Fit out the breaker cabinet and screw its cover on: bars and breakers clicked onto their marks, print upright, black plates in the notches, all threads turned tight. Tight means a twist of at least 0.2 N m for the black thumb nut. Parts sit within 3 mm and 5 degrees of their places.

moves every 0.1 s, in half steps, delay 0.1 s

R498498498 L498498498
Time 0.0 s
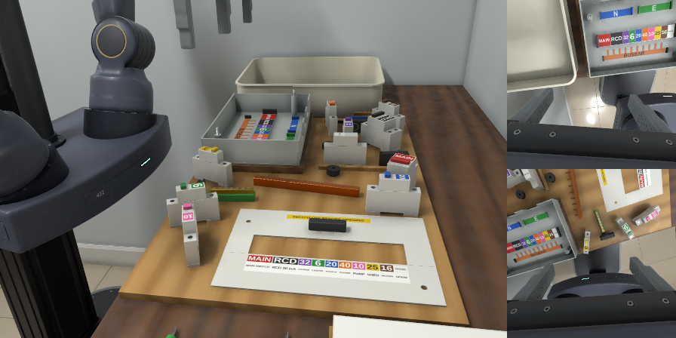C526 R480530433500600500461500408110e408462402 L488539521500600500461500408110e412465536

B503500506
B511498521
B520497539
R502502498 L502500498 B527497552
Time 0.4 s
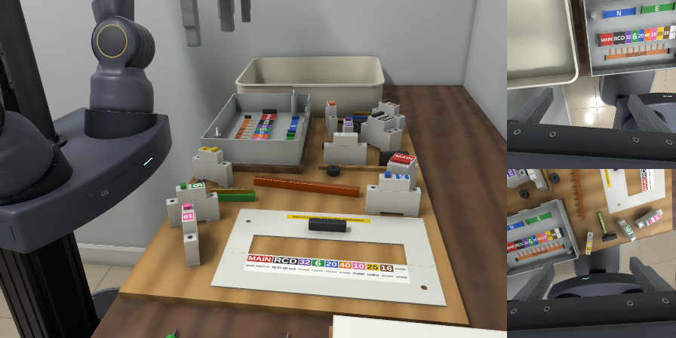C526 R485529436500600500467500406110e415462401 L487539525500600500467500406110e412465535

B530497557
B528497553
B520497540
B510498521
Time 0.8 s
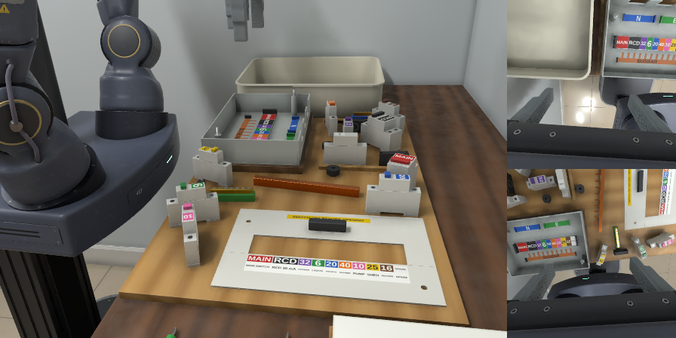C526 R499530444500600500481500402110e434462400 L488539533500600500481500402110e411465532

hold
hold
hold
hold
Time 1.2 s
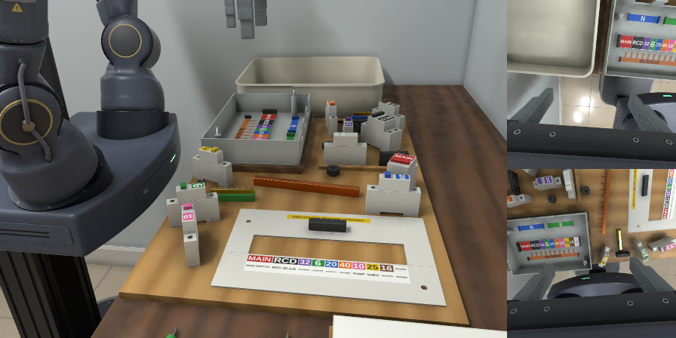C526 R499530445500600500482500402110e435462400 L487539533500600500482500402110e411465532

hold
hold
hold
R492518490500500500460 L512506500
R484540478500498500460 L528516502
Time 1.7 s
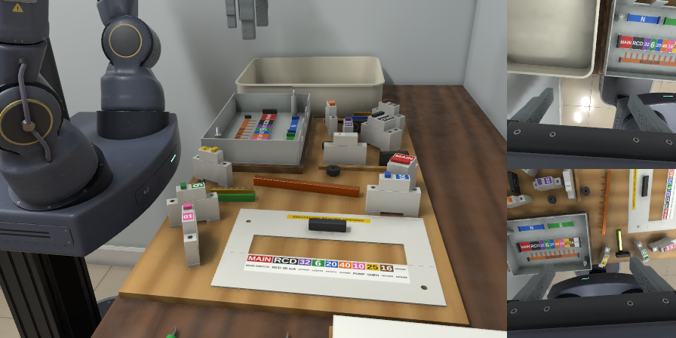C526 R499530445500600500482500402110e435462400 L488539533500600500482500402110e412465532

R476570460500496500460 L552532506
R470592448500494500460 L568542510
R466606440500494500460 L584550512
R462610438500492498460 L590554512
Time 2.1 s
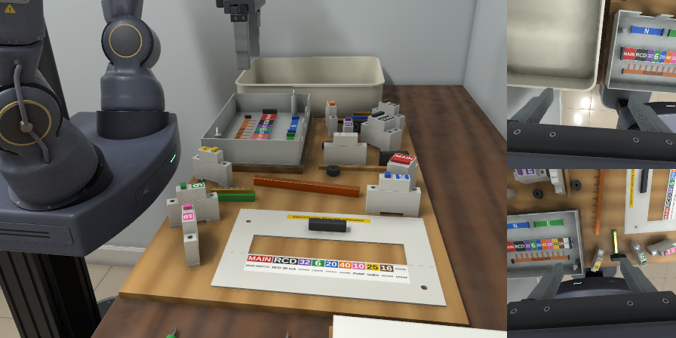C526 R493549435499600500486500401061e432462395 L503548535500600500482500402110e429463533

R462610440500492498469 L588554510
R464602444500494500500 L578548510
R470578456500496500500 L560534508
R478554470 L540522506
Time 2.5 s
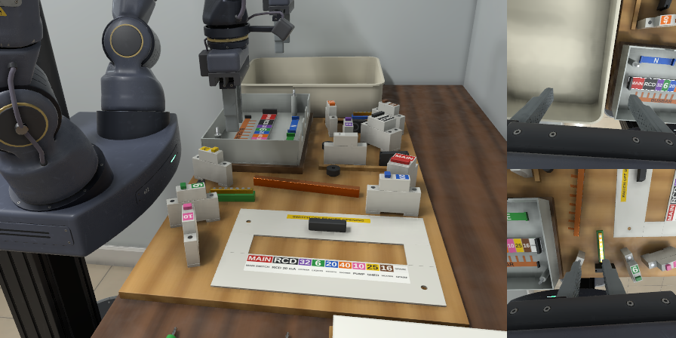C526 R486571423500600500490500400030e434463392 L519558538499600500482500402110e449466534

R488524486 L518508502
L504502500
hold
hold
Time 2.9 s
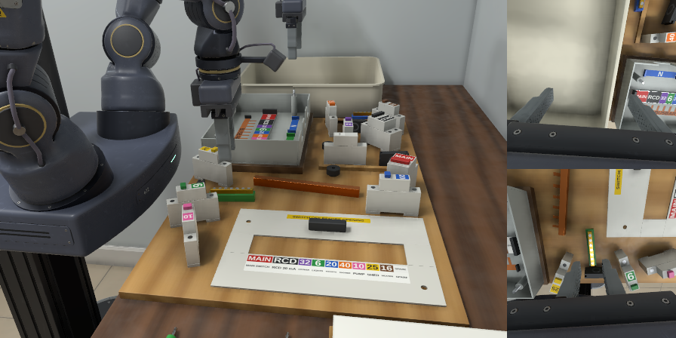C526 R485574422500600500490500400030e434463392 L522560538500600500482500402110e452467534

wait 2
L496496498
R498498498
hold
L498498498
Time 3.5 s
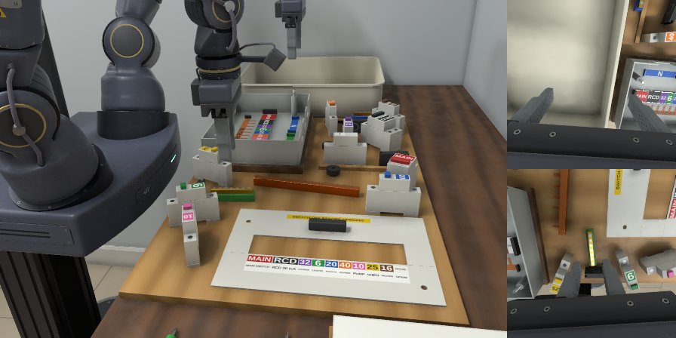C526 R485574422500600500490500400030e434463392 L522560538500600500482500402110e451467534

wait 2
R498516500
R498536500
R500556500502500500500
R502566500
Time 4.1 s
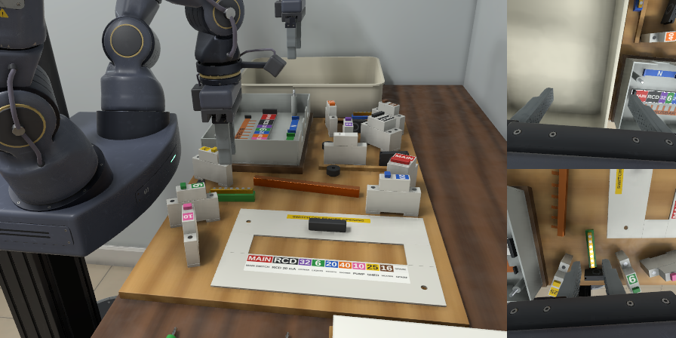C526 R485579422500600500490500400030e439464394 L522560538500600500482500402110e451467534

R500564498
R498554500500498500500
R498544500
R498532500
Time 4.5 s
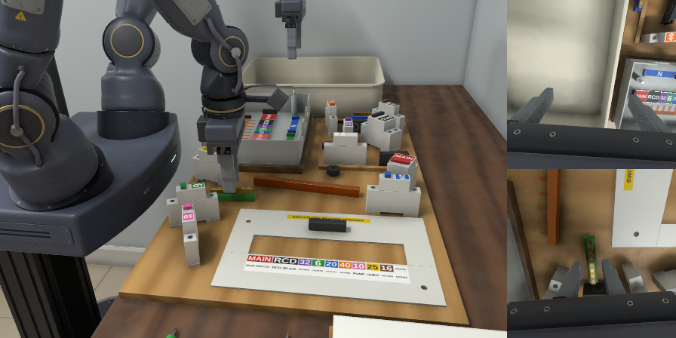C526 R485593422500600500491500400030e450468398 L522560538500600500482500402110e451467534

R498518498
hold
hold
R498498500500500500470
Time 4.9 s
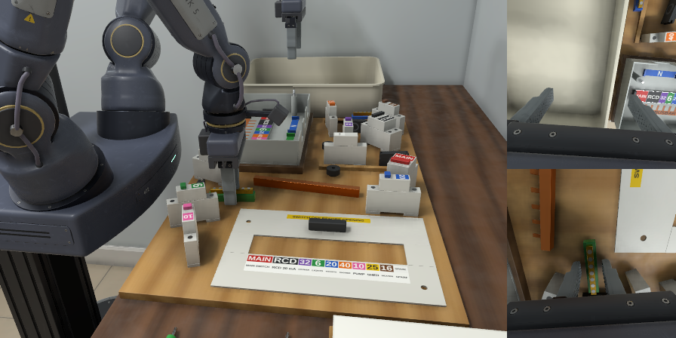C526 R485595422500600500491500400030e452469399 L522560538500600500482500402110e451467534

hold
hold
hold
hold
hold
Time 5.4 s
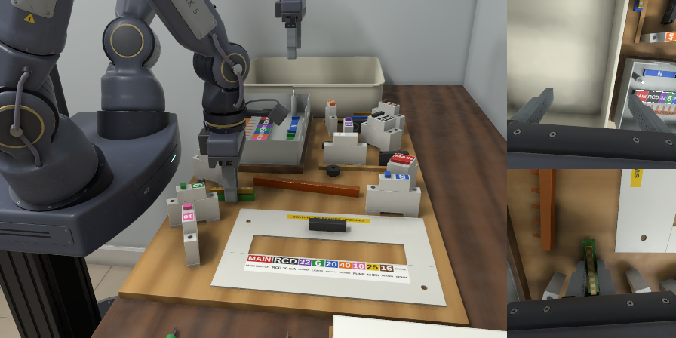C526 R485595422500600500491500400014e452469399 L522560538500600500482500402110e451467534

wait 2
R498480498
R498458498
R498428500
R500406502500496500500
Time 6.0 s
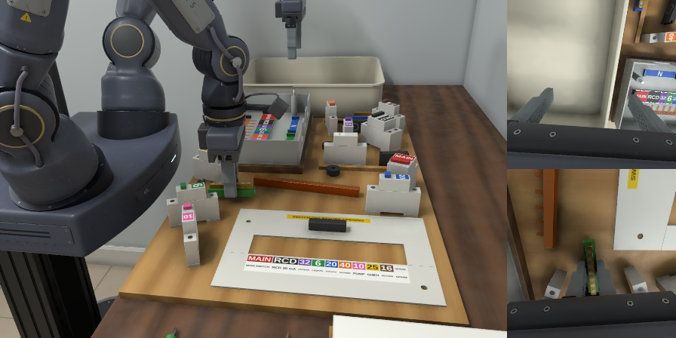C526 R485589422500600500491500400014e445466396 L522560538500600500482500402110e451467534

R512396522500472500500
R524406544500444500500
R540440572500420500500
R552472590500406500500
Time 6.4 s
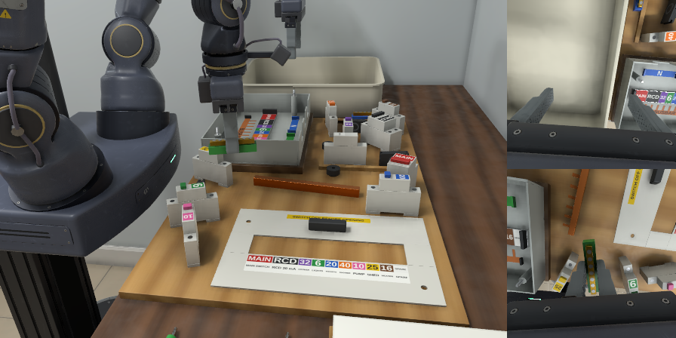C526 R489570428500600500518500402014e438464393 L522560538500600500482500402110e451467534

R558492602500400500500
R558498604500400500500
R558500602502400498500
R556502600502404498500
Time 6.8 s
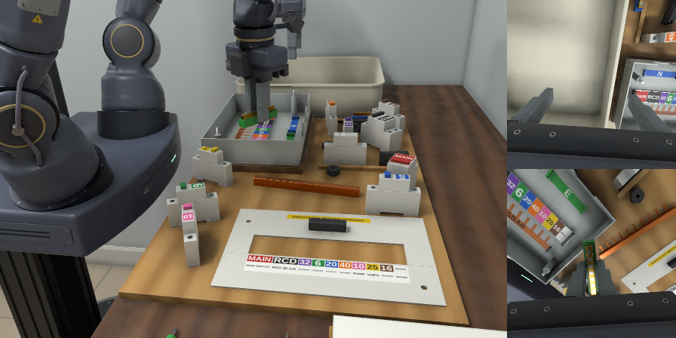C526 R503568452499600500584501445014e455471403 L522560538500600500482500402110e451467534

R552516592502426498500
R544532578500452500500
R528554550500474500500
R512566520
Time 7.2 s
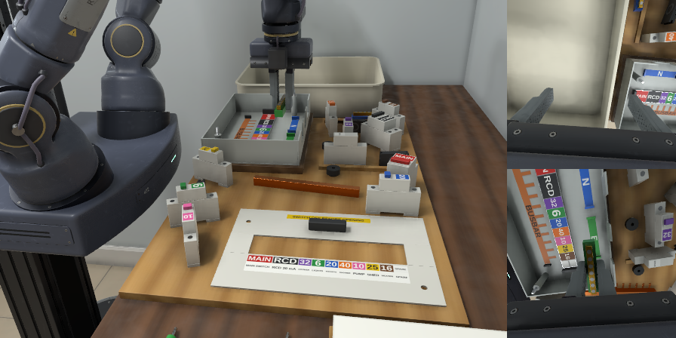C526 R512572467499600500598501481014e468481414 L522560538500600500482500402110e451467534

R502564502
R498548498
R496524498
hold
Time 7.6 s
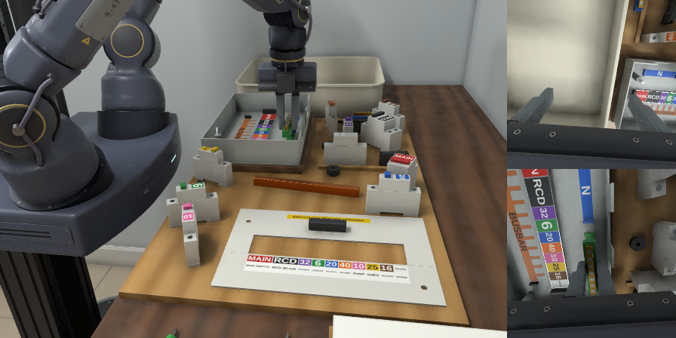C526 R513585469499600500599501483014e472485416 L522560538500600500482500402110e451467534

hold
R498498498
R498502498
R498514498500502498500
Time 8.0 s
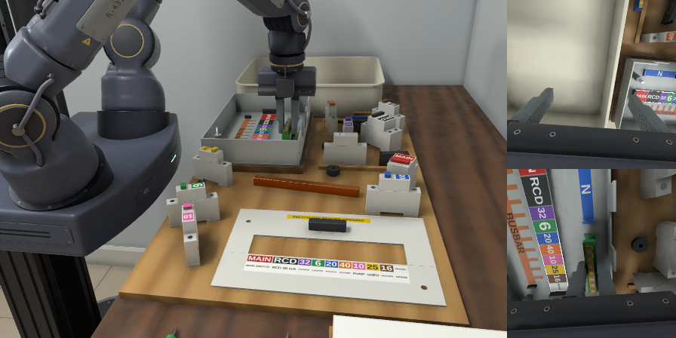C526 R513585469499600500598501483014e472485416 L522560538500600500482500402110e451467534

R500526496
R500530496
R498528496
R496526498
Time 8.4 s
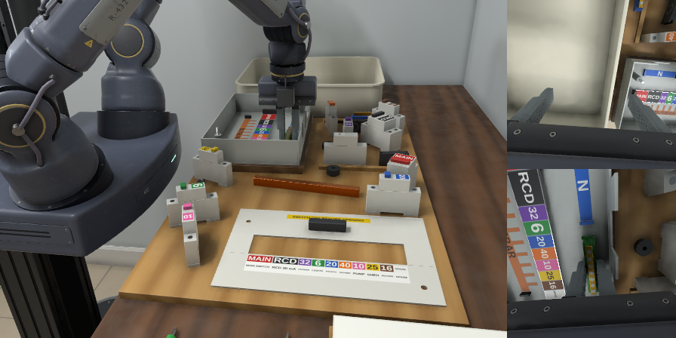C526 R513591469500600500598500482014e473487417 L522559538500600500482500402110e451467534

R498528498
R498530498
hold
hold
hold
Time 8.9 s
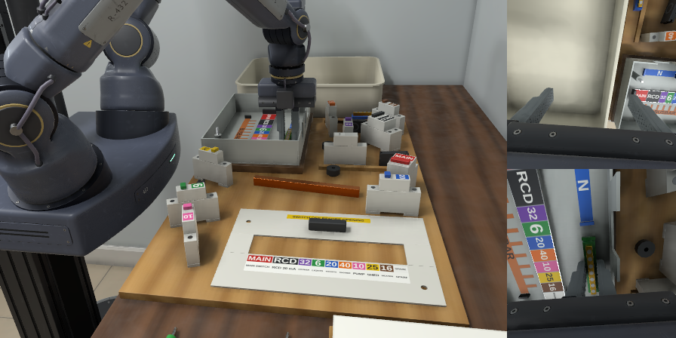C526 R513591469500600500598500482014e474487418 L522560538500600500482500402110e452467534

R498512496
R498498496
R498494496
hold
hold
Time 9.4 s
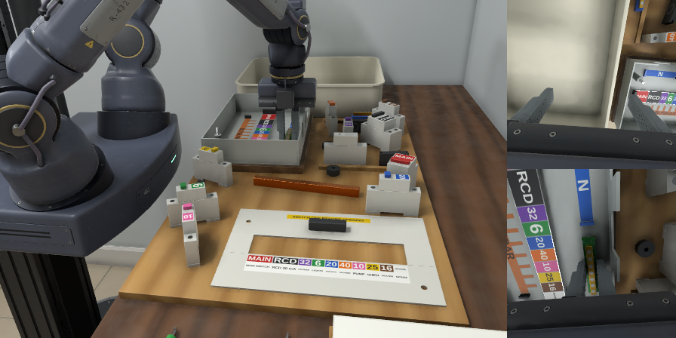C526 R513591469500600500598500482014e473487417 L522560538500600500482500402110e451467534

hold
R498498498
hold
hold
hold
R498498498
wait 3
R498498498500500500510
R498498498500500500506
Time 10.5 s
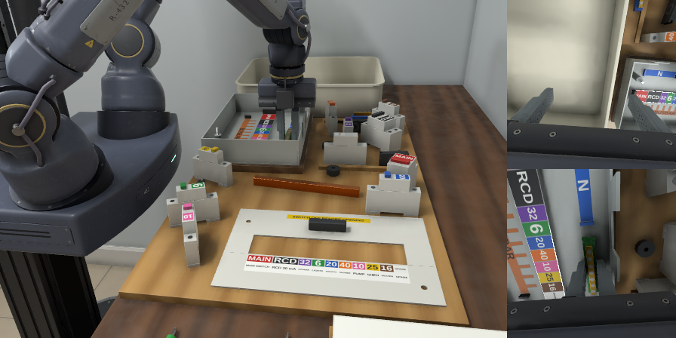C526 R513591469500600500598500482014e473487417 L522560538500600500482500402110e451467534

hold
hold
hold
R498484500 L500498506
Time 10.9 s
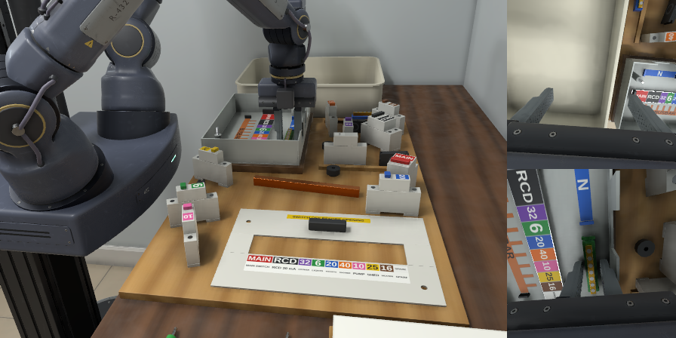C526 R513590468500600500598500482020e473487417 L522560538500600500482500402110e451467534

R498462498 L506498516
R498430492500492500500 L510498524
R498404484500478500500 L510500528
R504408458500450500500 L506498522
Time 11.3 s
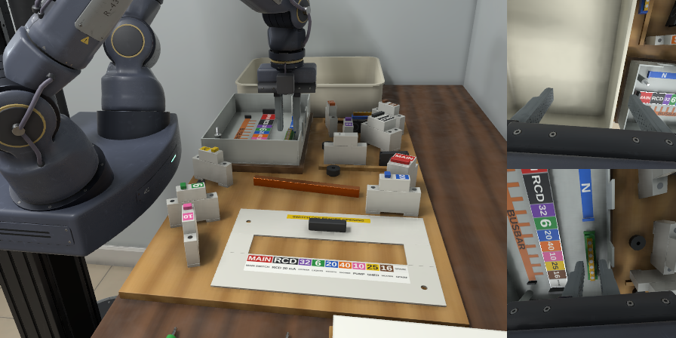C526 R513578467500600500599500489020e469482413 L524560543500600500482500402110e453468534

R508440424500418500500 L502498508
R510474396500396500500
R512494388500388500505
R512508390500388500500
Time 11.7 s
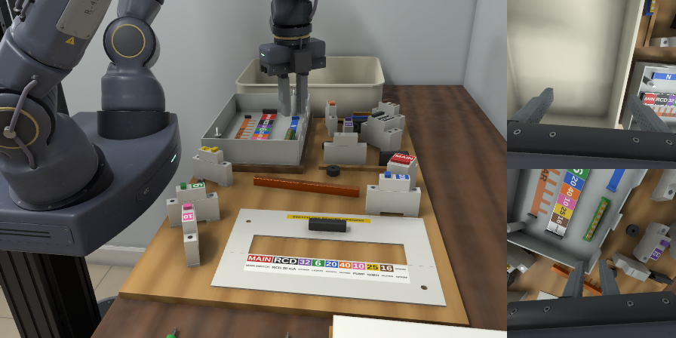C526 R516570446500600500579500562020e466480395 L525560544500600500482500402110e454468534

R510516392500390500500
R508518408500412500500
R506518430500442500500
R502512456500468500500 L498498500
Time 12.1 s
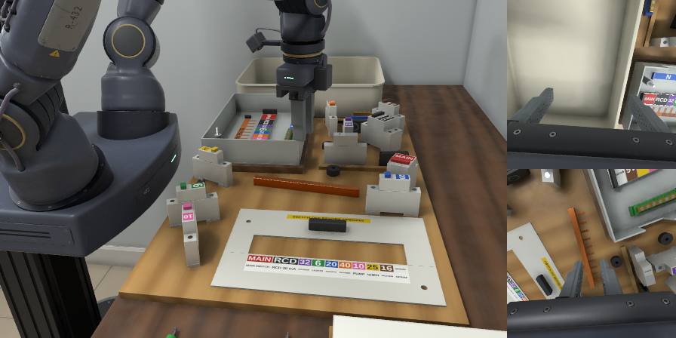C526 R517573429500600500537500593025e465483381 L525560544500600500482500402110e454468534

R500504482
hold
hold
hold
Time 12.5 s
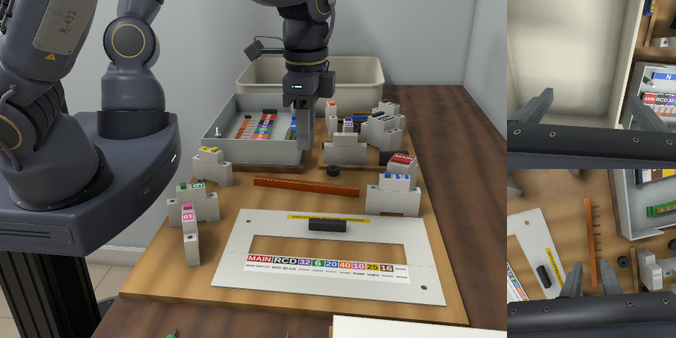C526 R518574427500600500532500595025e464483379 L525560544500600500482500402110e454468534

hold
R498514500
R498530500
R496550500
R496562498
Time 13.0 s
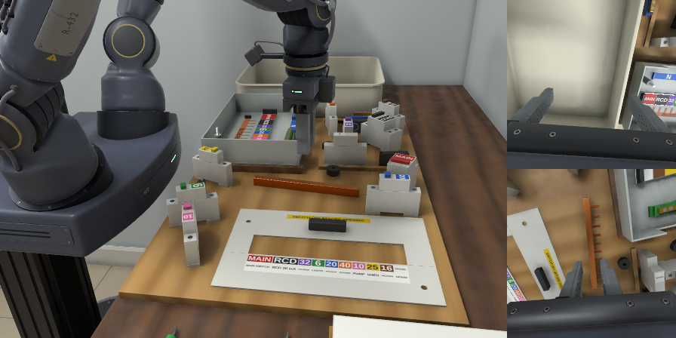C526 R518578427500600500532500595025e467485379 L525560544500600500482500402110e454468534

R496566498
R496560500
R496548500
R498532498
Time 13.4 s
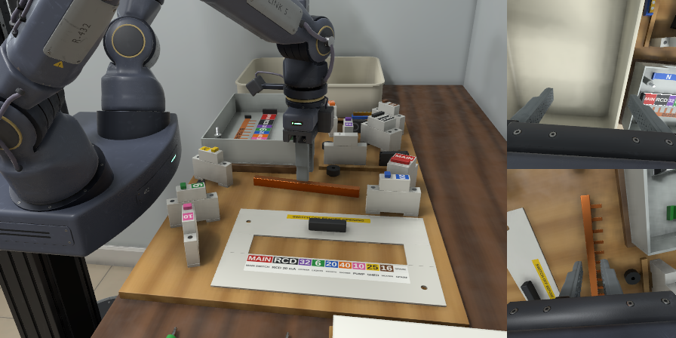C526 R517592427500600500532500595025e472490380 L525560544500600500482500402110e454468534

R500516498
hold
hold
R498498500498500498474
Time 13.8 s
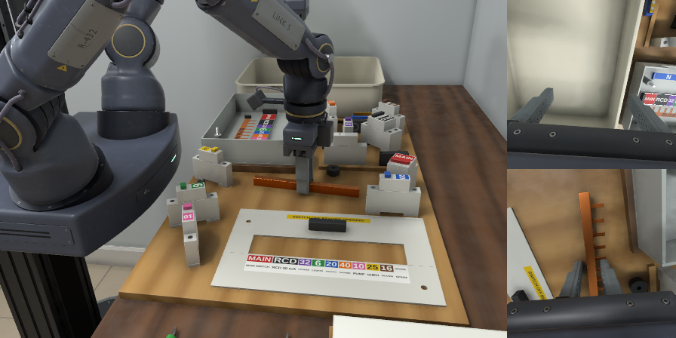C526 R517595427500600500532500595025e473491381 L525560544500600500482500402110e454468534

hold
R498498500500500500500
hold
hold
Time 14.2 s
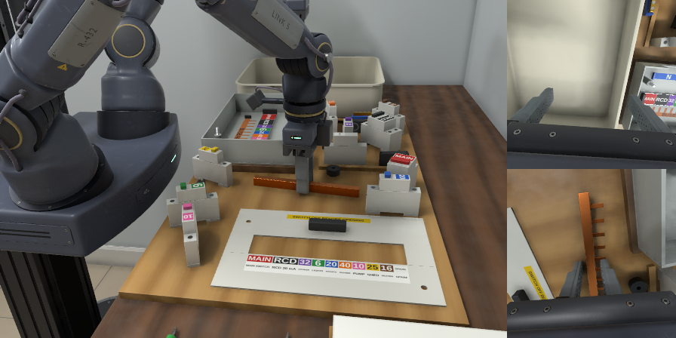C526 R517595427500600500532500595023e473491381 L525560544500600500482500402110e454468534

hold
hold
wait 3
R498478500
R498454500
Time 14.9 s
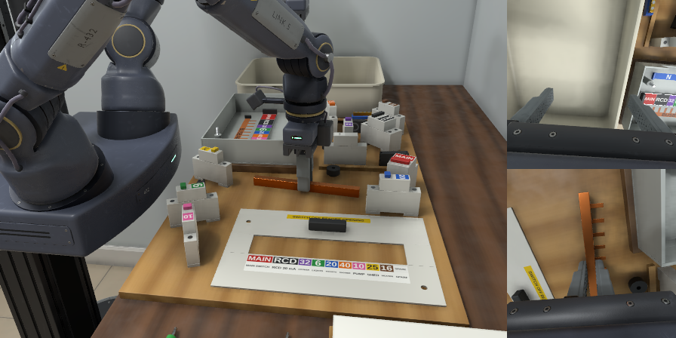C526 R517594427500600500532500595011e472490381 L525560544500600500482500402110e454468534

R498416500
R494392506500504500500
R480388534500522500500
R462410566500544500500
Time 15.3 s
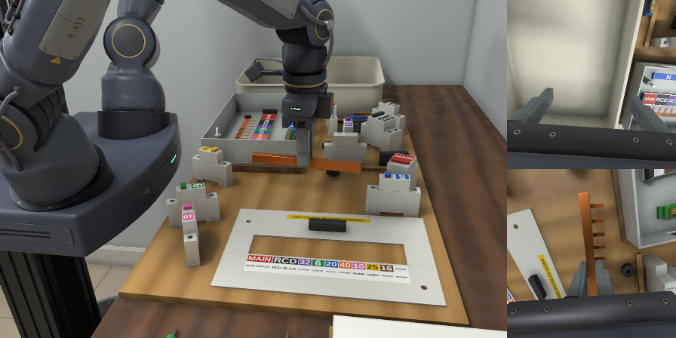C526 R516574430500600500538500592011e464482381 L525560544500600500482500402110e454468534

R448446596500570500500
R440480608500590500500
R436496618500600500500
R436498616500602500500
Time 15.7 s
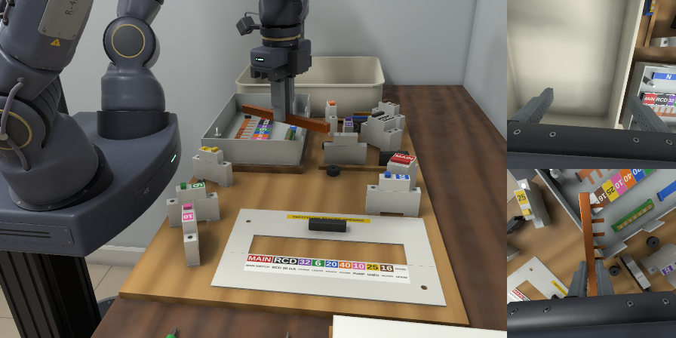C526 R506568449500600499578500562011e461476396 L525560544500600500482500402110e454468534

R436498618502602500500
R436498614502596500500
R438506610502572500500
R444520600500544500500
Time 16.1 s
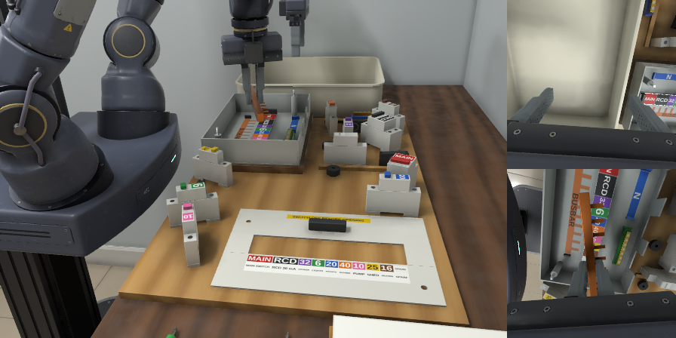C526 R493568474500600500600500496011e458474416 L525560544500600500482500402110e454468534

R464546566500522500500
R482566530
R494566506
R496550500
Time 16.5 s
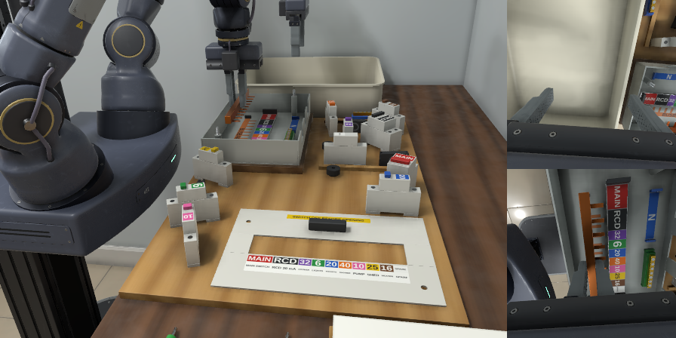C526 R486581486500600500598500482011e461478427 L525560544500600500482500402110e454468534

R498526498
hold
hold
hold
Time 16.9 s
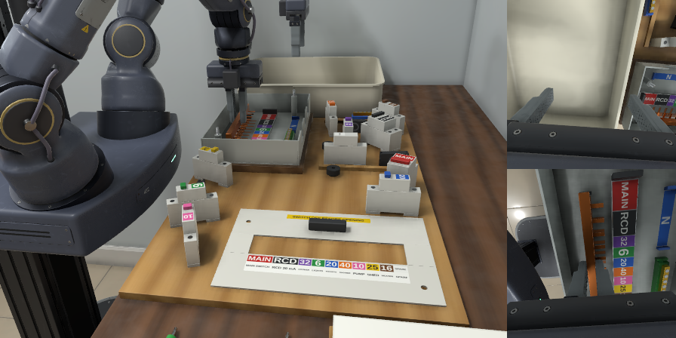C526 R486584486500600500598500482011e462479428 L525560544500600500482500402110e454468534

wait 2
R498512500
R498526500
R498530500
R498526500
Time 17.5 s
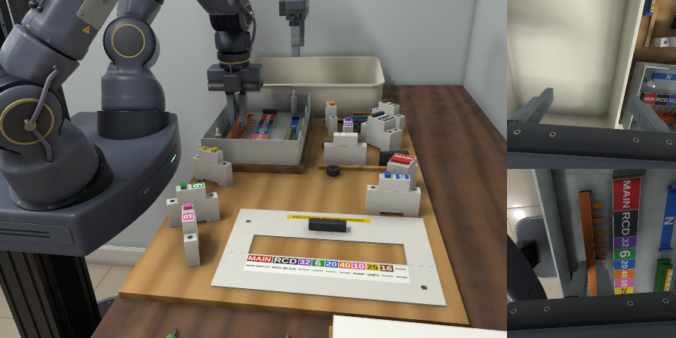C526 R487588486500600500598500482011e464481430 L525560544500600500482500402110e454468534

R498524498
R498526498
R498526498
hold
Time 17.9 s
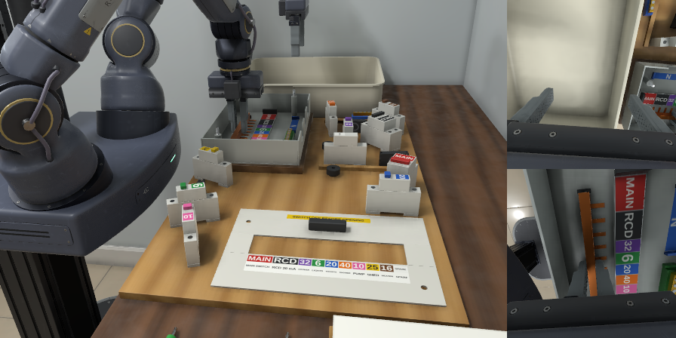C526 R487590487500600500598500482011e464482431 L524559544500600500482500402110e454468534

hold
hold
R498510498
R498496498
R498492498
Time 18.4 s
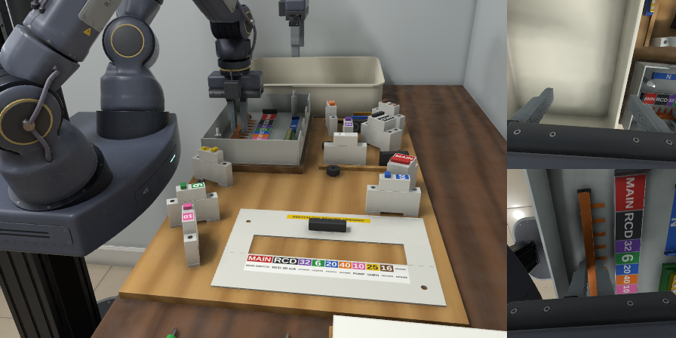C526 R487590487500600500598500482011e464482430 L525560544500600500482500402110e454468534

hold
hold
hold
R498496498
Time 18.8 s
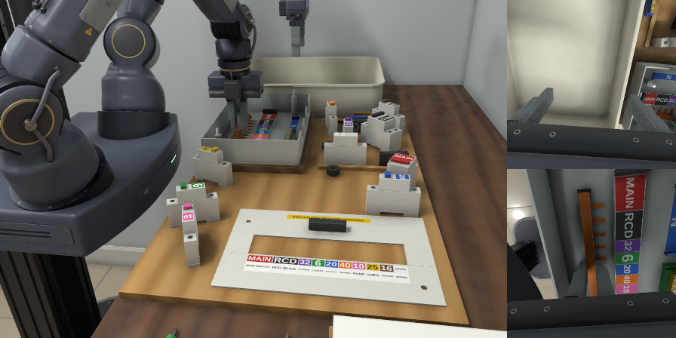C526 R487590487500600500598500482011e464482430 L525560544500600500482500402110e454468534

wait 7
R498496498500500500510
R498498498500500500508
hold
hold
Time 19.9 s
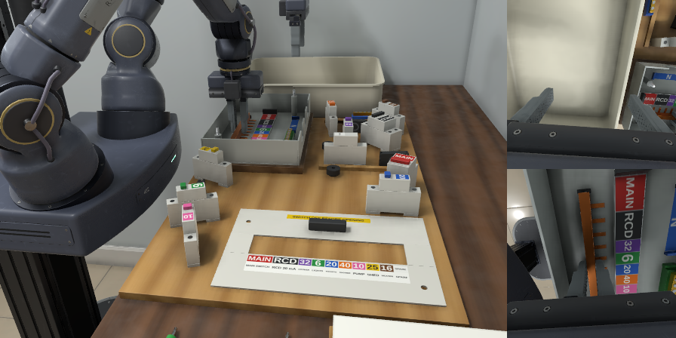C526 R487590486500600500598500482021e464482430 L525560544500600500482500402110e454468534

hold
R498486500
R498464500 L498498498500500500460
R498434494500502500500 L504500492500500500460
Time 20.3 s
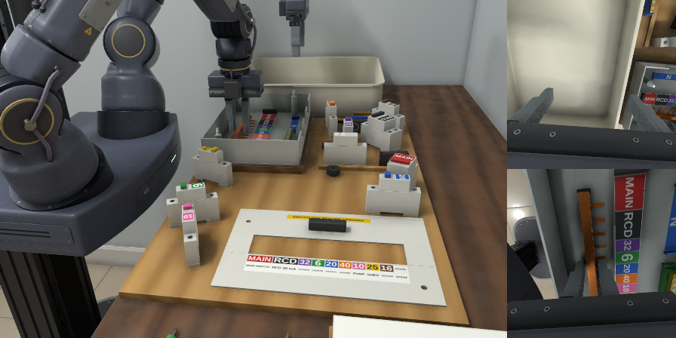C526 R487587487500600500598500482019e463480429 L525560544500600500482500402110e454468534

R500406486500506500500 L516504480500500500460
R508406456500520500500 L536512464502498500500
R518424416500534500500 L558518446502496500460
R524452384500544500500 L572524432500496498460
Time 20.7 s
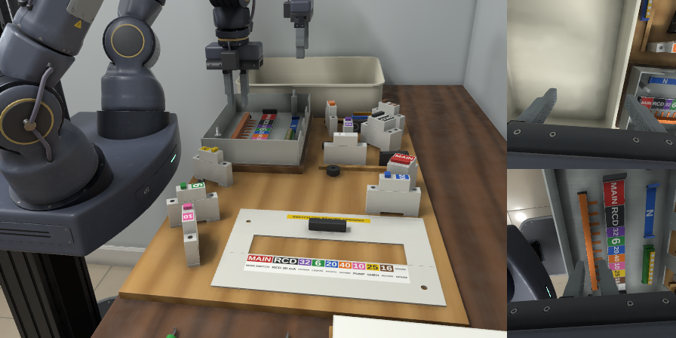C526 R488571481500600500596500473019e456472417 L530562539500600500483500401085e462470533

R526470376500548500500 L578526426500496498460
R524476374500548500500 L582528424500496498460
R526478372500548500500 L584528422500494500466
R526478372500546500500 L580528424500494500500
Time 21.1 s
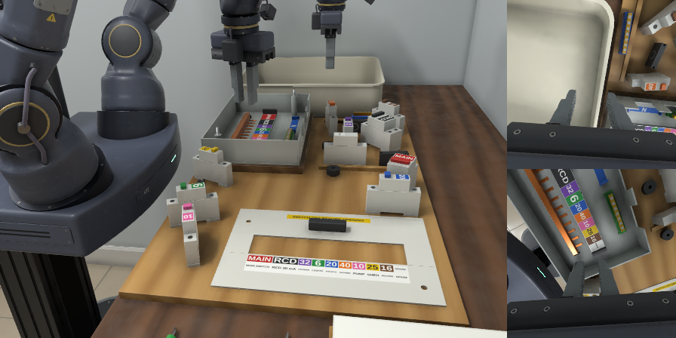C526 R494564455500600500581500442019e447467401 L547568523500600500486500401030e478478527

R524480382500542500500 L572526432500496498500
R518484402498534500500 L558522446500496498500
R514488428498520500500 L542516460
R508492462498508500500 L522508478
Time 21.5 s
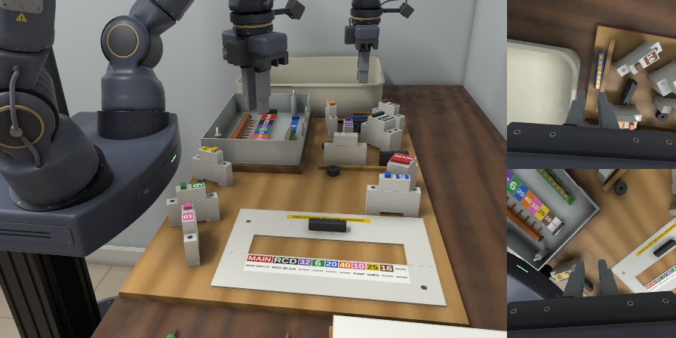C526 R499560432500600500562500422019e441465392 L562573510499600501489500401017e490486520

R502496484
R498498498500500500500
hold
hold
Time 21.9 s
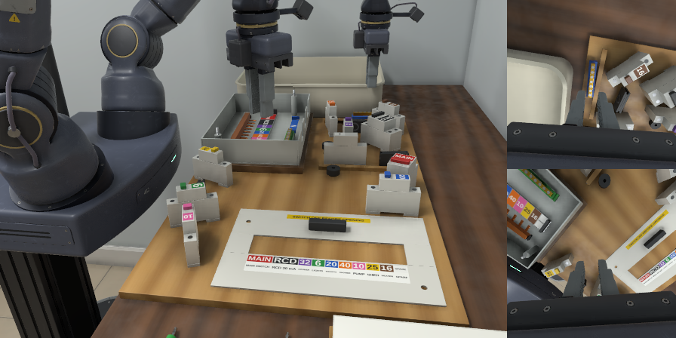C526 R499560428500600500560500420019e440465391 L564574508500600500490500401017e491487519

L498510500
L498528500
L498552500
L500566500
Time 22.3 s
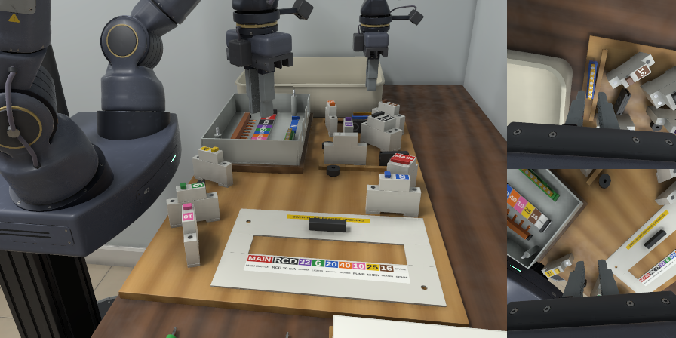C526 R499560428500600500560500420019e440465391 L564578508500600500489500401017e493489519

L498566500498502498500
L498552500
L498532500
hold
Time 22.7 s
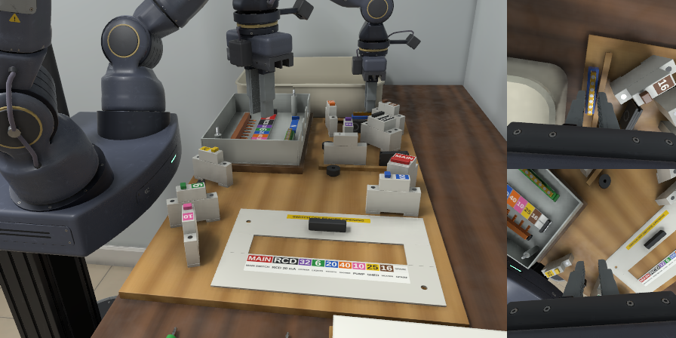C526 R500560429500600500561500420019e440465391 L564591508501600499489499401017e496493519

hold
L498496500502500500482
hold
hold
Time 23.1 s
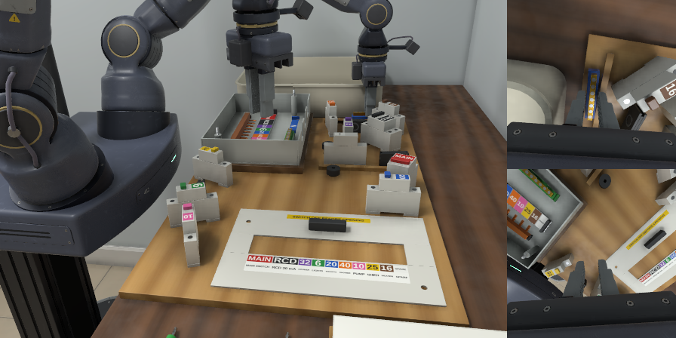C526 R500560429500600500561500420019e440465391 L564592508500600500488500401010e496493519

hold
hold
hold
L498480500
L498458500
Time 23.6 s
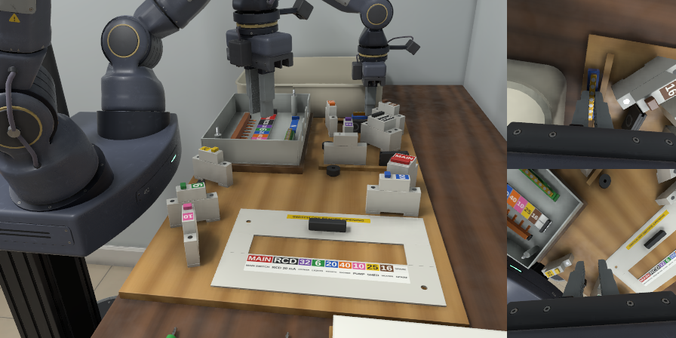C526 R500560429500600500561500420019e440465391 L564589509500600500489500401007e496493519

L498426498
L494406496500494500500
L476398492500470500500
L454410486500442500500
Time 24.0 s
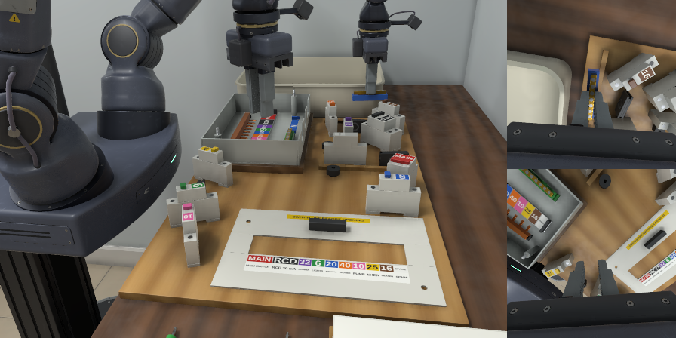C526 R500560429500600500561500420019e440465391 L561571508501600500503500400007e490485519

L428438476500420500500
L408470472500406502500
L400490470500402502500
L400496470500402500500
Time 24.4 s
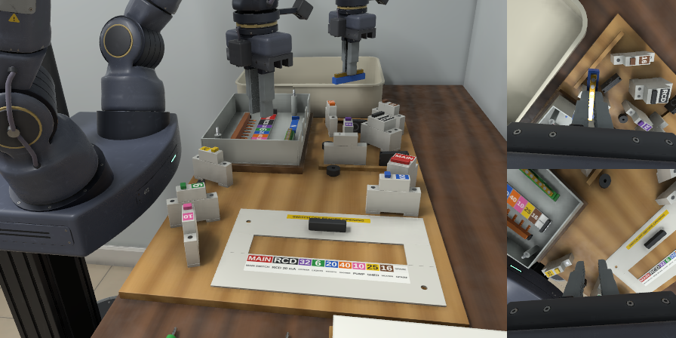C526 R500560429500600500561500420019e440465391 L542565502500600500565500424007e475473516

L400498470500402500500
L400502470500404500500
L404514470500422502500
L414532474500446502500
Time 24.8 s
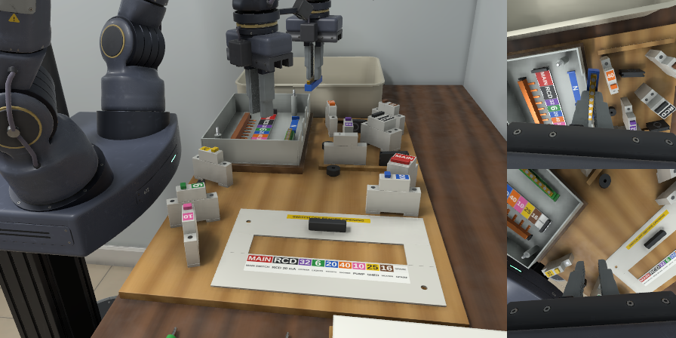C526 R499560428500600500561500420019e441465391 L525566497500600501595500470007e461465516

L442552484500472500500
L474566492500490500500
L494562498
L498546500
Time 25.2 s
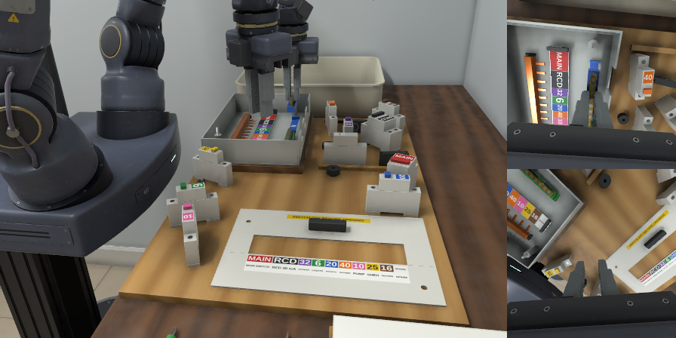C526 R500560428500600500561500420019e441465391 L517579494499600501598501483007e464466513

L498524500
hold
hold
hold
hold
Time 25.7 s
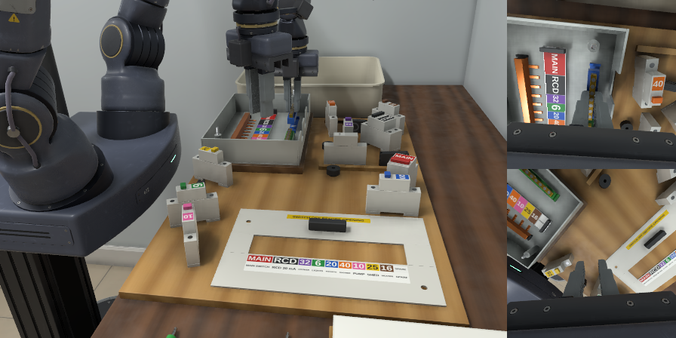C526 R500560429500600500561500420019e441465391 L517582494500600501598500482007e466467512

L500510500
L502522500
L500528500
L498524500
L498522500
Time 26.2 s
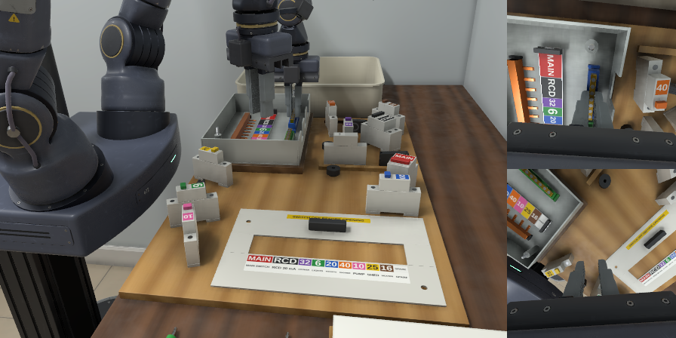C526 R500560428500600500561500420019e441465391 L518587494500600501598500482007e469469510

L498522500
L498524500
hold
hold
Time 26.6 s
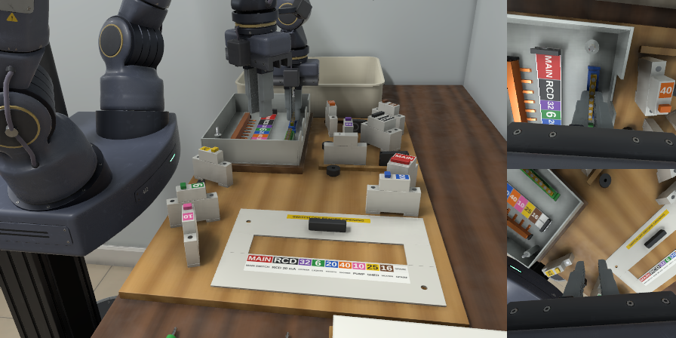C526 R499560428500600500561500420019e441465391 L518587494500600500598500482007e470469510

hold
L498508500
R500498500 L498496500
L498494500
L498492500
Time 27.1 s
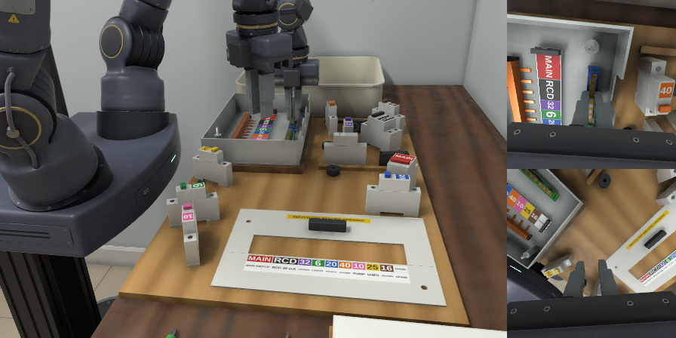C526 R500560428500600500560500420019e441465391 L518587494500600501598500482007e469469510

hold
hold
L498498500
hold
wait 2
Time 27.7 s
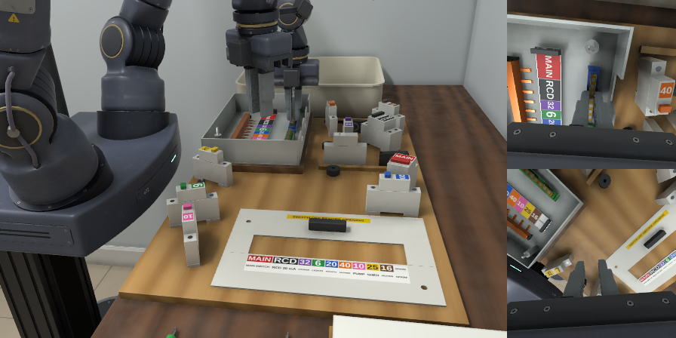C526 R499560428500600500561500420019e440465391 L518587494500600500598500482006e469469510

L498498500500500500510
L498498500500500500506
hold
hold
L498498500
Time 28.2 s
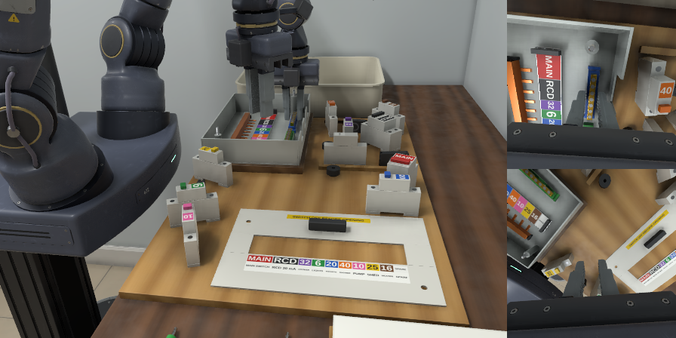C526 R499560428500600500561500420019e440465391 L518587494500600500598500482013e469469510

R492500484 L498482500
R482500462 L498462498
R468498428 L502434490500508500500
R458498400 L508416478500518500500
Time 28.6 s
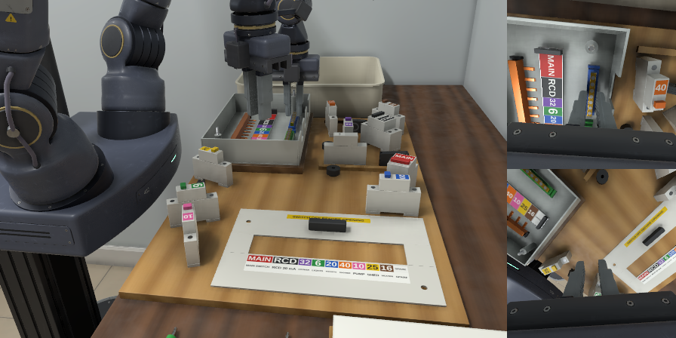C526 R496560421500600500561500420019e435464387 L518580494500600500598500480012e465467512

R450498380 L526428448500542500500
R446500376 L542460416500568500500
R448500374 L554484396500584500500
R448500380 L558496390500588500540
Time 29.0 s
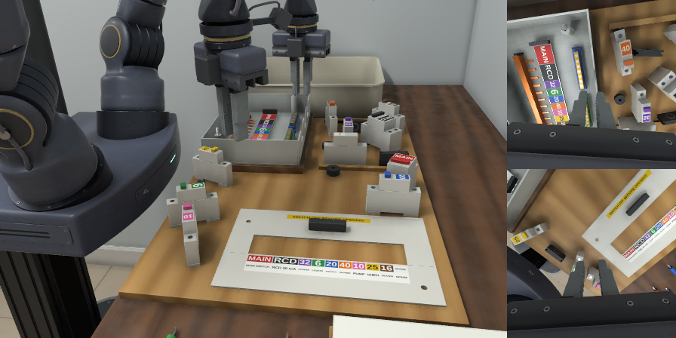C526 R486560395500600501560500420019e419463379 L526569478500600501581500441013e468468508

R456498404 L558500390500588500540
R468498432 L556500390500588500540
R484500464 L556500392498586500540
L556500392498586500540
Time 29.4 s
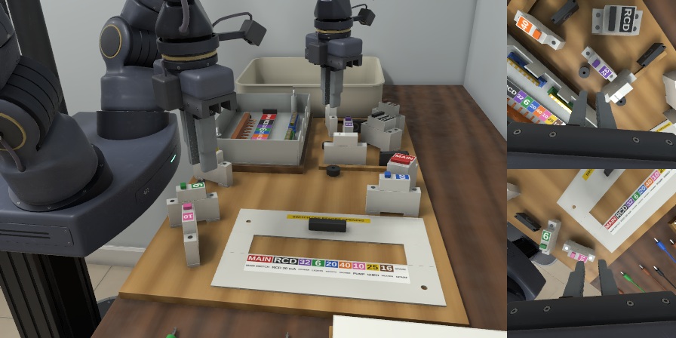C526 R479560380500600501561500420019e410464377 L537569458500600501537501407025e481477496

L558500394498588500500
L556500392498588500500
L554502398498580498500
L552504402498572498500
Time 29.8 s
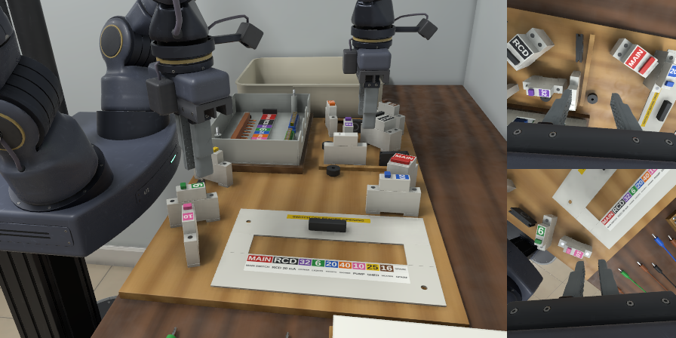C526 R479560379500600500561500420019e410464377 L549570435499600500475500403058e493492482

L540506426500550498500
L528504448500528498500
L516500472
L506498492498502498500
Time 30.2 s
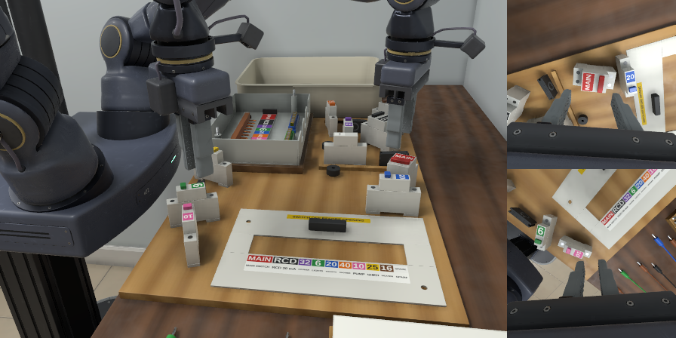C526 R479560379500600500561500420019e410464377 L557571420500600501446501416058e497506471

hold
hold
hold
hold
L498498504
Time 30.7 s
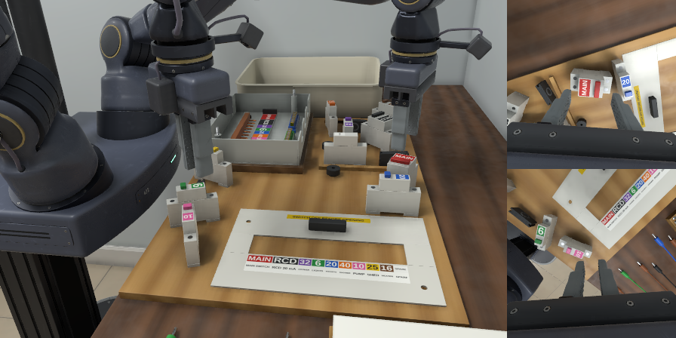C526 R479560379500600500561500420019e410464377 L557571420500600500446500416058e497506471

R500498504 L498498506
hold
hold
R498498502
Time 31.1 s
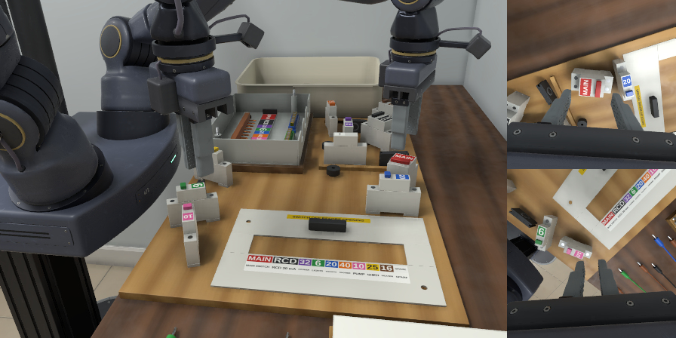C526 R479560380500600500561500420019e410464377 L557571420500600500446500416058e497505471

hold
L498506502
L498522502
L500536502500502502500
L500542500
L498544500
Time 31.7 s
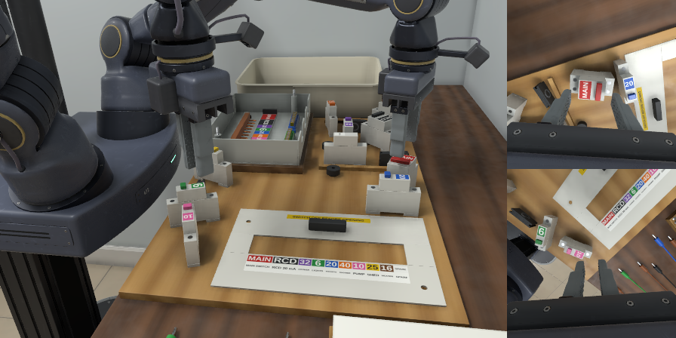C526 R479560380500600500561500420019e410464377 L557576420500600500445500416058e498508471

L496540502
L498528502
hold
L498502502
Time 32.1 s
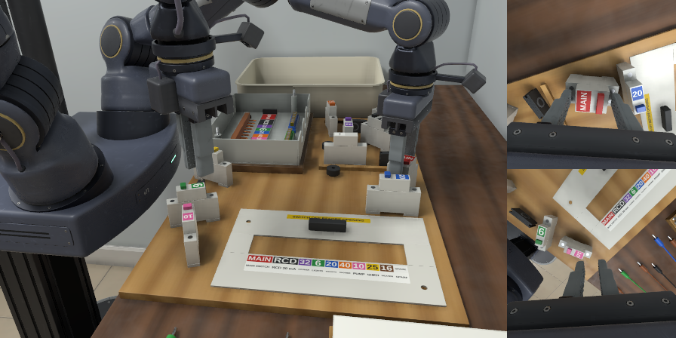C526 R479560380500600500561500420019e410464377 L557584420499600500445500416058e499510471

L498498502500500500471
hold
hold
hold
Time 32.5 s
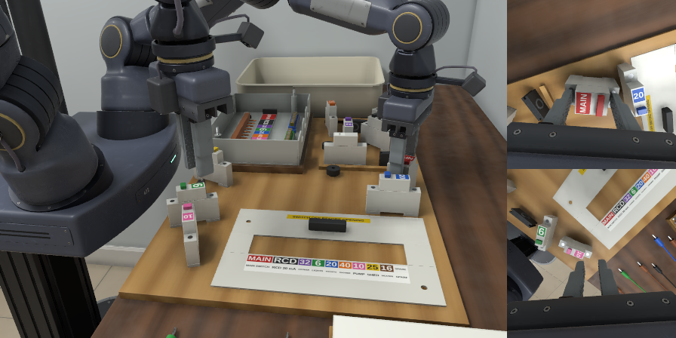C526 R479560380500600500561500420019e410464377 L557584420499600500445500416044e499510471

hold
hold
L498480502
L498456502
L498424502
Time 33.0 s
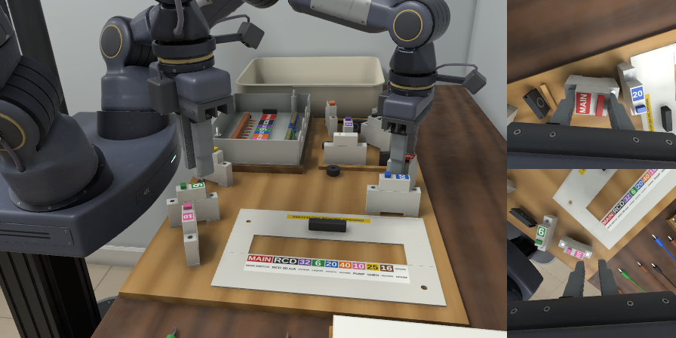C526 R479560380500600500561500420019e410464377 L557580420499600500445500416044e499508471

L496400506
L482392526500510498500
L466406552500520500500
L450436578500532500500
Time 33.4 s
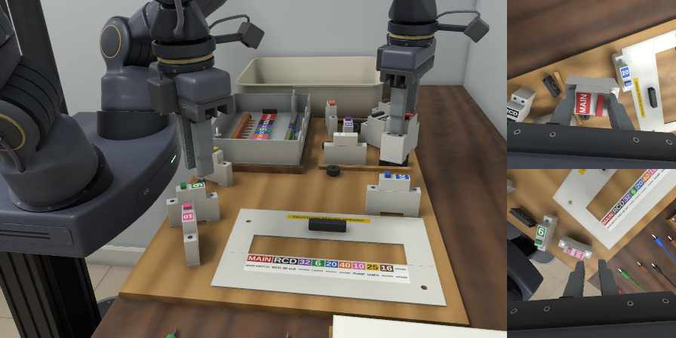C526 R479560380500600500561500420019e410464377 L552559427500600500437500422044e494497476

L440472596500540500500
L434494604500544500500
L430496608500546502500e456440610
L430496606500546502500
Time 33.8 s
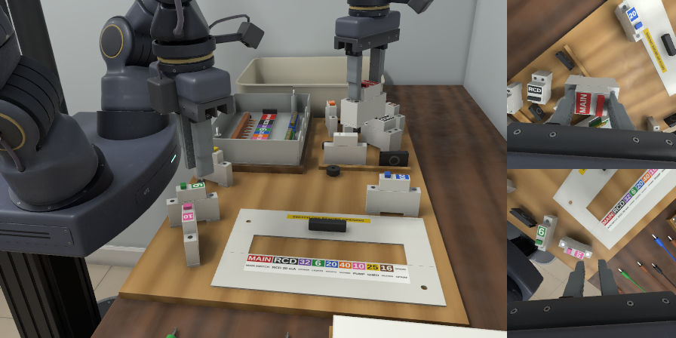C526 R479560380500600500560500420019e410464377 L539557449500600500416500446044e485480498

L430498606500546502500
L430498608502546500500
L430498608502546500500
L430498608502546500500
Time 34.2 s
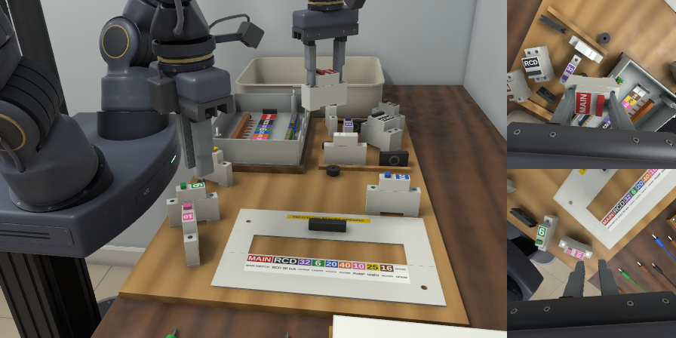C526 R479560380500600500561500420019e410464377 L527557468501600500404501473044e472471517

L430498608500546502500
L430496606500546502500
L432498604502544502500
L434506600502536500500
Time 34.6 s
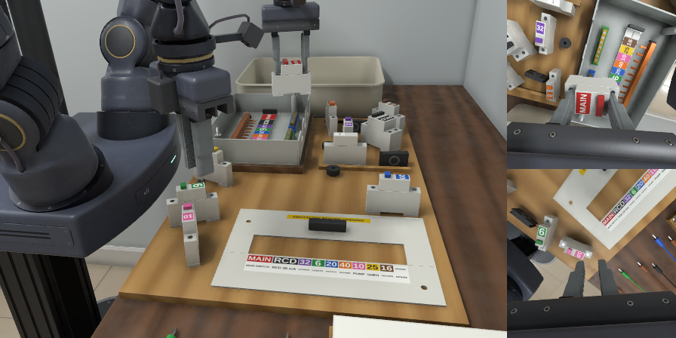C526 R479560380500600500561500420019e410464377 L512557491500600501400500506044e453466530

L440518592500526500500
L456540566500514500500
L478562534
L494562510
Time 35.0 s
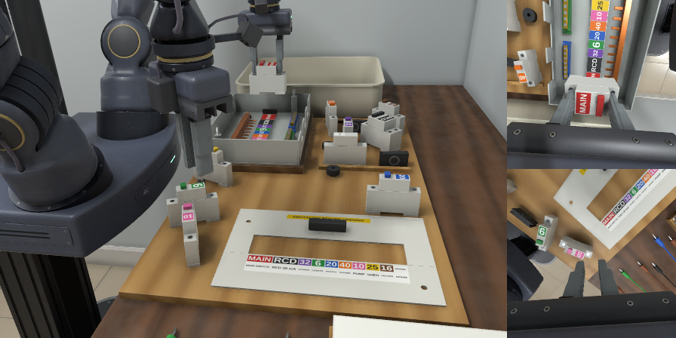C526 R479560380500600500560500420019e410464377 L503568505500600501402500518044e444465533

L498550504
L498526500
hold
L498498500500500500500
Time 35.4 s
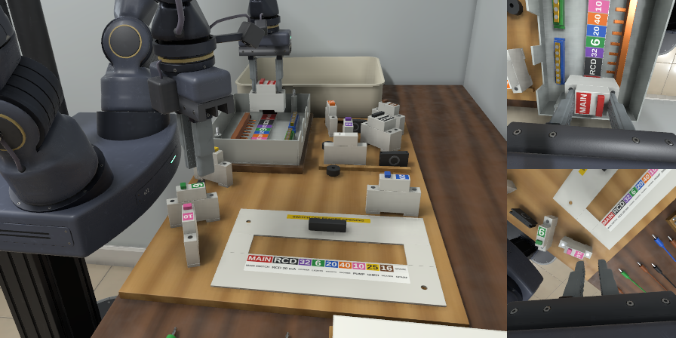C526 R479560380500600500561500420019e410464377 L503573505500600501402500518044e448466533

hold
hold
L500508504
L500520510
L498528508
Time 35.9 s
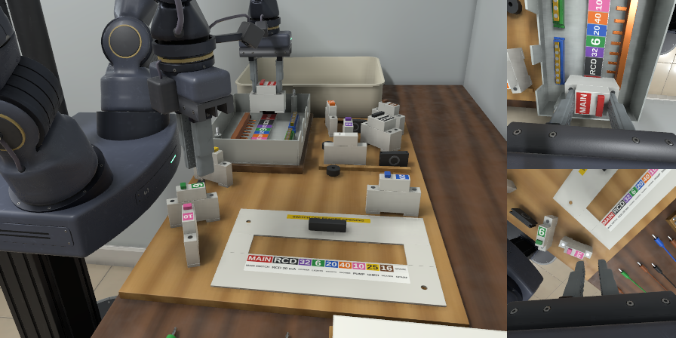C526 R479560380500600500561500420019e410464377 L504576506500600501402500518044e450466533

L498526504
L498522502
L498520500
L498522500
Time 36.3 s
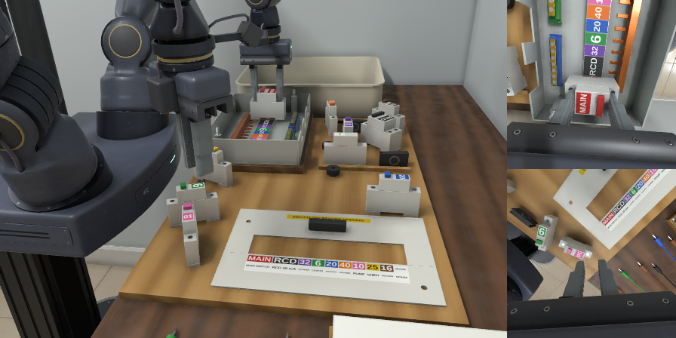C526 R479560380500600500561500420019e410464377 L503578506500600501402500518044e453467533

hold
hold
L498524502
L498528502
L498528502
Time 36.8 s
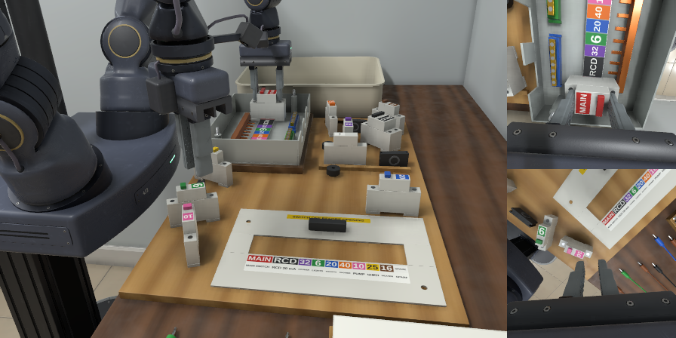C526 R479560380500600500561500420019e410464377 L503579506500600501402500518044e453467533

hold
hold
L498510502
L498496502
L498494502
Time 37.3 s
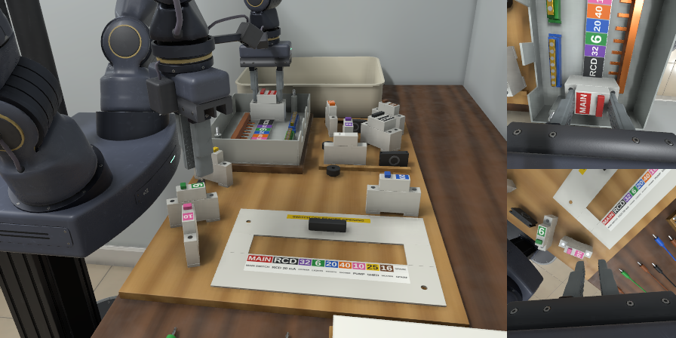C526 R479560380500600500560500420019e410464377 L503579506500600501402500518044e453467533

hold
hold
hold
L498498500
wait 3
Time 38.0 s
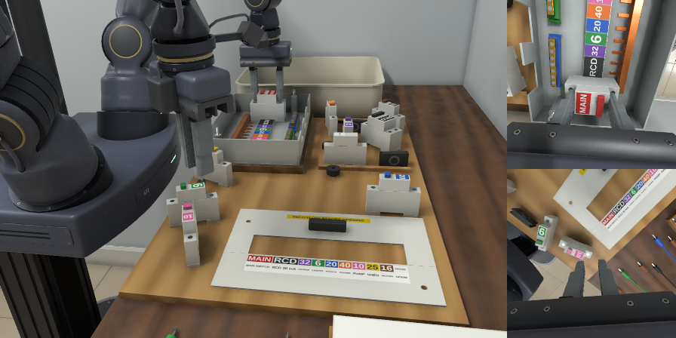C526 R479560380500600500561500420019e410464377 L503579506500600501402500518044e453467533

L498498500500500500510
L498498500500500500508
hold
hold
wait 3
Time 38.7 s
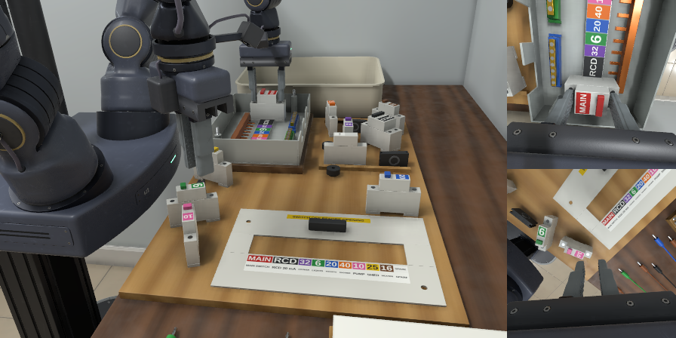C526 R479560380500600500561500420019e410464377 L503579506500600501402500518052e453467533

L498482500
L500458500500502500500
L520438488500510500500
L546430472500520500500
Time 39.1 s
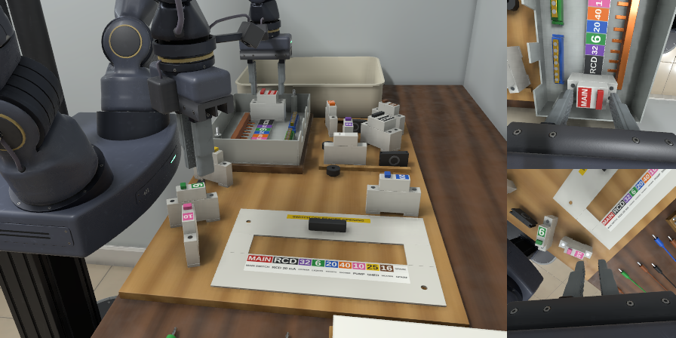C526 R479560380500600500561500420019e410464377 L505572506501600501402500521052e449466533

L578448452500532500500
L600478438500542502506
L612498432500546502500
L614502430500548500500
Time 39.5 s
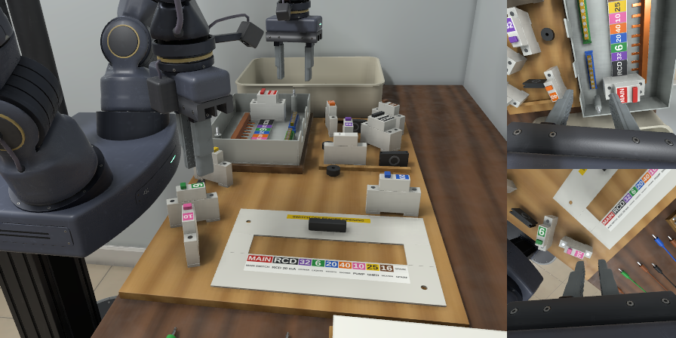C526 R479560380500600500561500420019e410464377 L528565492499600501413499550052e465471529

L612502432498546498500
L614504430498548498500
L608512434498544498500
L602524438500542498500
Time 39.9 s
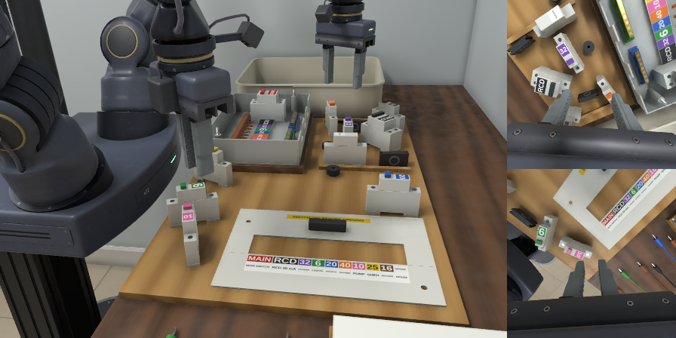C526 R479560380500600500561500420019e410464377 L548566479499600500432500573058e487483520

L580526452500530498500
L556522468500518498500
L528510484
hold
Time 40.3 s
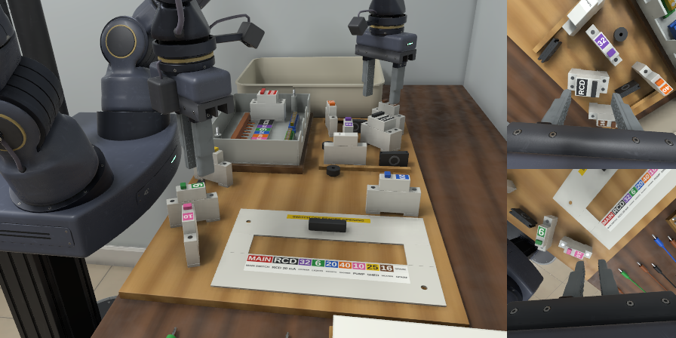C526 R479560380500600500561500420019e410464377 L561571471500600500444499583058e497493512

hold
hold
L500518500
L498536498498502500500
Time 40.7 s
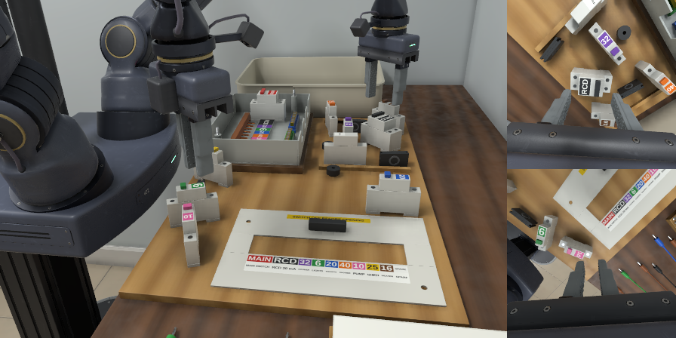C526 R479560380500600500561500420019e410464377 L561572471500600500444500583058e497494512

L498544500
L498542500
L498540500
L498532502
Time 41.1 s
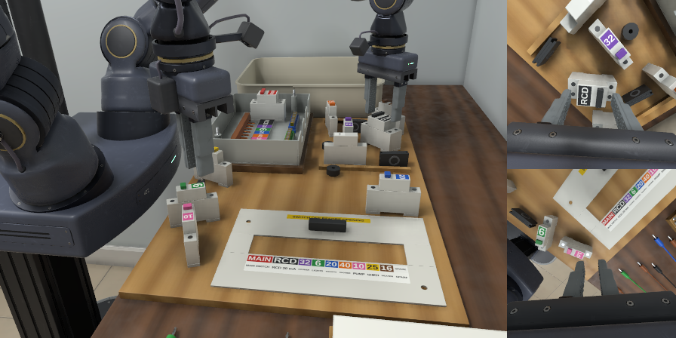C526 R479560380500600500561500420019e410464377 L561582471500600500445500583058e500497512

L498520502
hold
hold
L498498500500500500471
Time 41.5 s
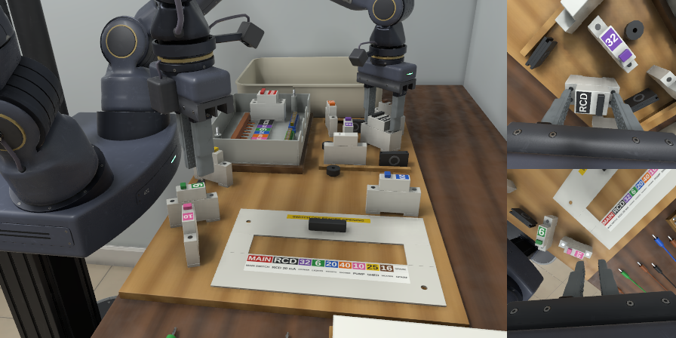C526 R479560380500600500561500420019e410464377 L561584471500600500445500583058e500498512

hold
L498498500
hold
hold
hold
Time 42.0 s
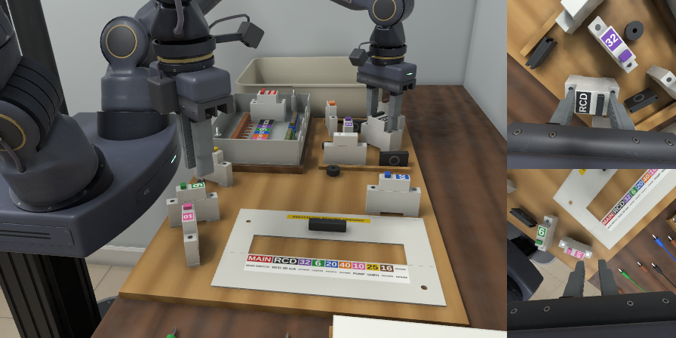C526 R479560380500600500561500420019e410464377 L561584471500600500445500583044e500498512

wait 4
L498498500
hold
hold
L498480500
L498456500
L498424500
L496400500500498500500
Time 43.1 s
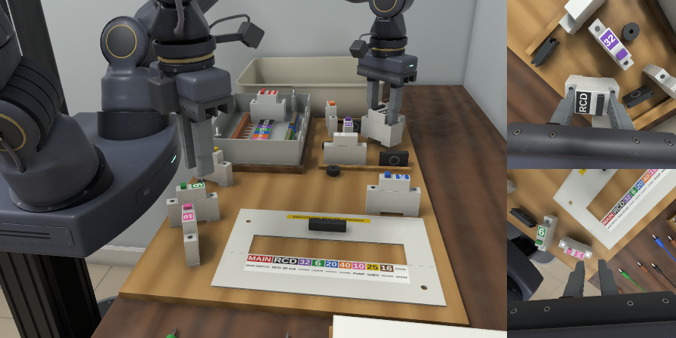C526 R479560380500600500561500420019e410464377 L561576471500600500445500583044e498495512

L482384506500488500500
L462394514500476500500
L430422528500464500500
L402462542500458500500
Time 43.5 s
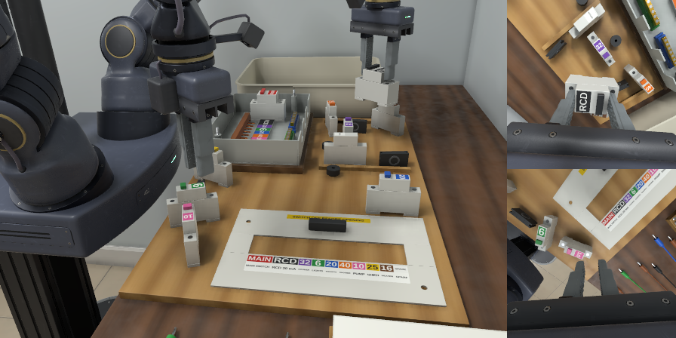C526 R479560380500600500561500420019e410464377 L554556474500600500432500574044e488484516

L388486548500454500500
L384494550500454500500
L382498550500454502500
L384498548500454502500
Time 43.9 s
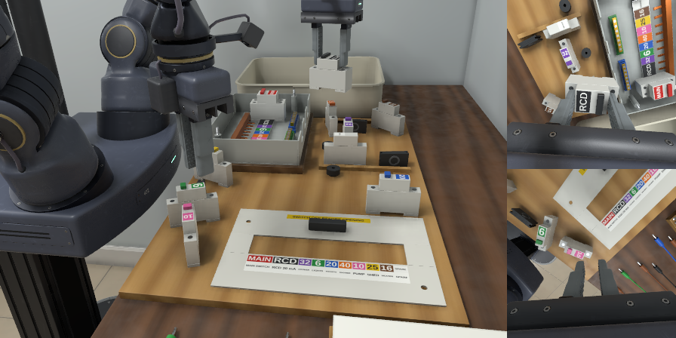C526 R479560380500600500561500420019e410464377 L530554484501600499412501548044e468471526

L382500550500454502500
L386502546500458502500
L402520540500472502500
L424544532502486500500
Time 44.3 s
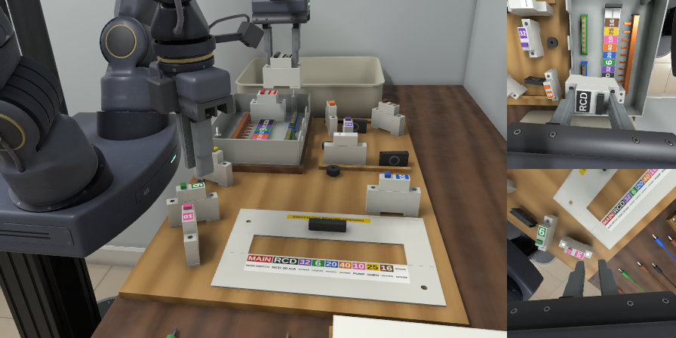C526 R479560380500600500561500420019e410464377 L507556493501600499402501520044e446465531

L456562518502494500500
L482568506
L496562502
L500546500
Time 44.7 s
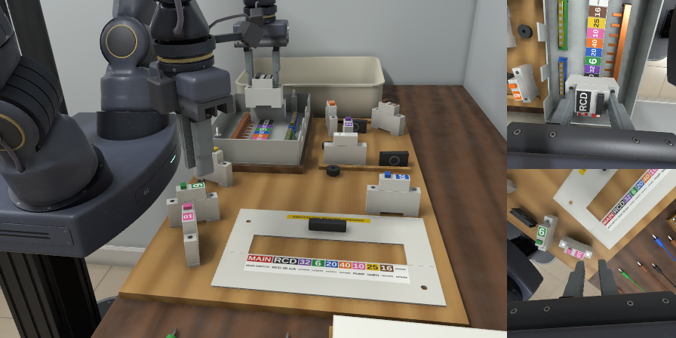C526 R479560380500600500561500420019e410464377 L501570496500600500402500518044e449465531

L498522500
hold
hold
hold
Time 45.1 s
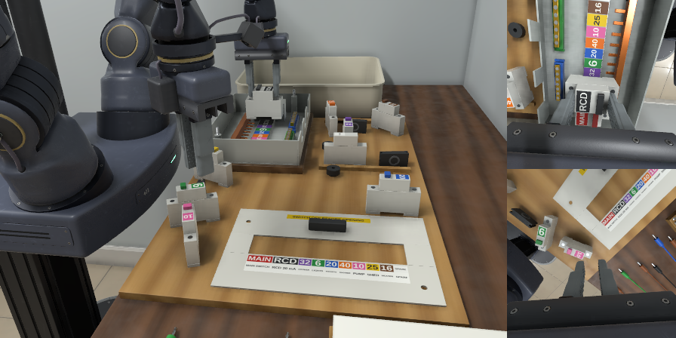C526 R479560380500600500561500420019e410464377 L501573496500600500402500518044e451466531

L502510506498500500500
L502522512
L502528512
L500524504
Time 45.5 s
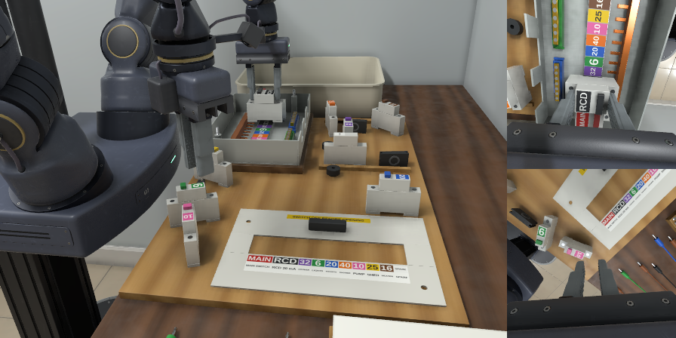C526 R479560380500600500561500420019e410464377 L502577497500600499402500518044e453467531

L498522500
L498524500
L498522500
hold
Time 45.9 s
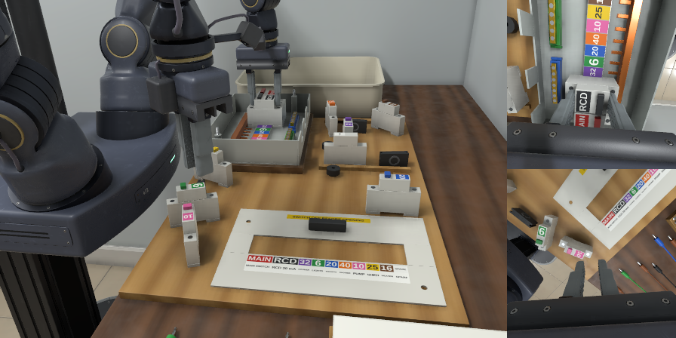C526 R479560380500600500561500420019e410464377 L502578497500600499402500518044e455467531

hold
L498506500
L498496500
L498494500
hold
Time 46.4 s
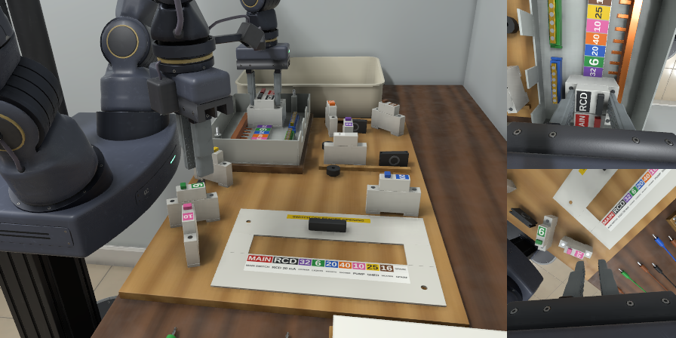C526 R479560380500600500560500420019e410464377 L502578497500600499402500518044e454467531

hold
hold
L498498500
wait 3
L498498500500500500510
L498498500500500500508
hold
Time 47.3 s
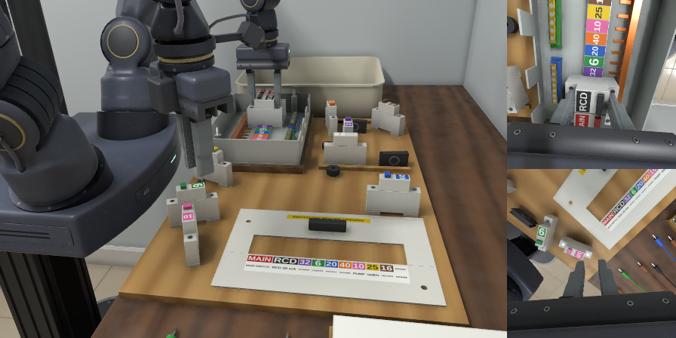C526 R479560380500600500561500420019e410464377 L502578497500600499402500518047e454467531

hold
hold
L498484500
L500466500500498500500
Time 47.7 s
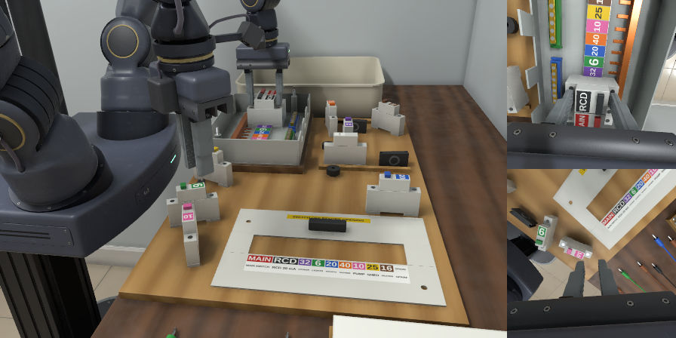C526 R479560380500600500561500420019e410464377 L502578497500600499402500518052e453467531

L512446490500482500500
L528434478500462500500
L550448460500438500500
L568474446500416500500
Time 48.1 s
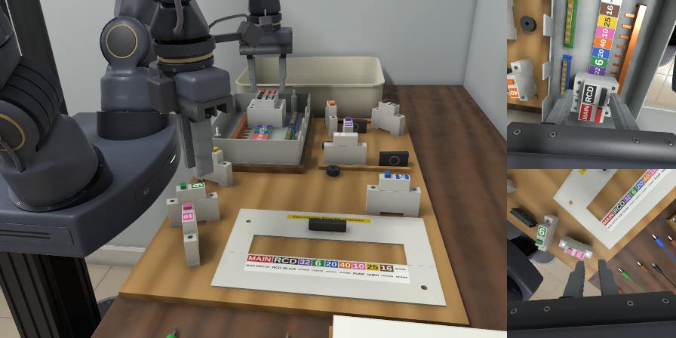C526 R479560380500600500561500420019e410464377 L506567494501600499400501499052e452466530

L578494440500406502500
L582498436500404500506
L580504438500406500500
L578508438500406500500
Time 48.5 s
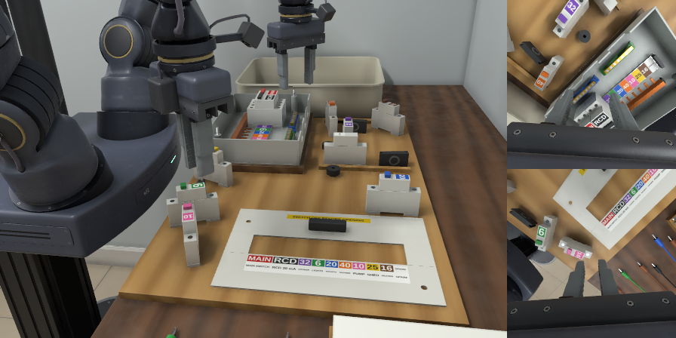C526 R479560380500600500561500420019e410464377 L525565480500600500428500430052e469470520

L576516440500408500500
L570522444500414498500
L556522456500438498500
L540518468500462498500
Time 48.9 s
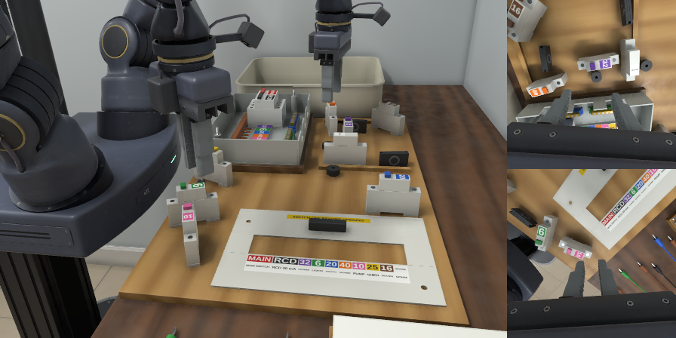C526 R479560380500600500561500420019e410464377 L539569469500600500475500403058e481476507

L520510484500484498500
hold
hold
hold
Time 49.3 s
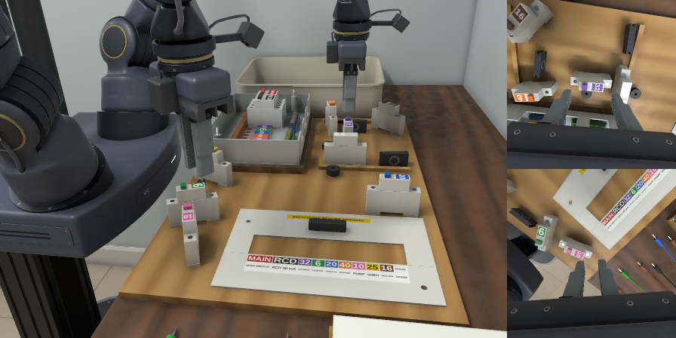C526 R479560380500600500561500420019e410464377 L543571466500600500486500401058e483478504

hold
hold
L498518502
L498536502500498502500
L498546502
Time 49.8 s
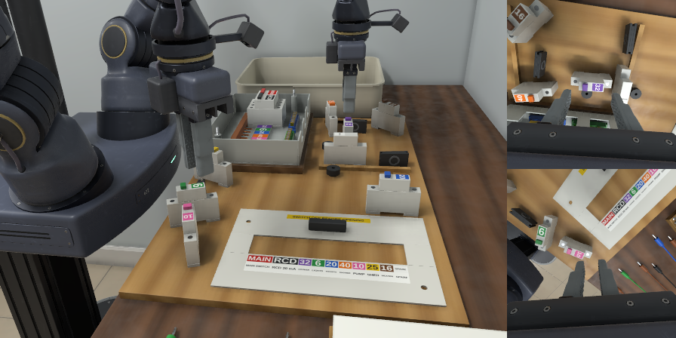C526 R479560380500600500561500420019e410464377 L542575466500600500486500401058e485479504

L500544500
L498540500
L498534500
L498520502
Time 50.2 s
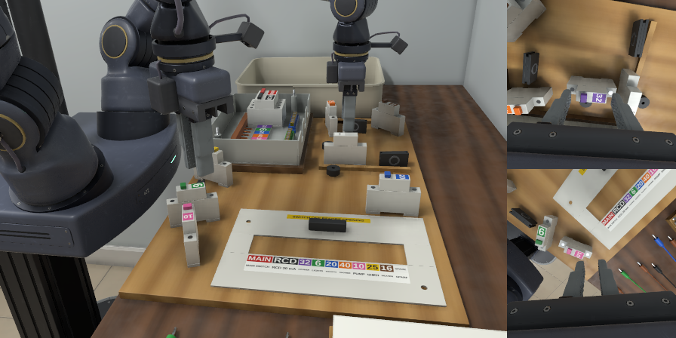C526 R479560380500600500561500420019e410464377 L543582466499600500487500401058e488482502

hold
hold
L498496500498500500471
hold
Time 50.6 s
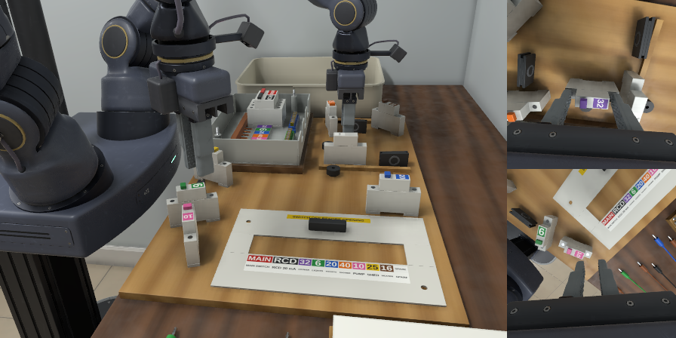C526 R479560380500600500561500420019e410464377 L543584466499600500487500401058e488483502

hold
hold
hold
hold
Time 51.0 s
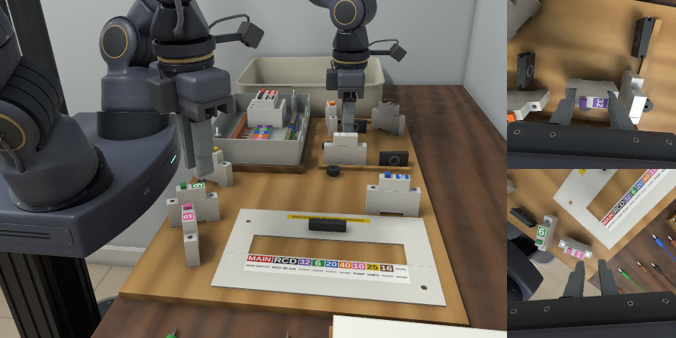C526 R479560380500600500561500420019e410464377 L543584466499600500487499401044e488483503

hold
hold
L498480500
L498458500
L500424500
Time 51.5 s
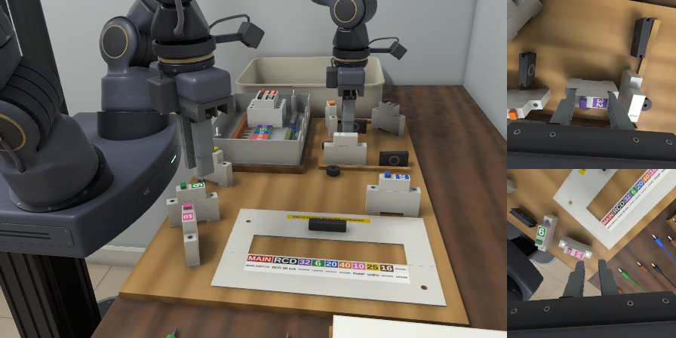C526 R479560380500600500561500420019e410464377 L543579466499600500487499401044e487481503

L496400502500494500500
L484386508500468500500
L466396518500436500500
L440428532502414500500
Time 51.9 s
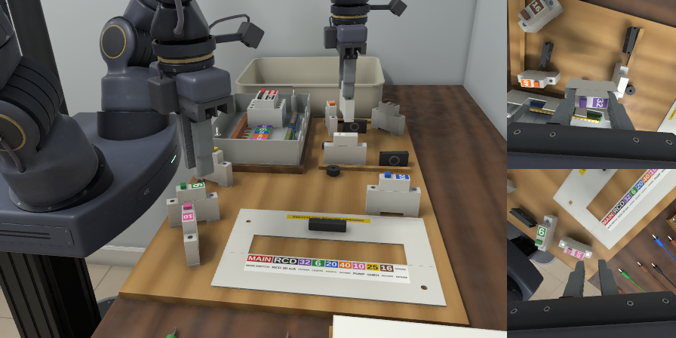C526 R479560380500600500561500420019e410464377 L540559467500600499510499400044e477473506

L416460544502402500500
L402484552500398500500
L402496552498398500500
L398500554500396500500
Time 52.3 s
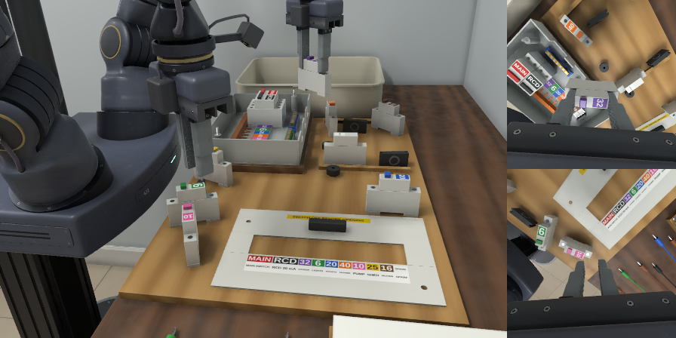C526 R479560380500600500561500420019e410464377 L521554477501600499573499432044e458465514

L402502552500402502500
L410518548500424502500
L424540540500454500500
L454560524500480500500
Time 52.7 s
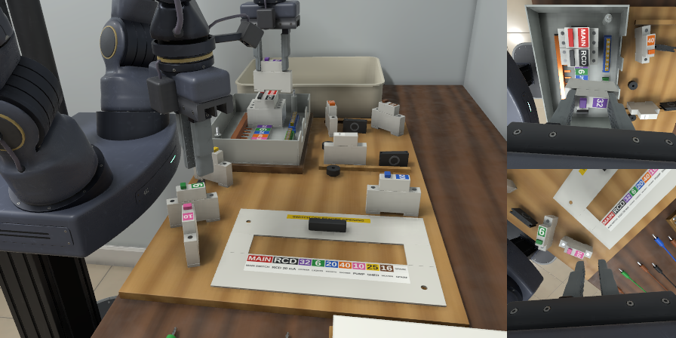C526 R479560380500600500561500420019e410464377 L501560488501600499598499481044e444463525

L478570512
L496564502
L498548500
L498524500
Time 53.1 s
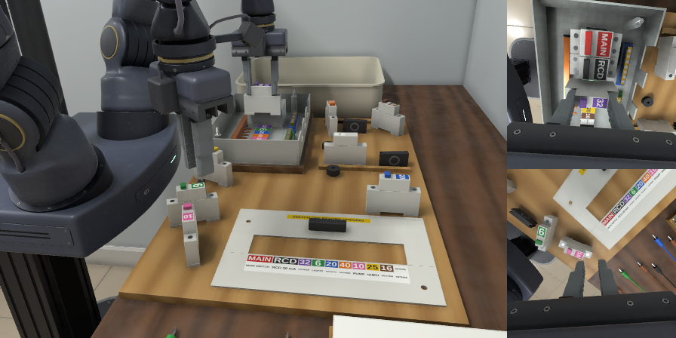C526 R479560380500600500561500420019e410464377 L500572488500600499598500482044e449463521

hold
hold
hold
L500512508
L502526514
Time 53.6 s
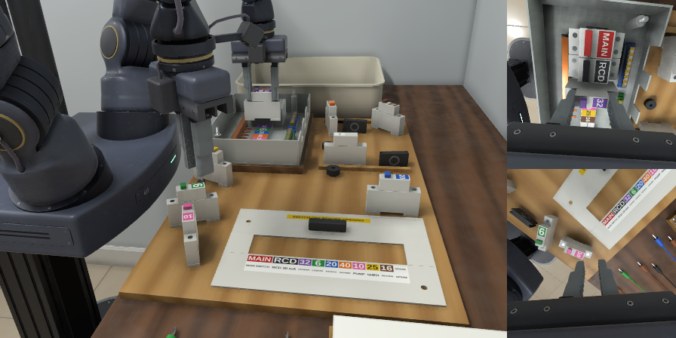C526 R479560380500600500561500420019e410464377 L500573489500600499598499482044e450463520

L500530514
L500526506
L498524502
L498524500502500500500
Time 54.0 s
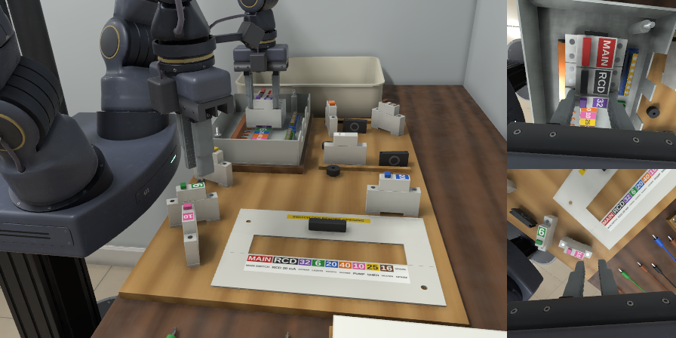C526 R479560380500600500561500420019e410464377 L501578490500600499598500482044e454463518

L498522500
hold
hold
L498508502
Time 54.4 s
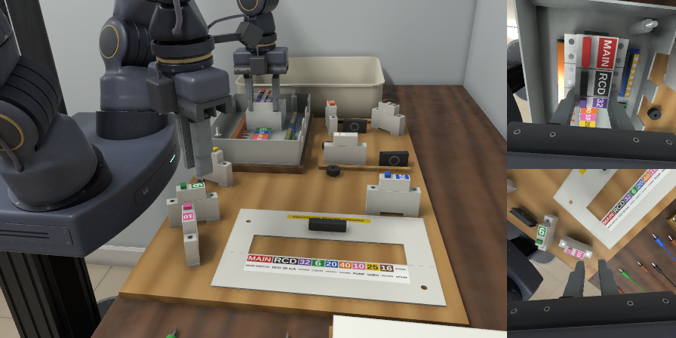C526 R479560380500600500561500420019e410464377 L501579490501600499598499482044e454464518

L498498502
L498496502
hold
hold
L498496500
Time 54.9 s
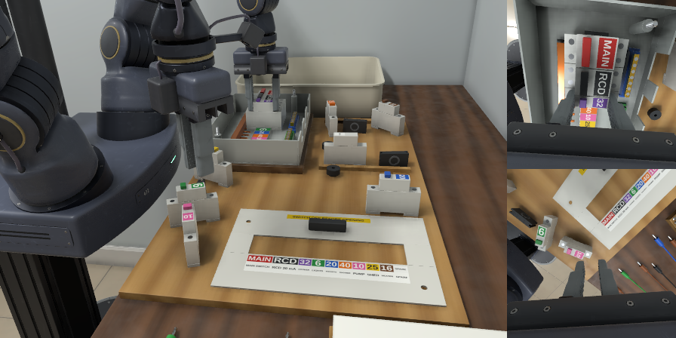C526 R479560380500600500561500420019e410464377 L501579490501600499598499482044e454464518

L498496500500500500510
L498496500500500500508
hold
hold
R496498498 L498496500
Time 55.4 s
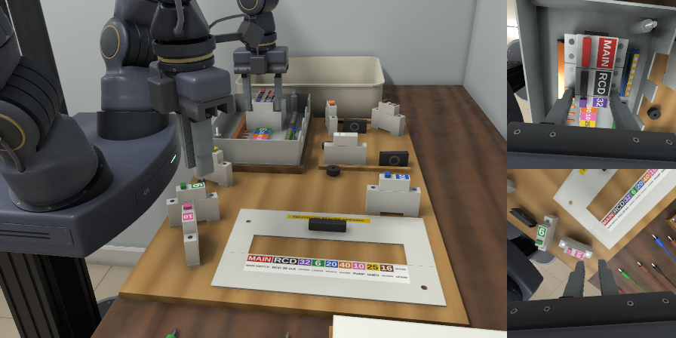C526 R479560380500600500561500420019e410464377 L501579490501600499598499482054e454463518

R490498482 L498480500
R482500462 L496462498500502500500
R470500432 L490440478500520500500
R460498408 L484432454500542500500
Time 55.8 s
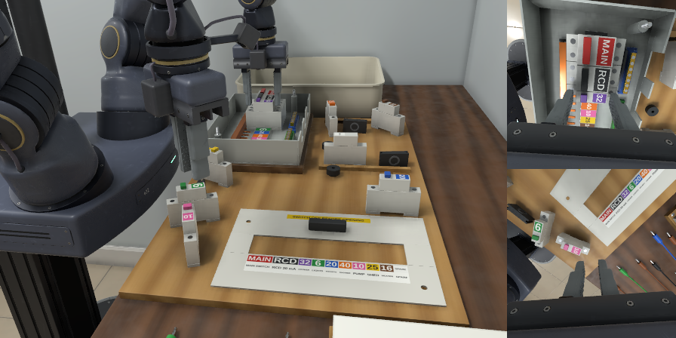C526 R476560372500600500561500420019e407464377 L500571489500600499597499477052e449463522

R454498392 L474452426500568500500
R450498386 L466480406500588500500
R452500386 L462498396502600500500
R456500398 L462500398500600500506
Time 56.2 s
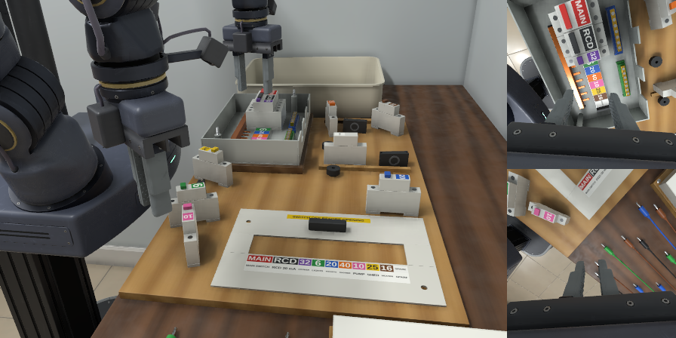C526 R467560351500600501561501420019e404464378 L495565473500600500574500433052e450462518

R466498420 L464500398500600500500
R476498446 L464500398500602500500
R486500476 L464500398500600500500
R494498494498500500500 L462500396498604502500
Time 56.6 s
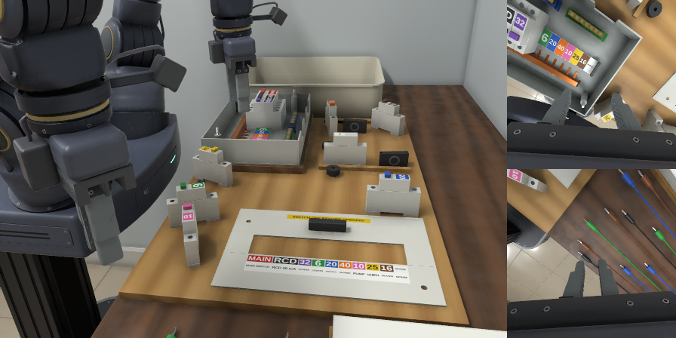C526 R461560336500600501561501420019e406464377 L486565448501600501501501400058e457463506

R498498502 L462500398498602502500
L462500398498602500500
L462502400500600500500
L464506400500600500500
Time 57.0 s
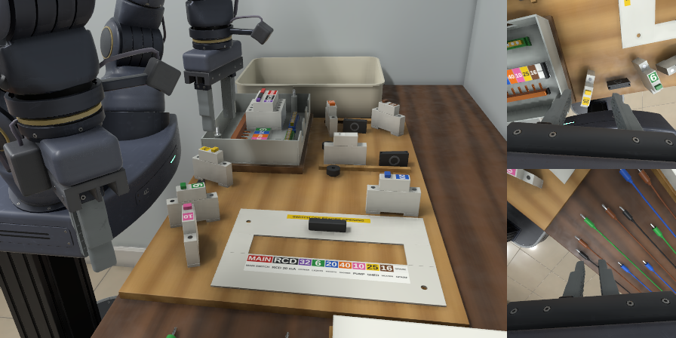C526 R461560336500600500560500420019e405464377 L479566427500600501433500425058e464467492

L464516402498594500500
L466524410498582500500
L474522432498556500500
L480518452500530500500
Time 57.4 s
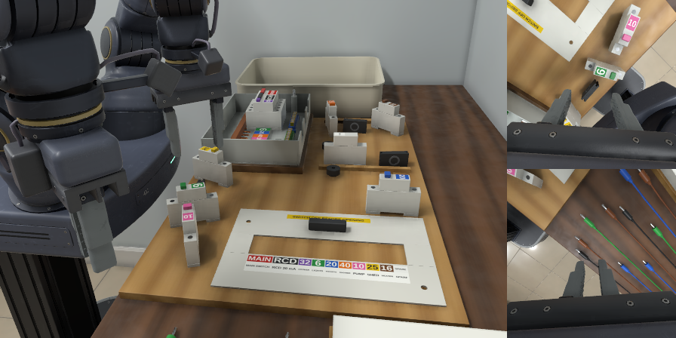C526 R461560336500600500560500420019e405464377 L472570408500600500403500475058e470475477

L490508478500510500500
hold
L500498502498500500500
hold
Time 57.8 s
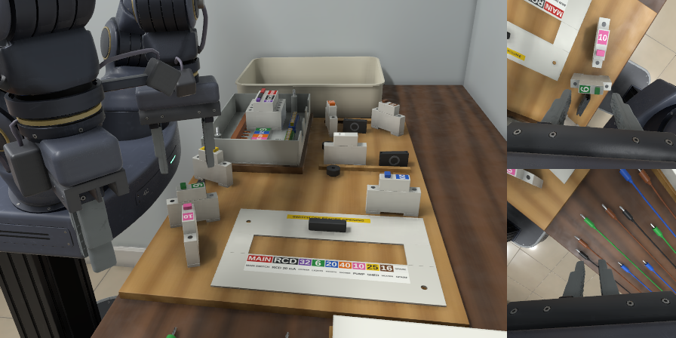C526 R461560336500600500560500420019e405464377 L471571405500600501402500479058e470476474

L500502502
L498516504
L498534504498500500500e512512492
L500544504e514516488
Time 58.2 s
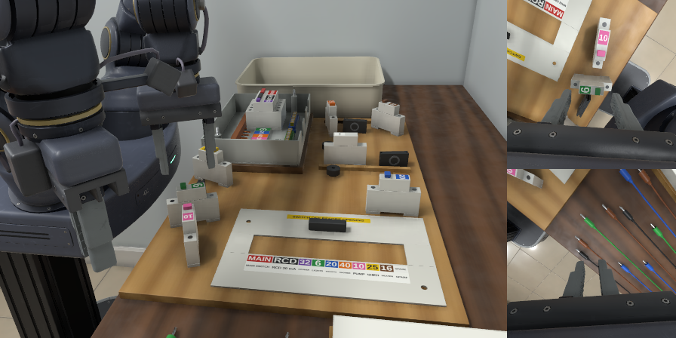C526 R461560336500600500560500420019e405464377 L471575405500600500402500479058e471477473

L500542502e512516484
L498538502
L498532502
L500520502
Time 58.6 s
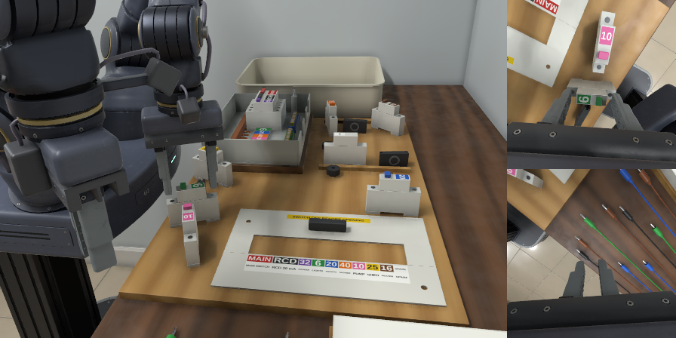C526 R461560336500600500560500420019e405464377 L471582405500600500402500479058e473480470

hold
hold
L498498502500500500471
hold
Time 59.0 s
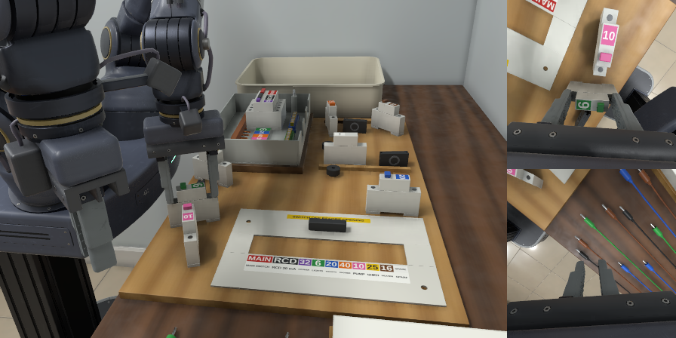C526 R461560336500600500560500420019e405464377 L471584405500600500402500479058e473481469

L498498502
hold
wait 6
L498498504
hold
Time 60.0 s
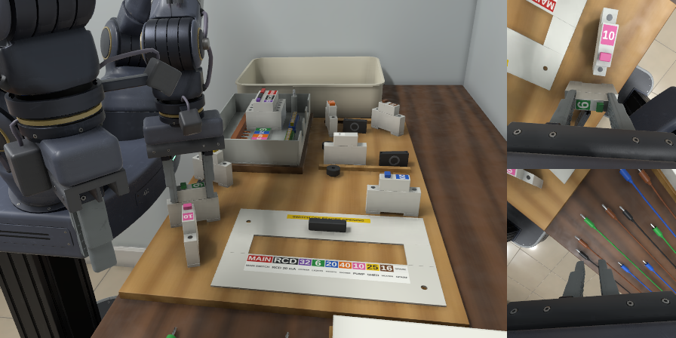C526 R461560336500600500560500420019e405464377 L471584405500600500402500479044e473480469

hold
L500498502
hold
L498496502
L498480502
L498456502
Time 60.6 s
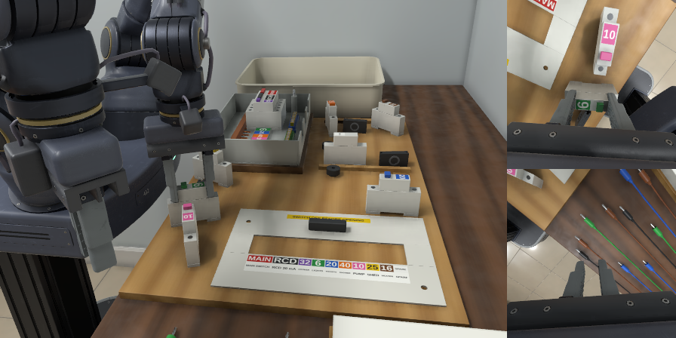C526 R461560336500600500560500420019e405464377 L471584405500600500402500479044e473480470

L498422502
L500396506500502498500
L506386524500506500500
L516396548500510500500
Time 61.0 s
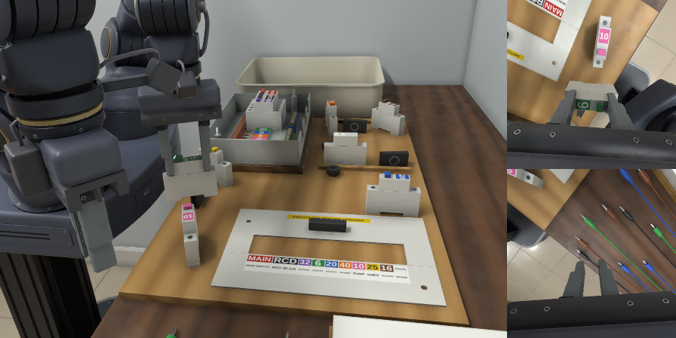C526 R461560336500600500560500420019e405464377 L471566406500600500402500481044e469473479

L528432582500514500500
L536468610500516500500
L542490624500518500500
L544496628502518500500
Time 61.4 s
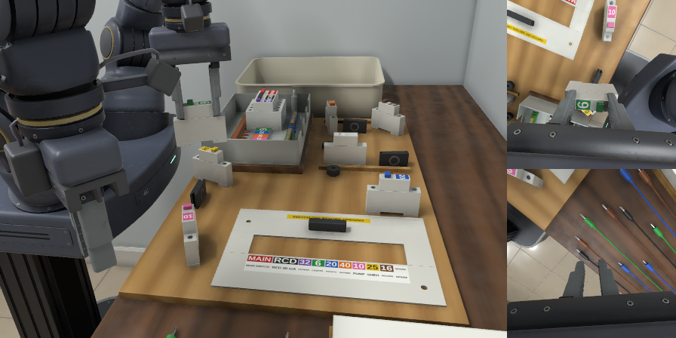C526 R461560336500600500561500420019e405464377 L479554427500600499400500492044e467468500

L542498626502518500500
L542500626502518500500
L542500624500518500500
L542500624500518500500
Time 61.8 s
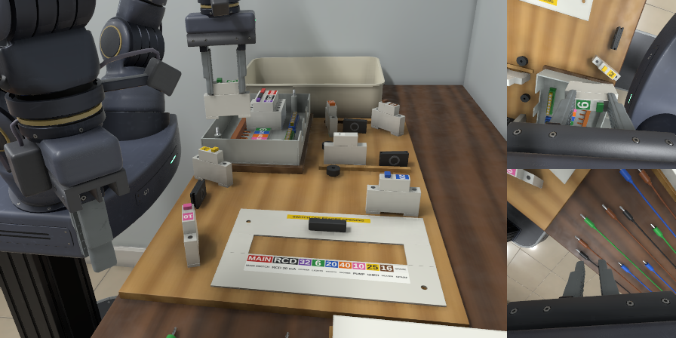C526 R461560336500600500560500420019e405464377 L488554453500600499400500506044e459465520

L542498622502518500500
L542502624502516500500
L536518610500512500500
L530538590
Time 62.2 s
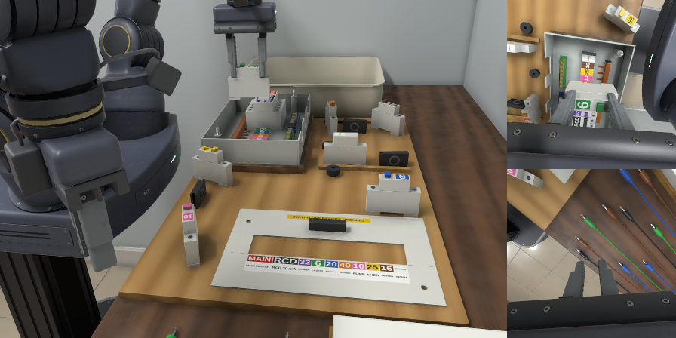C526 R461560336500600500560500420019e405464377 L496555475499600499401499516044e448465530

L518560556502504500500
L506570522
L500566502
L498548500
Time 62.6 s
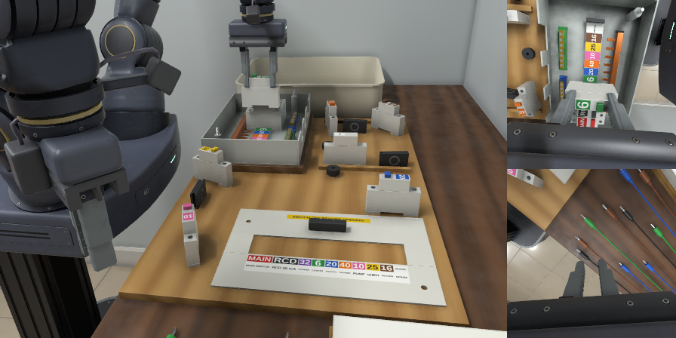C526 R461560336500600500560500420019e405464377 L499569485499600500402499518044e453466530

L498528500
hold
hold
hold
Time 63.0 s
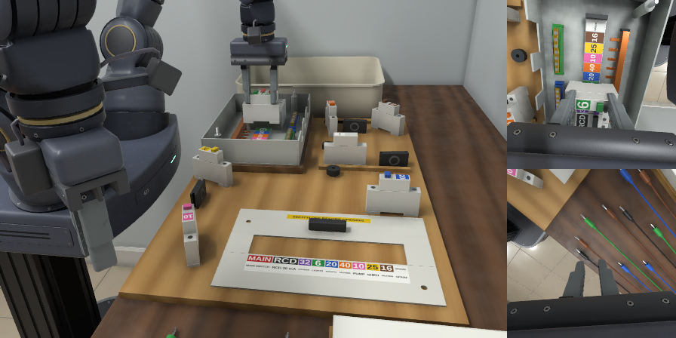C526 R461560336500600500561500420019e405464377 L499573485499600500402499518044e456467529

L500510504500498498500
L500524508
L500528508
L500526504
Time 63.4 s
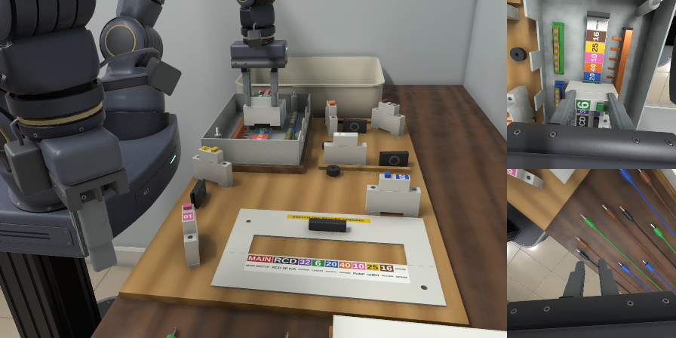C526 R461560336500600500560500420019e405464377 L500577486500600500402500517044e458468529

L498522500
L498524502
L496524502498498500500
hold
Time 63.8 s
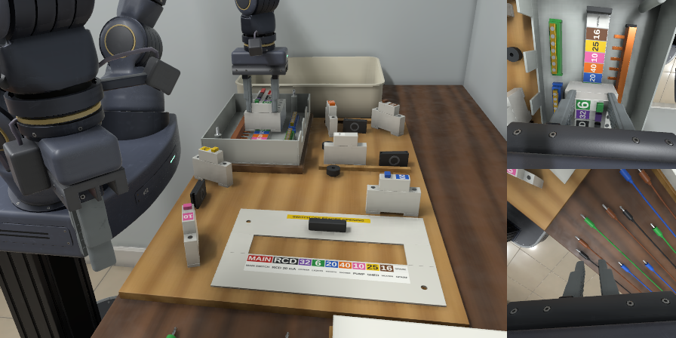C526 R461560336500600500561500420019e406464377 L500578486500600500402500518044e460468528

hold
hold
L498528502
L498532502
L498530502
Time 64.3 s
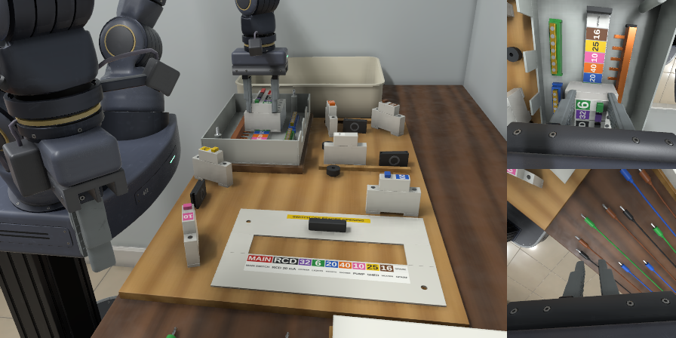C526 R460560336500600500560500420019e406464377 L500579486500600500402500518045e460468528

hold
hold
L498510502
L498498502
L498494500
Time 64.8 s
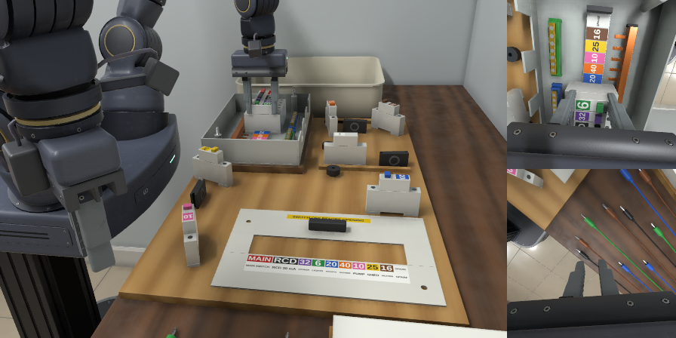C526 R461560336500600500560500420019e405464377 L500579486500600500402500518044e460468528

hold
L498494500
hold
L498498500500500500500
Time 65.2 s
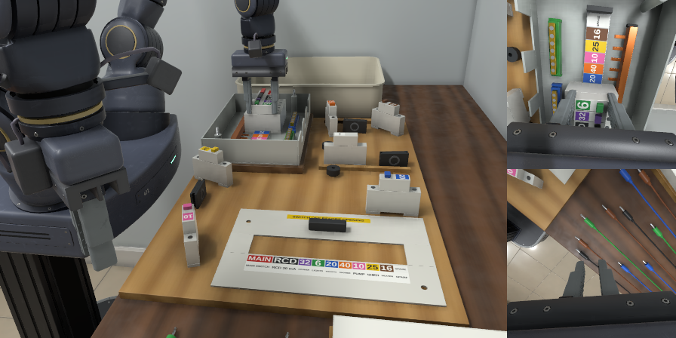C526 R461560336500600500561500420019e405464377 L500579486500600500402500518044e460468528

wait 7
L498498500500500500510
L498498500500500500508
hold
hold
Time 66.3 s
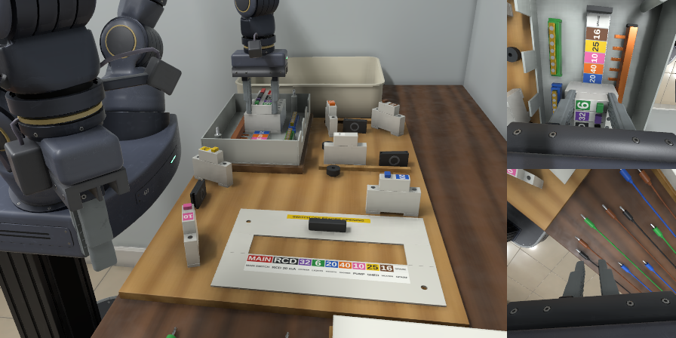C526 R461560336500600500560500420019e405464377 L500579486500600500402500518054e460468528

R498498500500500500538 L498500502
R508500508 L498488502
R522502520500498500500 L498466502
R544502540500492500500 L504442516500496500500
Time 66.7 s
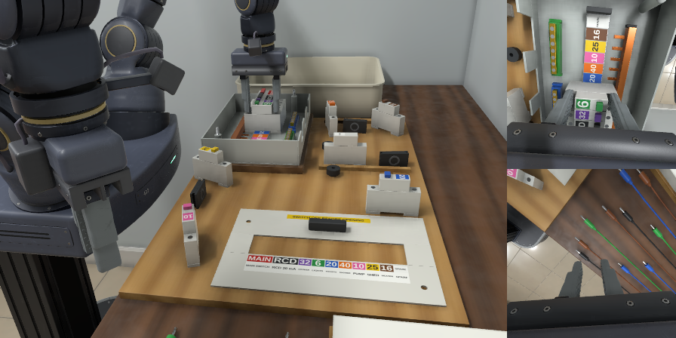C526 R463560338500600500561500421041e406464377 L500576486500600500402500518052e457467529

R568504556500486500500 L514426538500492500500
R586506570500480500500 L528434570500488500500
R596506578500478498500 L540462598500486500500
R598506580500476498500 L546482616500482500500
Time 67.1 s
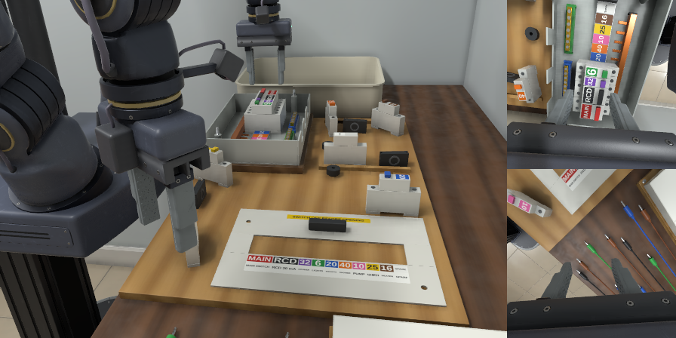C526 R480561351500600500571500429057e416465375 L506564499500600500401501510052e447465532

R598508580500474500500 L548488620500482500500
R598508580500474500500 L548488620500482500500
R598508580500474498500 L548490618502482500500
R598506580500474498500 L546490616502482500500
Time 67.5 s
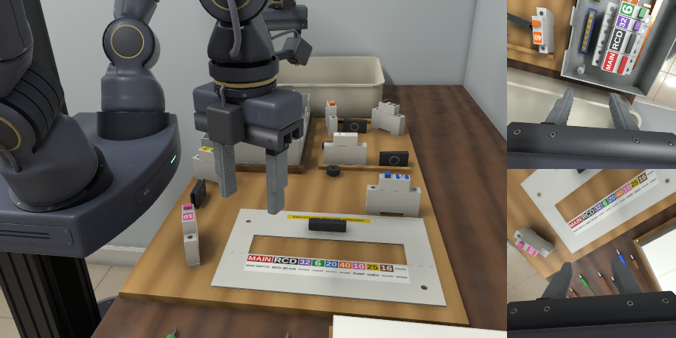C526 R501563367500600500582500443057e433467376 L516562524500600499400500497052e447466534

R598508580500474498500 L546490612502484500500
R598508578500474500500 L536490590502488500500
R598508578502474500500 L526492566500492500500
R598508578502474498500 L514496536
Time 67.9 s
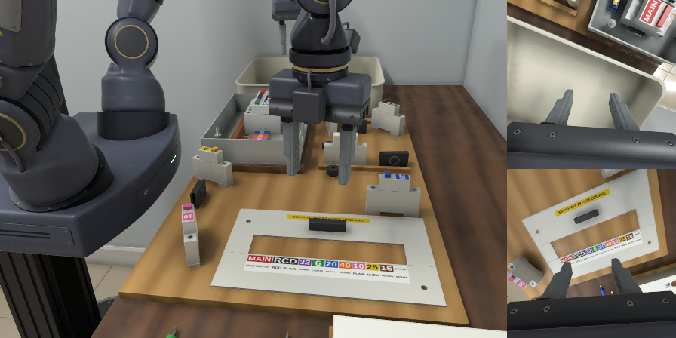C526 R522565384499600500592501460057e451473381 L524560543499600499401499488052e453469537

R598510578500476498500
R594514576500476498500
R588520570500480498500 L498498498
R572522556500486498500
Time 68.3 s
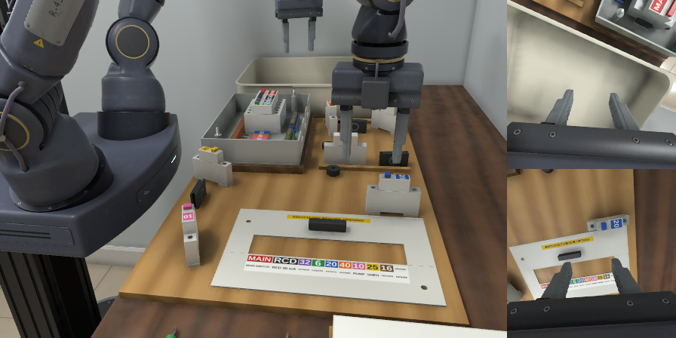C526 R542568400500600500597500476057e469484389 L525560545500600500401500488052e454469537

R552518542500492498500
R526508522500496498500
R508502506
hold
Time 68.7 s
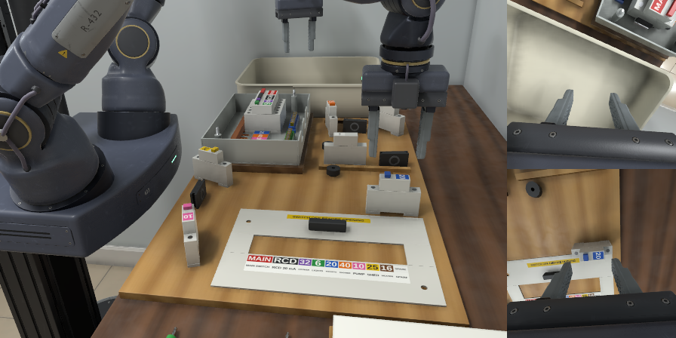C526 R550571406500600500598500480057e475490393 L525560545500600500401500488052e454469537

hold
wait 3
R496498496 L498498496
hold
hold
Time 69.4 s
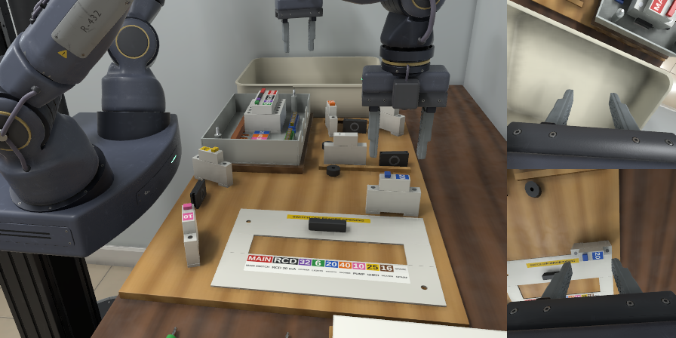C526 R550571406500600500598500480057e475489393 L525560544500600500401500488052e454469537

hold
R498518498
R498536498
R498548498502498502500
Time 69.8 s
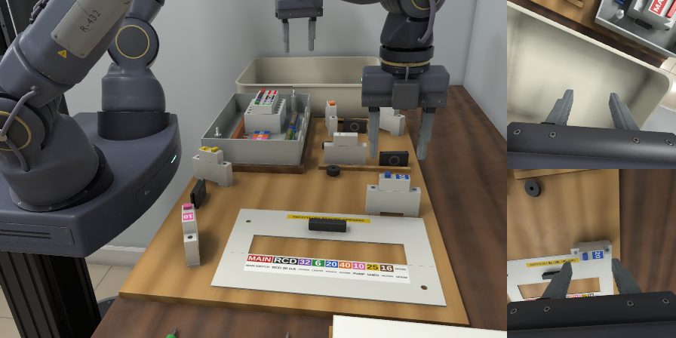C526 R549573405500600500598500480057e476491393 L525560544500600500401500488052e454469537

R500546498
R500540500500500500500
R498532500
R496518500
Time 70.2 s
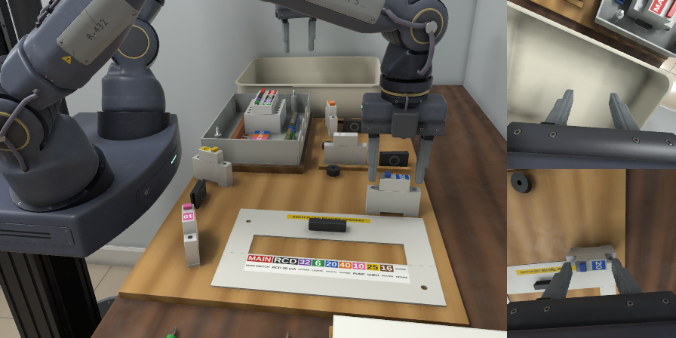C526 R550583405500600500598500480057e479494393 L525560544500600500401500488052e454469537

R496506498
hold
hold
R498498498500500500472
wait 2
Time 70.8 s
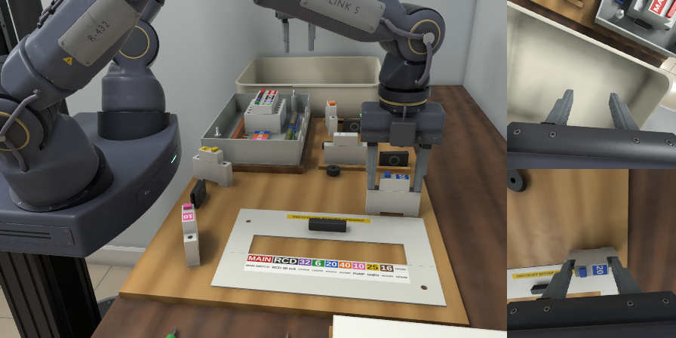C526 R550584405499600500598501480057e479494392 L525560544500600500401500488052e454469537

R498500500
hold
hold
hold
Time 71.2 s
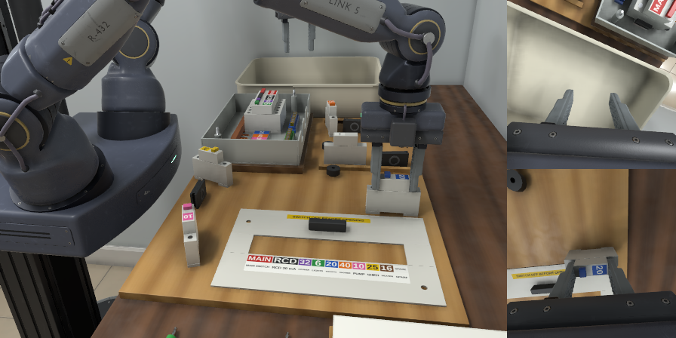C526 R550584405499600500598501480044e479494393 L525560544500600500401500488052e454469537

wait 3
R498478500
R498452500
R498416498
R496390502
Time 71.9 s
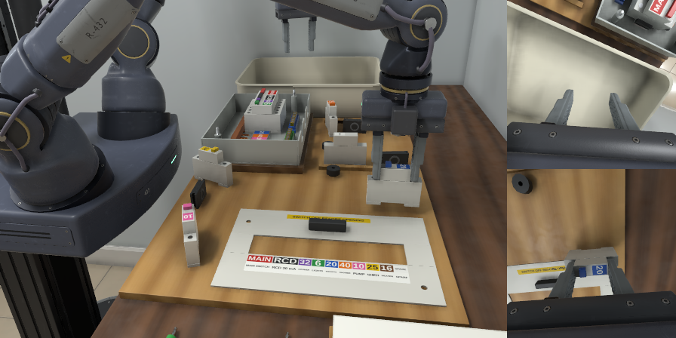C526 R550576405499600500598501480044e476491393 L525560544500600500401500488052e454469537

R482380522
R464396548
R444432578
R430470598500498500500
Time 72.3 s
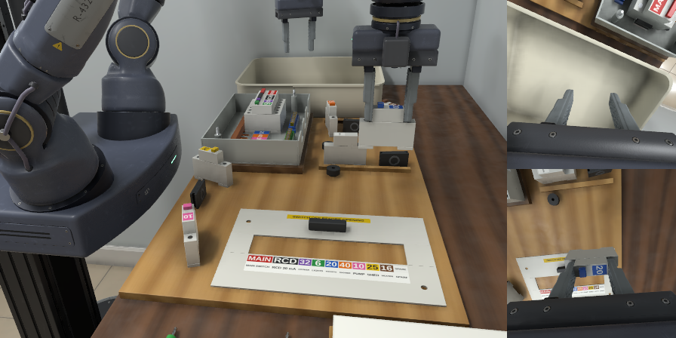C526 R543555415500600500598500480044e468482396 L525560544500600500401500488052e454469537

R420494610e458460538
R420498610
R422498608
R422498608
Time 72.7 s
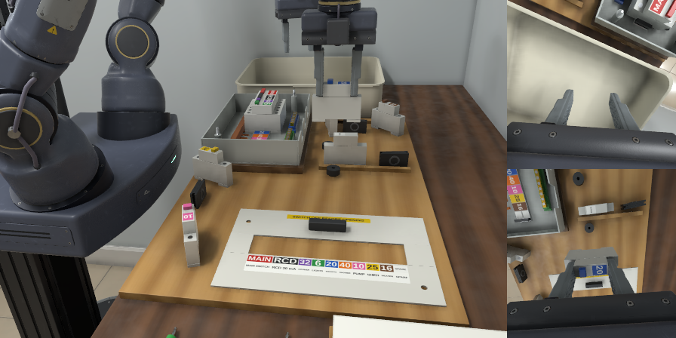C526 R527554438500600500598500481044e460474404 L525560544500600500401500488052e454469537

R420500608
R418498612
R422498610500498500500
R422500608
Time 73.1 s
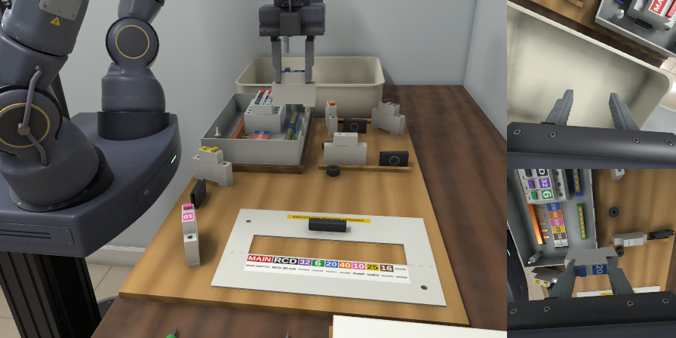C526 R511554462500600500598500482044e454471413 L525560544500600500401500488052e454469537

R428514598
R438534582502500502500
R462556550
R482572520
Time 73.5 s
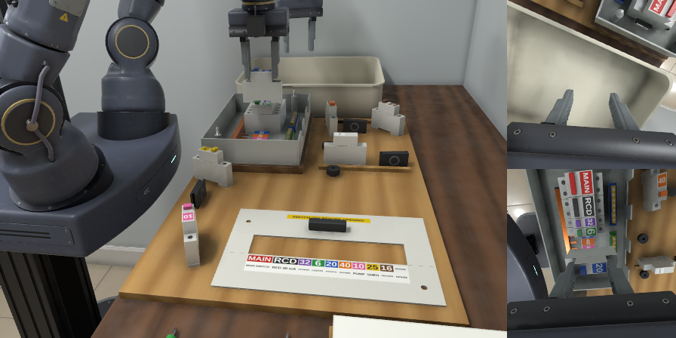C526 R499561479499600500598501482044e454472423 L525560545500600500401500488052e454469537

R496568502
R498552498
R498528498
hold
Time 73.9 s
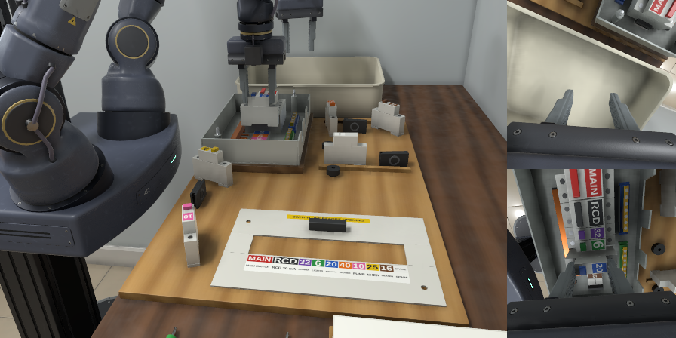C526 R498573480499600500598501482044e457475425 L525560544500600500401500488052e454469537

hold
hold
R502508506
R502520512500498498500
R502526512
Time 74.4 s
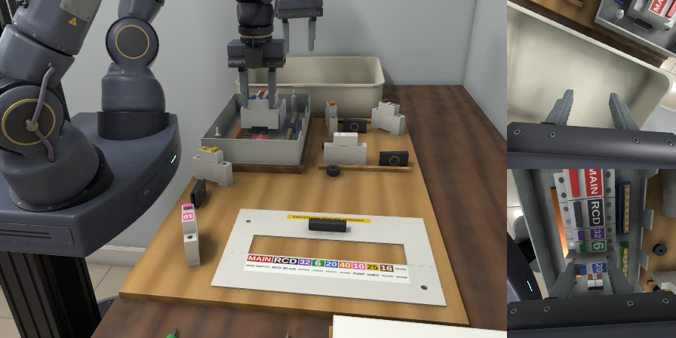C526 R499575481499600500598501482044e458476427 L525560544500600500401500488052e454469537

R498524504
R498524502
R498530502
R498536500
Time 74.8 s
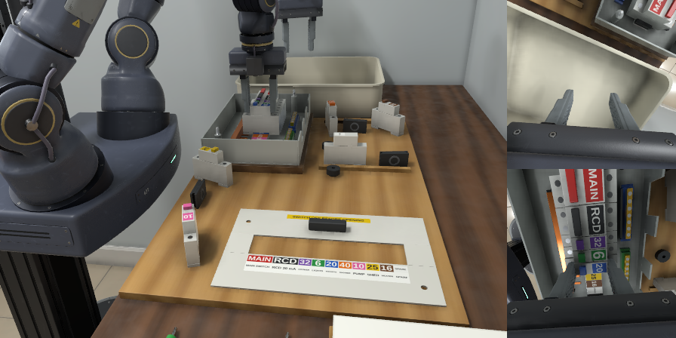C526 R499578481500600499598500482044e459478429 L525560544500600500401500488052e454469537

R498540500
R498542500
L500500500
hold
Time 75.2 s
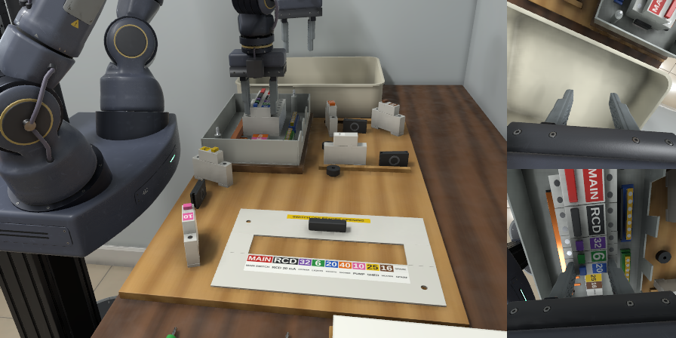C526 R499578481501600501598500482044e459478428 L525560544500600500401500488052e454469537

hold
R498518500
R496498500
R496492500
hold
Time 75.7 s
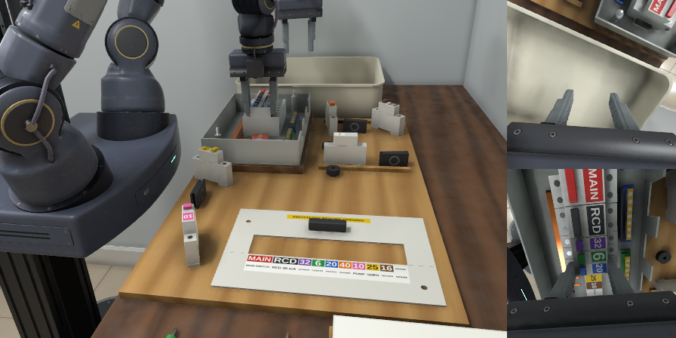C526 R499578481500600500598500482044e459478428 L525560545500600500401500488052e454470537

hold
hold
R498498498500500500500
hold
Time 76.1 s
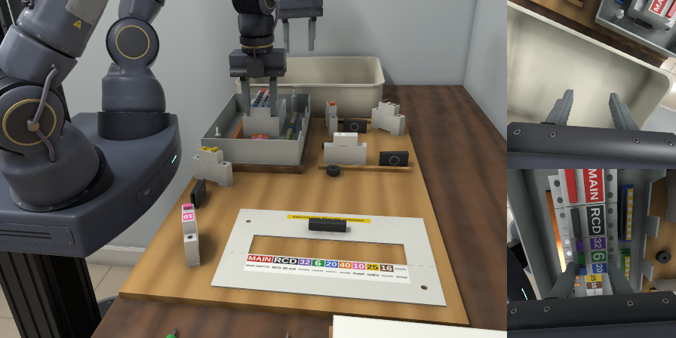C526 R499578481500600500598500482044e459477428 L525560544500600500401500488052e454469537

hold
hold
R496498498500500500510
R496498498500500500508
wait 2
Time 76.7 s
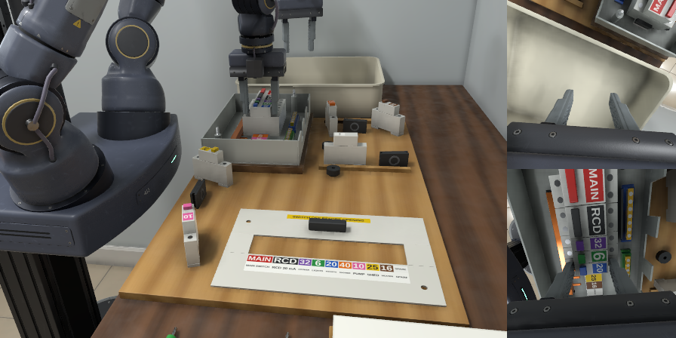C526 R499578481500600500598500482054e459477428 L525560544500600500401500488052e454469537

R498498498
R500484498
R500462498
R496442480500506502500
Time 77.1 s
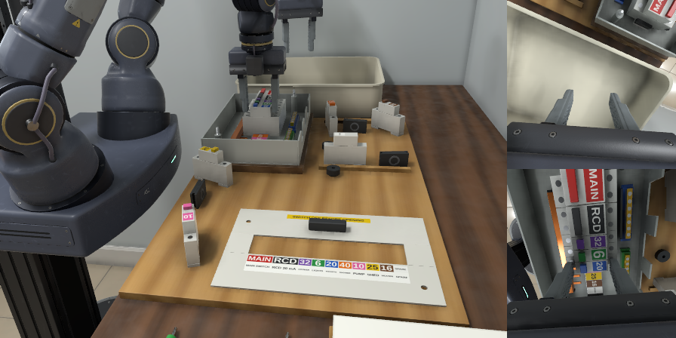C526 R499574481500600500598500482052e458476427 L525560544500600500401500488052e454469537

R492432452500514502500 L498498498502500500506
R490444416500524500500 L502500486502494500500
R486472392500532500500 L506504468500486498500
R484488378500536500500 L514510442500462498500
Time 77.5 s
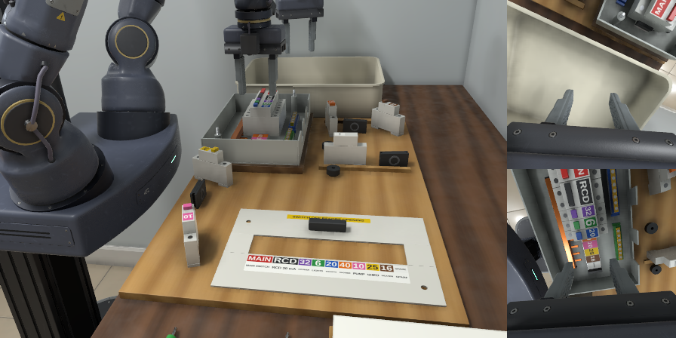C526 R497564463500600500593500464052e450469415 L526561540500600500402500480057e455469536

R484490374500538500500 L522514420500436500500
R484490374500538500500 L528516406500416500500
R484490376500538500500 L530518400500408500500
R484490374498538500500 L530518396500404500500
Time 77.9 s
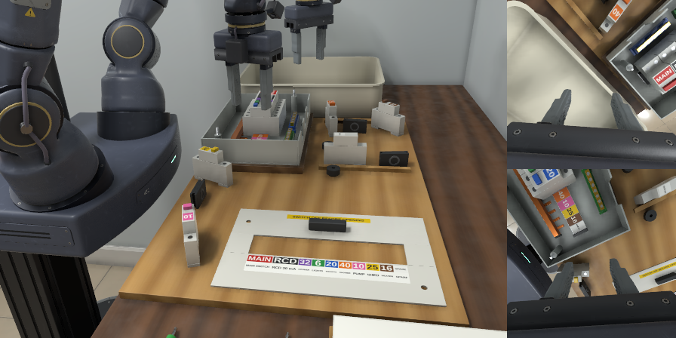C526 R494562437500600501580500440052e440464399 L532565521500600500431500428058e462470532

R484490374498538500500 L530520394500402500500
R486492384500534500500 L528522402500408498500
R486492390500532500500 L526524408500414498500
R488492412498522500500 L522520426500438498500
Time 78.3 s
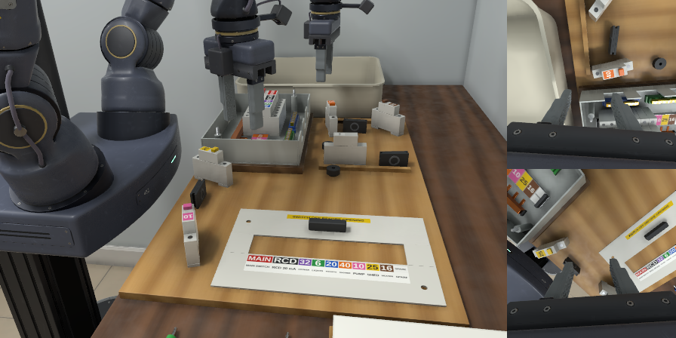C526 R491560413500600501563500422052e429463388 L538570501500600500487500401058e472473522

R492494442498510500500 L514514450500466500500
R496496470498504500500 L506506474498484500500
hold
hold
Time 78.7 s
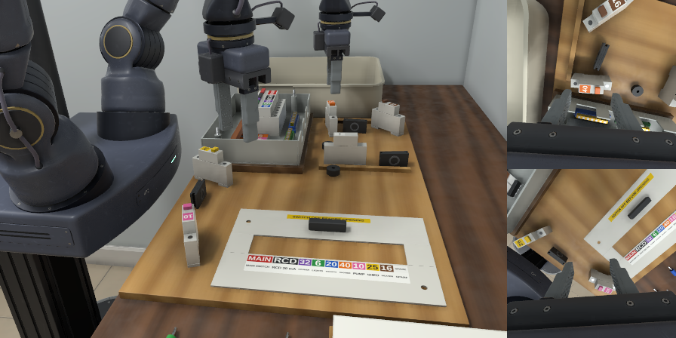C526 R491560407500600500560500420052e425463385 L540571496500600500497500400058e475474518

R498498500
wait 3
R500500502 L498500502
hold
hold
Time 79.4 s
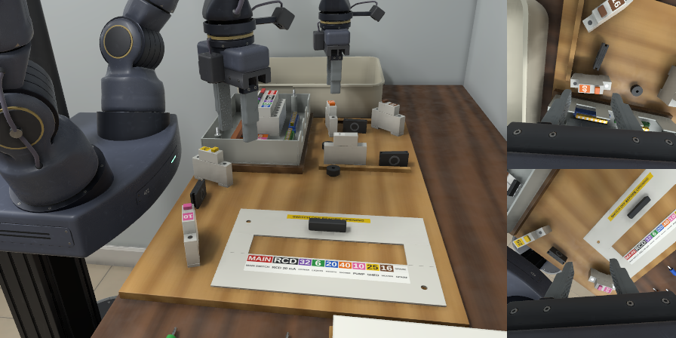C526 R491560407500600500561500420052e426463385 L540571496500600500497500400058e475474519

hold
L498516500
L498534500500498500500
L498546500
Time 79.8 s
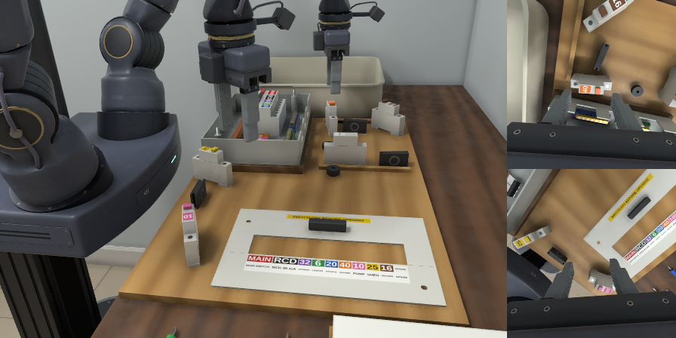C526 R491560408500600500561500420052e426463385 L540573496500600500497500400058e477475518

L500544500
L498538502
L498532500
L498518500
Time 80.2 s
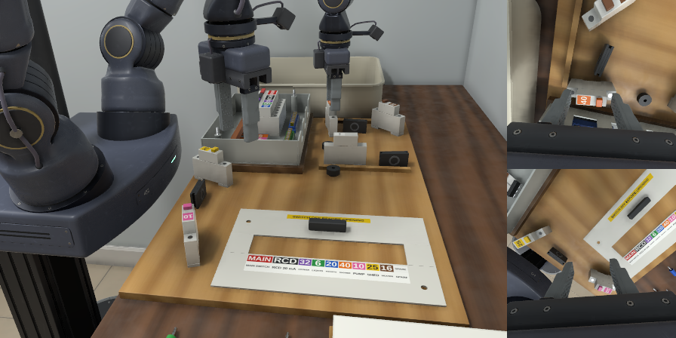C526 R491560408500600500561500420052e426463385 L540582496500600500498500400058e481478517

hold
hold
L498498500502500500471
hold
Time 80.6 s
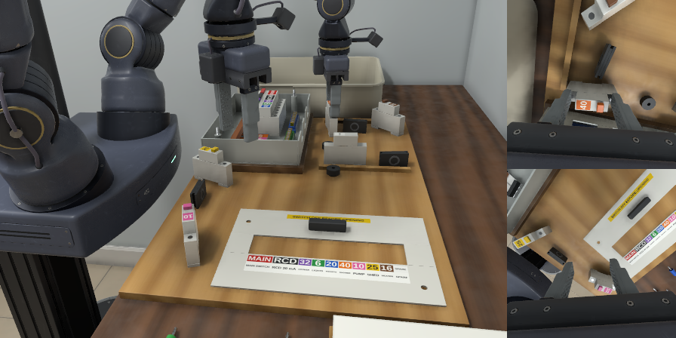C526 R491560408500600500561500420052e426463385 L540584496500600500498500400058e481478517

hold
hold
hold
hold
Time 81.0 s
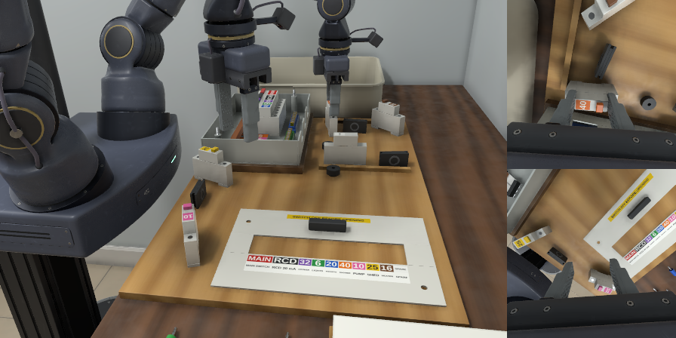C526 R491560408500600500561500420052e426463385 L540584496500600501498501400044e481478517

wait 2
L498478500
L498452500
L498416498
L496392498500508500500
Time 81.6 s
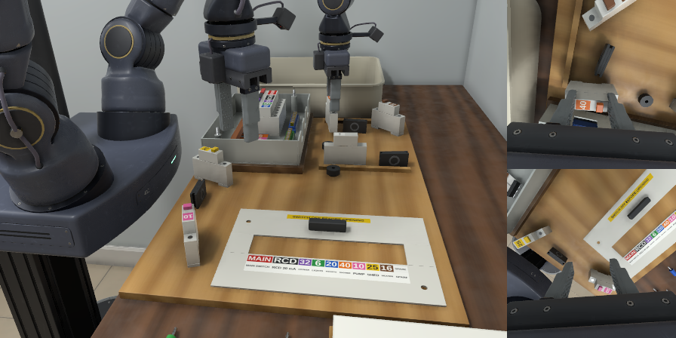C526 R491560408500600500561500420052e426463385 L540578496500600501498501400044e477475518

L482386492498542500500
L462404482500578500500
L438438470500598500500
R498498500 L420468460500604500500
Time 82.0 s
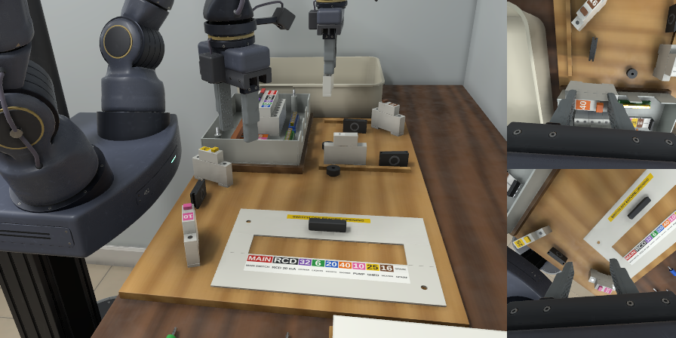C526 R491560408500600500561500420052e426463385 L535556493501600500460500408044e465469522

L410488456500608500500
L408496456500610500500
L404500454500610500500
L408502454500604500500
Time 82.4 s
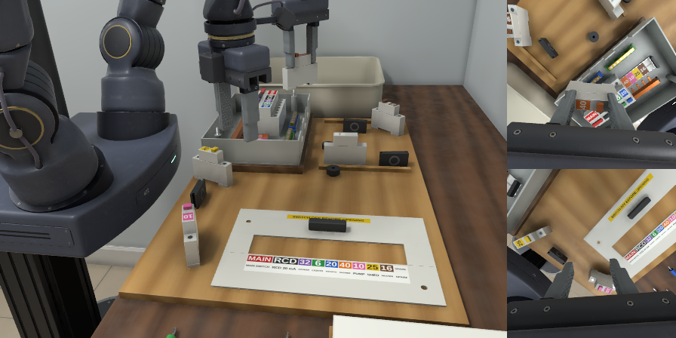C526 R491560408500600500561500420052e426463385 L516554484501600500407501463044e455466526

L410516456502584500500
L418536462502560500500
L448558476500530502500
L476572488
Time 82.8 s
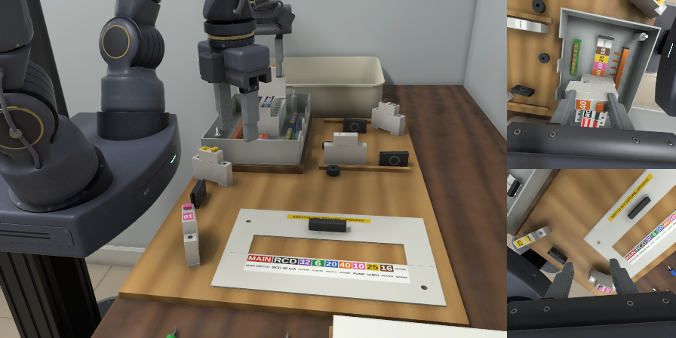C526 R491560408500600500561500420052e426463385 L499560476502600501401501517044e452465526

L494568498
L498554500
L498528502
hold
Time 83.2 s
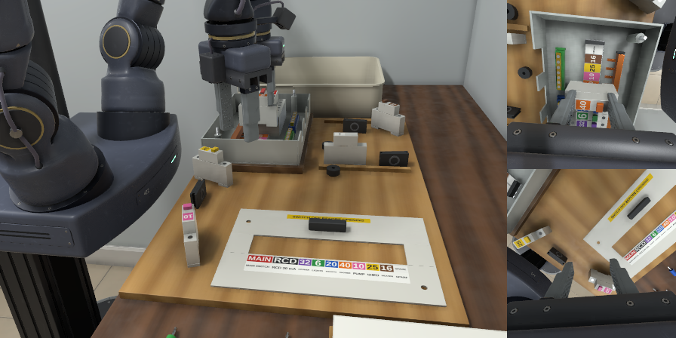C526 R491560408500600500561500420052e426463385 L498573475500600500402500518044e459467524

L498498500
hold
L500500500
L502510506500500498500
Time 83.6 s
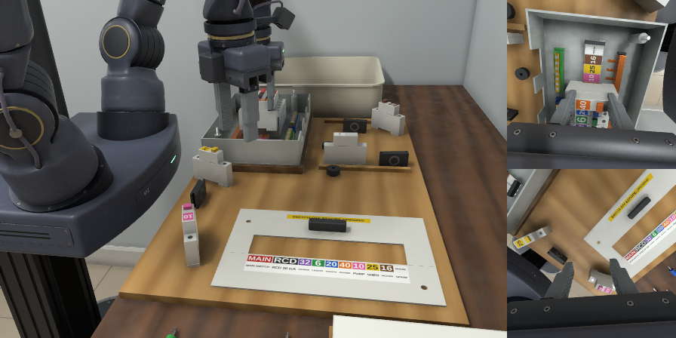C526 R491560408500600500561500420052e426463385 L498573475500600500402500518044e459467524

L502522512
L500526510
L498526504
L498524500
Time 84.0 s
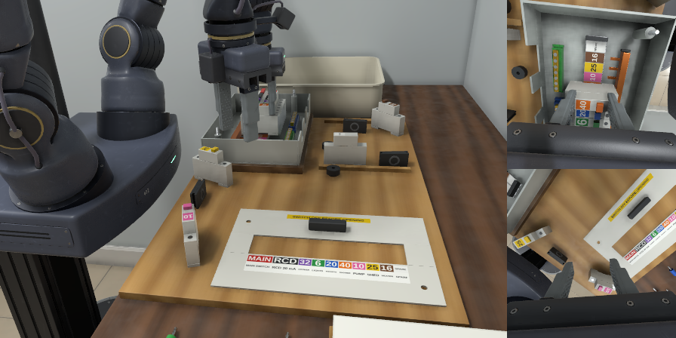C526 R491560408500600500561500420052e426463385 L498578477501600501402501518044e462467523

L498524500
L498526500
hold
hold
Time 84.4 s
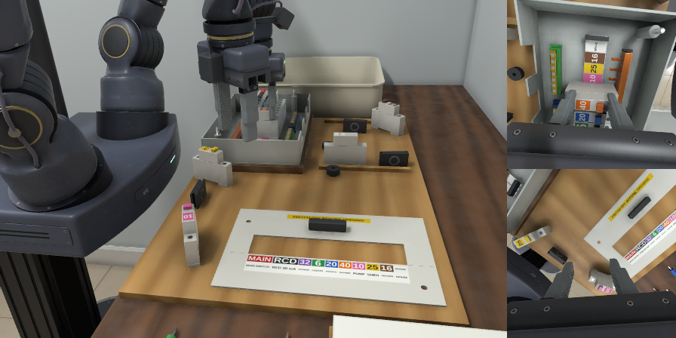C526 R491560408500600500561500420052e426463386 L498579477501600501402501518044e463468522

L498506500
L498498500
L498496500
hold
L498494500
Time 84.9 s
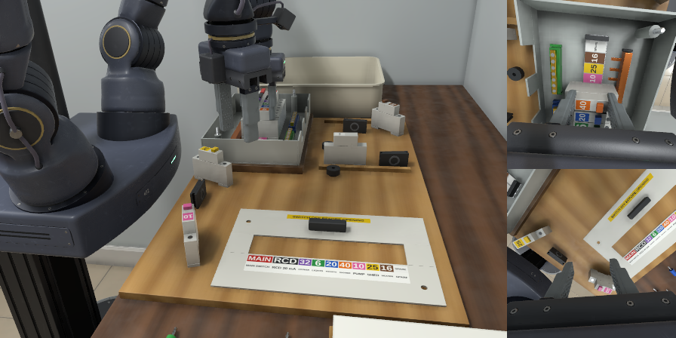C526 R491560407500600500561500420052e426463385 L498579477501600501402501518044e462468522

hold
L498498500500500500500
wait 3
L498498500500500500510
L498498500500500500508
hold
hold
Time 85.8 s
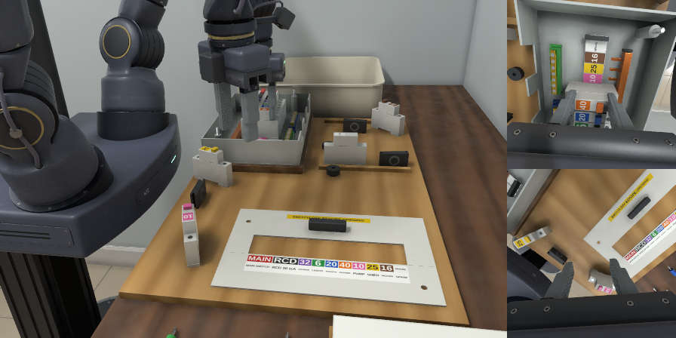C526 R491560408500600500561500420052e426463385 L498579477501600501402501518052e462468522

R496500500500500500506
R490504492500506500500 L498484500
R478510480500512500500 L500462502
R460522458500526500500 L506438520500496498500
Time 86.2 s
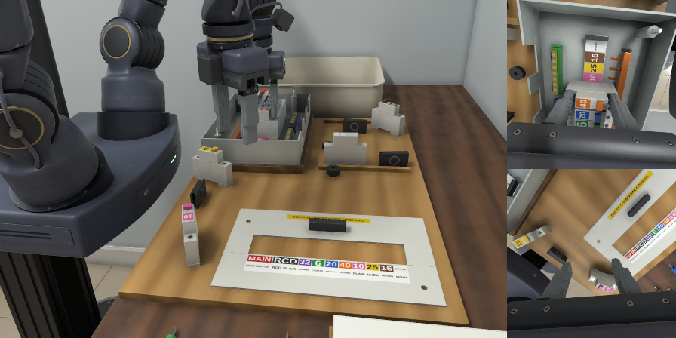C526 R489561406500600500557500418058e424463385 L498575477501600500402501518052e460467524

R444530440500542500500 L514426544500492500500
R434536430500552500500 L530438576500488500500
R434536430500554500500 L542466602500484500500
R450530444500540500500 L546486616500482502500
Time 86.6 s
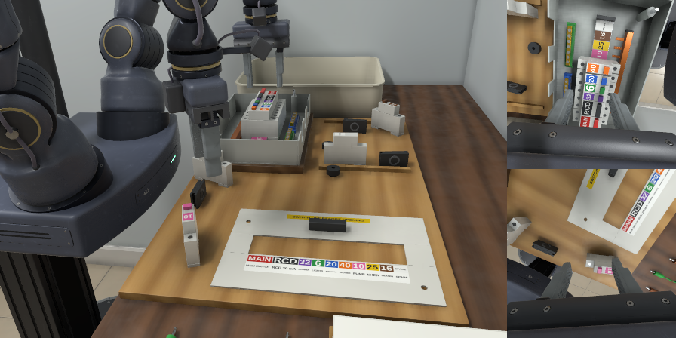C526 R476568392500600500526500404058e414463380 L504564491501600500400501509052e449465530

R464520462500524500500 L546490618500482502500
R480510480500512500500 L546488618500482500500
L548488618500482500500
R498498500 L546490614502482500500
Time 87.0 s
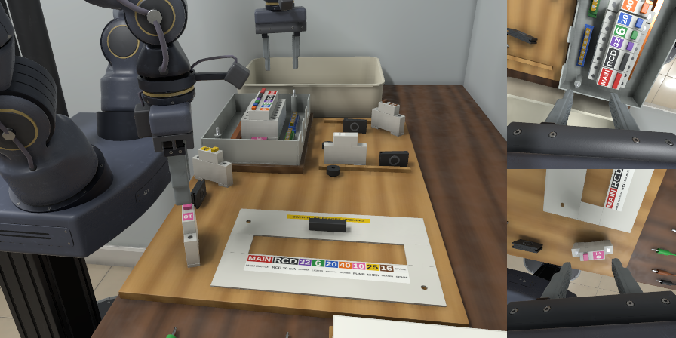C526 R472571387500600501514501401058e411464378 L515561516500600499400500496052e447466533

L542490608502484500500
L532490584502490500500
L522494560500494500500
L512496530
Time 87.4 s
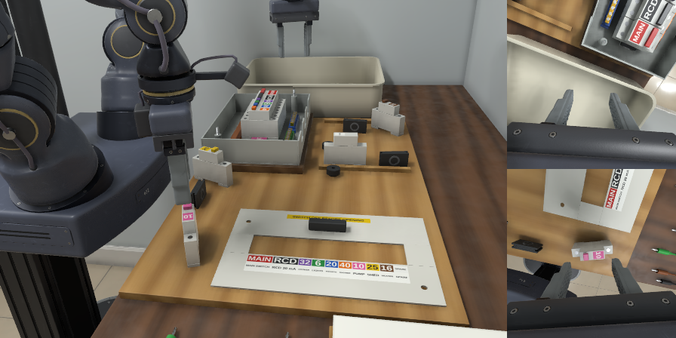C526 R472571387500600500515500401058e411464378 L522560535500600500401500488052e452467534

L502498510
L498498500
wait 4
L498500498
hold
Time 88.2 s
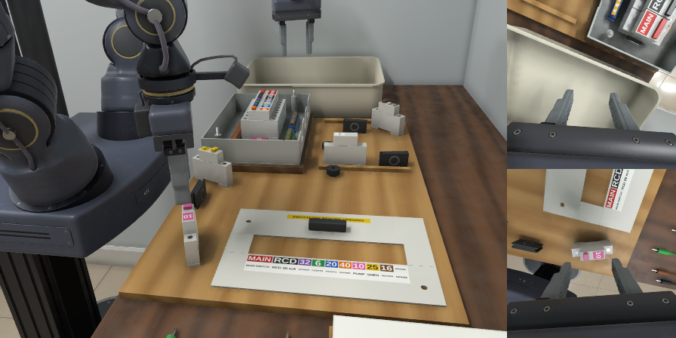C526 R472571387500600500515500401058e411464378 L523560536500600500401500488052e452468534

hold
L498498498
hold
R498506498
R498522498498498500500
R498538498
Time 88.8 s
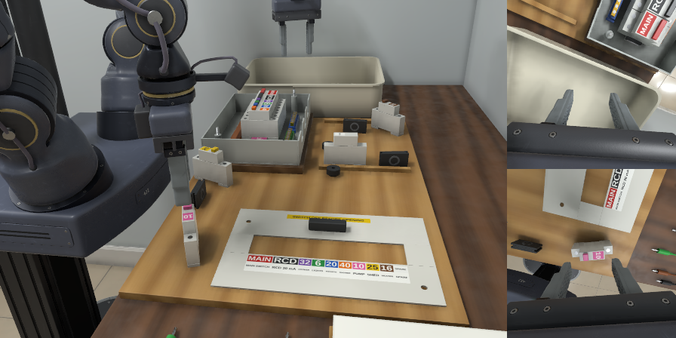C526 R472574387500600500516500401058e413463379 L523560536500600500401500488052e452468534

R498546498
R496544498
R498540498
R498530500
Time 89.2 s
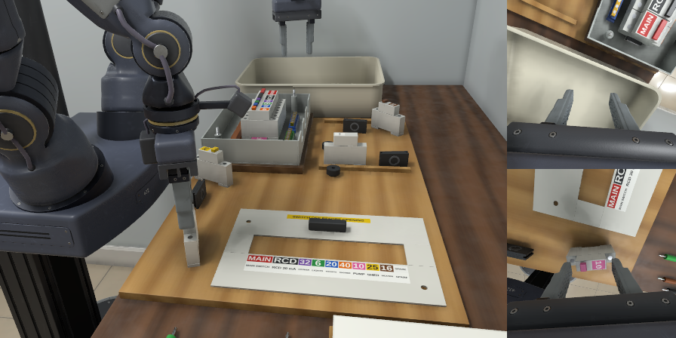C526 R472582386500600499516500401058e422463381 L523560536500600500401500488052e452468534

R498516500
hold
hold
R498498500500500500471
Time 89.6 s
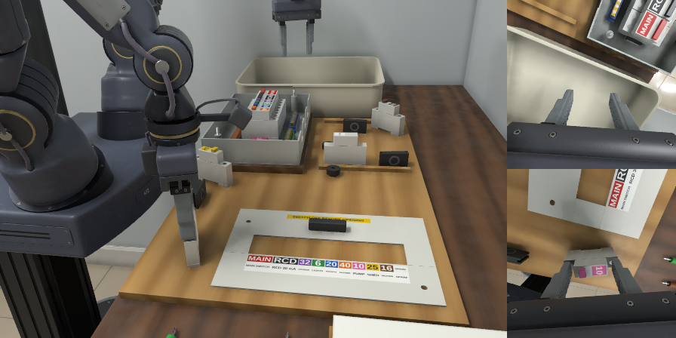C526 R472584386500600499516500401058e424464381 L523560536500600500401500488052e452468534

hold
hold
hold
hold
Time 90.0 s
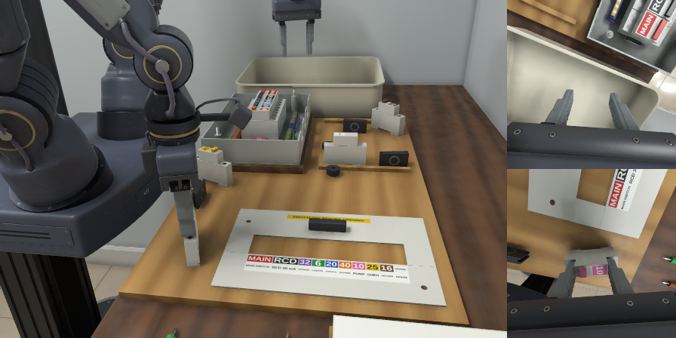C526 R472584386500600499516499401044e424464381 L523560536500600500401500488052e452468534

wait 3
R498478500
R498454500
R498420500
R500394504500498500500
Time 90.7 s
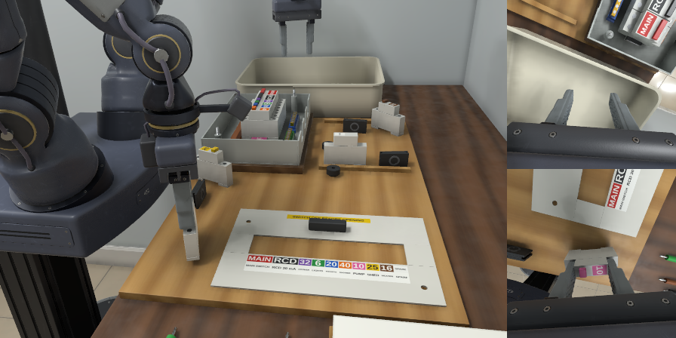C526 R472575386500600499516499401044e415463379 L523560536500600500401500488052e452468534

R506384524500484500500
R514396552500466500500
R524432588500452500500
R532470616500446500500
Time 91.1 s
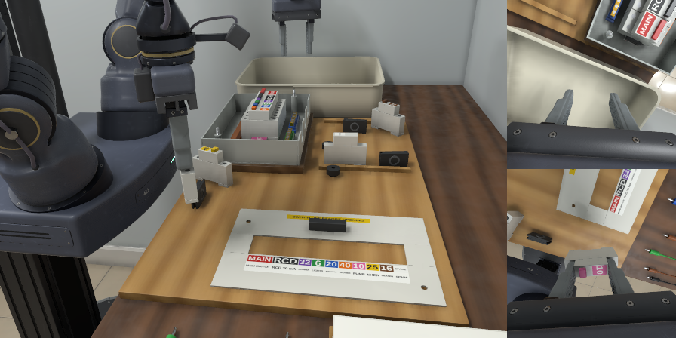C526 R474556394501600499531499405044e406464377 L523560535500600500401500488052e452468534

R536492630500444500500
R536498628502444500500
R538500632502442500500
R538500630500442500500
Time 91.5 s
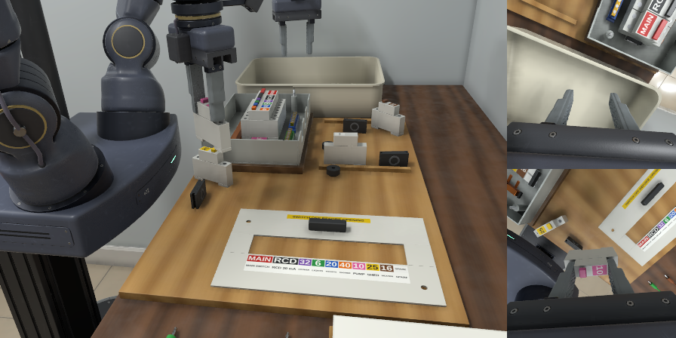C526 R482554420500600499566499425044e422462386 L523560536500600500401500488052e452468534

R536500628500444500500e578504572
R536500630502444500500
R538500632502444498500
R536502624502448498500
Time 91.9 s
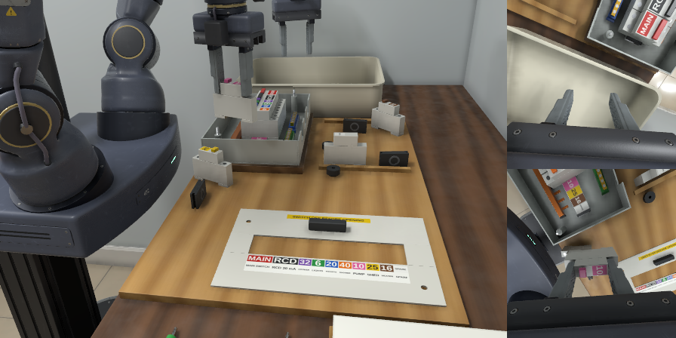C526 R490554447500600499591500458044e439464401 L523560536500600500401500488052e452468534

R532518614500460500500
R528536594500476500500
R518558560
R506572522502498498500
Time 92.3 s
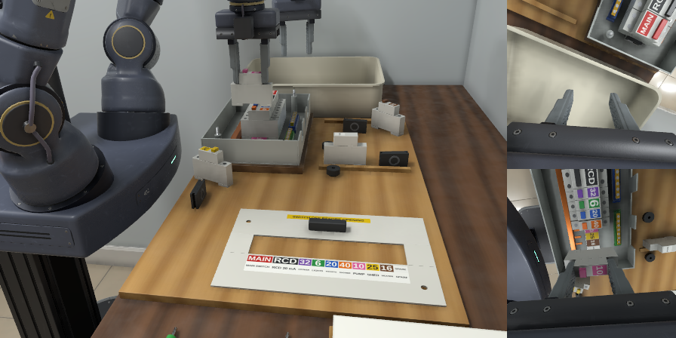C526 R497561471500600499598500482044e451470416 L523560536500600500401500488052e452468534

R500570500502500498500
R500554496
R500528498
hold
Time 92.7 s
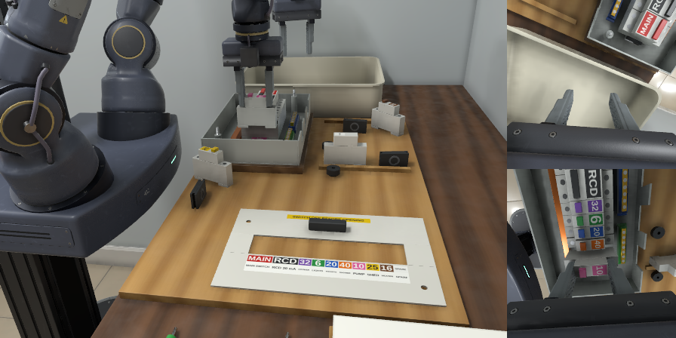C526 R497572471500600499598500482044e455473419 L523560536500600500401500488052e452468534

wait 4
R498498498
hold
hold
R498514504
R498530508502500500500
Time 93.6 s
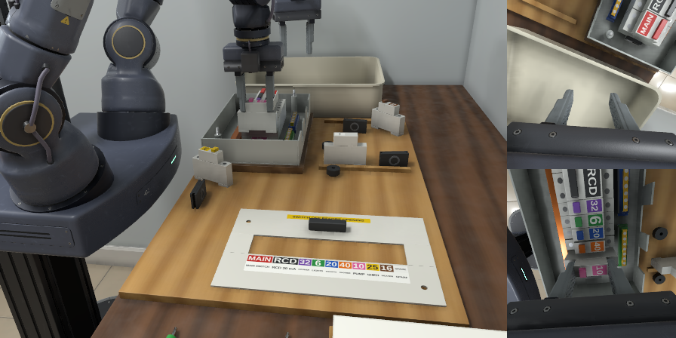C526 R497573471501600499598499482044e456473419 L523560536500600500401500488052e452468534

R498536506
R498530500
R496528498
R496532498500500500500
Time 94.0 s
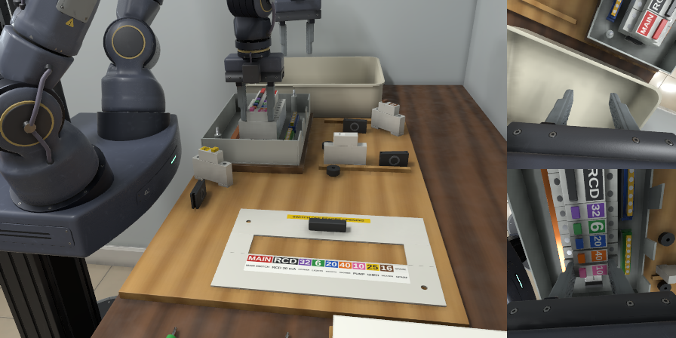C526 R497579472501600500598499482044e458475421 L523560536500600500401500488052e452468534

R496530498
hold
hold
hold
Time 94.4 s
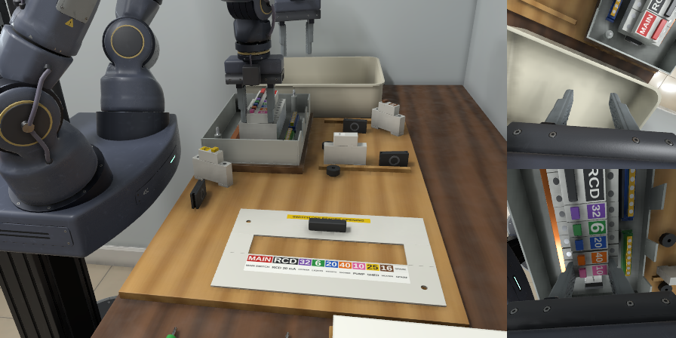C526 R497579472501600500598499483044e458475422 L523560536500600500401500488052e452468534

R496512496
R496498496
R496494496
hold
hold
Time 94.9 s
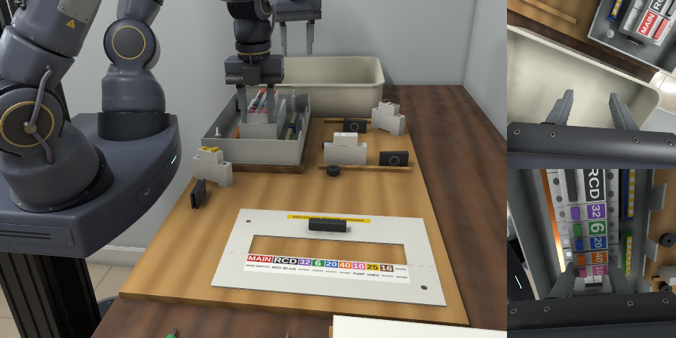C526 R497579472501600500598499483044e458475421 L523560536500600500401500488052e452468534

hold
R498498498500500500500
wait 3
R498498498500500500510
R498498498500500500508
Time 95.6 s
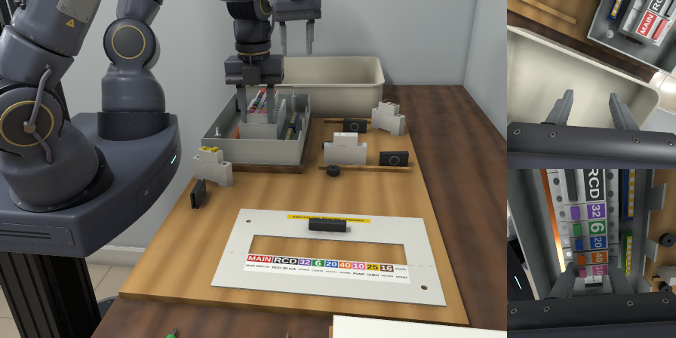C526 R497579472501600501598499483044e458475421 L523560536500600500401500488052e452468534

hold
hold
hold
R496482498
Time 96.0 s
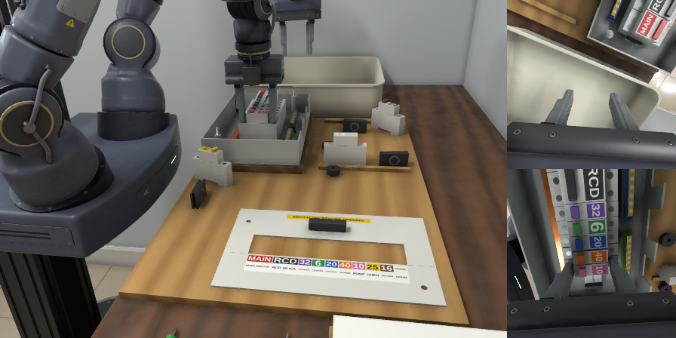C526 R497579472501600500598499483052e458475421 L523560536500600500401500488052e452468534

R494458496
R484438480500510500500
R468428454500520500500
R448450422500530500500
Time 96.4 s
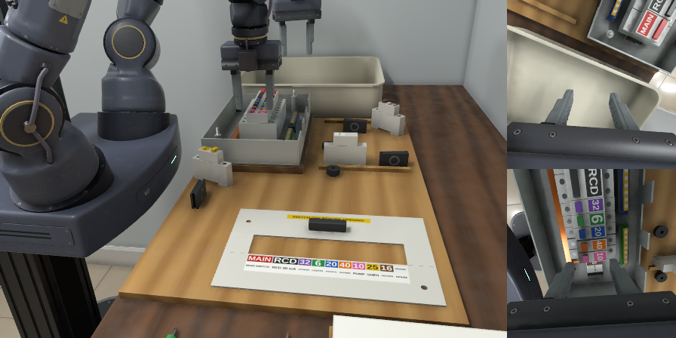C526 R494568468501600501597499476052e451470415 L523560536500600500401500488052e452468534

R434482402500536502506
R430510392498540502500
R434524400498538502500
R446526422500528500500
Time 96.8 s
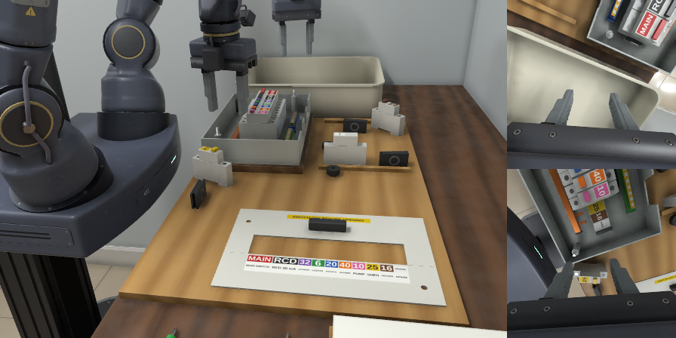C526 R479569445500600500586500448058e437463401 L523560536500600500401500488052e452468534

R462522444500516500500
R480512470
R492504490
hold
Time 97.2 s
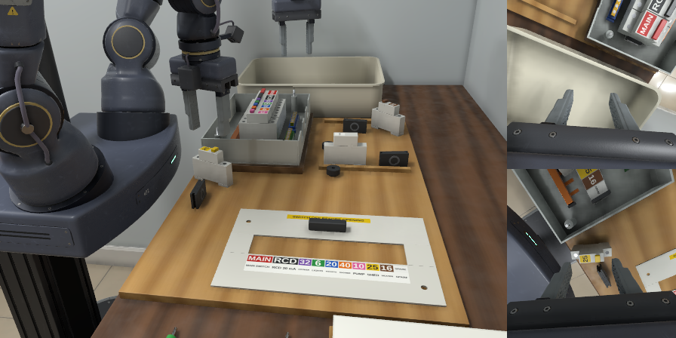C526 R476571440500600500583500445058e433463397 L523560536500600500401500488052e452468534

hold
R498498500500502500500
hold
R498506498500500500500
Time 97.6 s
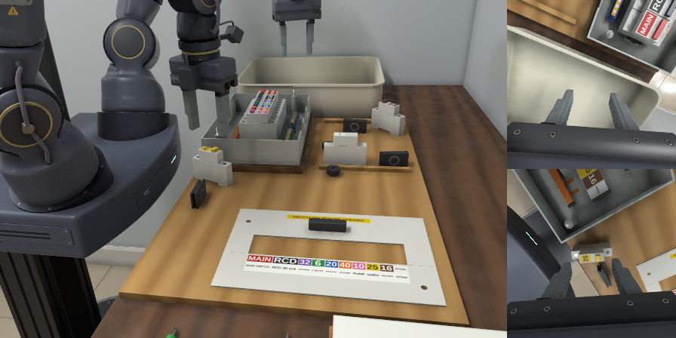C526 R476571440500600500583500444058e433463397 L523560536500600500401500488052e452468534

R498522498
R498538498
R498544500
R498544498
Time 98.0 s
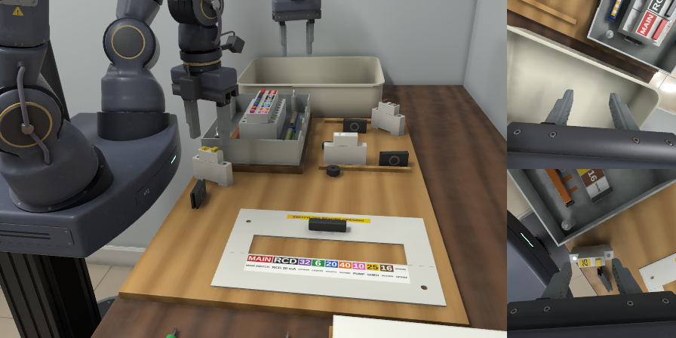C526 R476578440500600500583500444058e437464400 L523560536500600500401500488052e452468534

R498540498
R498530498
R498514500
hold
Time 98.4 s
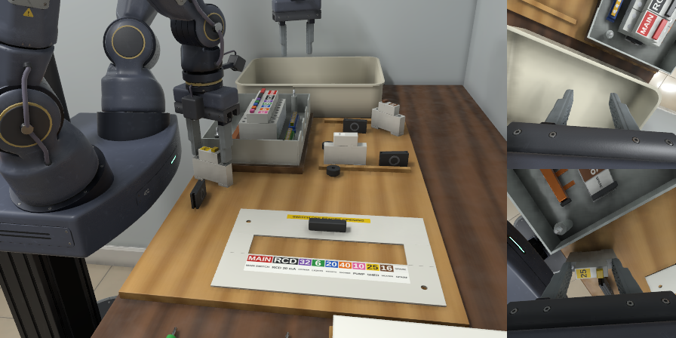C526 R476584440500600500583500444058e442465403 L523560536500600500401500488052e452468534

hold
R498498498500500500471
hold
hold
hold
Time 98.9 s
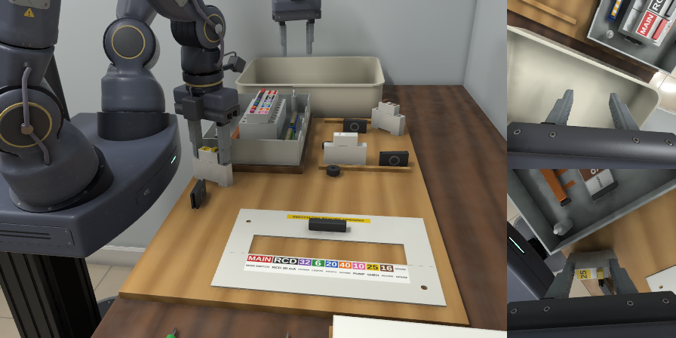C526 R476584440500600500583500444044e442465403 L523560536500600500401500488052e452468534

hold
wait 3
R498480500
R498456500
R498426498
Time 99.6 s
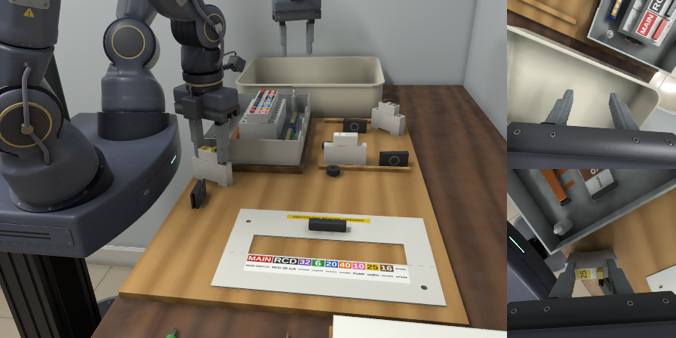C526 R476581440500600500583500444044e439464401 L523560536500600500401500488052e452468534

R498408498500506500500
R500410502500534500500
R502428506500566500500
R508444510500590500500
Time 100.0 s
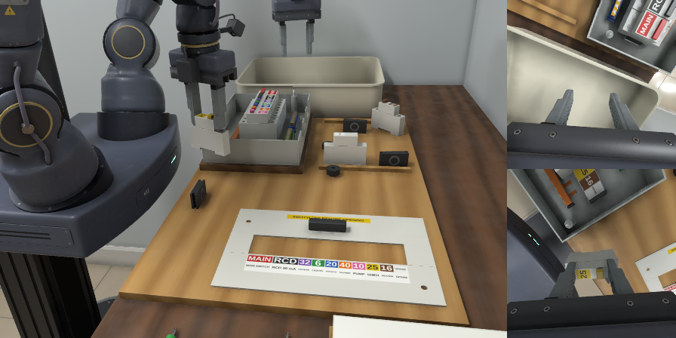C526 R476564440500600500573500432044e428462395 L523560536500600500401500488052e452468534

R512456516500600500500
R516468522500604500500
R520476528500604500500
R522484532500604500500e506500542
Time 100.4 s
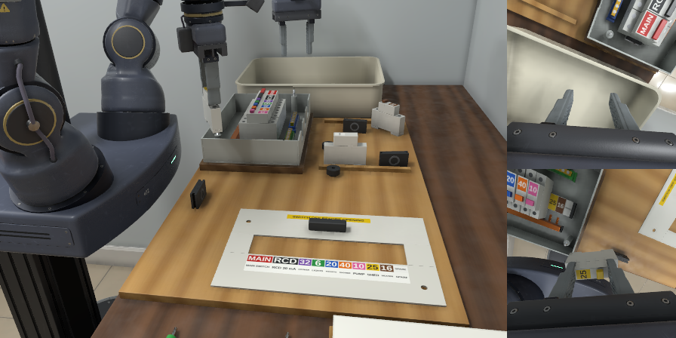C526 R480555445500600500501500400044e428461399 L523560536500600500401500488052e452468534

R524490534500606500500e508500550
R526494534502604500500
R526498534502602498500
R526500534500606498500
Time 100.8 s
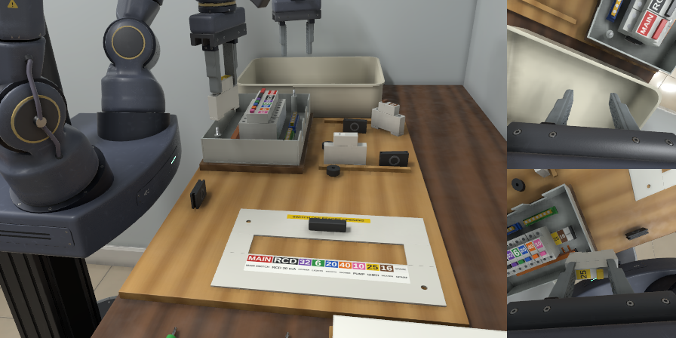C526 R486554453500600500432500427044e430461409 L523560536500600500401500488052e452468534

R524500534500604500500
R524498534500606500500
R526502536500602500500
R530520540502580498500
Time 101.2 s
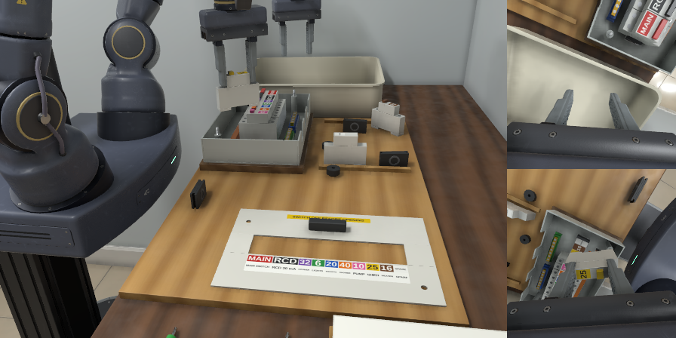C526 R491554460500600500400500493044e432463421 L523560536500600500401500488052e452468534

R532540542502552498500
R522560528500526500500
R508570510
R498564500
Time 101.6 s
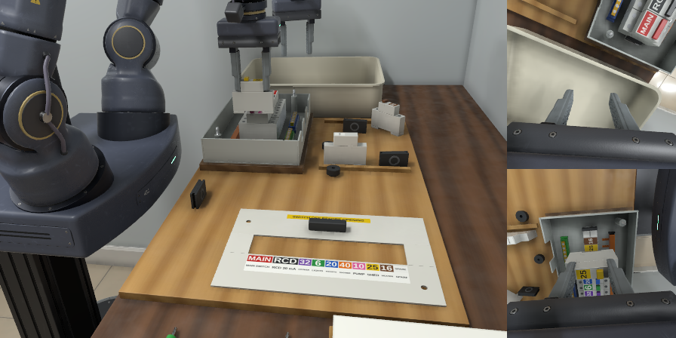C526 R496566466500600500402500518044e438468432 L523560536500600500401500488052e452468534

R496548498
R498526498
hold
hold
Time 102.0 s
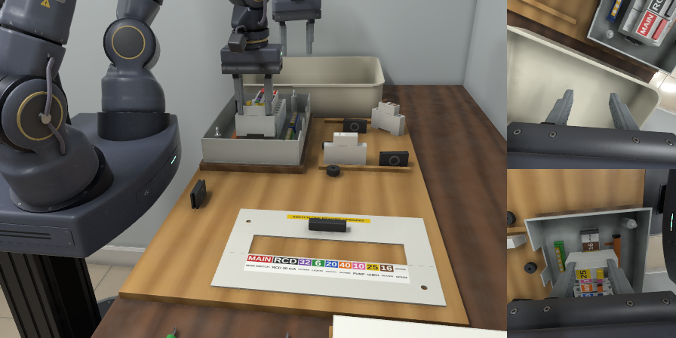C526 R496573466500600500402500518044e440470434 L523560536500600500401500488052e452468534

hold
R498510506500500498500
R500524514
R500530512
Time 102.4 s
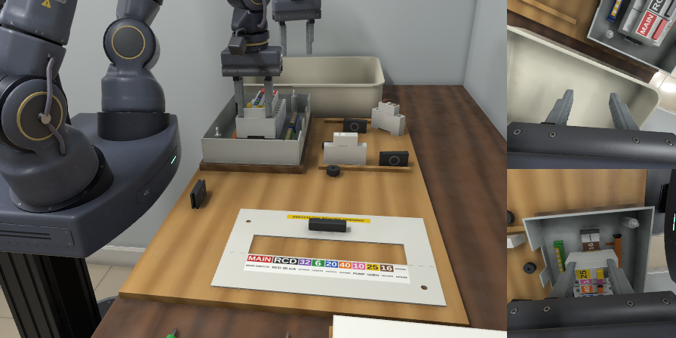C526 R496576468501600500402501518044e441471436 L523560536500600500401500488052e452468534

R498530504
R498528498
R496528500
R496526500
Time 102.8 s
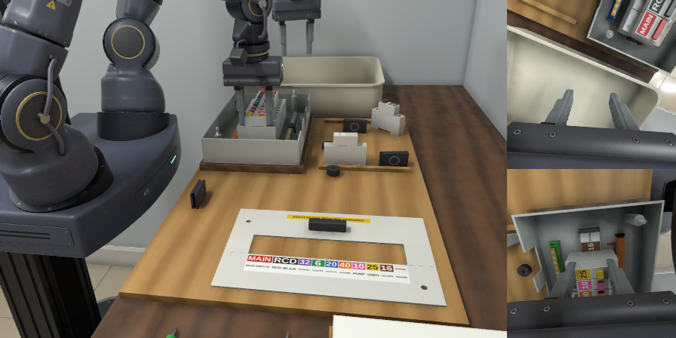C526 R497579468500600500402500518044e443472438 L523560536500600500401500488052e452468534

hold
hold
R496510500
R496496500
R496492500
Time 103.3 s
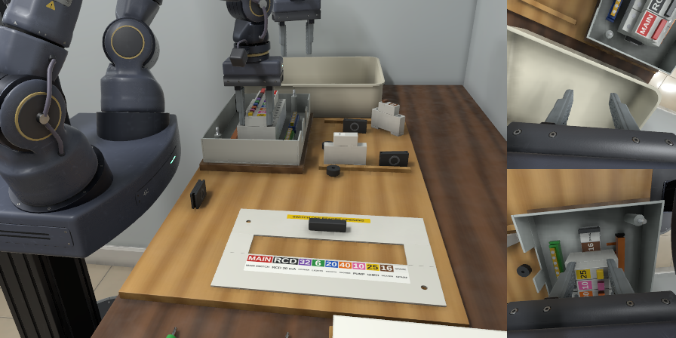C526 R497579468500600500402500518044e443472437 L523560536500600500401500488052e452468534

hold
hold
hold
R498498498500500500500
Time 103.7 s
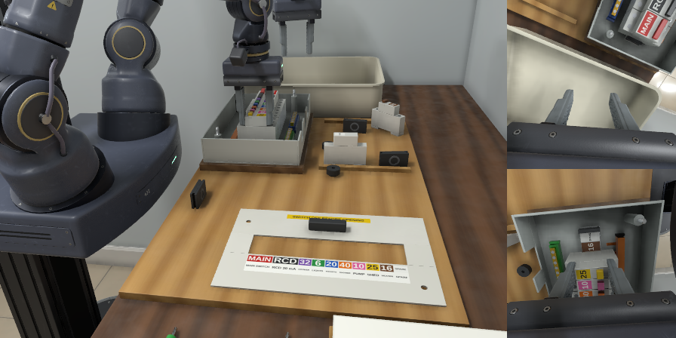C526 R497579468501600499402501518044e442472437 L523560536500600500401500488052e452468534

hold
hold
hold
R498498498500500500510
R498498498500500500508
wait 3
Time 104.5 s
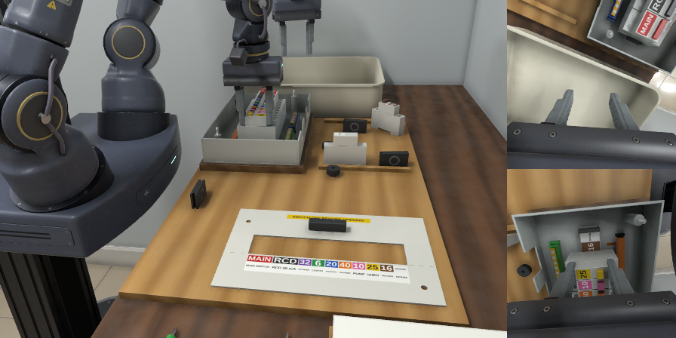C526 R497579468501600499402501518052e442472438 L523560536500600500401500488052e452468534

hold
L500498498500500500506
R496484500 L510500486500504500500
R496462498502500500500 L526504470500512500500
R496440482502494500500 L552508448500530498500
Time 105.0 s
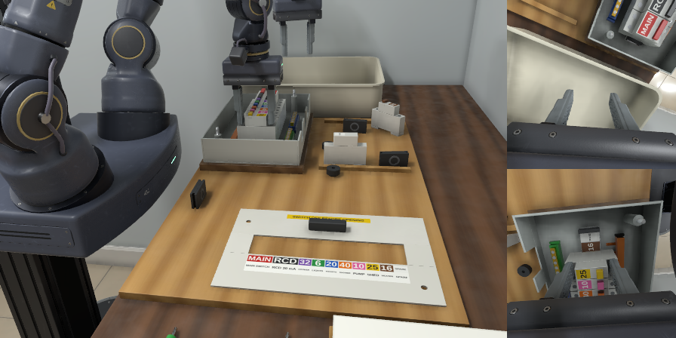C526 R496577468500600499402501518052e441471436 L525560534500600500401500490056e455469534

R492428456500484500500 L574512428500550498500
R488442424500474500500 L588514414500564500500
R482466394500464500500 L594516406500570500500
R480486378500458500500 L596518406500572498500
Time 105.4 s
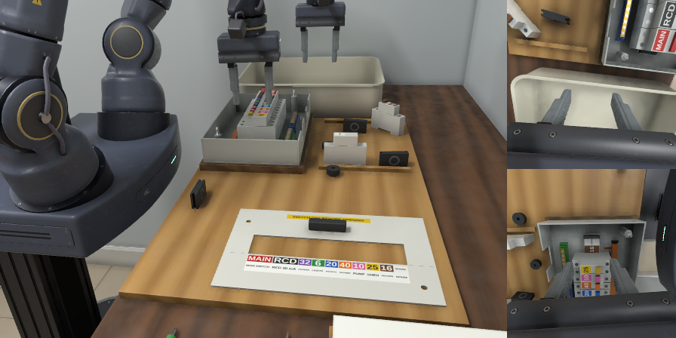C526 R494564454501600500400501501052e435464421 L544564516499600500406499533058e472476530

R480490376500458500500 L596518406500572498500
R480490378498458500500 L592522410500568498500
R480490376498458500500 L588526414500564498500
R480490376498458500500 L568522434500546498500
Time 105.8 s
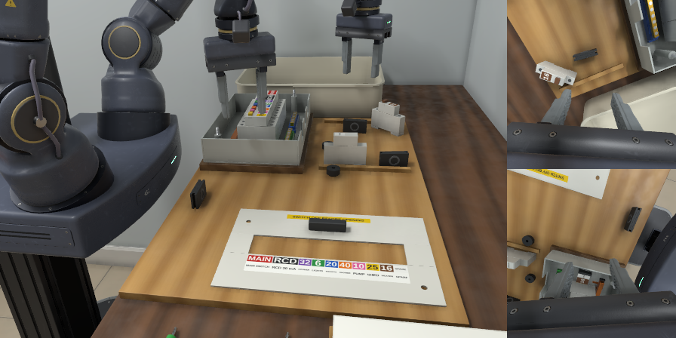C526 R491562431501600500404501474052e429461402 L561568499499600500429500571058e492489522

R480490376498458502500 L546516452500528498500
R478490384498462502500 L524508476
R482492394500466500500
R484494414500476500500
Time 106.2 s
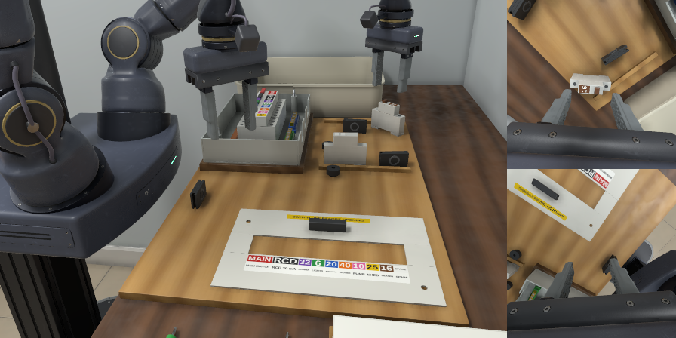C526 R487560406500600501415500447052e420462388 L570571491500600500443500582058e498495517

R490494440498486500500 L498498502500500500500
R494496468
hold
hold
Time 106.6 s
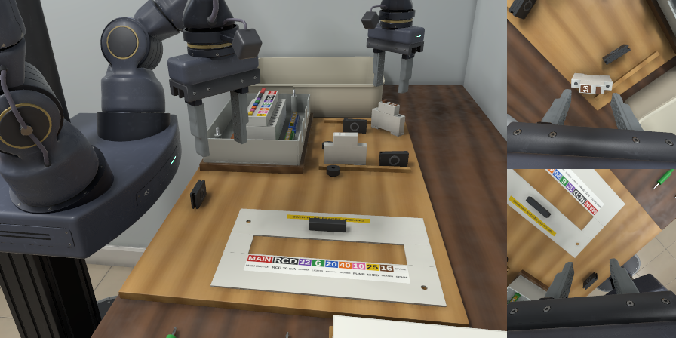C526 R485560395500600500420500440052e418462385 L570571491500600500443500582058e498496517

hold
hold
hold
R500498502 L498498502
hold
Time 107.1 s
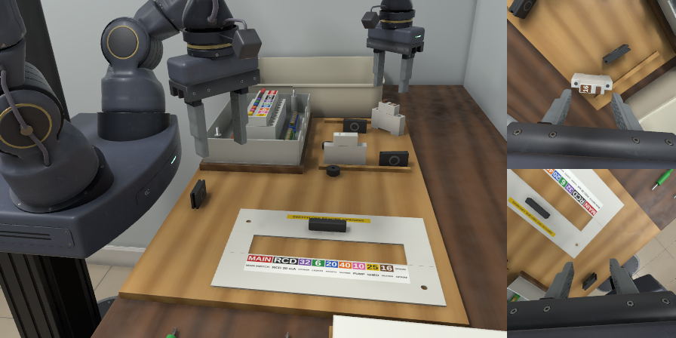C526 R486560395500600500420500440052e418462385 L570571491500600500443500582058e498496517

hold
R498500502
hold
hold
L498512500
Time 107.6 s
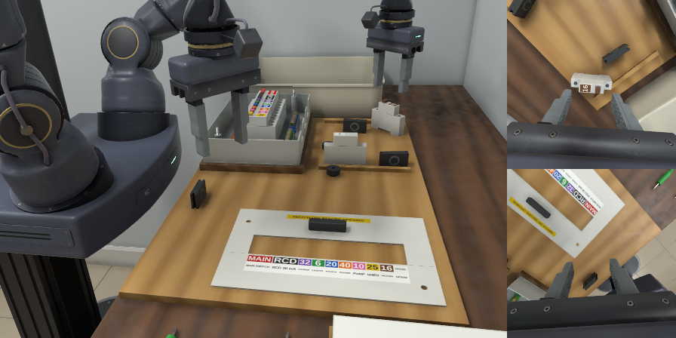C526 R486560396500600500420500440052e418462385 L570571491500600500443500582058e498495517

L496528500
L496542500
L498544500
L496542500
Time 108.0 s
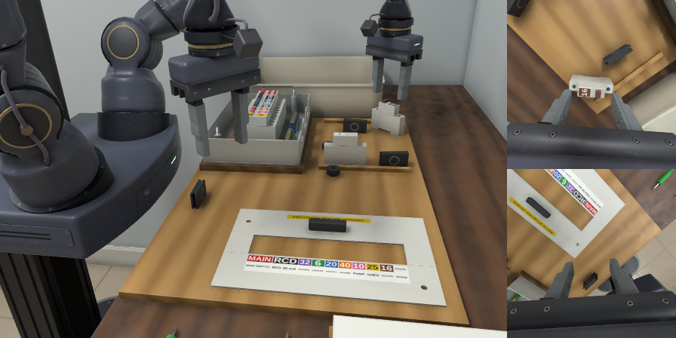C526 R486560396500600500420500440052e418462385 L570577491500600500443500582058e499498517

L498534500
L498520500
L498508500
hold
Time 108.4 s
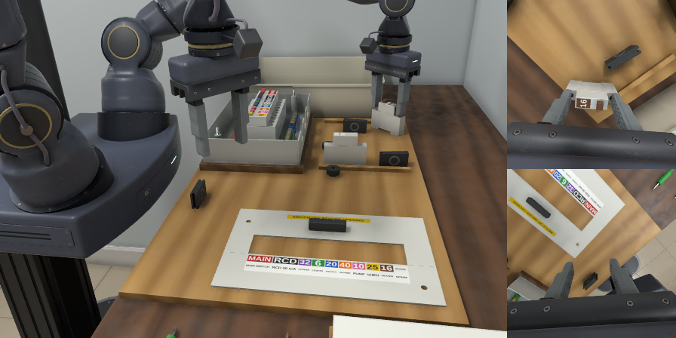C526 R486560396500600500420500440052e418462385 L570584491500600500443500582058e500499517

L498498500498500498471
hold
hold
hold
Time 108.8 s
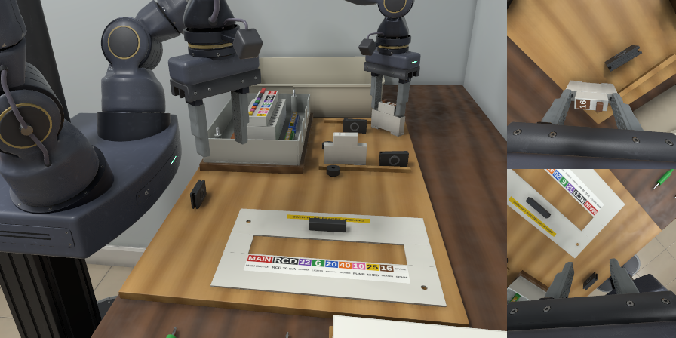C526 R486560396500600500420500440052e418462385 L570584491501600499443501582058e500499518

hold
hold
hold
hold
L498480500
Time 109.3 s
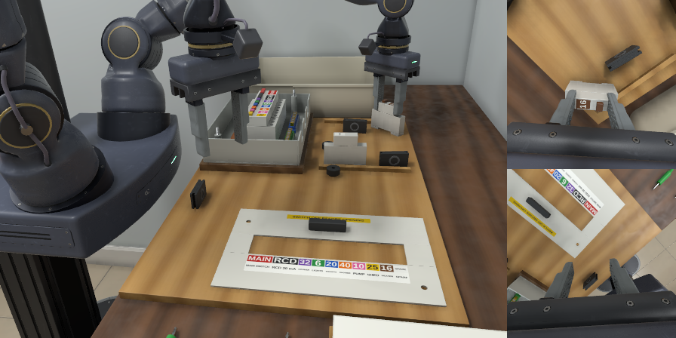C526 R486560396500600500420500440052e418462385 L570584491500600499443501582044e500499518

L498456500
L498422500
L494402498502498500500
L480390492502490500500
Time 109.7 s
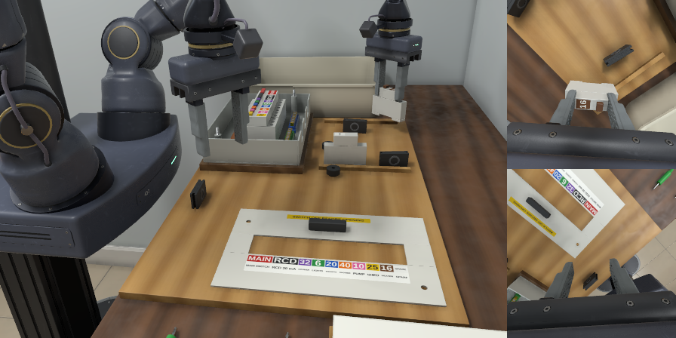C526 R486560396500600500420500440052e418462385 L569570491501600500443500582044e497494517

L460392484500480500500
L426424472500472500500
L396462460500466500500
L382486454500462500500
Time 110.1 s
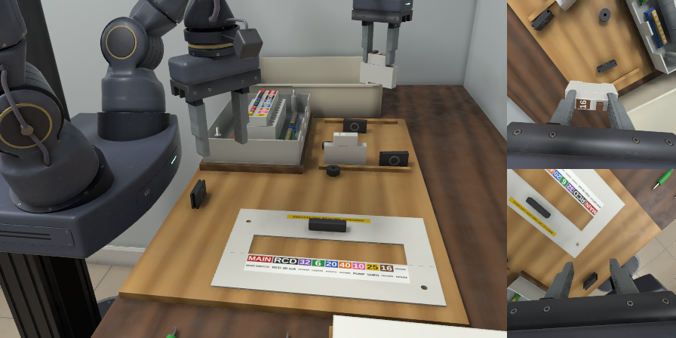C526 R486560396500600500420500440052e418462385 L553554484501600500426501568044e485481518

L382494454500462502500
L380500454500462502500
L380500454500462502500
L380498454498462500500
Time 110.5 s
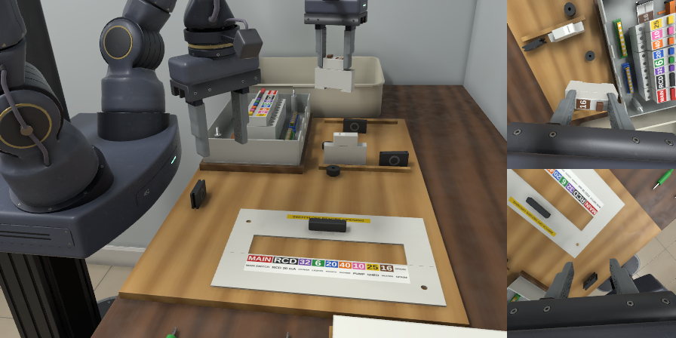C526 R486560396500600500420500440052e418462385 L531554476501600500412501548044e470471519

L378498452498462500500
L380498454500464500500
L386502456500468502500
L398520460500476502500
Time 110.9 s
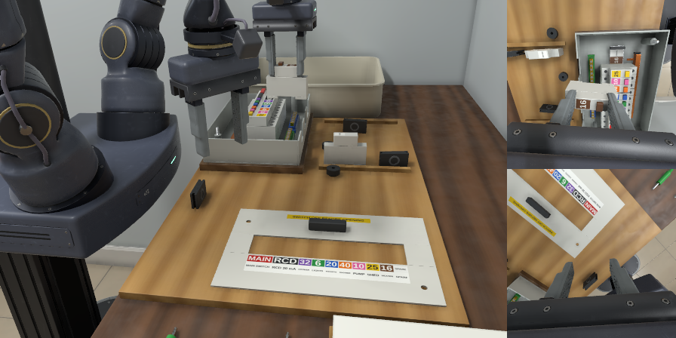C526 R486560396500600500420500440052e418462385 L506554466501600500403501524044e458466520

L420542468500486500500
L454562482
L482570494
L496562500
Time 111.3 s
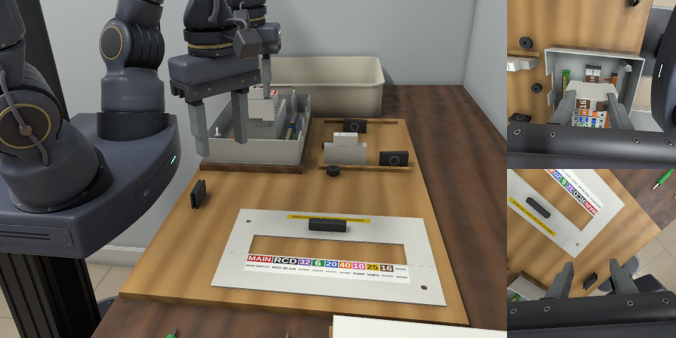C526 R486560396500600500420500440052e418462385 L496566462501600500402501518044e459466517

L498546500
L498526502
hold
hold
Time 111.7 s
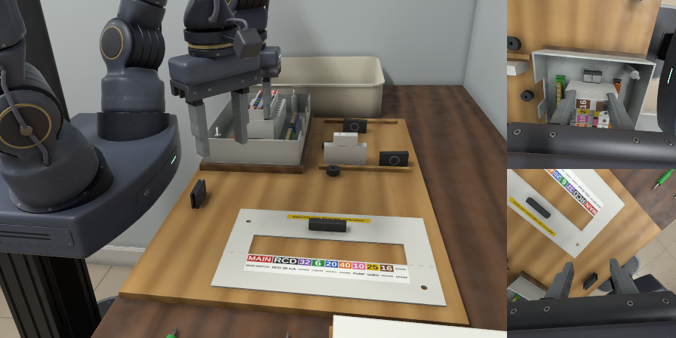C526 R486560396500600500420500440052e418462385 L495573462501600500402501518044e462467515

hold
L500510506
L500522512
L500528512
L498526506498500500500
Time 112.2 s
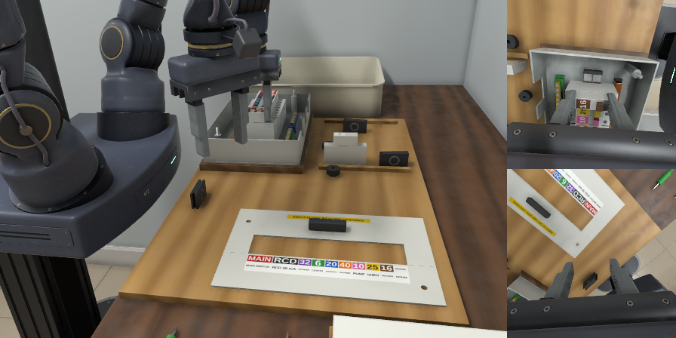C526 R486560396500600500420500440052e418462385 L496576463501600500402501518044e464467514

L498524500
L498526500
L498526500
hold
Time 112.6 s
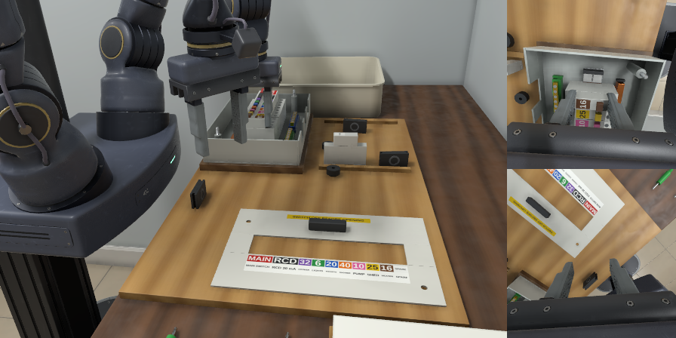C526 R485560396500600500420500440052e419462385 L496579464501600500402501518044e466468514

hold
L498506500
R500498500 L498496500
L498494500
hold
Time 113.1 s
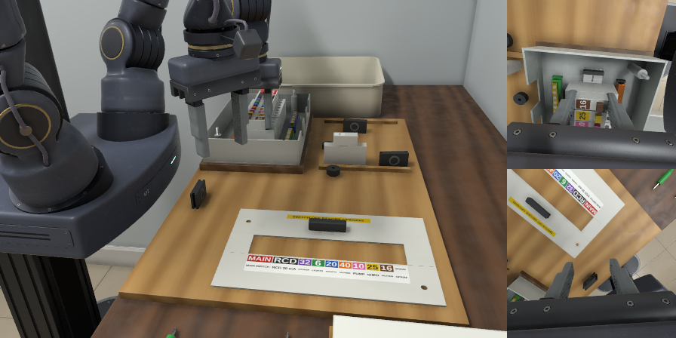C526 R486560396500600500420500440052e418462385 L496579464501600500402501518044e465468514

hold
hold
L498498500500500500500
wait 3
L498498500500500500510
L498498500500500500508
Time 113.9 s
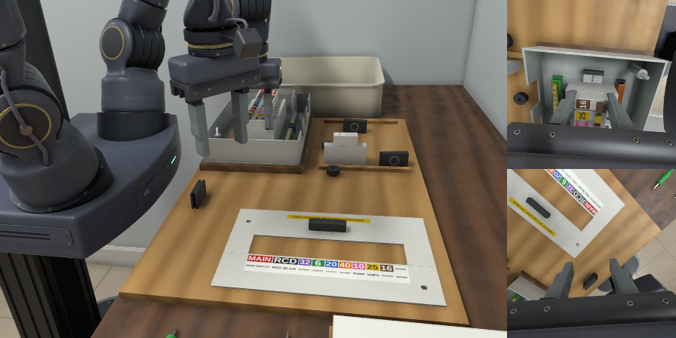C526 R486560396500600500420500440052e418462385 L496579464501600500402501518044e465468514

hold
hold
hold
R492498488 L498484502
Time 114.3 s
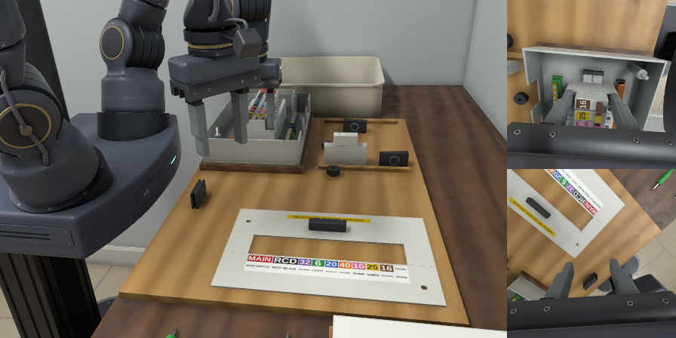C526 R486560396500600500420500440052e418462385 L496579464501600500402501518052e465468514

R486500474 L500464502
R486500476 L514442496
R494498490 L536432490
L570448482500498502500
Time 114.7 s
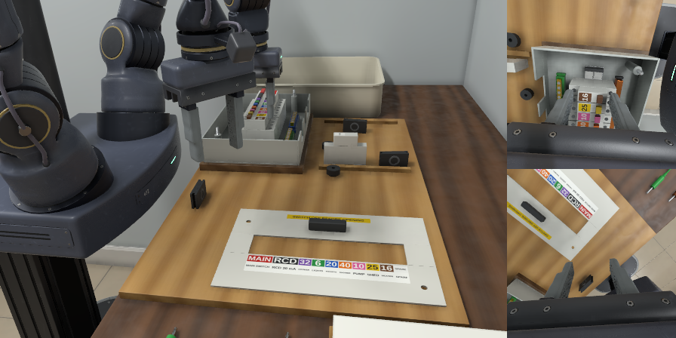C526 R484560392500600500420500440052e416462383 L498570463501600500402501518052e462467517

L598476472
L612498468
L612508468500498500506
L608516470
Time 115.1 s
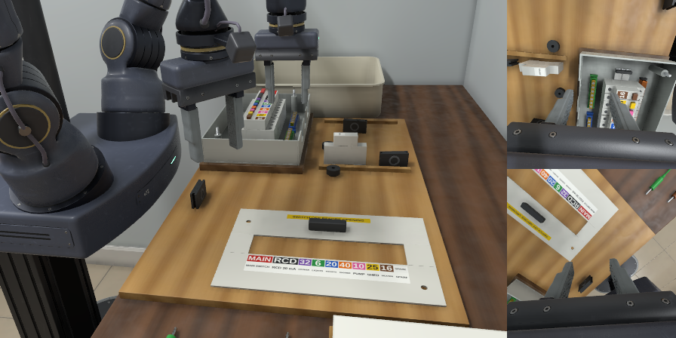C526 R484560392500600500420500440052e416462383 L521566456500600500401500517052e475472509

L598524474
L576524480
L550520486500498498500
L526510494
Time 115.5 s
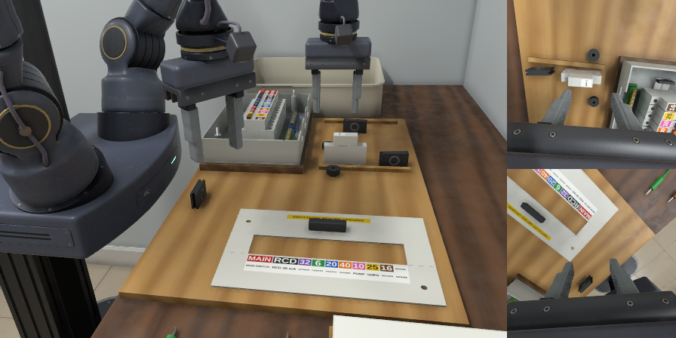C526 R484560392500600500420500440052e416463383 L537570452499600500401499516058e486481502

L508502498
hold
hold
L498516500
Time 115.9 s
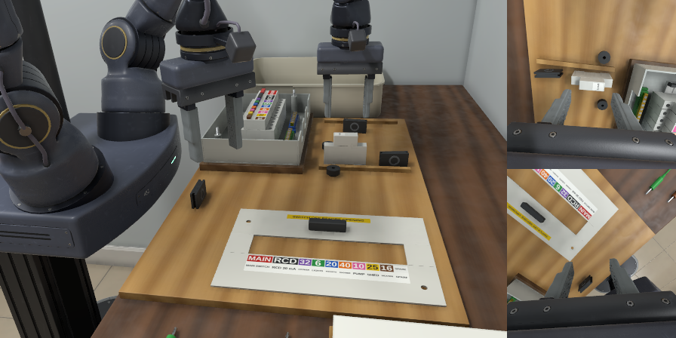C526 R484560392500600500420500440052e416463383 L539571451500600500401500516058e487482501

L498534500
L496546500
L496548500
L498542500
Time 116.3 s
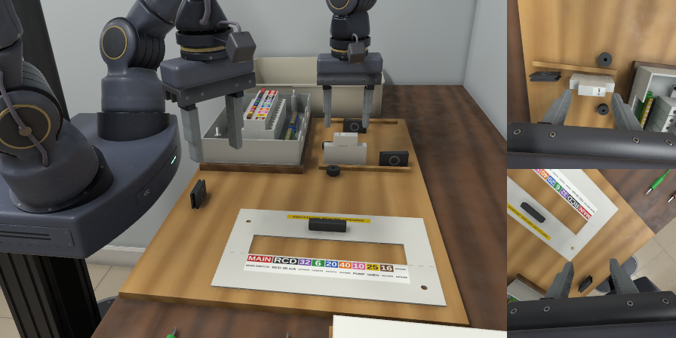C526 R484560392500600500420500440052e416463383 L539578451500600500401500516058e489484500

L498534502
L498516502
hold
hold
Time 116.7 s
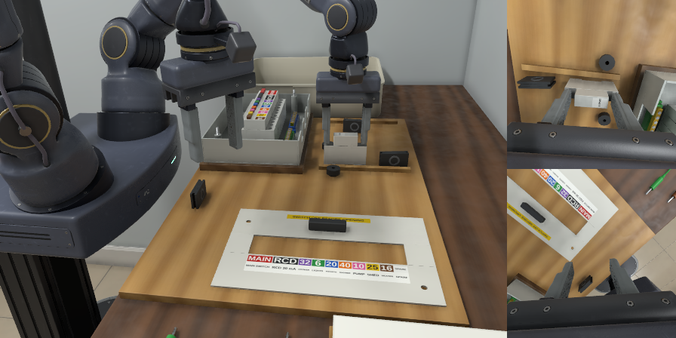C526 R484560392500600500420500440052e416463383 L539584451500600500401500516058e491486499

L498498500500502500471
hold
hold
hold
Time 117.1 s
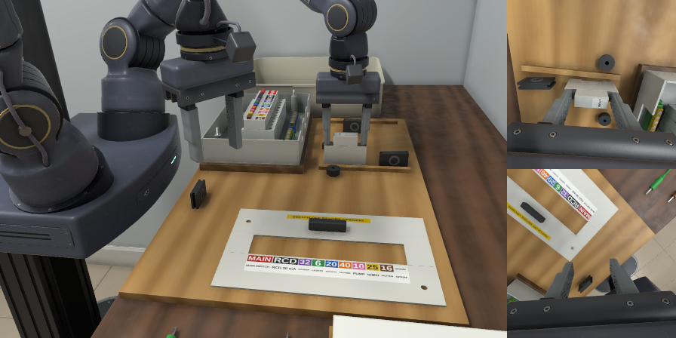C526 R484560392500600500420500440052e416463383 L539584451500600500401500516044e491486499

hold
hold
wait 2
L498480502
L498456502
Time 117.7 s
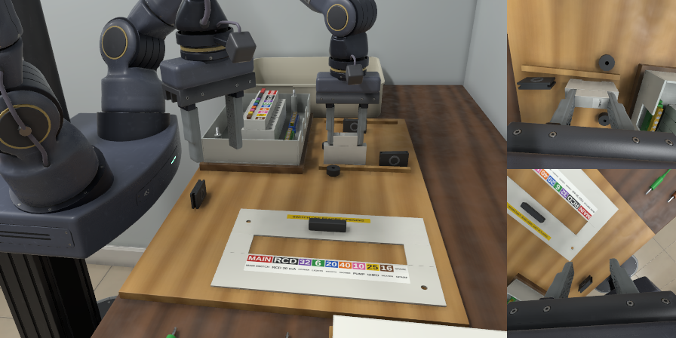C526 R484560392500600500420500440052e416463383 L539581451500600500401500516043e490485499

L500424500
L498404500502494500500
L494404500500464500500
L486420502500430500500
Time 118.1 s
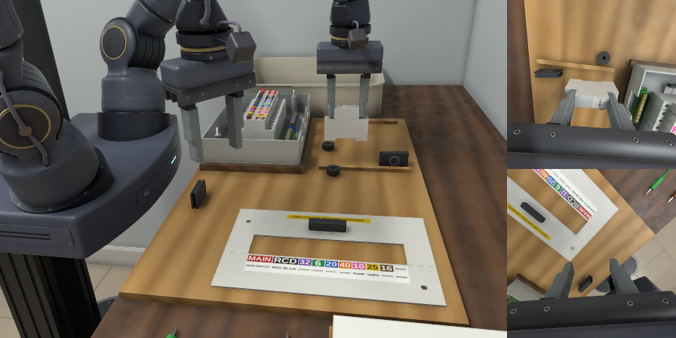C526 R484560392500600500420500440052e416462383 L539565451500600500400500506043e484480501

L478442504500410500500
L470454504500400500500
L460470506500398500500
L452480508500396500500
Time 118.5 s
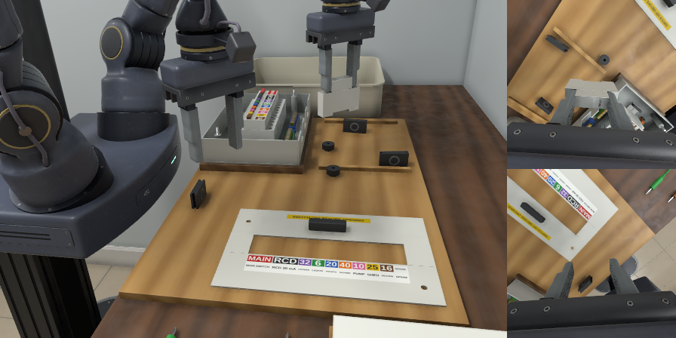C526 R484560392500600500420500440052e416463383 L533556452500600500419500441043e476473501

L448488508500396500500
L448494508500396500500
L448498508500394500500
L448498508500396500500
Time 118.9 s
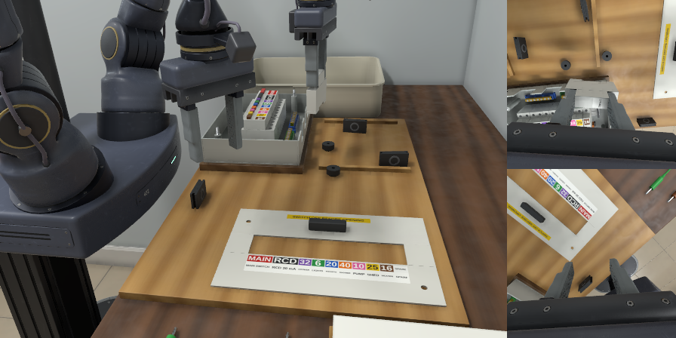C526 R484560392500600500420500440052e416462383 L522554453500600500483500402043e466468501

L448498508500396500500
L446498510500394500500
L448498510500396500500
L448498508500396500500
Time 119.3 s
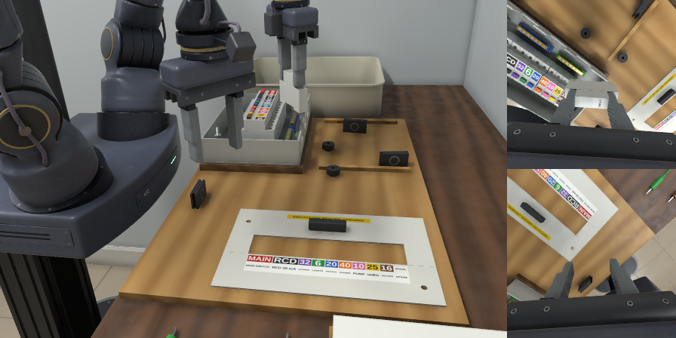C526 R484560392500600500420500440052e416462383 L512554455500600500555500416043e457464502

L448500508500396500500
L444502508500398500500
L438518510500422500500
L438538510500448500500
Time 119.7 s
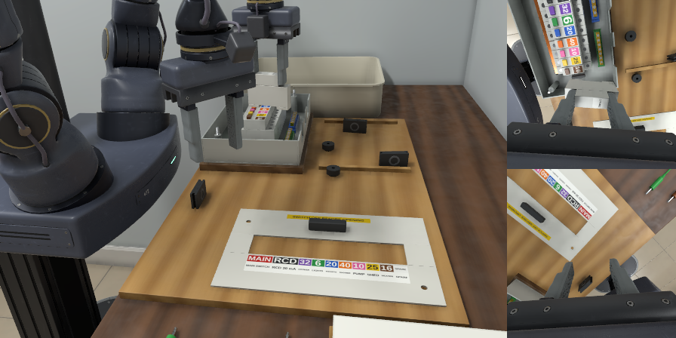C526 R484560392500600500420500440052e416462383 L500556457500600500595500470043e449462504

L458560508500472500500
L482570504
L494566502
L498550502
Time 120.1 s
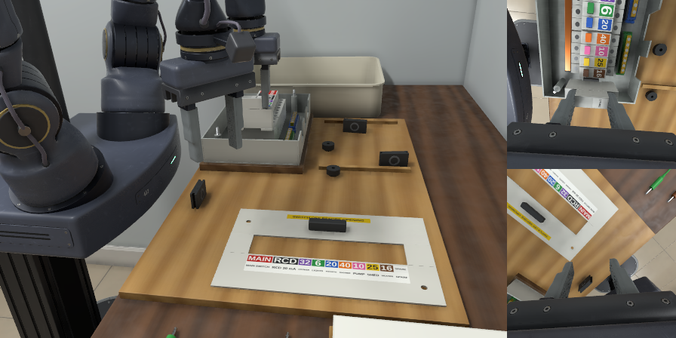C526 R484560392500600500420500440052e416462383 L495569458500600501598500482043e450462500

L498526500
hold
hold
L500498502
L500500504
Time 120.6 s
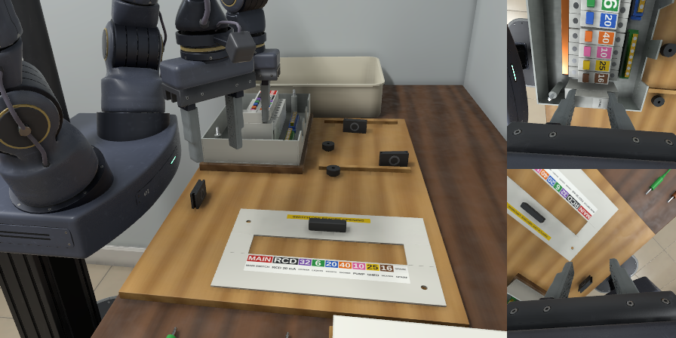C526 R484560392500600500420500440052e416462383 L495573457500600500598500482043e452463498

L500504510
L500510516498498500500
L500518514
L500522506
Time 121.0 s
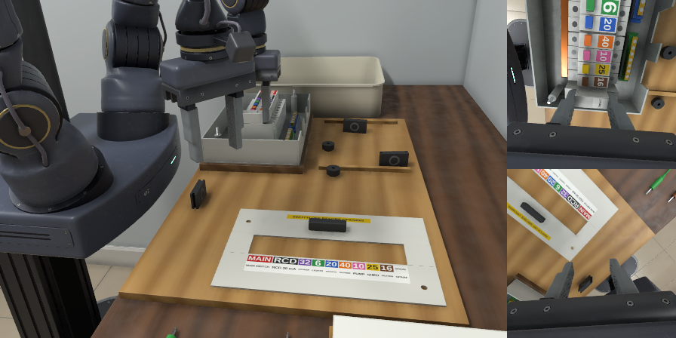C526 R484560392500600500420500440052e416462383 L495574460500600500598500482043e453463498

L500524502
L500522502
L498522502
L498526502
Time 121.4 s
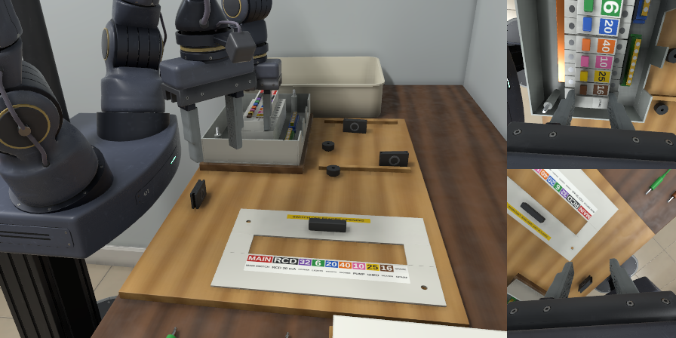C526 R484560392500600500420500440052e416462383 L495578460500600499598500482043e455463496

L498528502
hold
hold
L498508502
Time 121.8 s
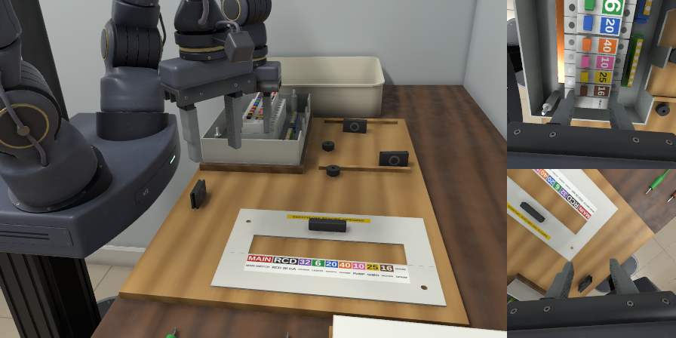C526 R484560392500600500420500440052e416462383 L495579460500600499598500482043e455464495

L498498502
L498496502
L498494502
hold
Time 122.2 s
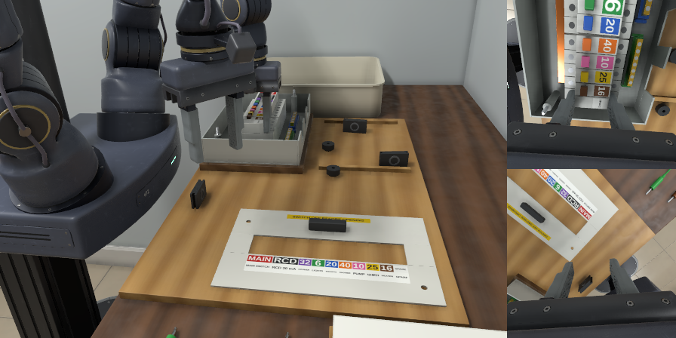C526 R484560391500600500420500440052e416463383 L495579460500600499598500482043e455464496

hold
L498498502500500500500
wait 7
L498498502500500500510
L498498502500500500508
hold
hold
hold
hold
hold
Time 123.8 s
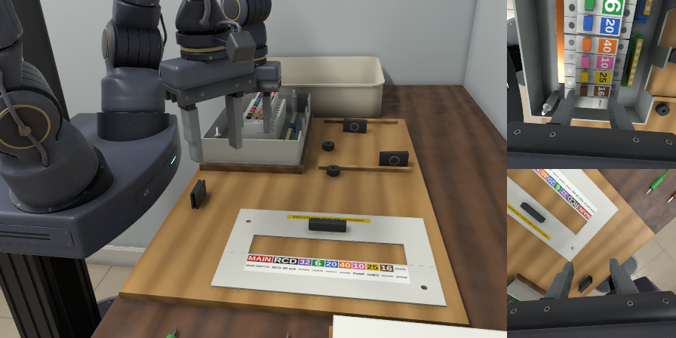C526 R484560392500600500420500440052e416462383 L495579460500600499598500482051e455464496

hold
L500494500
L500476500
L504454504500504500500
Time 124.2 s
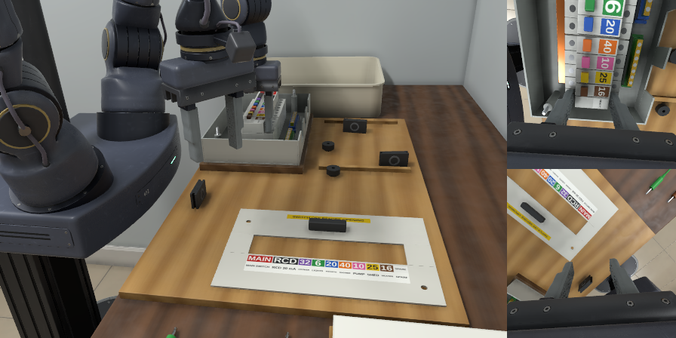C526 R484560392500600500420500440052e416462383 L495577460500600499598500482051e454463497

L528434518500526500500
L556434534500550500500
L586458550500576500500
L602486560502592498474
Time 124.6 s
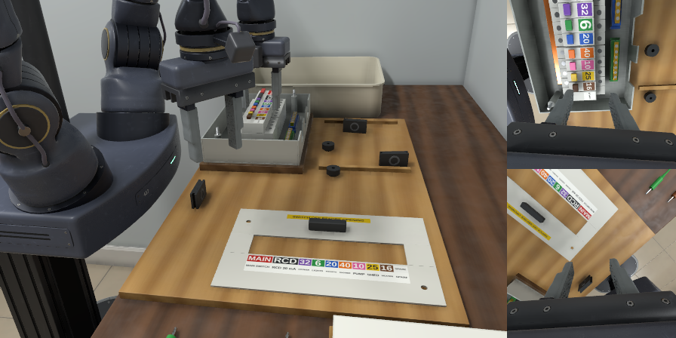C526 R484560392500600500420500440052e416462383 L506565466500600499587500450051e454463506

L612500566502600498500
L612500566500602500500
L614504568500602500500
L610512566500602498500
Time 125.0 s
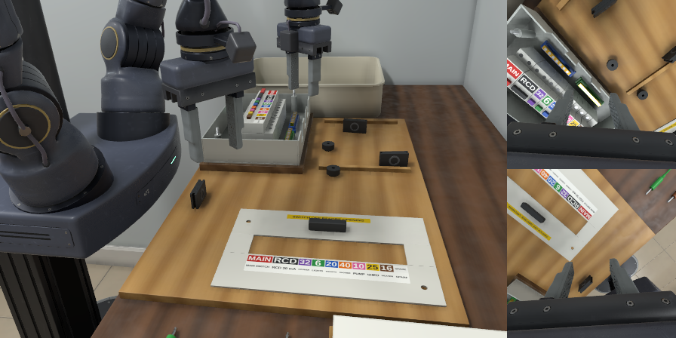C526 R484560392500600500420500440052e416462383 L527565478499600500540500408044e468469509

L602526560500596498500
L592538554500586498500
L568538540500558500500
L542526524500530498500
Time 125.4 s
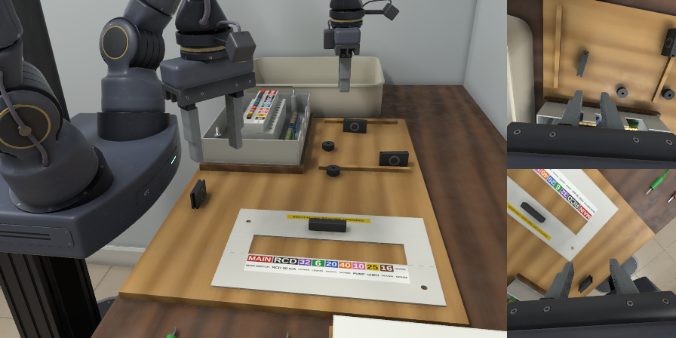C526 R484560392500600500420500440052e416463383 L548571490500600500477499403025e483479512

L520512510500512498500
hold
hold
hold
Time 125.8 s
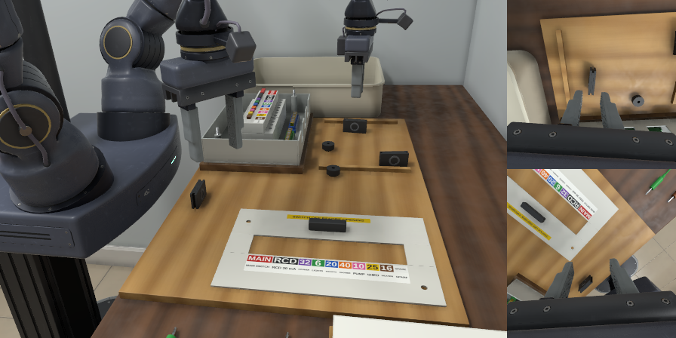C526 R484560392500600500420500440052e416463383 L552574492500600500469500405025e485480512

hold
L498514500
L498532500
L498552500502500500500
L498562500
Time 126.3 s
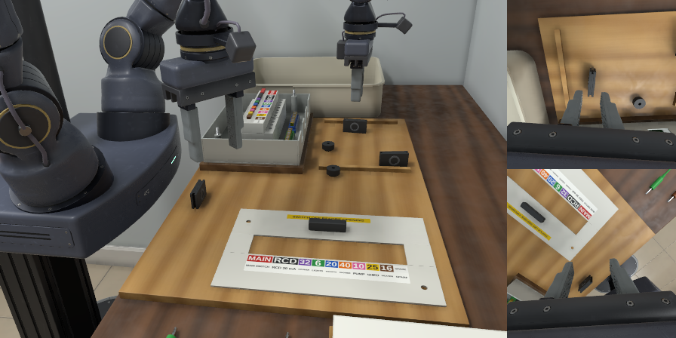C526 R484560392500600500420500440052e416463383 L552580492500600500469500405025e487482511

L498560500
L498548500
L498538500
L498528500
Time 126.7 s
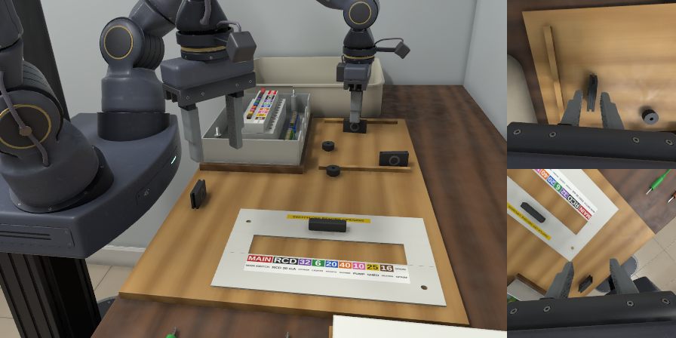C526 R484560392500600500420500440052e416463383 L552591492500600501469500405025e491487510

L498514500
L498504500
L498500500
L498500500500502500474
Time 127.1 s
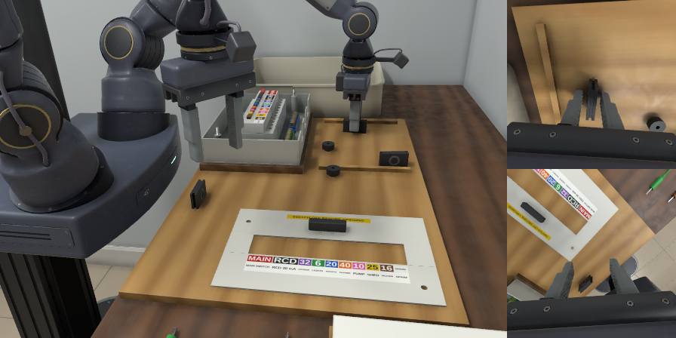C526 R484560392500600500420500440052e416463383 L552594492500600501469501405025e492487510

hold
hold
hold
hold
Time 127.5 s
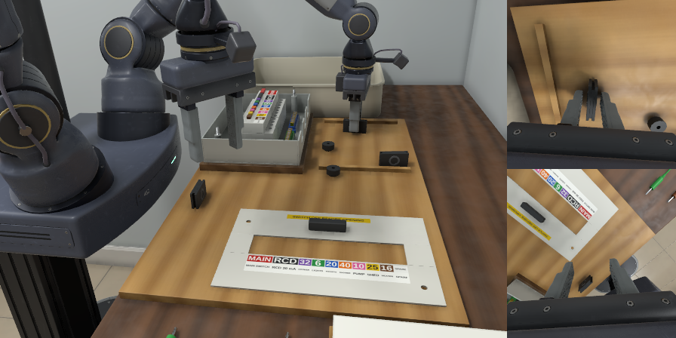C526 R484560392500600500420500440052e416463383 L552594492500600501468500405011e492488510

hold
hold
hold
L498480500
L498458500
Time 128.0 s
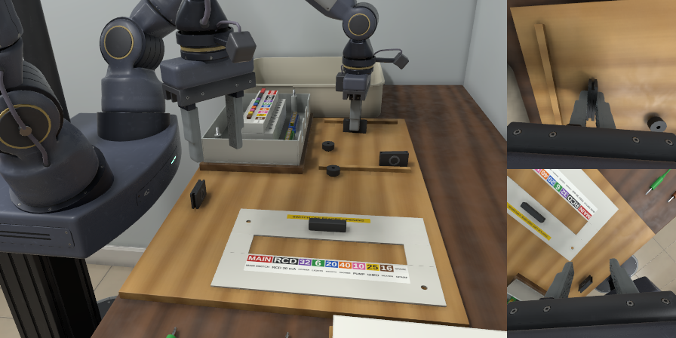C526 R484560392500600500420500440052e416463383 L552593492500600501468501405010e492487510

L498426500
L498408500500504500500
L494404500500530500500
L486416502500558500500
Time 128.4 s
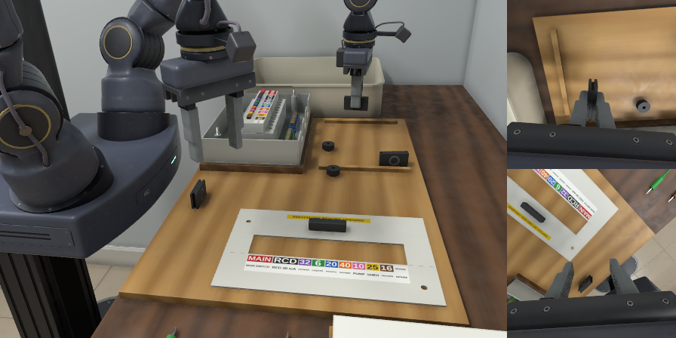C526 R484560392500600500420500440052e416463383 L551573492500600500455501411010e485481512

L472430508500582500500
L458448512500594500500
L444468514500600500500
L436484514500598500500
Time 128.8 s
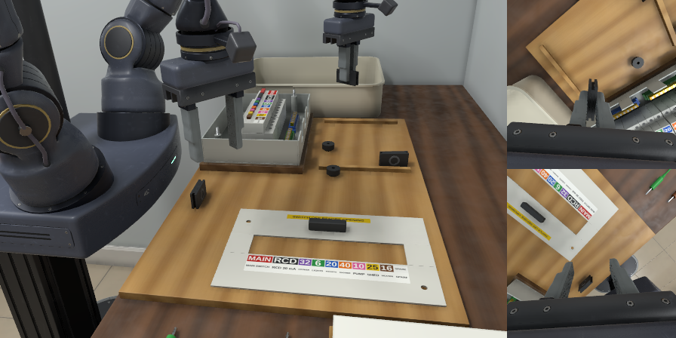C526 R484560392500600500420500440052e416463383 L542564494501600500409501459010e476475520

L432494514500598500500
L432502516502594500500
L434526516502570500500
L444546512500536502500
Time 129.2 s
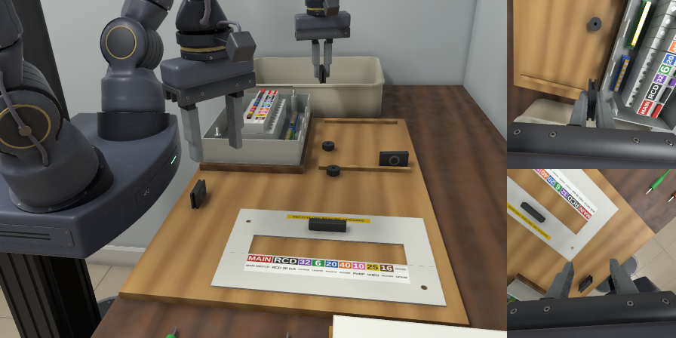C526 R484560392500600500420500440052e416462383 L529567497501600501401501515010e466471527

L466552506500514502500
L486544502
L496526500
hold
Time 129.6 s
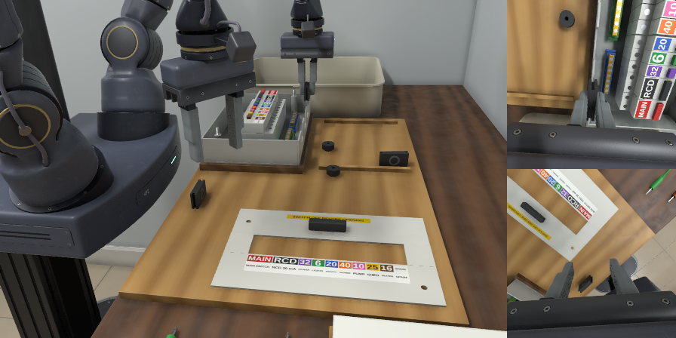C526 R484560392500600500420500440052e416462383 L526575498500600500402500518010e468472527

hold
hold
L498508500
L498520500
L498532500
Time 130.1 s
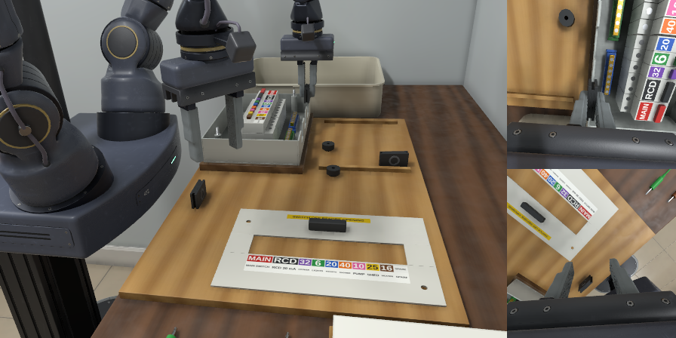C526 R484560392500600500420500440052e416463383 L526576498500600501402500518010e469473527

L498536500
L498538502
L498528502
L498514502500500498500
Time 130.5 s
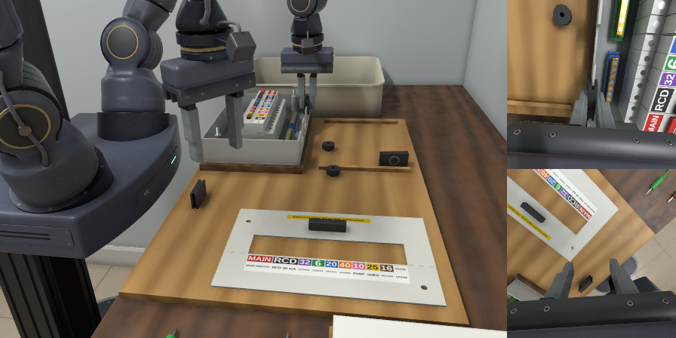C526 R484560392500600500420500440052e416463383 L526584498500600500402500518010e473475526

hold
hold
hold
L498500502500500500510
L498500502500500500509
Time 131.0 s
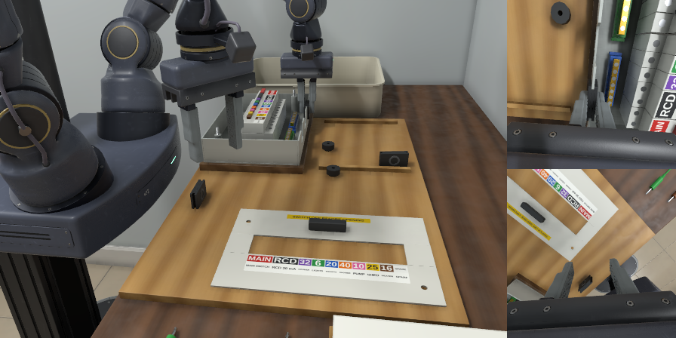C526 R484560392500600500420500440052e416462383 L526585498501600500402501518010e473475527

hold
hold
L498488498
L498466498
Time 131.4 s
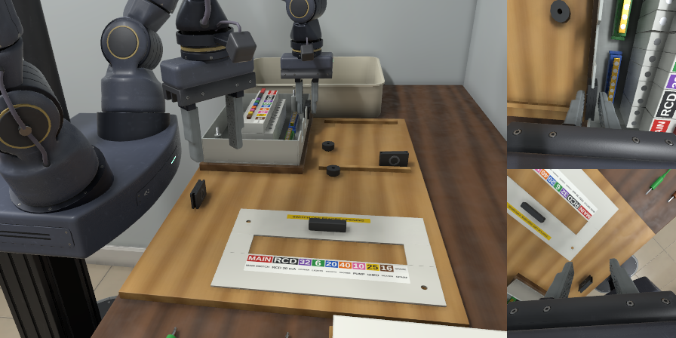C526 R484560392500600500420500440052e416463383 L526583498501600500402501518019e473475527

L504436494500494500500
L510406486500486500500
L526410462500460500500
L550442426500426500500
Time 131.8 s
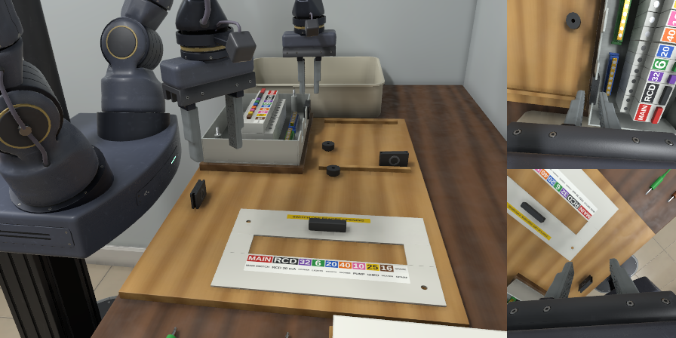C526 R484560392500600500420500440052e416462383 L528568495501600500400501505019e467471526

L570478398500402502500
L578496388500394500500
L578500386500392500506
L574504388498394498500
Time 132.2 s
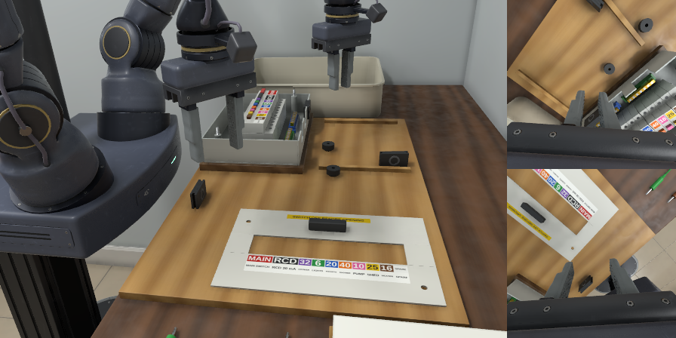C526 R484560392500600500420500440052e416463383 L544565472500600501423500436019e481477509

L574516392498394498500
L570532400500398500500
L558540418500418500500
L540536442500452498500
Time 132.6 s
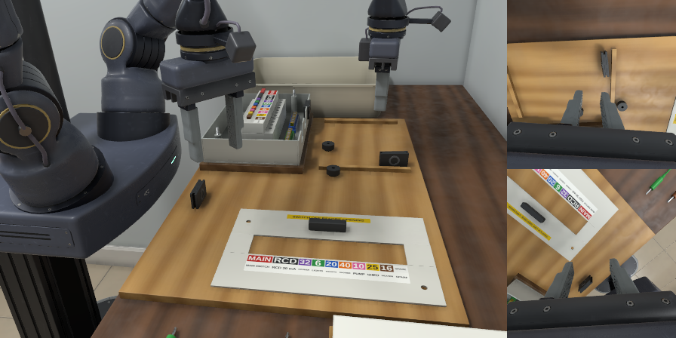C526 R484560391500600500420500440052e416463383 L559571451499600501482501402025e493491488

L522522468498476498500
hold
L502500500
hold
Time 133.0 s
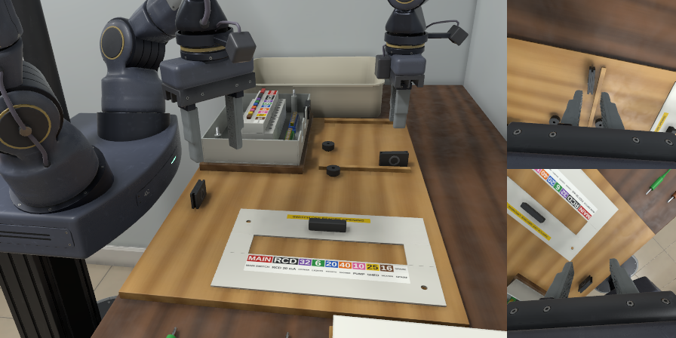C526 R484560392500600500420500440052e416463383 L562574447500600500493500400025e495495484

hold
L498514502
L500532504
L500554504
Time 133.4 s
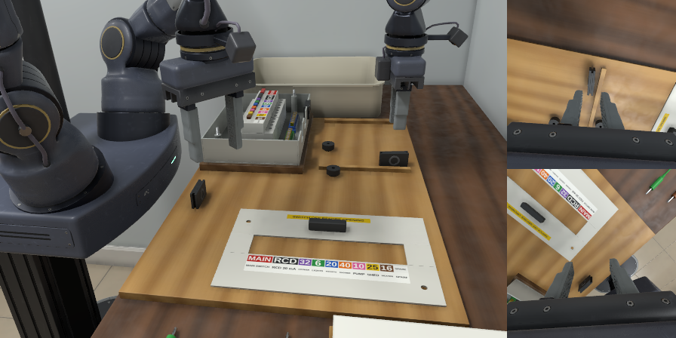C526 R484560392500600500420500440052e416463383 L562577447500600500493500400025e496496484

L500562502500502498500
L498558500
L498548500
L500538502
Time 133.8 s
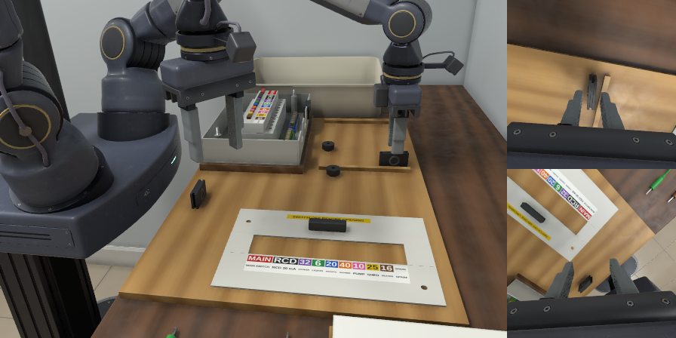C526 R484560392500600500420500440052e416463383 L562589447500600500492500400025e499500483

L500530502
L498516502
hold
hold
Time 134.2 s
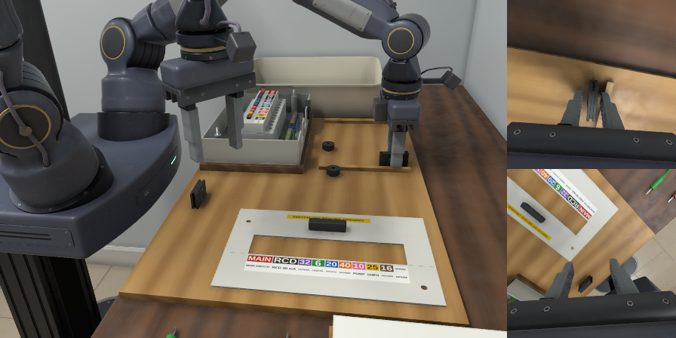C526 R484560392500600500420500440052e416463383 L562594447500600500492500400025e500502482

L498498500
L498498500500500500474
hold
hold
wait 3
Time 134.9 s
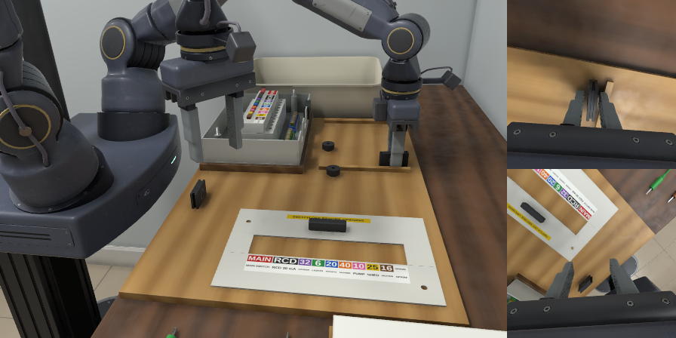C526 R484560392500600500420500440052e416463383 L562594447500600500492500400011e500502482

hold
hold
hold
hold
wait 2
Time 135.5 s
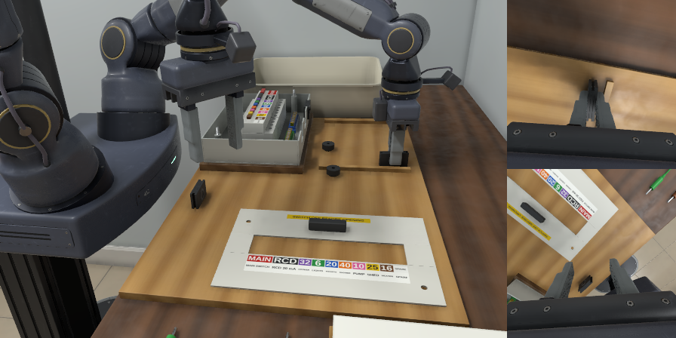C526 R484560392500600500420500440052e416463383 L562594447500600500492500400010e500502482

L498480502
L498456502
L498422500
L496400502500494500500
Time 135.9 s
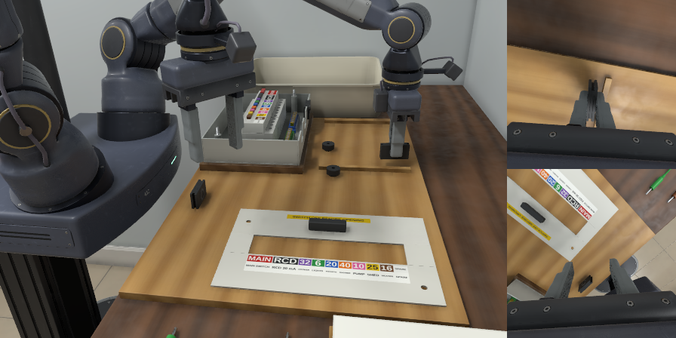C526 R484560392500600500420500440052e416463383 L562582447501600500492500400010e498499483

L484388514500468500500
L466394528500436500500
L438428550500414500500
L418464568500404502500
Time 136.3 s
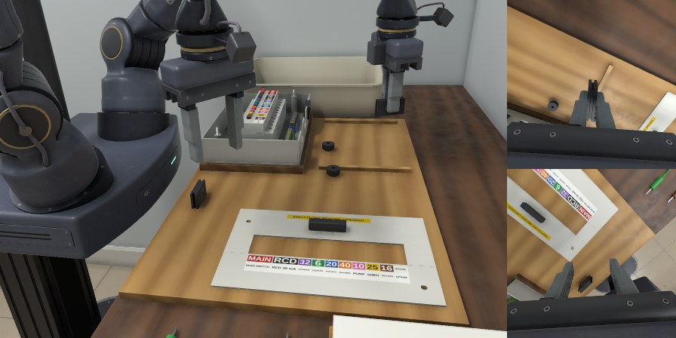C526 R484560392500600500420500440052e416463383 L555565452501600500532500405010e487485487

L406488580500398502500
L404496582500396502500
L404500580500398500500
L406504578502406500500
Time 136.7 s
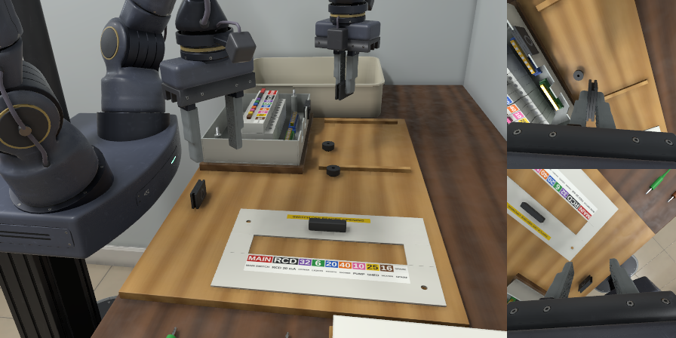C526 R484560392500600500420500440052e416463383 L533564471501600500591499460010e470470497

L418524568502432502500
L438546550500466502500
R500500500 L464554530500486500500
L486546512
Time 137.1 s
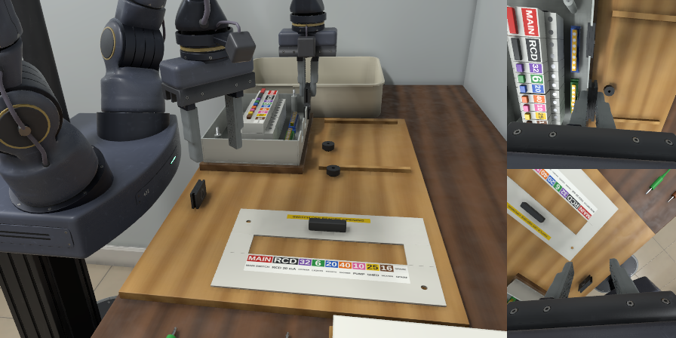C526 R484560392500600500420500440052e416463383 L523571480500600500598500482010e463466502

L496526502
L498510500
hold
hold
L500508502500502502500
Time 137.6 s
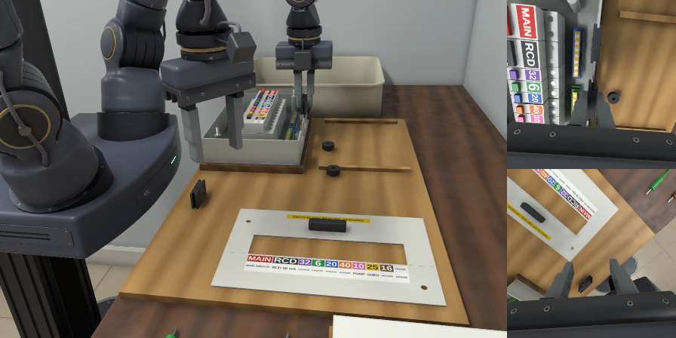C526 R484560392500600500420500440052e416462383 L522575480501600500598500483010e465467501

L500520502
L500530502
L498534500
L498534500
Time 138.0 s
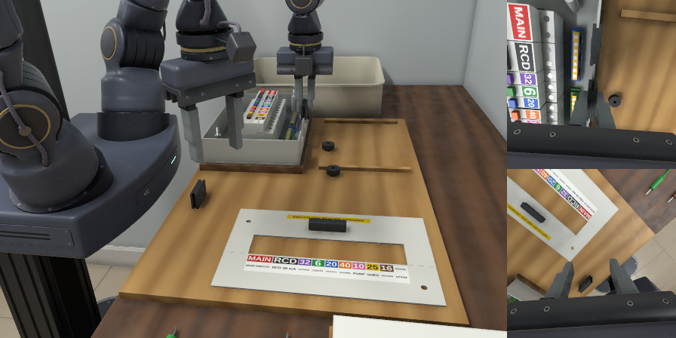C526 R484560392500600500420500440052e416462383 L523580481499600500598501482010e468469499

L498530500
L498516500
hold
L498502502
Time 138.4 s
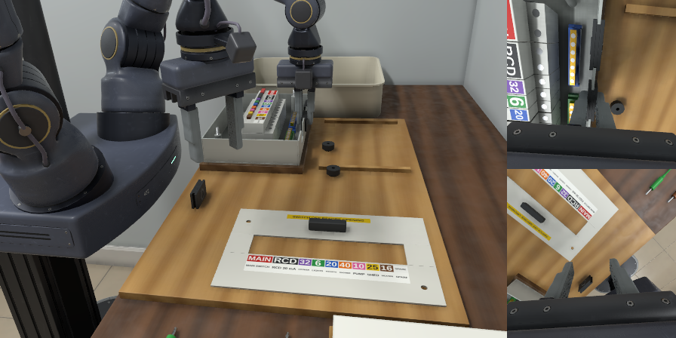C526 R484560392500600500420500440052e416462383 L523585480500600500598500482010e470470497

hold
L498498500
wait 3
L498500500500500500510
L498500500500500500509
hold
hold
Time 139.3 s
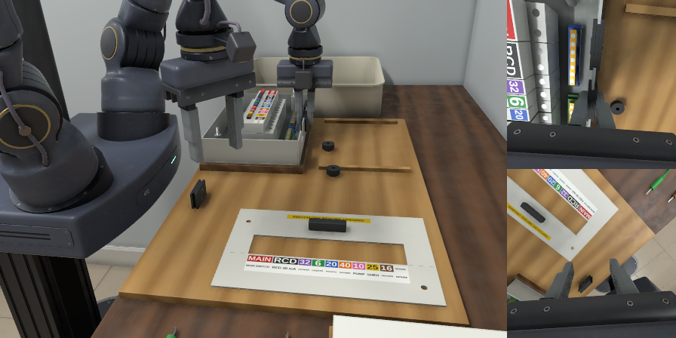C526 R484560392500600500420500440052e416462383 L523585480500600500598501482015e470470497

hold
L500498502
R498498500 L500496502
R492498488 L498484502
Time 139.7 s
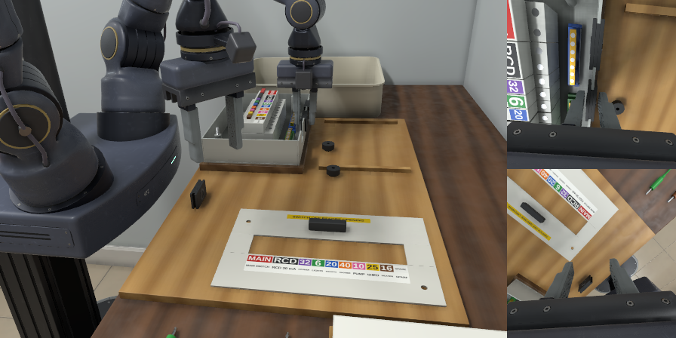C526 R484560392500600500420500440052e416463383 L523584480499600500598501482019e470470497

R484498470 L498466500
R472500442 L496434496500506500500
R464500416 L490408490500516500500
R456498398 L472416472500546500500
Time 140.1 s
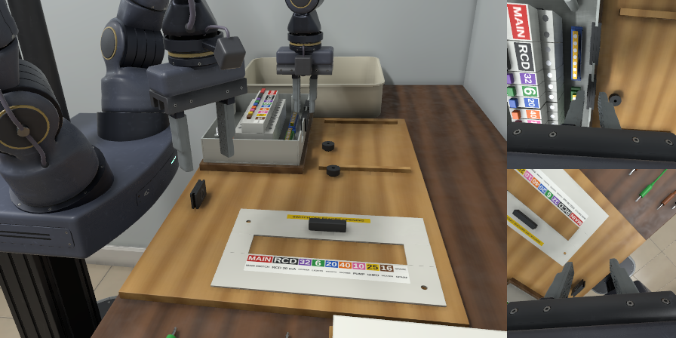C526 R478560377500600500420500440052e410464379 L521570479500600500596500473019e463466501

R452498390 L454446450500578500500
R454500392 L444478438500596500500
R456500396 L440492434500602500506
R466498422 L440500436500602502500
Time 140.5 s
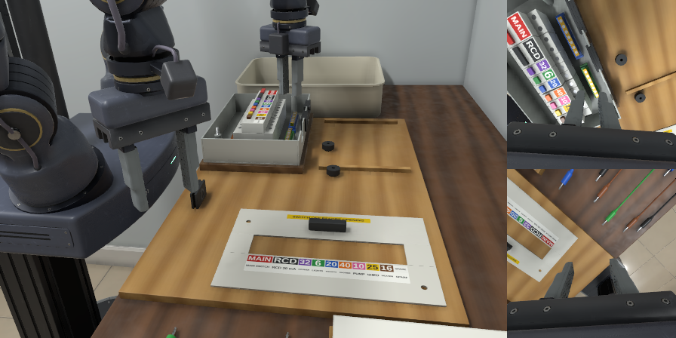C526 R470560358500600501420501440052e402465376 L511565467500600501564500423019e457464505

R476498448 L442500436500602502500
R486498472 L442500436498604500500
L442498438498602500500
L440498438500602502500
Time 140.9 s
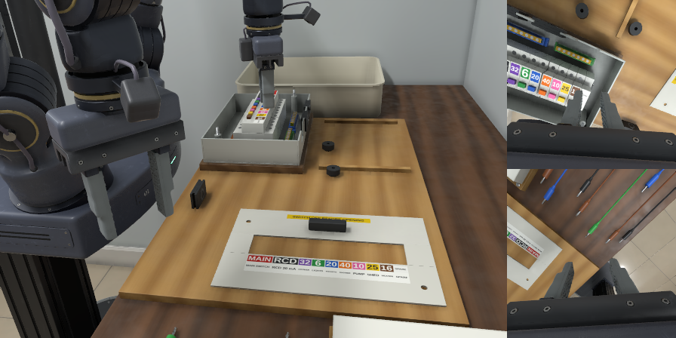C526 R466560350500600500420500440052e402465376 L498565452500600500485501401025e457464504

L440500436500604502500
L442500436498602500500
L440500436498604500500
L442506438500602500500
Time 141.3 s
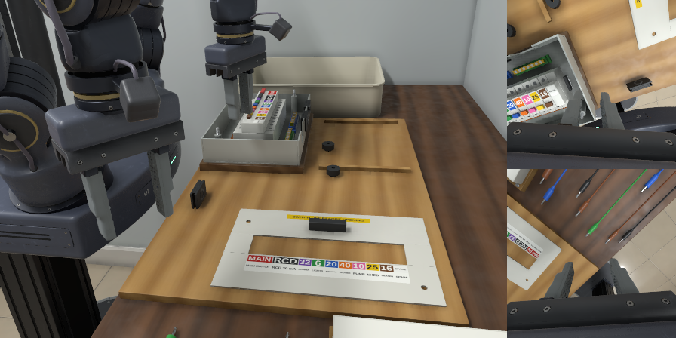C526 R466560350500600500420500440052e402465376 L486565438500600500421500438025e459465500

L444514438500602500500
L444524438498602502500
L446532442498596502500
L452532452500572500500
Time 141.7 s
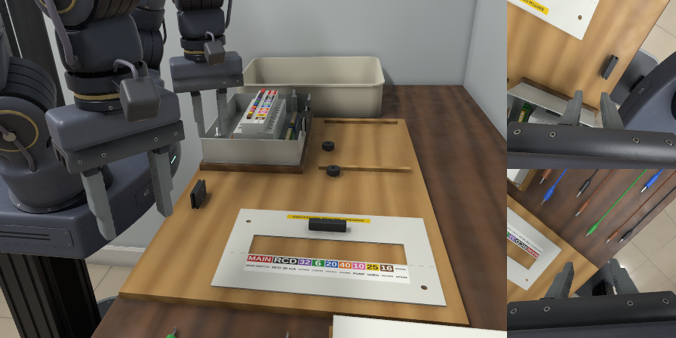C526 R466560350500600500420500440052e402465376 L476570427500600500400500498025e464468491

L464526464500542500500
L480516480498518500500
L490506494498506500500
hold
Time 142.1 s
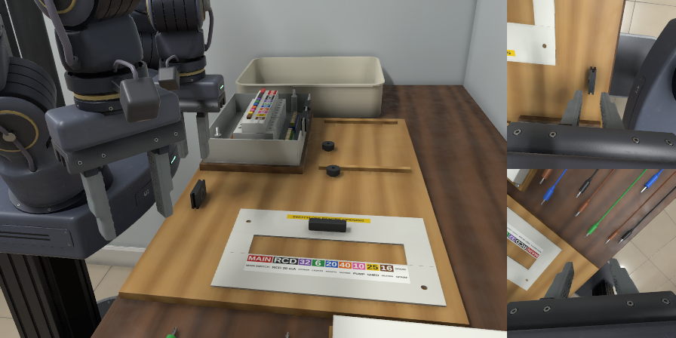C526 R467560350500600500420500440052e402465376 L471574421500600500402500517025e466470485

hold
L500498502
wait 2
L500498504
hold
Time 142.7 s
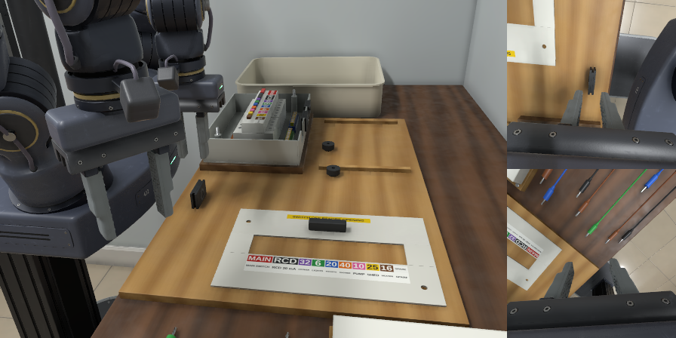C526 R466560350500600500420500440052e402465376 L471574422500600500401500517025e466470485

hold
hold
L498516502
L498534502
L498552500500502500500
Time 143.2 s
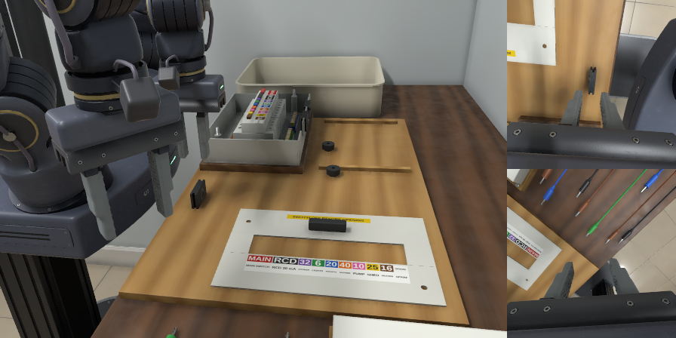C526 R466560350500600500420500440052e402465376 L471576422500600500401500517025e467471484

L496562500
L496558502
L496548502
L500536502
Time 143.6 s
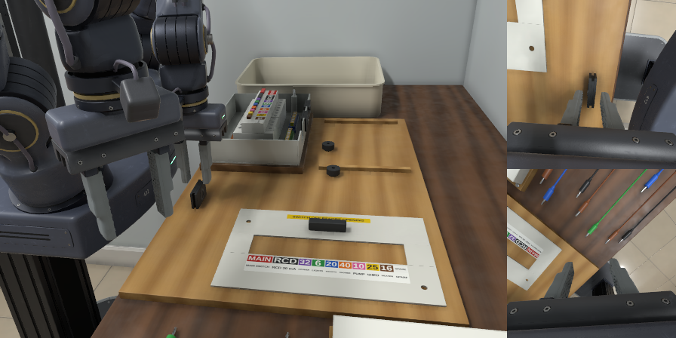C526 R467560350500600500420500440052e402465376 L471589421500600500402500518025e470475476

L500530502
L498516502
L498504502
hold
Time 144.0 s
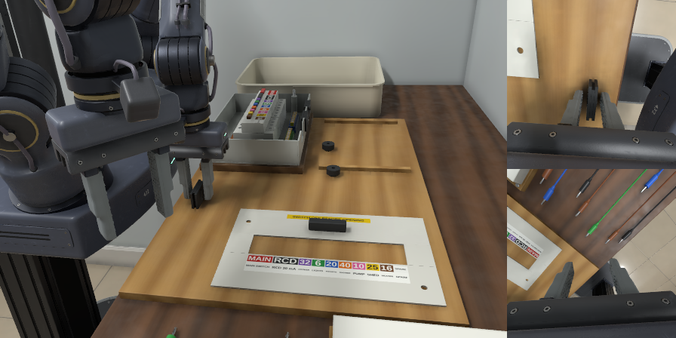C526 R466560350500600500420500440052e402465376 L471594421500600500402500518025e471477474

L498500502500500500474
hold
hold
hold
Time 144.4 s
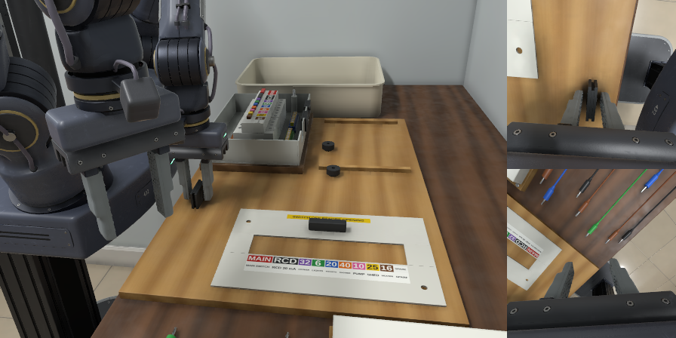C526 R467560350500600500420500440052e402465376 L471594421500600500402500518011e471477474

hold
L500498502
hold
hold
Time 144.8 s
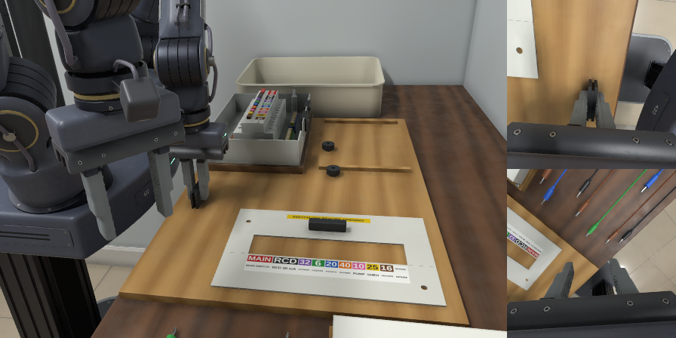C526 R466560350500600500420500440052e402465376 L471594421500600500402500518010e471477474

hold
hold
hold
L496498502
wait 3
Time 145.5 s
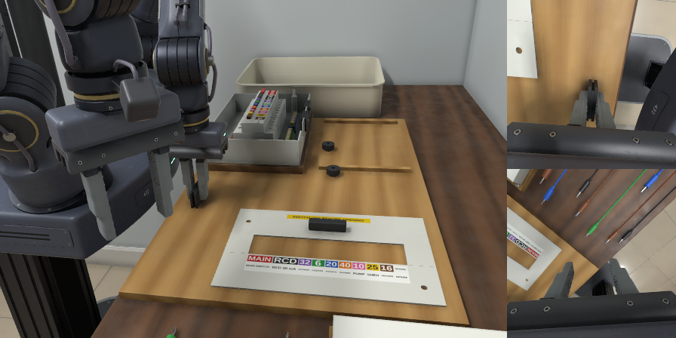C526 R466560350500600500420500440052e402465376 L470594421500600500402500518010e471477474

L500482502
L500458502
L498426502
L500402504
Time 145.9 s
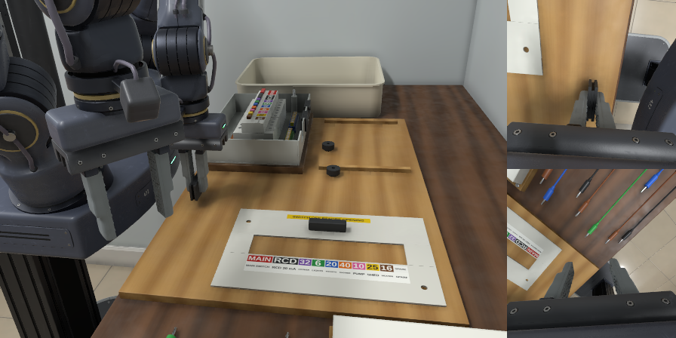C526 R467560350500600500420500440052e402465376 L471585421500600500402500518010e469474479

L512392514
L528396528
L556426550
L580460570
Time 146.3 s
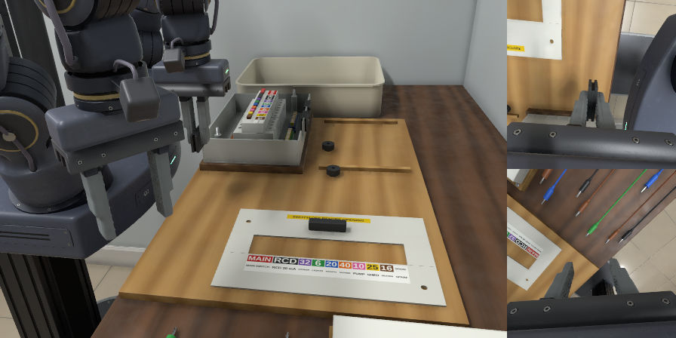C526 R466560350500600500420500440052e402465376 L477565427500600500402500518010e465468494

L594486582
L594496584
L596500584
L594500582
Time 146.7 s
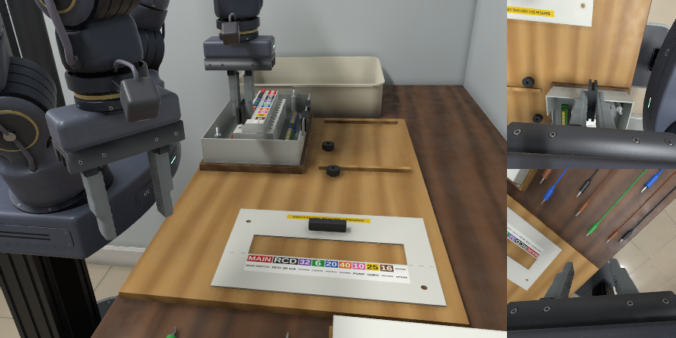C526 R467560350500600500420500440052e402465376 L499564446499600500402499518010e467468506

L592500582
L590502580
L576524568
L554548548
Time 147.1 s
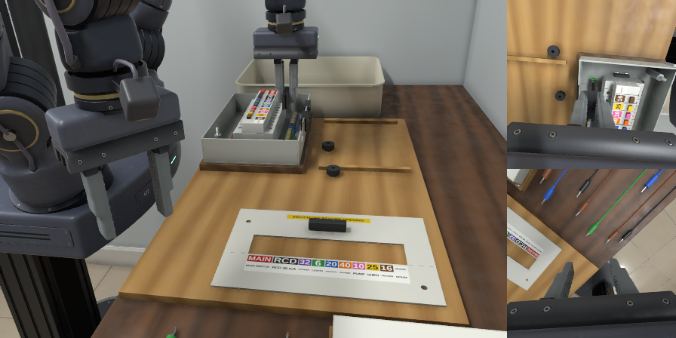C526 R466560350500600500420500440052e402465376 L515565459499600500402499518010e471471513

L530556528
L508544510
L498524502
L496508500
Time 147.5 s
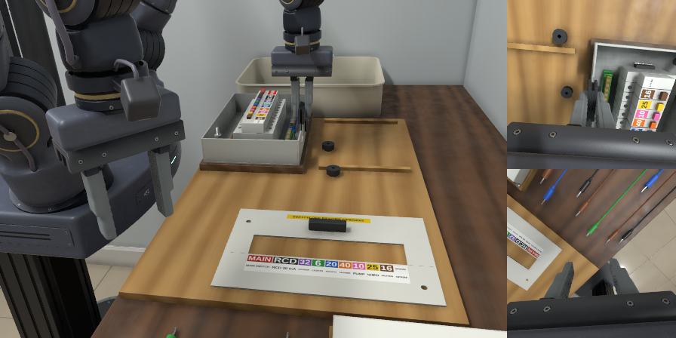C526 R467560350500600500420500440052e402465376 L519575463500600500402500518010e476474512

hold
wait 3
L498508500
L498520498
L500532500
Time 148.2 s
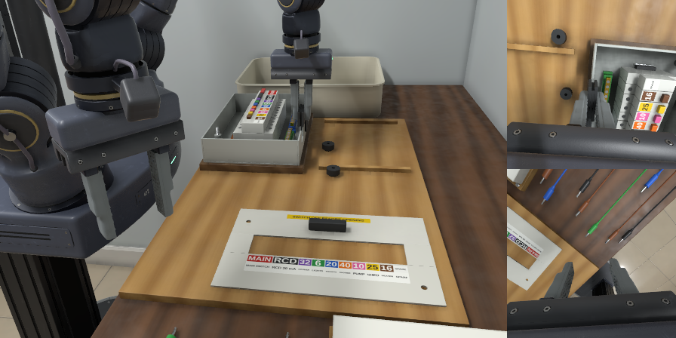C526 R466560350500600500420500440052e402465376 L519577462500600500402500518010e477474511

L500536500
L498534502
L498528502
L498516502
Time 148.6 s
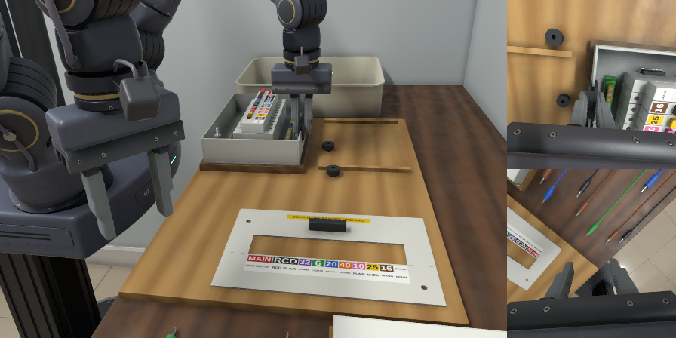C526 R466560350500600500420500440052e402465376 L519583462500600500402500518010e480476509

hold
hold
L498502502500500500510
L498502502500500500509
hold
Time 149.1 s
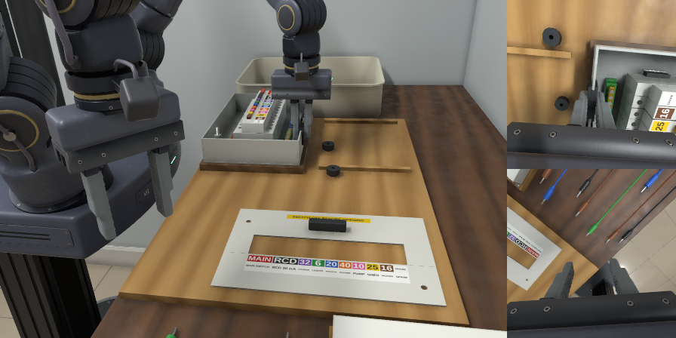C526 R466560350500600500420500440052e402465376 L519585462500600500402500518019e481477509

hold
R496498492 L500488502
R488498476 L500470502
R486498474 L500442498500498500500
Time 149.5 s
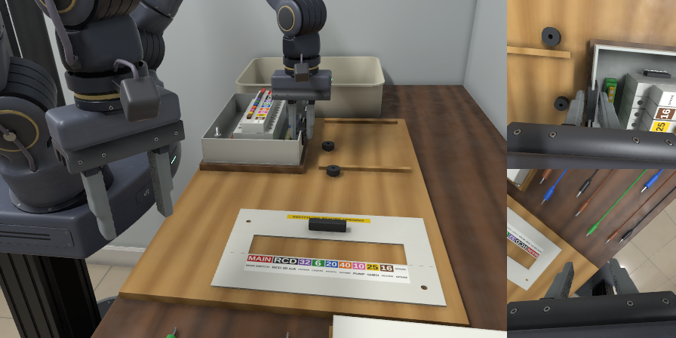C526 R466560349500600500420500440052e402465376 L519584463500600500402500518019e480476510

R492498486 L498416492500494500500
L500412468500476500500
L502438428500448500500
L504468394500428500500
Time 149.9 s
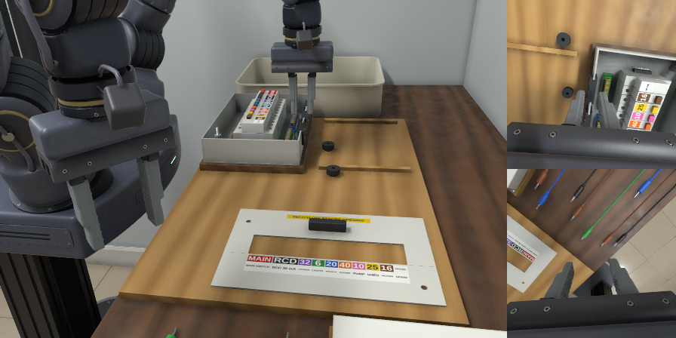C526 R465560346500600500420500440052e402465376 L520568458500600500400500506019e475472508

L504486376500416500500
L504496374500414500510
L504498374500412498500
L504502378500414498500
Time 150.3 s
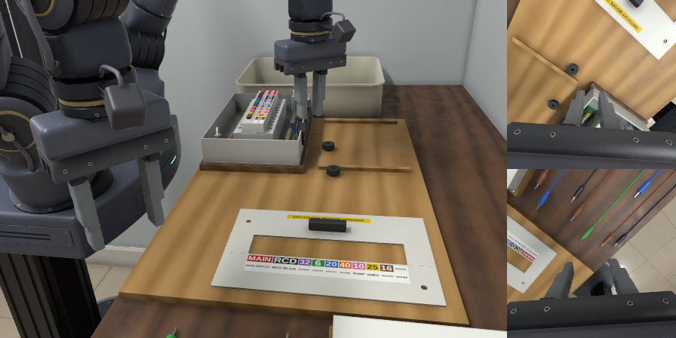C526 R465560346500600500420500440052e402465376 L521565432500600501414500449019e478477487

L504508378498414500500
L506520384498418500500
L506534396500424498500
L504538414500440498500
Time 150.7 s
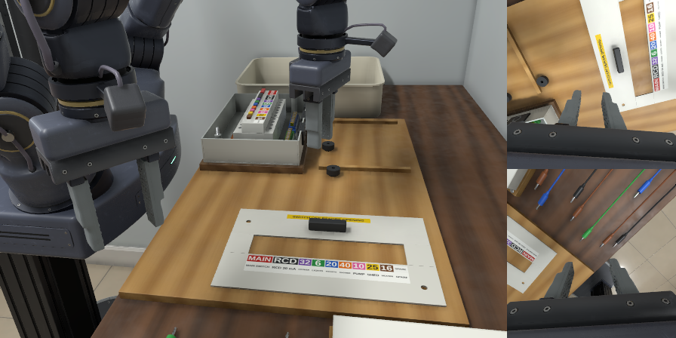C526 R465560346500600500420500440052e402465376 L522568406500600501459500409029e478488464

L502530442498464498500
R498498504 L502518470498484500500
L500506488498494500500
hold
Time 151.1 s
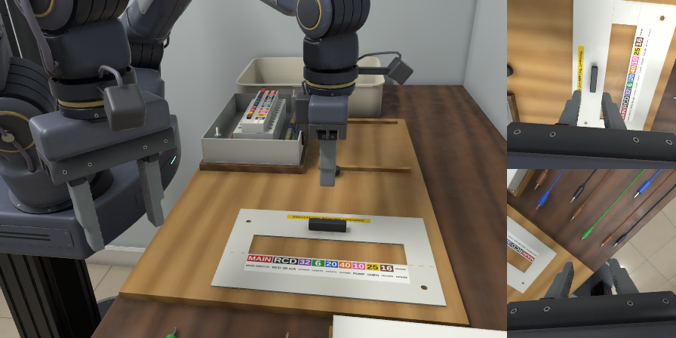C526 R465560346500600500420500440052e402465376 L523574395500600501482501402029e479495456

hold
hold
L500514502
L500530502
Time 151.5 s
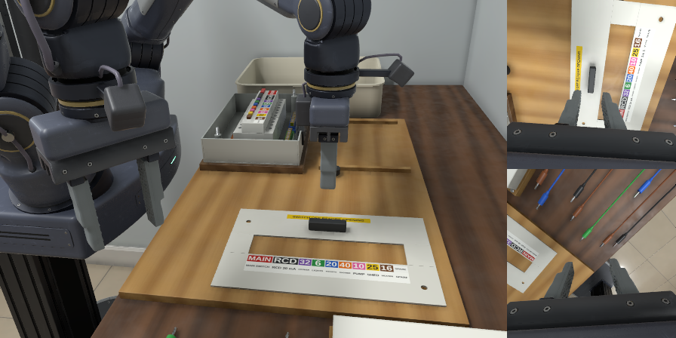C526 R465560346500600500420500440052e402465376 L523574395500600500482500402029e479495456

L498550504
L498560504
L498562502498502500500
L500556502
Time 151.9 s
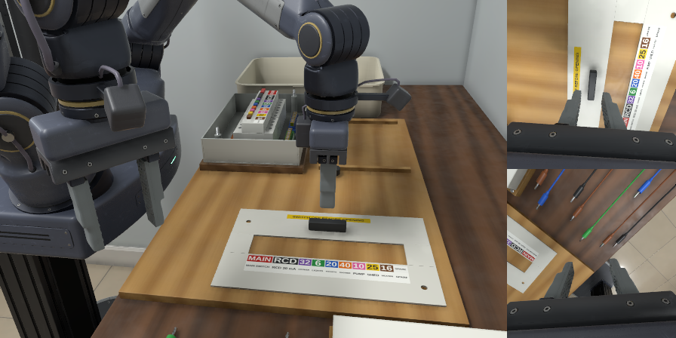C526 R465560346500600500420500440052e402465376 L523585395500600500482500402029e481499455

L498544502
L498530502
L498516502
hold
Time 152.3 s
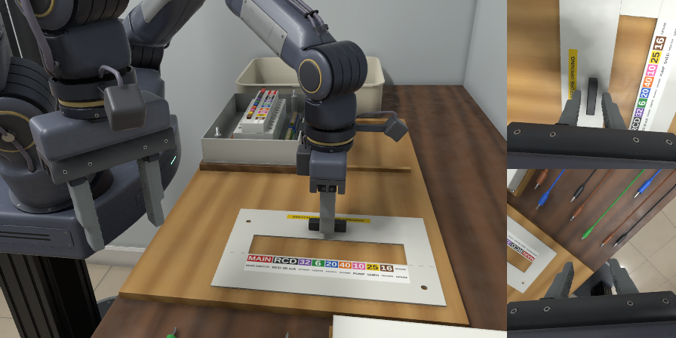C526 R465560346500600500420500440052e402465376 L523594395500600500481499402029e482502453

hold
L498498502500500500470
hold
hold
hold
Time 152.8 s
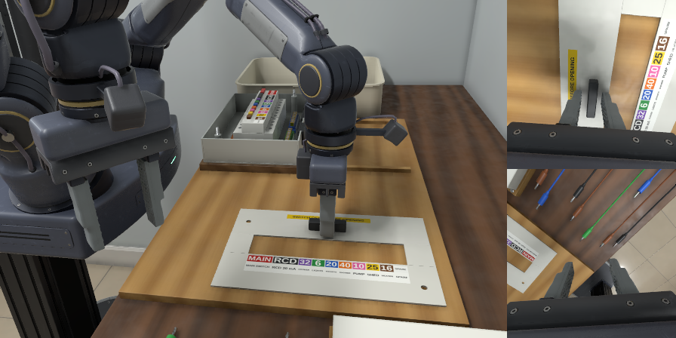C526 R465560346500600500420500440052e402465376 L523594395500600500481500402013e482502453

hold
hold
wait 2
L500478502
L500454502
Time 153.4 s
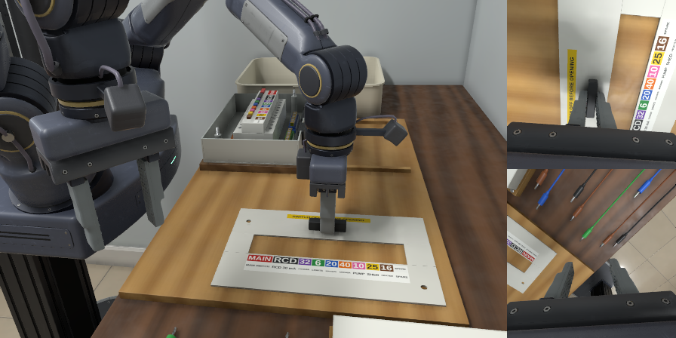C526 R465560346500600500420500440052e402465376 L523593395500600500481500402012e482502453

L500418500
L498392504498502498500
L494380524498510498500
L492390550500524500500
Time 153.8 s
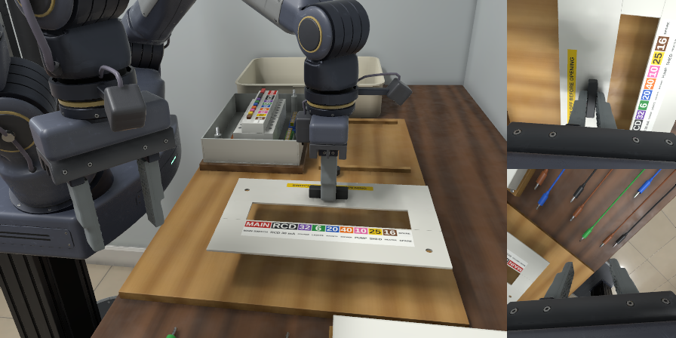C526 R465560346500600500420500440052e402465376 L522574397501600500478500402012e478493458

L488430586500546502500
L486468614500564500500
L482490632500572500500
L480494630500574502500
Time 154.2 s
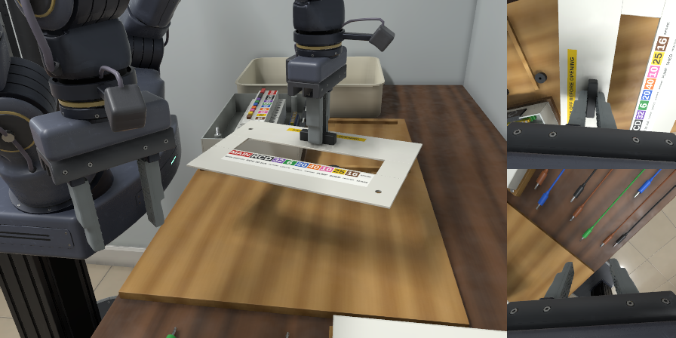C526 R465560346500600500420500440052e402465376 L519565422501600500435501424012e476479478

L480498632500576502500
L482498628500574502500
L480498634500574502500
L480496632500574502500
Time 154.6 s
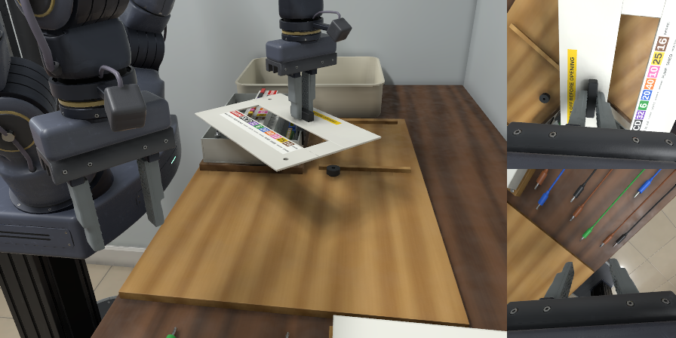C526 R465560346500600500420500440052e402465376 L516565448500600500405500469012e473471501

L482496630500574502500
L482498630500570502500
L482500624500552500500
L484504612500532500500
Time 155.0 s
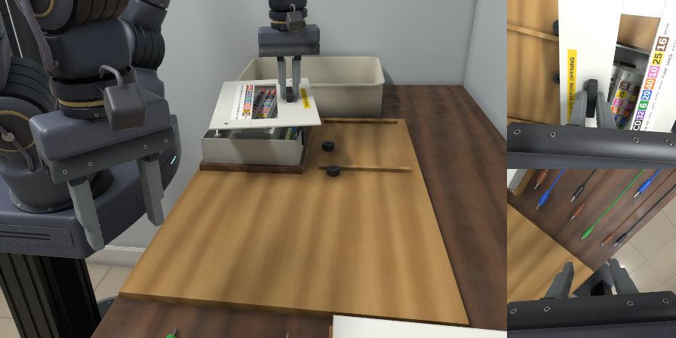C526 R465560346500600500420500440052e402465376 L513565472500600500401500511012e464468520

L488518578502516502500
L494528540
L498522512
L498506502
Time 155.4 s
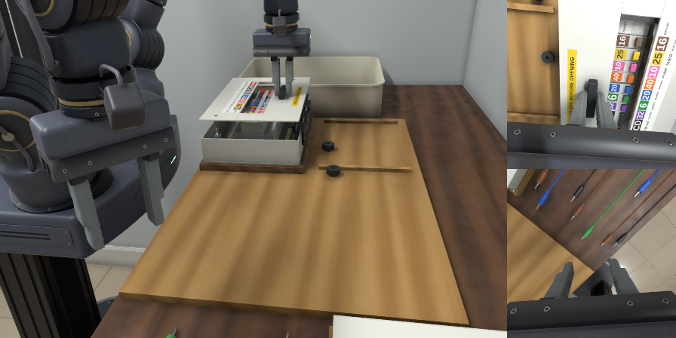C526 R465560346500600500420500440052e402465377 L512570482500600501402500518012e461468524

hold
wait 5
L498498500
hold
hold
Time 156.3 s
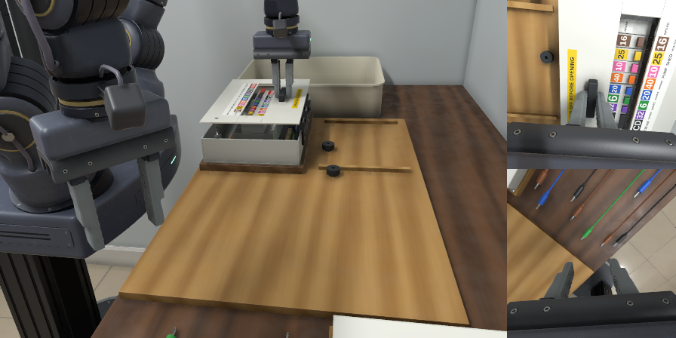C526 R465560346500600500420500440052e402465376 L511570482500600501402500518012e461468524

hold
L498510500500500502500
L498522500
L498526502
L498522502
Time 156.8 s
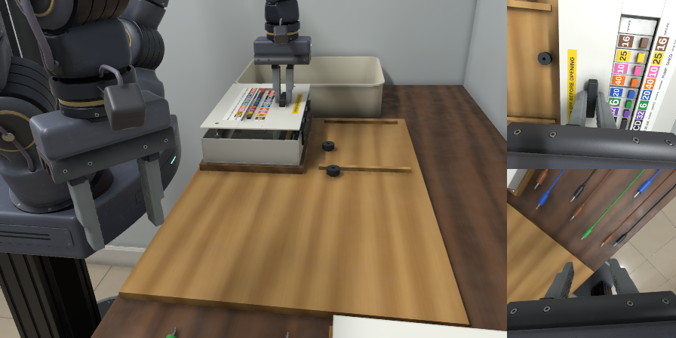C526 R465560346500600500420500440052e402465376 L511574482499600501402499518012e464469523

L498522502
L498520502
L496512502
L496504500
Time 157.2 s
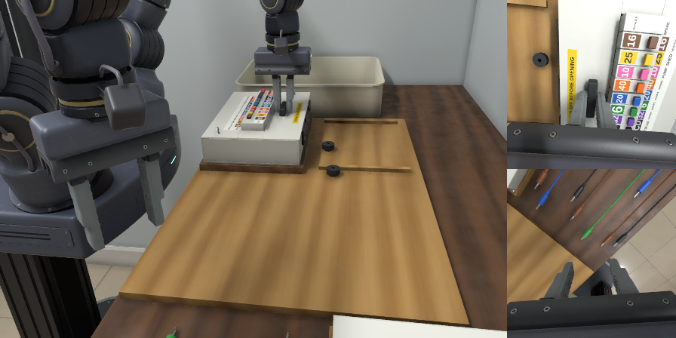C526 R465560346500600500420500440052e402465376 L511578482499600501402499518012e466470522

hold
hold
L498496500
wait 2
L498498502
L498500502500500500510
L498500502500500500509
hold
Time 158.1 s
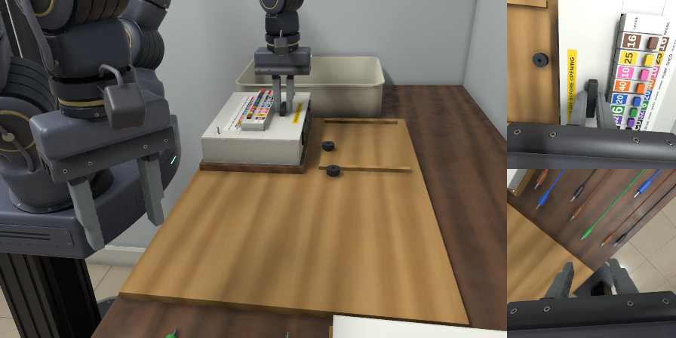C526 R465560346500600500420500440052e402465376 L511578482500600501402499518012e466470522

hold
hold
hold
L498492500
L498476500
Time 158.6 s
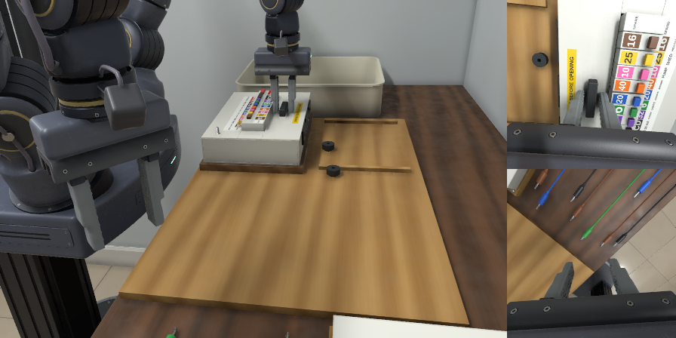C526 R465560346500600500420500440052e402465376 L511578482499600501402499518021e466470522

L500460500500486500500
L504450498500454500500
L510452494500422500500
L516462490500402500500
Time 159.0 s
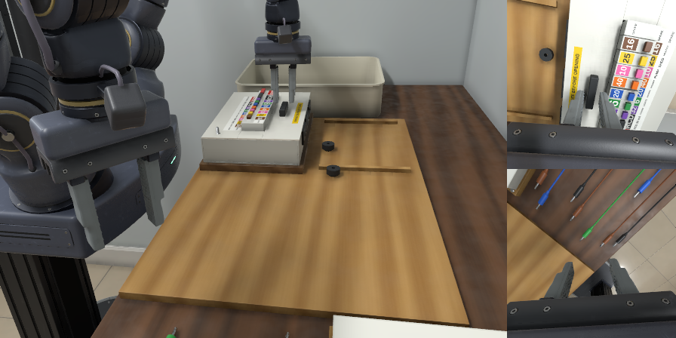C526 R465560346500600500420500440052e402465376 L512570482499600500400499496021e461468522

L522476488500396500518
L526490484502394498500
L528500484502394498500
L530504482500390498500
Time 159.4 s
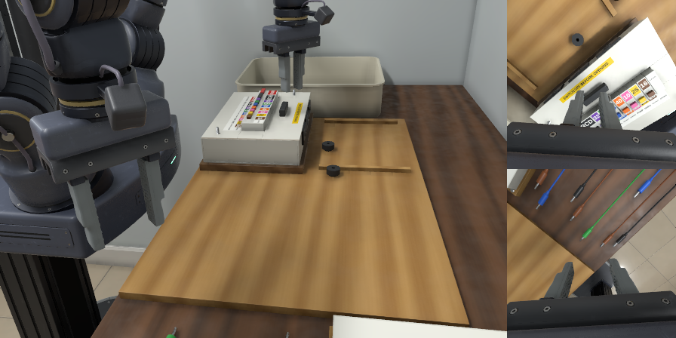C526 R465560346500600500420500440052e402465377 L518566478500600501437500422038e463467517

L530508482500390500500
L528512484500392500500
L528514484500394498500
L528514484500392498500
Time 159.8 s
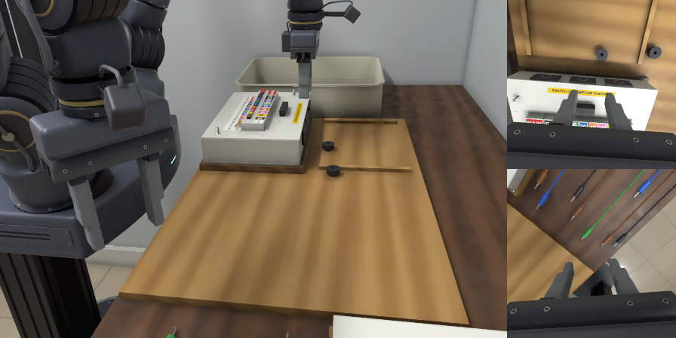C526 R465560346500600500420500440052e402465376 L525568474500600500511500401039e468469509

L528516486500392498500
L528518486500390498500
L528518484500398498500
L526516484500414500500
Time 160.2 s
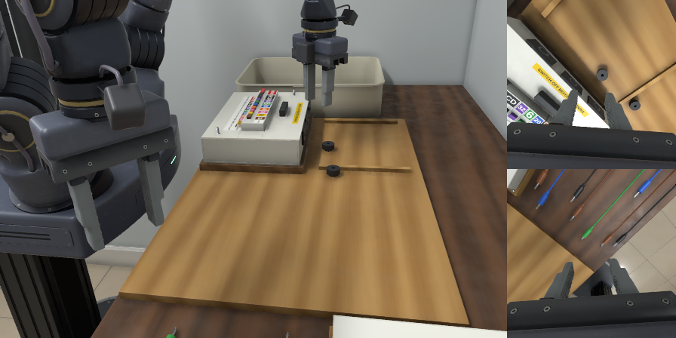C526 R465560346500600500420500440052e402465376 L531572471500600501577500436039e472471500

L522514488498436500500
L512508494498468498500
L502502500500490498500
hold
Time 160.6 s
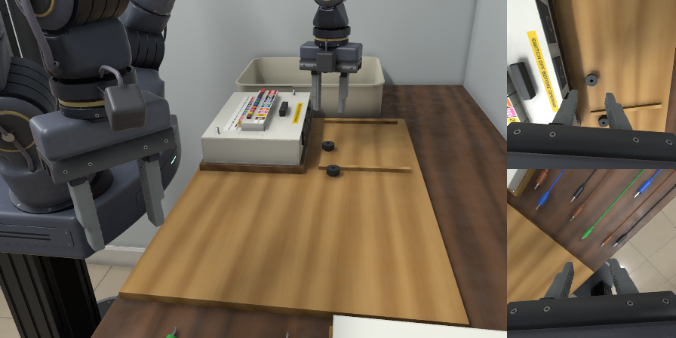C526 R465560346500600500420500440052e402465376 L534574469500600500592500462039e474472495

hold
L498514502
L498532502
L498550502
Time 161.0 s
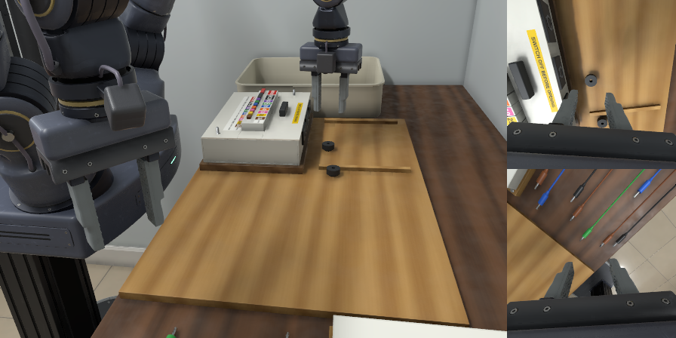C526 R465560346500600500420500440052e402465376 L534576469500600500592500461039e475473494

L498564502
L498566502
L498560502
L498548502
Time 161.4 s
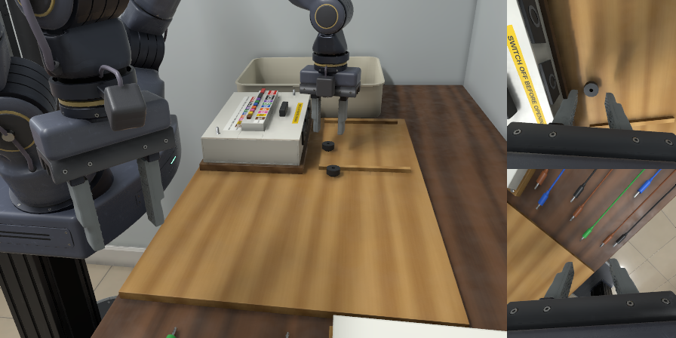C526 R465560346500600500420500440052e402465376 L534589469500600500592500461039e481478491

L498534502
L498518502
hold
hold
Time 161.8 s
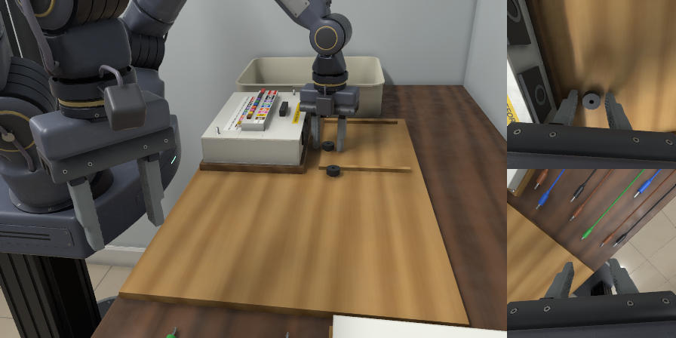C526 R465560346500600500420500440052e402465376 L534595469500600500592500461039e483480490

L498498502500500500471
hold
L500498502
hold
hold
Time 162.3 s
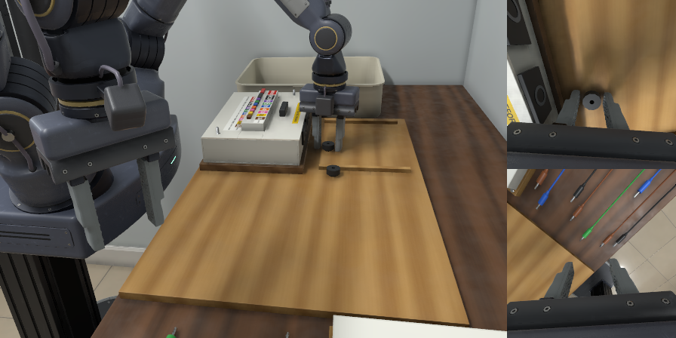C526 R465560346500600500420500440052e402465376 L534595469500600500592500461024e483480490

hold
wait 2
L498478500
L498454500
L498418502
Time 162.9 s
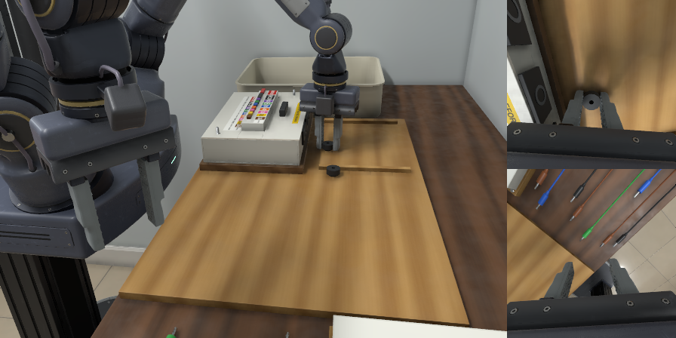C526 R465560346500600500420500440052e402465376 L534592469500600500592500461023e481478491

L498394506500494500500
L490388524500462500500
L482400548500426502500
L472432580500404502500
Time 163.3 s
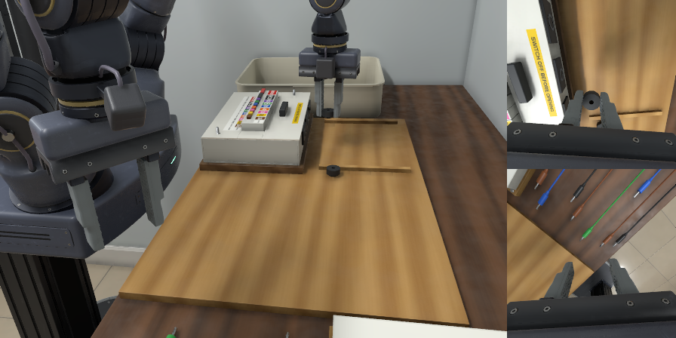C526 R465560346500600500420500440052e402465376 L533572472500600500598500478023e469470497

L464468604500396500500
L460492616500394500500
L458500618502396500500
L460508616502408500500
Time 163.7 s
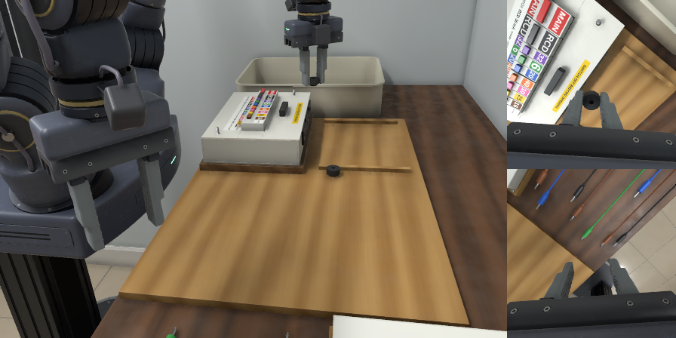C526 R465560346500600500420500440052e402465376 L525565497500600500581500559023e459465505

L464516602502430500500
L476530570500458500500
L486538534
L496526510
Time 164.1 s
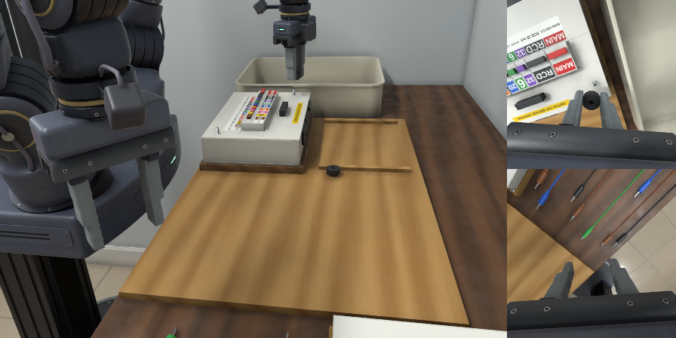C526 R465560346500600500420500440052e402465377 L520570512500600499556500583023e458464509

L498510502
hold
L498498500500500500500
hold
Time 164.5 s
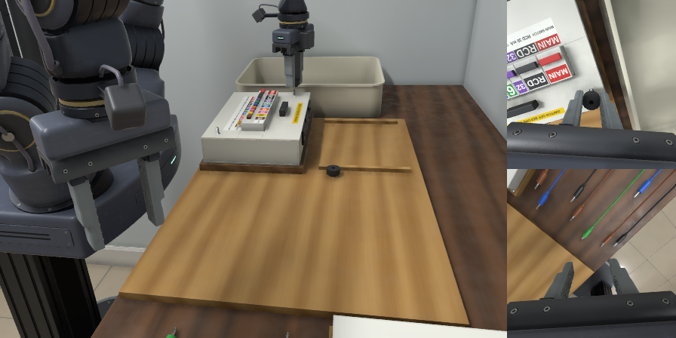C526 R465560346500600500420500440052e402465376 L519572512500600500557500582023e458465509

L498508502
L496518502500498500500
L496522502
L498518502
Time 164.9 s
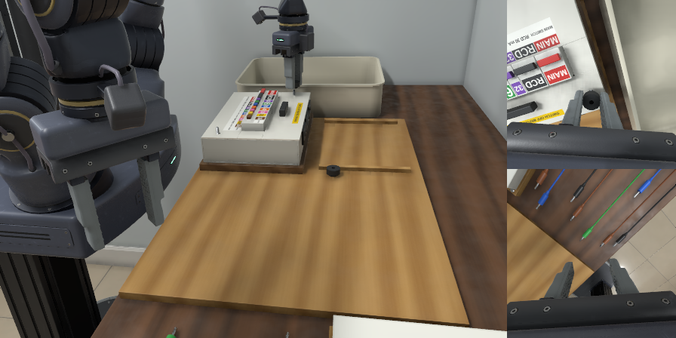C526 R465560346500600500420500440052e402465376 L519575512500600500556500583023e460465508

L500510500
hold
hold
R510500518500494500488
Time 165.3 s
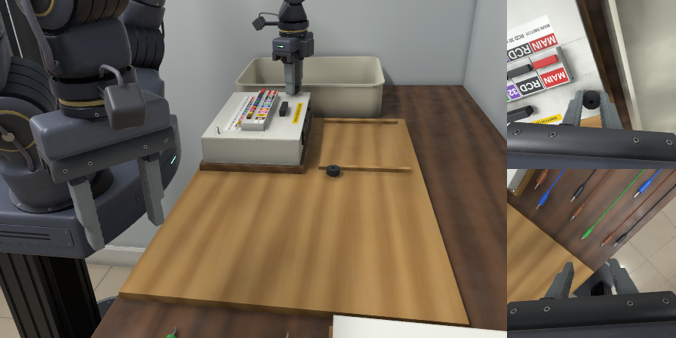C526 R465560346500600500420500440052e402465376 L519577512500600500556500583023e462466507

R524502538500486500500 L498498502
R544504564500468500500
R558506584500450500500
R568506600500432500500
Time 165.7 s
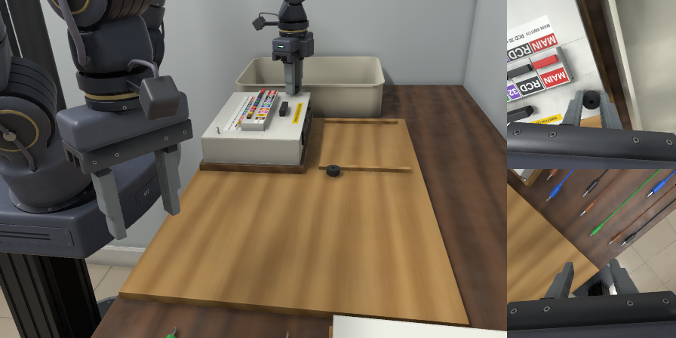C526 R472561355500600500431500428043e408464378 L519577512500600500556500583023e462466507

R572506608500420500500
R574506608500416498500
R574508608502416498500
R574508608502416500500
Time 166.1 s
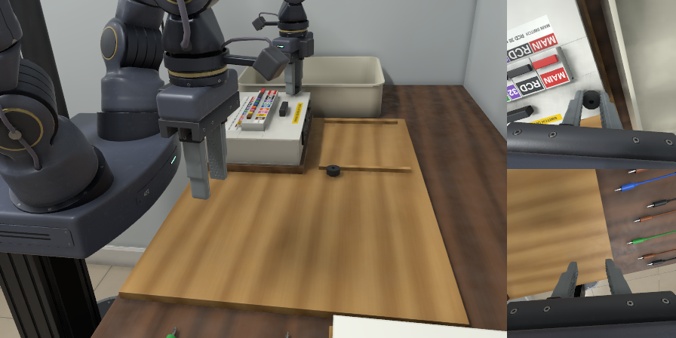C526 R489563380500600500489500401040e422463384 L519577512500600500556500583023e461466507

R574506608500418500500
R572506608500418498500
R572508608502418498500
R572508606502418500500
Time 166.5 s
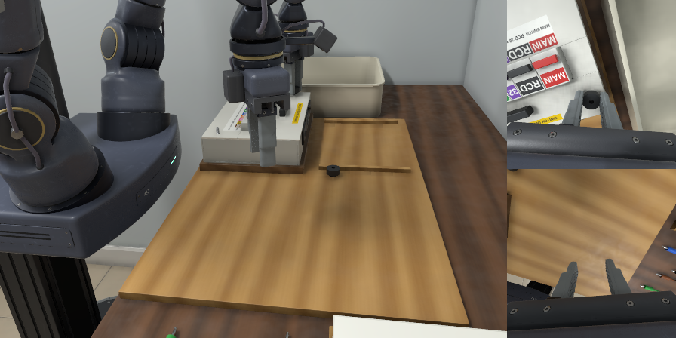C526 R503564400500600499541500409040e439465392 L519577512500600500556500583023e461466507

R574508606502418500500e578526548
R576510608500416498500
R572514604500418498500
R568524596500426498500
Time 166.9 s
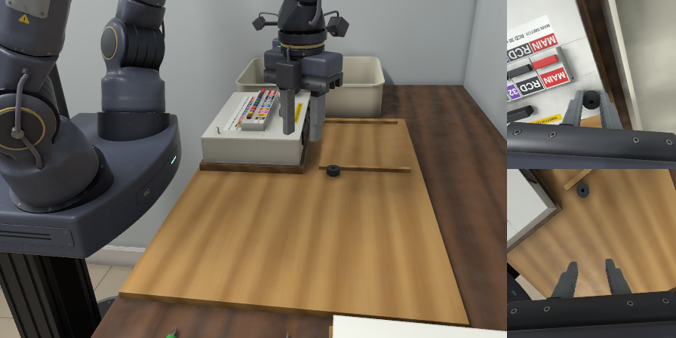C526 R521567425499600500589500455040e456472402 L519577512500600500556500583023e461465507

R560534588502438498500
R546532566502460498500
R532524544500478498500
R514512520
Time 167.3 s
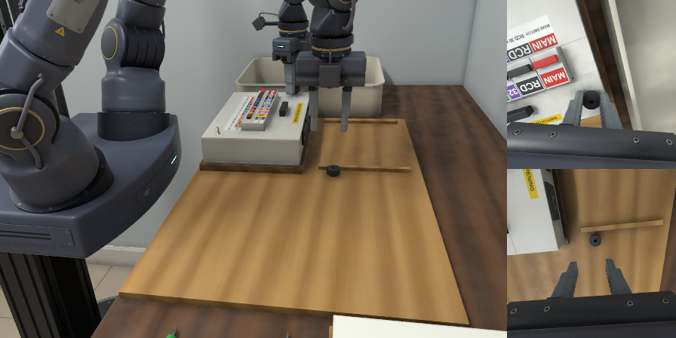C526 R531573440500600500599500486040e467481410 L519577512500600500556500583023e461465507

hold
hold
hold
hold
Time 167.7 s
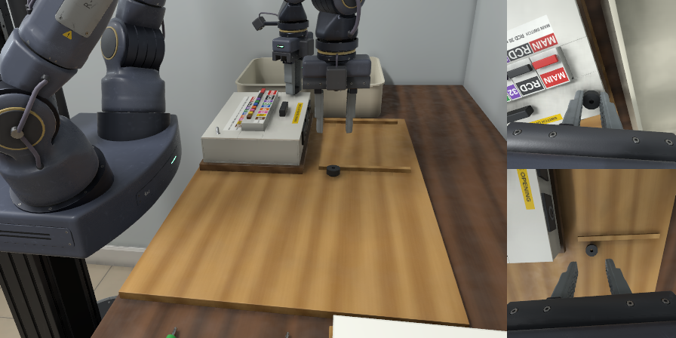C526 R532574441500600500599500487040e468481410 L519577512500600500556500583023e461465507

R498498496
hold
hold
hold
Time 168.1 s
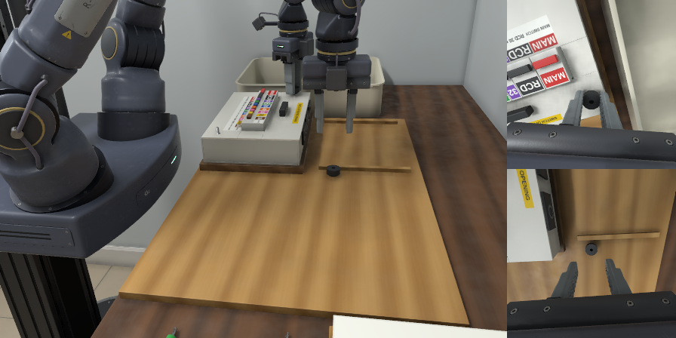C526 R532574441500600500599500486040e468481410 L519577512500600500556500583023e461465507

R498512500
R498530500
R498552498
R498564498
R498566498
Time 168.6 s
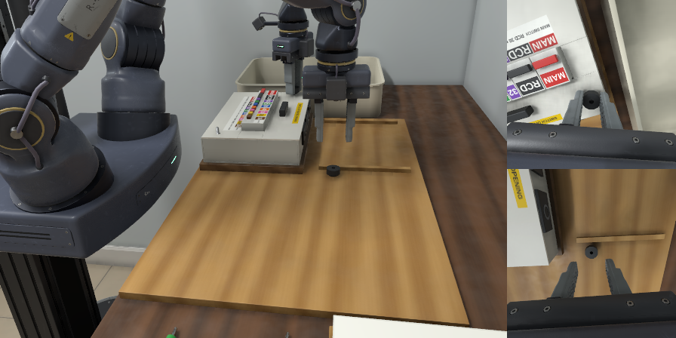C526 R532584440500600500599500486040e471484411 L519577512500600500556500583023e461465507

R498560500
R498546500502500500500
R498532500
R498516500
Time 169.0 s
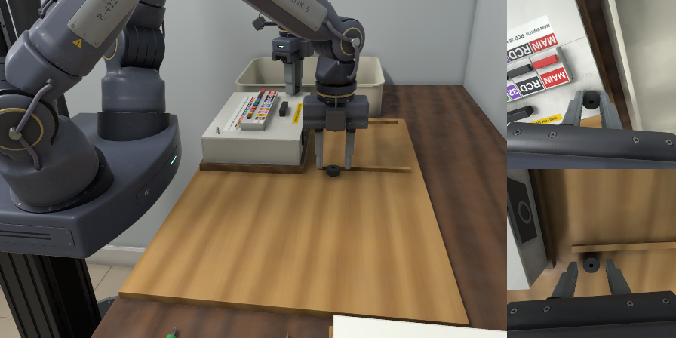C526 R532594440500600501599500486040e475489412 L519577512500600500556500583023e461465507

R498504500
hold
R498498500500500500471
hold
hold
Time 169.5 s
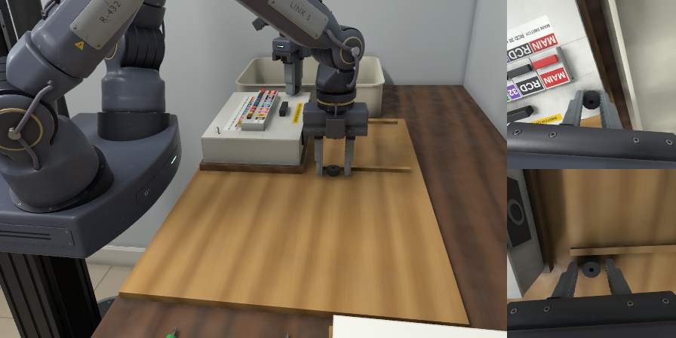C526 R532595440500600501599500486030e476489412 L519577512500600500556500583023e461465507

hold
hold
hold
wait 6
R498482500
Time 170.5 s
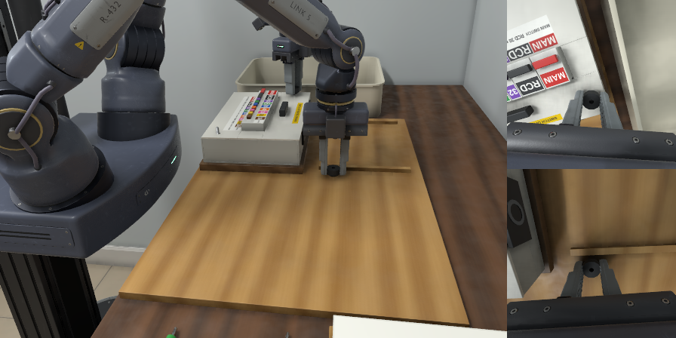C526 R532595440500600501599500486023e476489412 L519577512500600500556500583023e461465507

R498458500
R498426502
R496404502500494500500
R488396504500468500500
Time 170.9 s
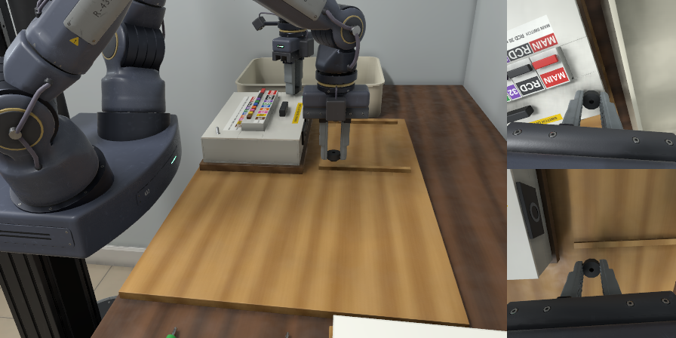C526 R532581441500600501599500488023e471484410 L519577512500600500556500583023e461465507

R476404506498440500500
R456428510498418500500e462468478
R436454516500406500500
R422478522500400500500
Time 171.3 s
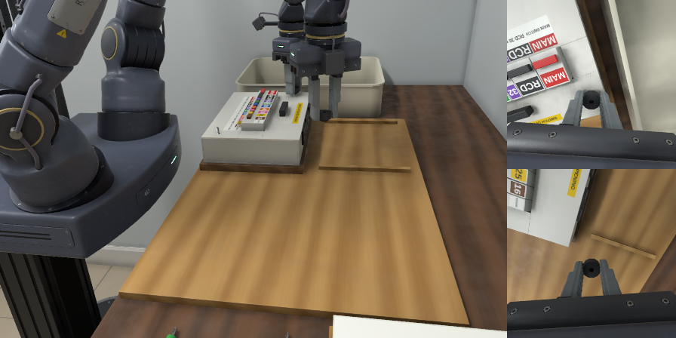C526 R524566443500600500591500541023e462476405 L519577512500600500556500583023e461466507

R420492522500398500500
R418498524500398502500
R416498524500398502500
R416498524500398500500
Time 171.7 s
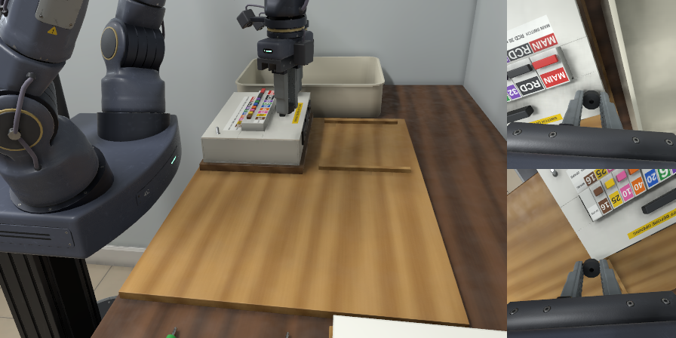C526 R507565448500600500540500592023e456473399 L519577512500600500556500583023e461466507

R420500522500402500500
R420500522500400500500
R416500524500402500500
R414506524500416502500
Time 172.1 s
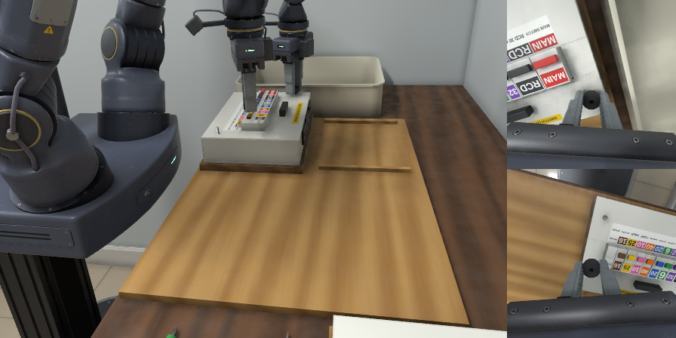C526 R490565453500600500470500595023e452471395 L519577512500600500556500583023e461466507

R418516524500434502500e490492504
R444528516500464502500
R472534508500488500500
R490524502
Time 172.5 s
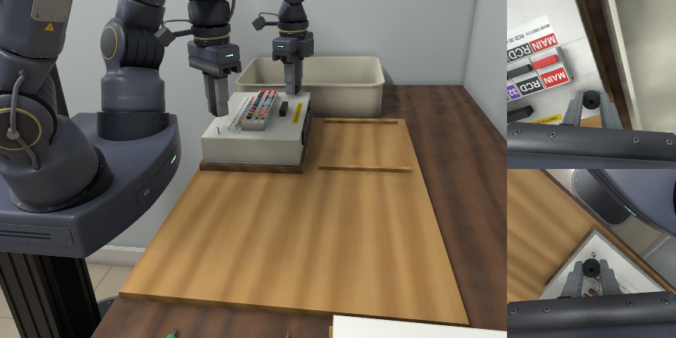C526 R478571456500600499442500581023e452470396 L519577512500600500556500583023e461465507

hold
R498500500
hold
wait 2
R498510500
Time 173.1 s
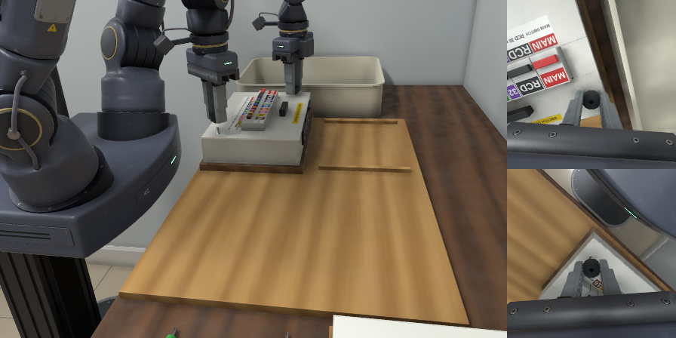C526 R478572457500600499442500581023e452470397 L519577512500600500556500583023e461465507

R498522500
R498524498
R498520498
hold
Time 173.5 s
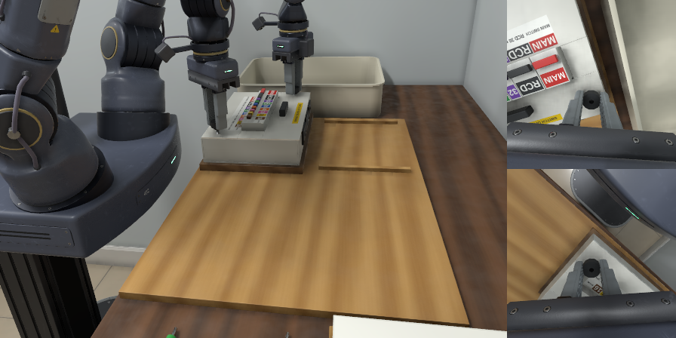C526 R478576457500600499442500581023e454471398 L519577512500600500556500583023e461465507

R498504500
hold
hold
hold
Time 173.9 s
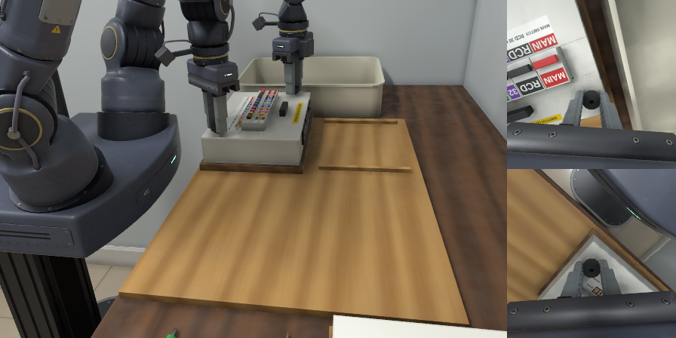C526 R478577457500600499442500581023e455472398 L519577512500600500556500583023e461465507

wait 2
R500500498500526500500 L498498500500524500500
R500500498500554500500 L498498500500552500500
R500500500500582500500 L498498500500582500500
R500500500500604500500 L498498500500604500500
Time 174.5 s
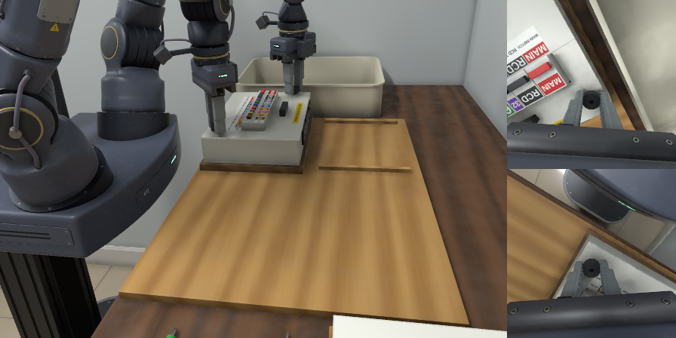C526 R478577457499600500482500598023e453470400 L519577512500600500586500551023e461466510

R500500500500618500500 L498498500500616500500
R500500500500620500500 L498498500500618500500
R500500498500620500500 L498498500500620500500
R500500498500622500500e470486530 L498498500500622500500
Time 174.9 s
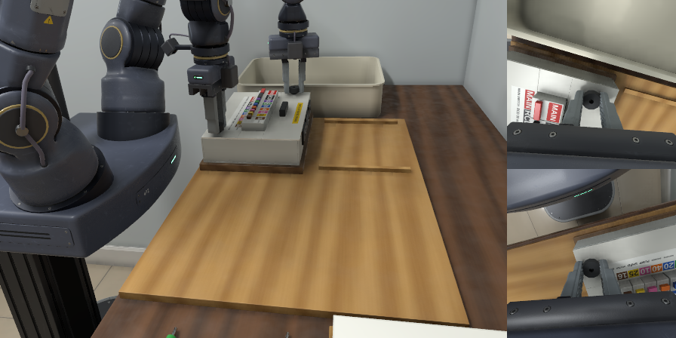C526 R478577457499600500554500584023e448468405 L519577512500600500598500478023e461466517

R500500498500620500500 L498498500500618500500
R500500498500620500500 L498498500500618500500
R500500498500620500500 L498498500500618500500
R500500498500620500500 L496498500500618500500
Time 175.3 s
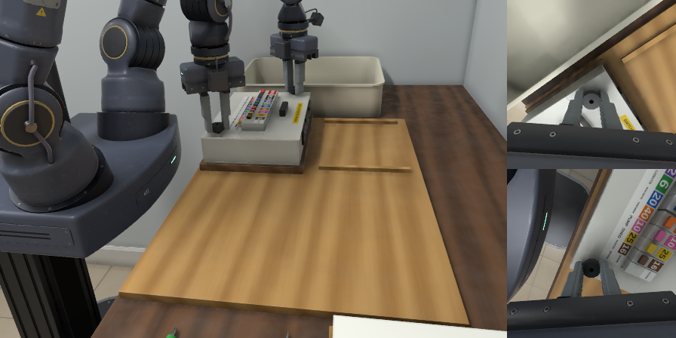C526 R478577457499600501600501503023e442465411 L519577512501600500537500407023e461467522

R500500498500620500500 L496498500500618500500
R500500498500618500500 L496498500500618500500
R500500498500620500500e470494538 L496498500500618500500
R500500498500622500500 L496498502500620500500
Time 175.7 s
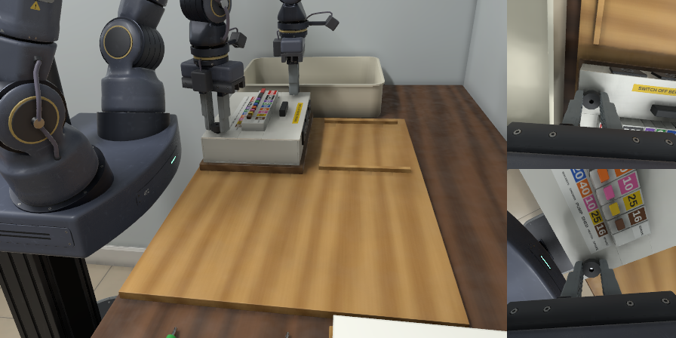C526 R478577457500600501575501434023e437464417 L519577512501600500464500407023e460468526

R500500498500620500500 L496498502500620500500
R500500498500620500500 L496498502500618500500
R498500498500622500500 L496498502500620500500
R498500498500620500500 L496498502500618500500
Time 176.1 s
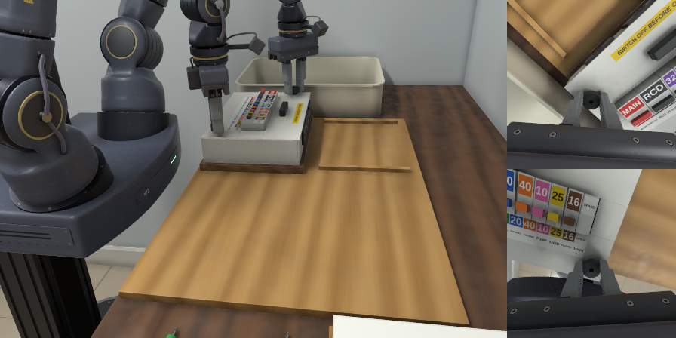C526 R478577457501600501498501400023e431464425 L519577512501600499406500467023e460469529

R498500498500618500500 L498496502500618500500
R498500498500618500500 L498496502502618500500
R498500500500618500500e470512550 L498496502502618500500
R498500500500620500500 L498496502502620500500
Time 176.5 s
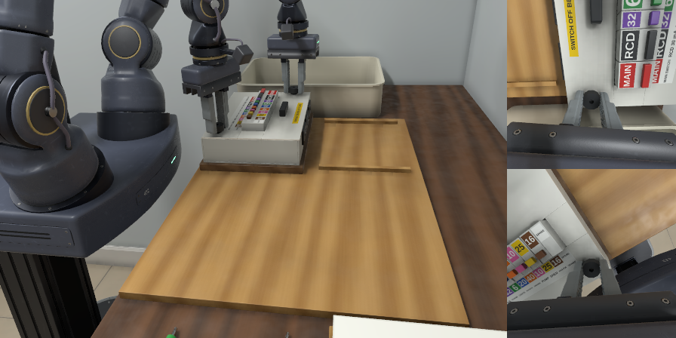C526 R478577457501600500423500437023e424465434 L519577512500600499413500550023e461470532

R498500500500618500500 L498496502502618500500
R500500500500614500500 L498496502502614500500
R500500500502594500500 L498496502500594500500
R500500500502568500500 L498496502500568500500
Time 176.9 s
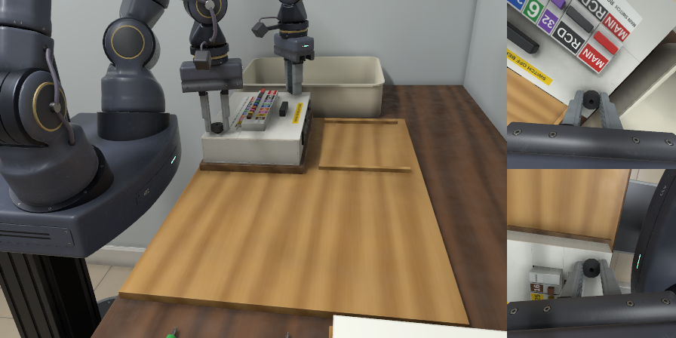C526 R478577457500600500401500517023e419468443 L519577512500600500481500598023e461471535

R500500500500538500500 L498496502502538500500
hold
hold
hold
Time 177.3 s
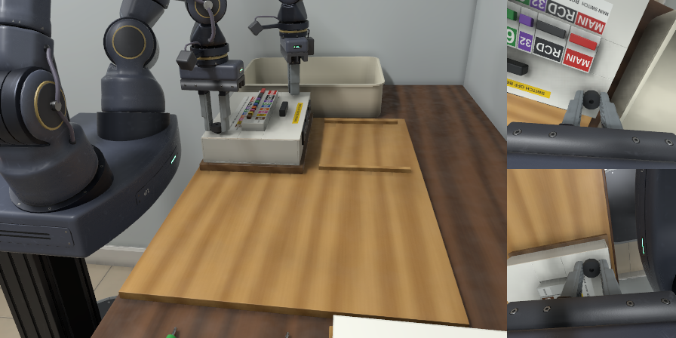C526 R478577457500600499404500528023e417469445 L519577512500600500492500600023e461471535

R498498500500500500500 L498498500500500500500
hold
hold
hold
R498498500500500500500 L498498500500500500500
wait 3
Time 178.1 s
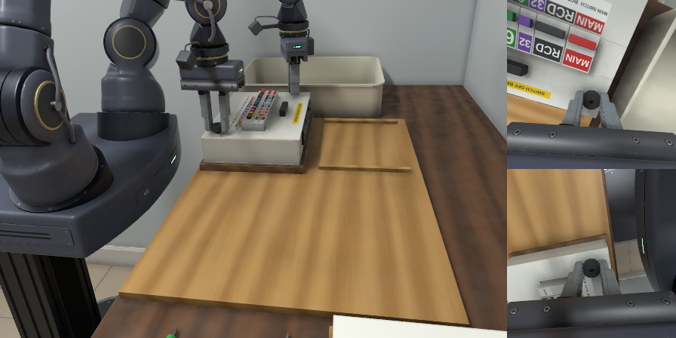C526 R478577457500600499404500529023e417469445 L519577512500600500493500600023e461471535

R498498500500476500510 L498498500502472500510
R500500500500450500500 L498496502502444500500
R500500500500422500500 L498496502500414500500
R500500500500404500500 L498496502500394500500
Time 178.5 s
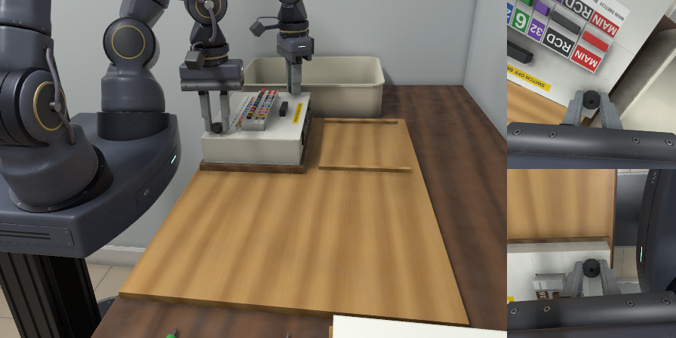C526 R478577457500600499400500497023e420467441 L519577513500600500459500591028e461471534

R500500500500392500500 L500496498500382500500
R498498498500390500500 L500498498502380500500
R496498496502390500500 L498498498502380500500
R496498498502390500500 L496498498500380500500
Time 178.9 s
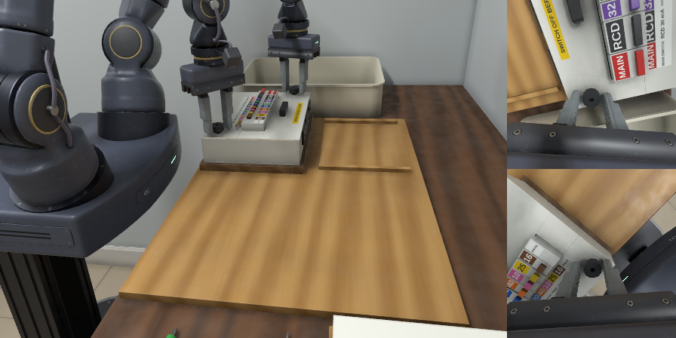C526 R478577457501600500431500427033e426465431 L519577513500600500404500529033e461470531

R498498498500392500500 L496498498500382500500
R498498500500390500500 L498500498500378500500
R498500498500392500500e524498470 L498500498500380500500
R498500498500394500500 L498498498500382500500
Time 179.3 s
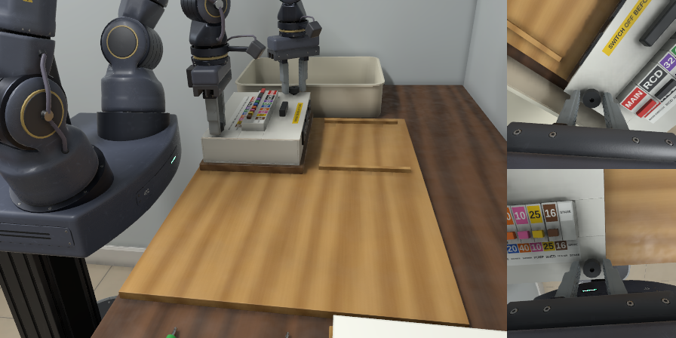C526 R478577457500600501504501400033e432464423 L519577513500600499416500445033e460469528

R498500498500394500500 L498498500500384500500
R498498498500390498500 L498498500500380500500
R498498498500392498500 L498498498500380500500
R498498500500392500500 L498498498500382500500
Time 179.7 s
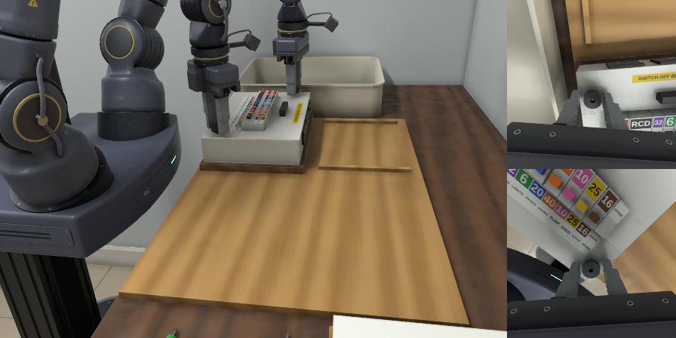C526 R478577457500600501573500432033e437464417 L519577513501600500486500401033e460468525

R498498500500392500500 L498498498500382500500
R498500498500392500500 L498498500500382500500
R496500498500392500500e520506478 L498498498500380500500
R498498498500392500500 L498498498500380500500
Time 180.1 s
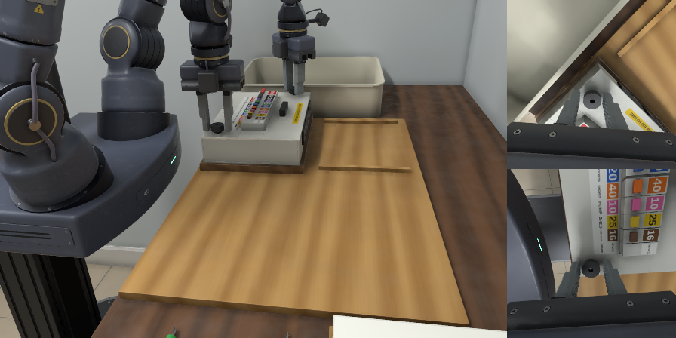C526 R478577457499600500600501503033e442465411 L519577513500600500566500425033e460467521

R498498500500390500500 L498498498500380500500
R498500498500392500500 L498498500500382500500
R498500498500392500500 L498498500500380500500
R498498500500394498500 L498498498500382500500
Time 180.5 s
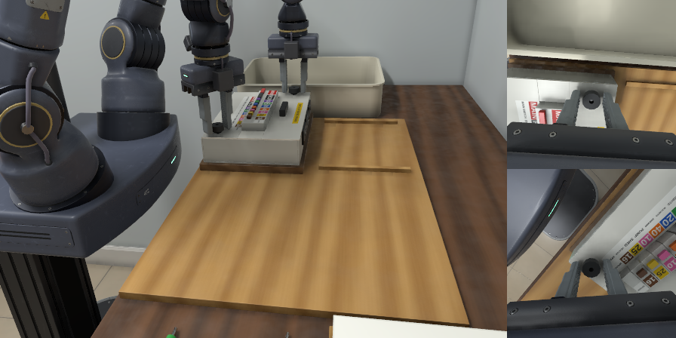C526 R478577457499600500560501580033e447467406 L519577513500600500599500513033e461466517

R498498500500392500500 L498500498500382500500
R498500498500394500500 L498498500502386500500
R498500498502414500500 L498498500502406500500
R498500498502442500484e508504490 L498498498500436500484
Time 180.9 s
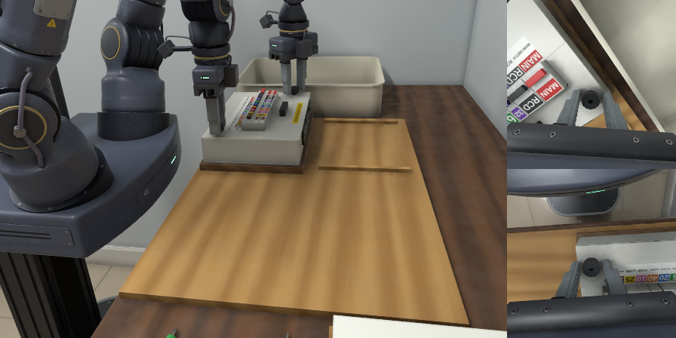C526 R478577457500600500502500600033e452470401 L519577512500600501569500572033e461466511

R498498500500488500500 L496498500500484500500
R498498502500534500500 L498498500500534500500
R498498500500576500500 L498500500500576500500
R498500498500602500500 L498500500500600498500
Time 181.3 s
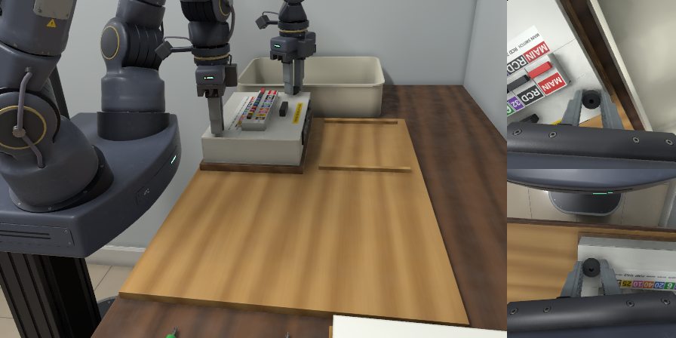C526 R478577457499600500528500596023e450469402 L519577512500600501585500553024e461466512

R498500500500612500500 L498500500500612500500
R498500500500612500500 L498500500500614500500
R498500500500614500490 L498500500500614500490
R498500500500616500500 L498500500500616500500
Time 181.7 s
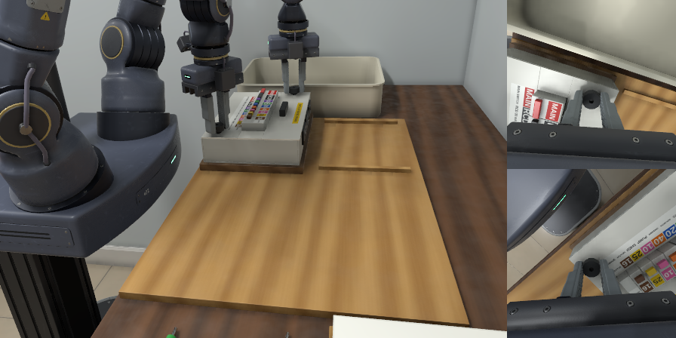C526 R478577457500600501584500554023e446466407 L519577512500600501599500485024e461466518

R498500500500616500500 L498500500500616500500
R498500500500614502500e474492532 L498500500500614502500
R500500500500614502500 L496500500500612502500
R500500500500614500500 L496500500500614500500
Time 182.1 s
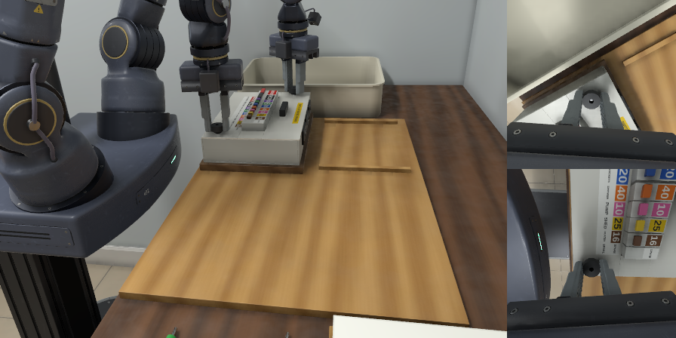C526 R478577457500600501597500474023e440465413 L519577512501600500555500417024e460467522

R500500500500614500500 L496500500500616500500
R500500500500614500500 L496500500500614502500
R500500500500614500500 L496500500500614502500
R500500500500614500500 L496500500500612500500
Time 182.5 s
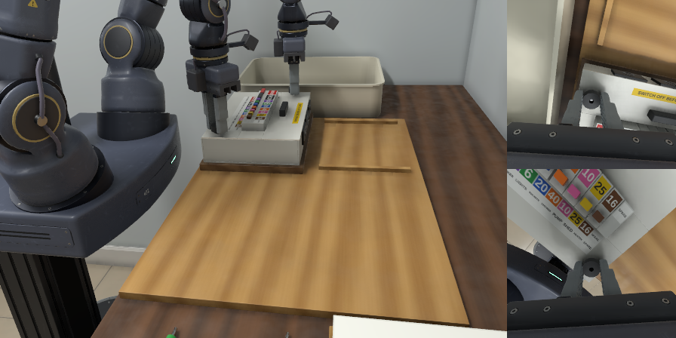C526 R478577457500600500546500411023e435464420 L520577512501600500476500403024e460468526

R500500500500616500500 L496500502500614500500
R500500500500616500500e470502542 L496500502500616502500
R500500498500614500500 L496500502502616500500
R500500498500614500500 L496500502500616500500
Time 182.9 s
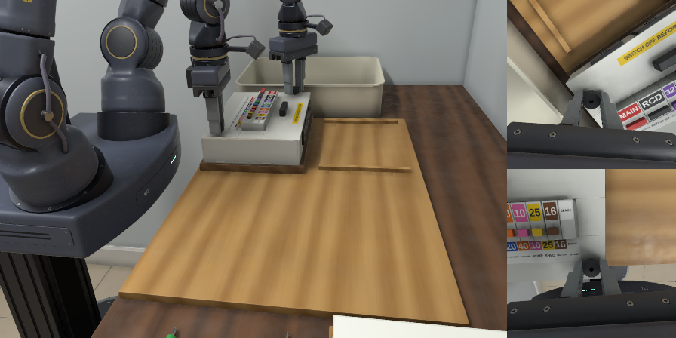C526 R478577457500600500457500410023e429464428 L519577512500600499408500461024e460469529

R500500498500614500500 L496500502502614502500
R500500498500616500500 L498500502502614500500
R500500498500614500500 L498500502500612500500
R500500498500616500500 L498500502500616500500
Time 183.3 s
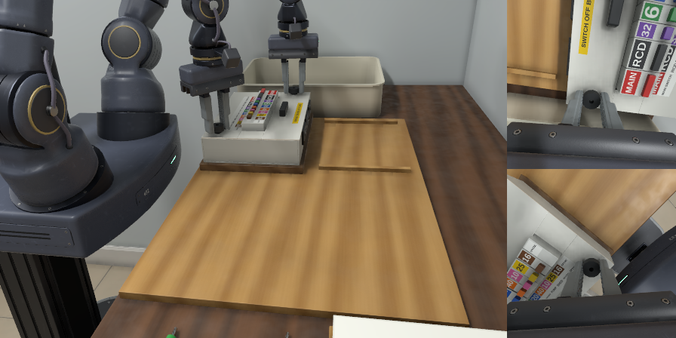C526 R478577457500600500404500472023e423466436 L519577512500600499409500542024e461470532

R500500498500614500500e468520556 L498500502502616500500
R500500498500612500500 L498500502502612500500
R500500498500616500500e486514532 L498500502500616500500
R498500498500612500500e500504508 L498500502500612500500
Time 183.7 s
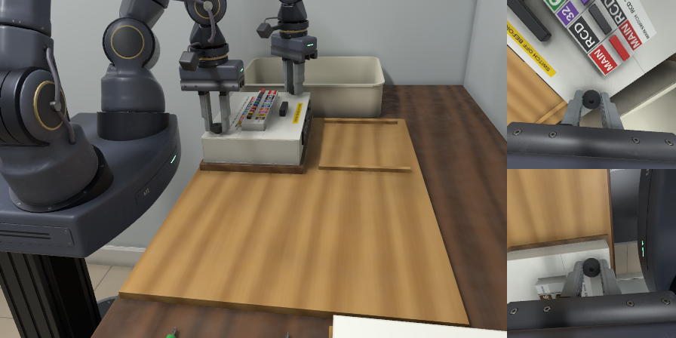C526 R478577457500600500414500551023e417469445 L519577512500600500469500595024e461471535

R498500498500590500500e506500496 L500500502500590500500
R498500498500566502500 L500500502500566500500
R498500498500536502500 L500500502500536500500
R498500498500512500500
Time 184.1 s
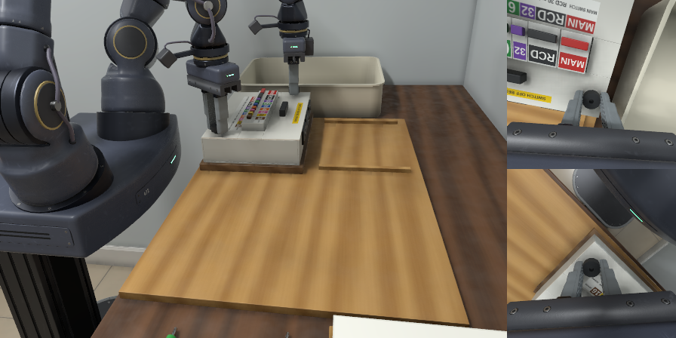C526 R478577457500600500441500581023e417470446 L519577512499600500510500600024e461472536

R498500498500502500500 L500500502500502500500
hold
hold
L498498500500500500500
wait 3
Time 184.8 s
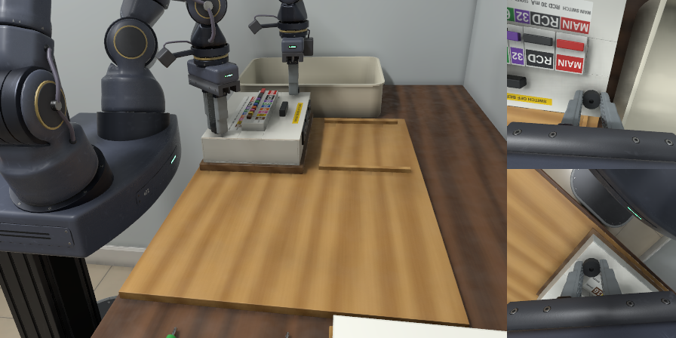C526 R478577457500600500441500581023e417470446 L519577512499600500512500599024e461472536

L498498498500500500500
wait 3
R498500498500496500510 L498498498500494500510
R498500498500476500500 L498498500500474500508
R498500498500452500500 L500500502500450500500
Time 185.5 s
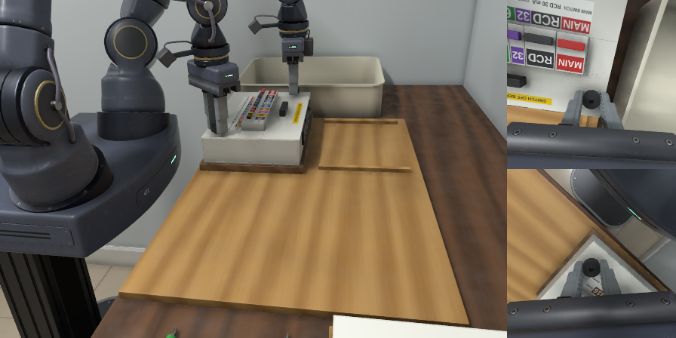C526 R478577457500600500436500577023e418469445 L519577512499600500504500600024e461472536

R498500498500422500500 L500500502500422500500
R498500498500400498500 L498498498500400500500
R498498498500388498500 L496498496502388500500
R498498498500386500500 L496498498502386500500
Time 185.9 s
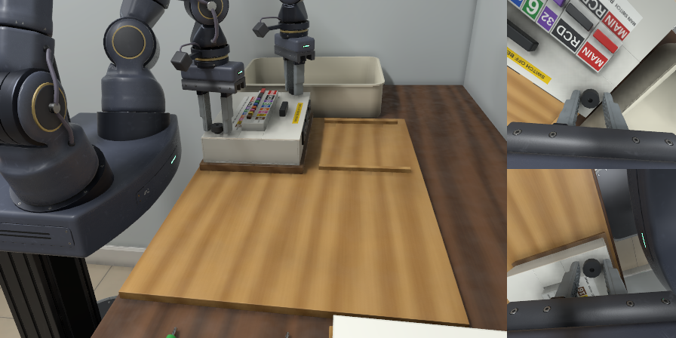C526 R478577457500600499402501521033e423466437 L519577513499600500441500581032e461471534

R498498500500386500500 L498498498500386498500
R498498500500386500500 L500498498500386498500
R498498498500386500500 L498498498500388500500
R498500498500384500500 L498498500500386500500
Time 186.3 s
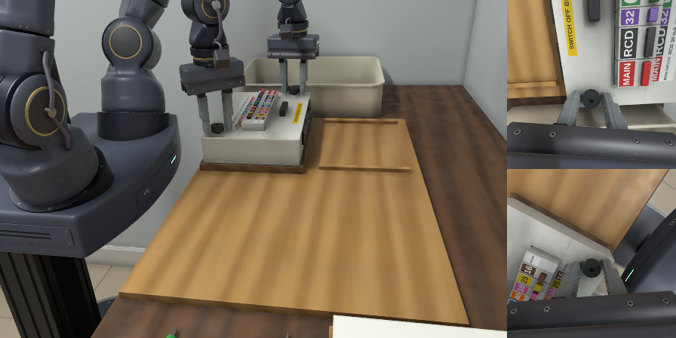C526 R478577457501600500419500441033e429464428 L519577512500600500401500512032e461470531

R498500498500386500500 L498498500500386500500
R498498500500384500500 L498498498500384500500
R498498500500386500500 L498498498500386500500
R498500498500386500500 L498498498500386500500
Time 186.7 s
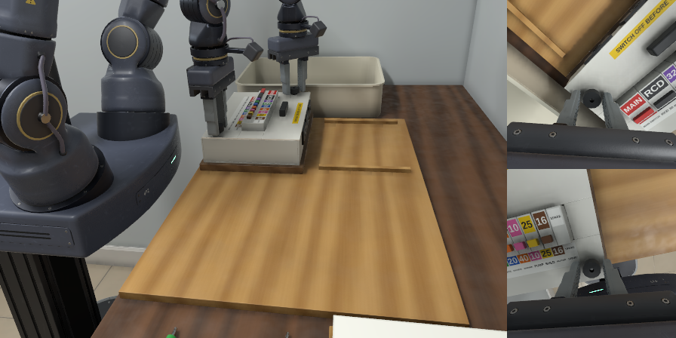C526 R478577457501600500489500401033e435464420 L519577513501600500424500435032e460469528

R498500498500386500500 L498498498500386500500
R498500498500386500500 L498500498500386500500
R498498500500384500500 L498500500500384500500
R498498500500386500500 L498498500500388500500
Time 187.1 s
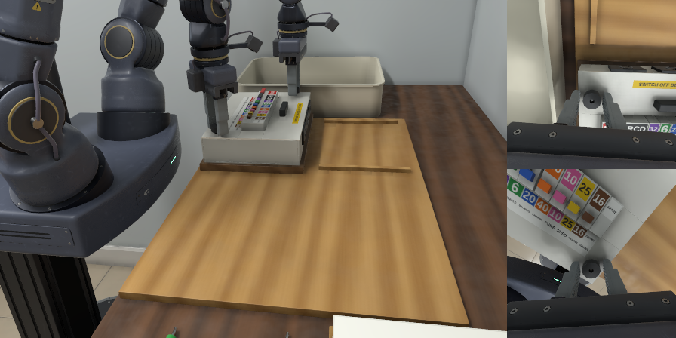C526 R478577457500600500566500425033e441465413 L519577513501600500497500400032e461468525

R498498498500384500500e522506476 L498498498500386500500
R498500498500384500500 L498498498500386500500
R496500498500384500500 L498498500500384500500
R498500498500386500500 L498498500500386500500
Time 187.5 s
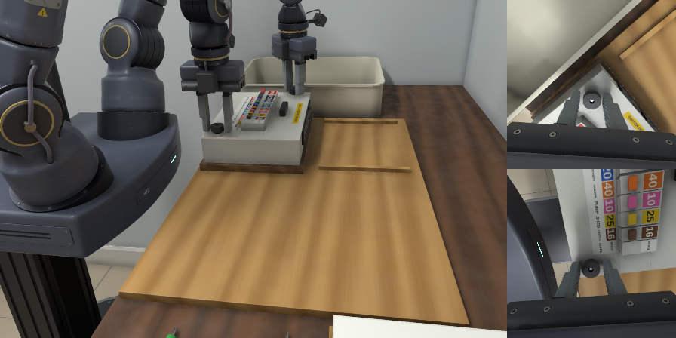C526 R478577457500600500600500499033e446466408 L519577513500600500571500430032e461467522

R498498498500386500500 L498498498500386500500
R498498500500386500500 L498498498500388500500
R498500500500386500500 L496498498500388500500
R498500500500384500500 L496498500500384500500
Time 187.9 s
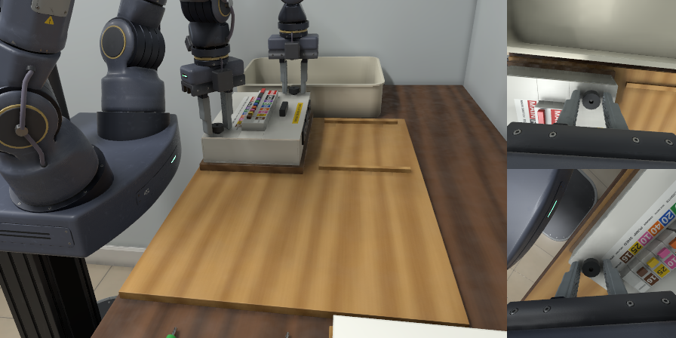C526 R478577457499600500560501580033e451469402 L519577513500600500599500515032e461466517

R498500498502384500500 L498498500502384500500
R498498498502390500500 L498498500502390500500
R498498498500410500500 L498498498500410500500
R498498500500436498484 L498500498500436498485
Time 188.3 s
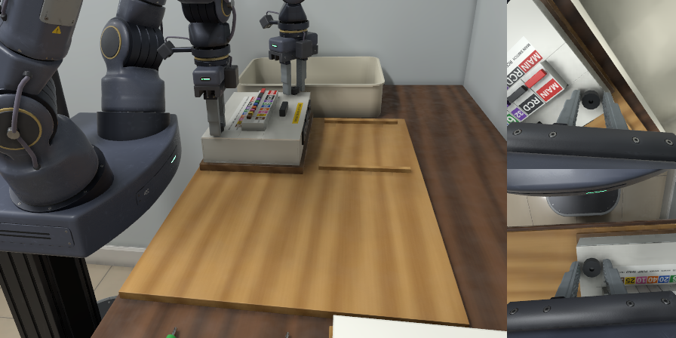C526 R478577456499600500498500600033e456473397 L519577513499600500569500572032e461466511

R498500500500486498500 L498500500500486498500
R498500500500534500500 L498498500500536500500
R498500500500576500500e478486520 L498498500500578500500
R498498498500604500500 L498498500500602500500
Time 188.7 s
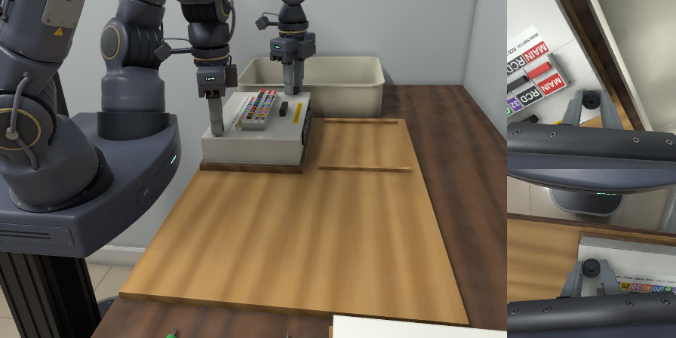C526 R478577457500600500514500599023e455472398 L519577512500600500580500560024e461466513

R498498498500612500500 L498498500500612500500
R498498500500614500500 L498498500500616500500
R498498500500614500490 L498498500500614500490
R498498500500614500500 L498498500500614500500
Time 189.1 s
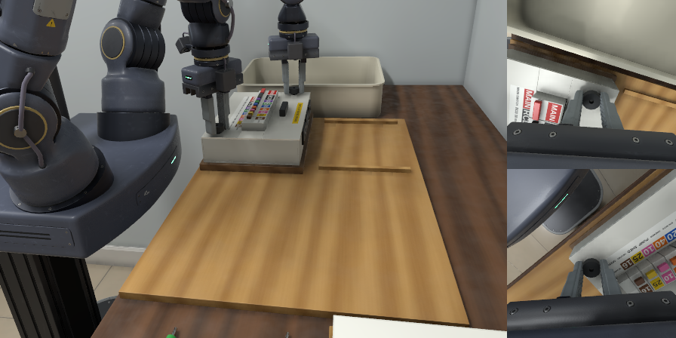C526 R478577457499600500582500557023e449469403 L519577512500600500598500482024e461467519

R498498500500614500500 L498498500500612500500
R498498500500616500500 L498498500500616500500
R498498500500616500500 L496498500500616500500
R500498500500612500500 L496498500500612500500
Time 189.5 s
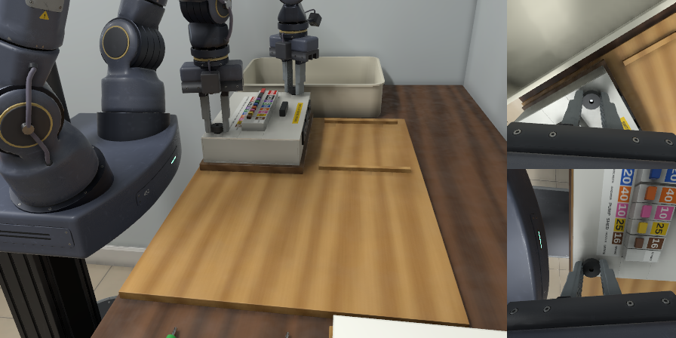C526 R478577457500600500597500478023e444466409 L519577512501600500554500416024e461467523

R500498500500612500500 L496498500500612500500
R500498500500614500500e472492534 L496498500500614500500
R500500500500614500500 L496498500500614500500
R500500500500614500500 L496498500500614500500
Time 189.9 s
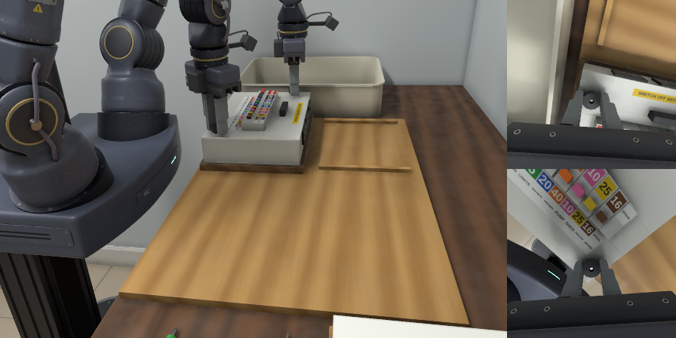C526 R478577457500600500550500413023e439464415 L520577512501600500475500403024e461468526

R500500500500614500500 L496498502500614500500
R500500500500614500500 L496498502502614500500
R500500500500616500500 L496498502502616500500
R500500498500614500500 L496498502502614500500
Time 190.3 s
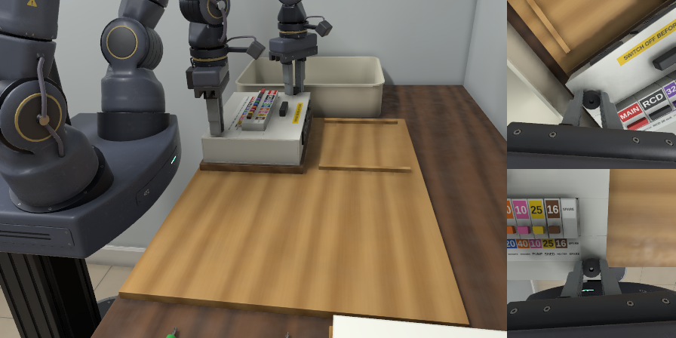C526 R478577457500600500471500404023e433464422 L519577512500600499412500453024e461469529

R500500498500616500500 L496498502500616500500
R500500498500614500500 L496498502500614500500
R500500498500614500500 L498498502502614500500
R500500498500614500500 L498498502502614500500
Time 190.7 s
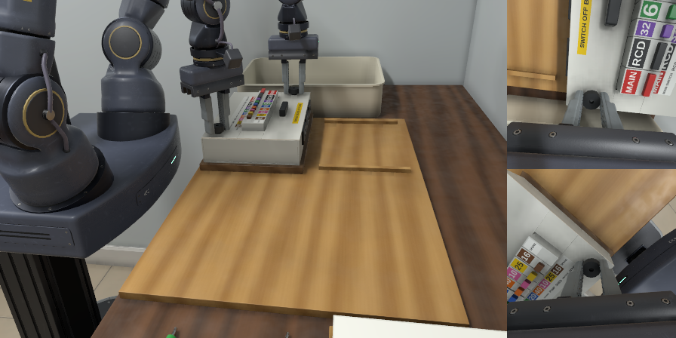C526 R478577457500600500410500457023e428464429 L519577512500600499406500533024e461470532

R500500498500616500500e468510550 L498498502500616500500
R500500498500614500500 L498498502500614500500
R500500498498614500500 L498498502500614500500
R498500498498612500500 L498498502500610500500
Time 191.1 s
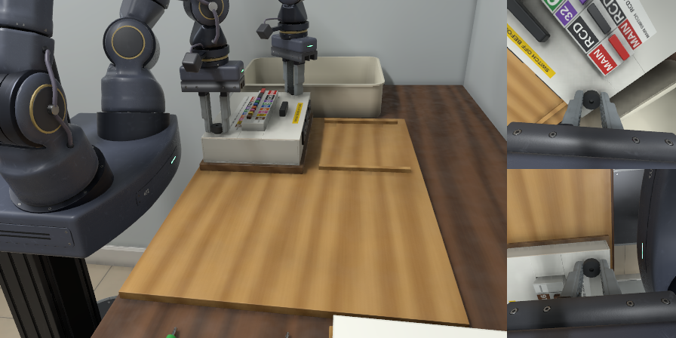C526 R478577457500600500407500538023e422467439 L519577512499600500461500592024e461472535

R498500498498590500500 L498498502500590500500
R498500498500566500500 L498498502500568500500
R498500498500536500500 L500498502500538500500
hold
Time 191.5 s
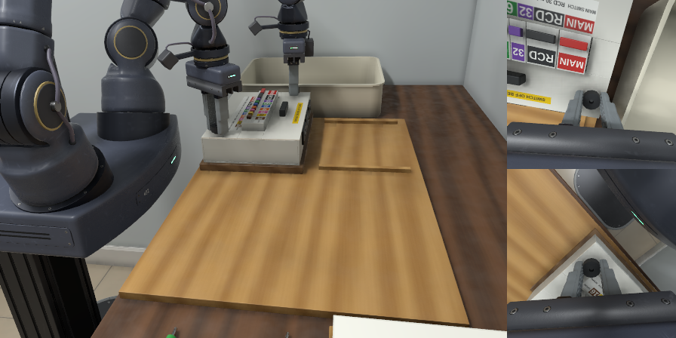C526 R478577457500600500437500578023e418469445 L519577512499600500511500599024e461472537

hold
hold
L498498500500500500500
hold
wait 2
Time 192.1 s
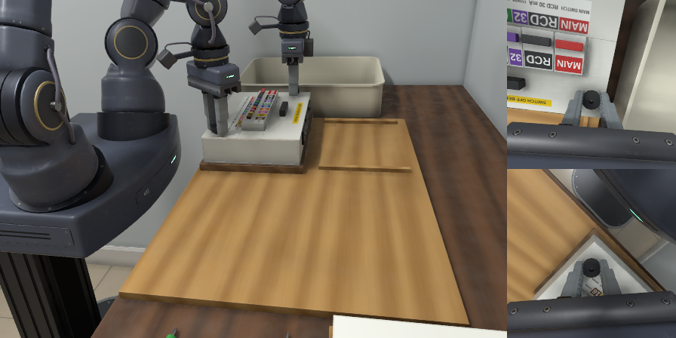C526 R478577457500600500437500578023e418469445 L519577512499600500513500599024e461472537

L498498498500500500500
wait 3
R498500498500478500510 L498498500500474500510
R498500498500452500500 L498498500500446498509
R498500498500422500500 L500498502500418498500
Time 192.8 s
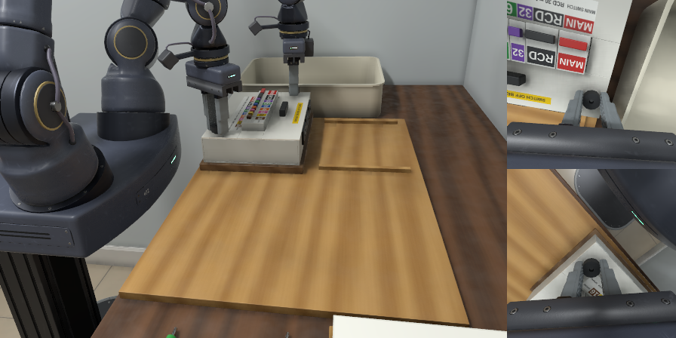C526 R478578457500600500421500561033e419469443 L519577512500600500487500599033e461472536

R498500498500400500500 L498498500500398500500
R498498498500388500500 L498498498500390500500
R498498498500386500500 L498498498500386500500
R498498500500386498500 L498498498500386500500
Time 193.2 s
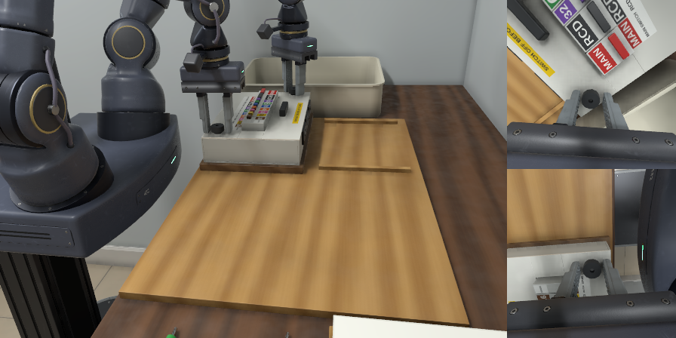C526 R478578457500600499400500497033e425465434 L519578513500600500427500568033e461471534

R498498500500384498500 L498498498500384500500
R498498498500386500500 L498498498502384500500
R498498498500386500500 L498498498500386500500
R498498500500386500500 L498498498500386500500
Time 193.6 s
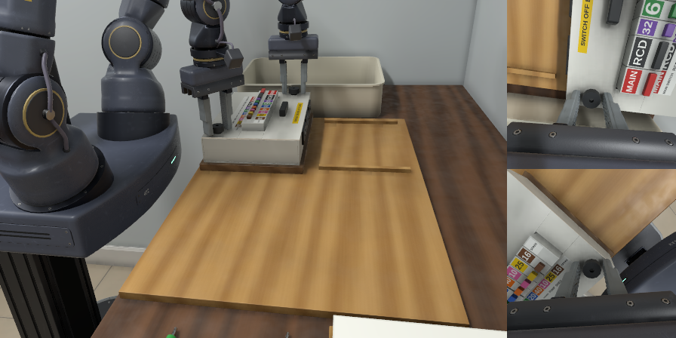C526 R478578457501600500435500424033e431464425 L519578512500600500400500492033e461470531

R498498500500386500500 L498498500500386500500
R498500498500388500500 L498498498500386500500
R498500498500388500500 L498498498500388500500
R496500498500388500500 L496498498500388500500
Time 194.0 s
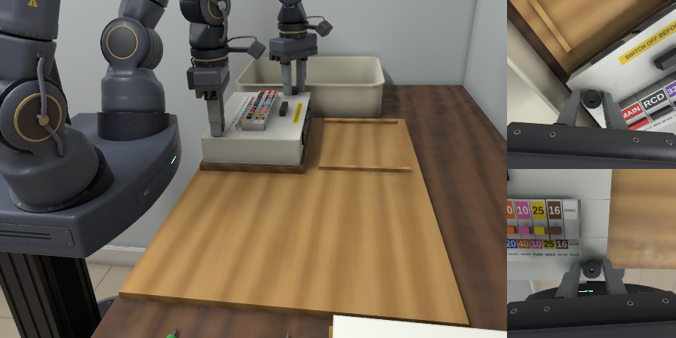C526 R478578457501600500513500401033e437464418 L519577512500600499439500421033e461469528

R498498498500386500500 L498498500500386500500
R498498498500384500500 L498498500500384500500
R498498500500386500500 L498498500500386500500
R498500500500388500500e522506478 L498500498500386500500
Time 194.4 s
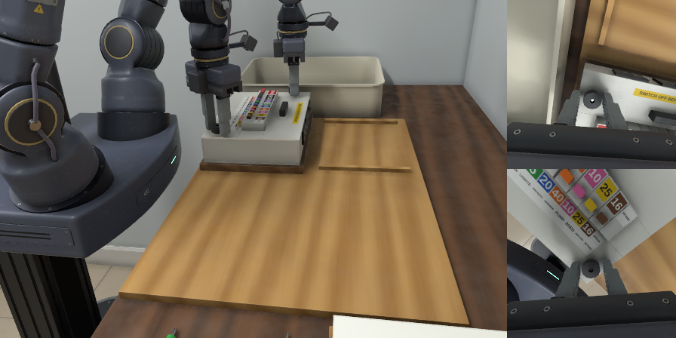C526 R478577457500600501587500450033e442465411 L519577513501600500526500403033e460468525

R498500498500386500500 L498500498500386500500
R498500498500384500500 L498498500500386500500
R498498500500386500500 L498498500500386500500
R498498500500388498500 L498498498500386500500
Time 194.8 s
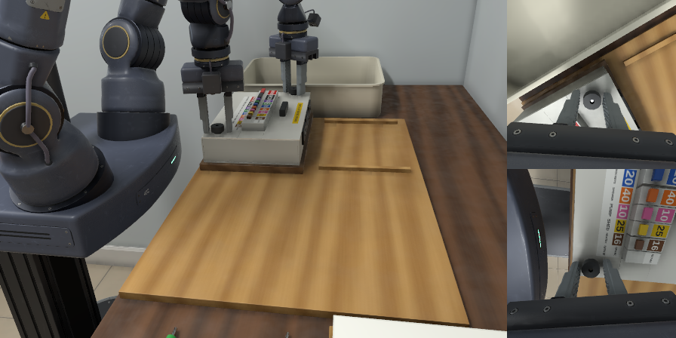C526 R478577457499600500598501521033e448467406 L519577513501600500584500445033e461467521

R498500498500388498500 L498498498500386500500
R496500498500388500500 L498498500500388500500
R496500498500386500500 L498498500500386500500
R498498500500386500500 L498498498500386500500
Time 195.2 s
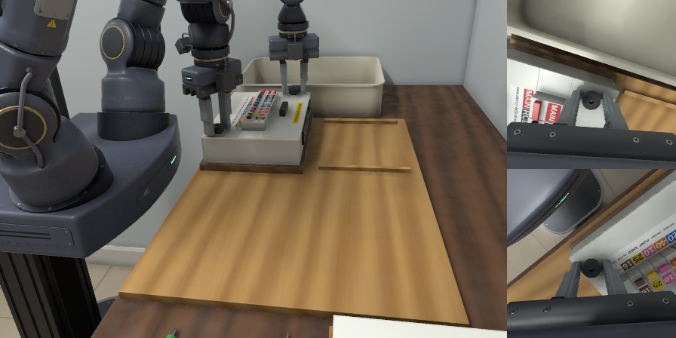C526 R478578457500600500542500591033e453470401 L519577513500600500594500534033e461466516

R498498498500388500500 L498498498500388500500
R500500500500408500500 L498498498502408500500
R498500500500436500484 L498500500502436500485
R498498500500488500500 L498498500500488500500
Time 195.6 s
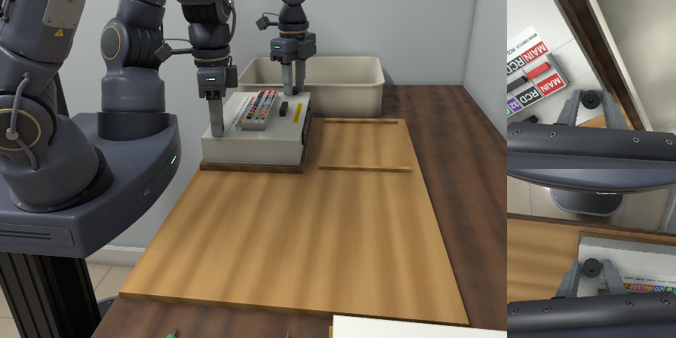C526 R478578457499600499488501599033e457474397 L519577513500600501562500578033e462466511

R498498500500536500500 L498498500500536500500
R498500500500576500500e478484518 L498498500500576500500
R498500498500600500500 L498500500500600500500
R498500498500612500500 L498500500500612500500
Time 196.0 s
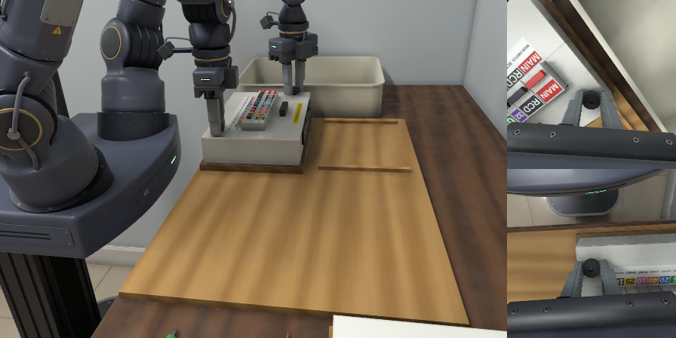C526 R478578457499600500533500594023e454471400 L519577512500600501590500543024e461466515

R498500500500616500500 L498500500500616500500
R498500500500614500490 L498500500498614500490
R498500500500614500500 L498500500498614500500
R498500500500616500500 L498500500500616500500
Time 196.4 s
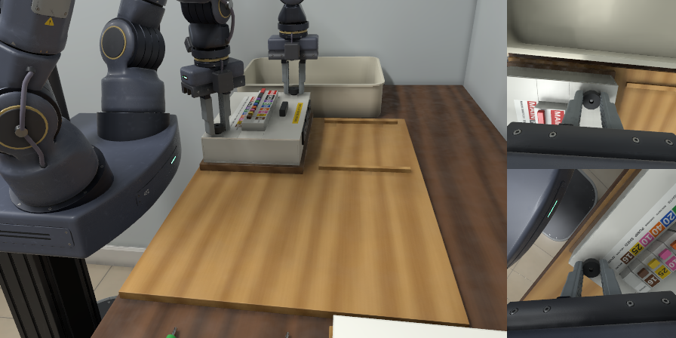C526 R478578457499600501592500540023e449468404 L519577512500600500593500463024e461467520

R498500500500616500500 L498500500500616500500
R498500500500614500500 L496500500500614500500
R500500500500614500500 L496500500500614500500
R500500500500614500500 L496500500500614500500
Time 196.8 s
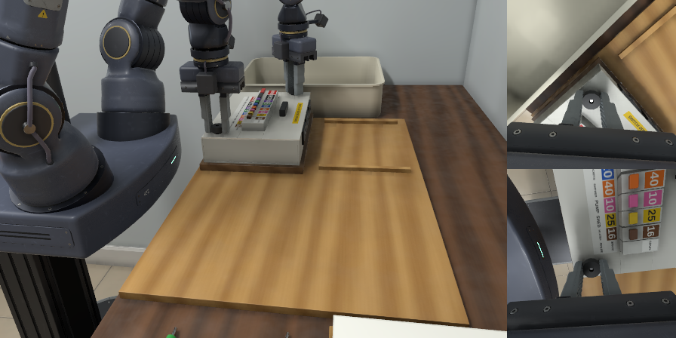C526 R478578457500600501591500459023e443466410 L520577512501600500535500407024e461468524

R500500500500616500500 L496500500500616500500
R500500500500614500500e474494536 L496500500500614500500
R500500500500614500500 L496500500500614500500
R500500500500614500500 L496500502500616500500
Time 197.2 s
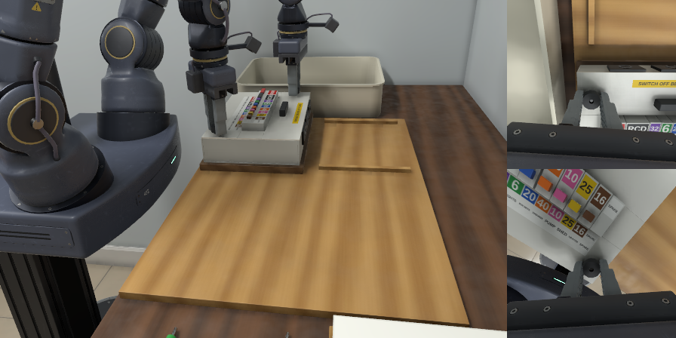C526 R478578457501600501532500405023e438464416 L520577512501600500455500411024e461469528

R500500500500616502500 L496500502500616502500
R500500498500616500500 L496500502502616500500
R500500498500614500500 L496500502502612500500
R500500498500616500500 L496500502502616500500
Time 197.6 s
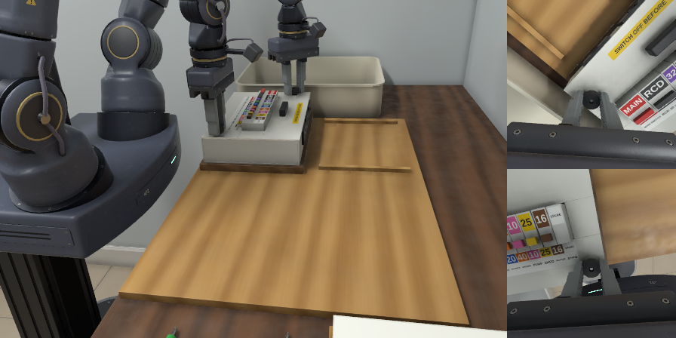C526 R478578457500600500452500412023e432464423 L519578512500600499404500472024e461470531

R500500498500616500500 L496500502502616500500
R500500498500616500500 L498500502502616500500
R500500498500612500500e470508546 L498500502500612500500
R500500498500612500500 L498500502500612500500
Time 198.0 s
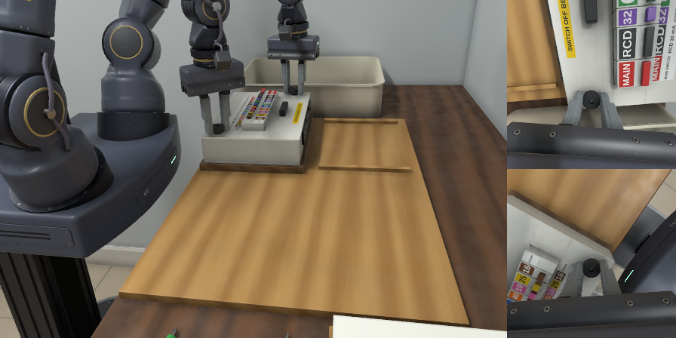C526 R478578457500600500403500476023e427465432 L519578512500600499415500552024e461471533

R500500498500616500500 L498500502500616500500
R498500498500616500500 L498500502500616500500
R498500498498610500500 L498500502500610500500
R498500498498590500500 L498500502500592500500
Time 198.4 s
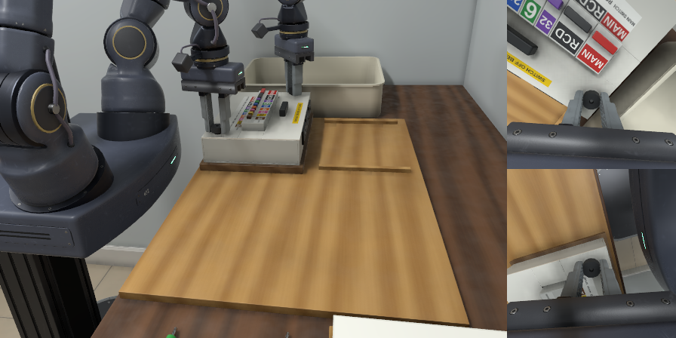C526 R478578457500600500422500562023e420468441 L519578512499600500489500599023e461472536

R498500498498566500500 L500500502500566500500
R498500498500536500500 L500500502500536500500
R498500498500512500500
hold
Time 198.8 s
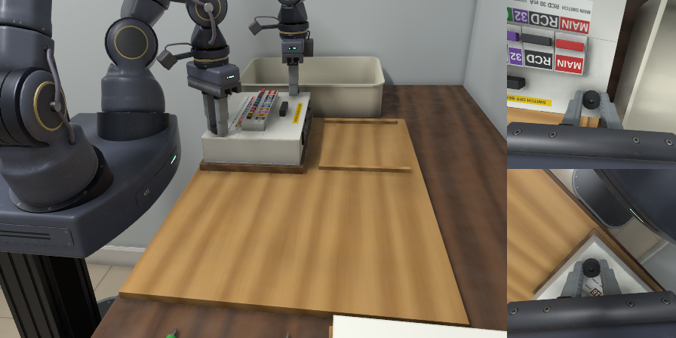C526 R478578457500600500438500578023e418469445 L519578512499600500512500599024e462473537

L500500500500500498500
hold
hold
L498498498500500500500
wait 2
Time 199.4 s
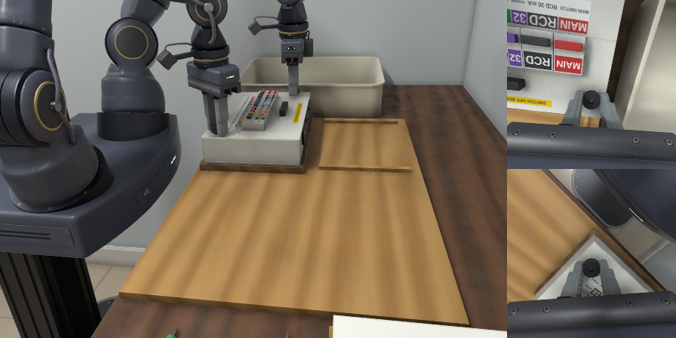C526 R478578457500600500438500578023e418469445 L519578512500600500513500599023e461473537

hold
R498500498500476500510 L498498500500474500510
R498500498500450500500 L500500500500448500509
R498500498500420500500 L500500500500418500500
R498500498500398500500 L500500502500396500500
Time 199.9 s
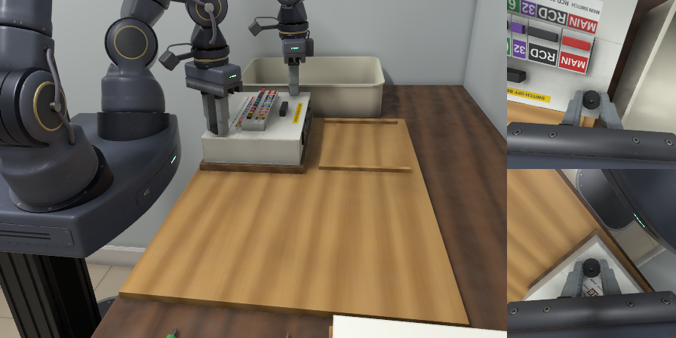C526 R478578457500600500421500562023e421468441 L519578512500600500489500599029e461472536

R498500498500386500500 L498498498500386500500
R498498498500384500500 L498496498500386500500
R498498498500384498500 L496498498502384500500
R498498500500388500500 L498498498502386500500
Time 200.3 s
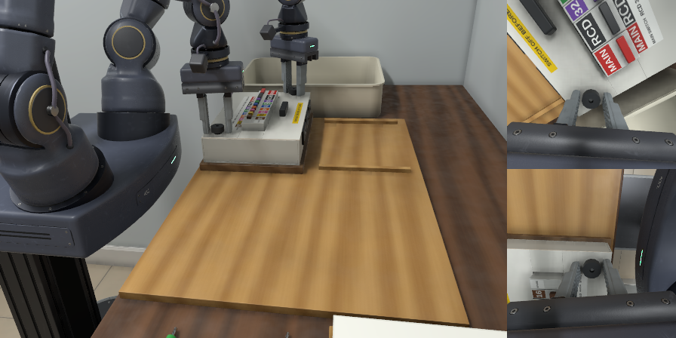C526 R478578457500600500401500484033e427465431 L519578513500600500420500560032e461471533

R498498500500388500500 L498498498500388500500
R498498500500388500500 L498498500500388500500
R498500498500386500500 L498498498500386500500
R498500498500386500500 L498498498500384500500
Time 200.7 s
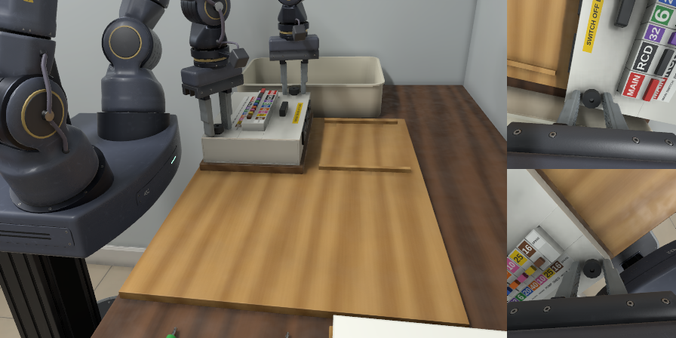C526 R478578457501600500453500412033e433464423 L519578513500600500404500473032e461470531

R498500498500384500500 L498498498500382500500
R498498498500386500500 L498498500502386500500
R498498498500386500500 L498498498500386500500
R498498498500384500500 L498500498500384500500
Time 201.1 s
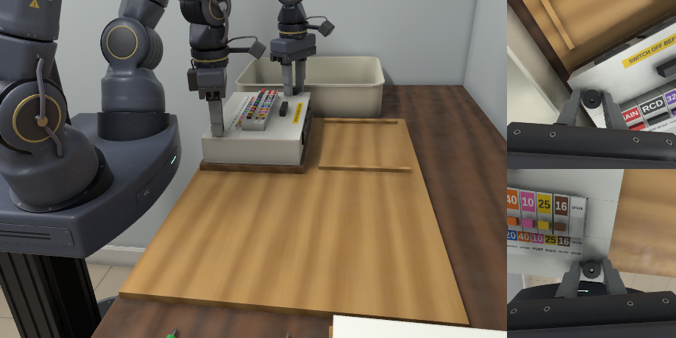C526 R478578457500600500534500406033e439465416 L519578512500600500456500410032e461469527

R498500500500384500500 L498500500500384500500
R498500500500386500500 L498498498500386500500
R496500498500386500500 L498498498500386500500
R496498498500384500500e522508476 L498498498500384500500
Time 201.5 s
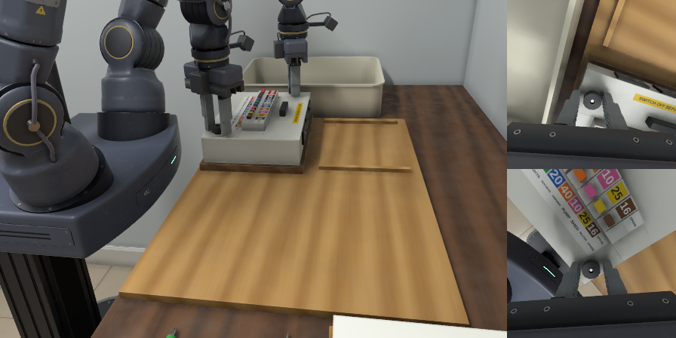C526 R478578457500600500588500452033e444466409 L519578512500600500527500404032e461468524

R498498498500384500500 L498498500502384500500
R498500500500386500500 L498498500500386500500
R498500500500386500500 L498498500500386500500
R498500500500384500500 L498498498500386500500
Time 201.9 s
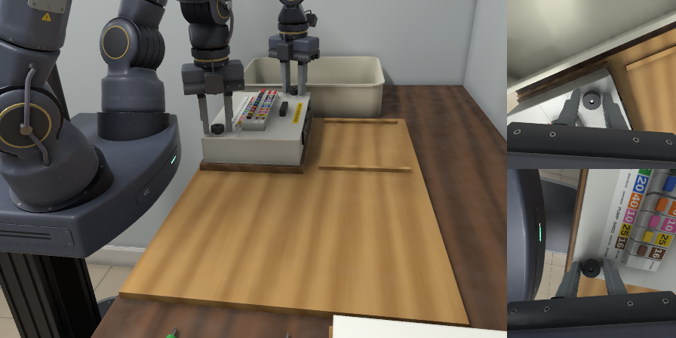C526 R478578457499600500594501533033e449468404 L519578513500600500589500455032e461467520

R498498498500384500500 L496498498500384500500
R498498498502390500500 L496498500502390500500
R498498498502408500500 L498498500502408500500
R498500498500438500484 L500498498500438498485
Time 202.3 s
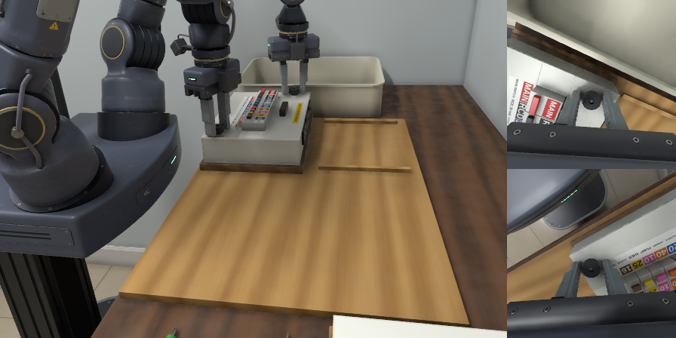C526 R478578457499600500534500594033e454472399 L519578513499600501592500540032e461466515

R498500500500488500500 L498500498500486498500
R498500500500534500500 L496500500500532500500
R498498500500574498500 L498498500500576500500
R498498500500598500500 L498498500500598500500
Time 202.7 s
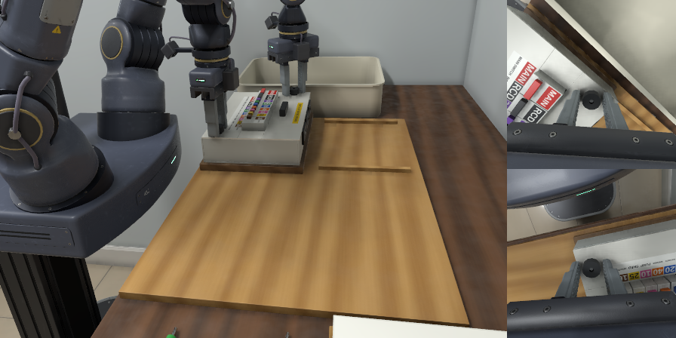C526 R478578457499600500548500588024e454471400 L519578513500600501597500525024e461466516

R498498500500610500500e472484528 L498498498500610500500
R498498500500612500500 L498498498500612500500
R498498500500612500500 L498498498500612500500
R498498500500610500490 L498498498500610500490
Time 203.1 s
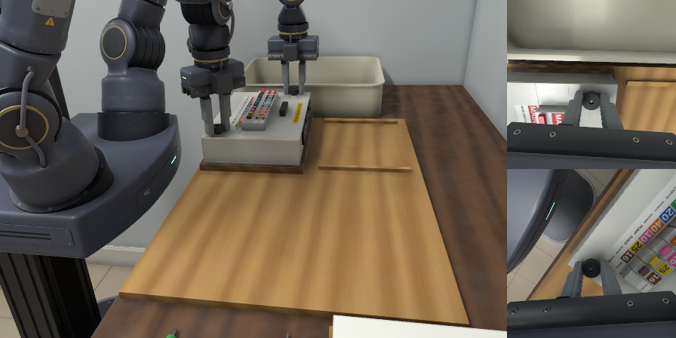C526 R478578457499600501596500527024e448468405 L519578513501600501586500449024e461467521

R498498500500612500500 L496498498500614500500
R498498500500612500500 L496498500500612500500
R500498500500610500500 L496498500500610502500
R500498500500612500500 L496498500500614502500
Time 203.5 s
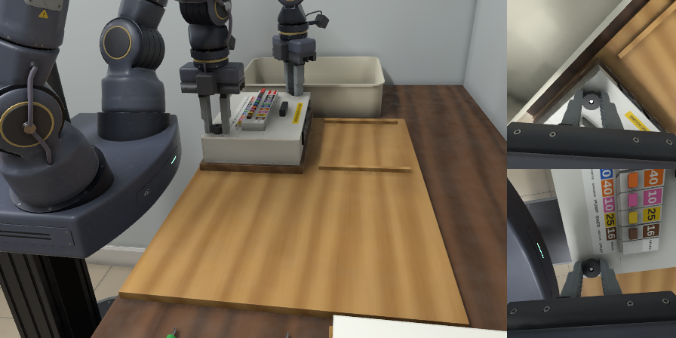C526 R478578457500600501591500457024e443466411 L520578512501600500532500405024e461468525

R500498500500612500500 L496498500500612502500
R500498500500610500500 L496496500500610500500
R500498500500612500500e474494536 L496496500500612500500
R500498500500608500500 L496496502500608500500
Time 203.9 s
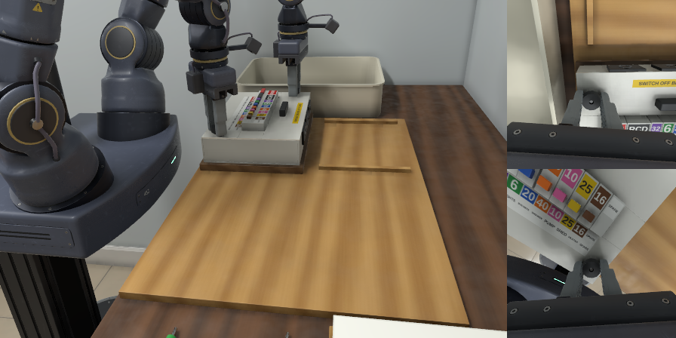C526 R478578457500600500532500405024e438464417 L520578512501600500453500412024e461469528

R500498500500590500500 L496496502500590500500
R500498498500570500500 L496496502500568500500
R500498498500558500500 L496496502502558500500
R500498498500556500500 L496496502502558500500
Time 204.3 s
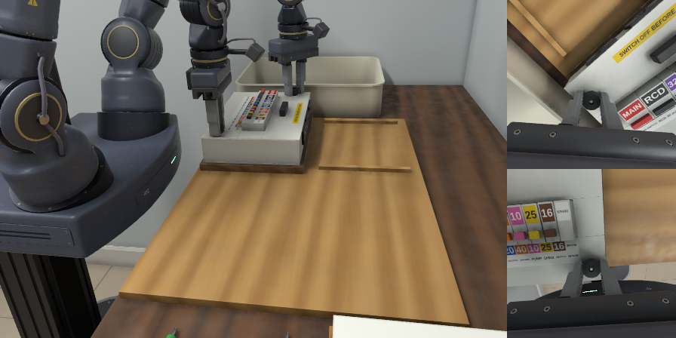C526 R478578457500600500467500406024e434464422 L519578512500600499409500458024e461470530

R500498498500558500500 L496496502502558500500
R500498498500558500500 L498496500500556500500
R500498498500556498500 L498496500500558500500
R500498498500558498500 L498496500500560500500
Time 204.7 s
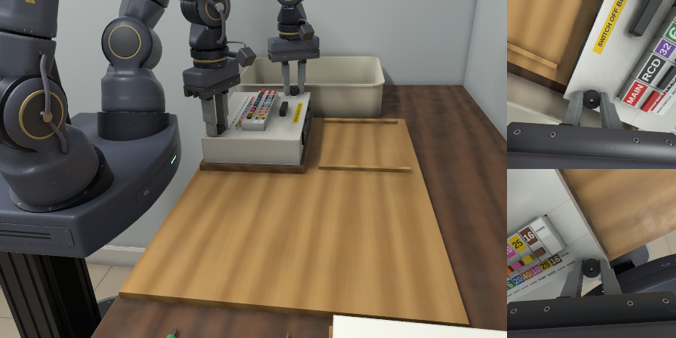C526 R478578457500600500432500427023e431464426 L519578512500600499400500498023e461470532

R498498500500558500500 L498496500500558500500
R498498500500558500500 L498496500500560500500
R498498500500556500500 L498496498500560500500
R498498500500556500500 L498496498500558500500
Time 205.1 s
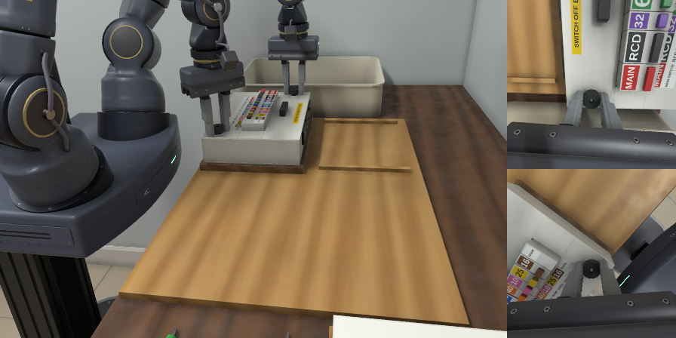C526 R478578457500600500410500456023e428464430 L519578513500600500406500533023e461471533

R500498500500538500500 L496496498500538500500
hold
L496496498500508500500
hold
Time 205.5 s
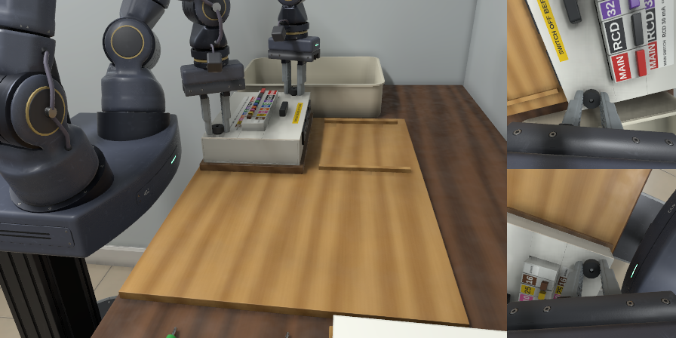C526 R478578457500600499403500475023e427465431 L519578513500600500414500551023e461471534

hold
R500498500502502498517 L496496498500504500517
hold
hold
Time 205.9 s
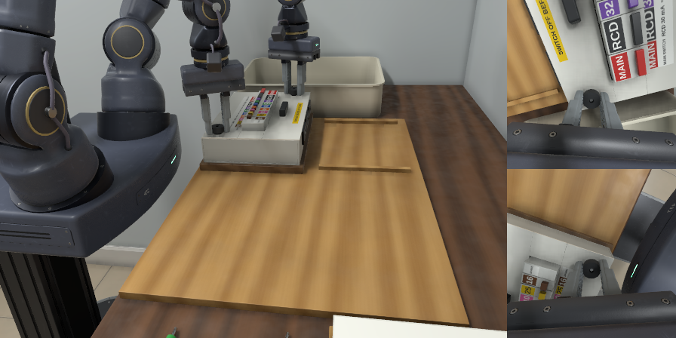C526 R478578457500600500403500475023e427465431 L519578513500600500415500552023e461471534

hold
hold
R498500498500500500500
R496496498 L498496500
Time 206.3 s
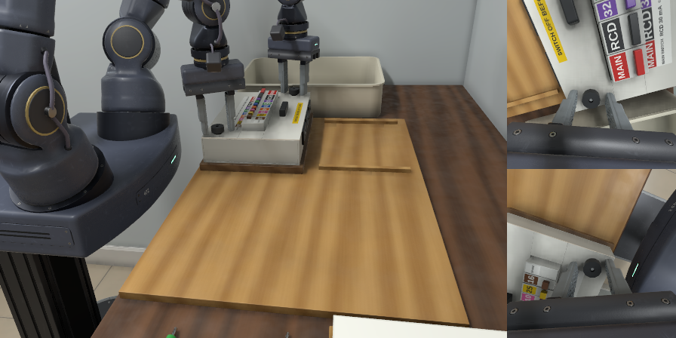C526 R478578457501600500403501476040e427465431 L519578513500600500415500553040e461471534

R496478498 L498478498
R498454496 L498454500
R496426492 L500426504
R496408484 L502408512
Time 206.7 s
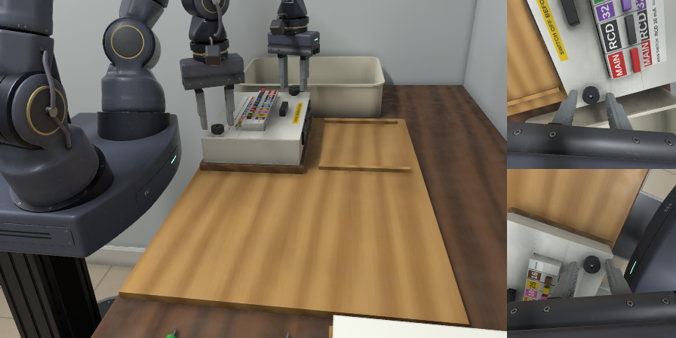C526 R478572456500600500403500476040e423463426 L519572513500600500415500553040e456469534

R492404468 L502404528
R490412454 L504412542
R490436452 L506434544
R492456460 L506454538
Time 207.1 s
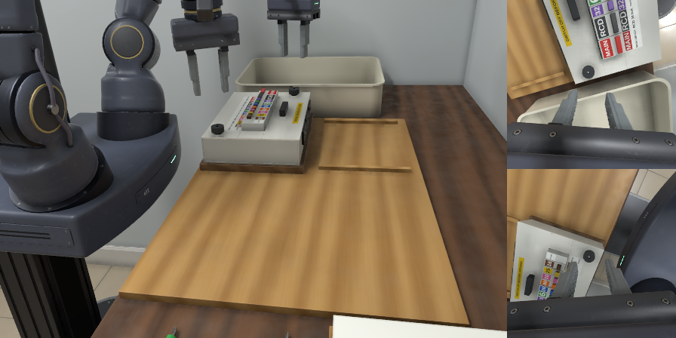C526 R477553450501600500403501476040e415459411 L520553519500600499415500553040e448467534

R494478476 L502478524
hold
R498498498 L498498500
hold
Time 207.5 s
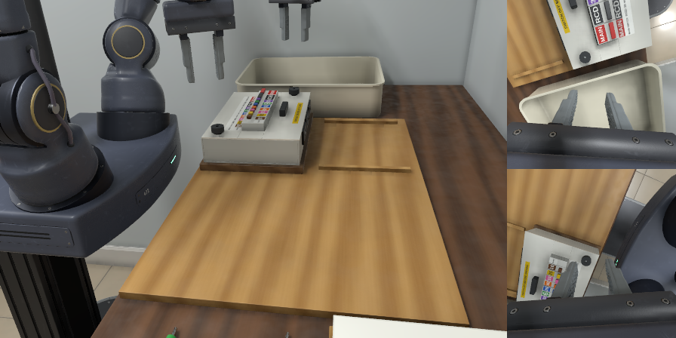C526 R476549445500600500403500476040e414459408 L521549524500600500415500553040e447466534

hold
hold
L498498496
hold
hold
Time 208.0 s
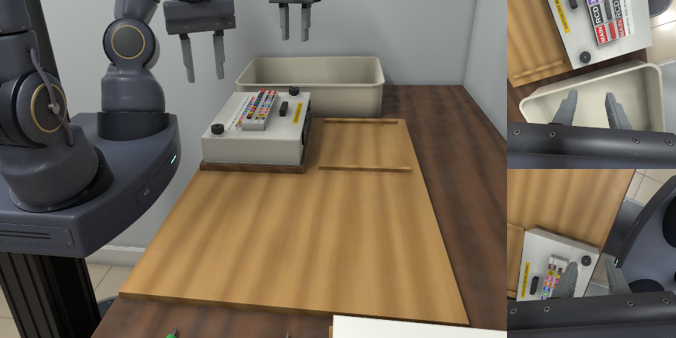C526 R476549445500600500403500476040e414459408 L521549523500600500415500553040e447466534

hold
hold
hold
hold
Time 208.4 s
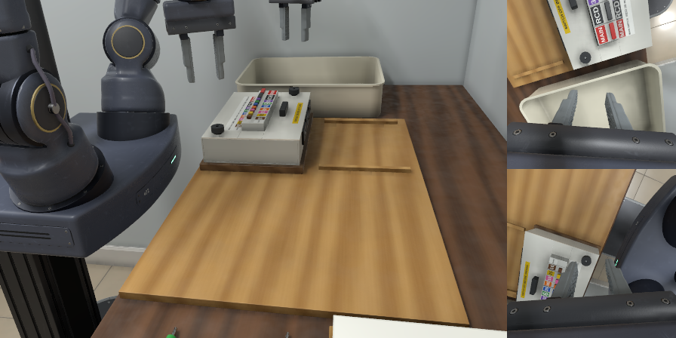C526 R476549445500600500403500476040e414459408 L521549523500600500415500553040e447466534

hold
hold
hold
hold
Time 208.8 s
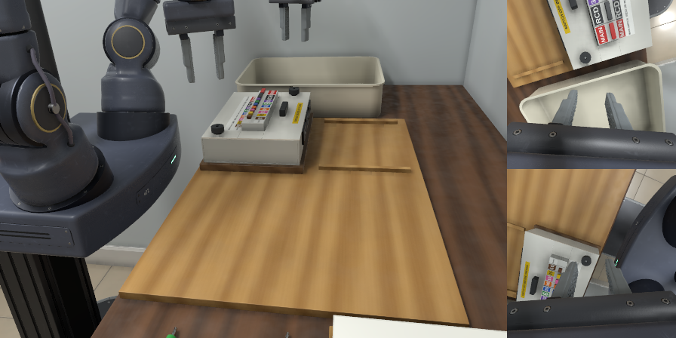C526 R476549445500600500403500476040e414459408 L521549523500600500415500553040e447466534

done
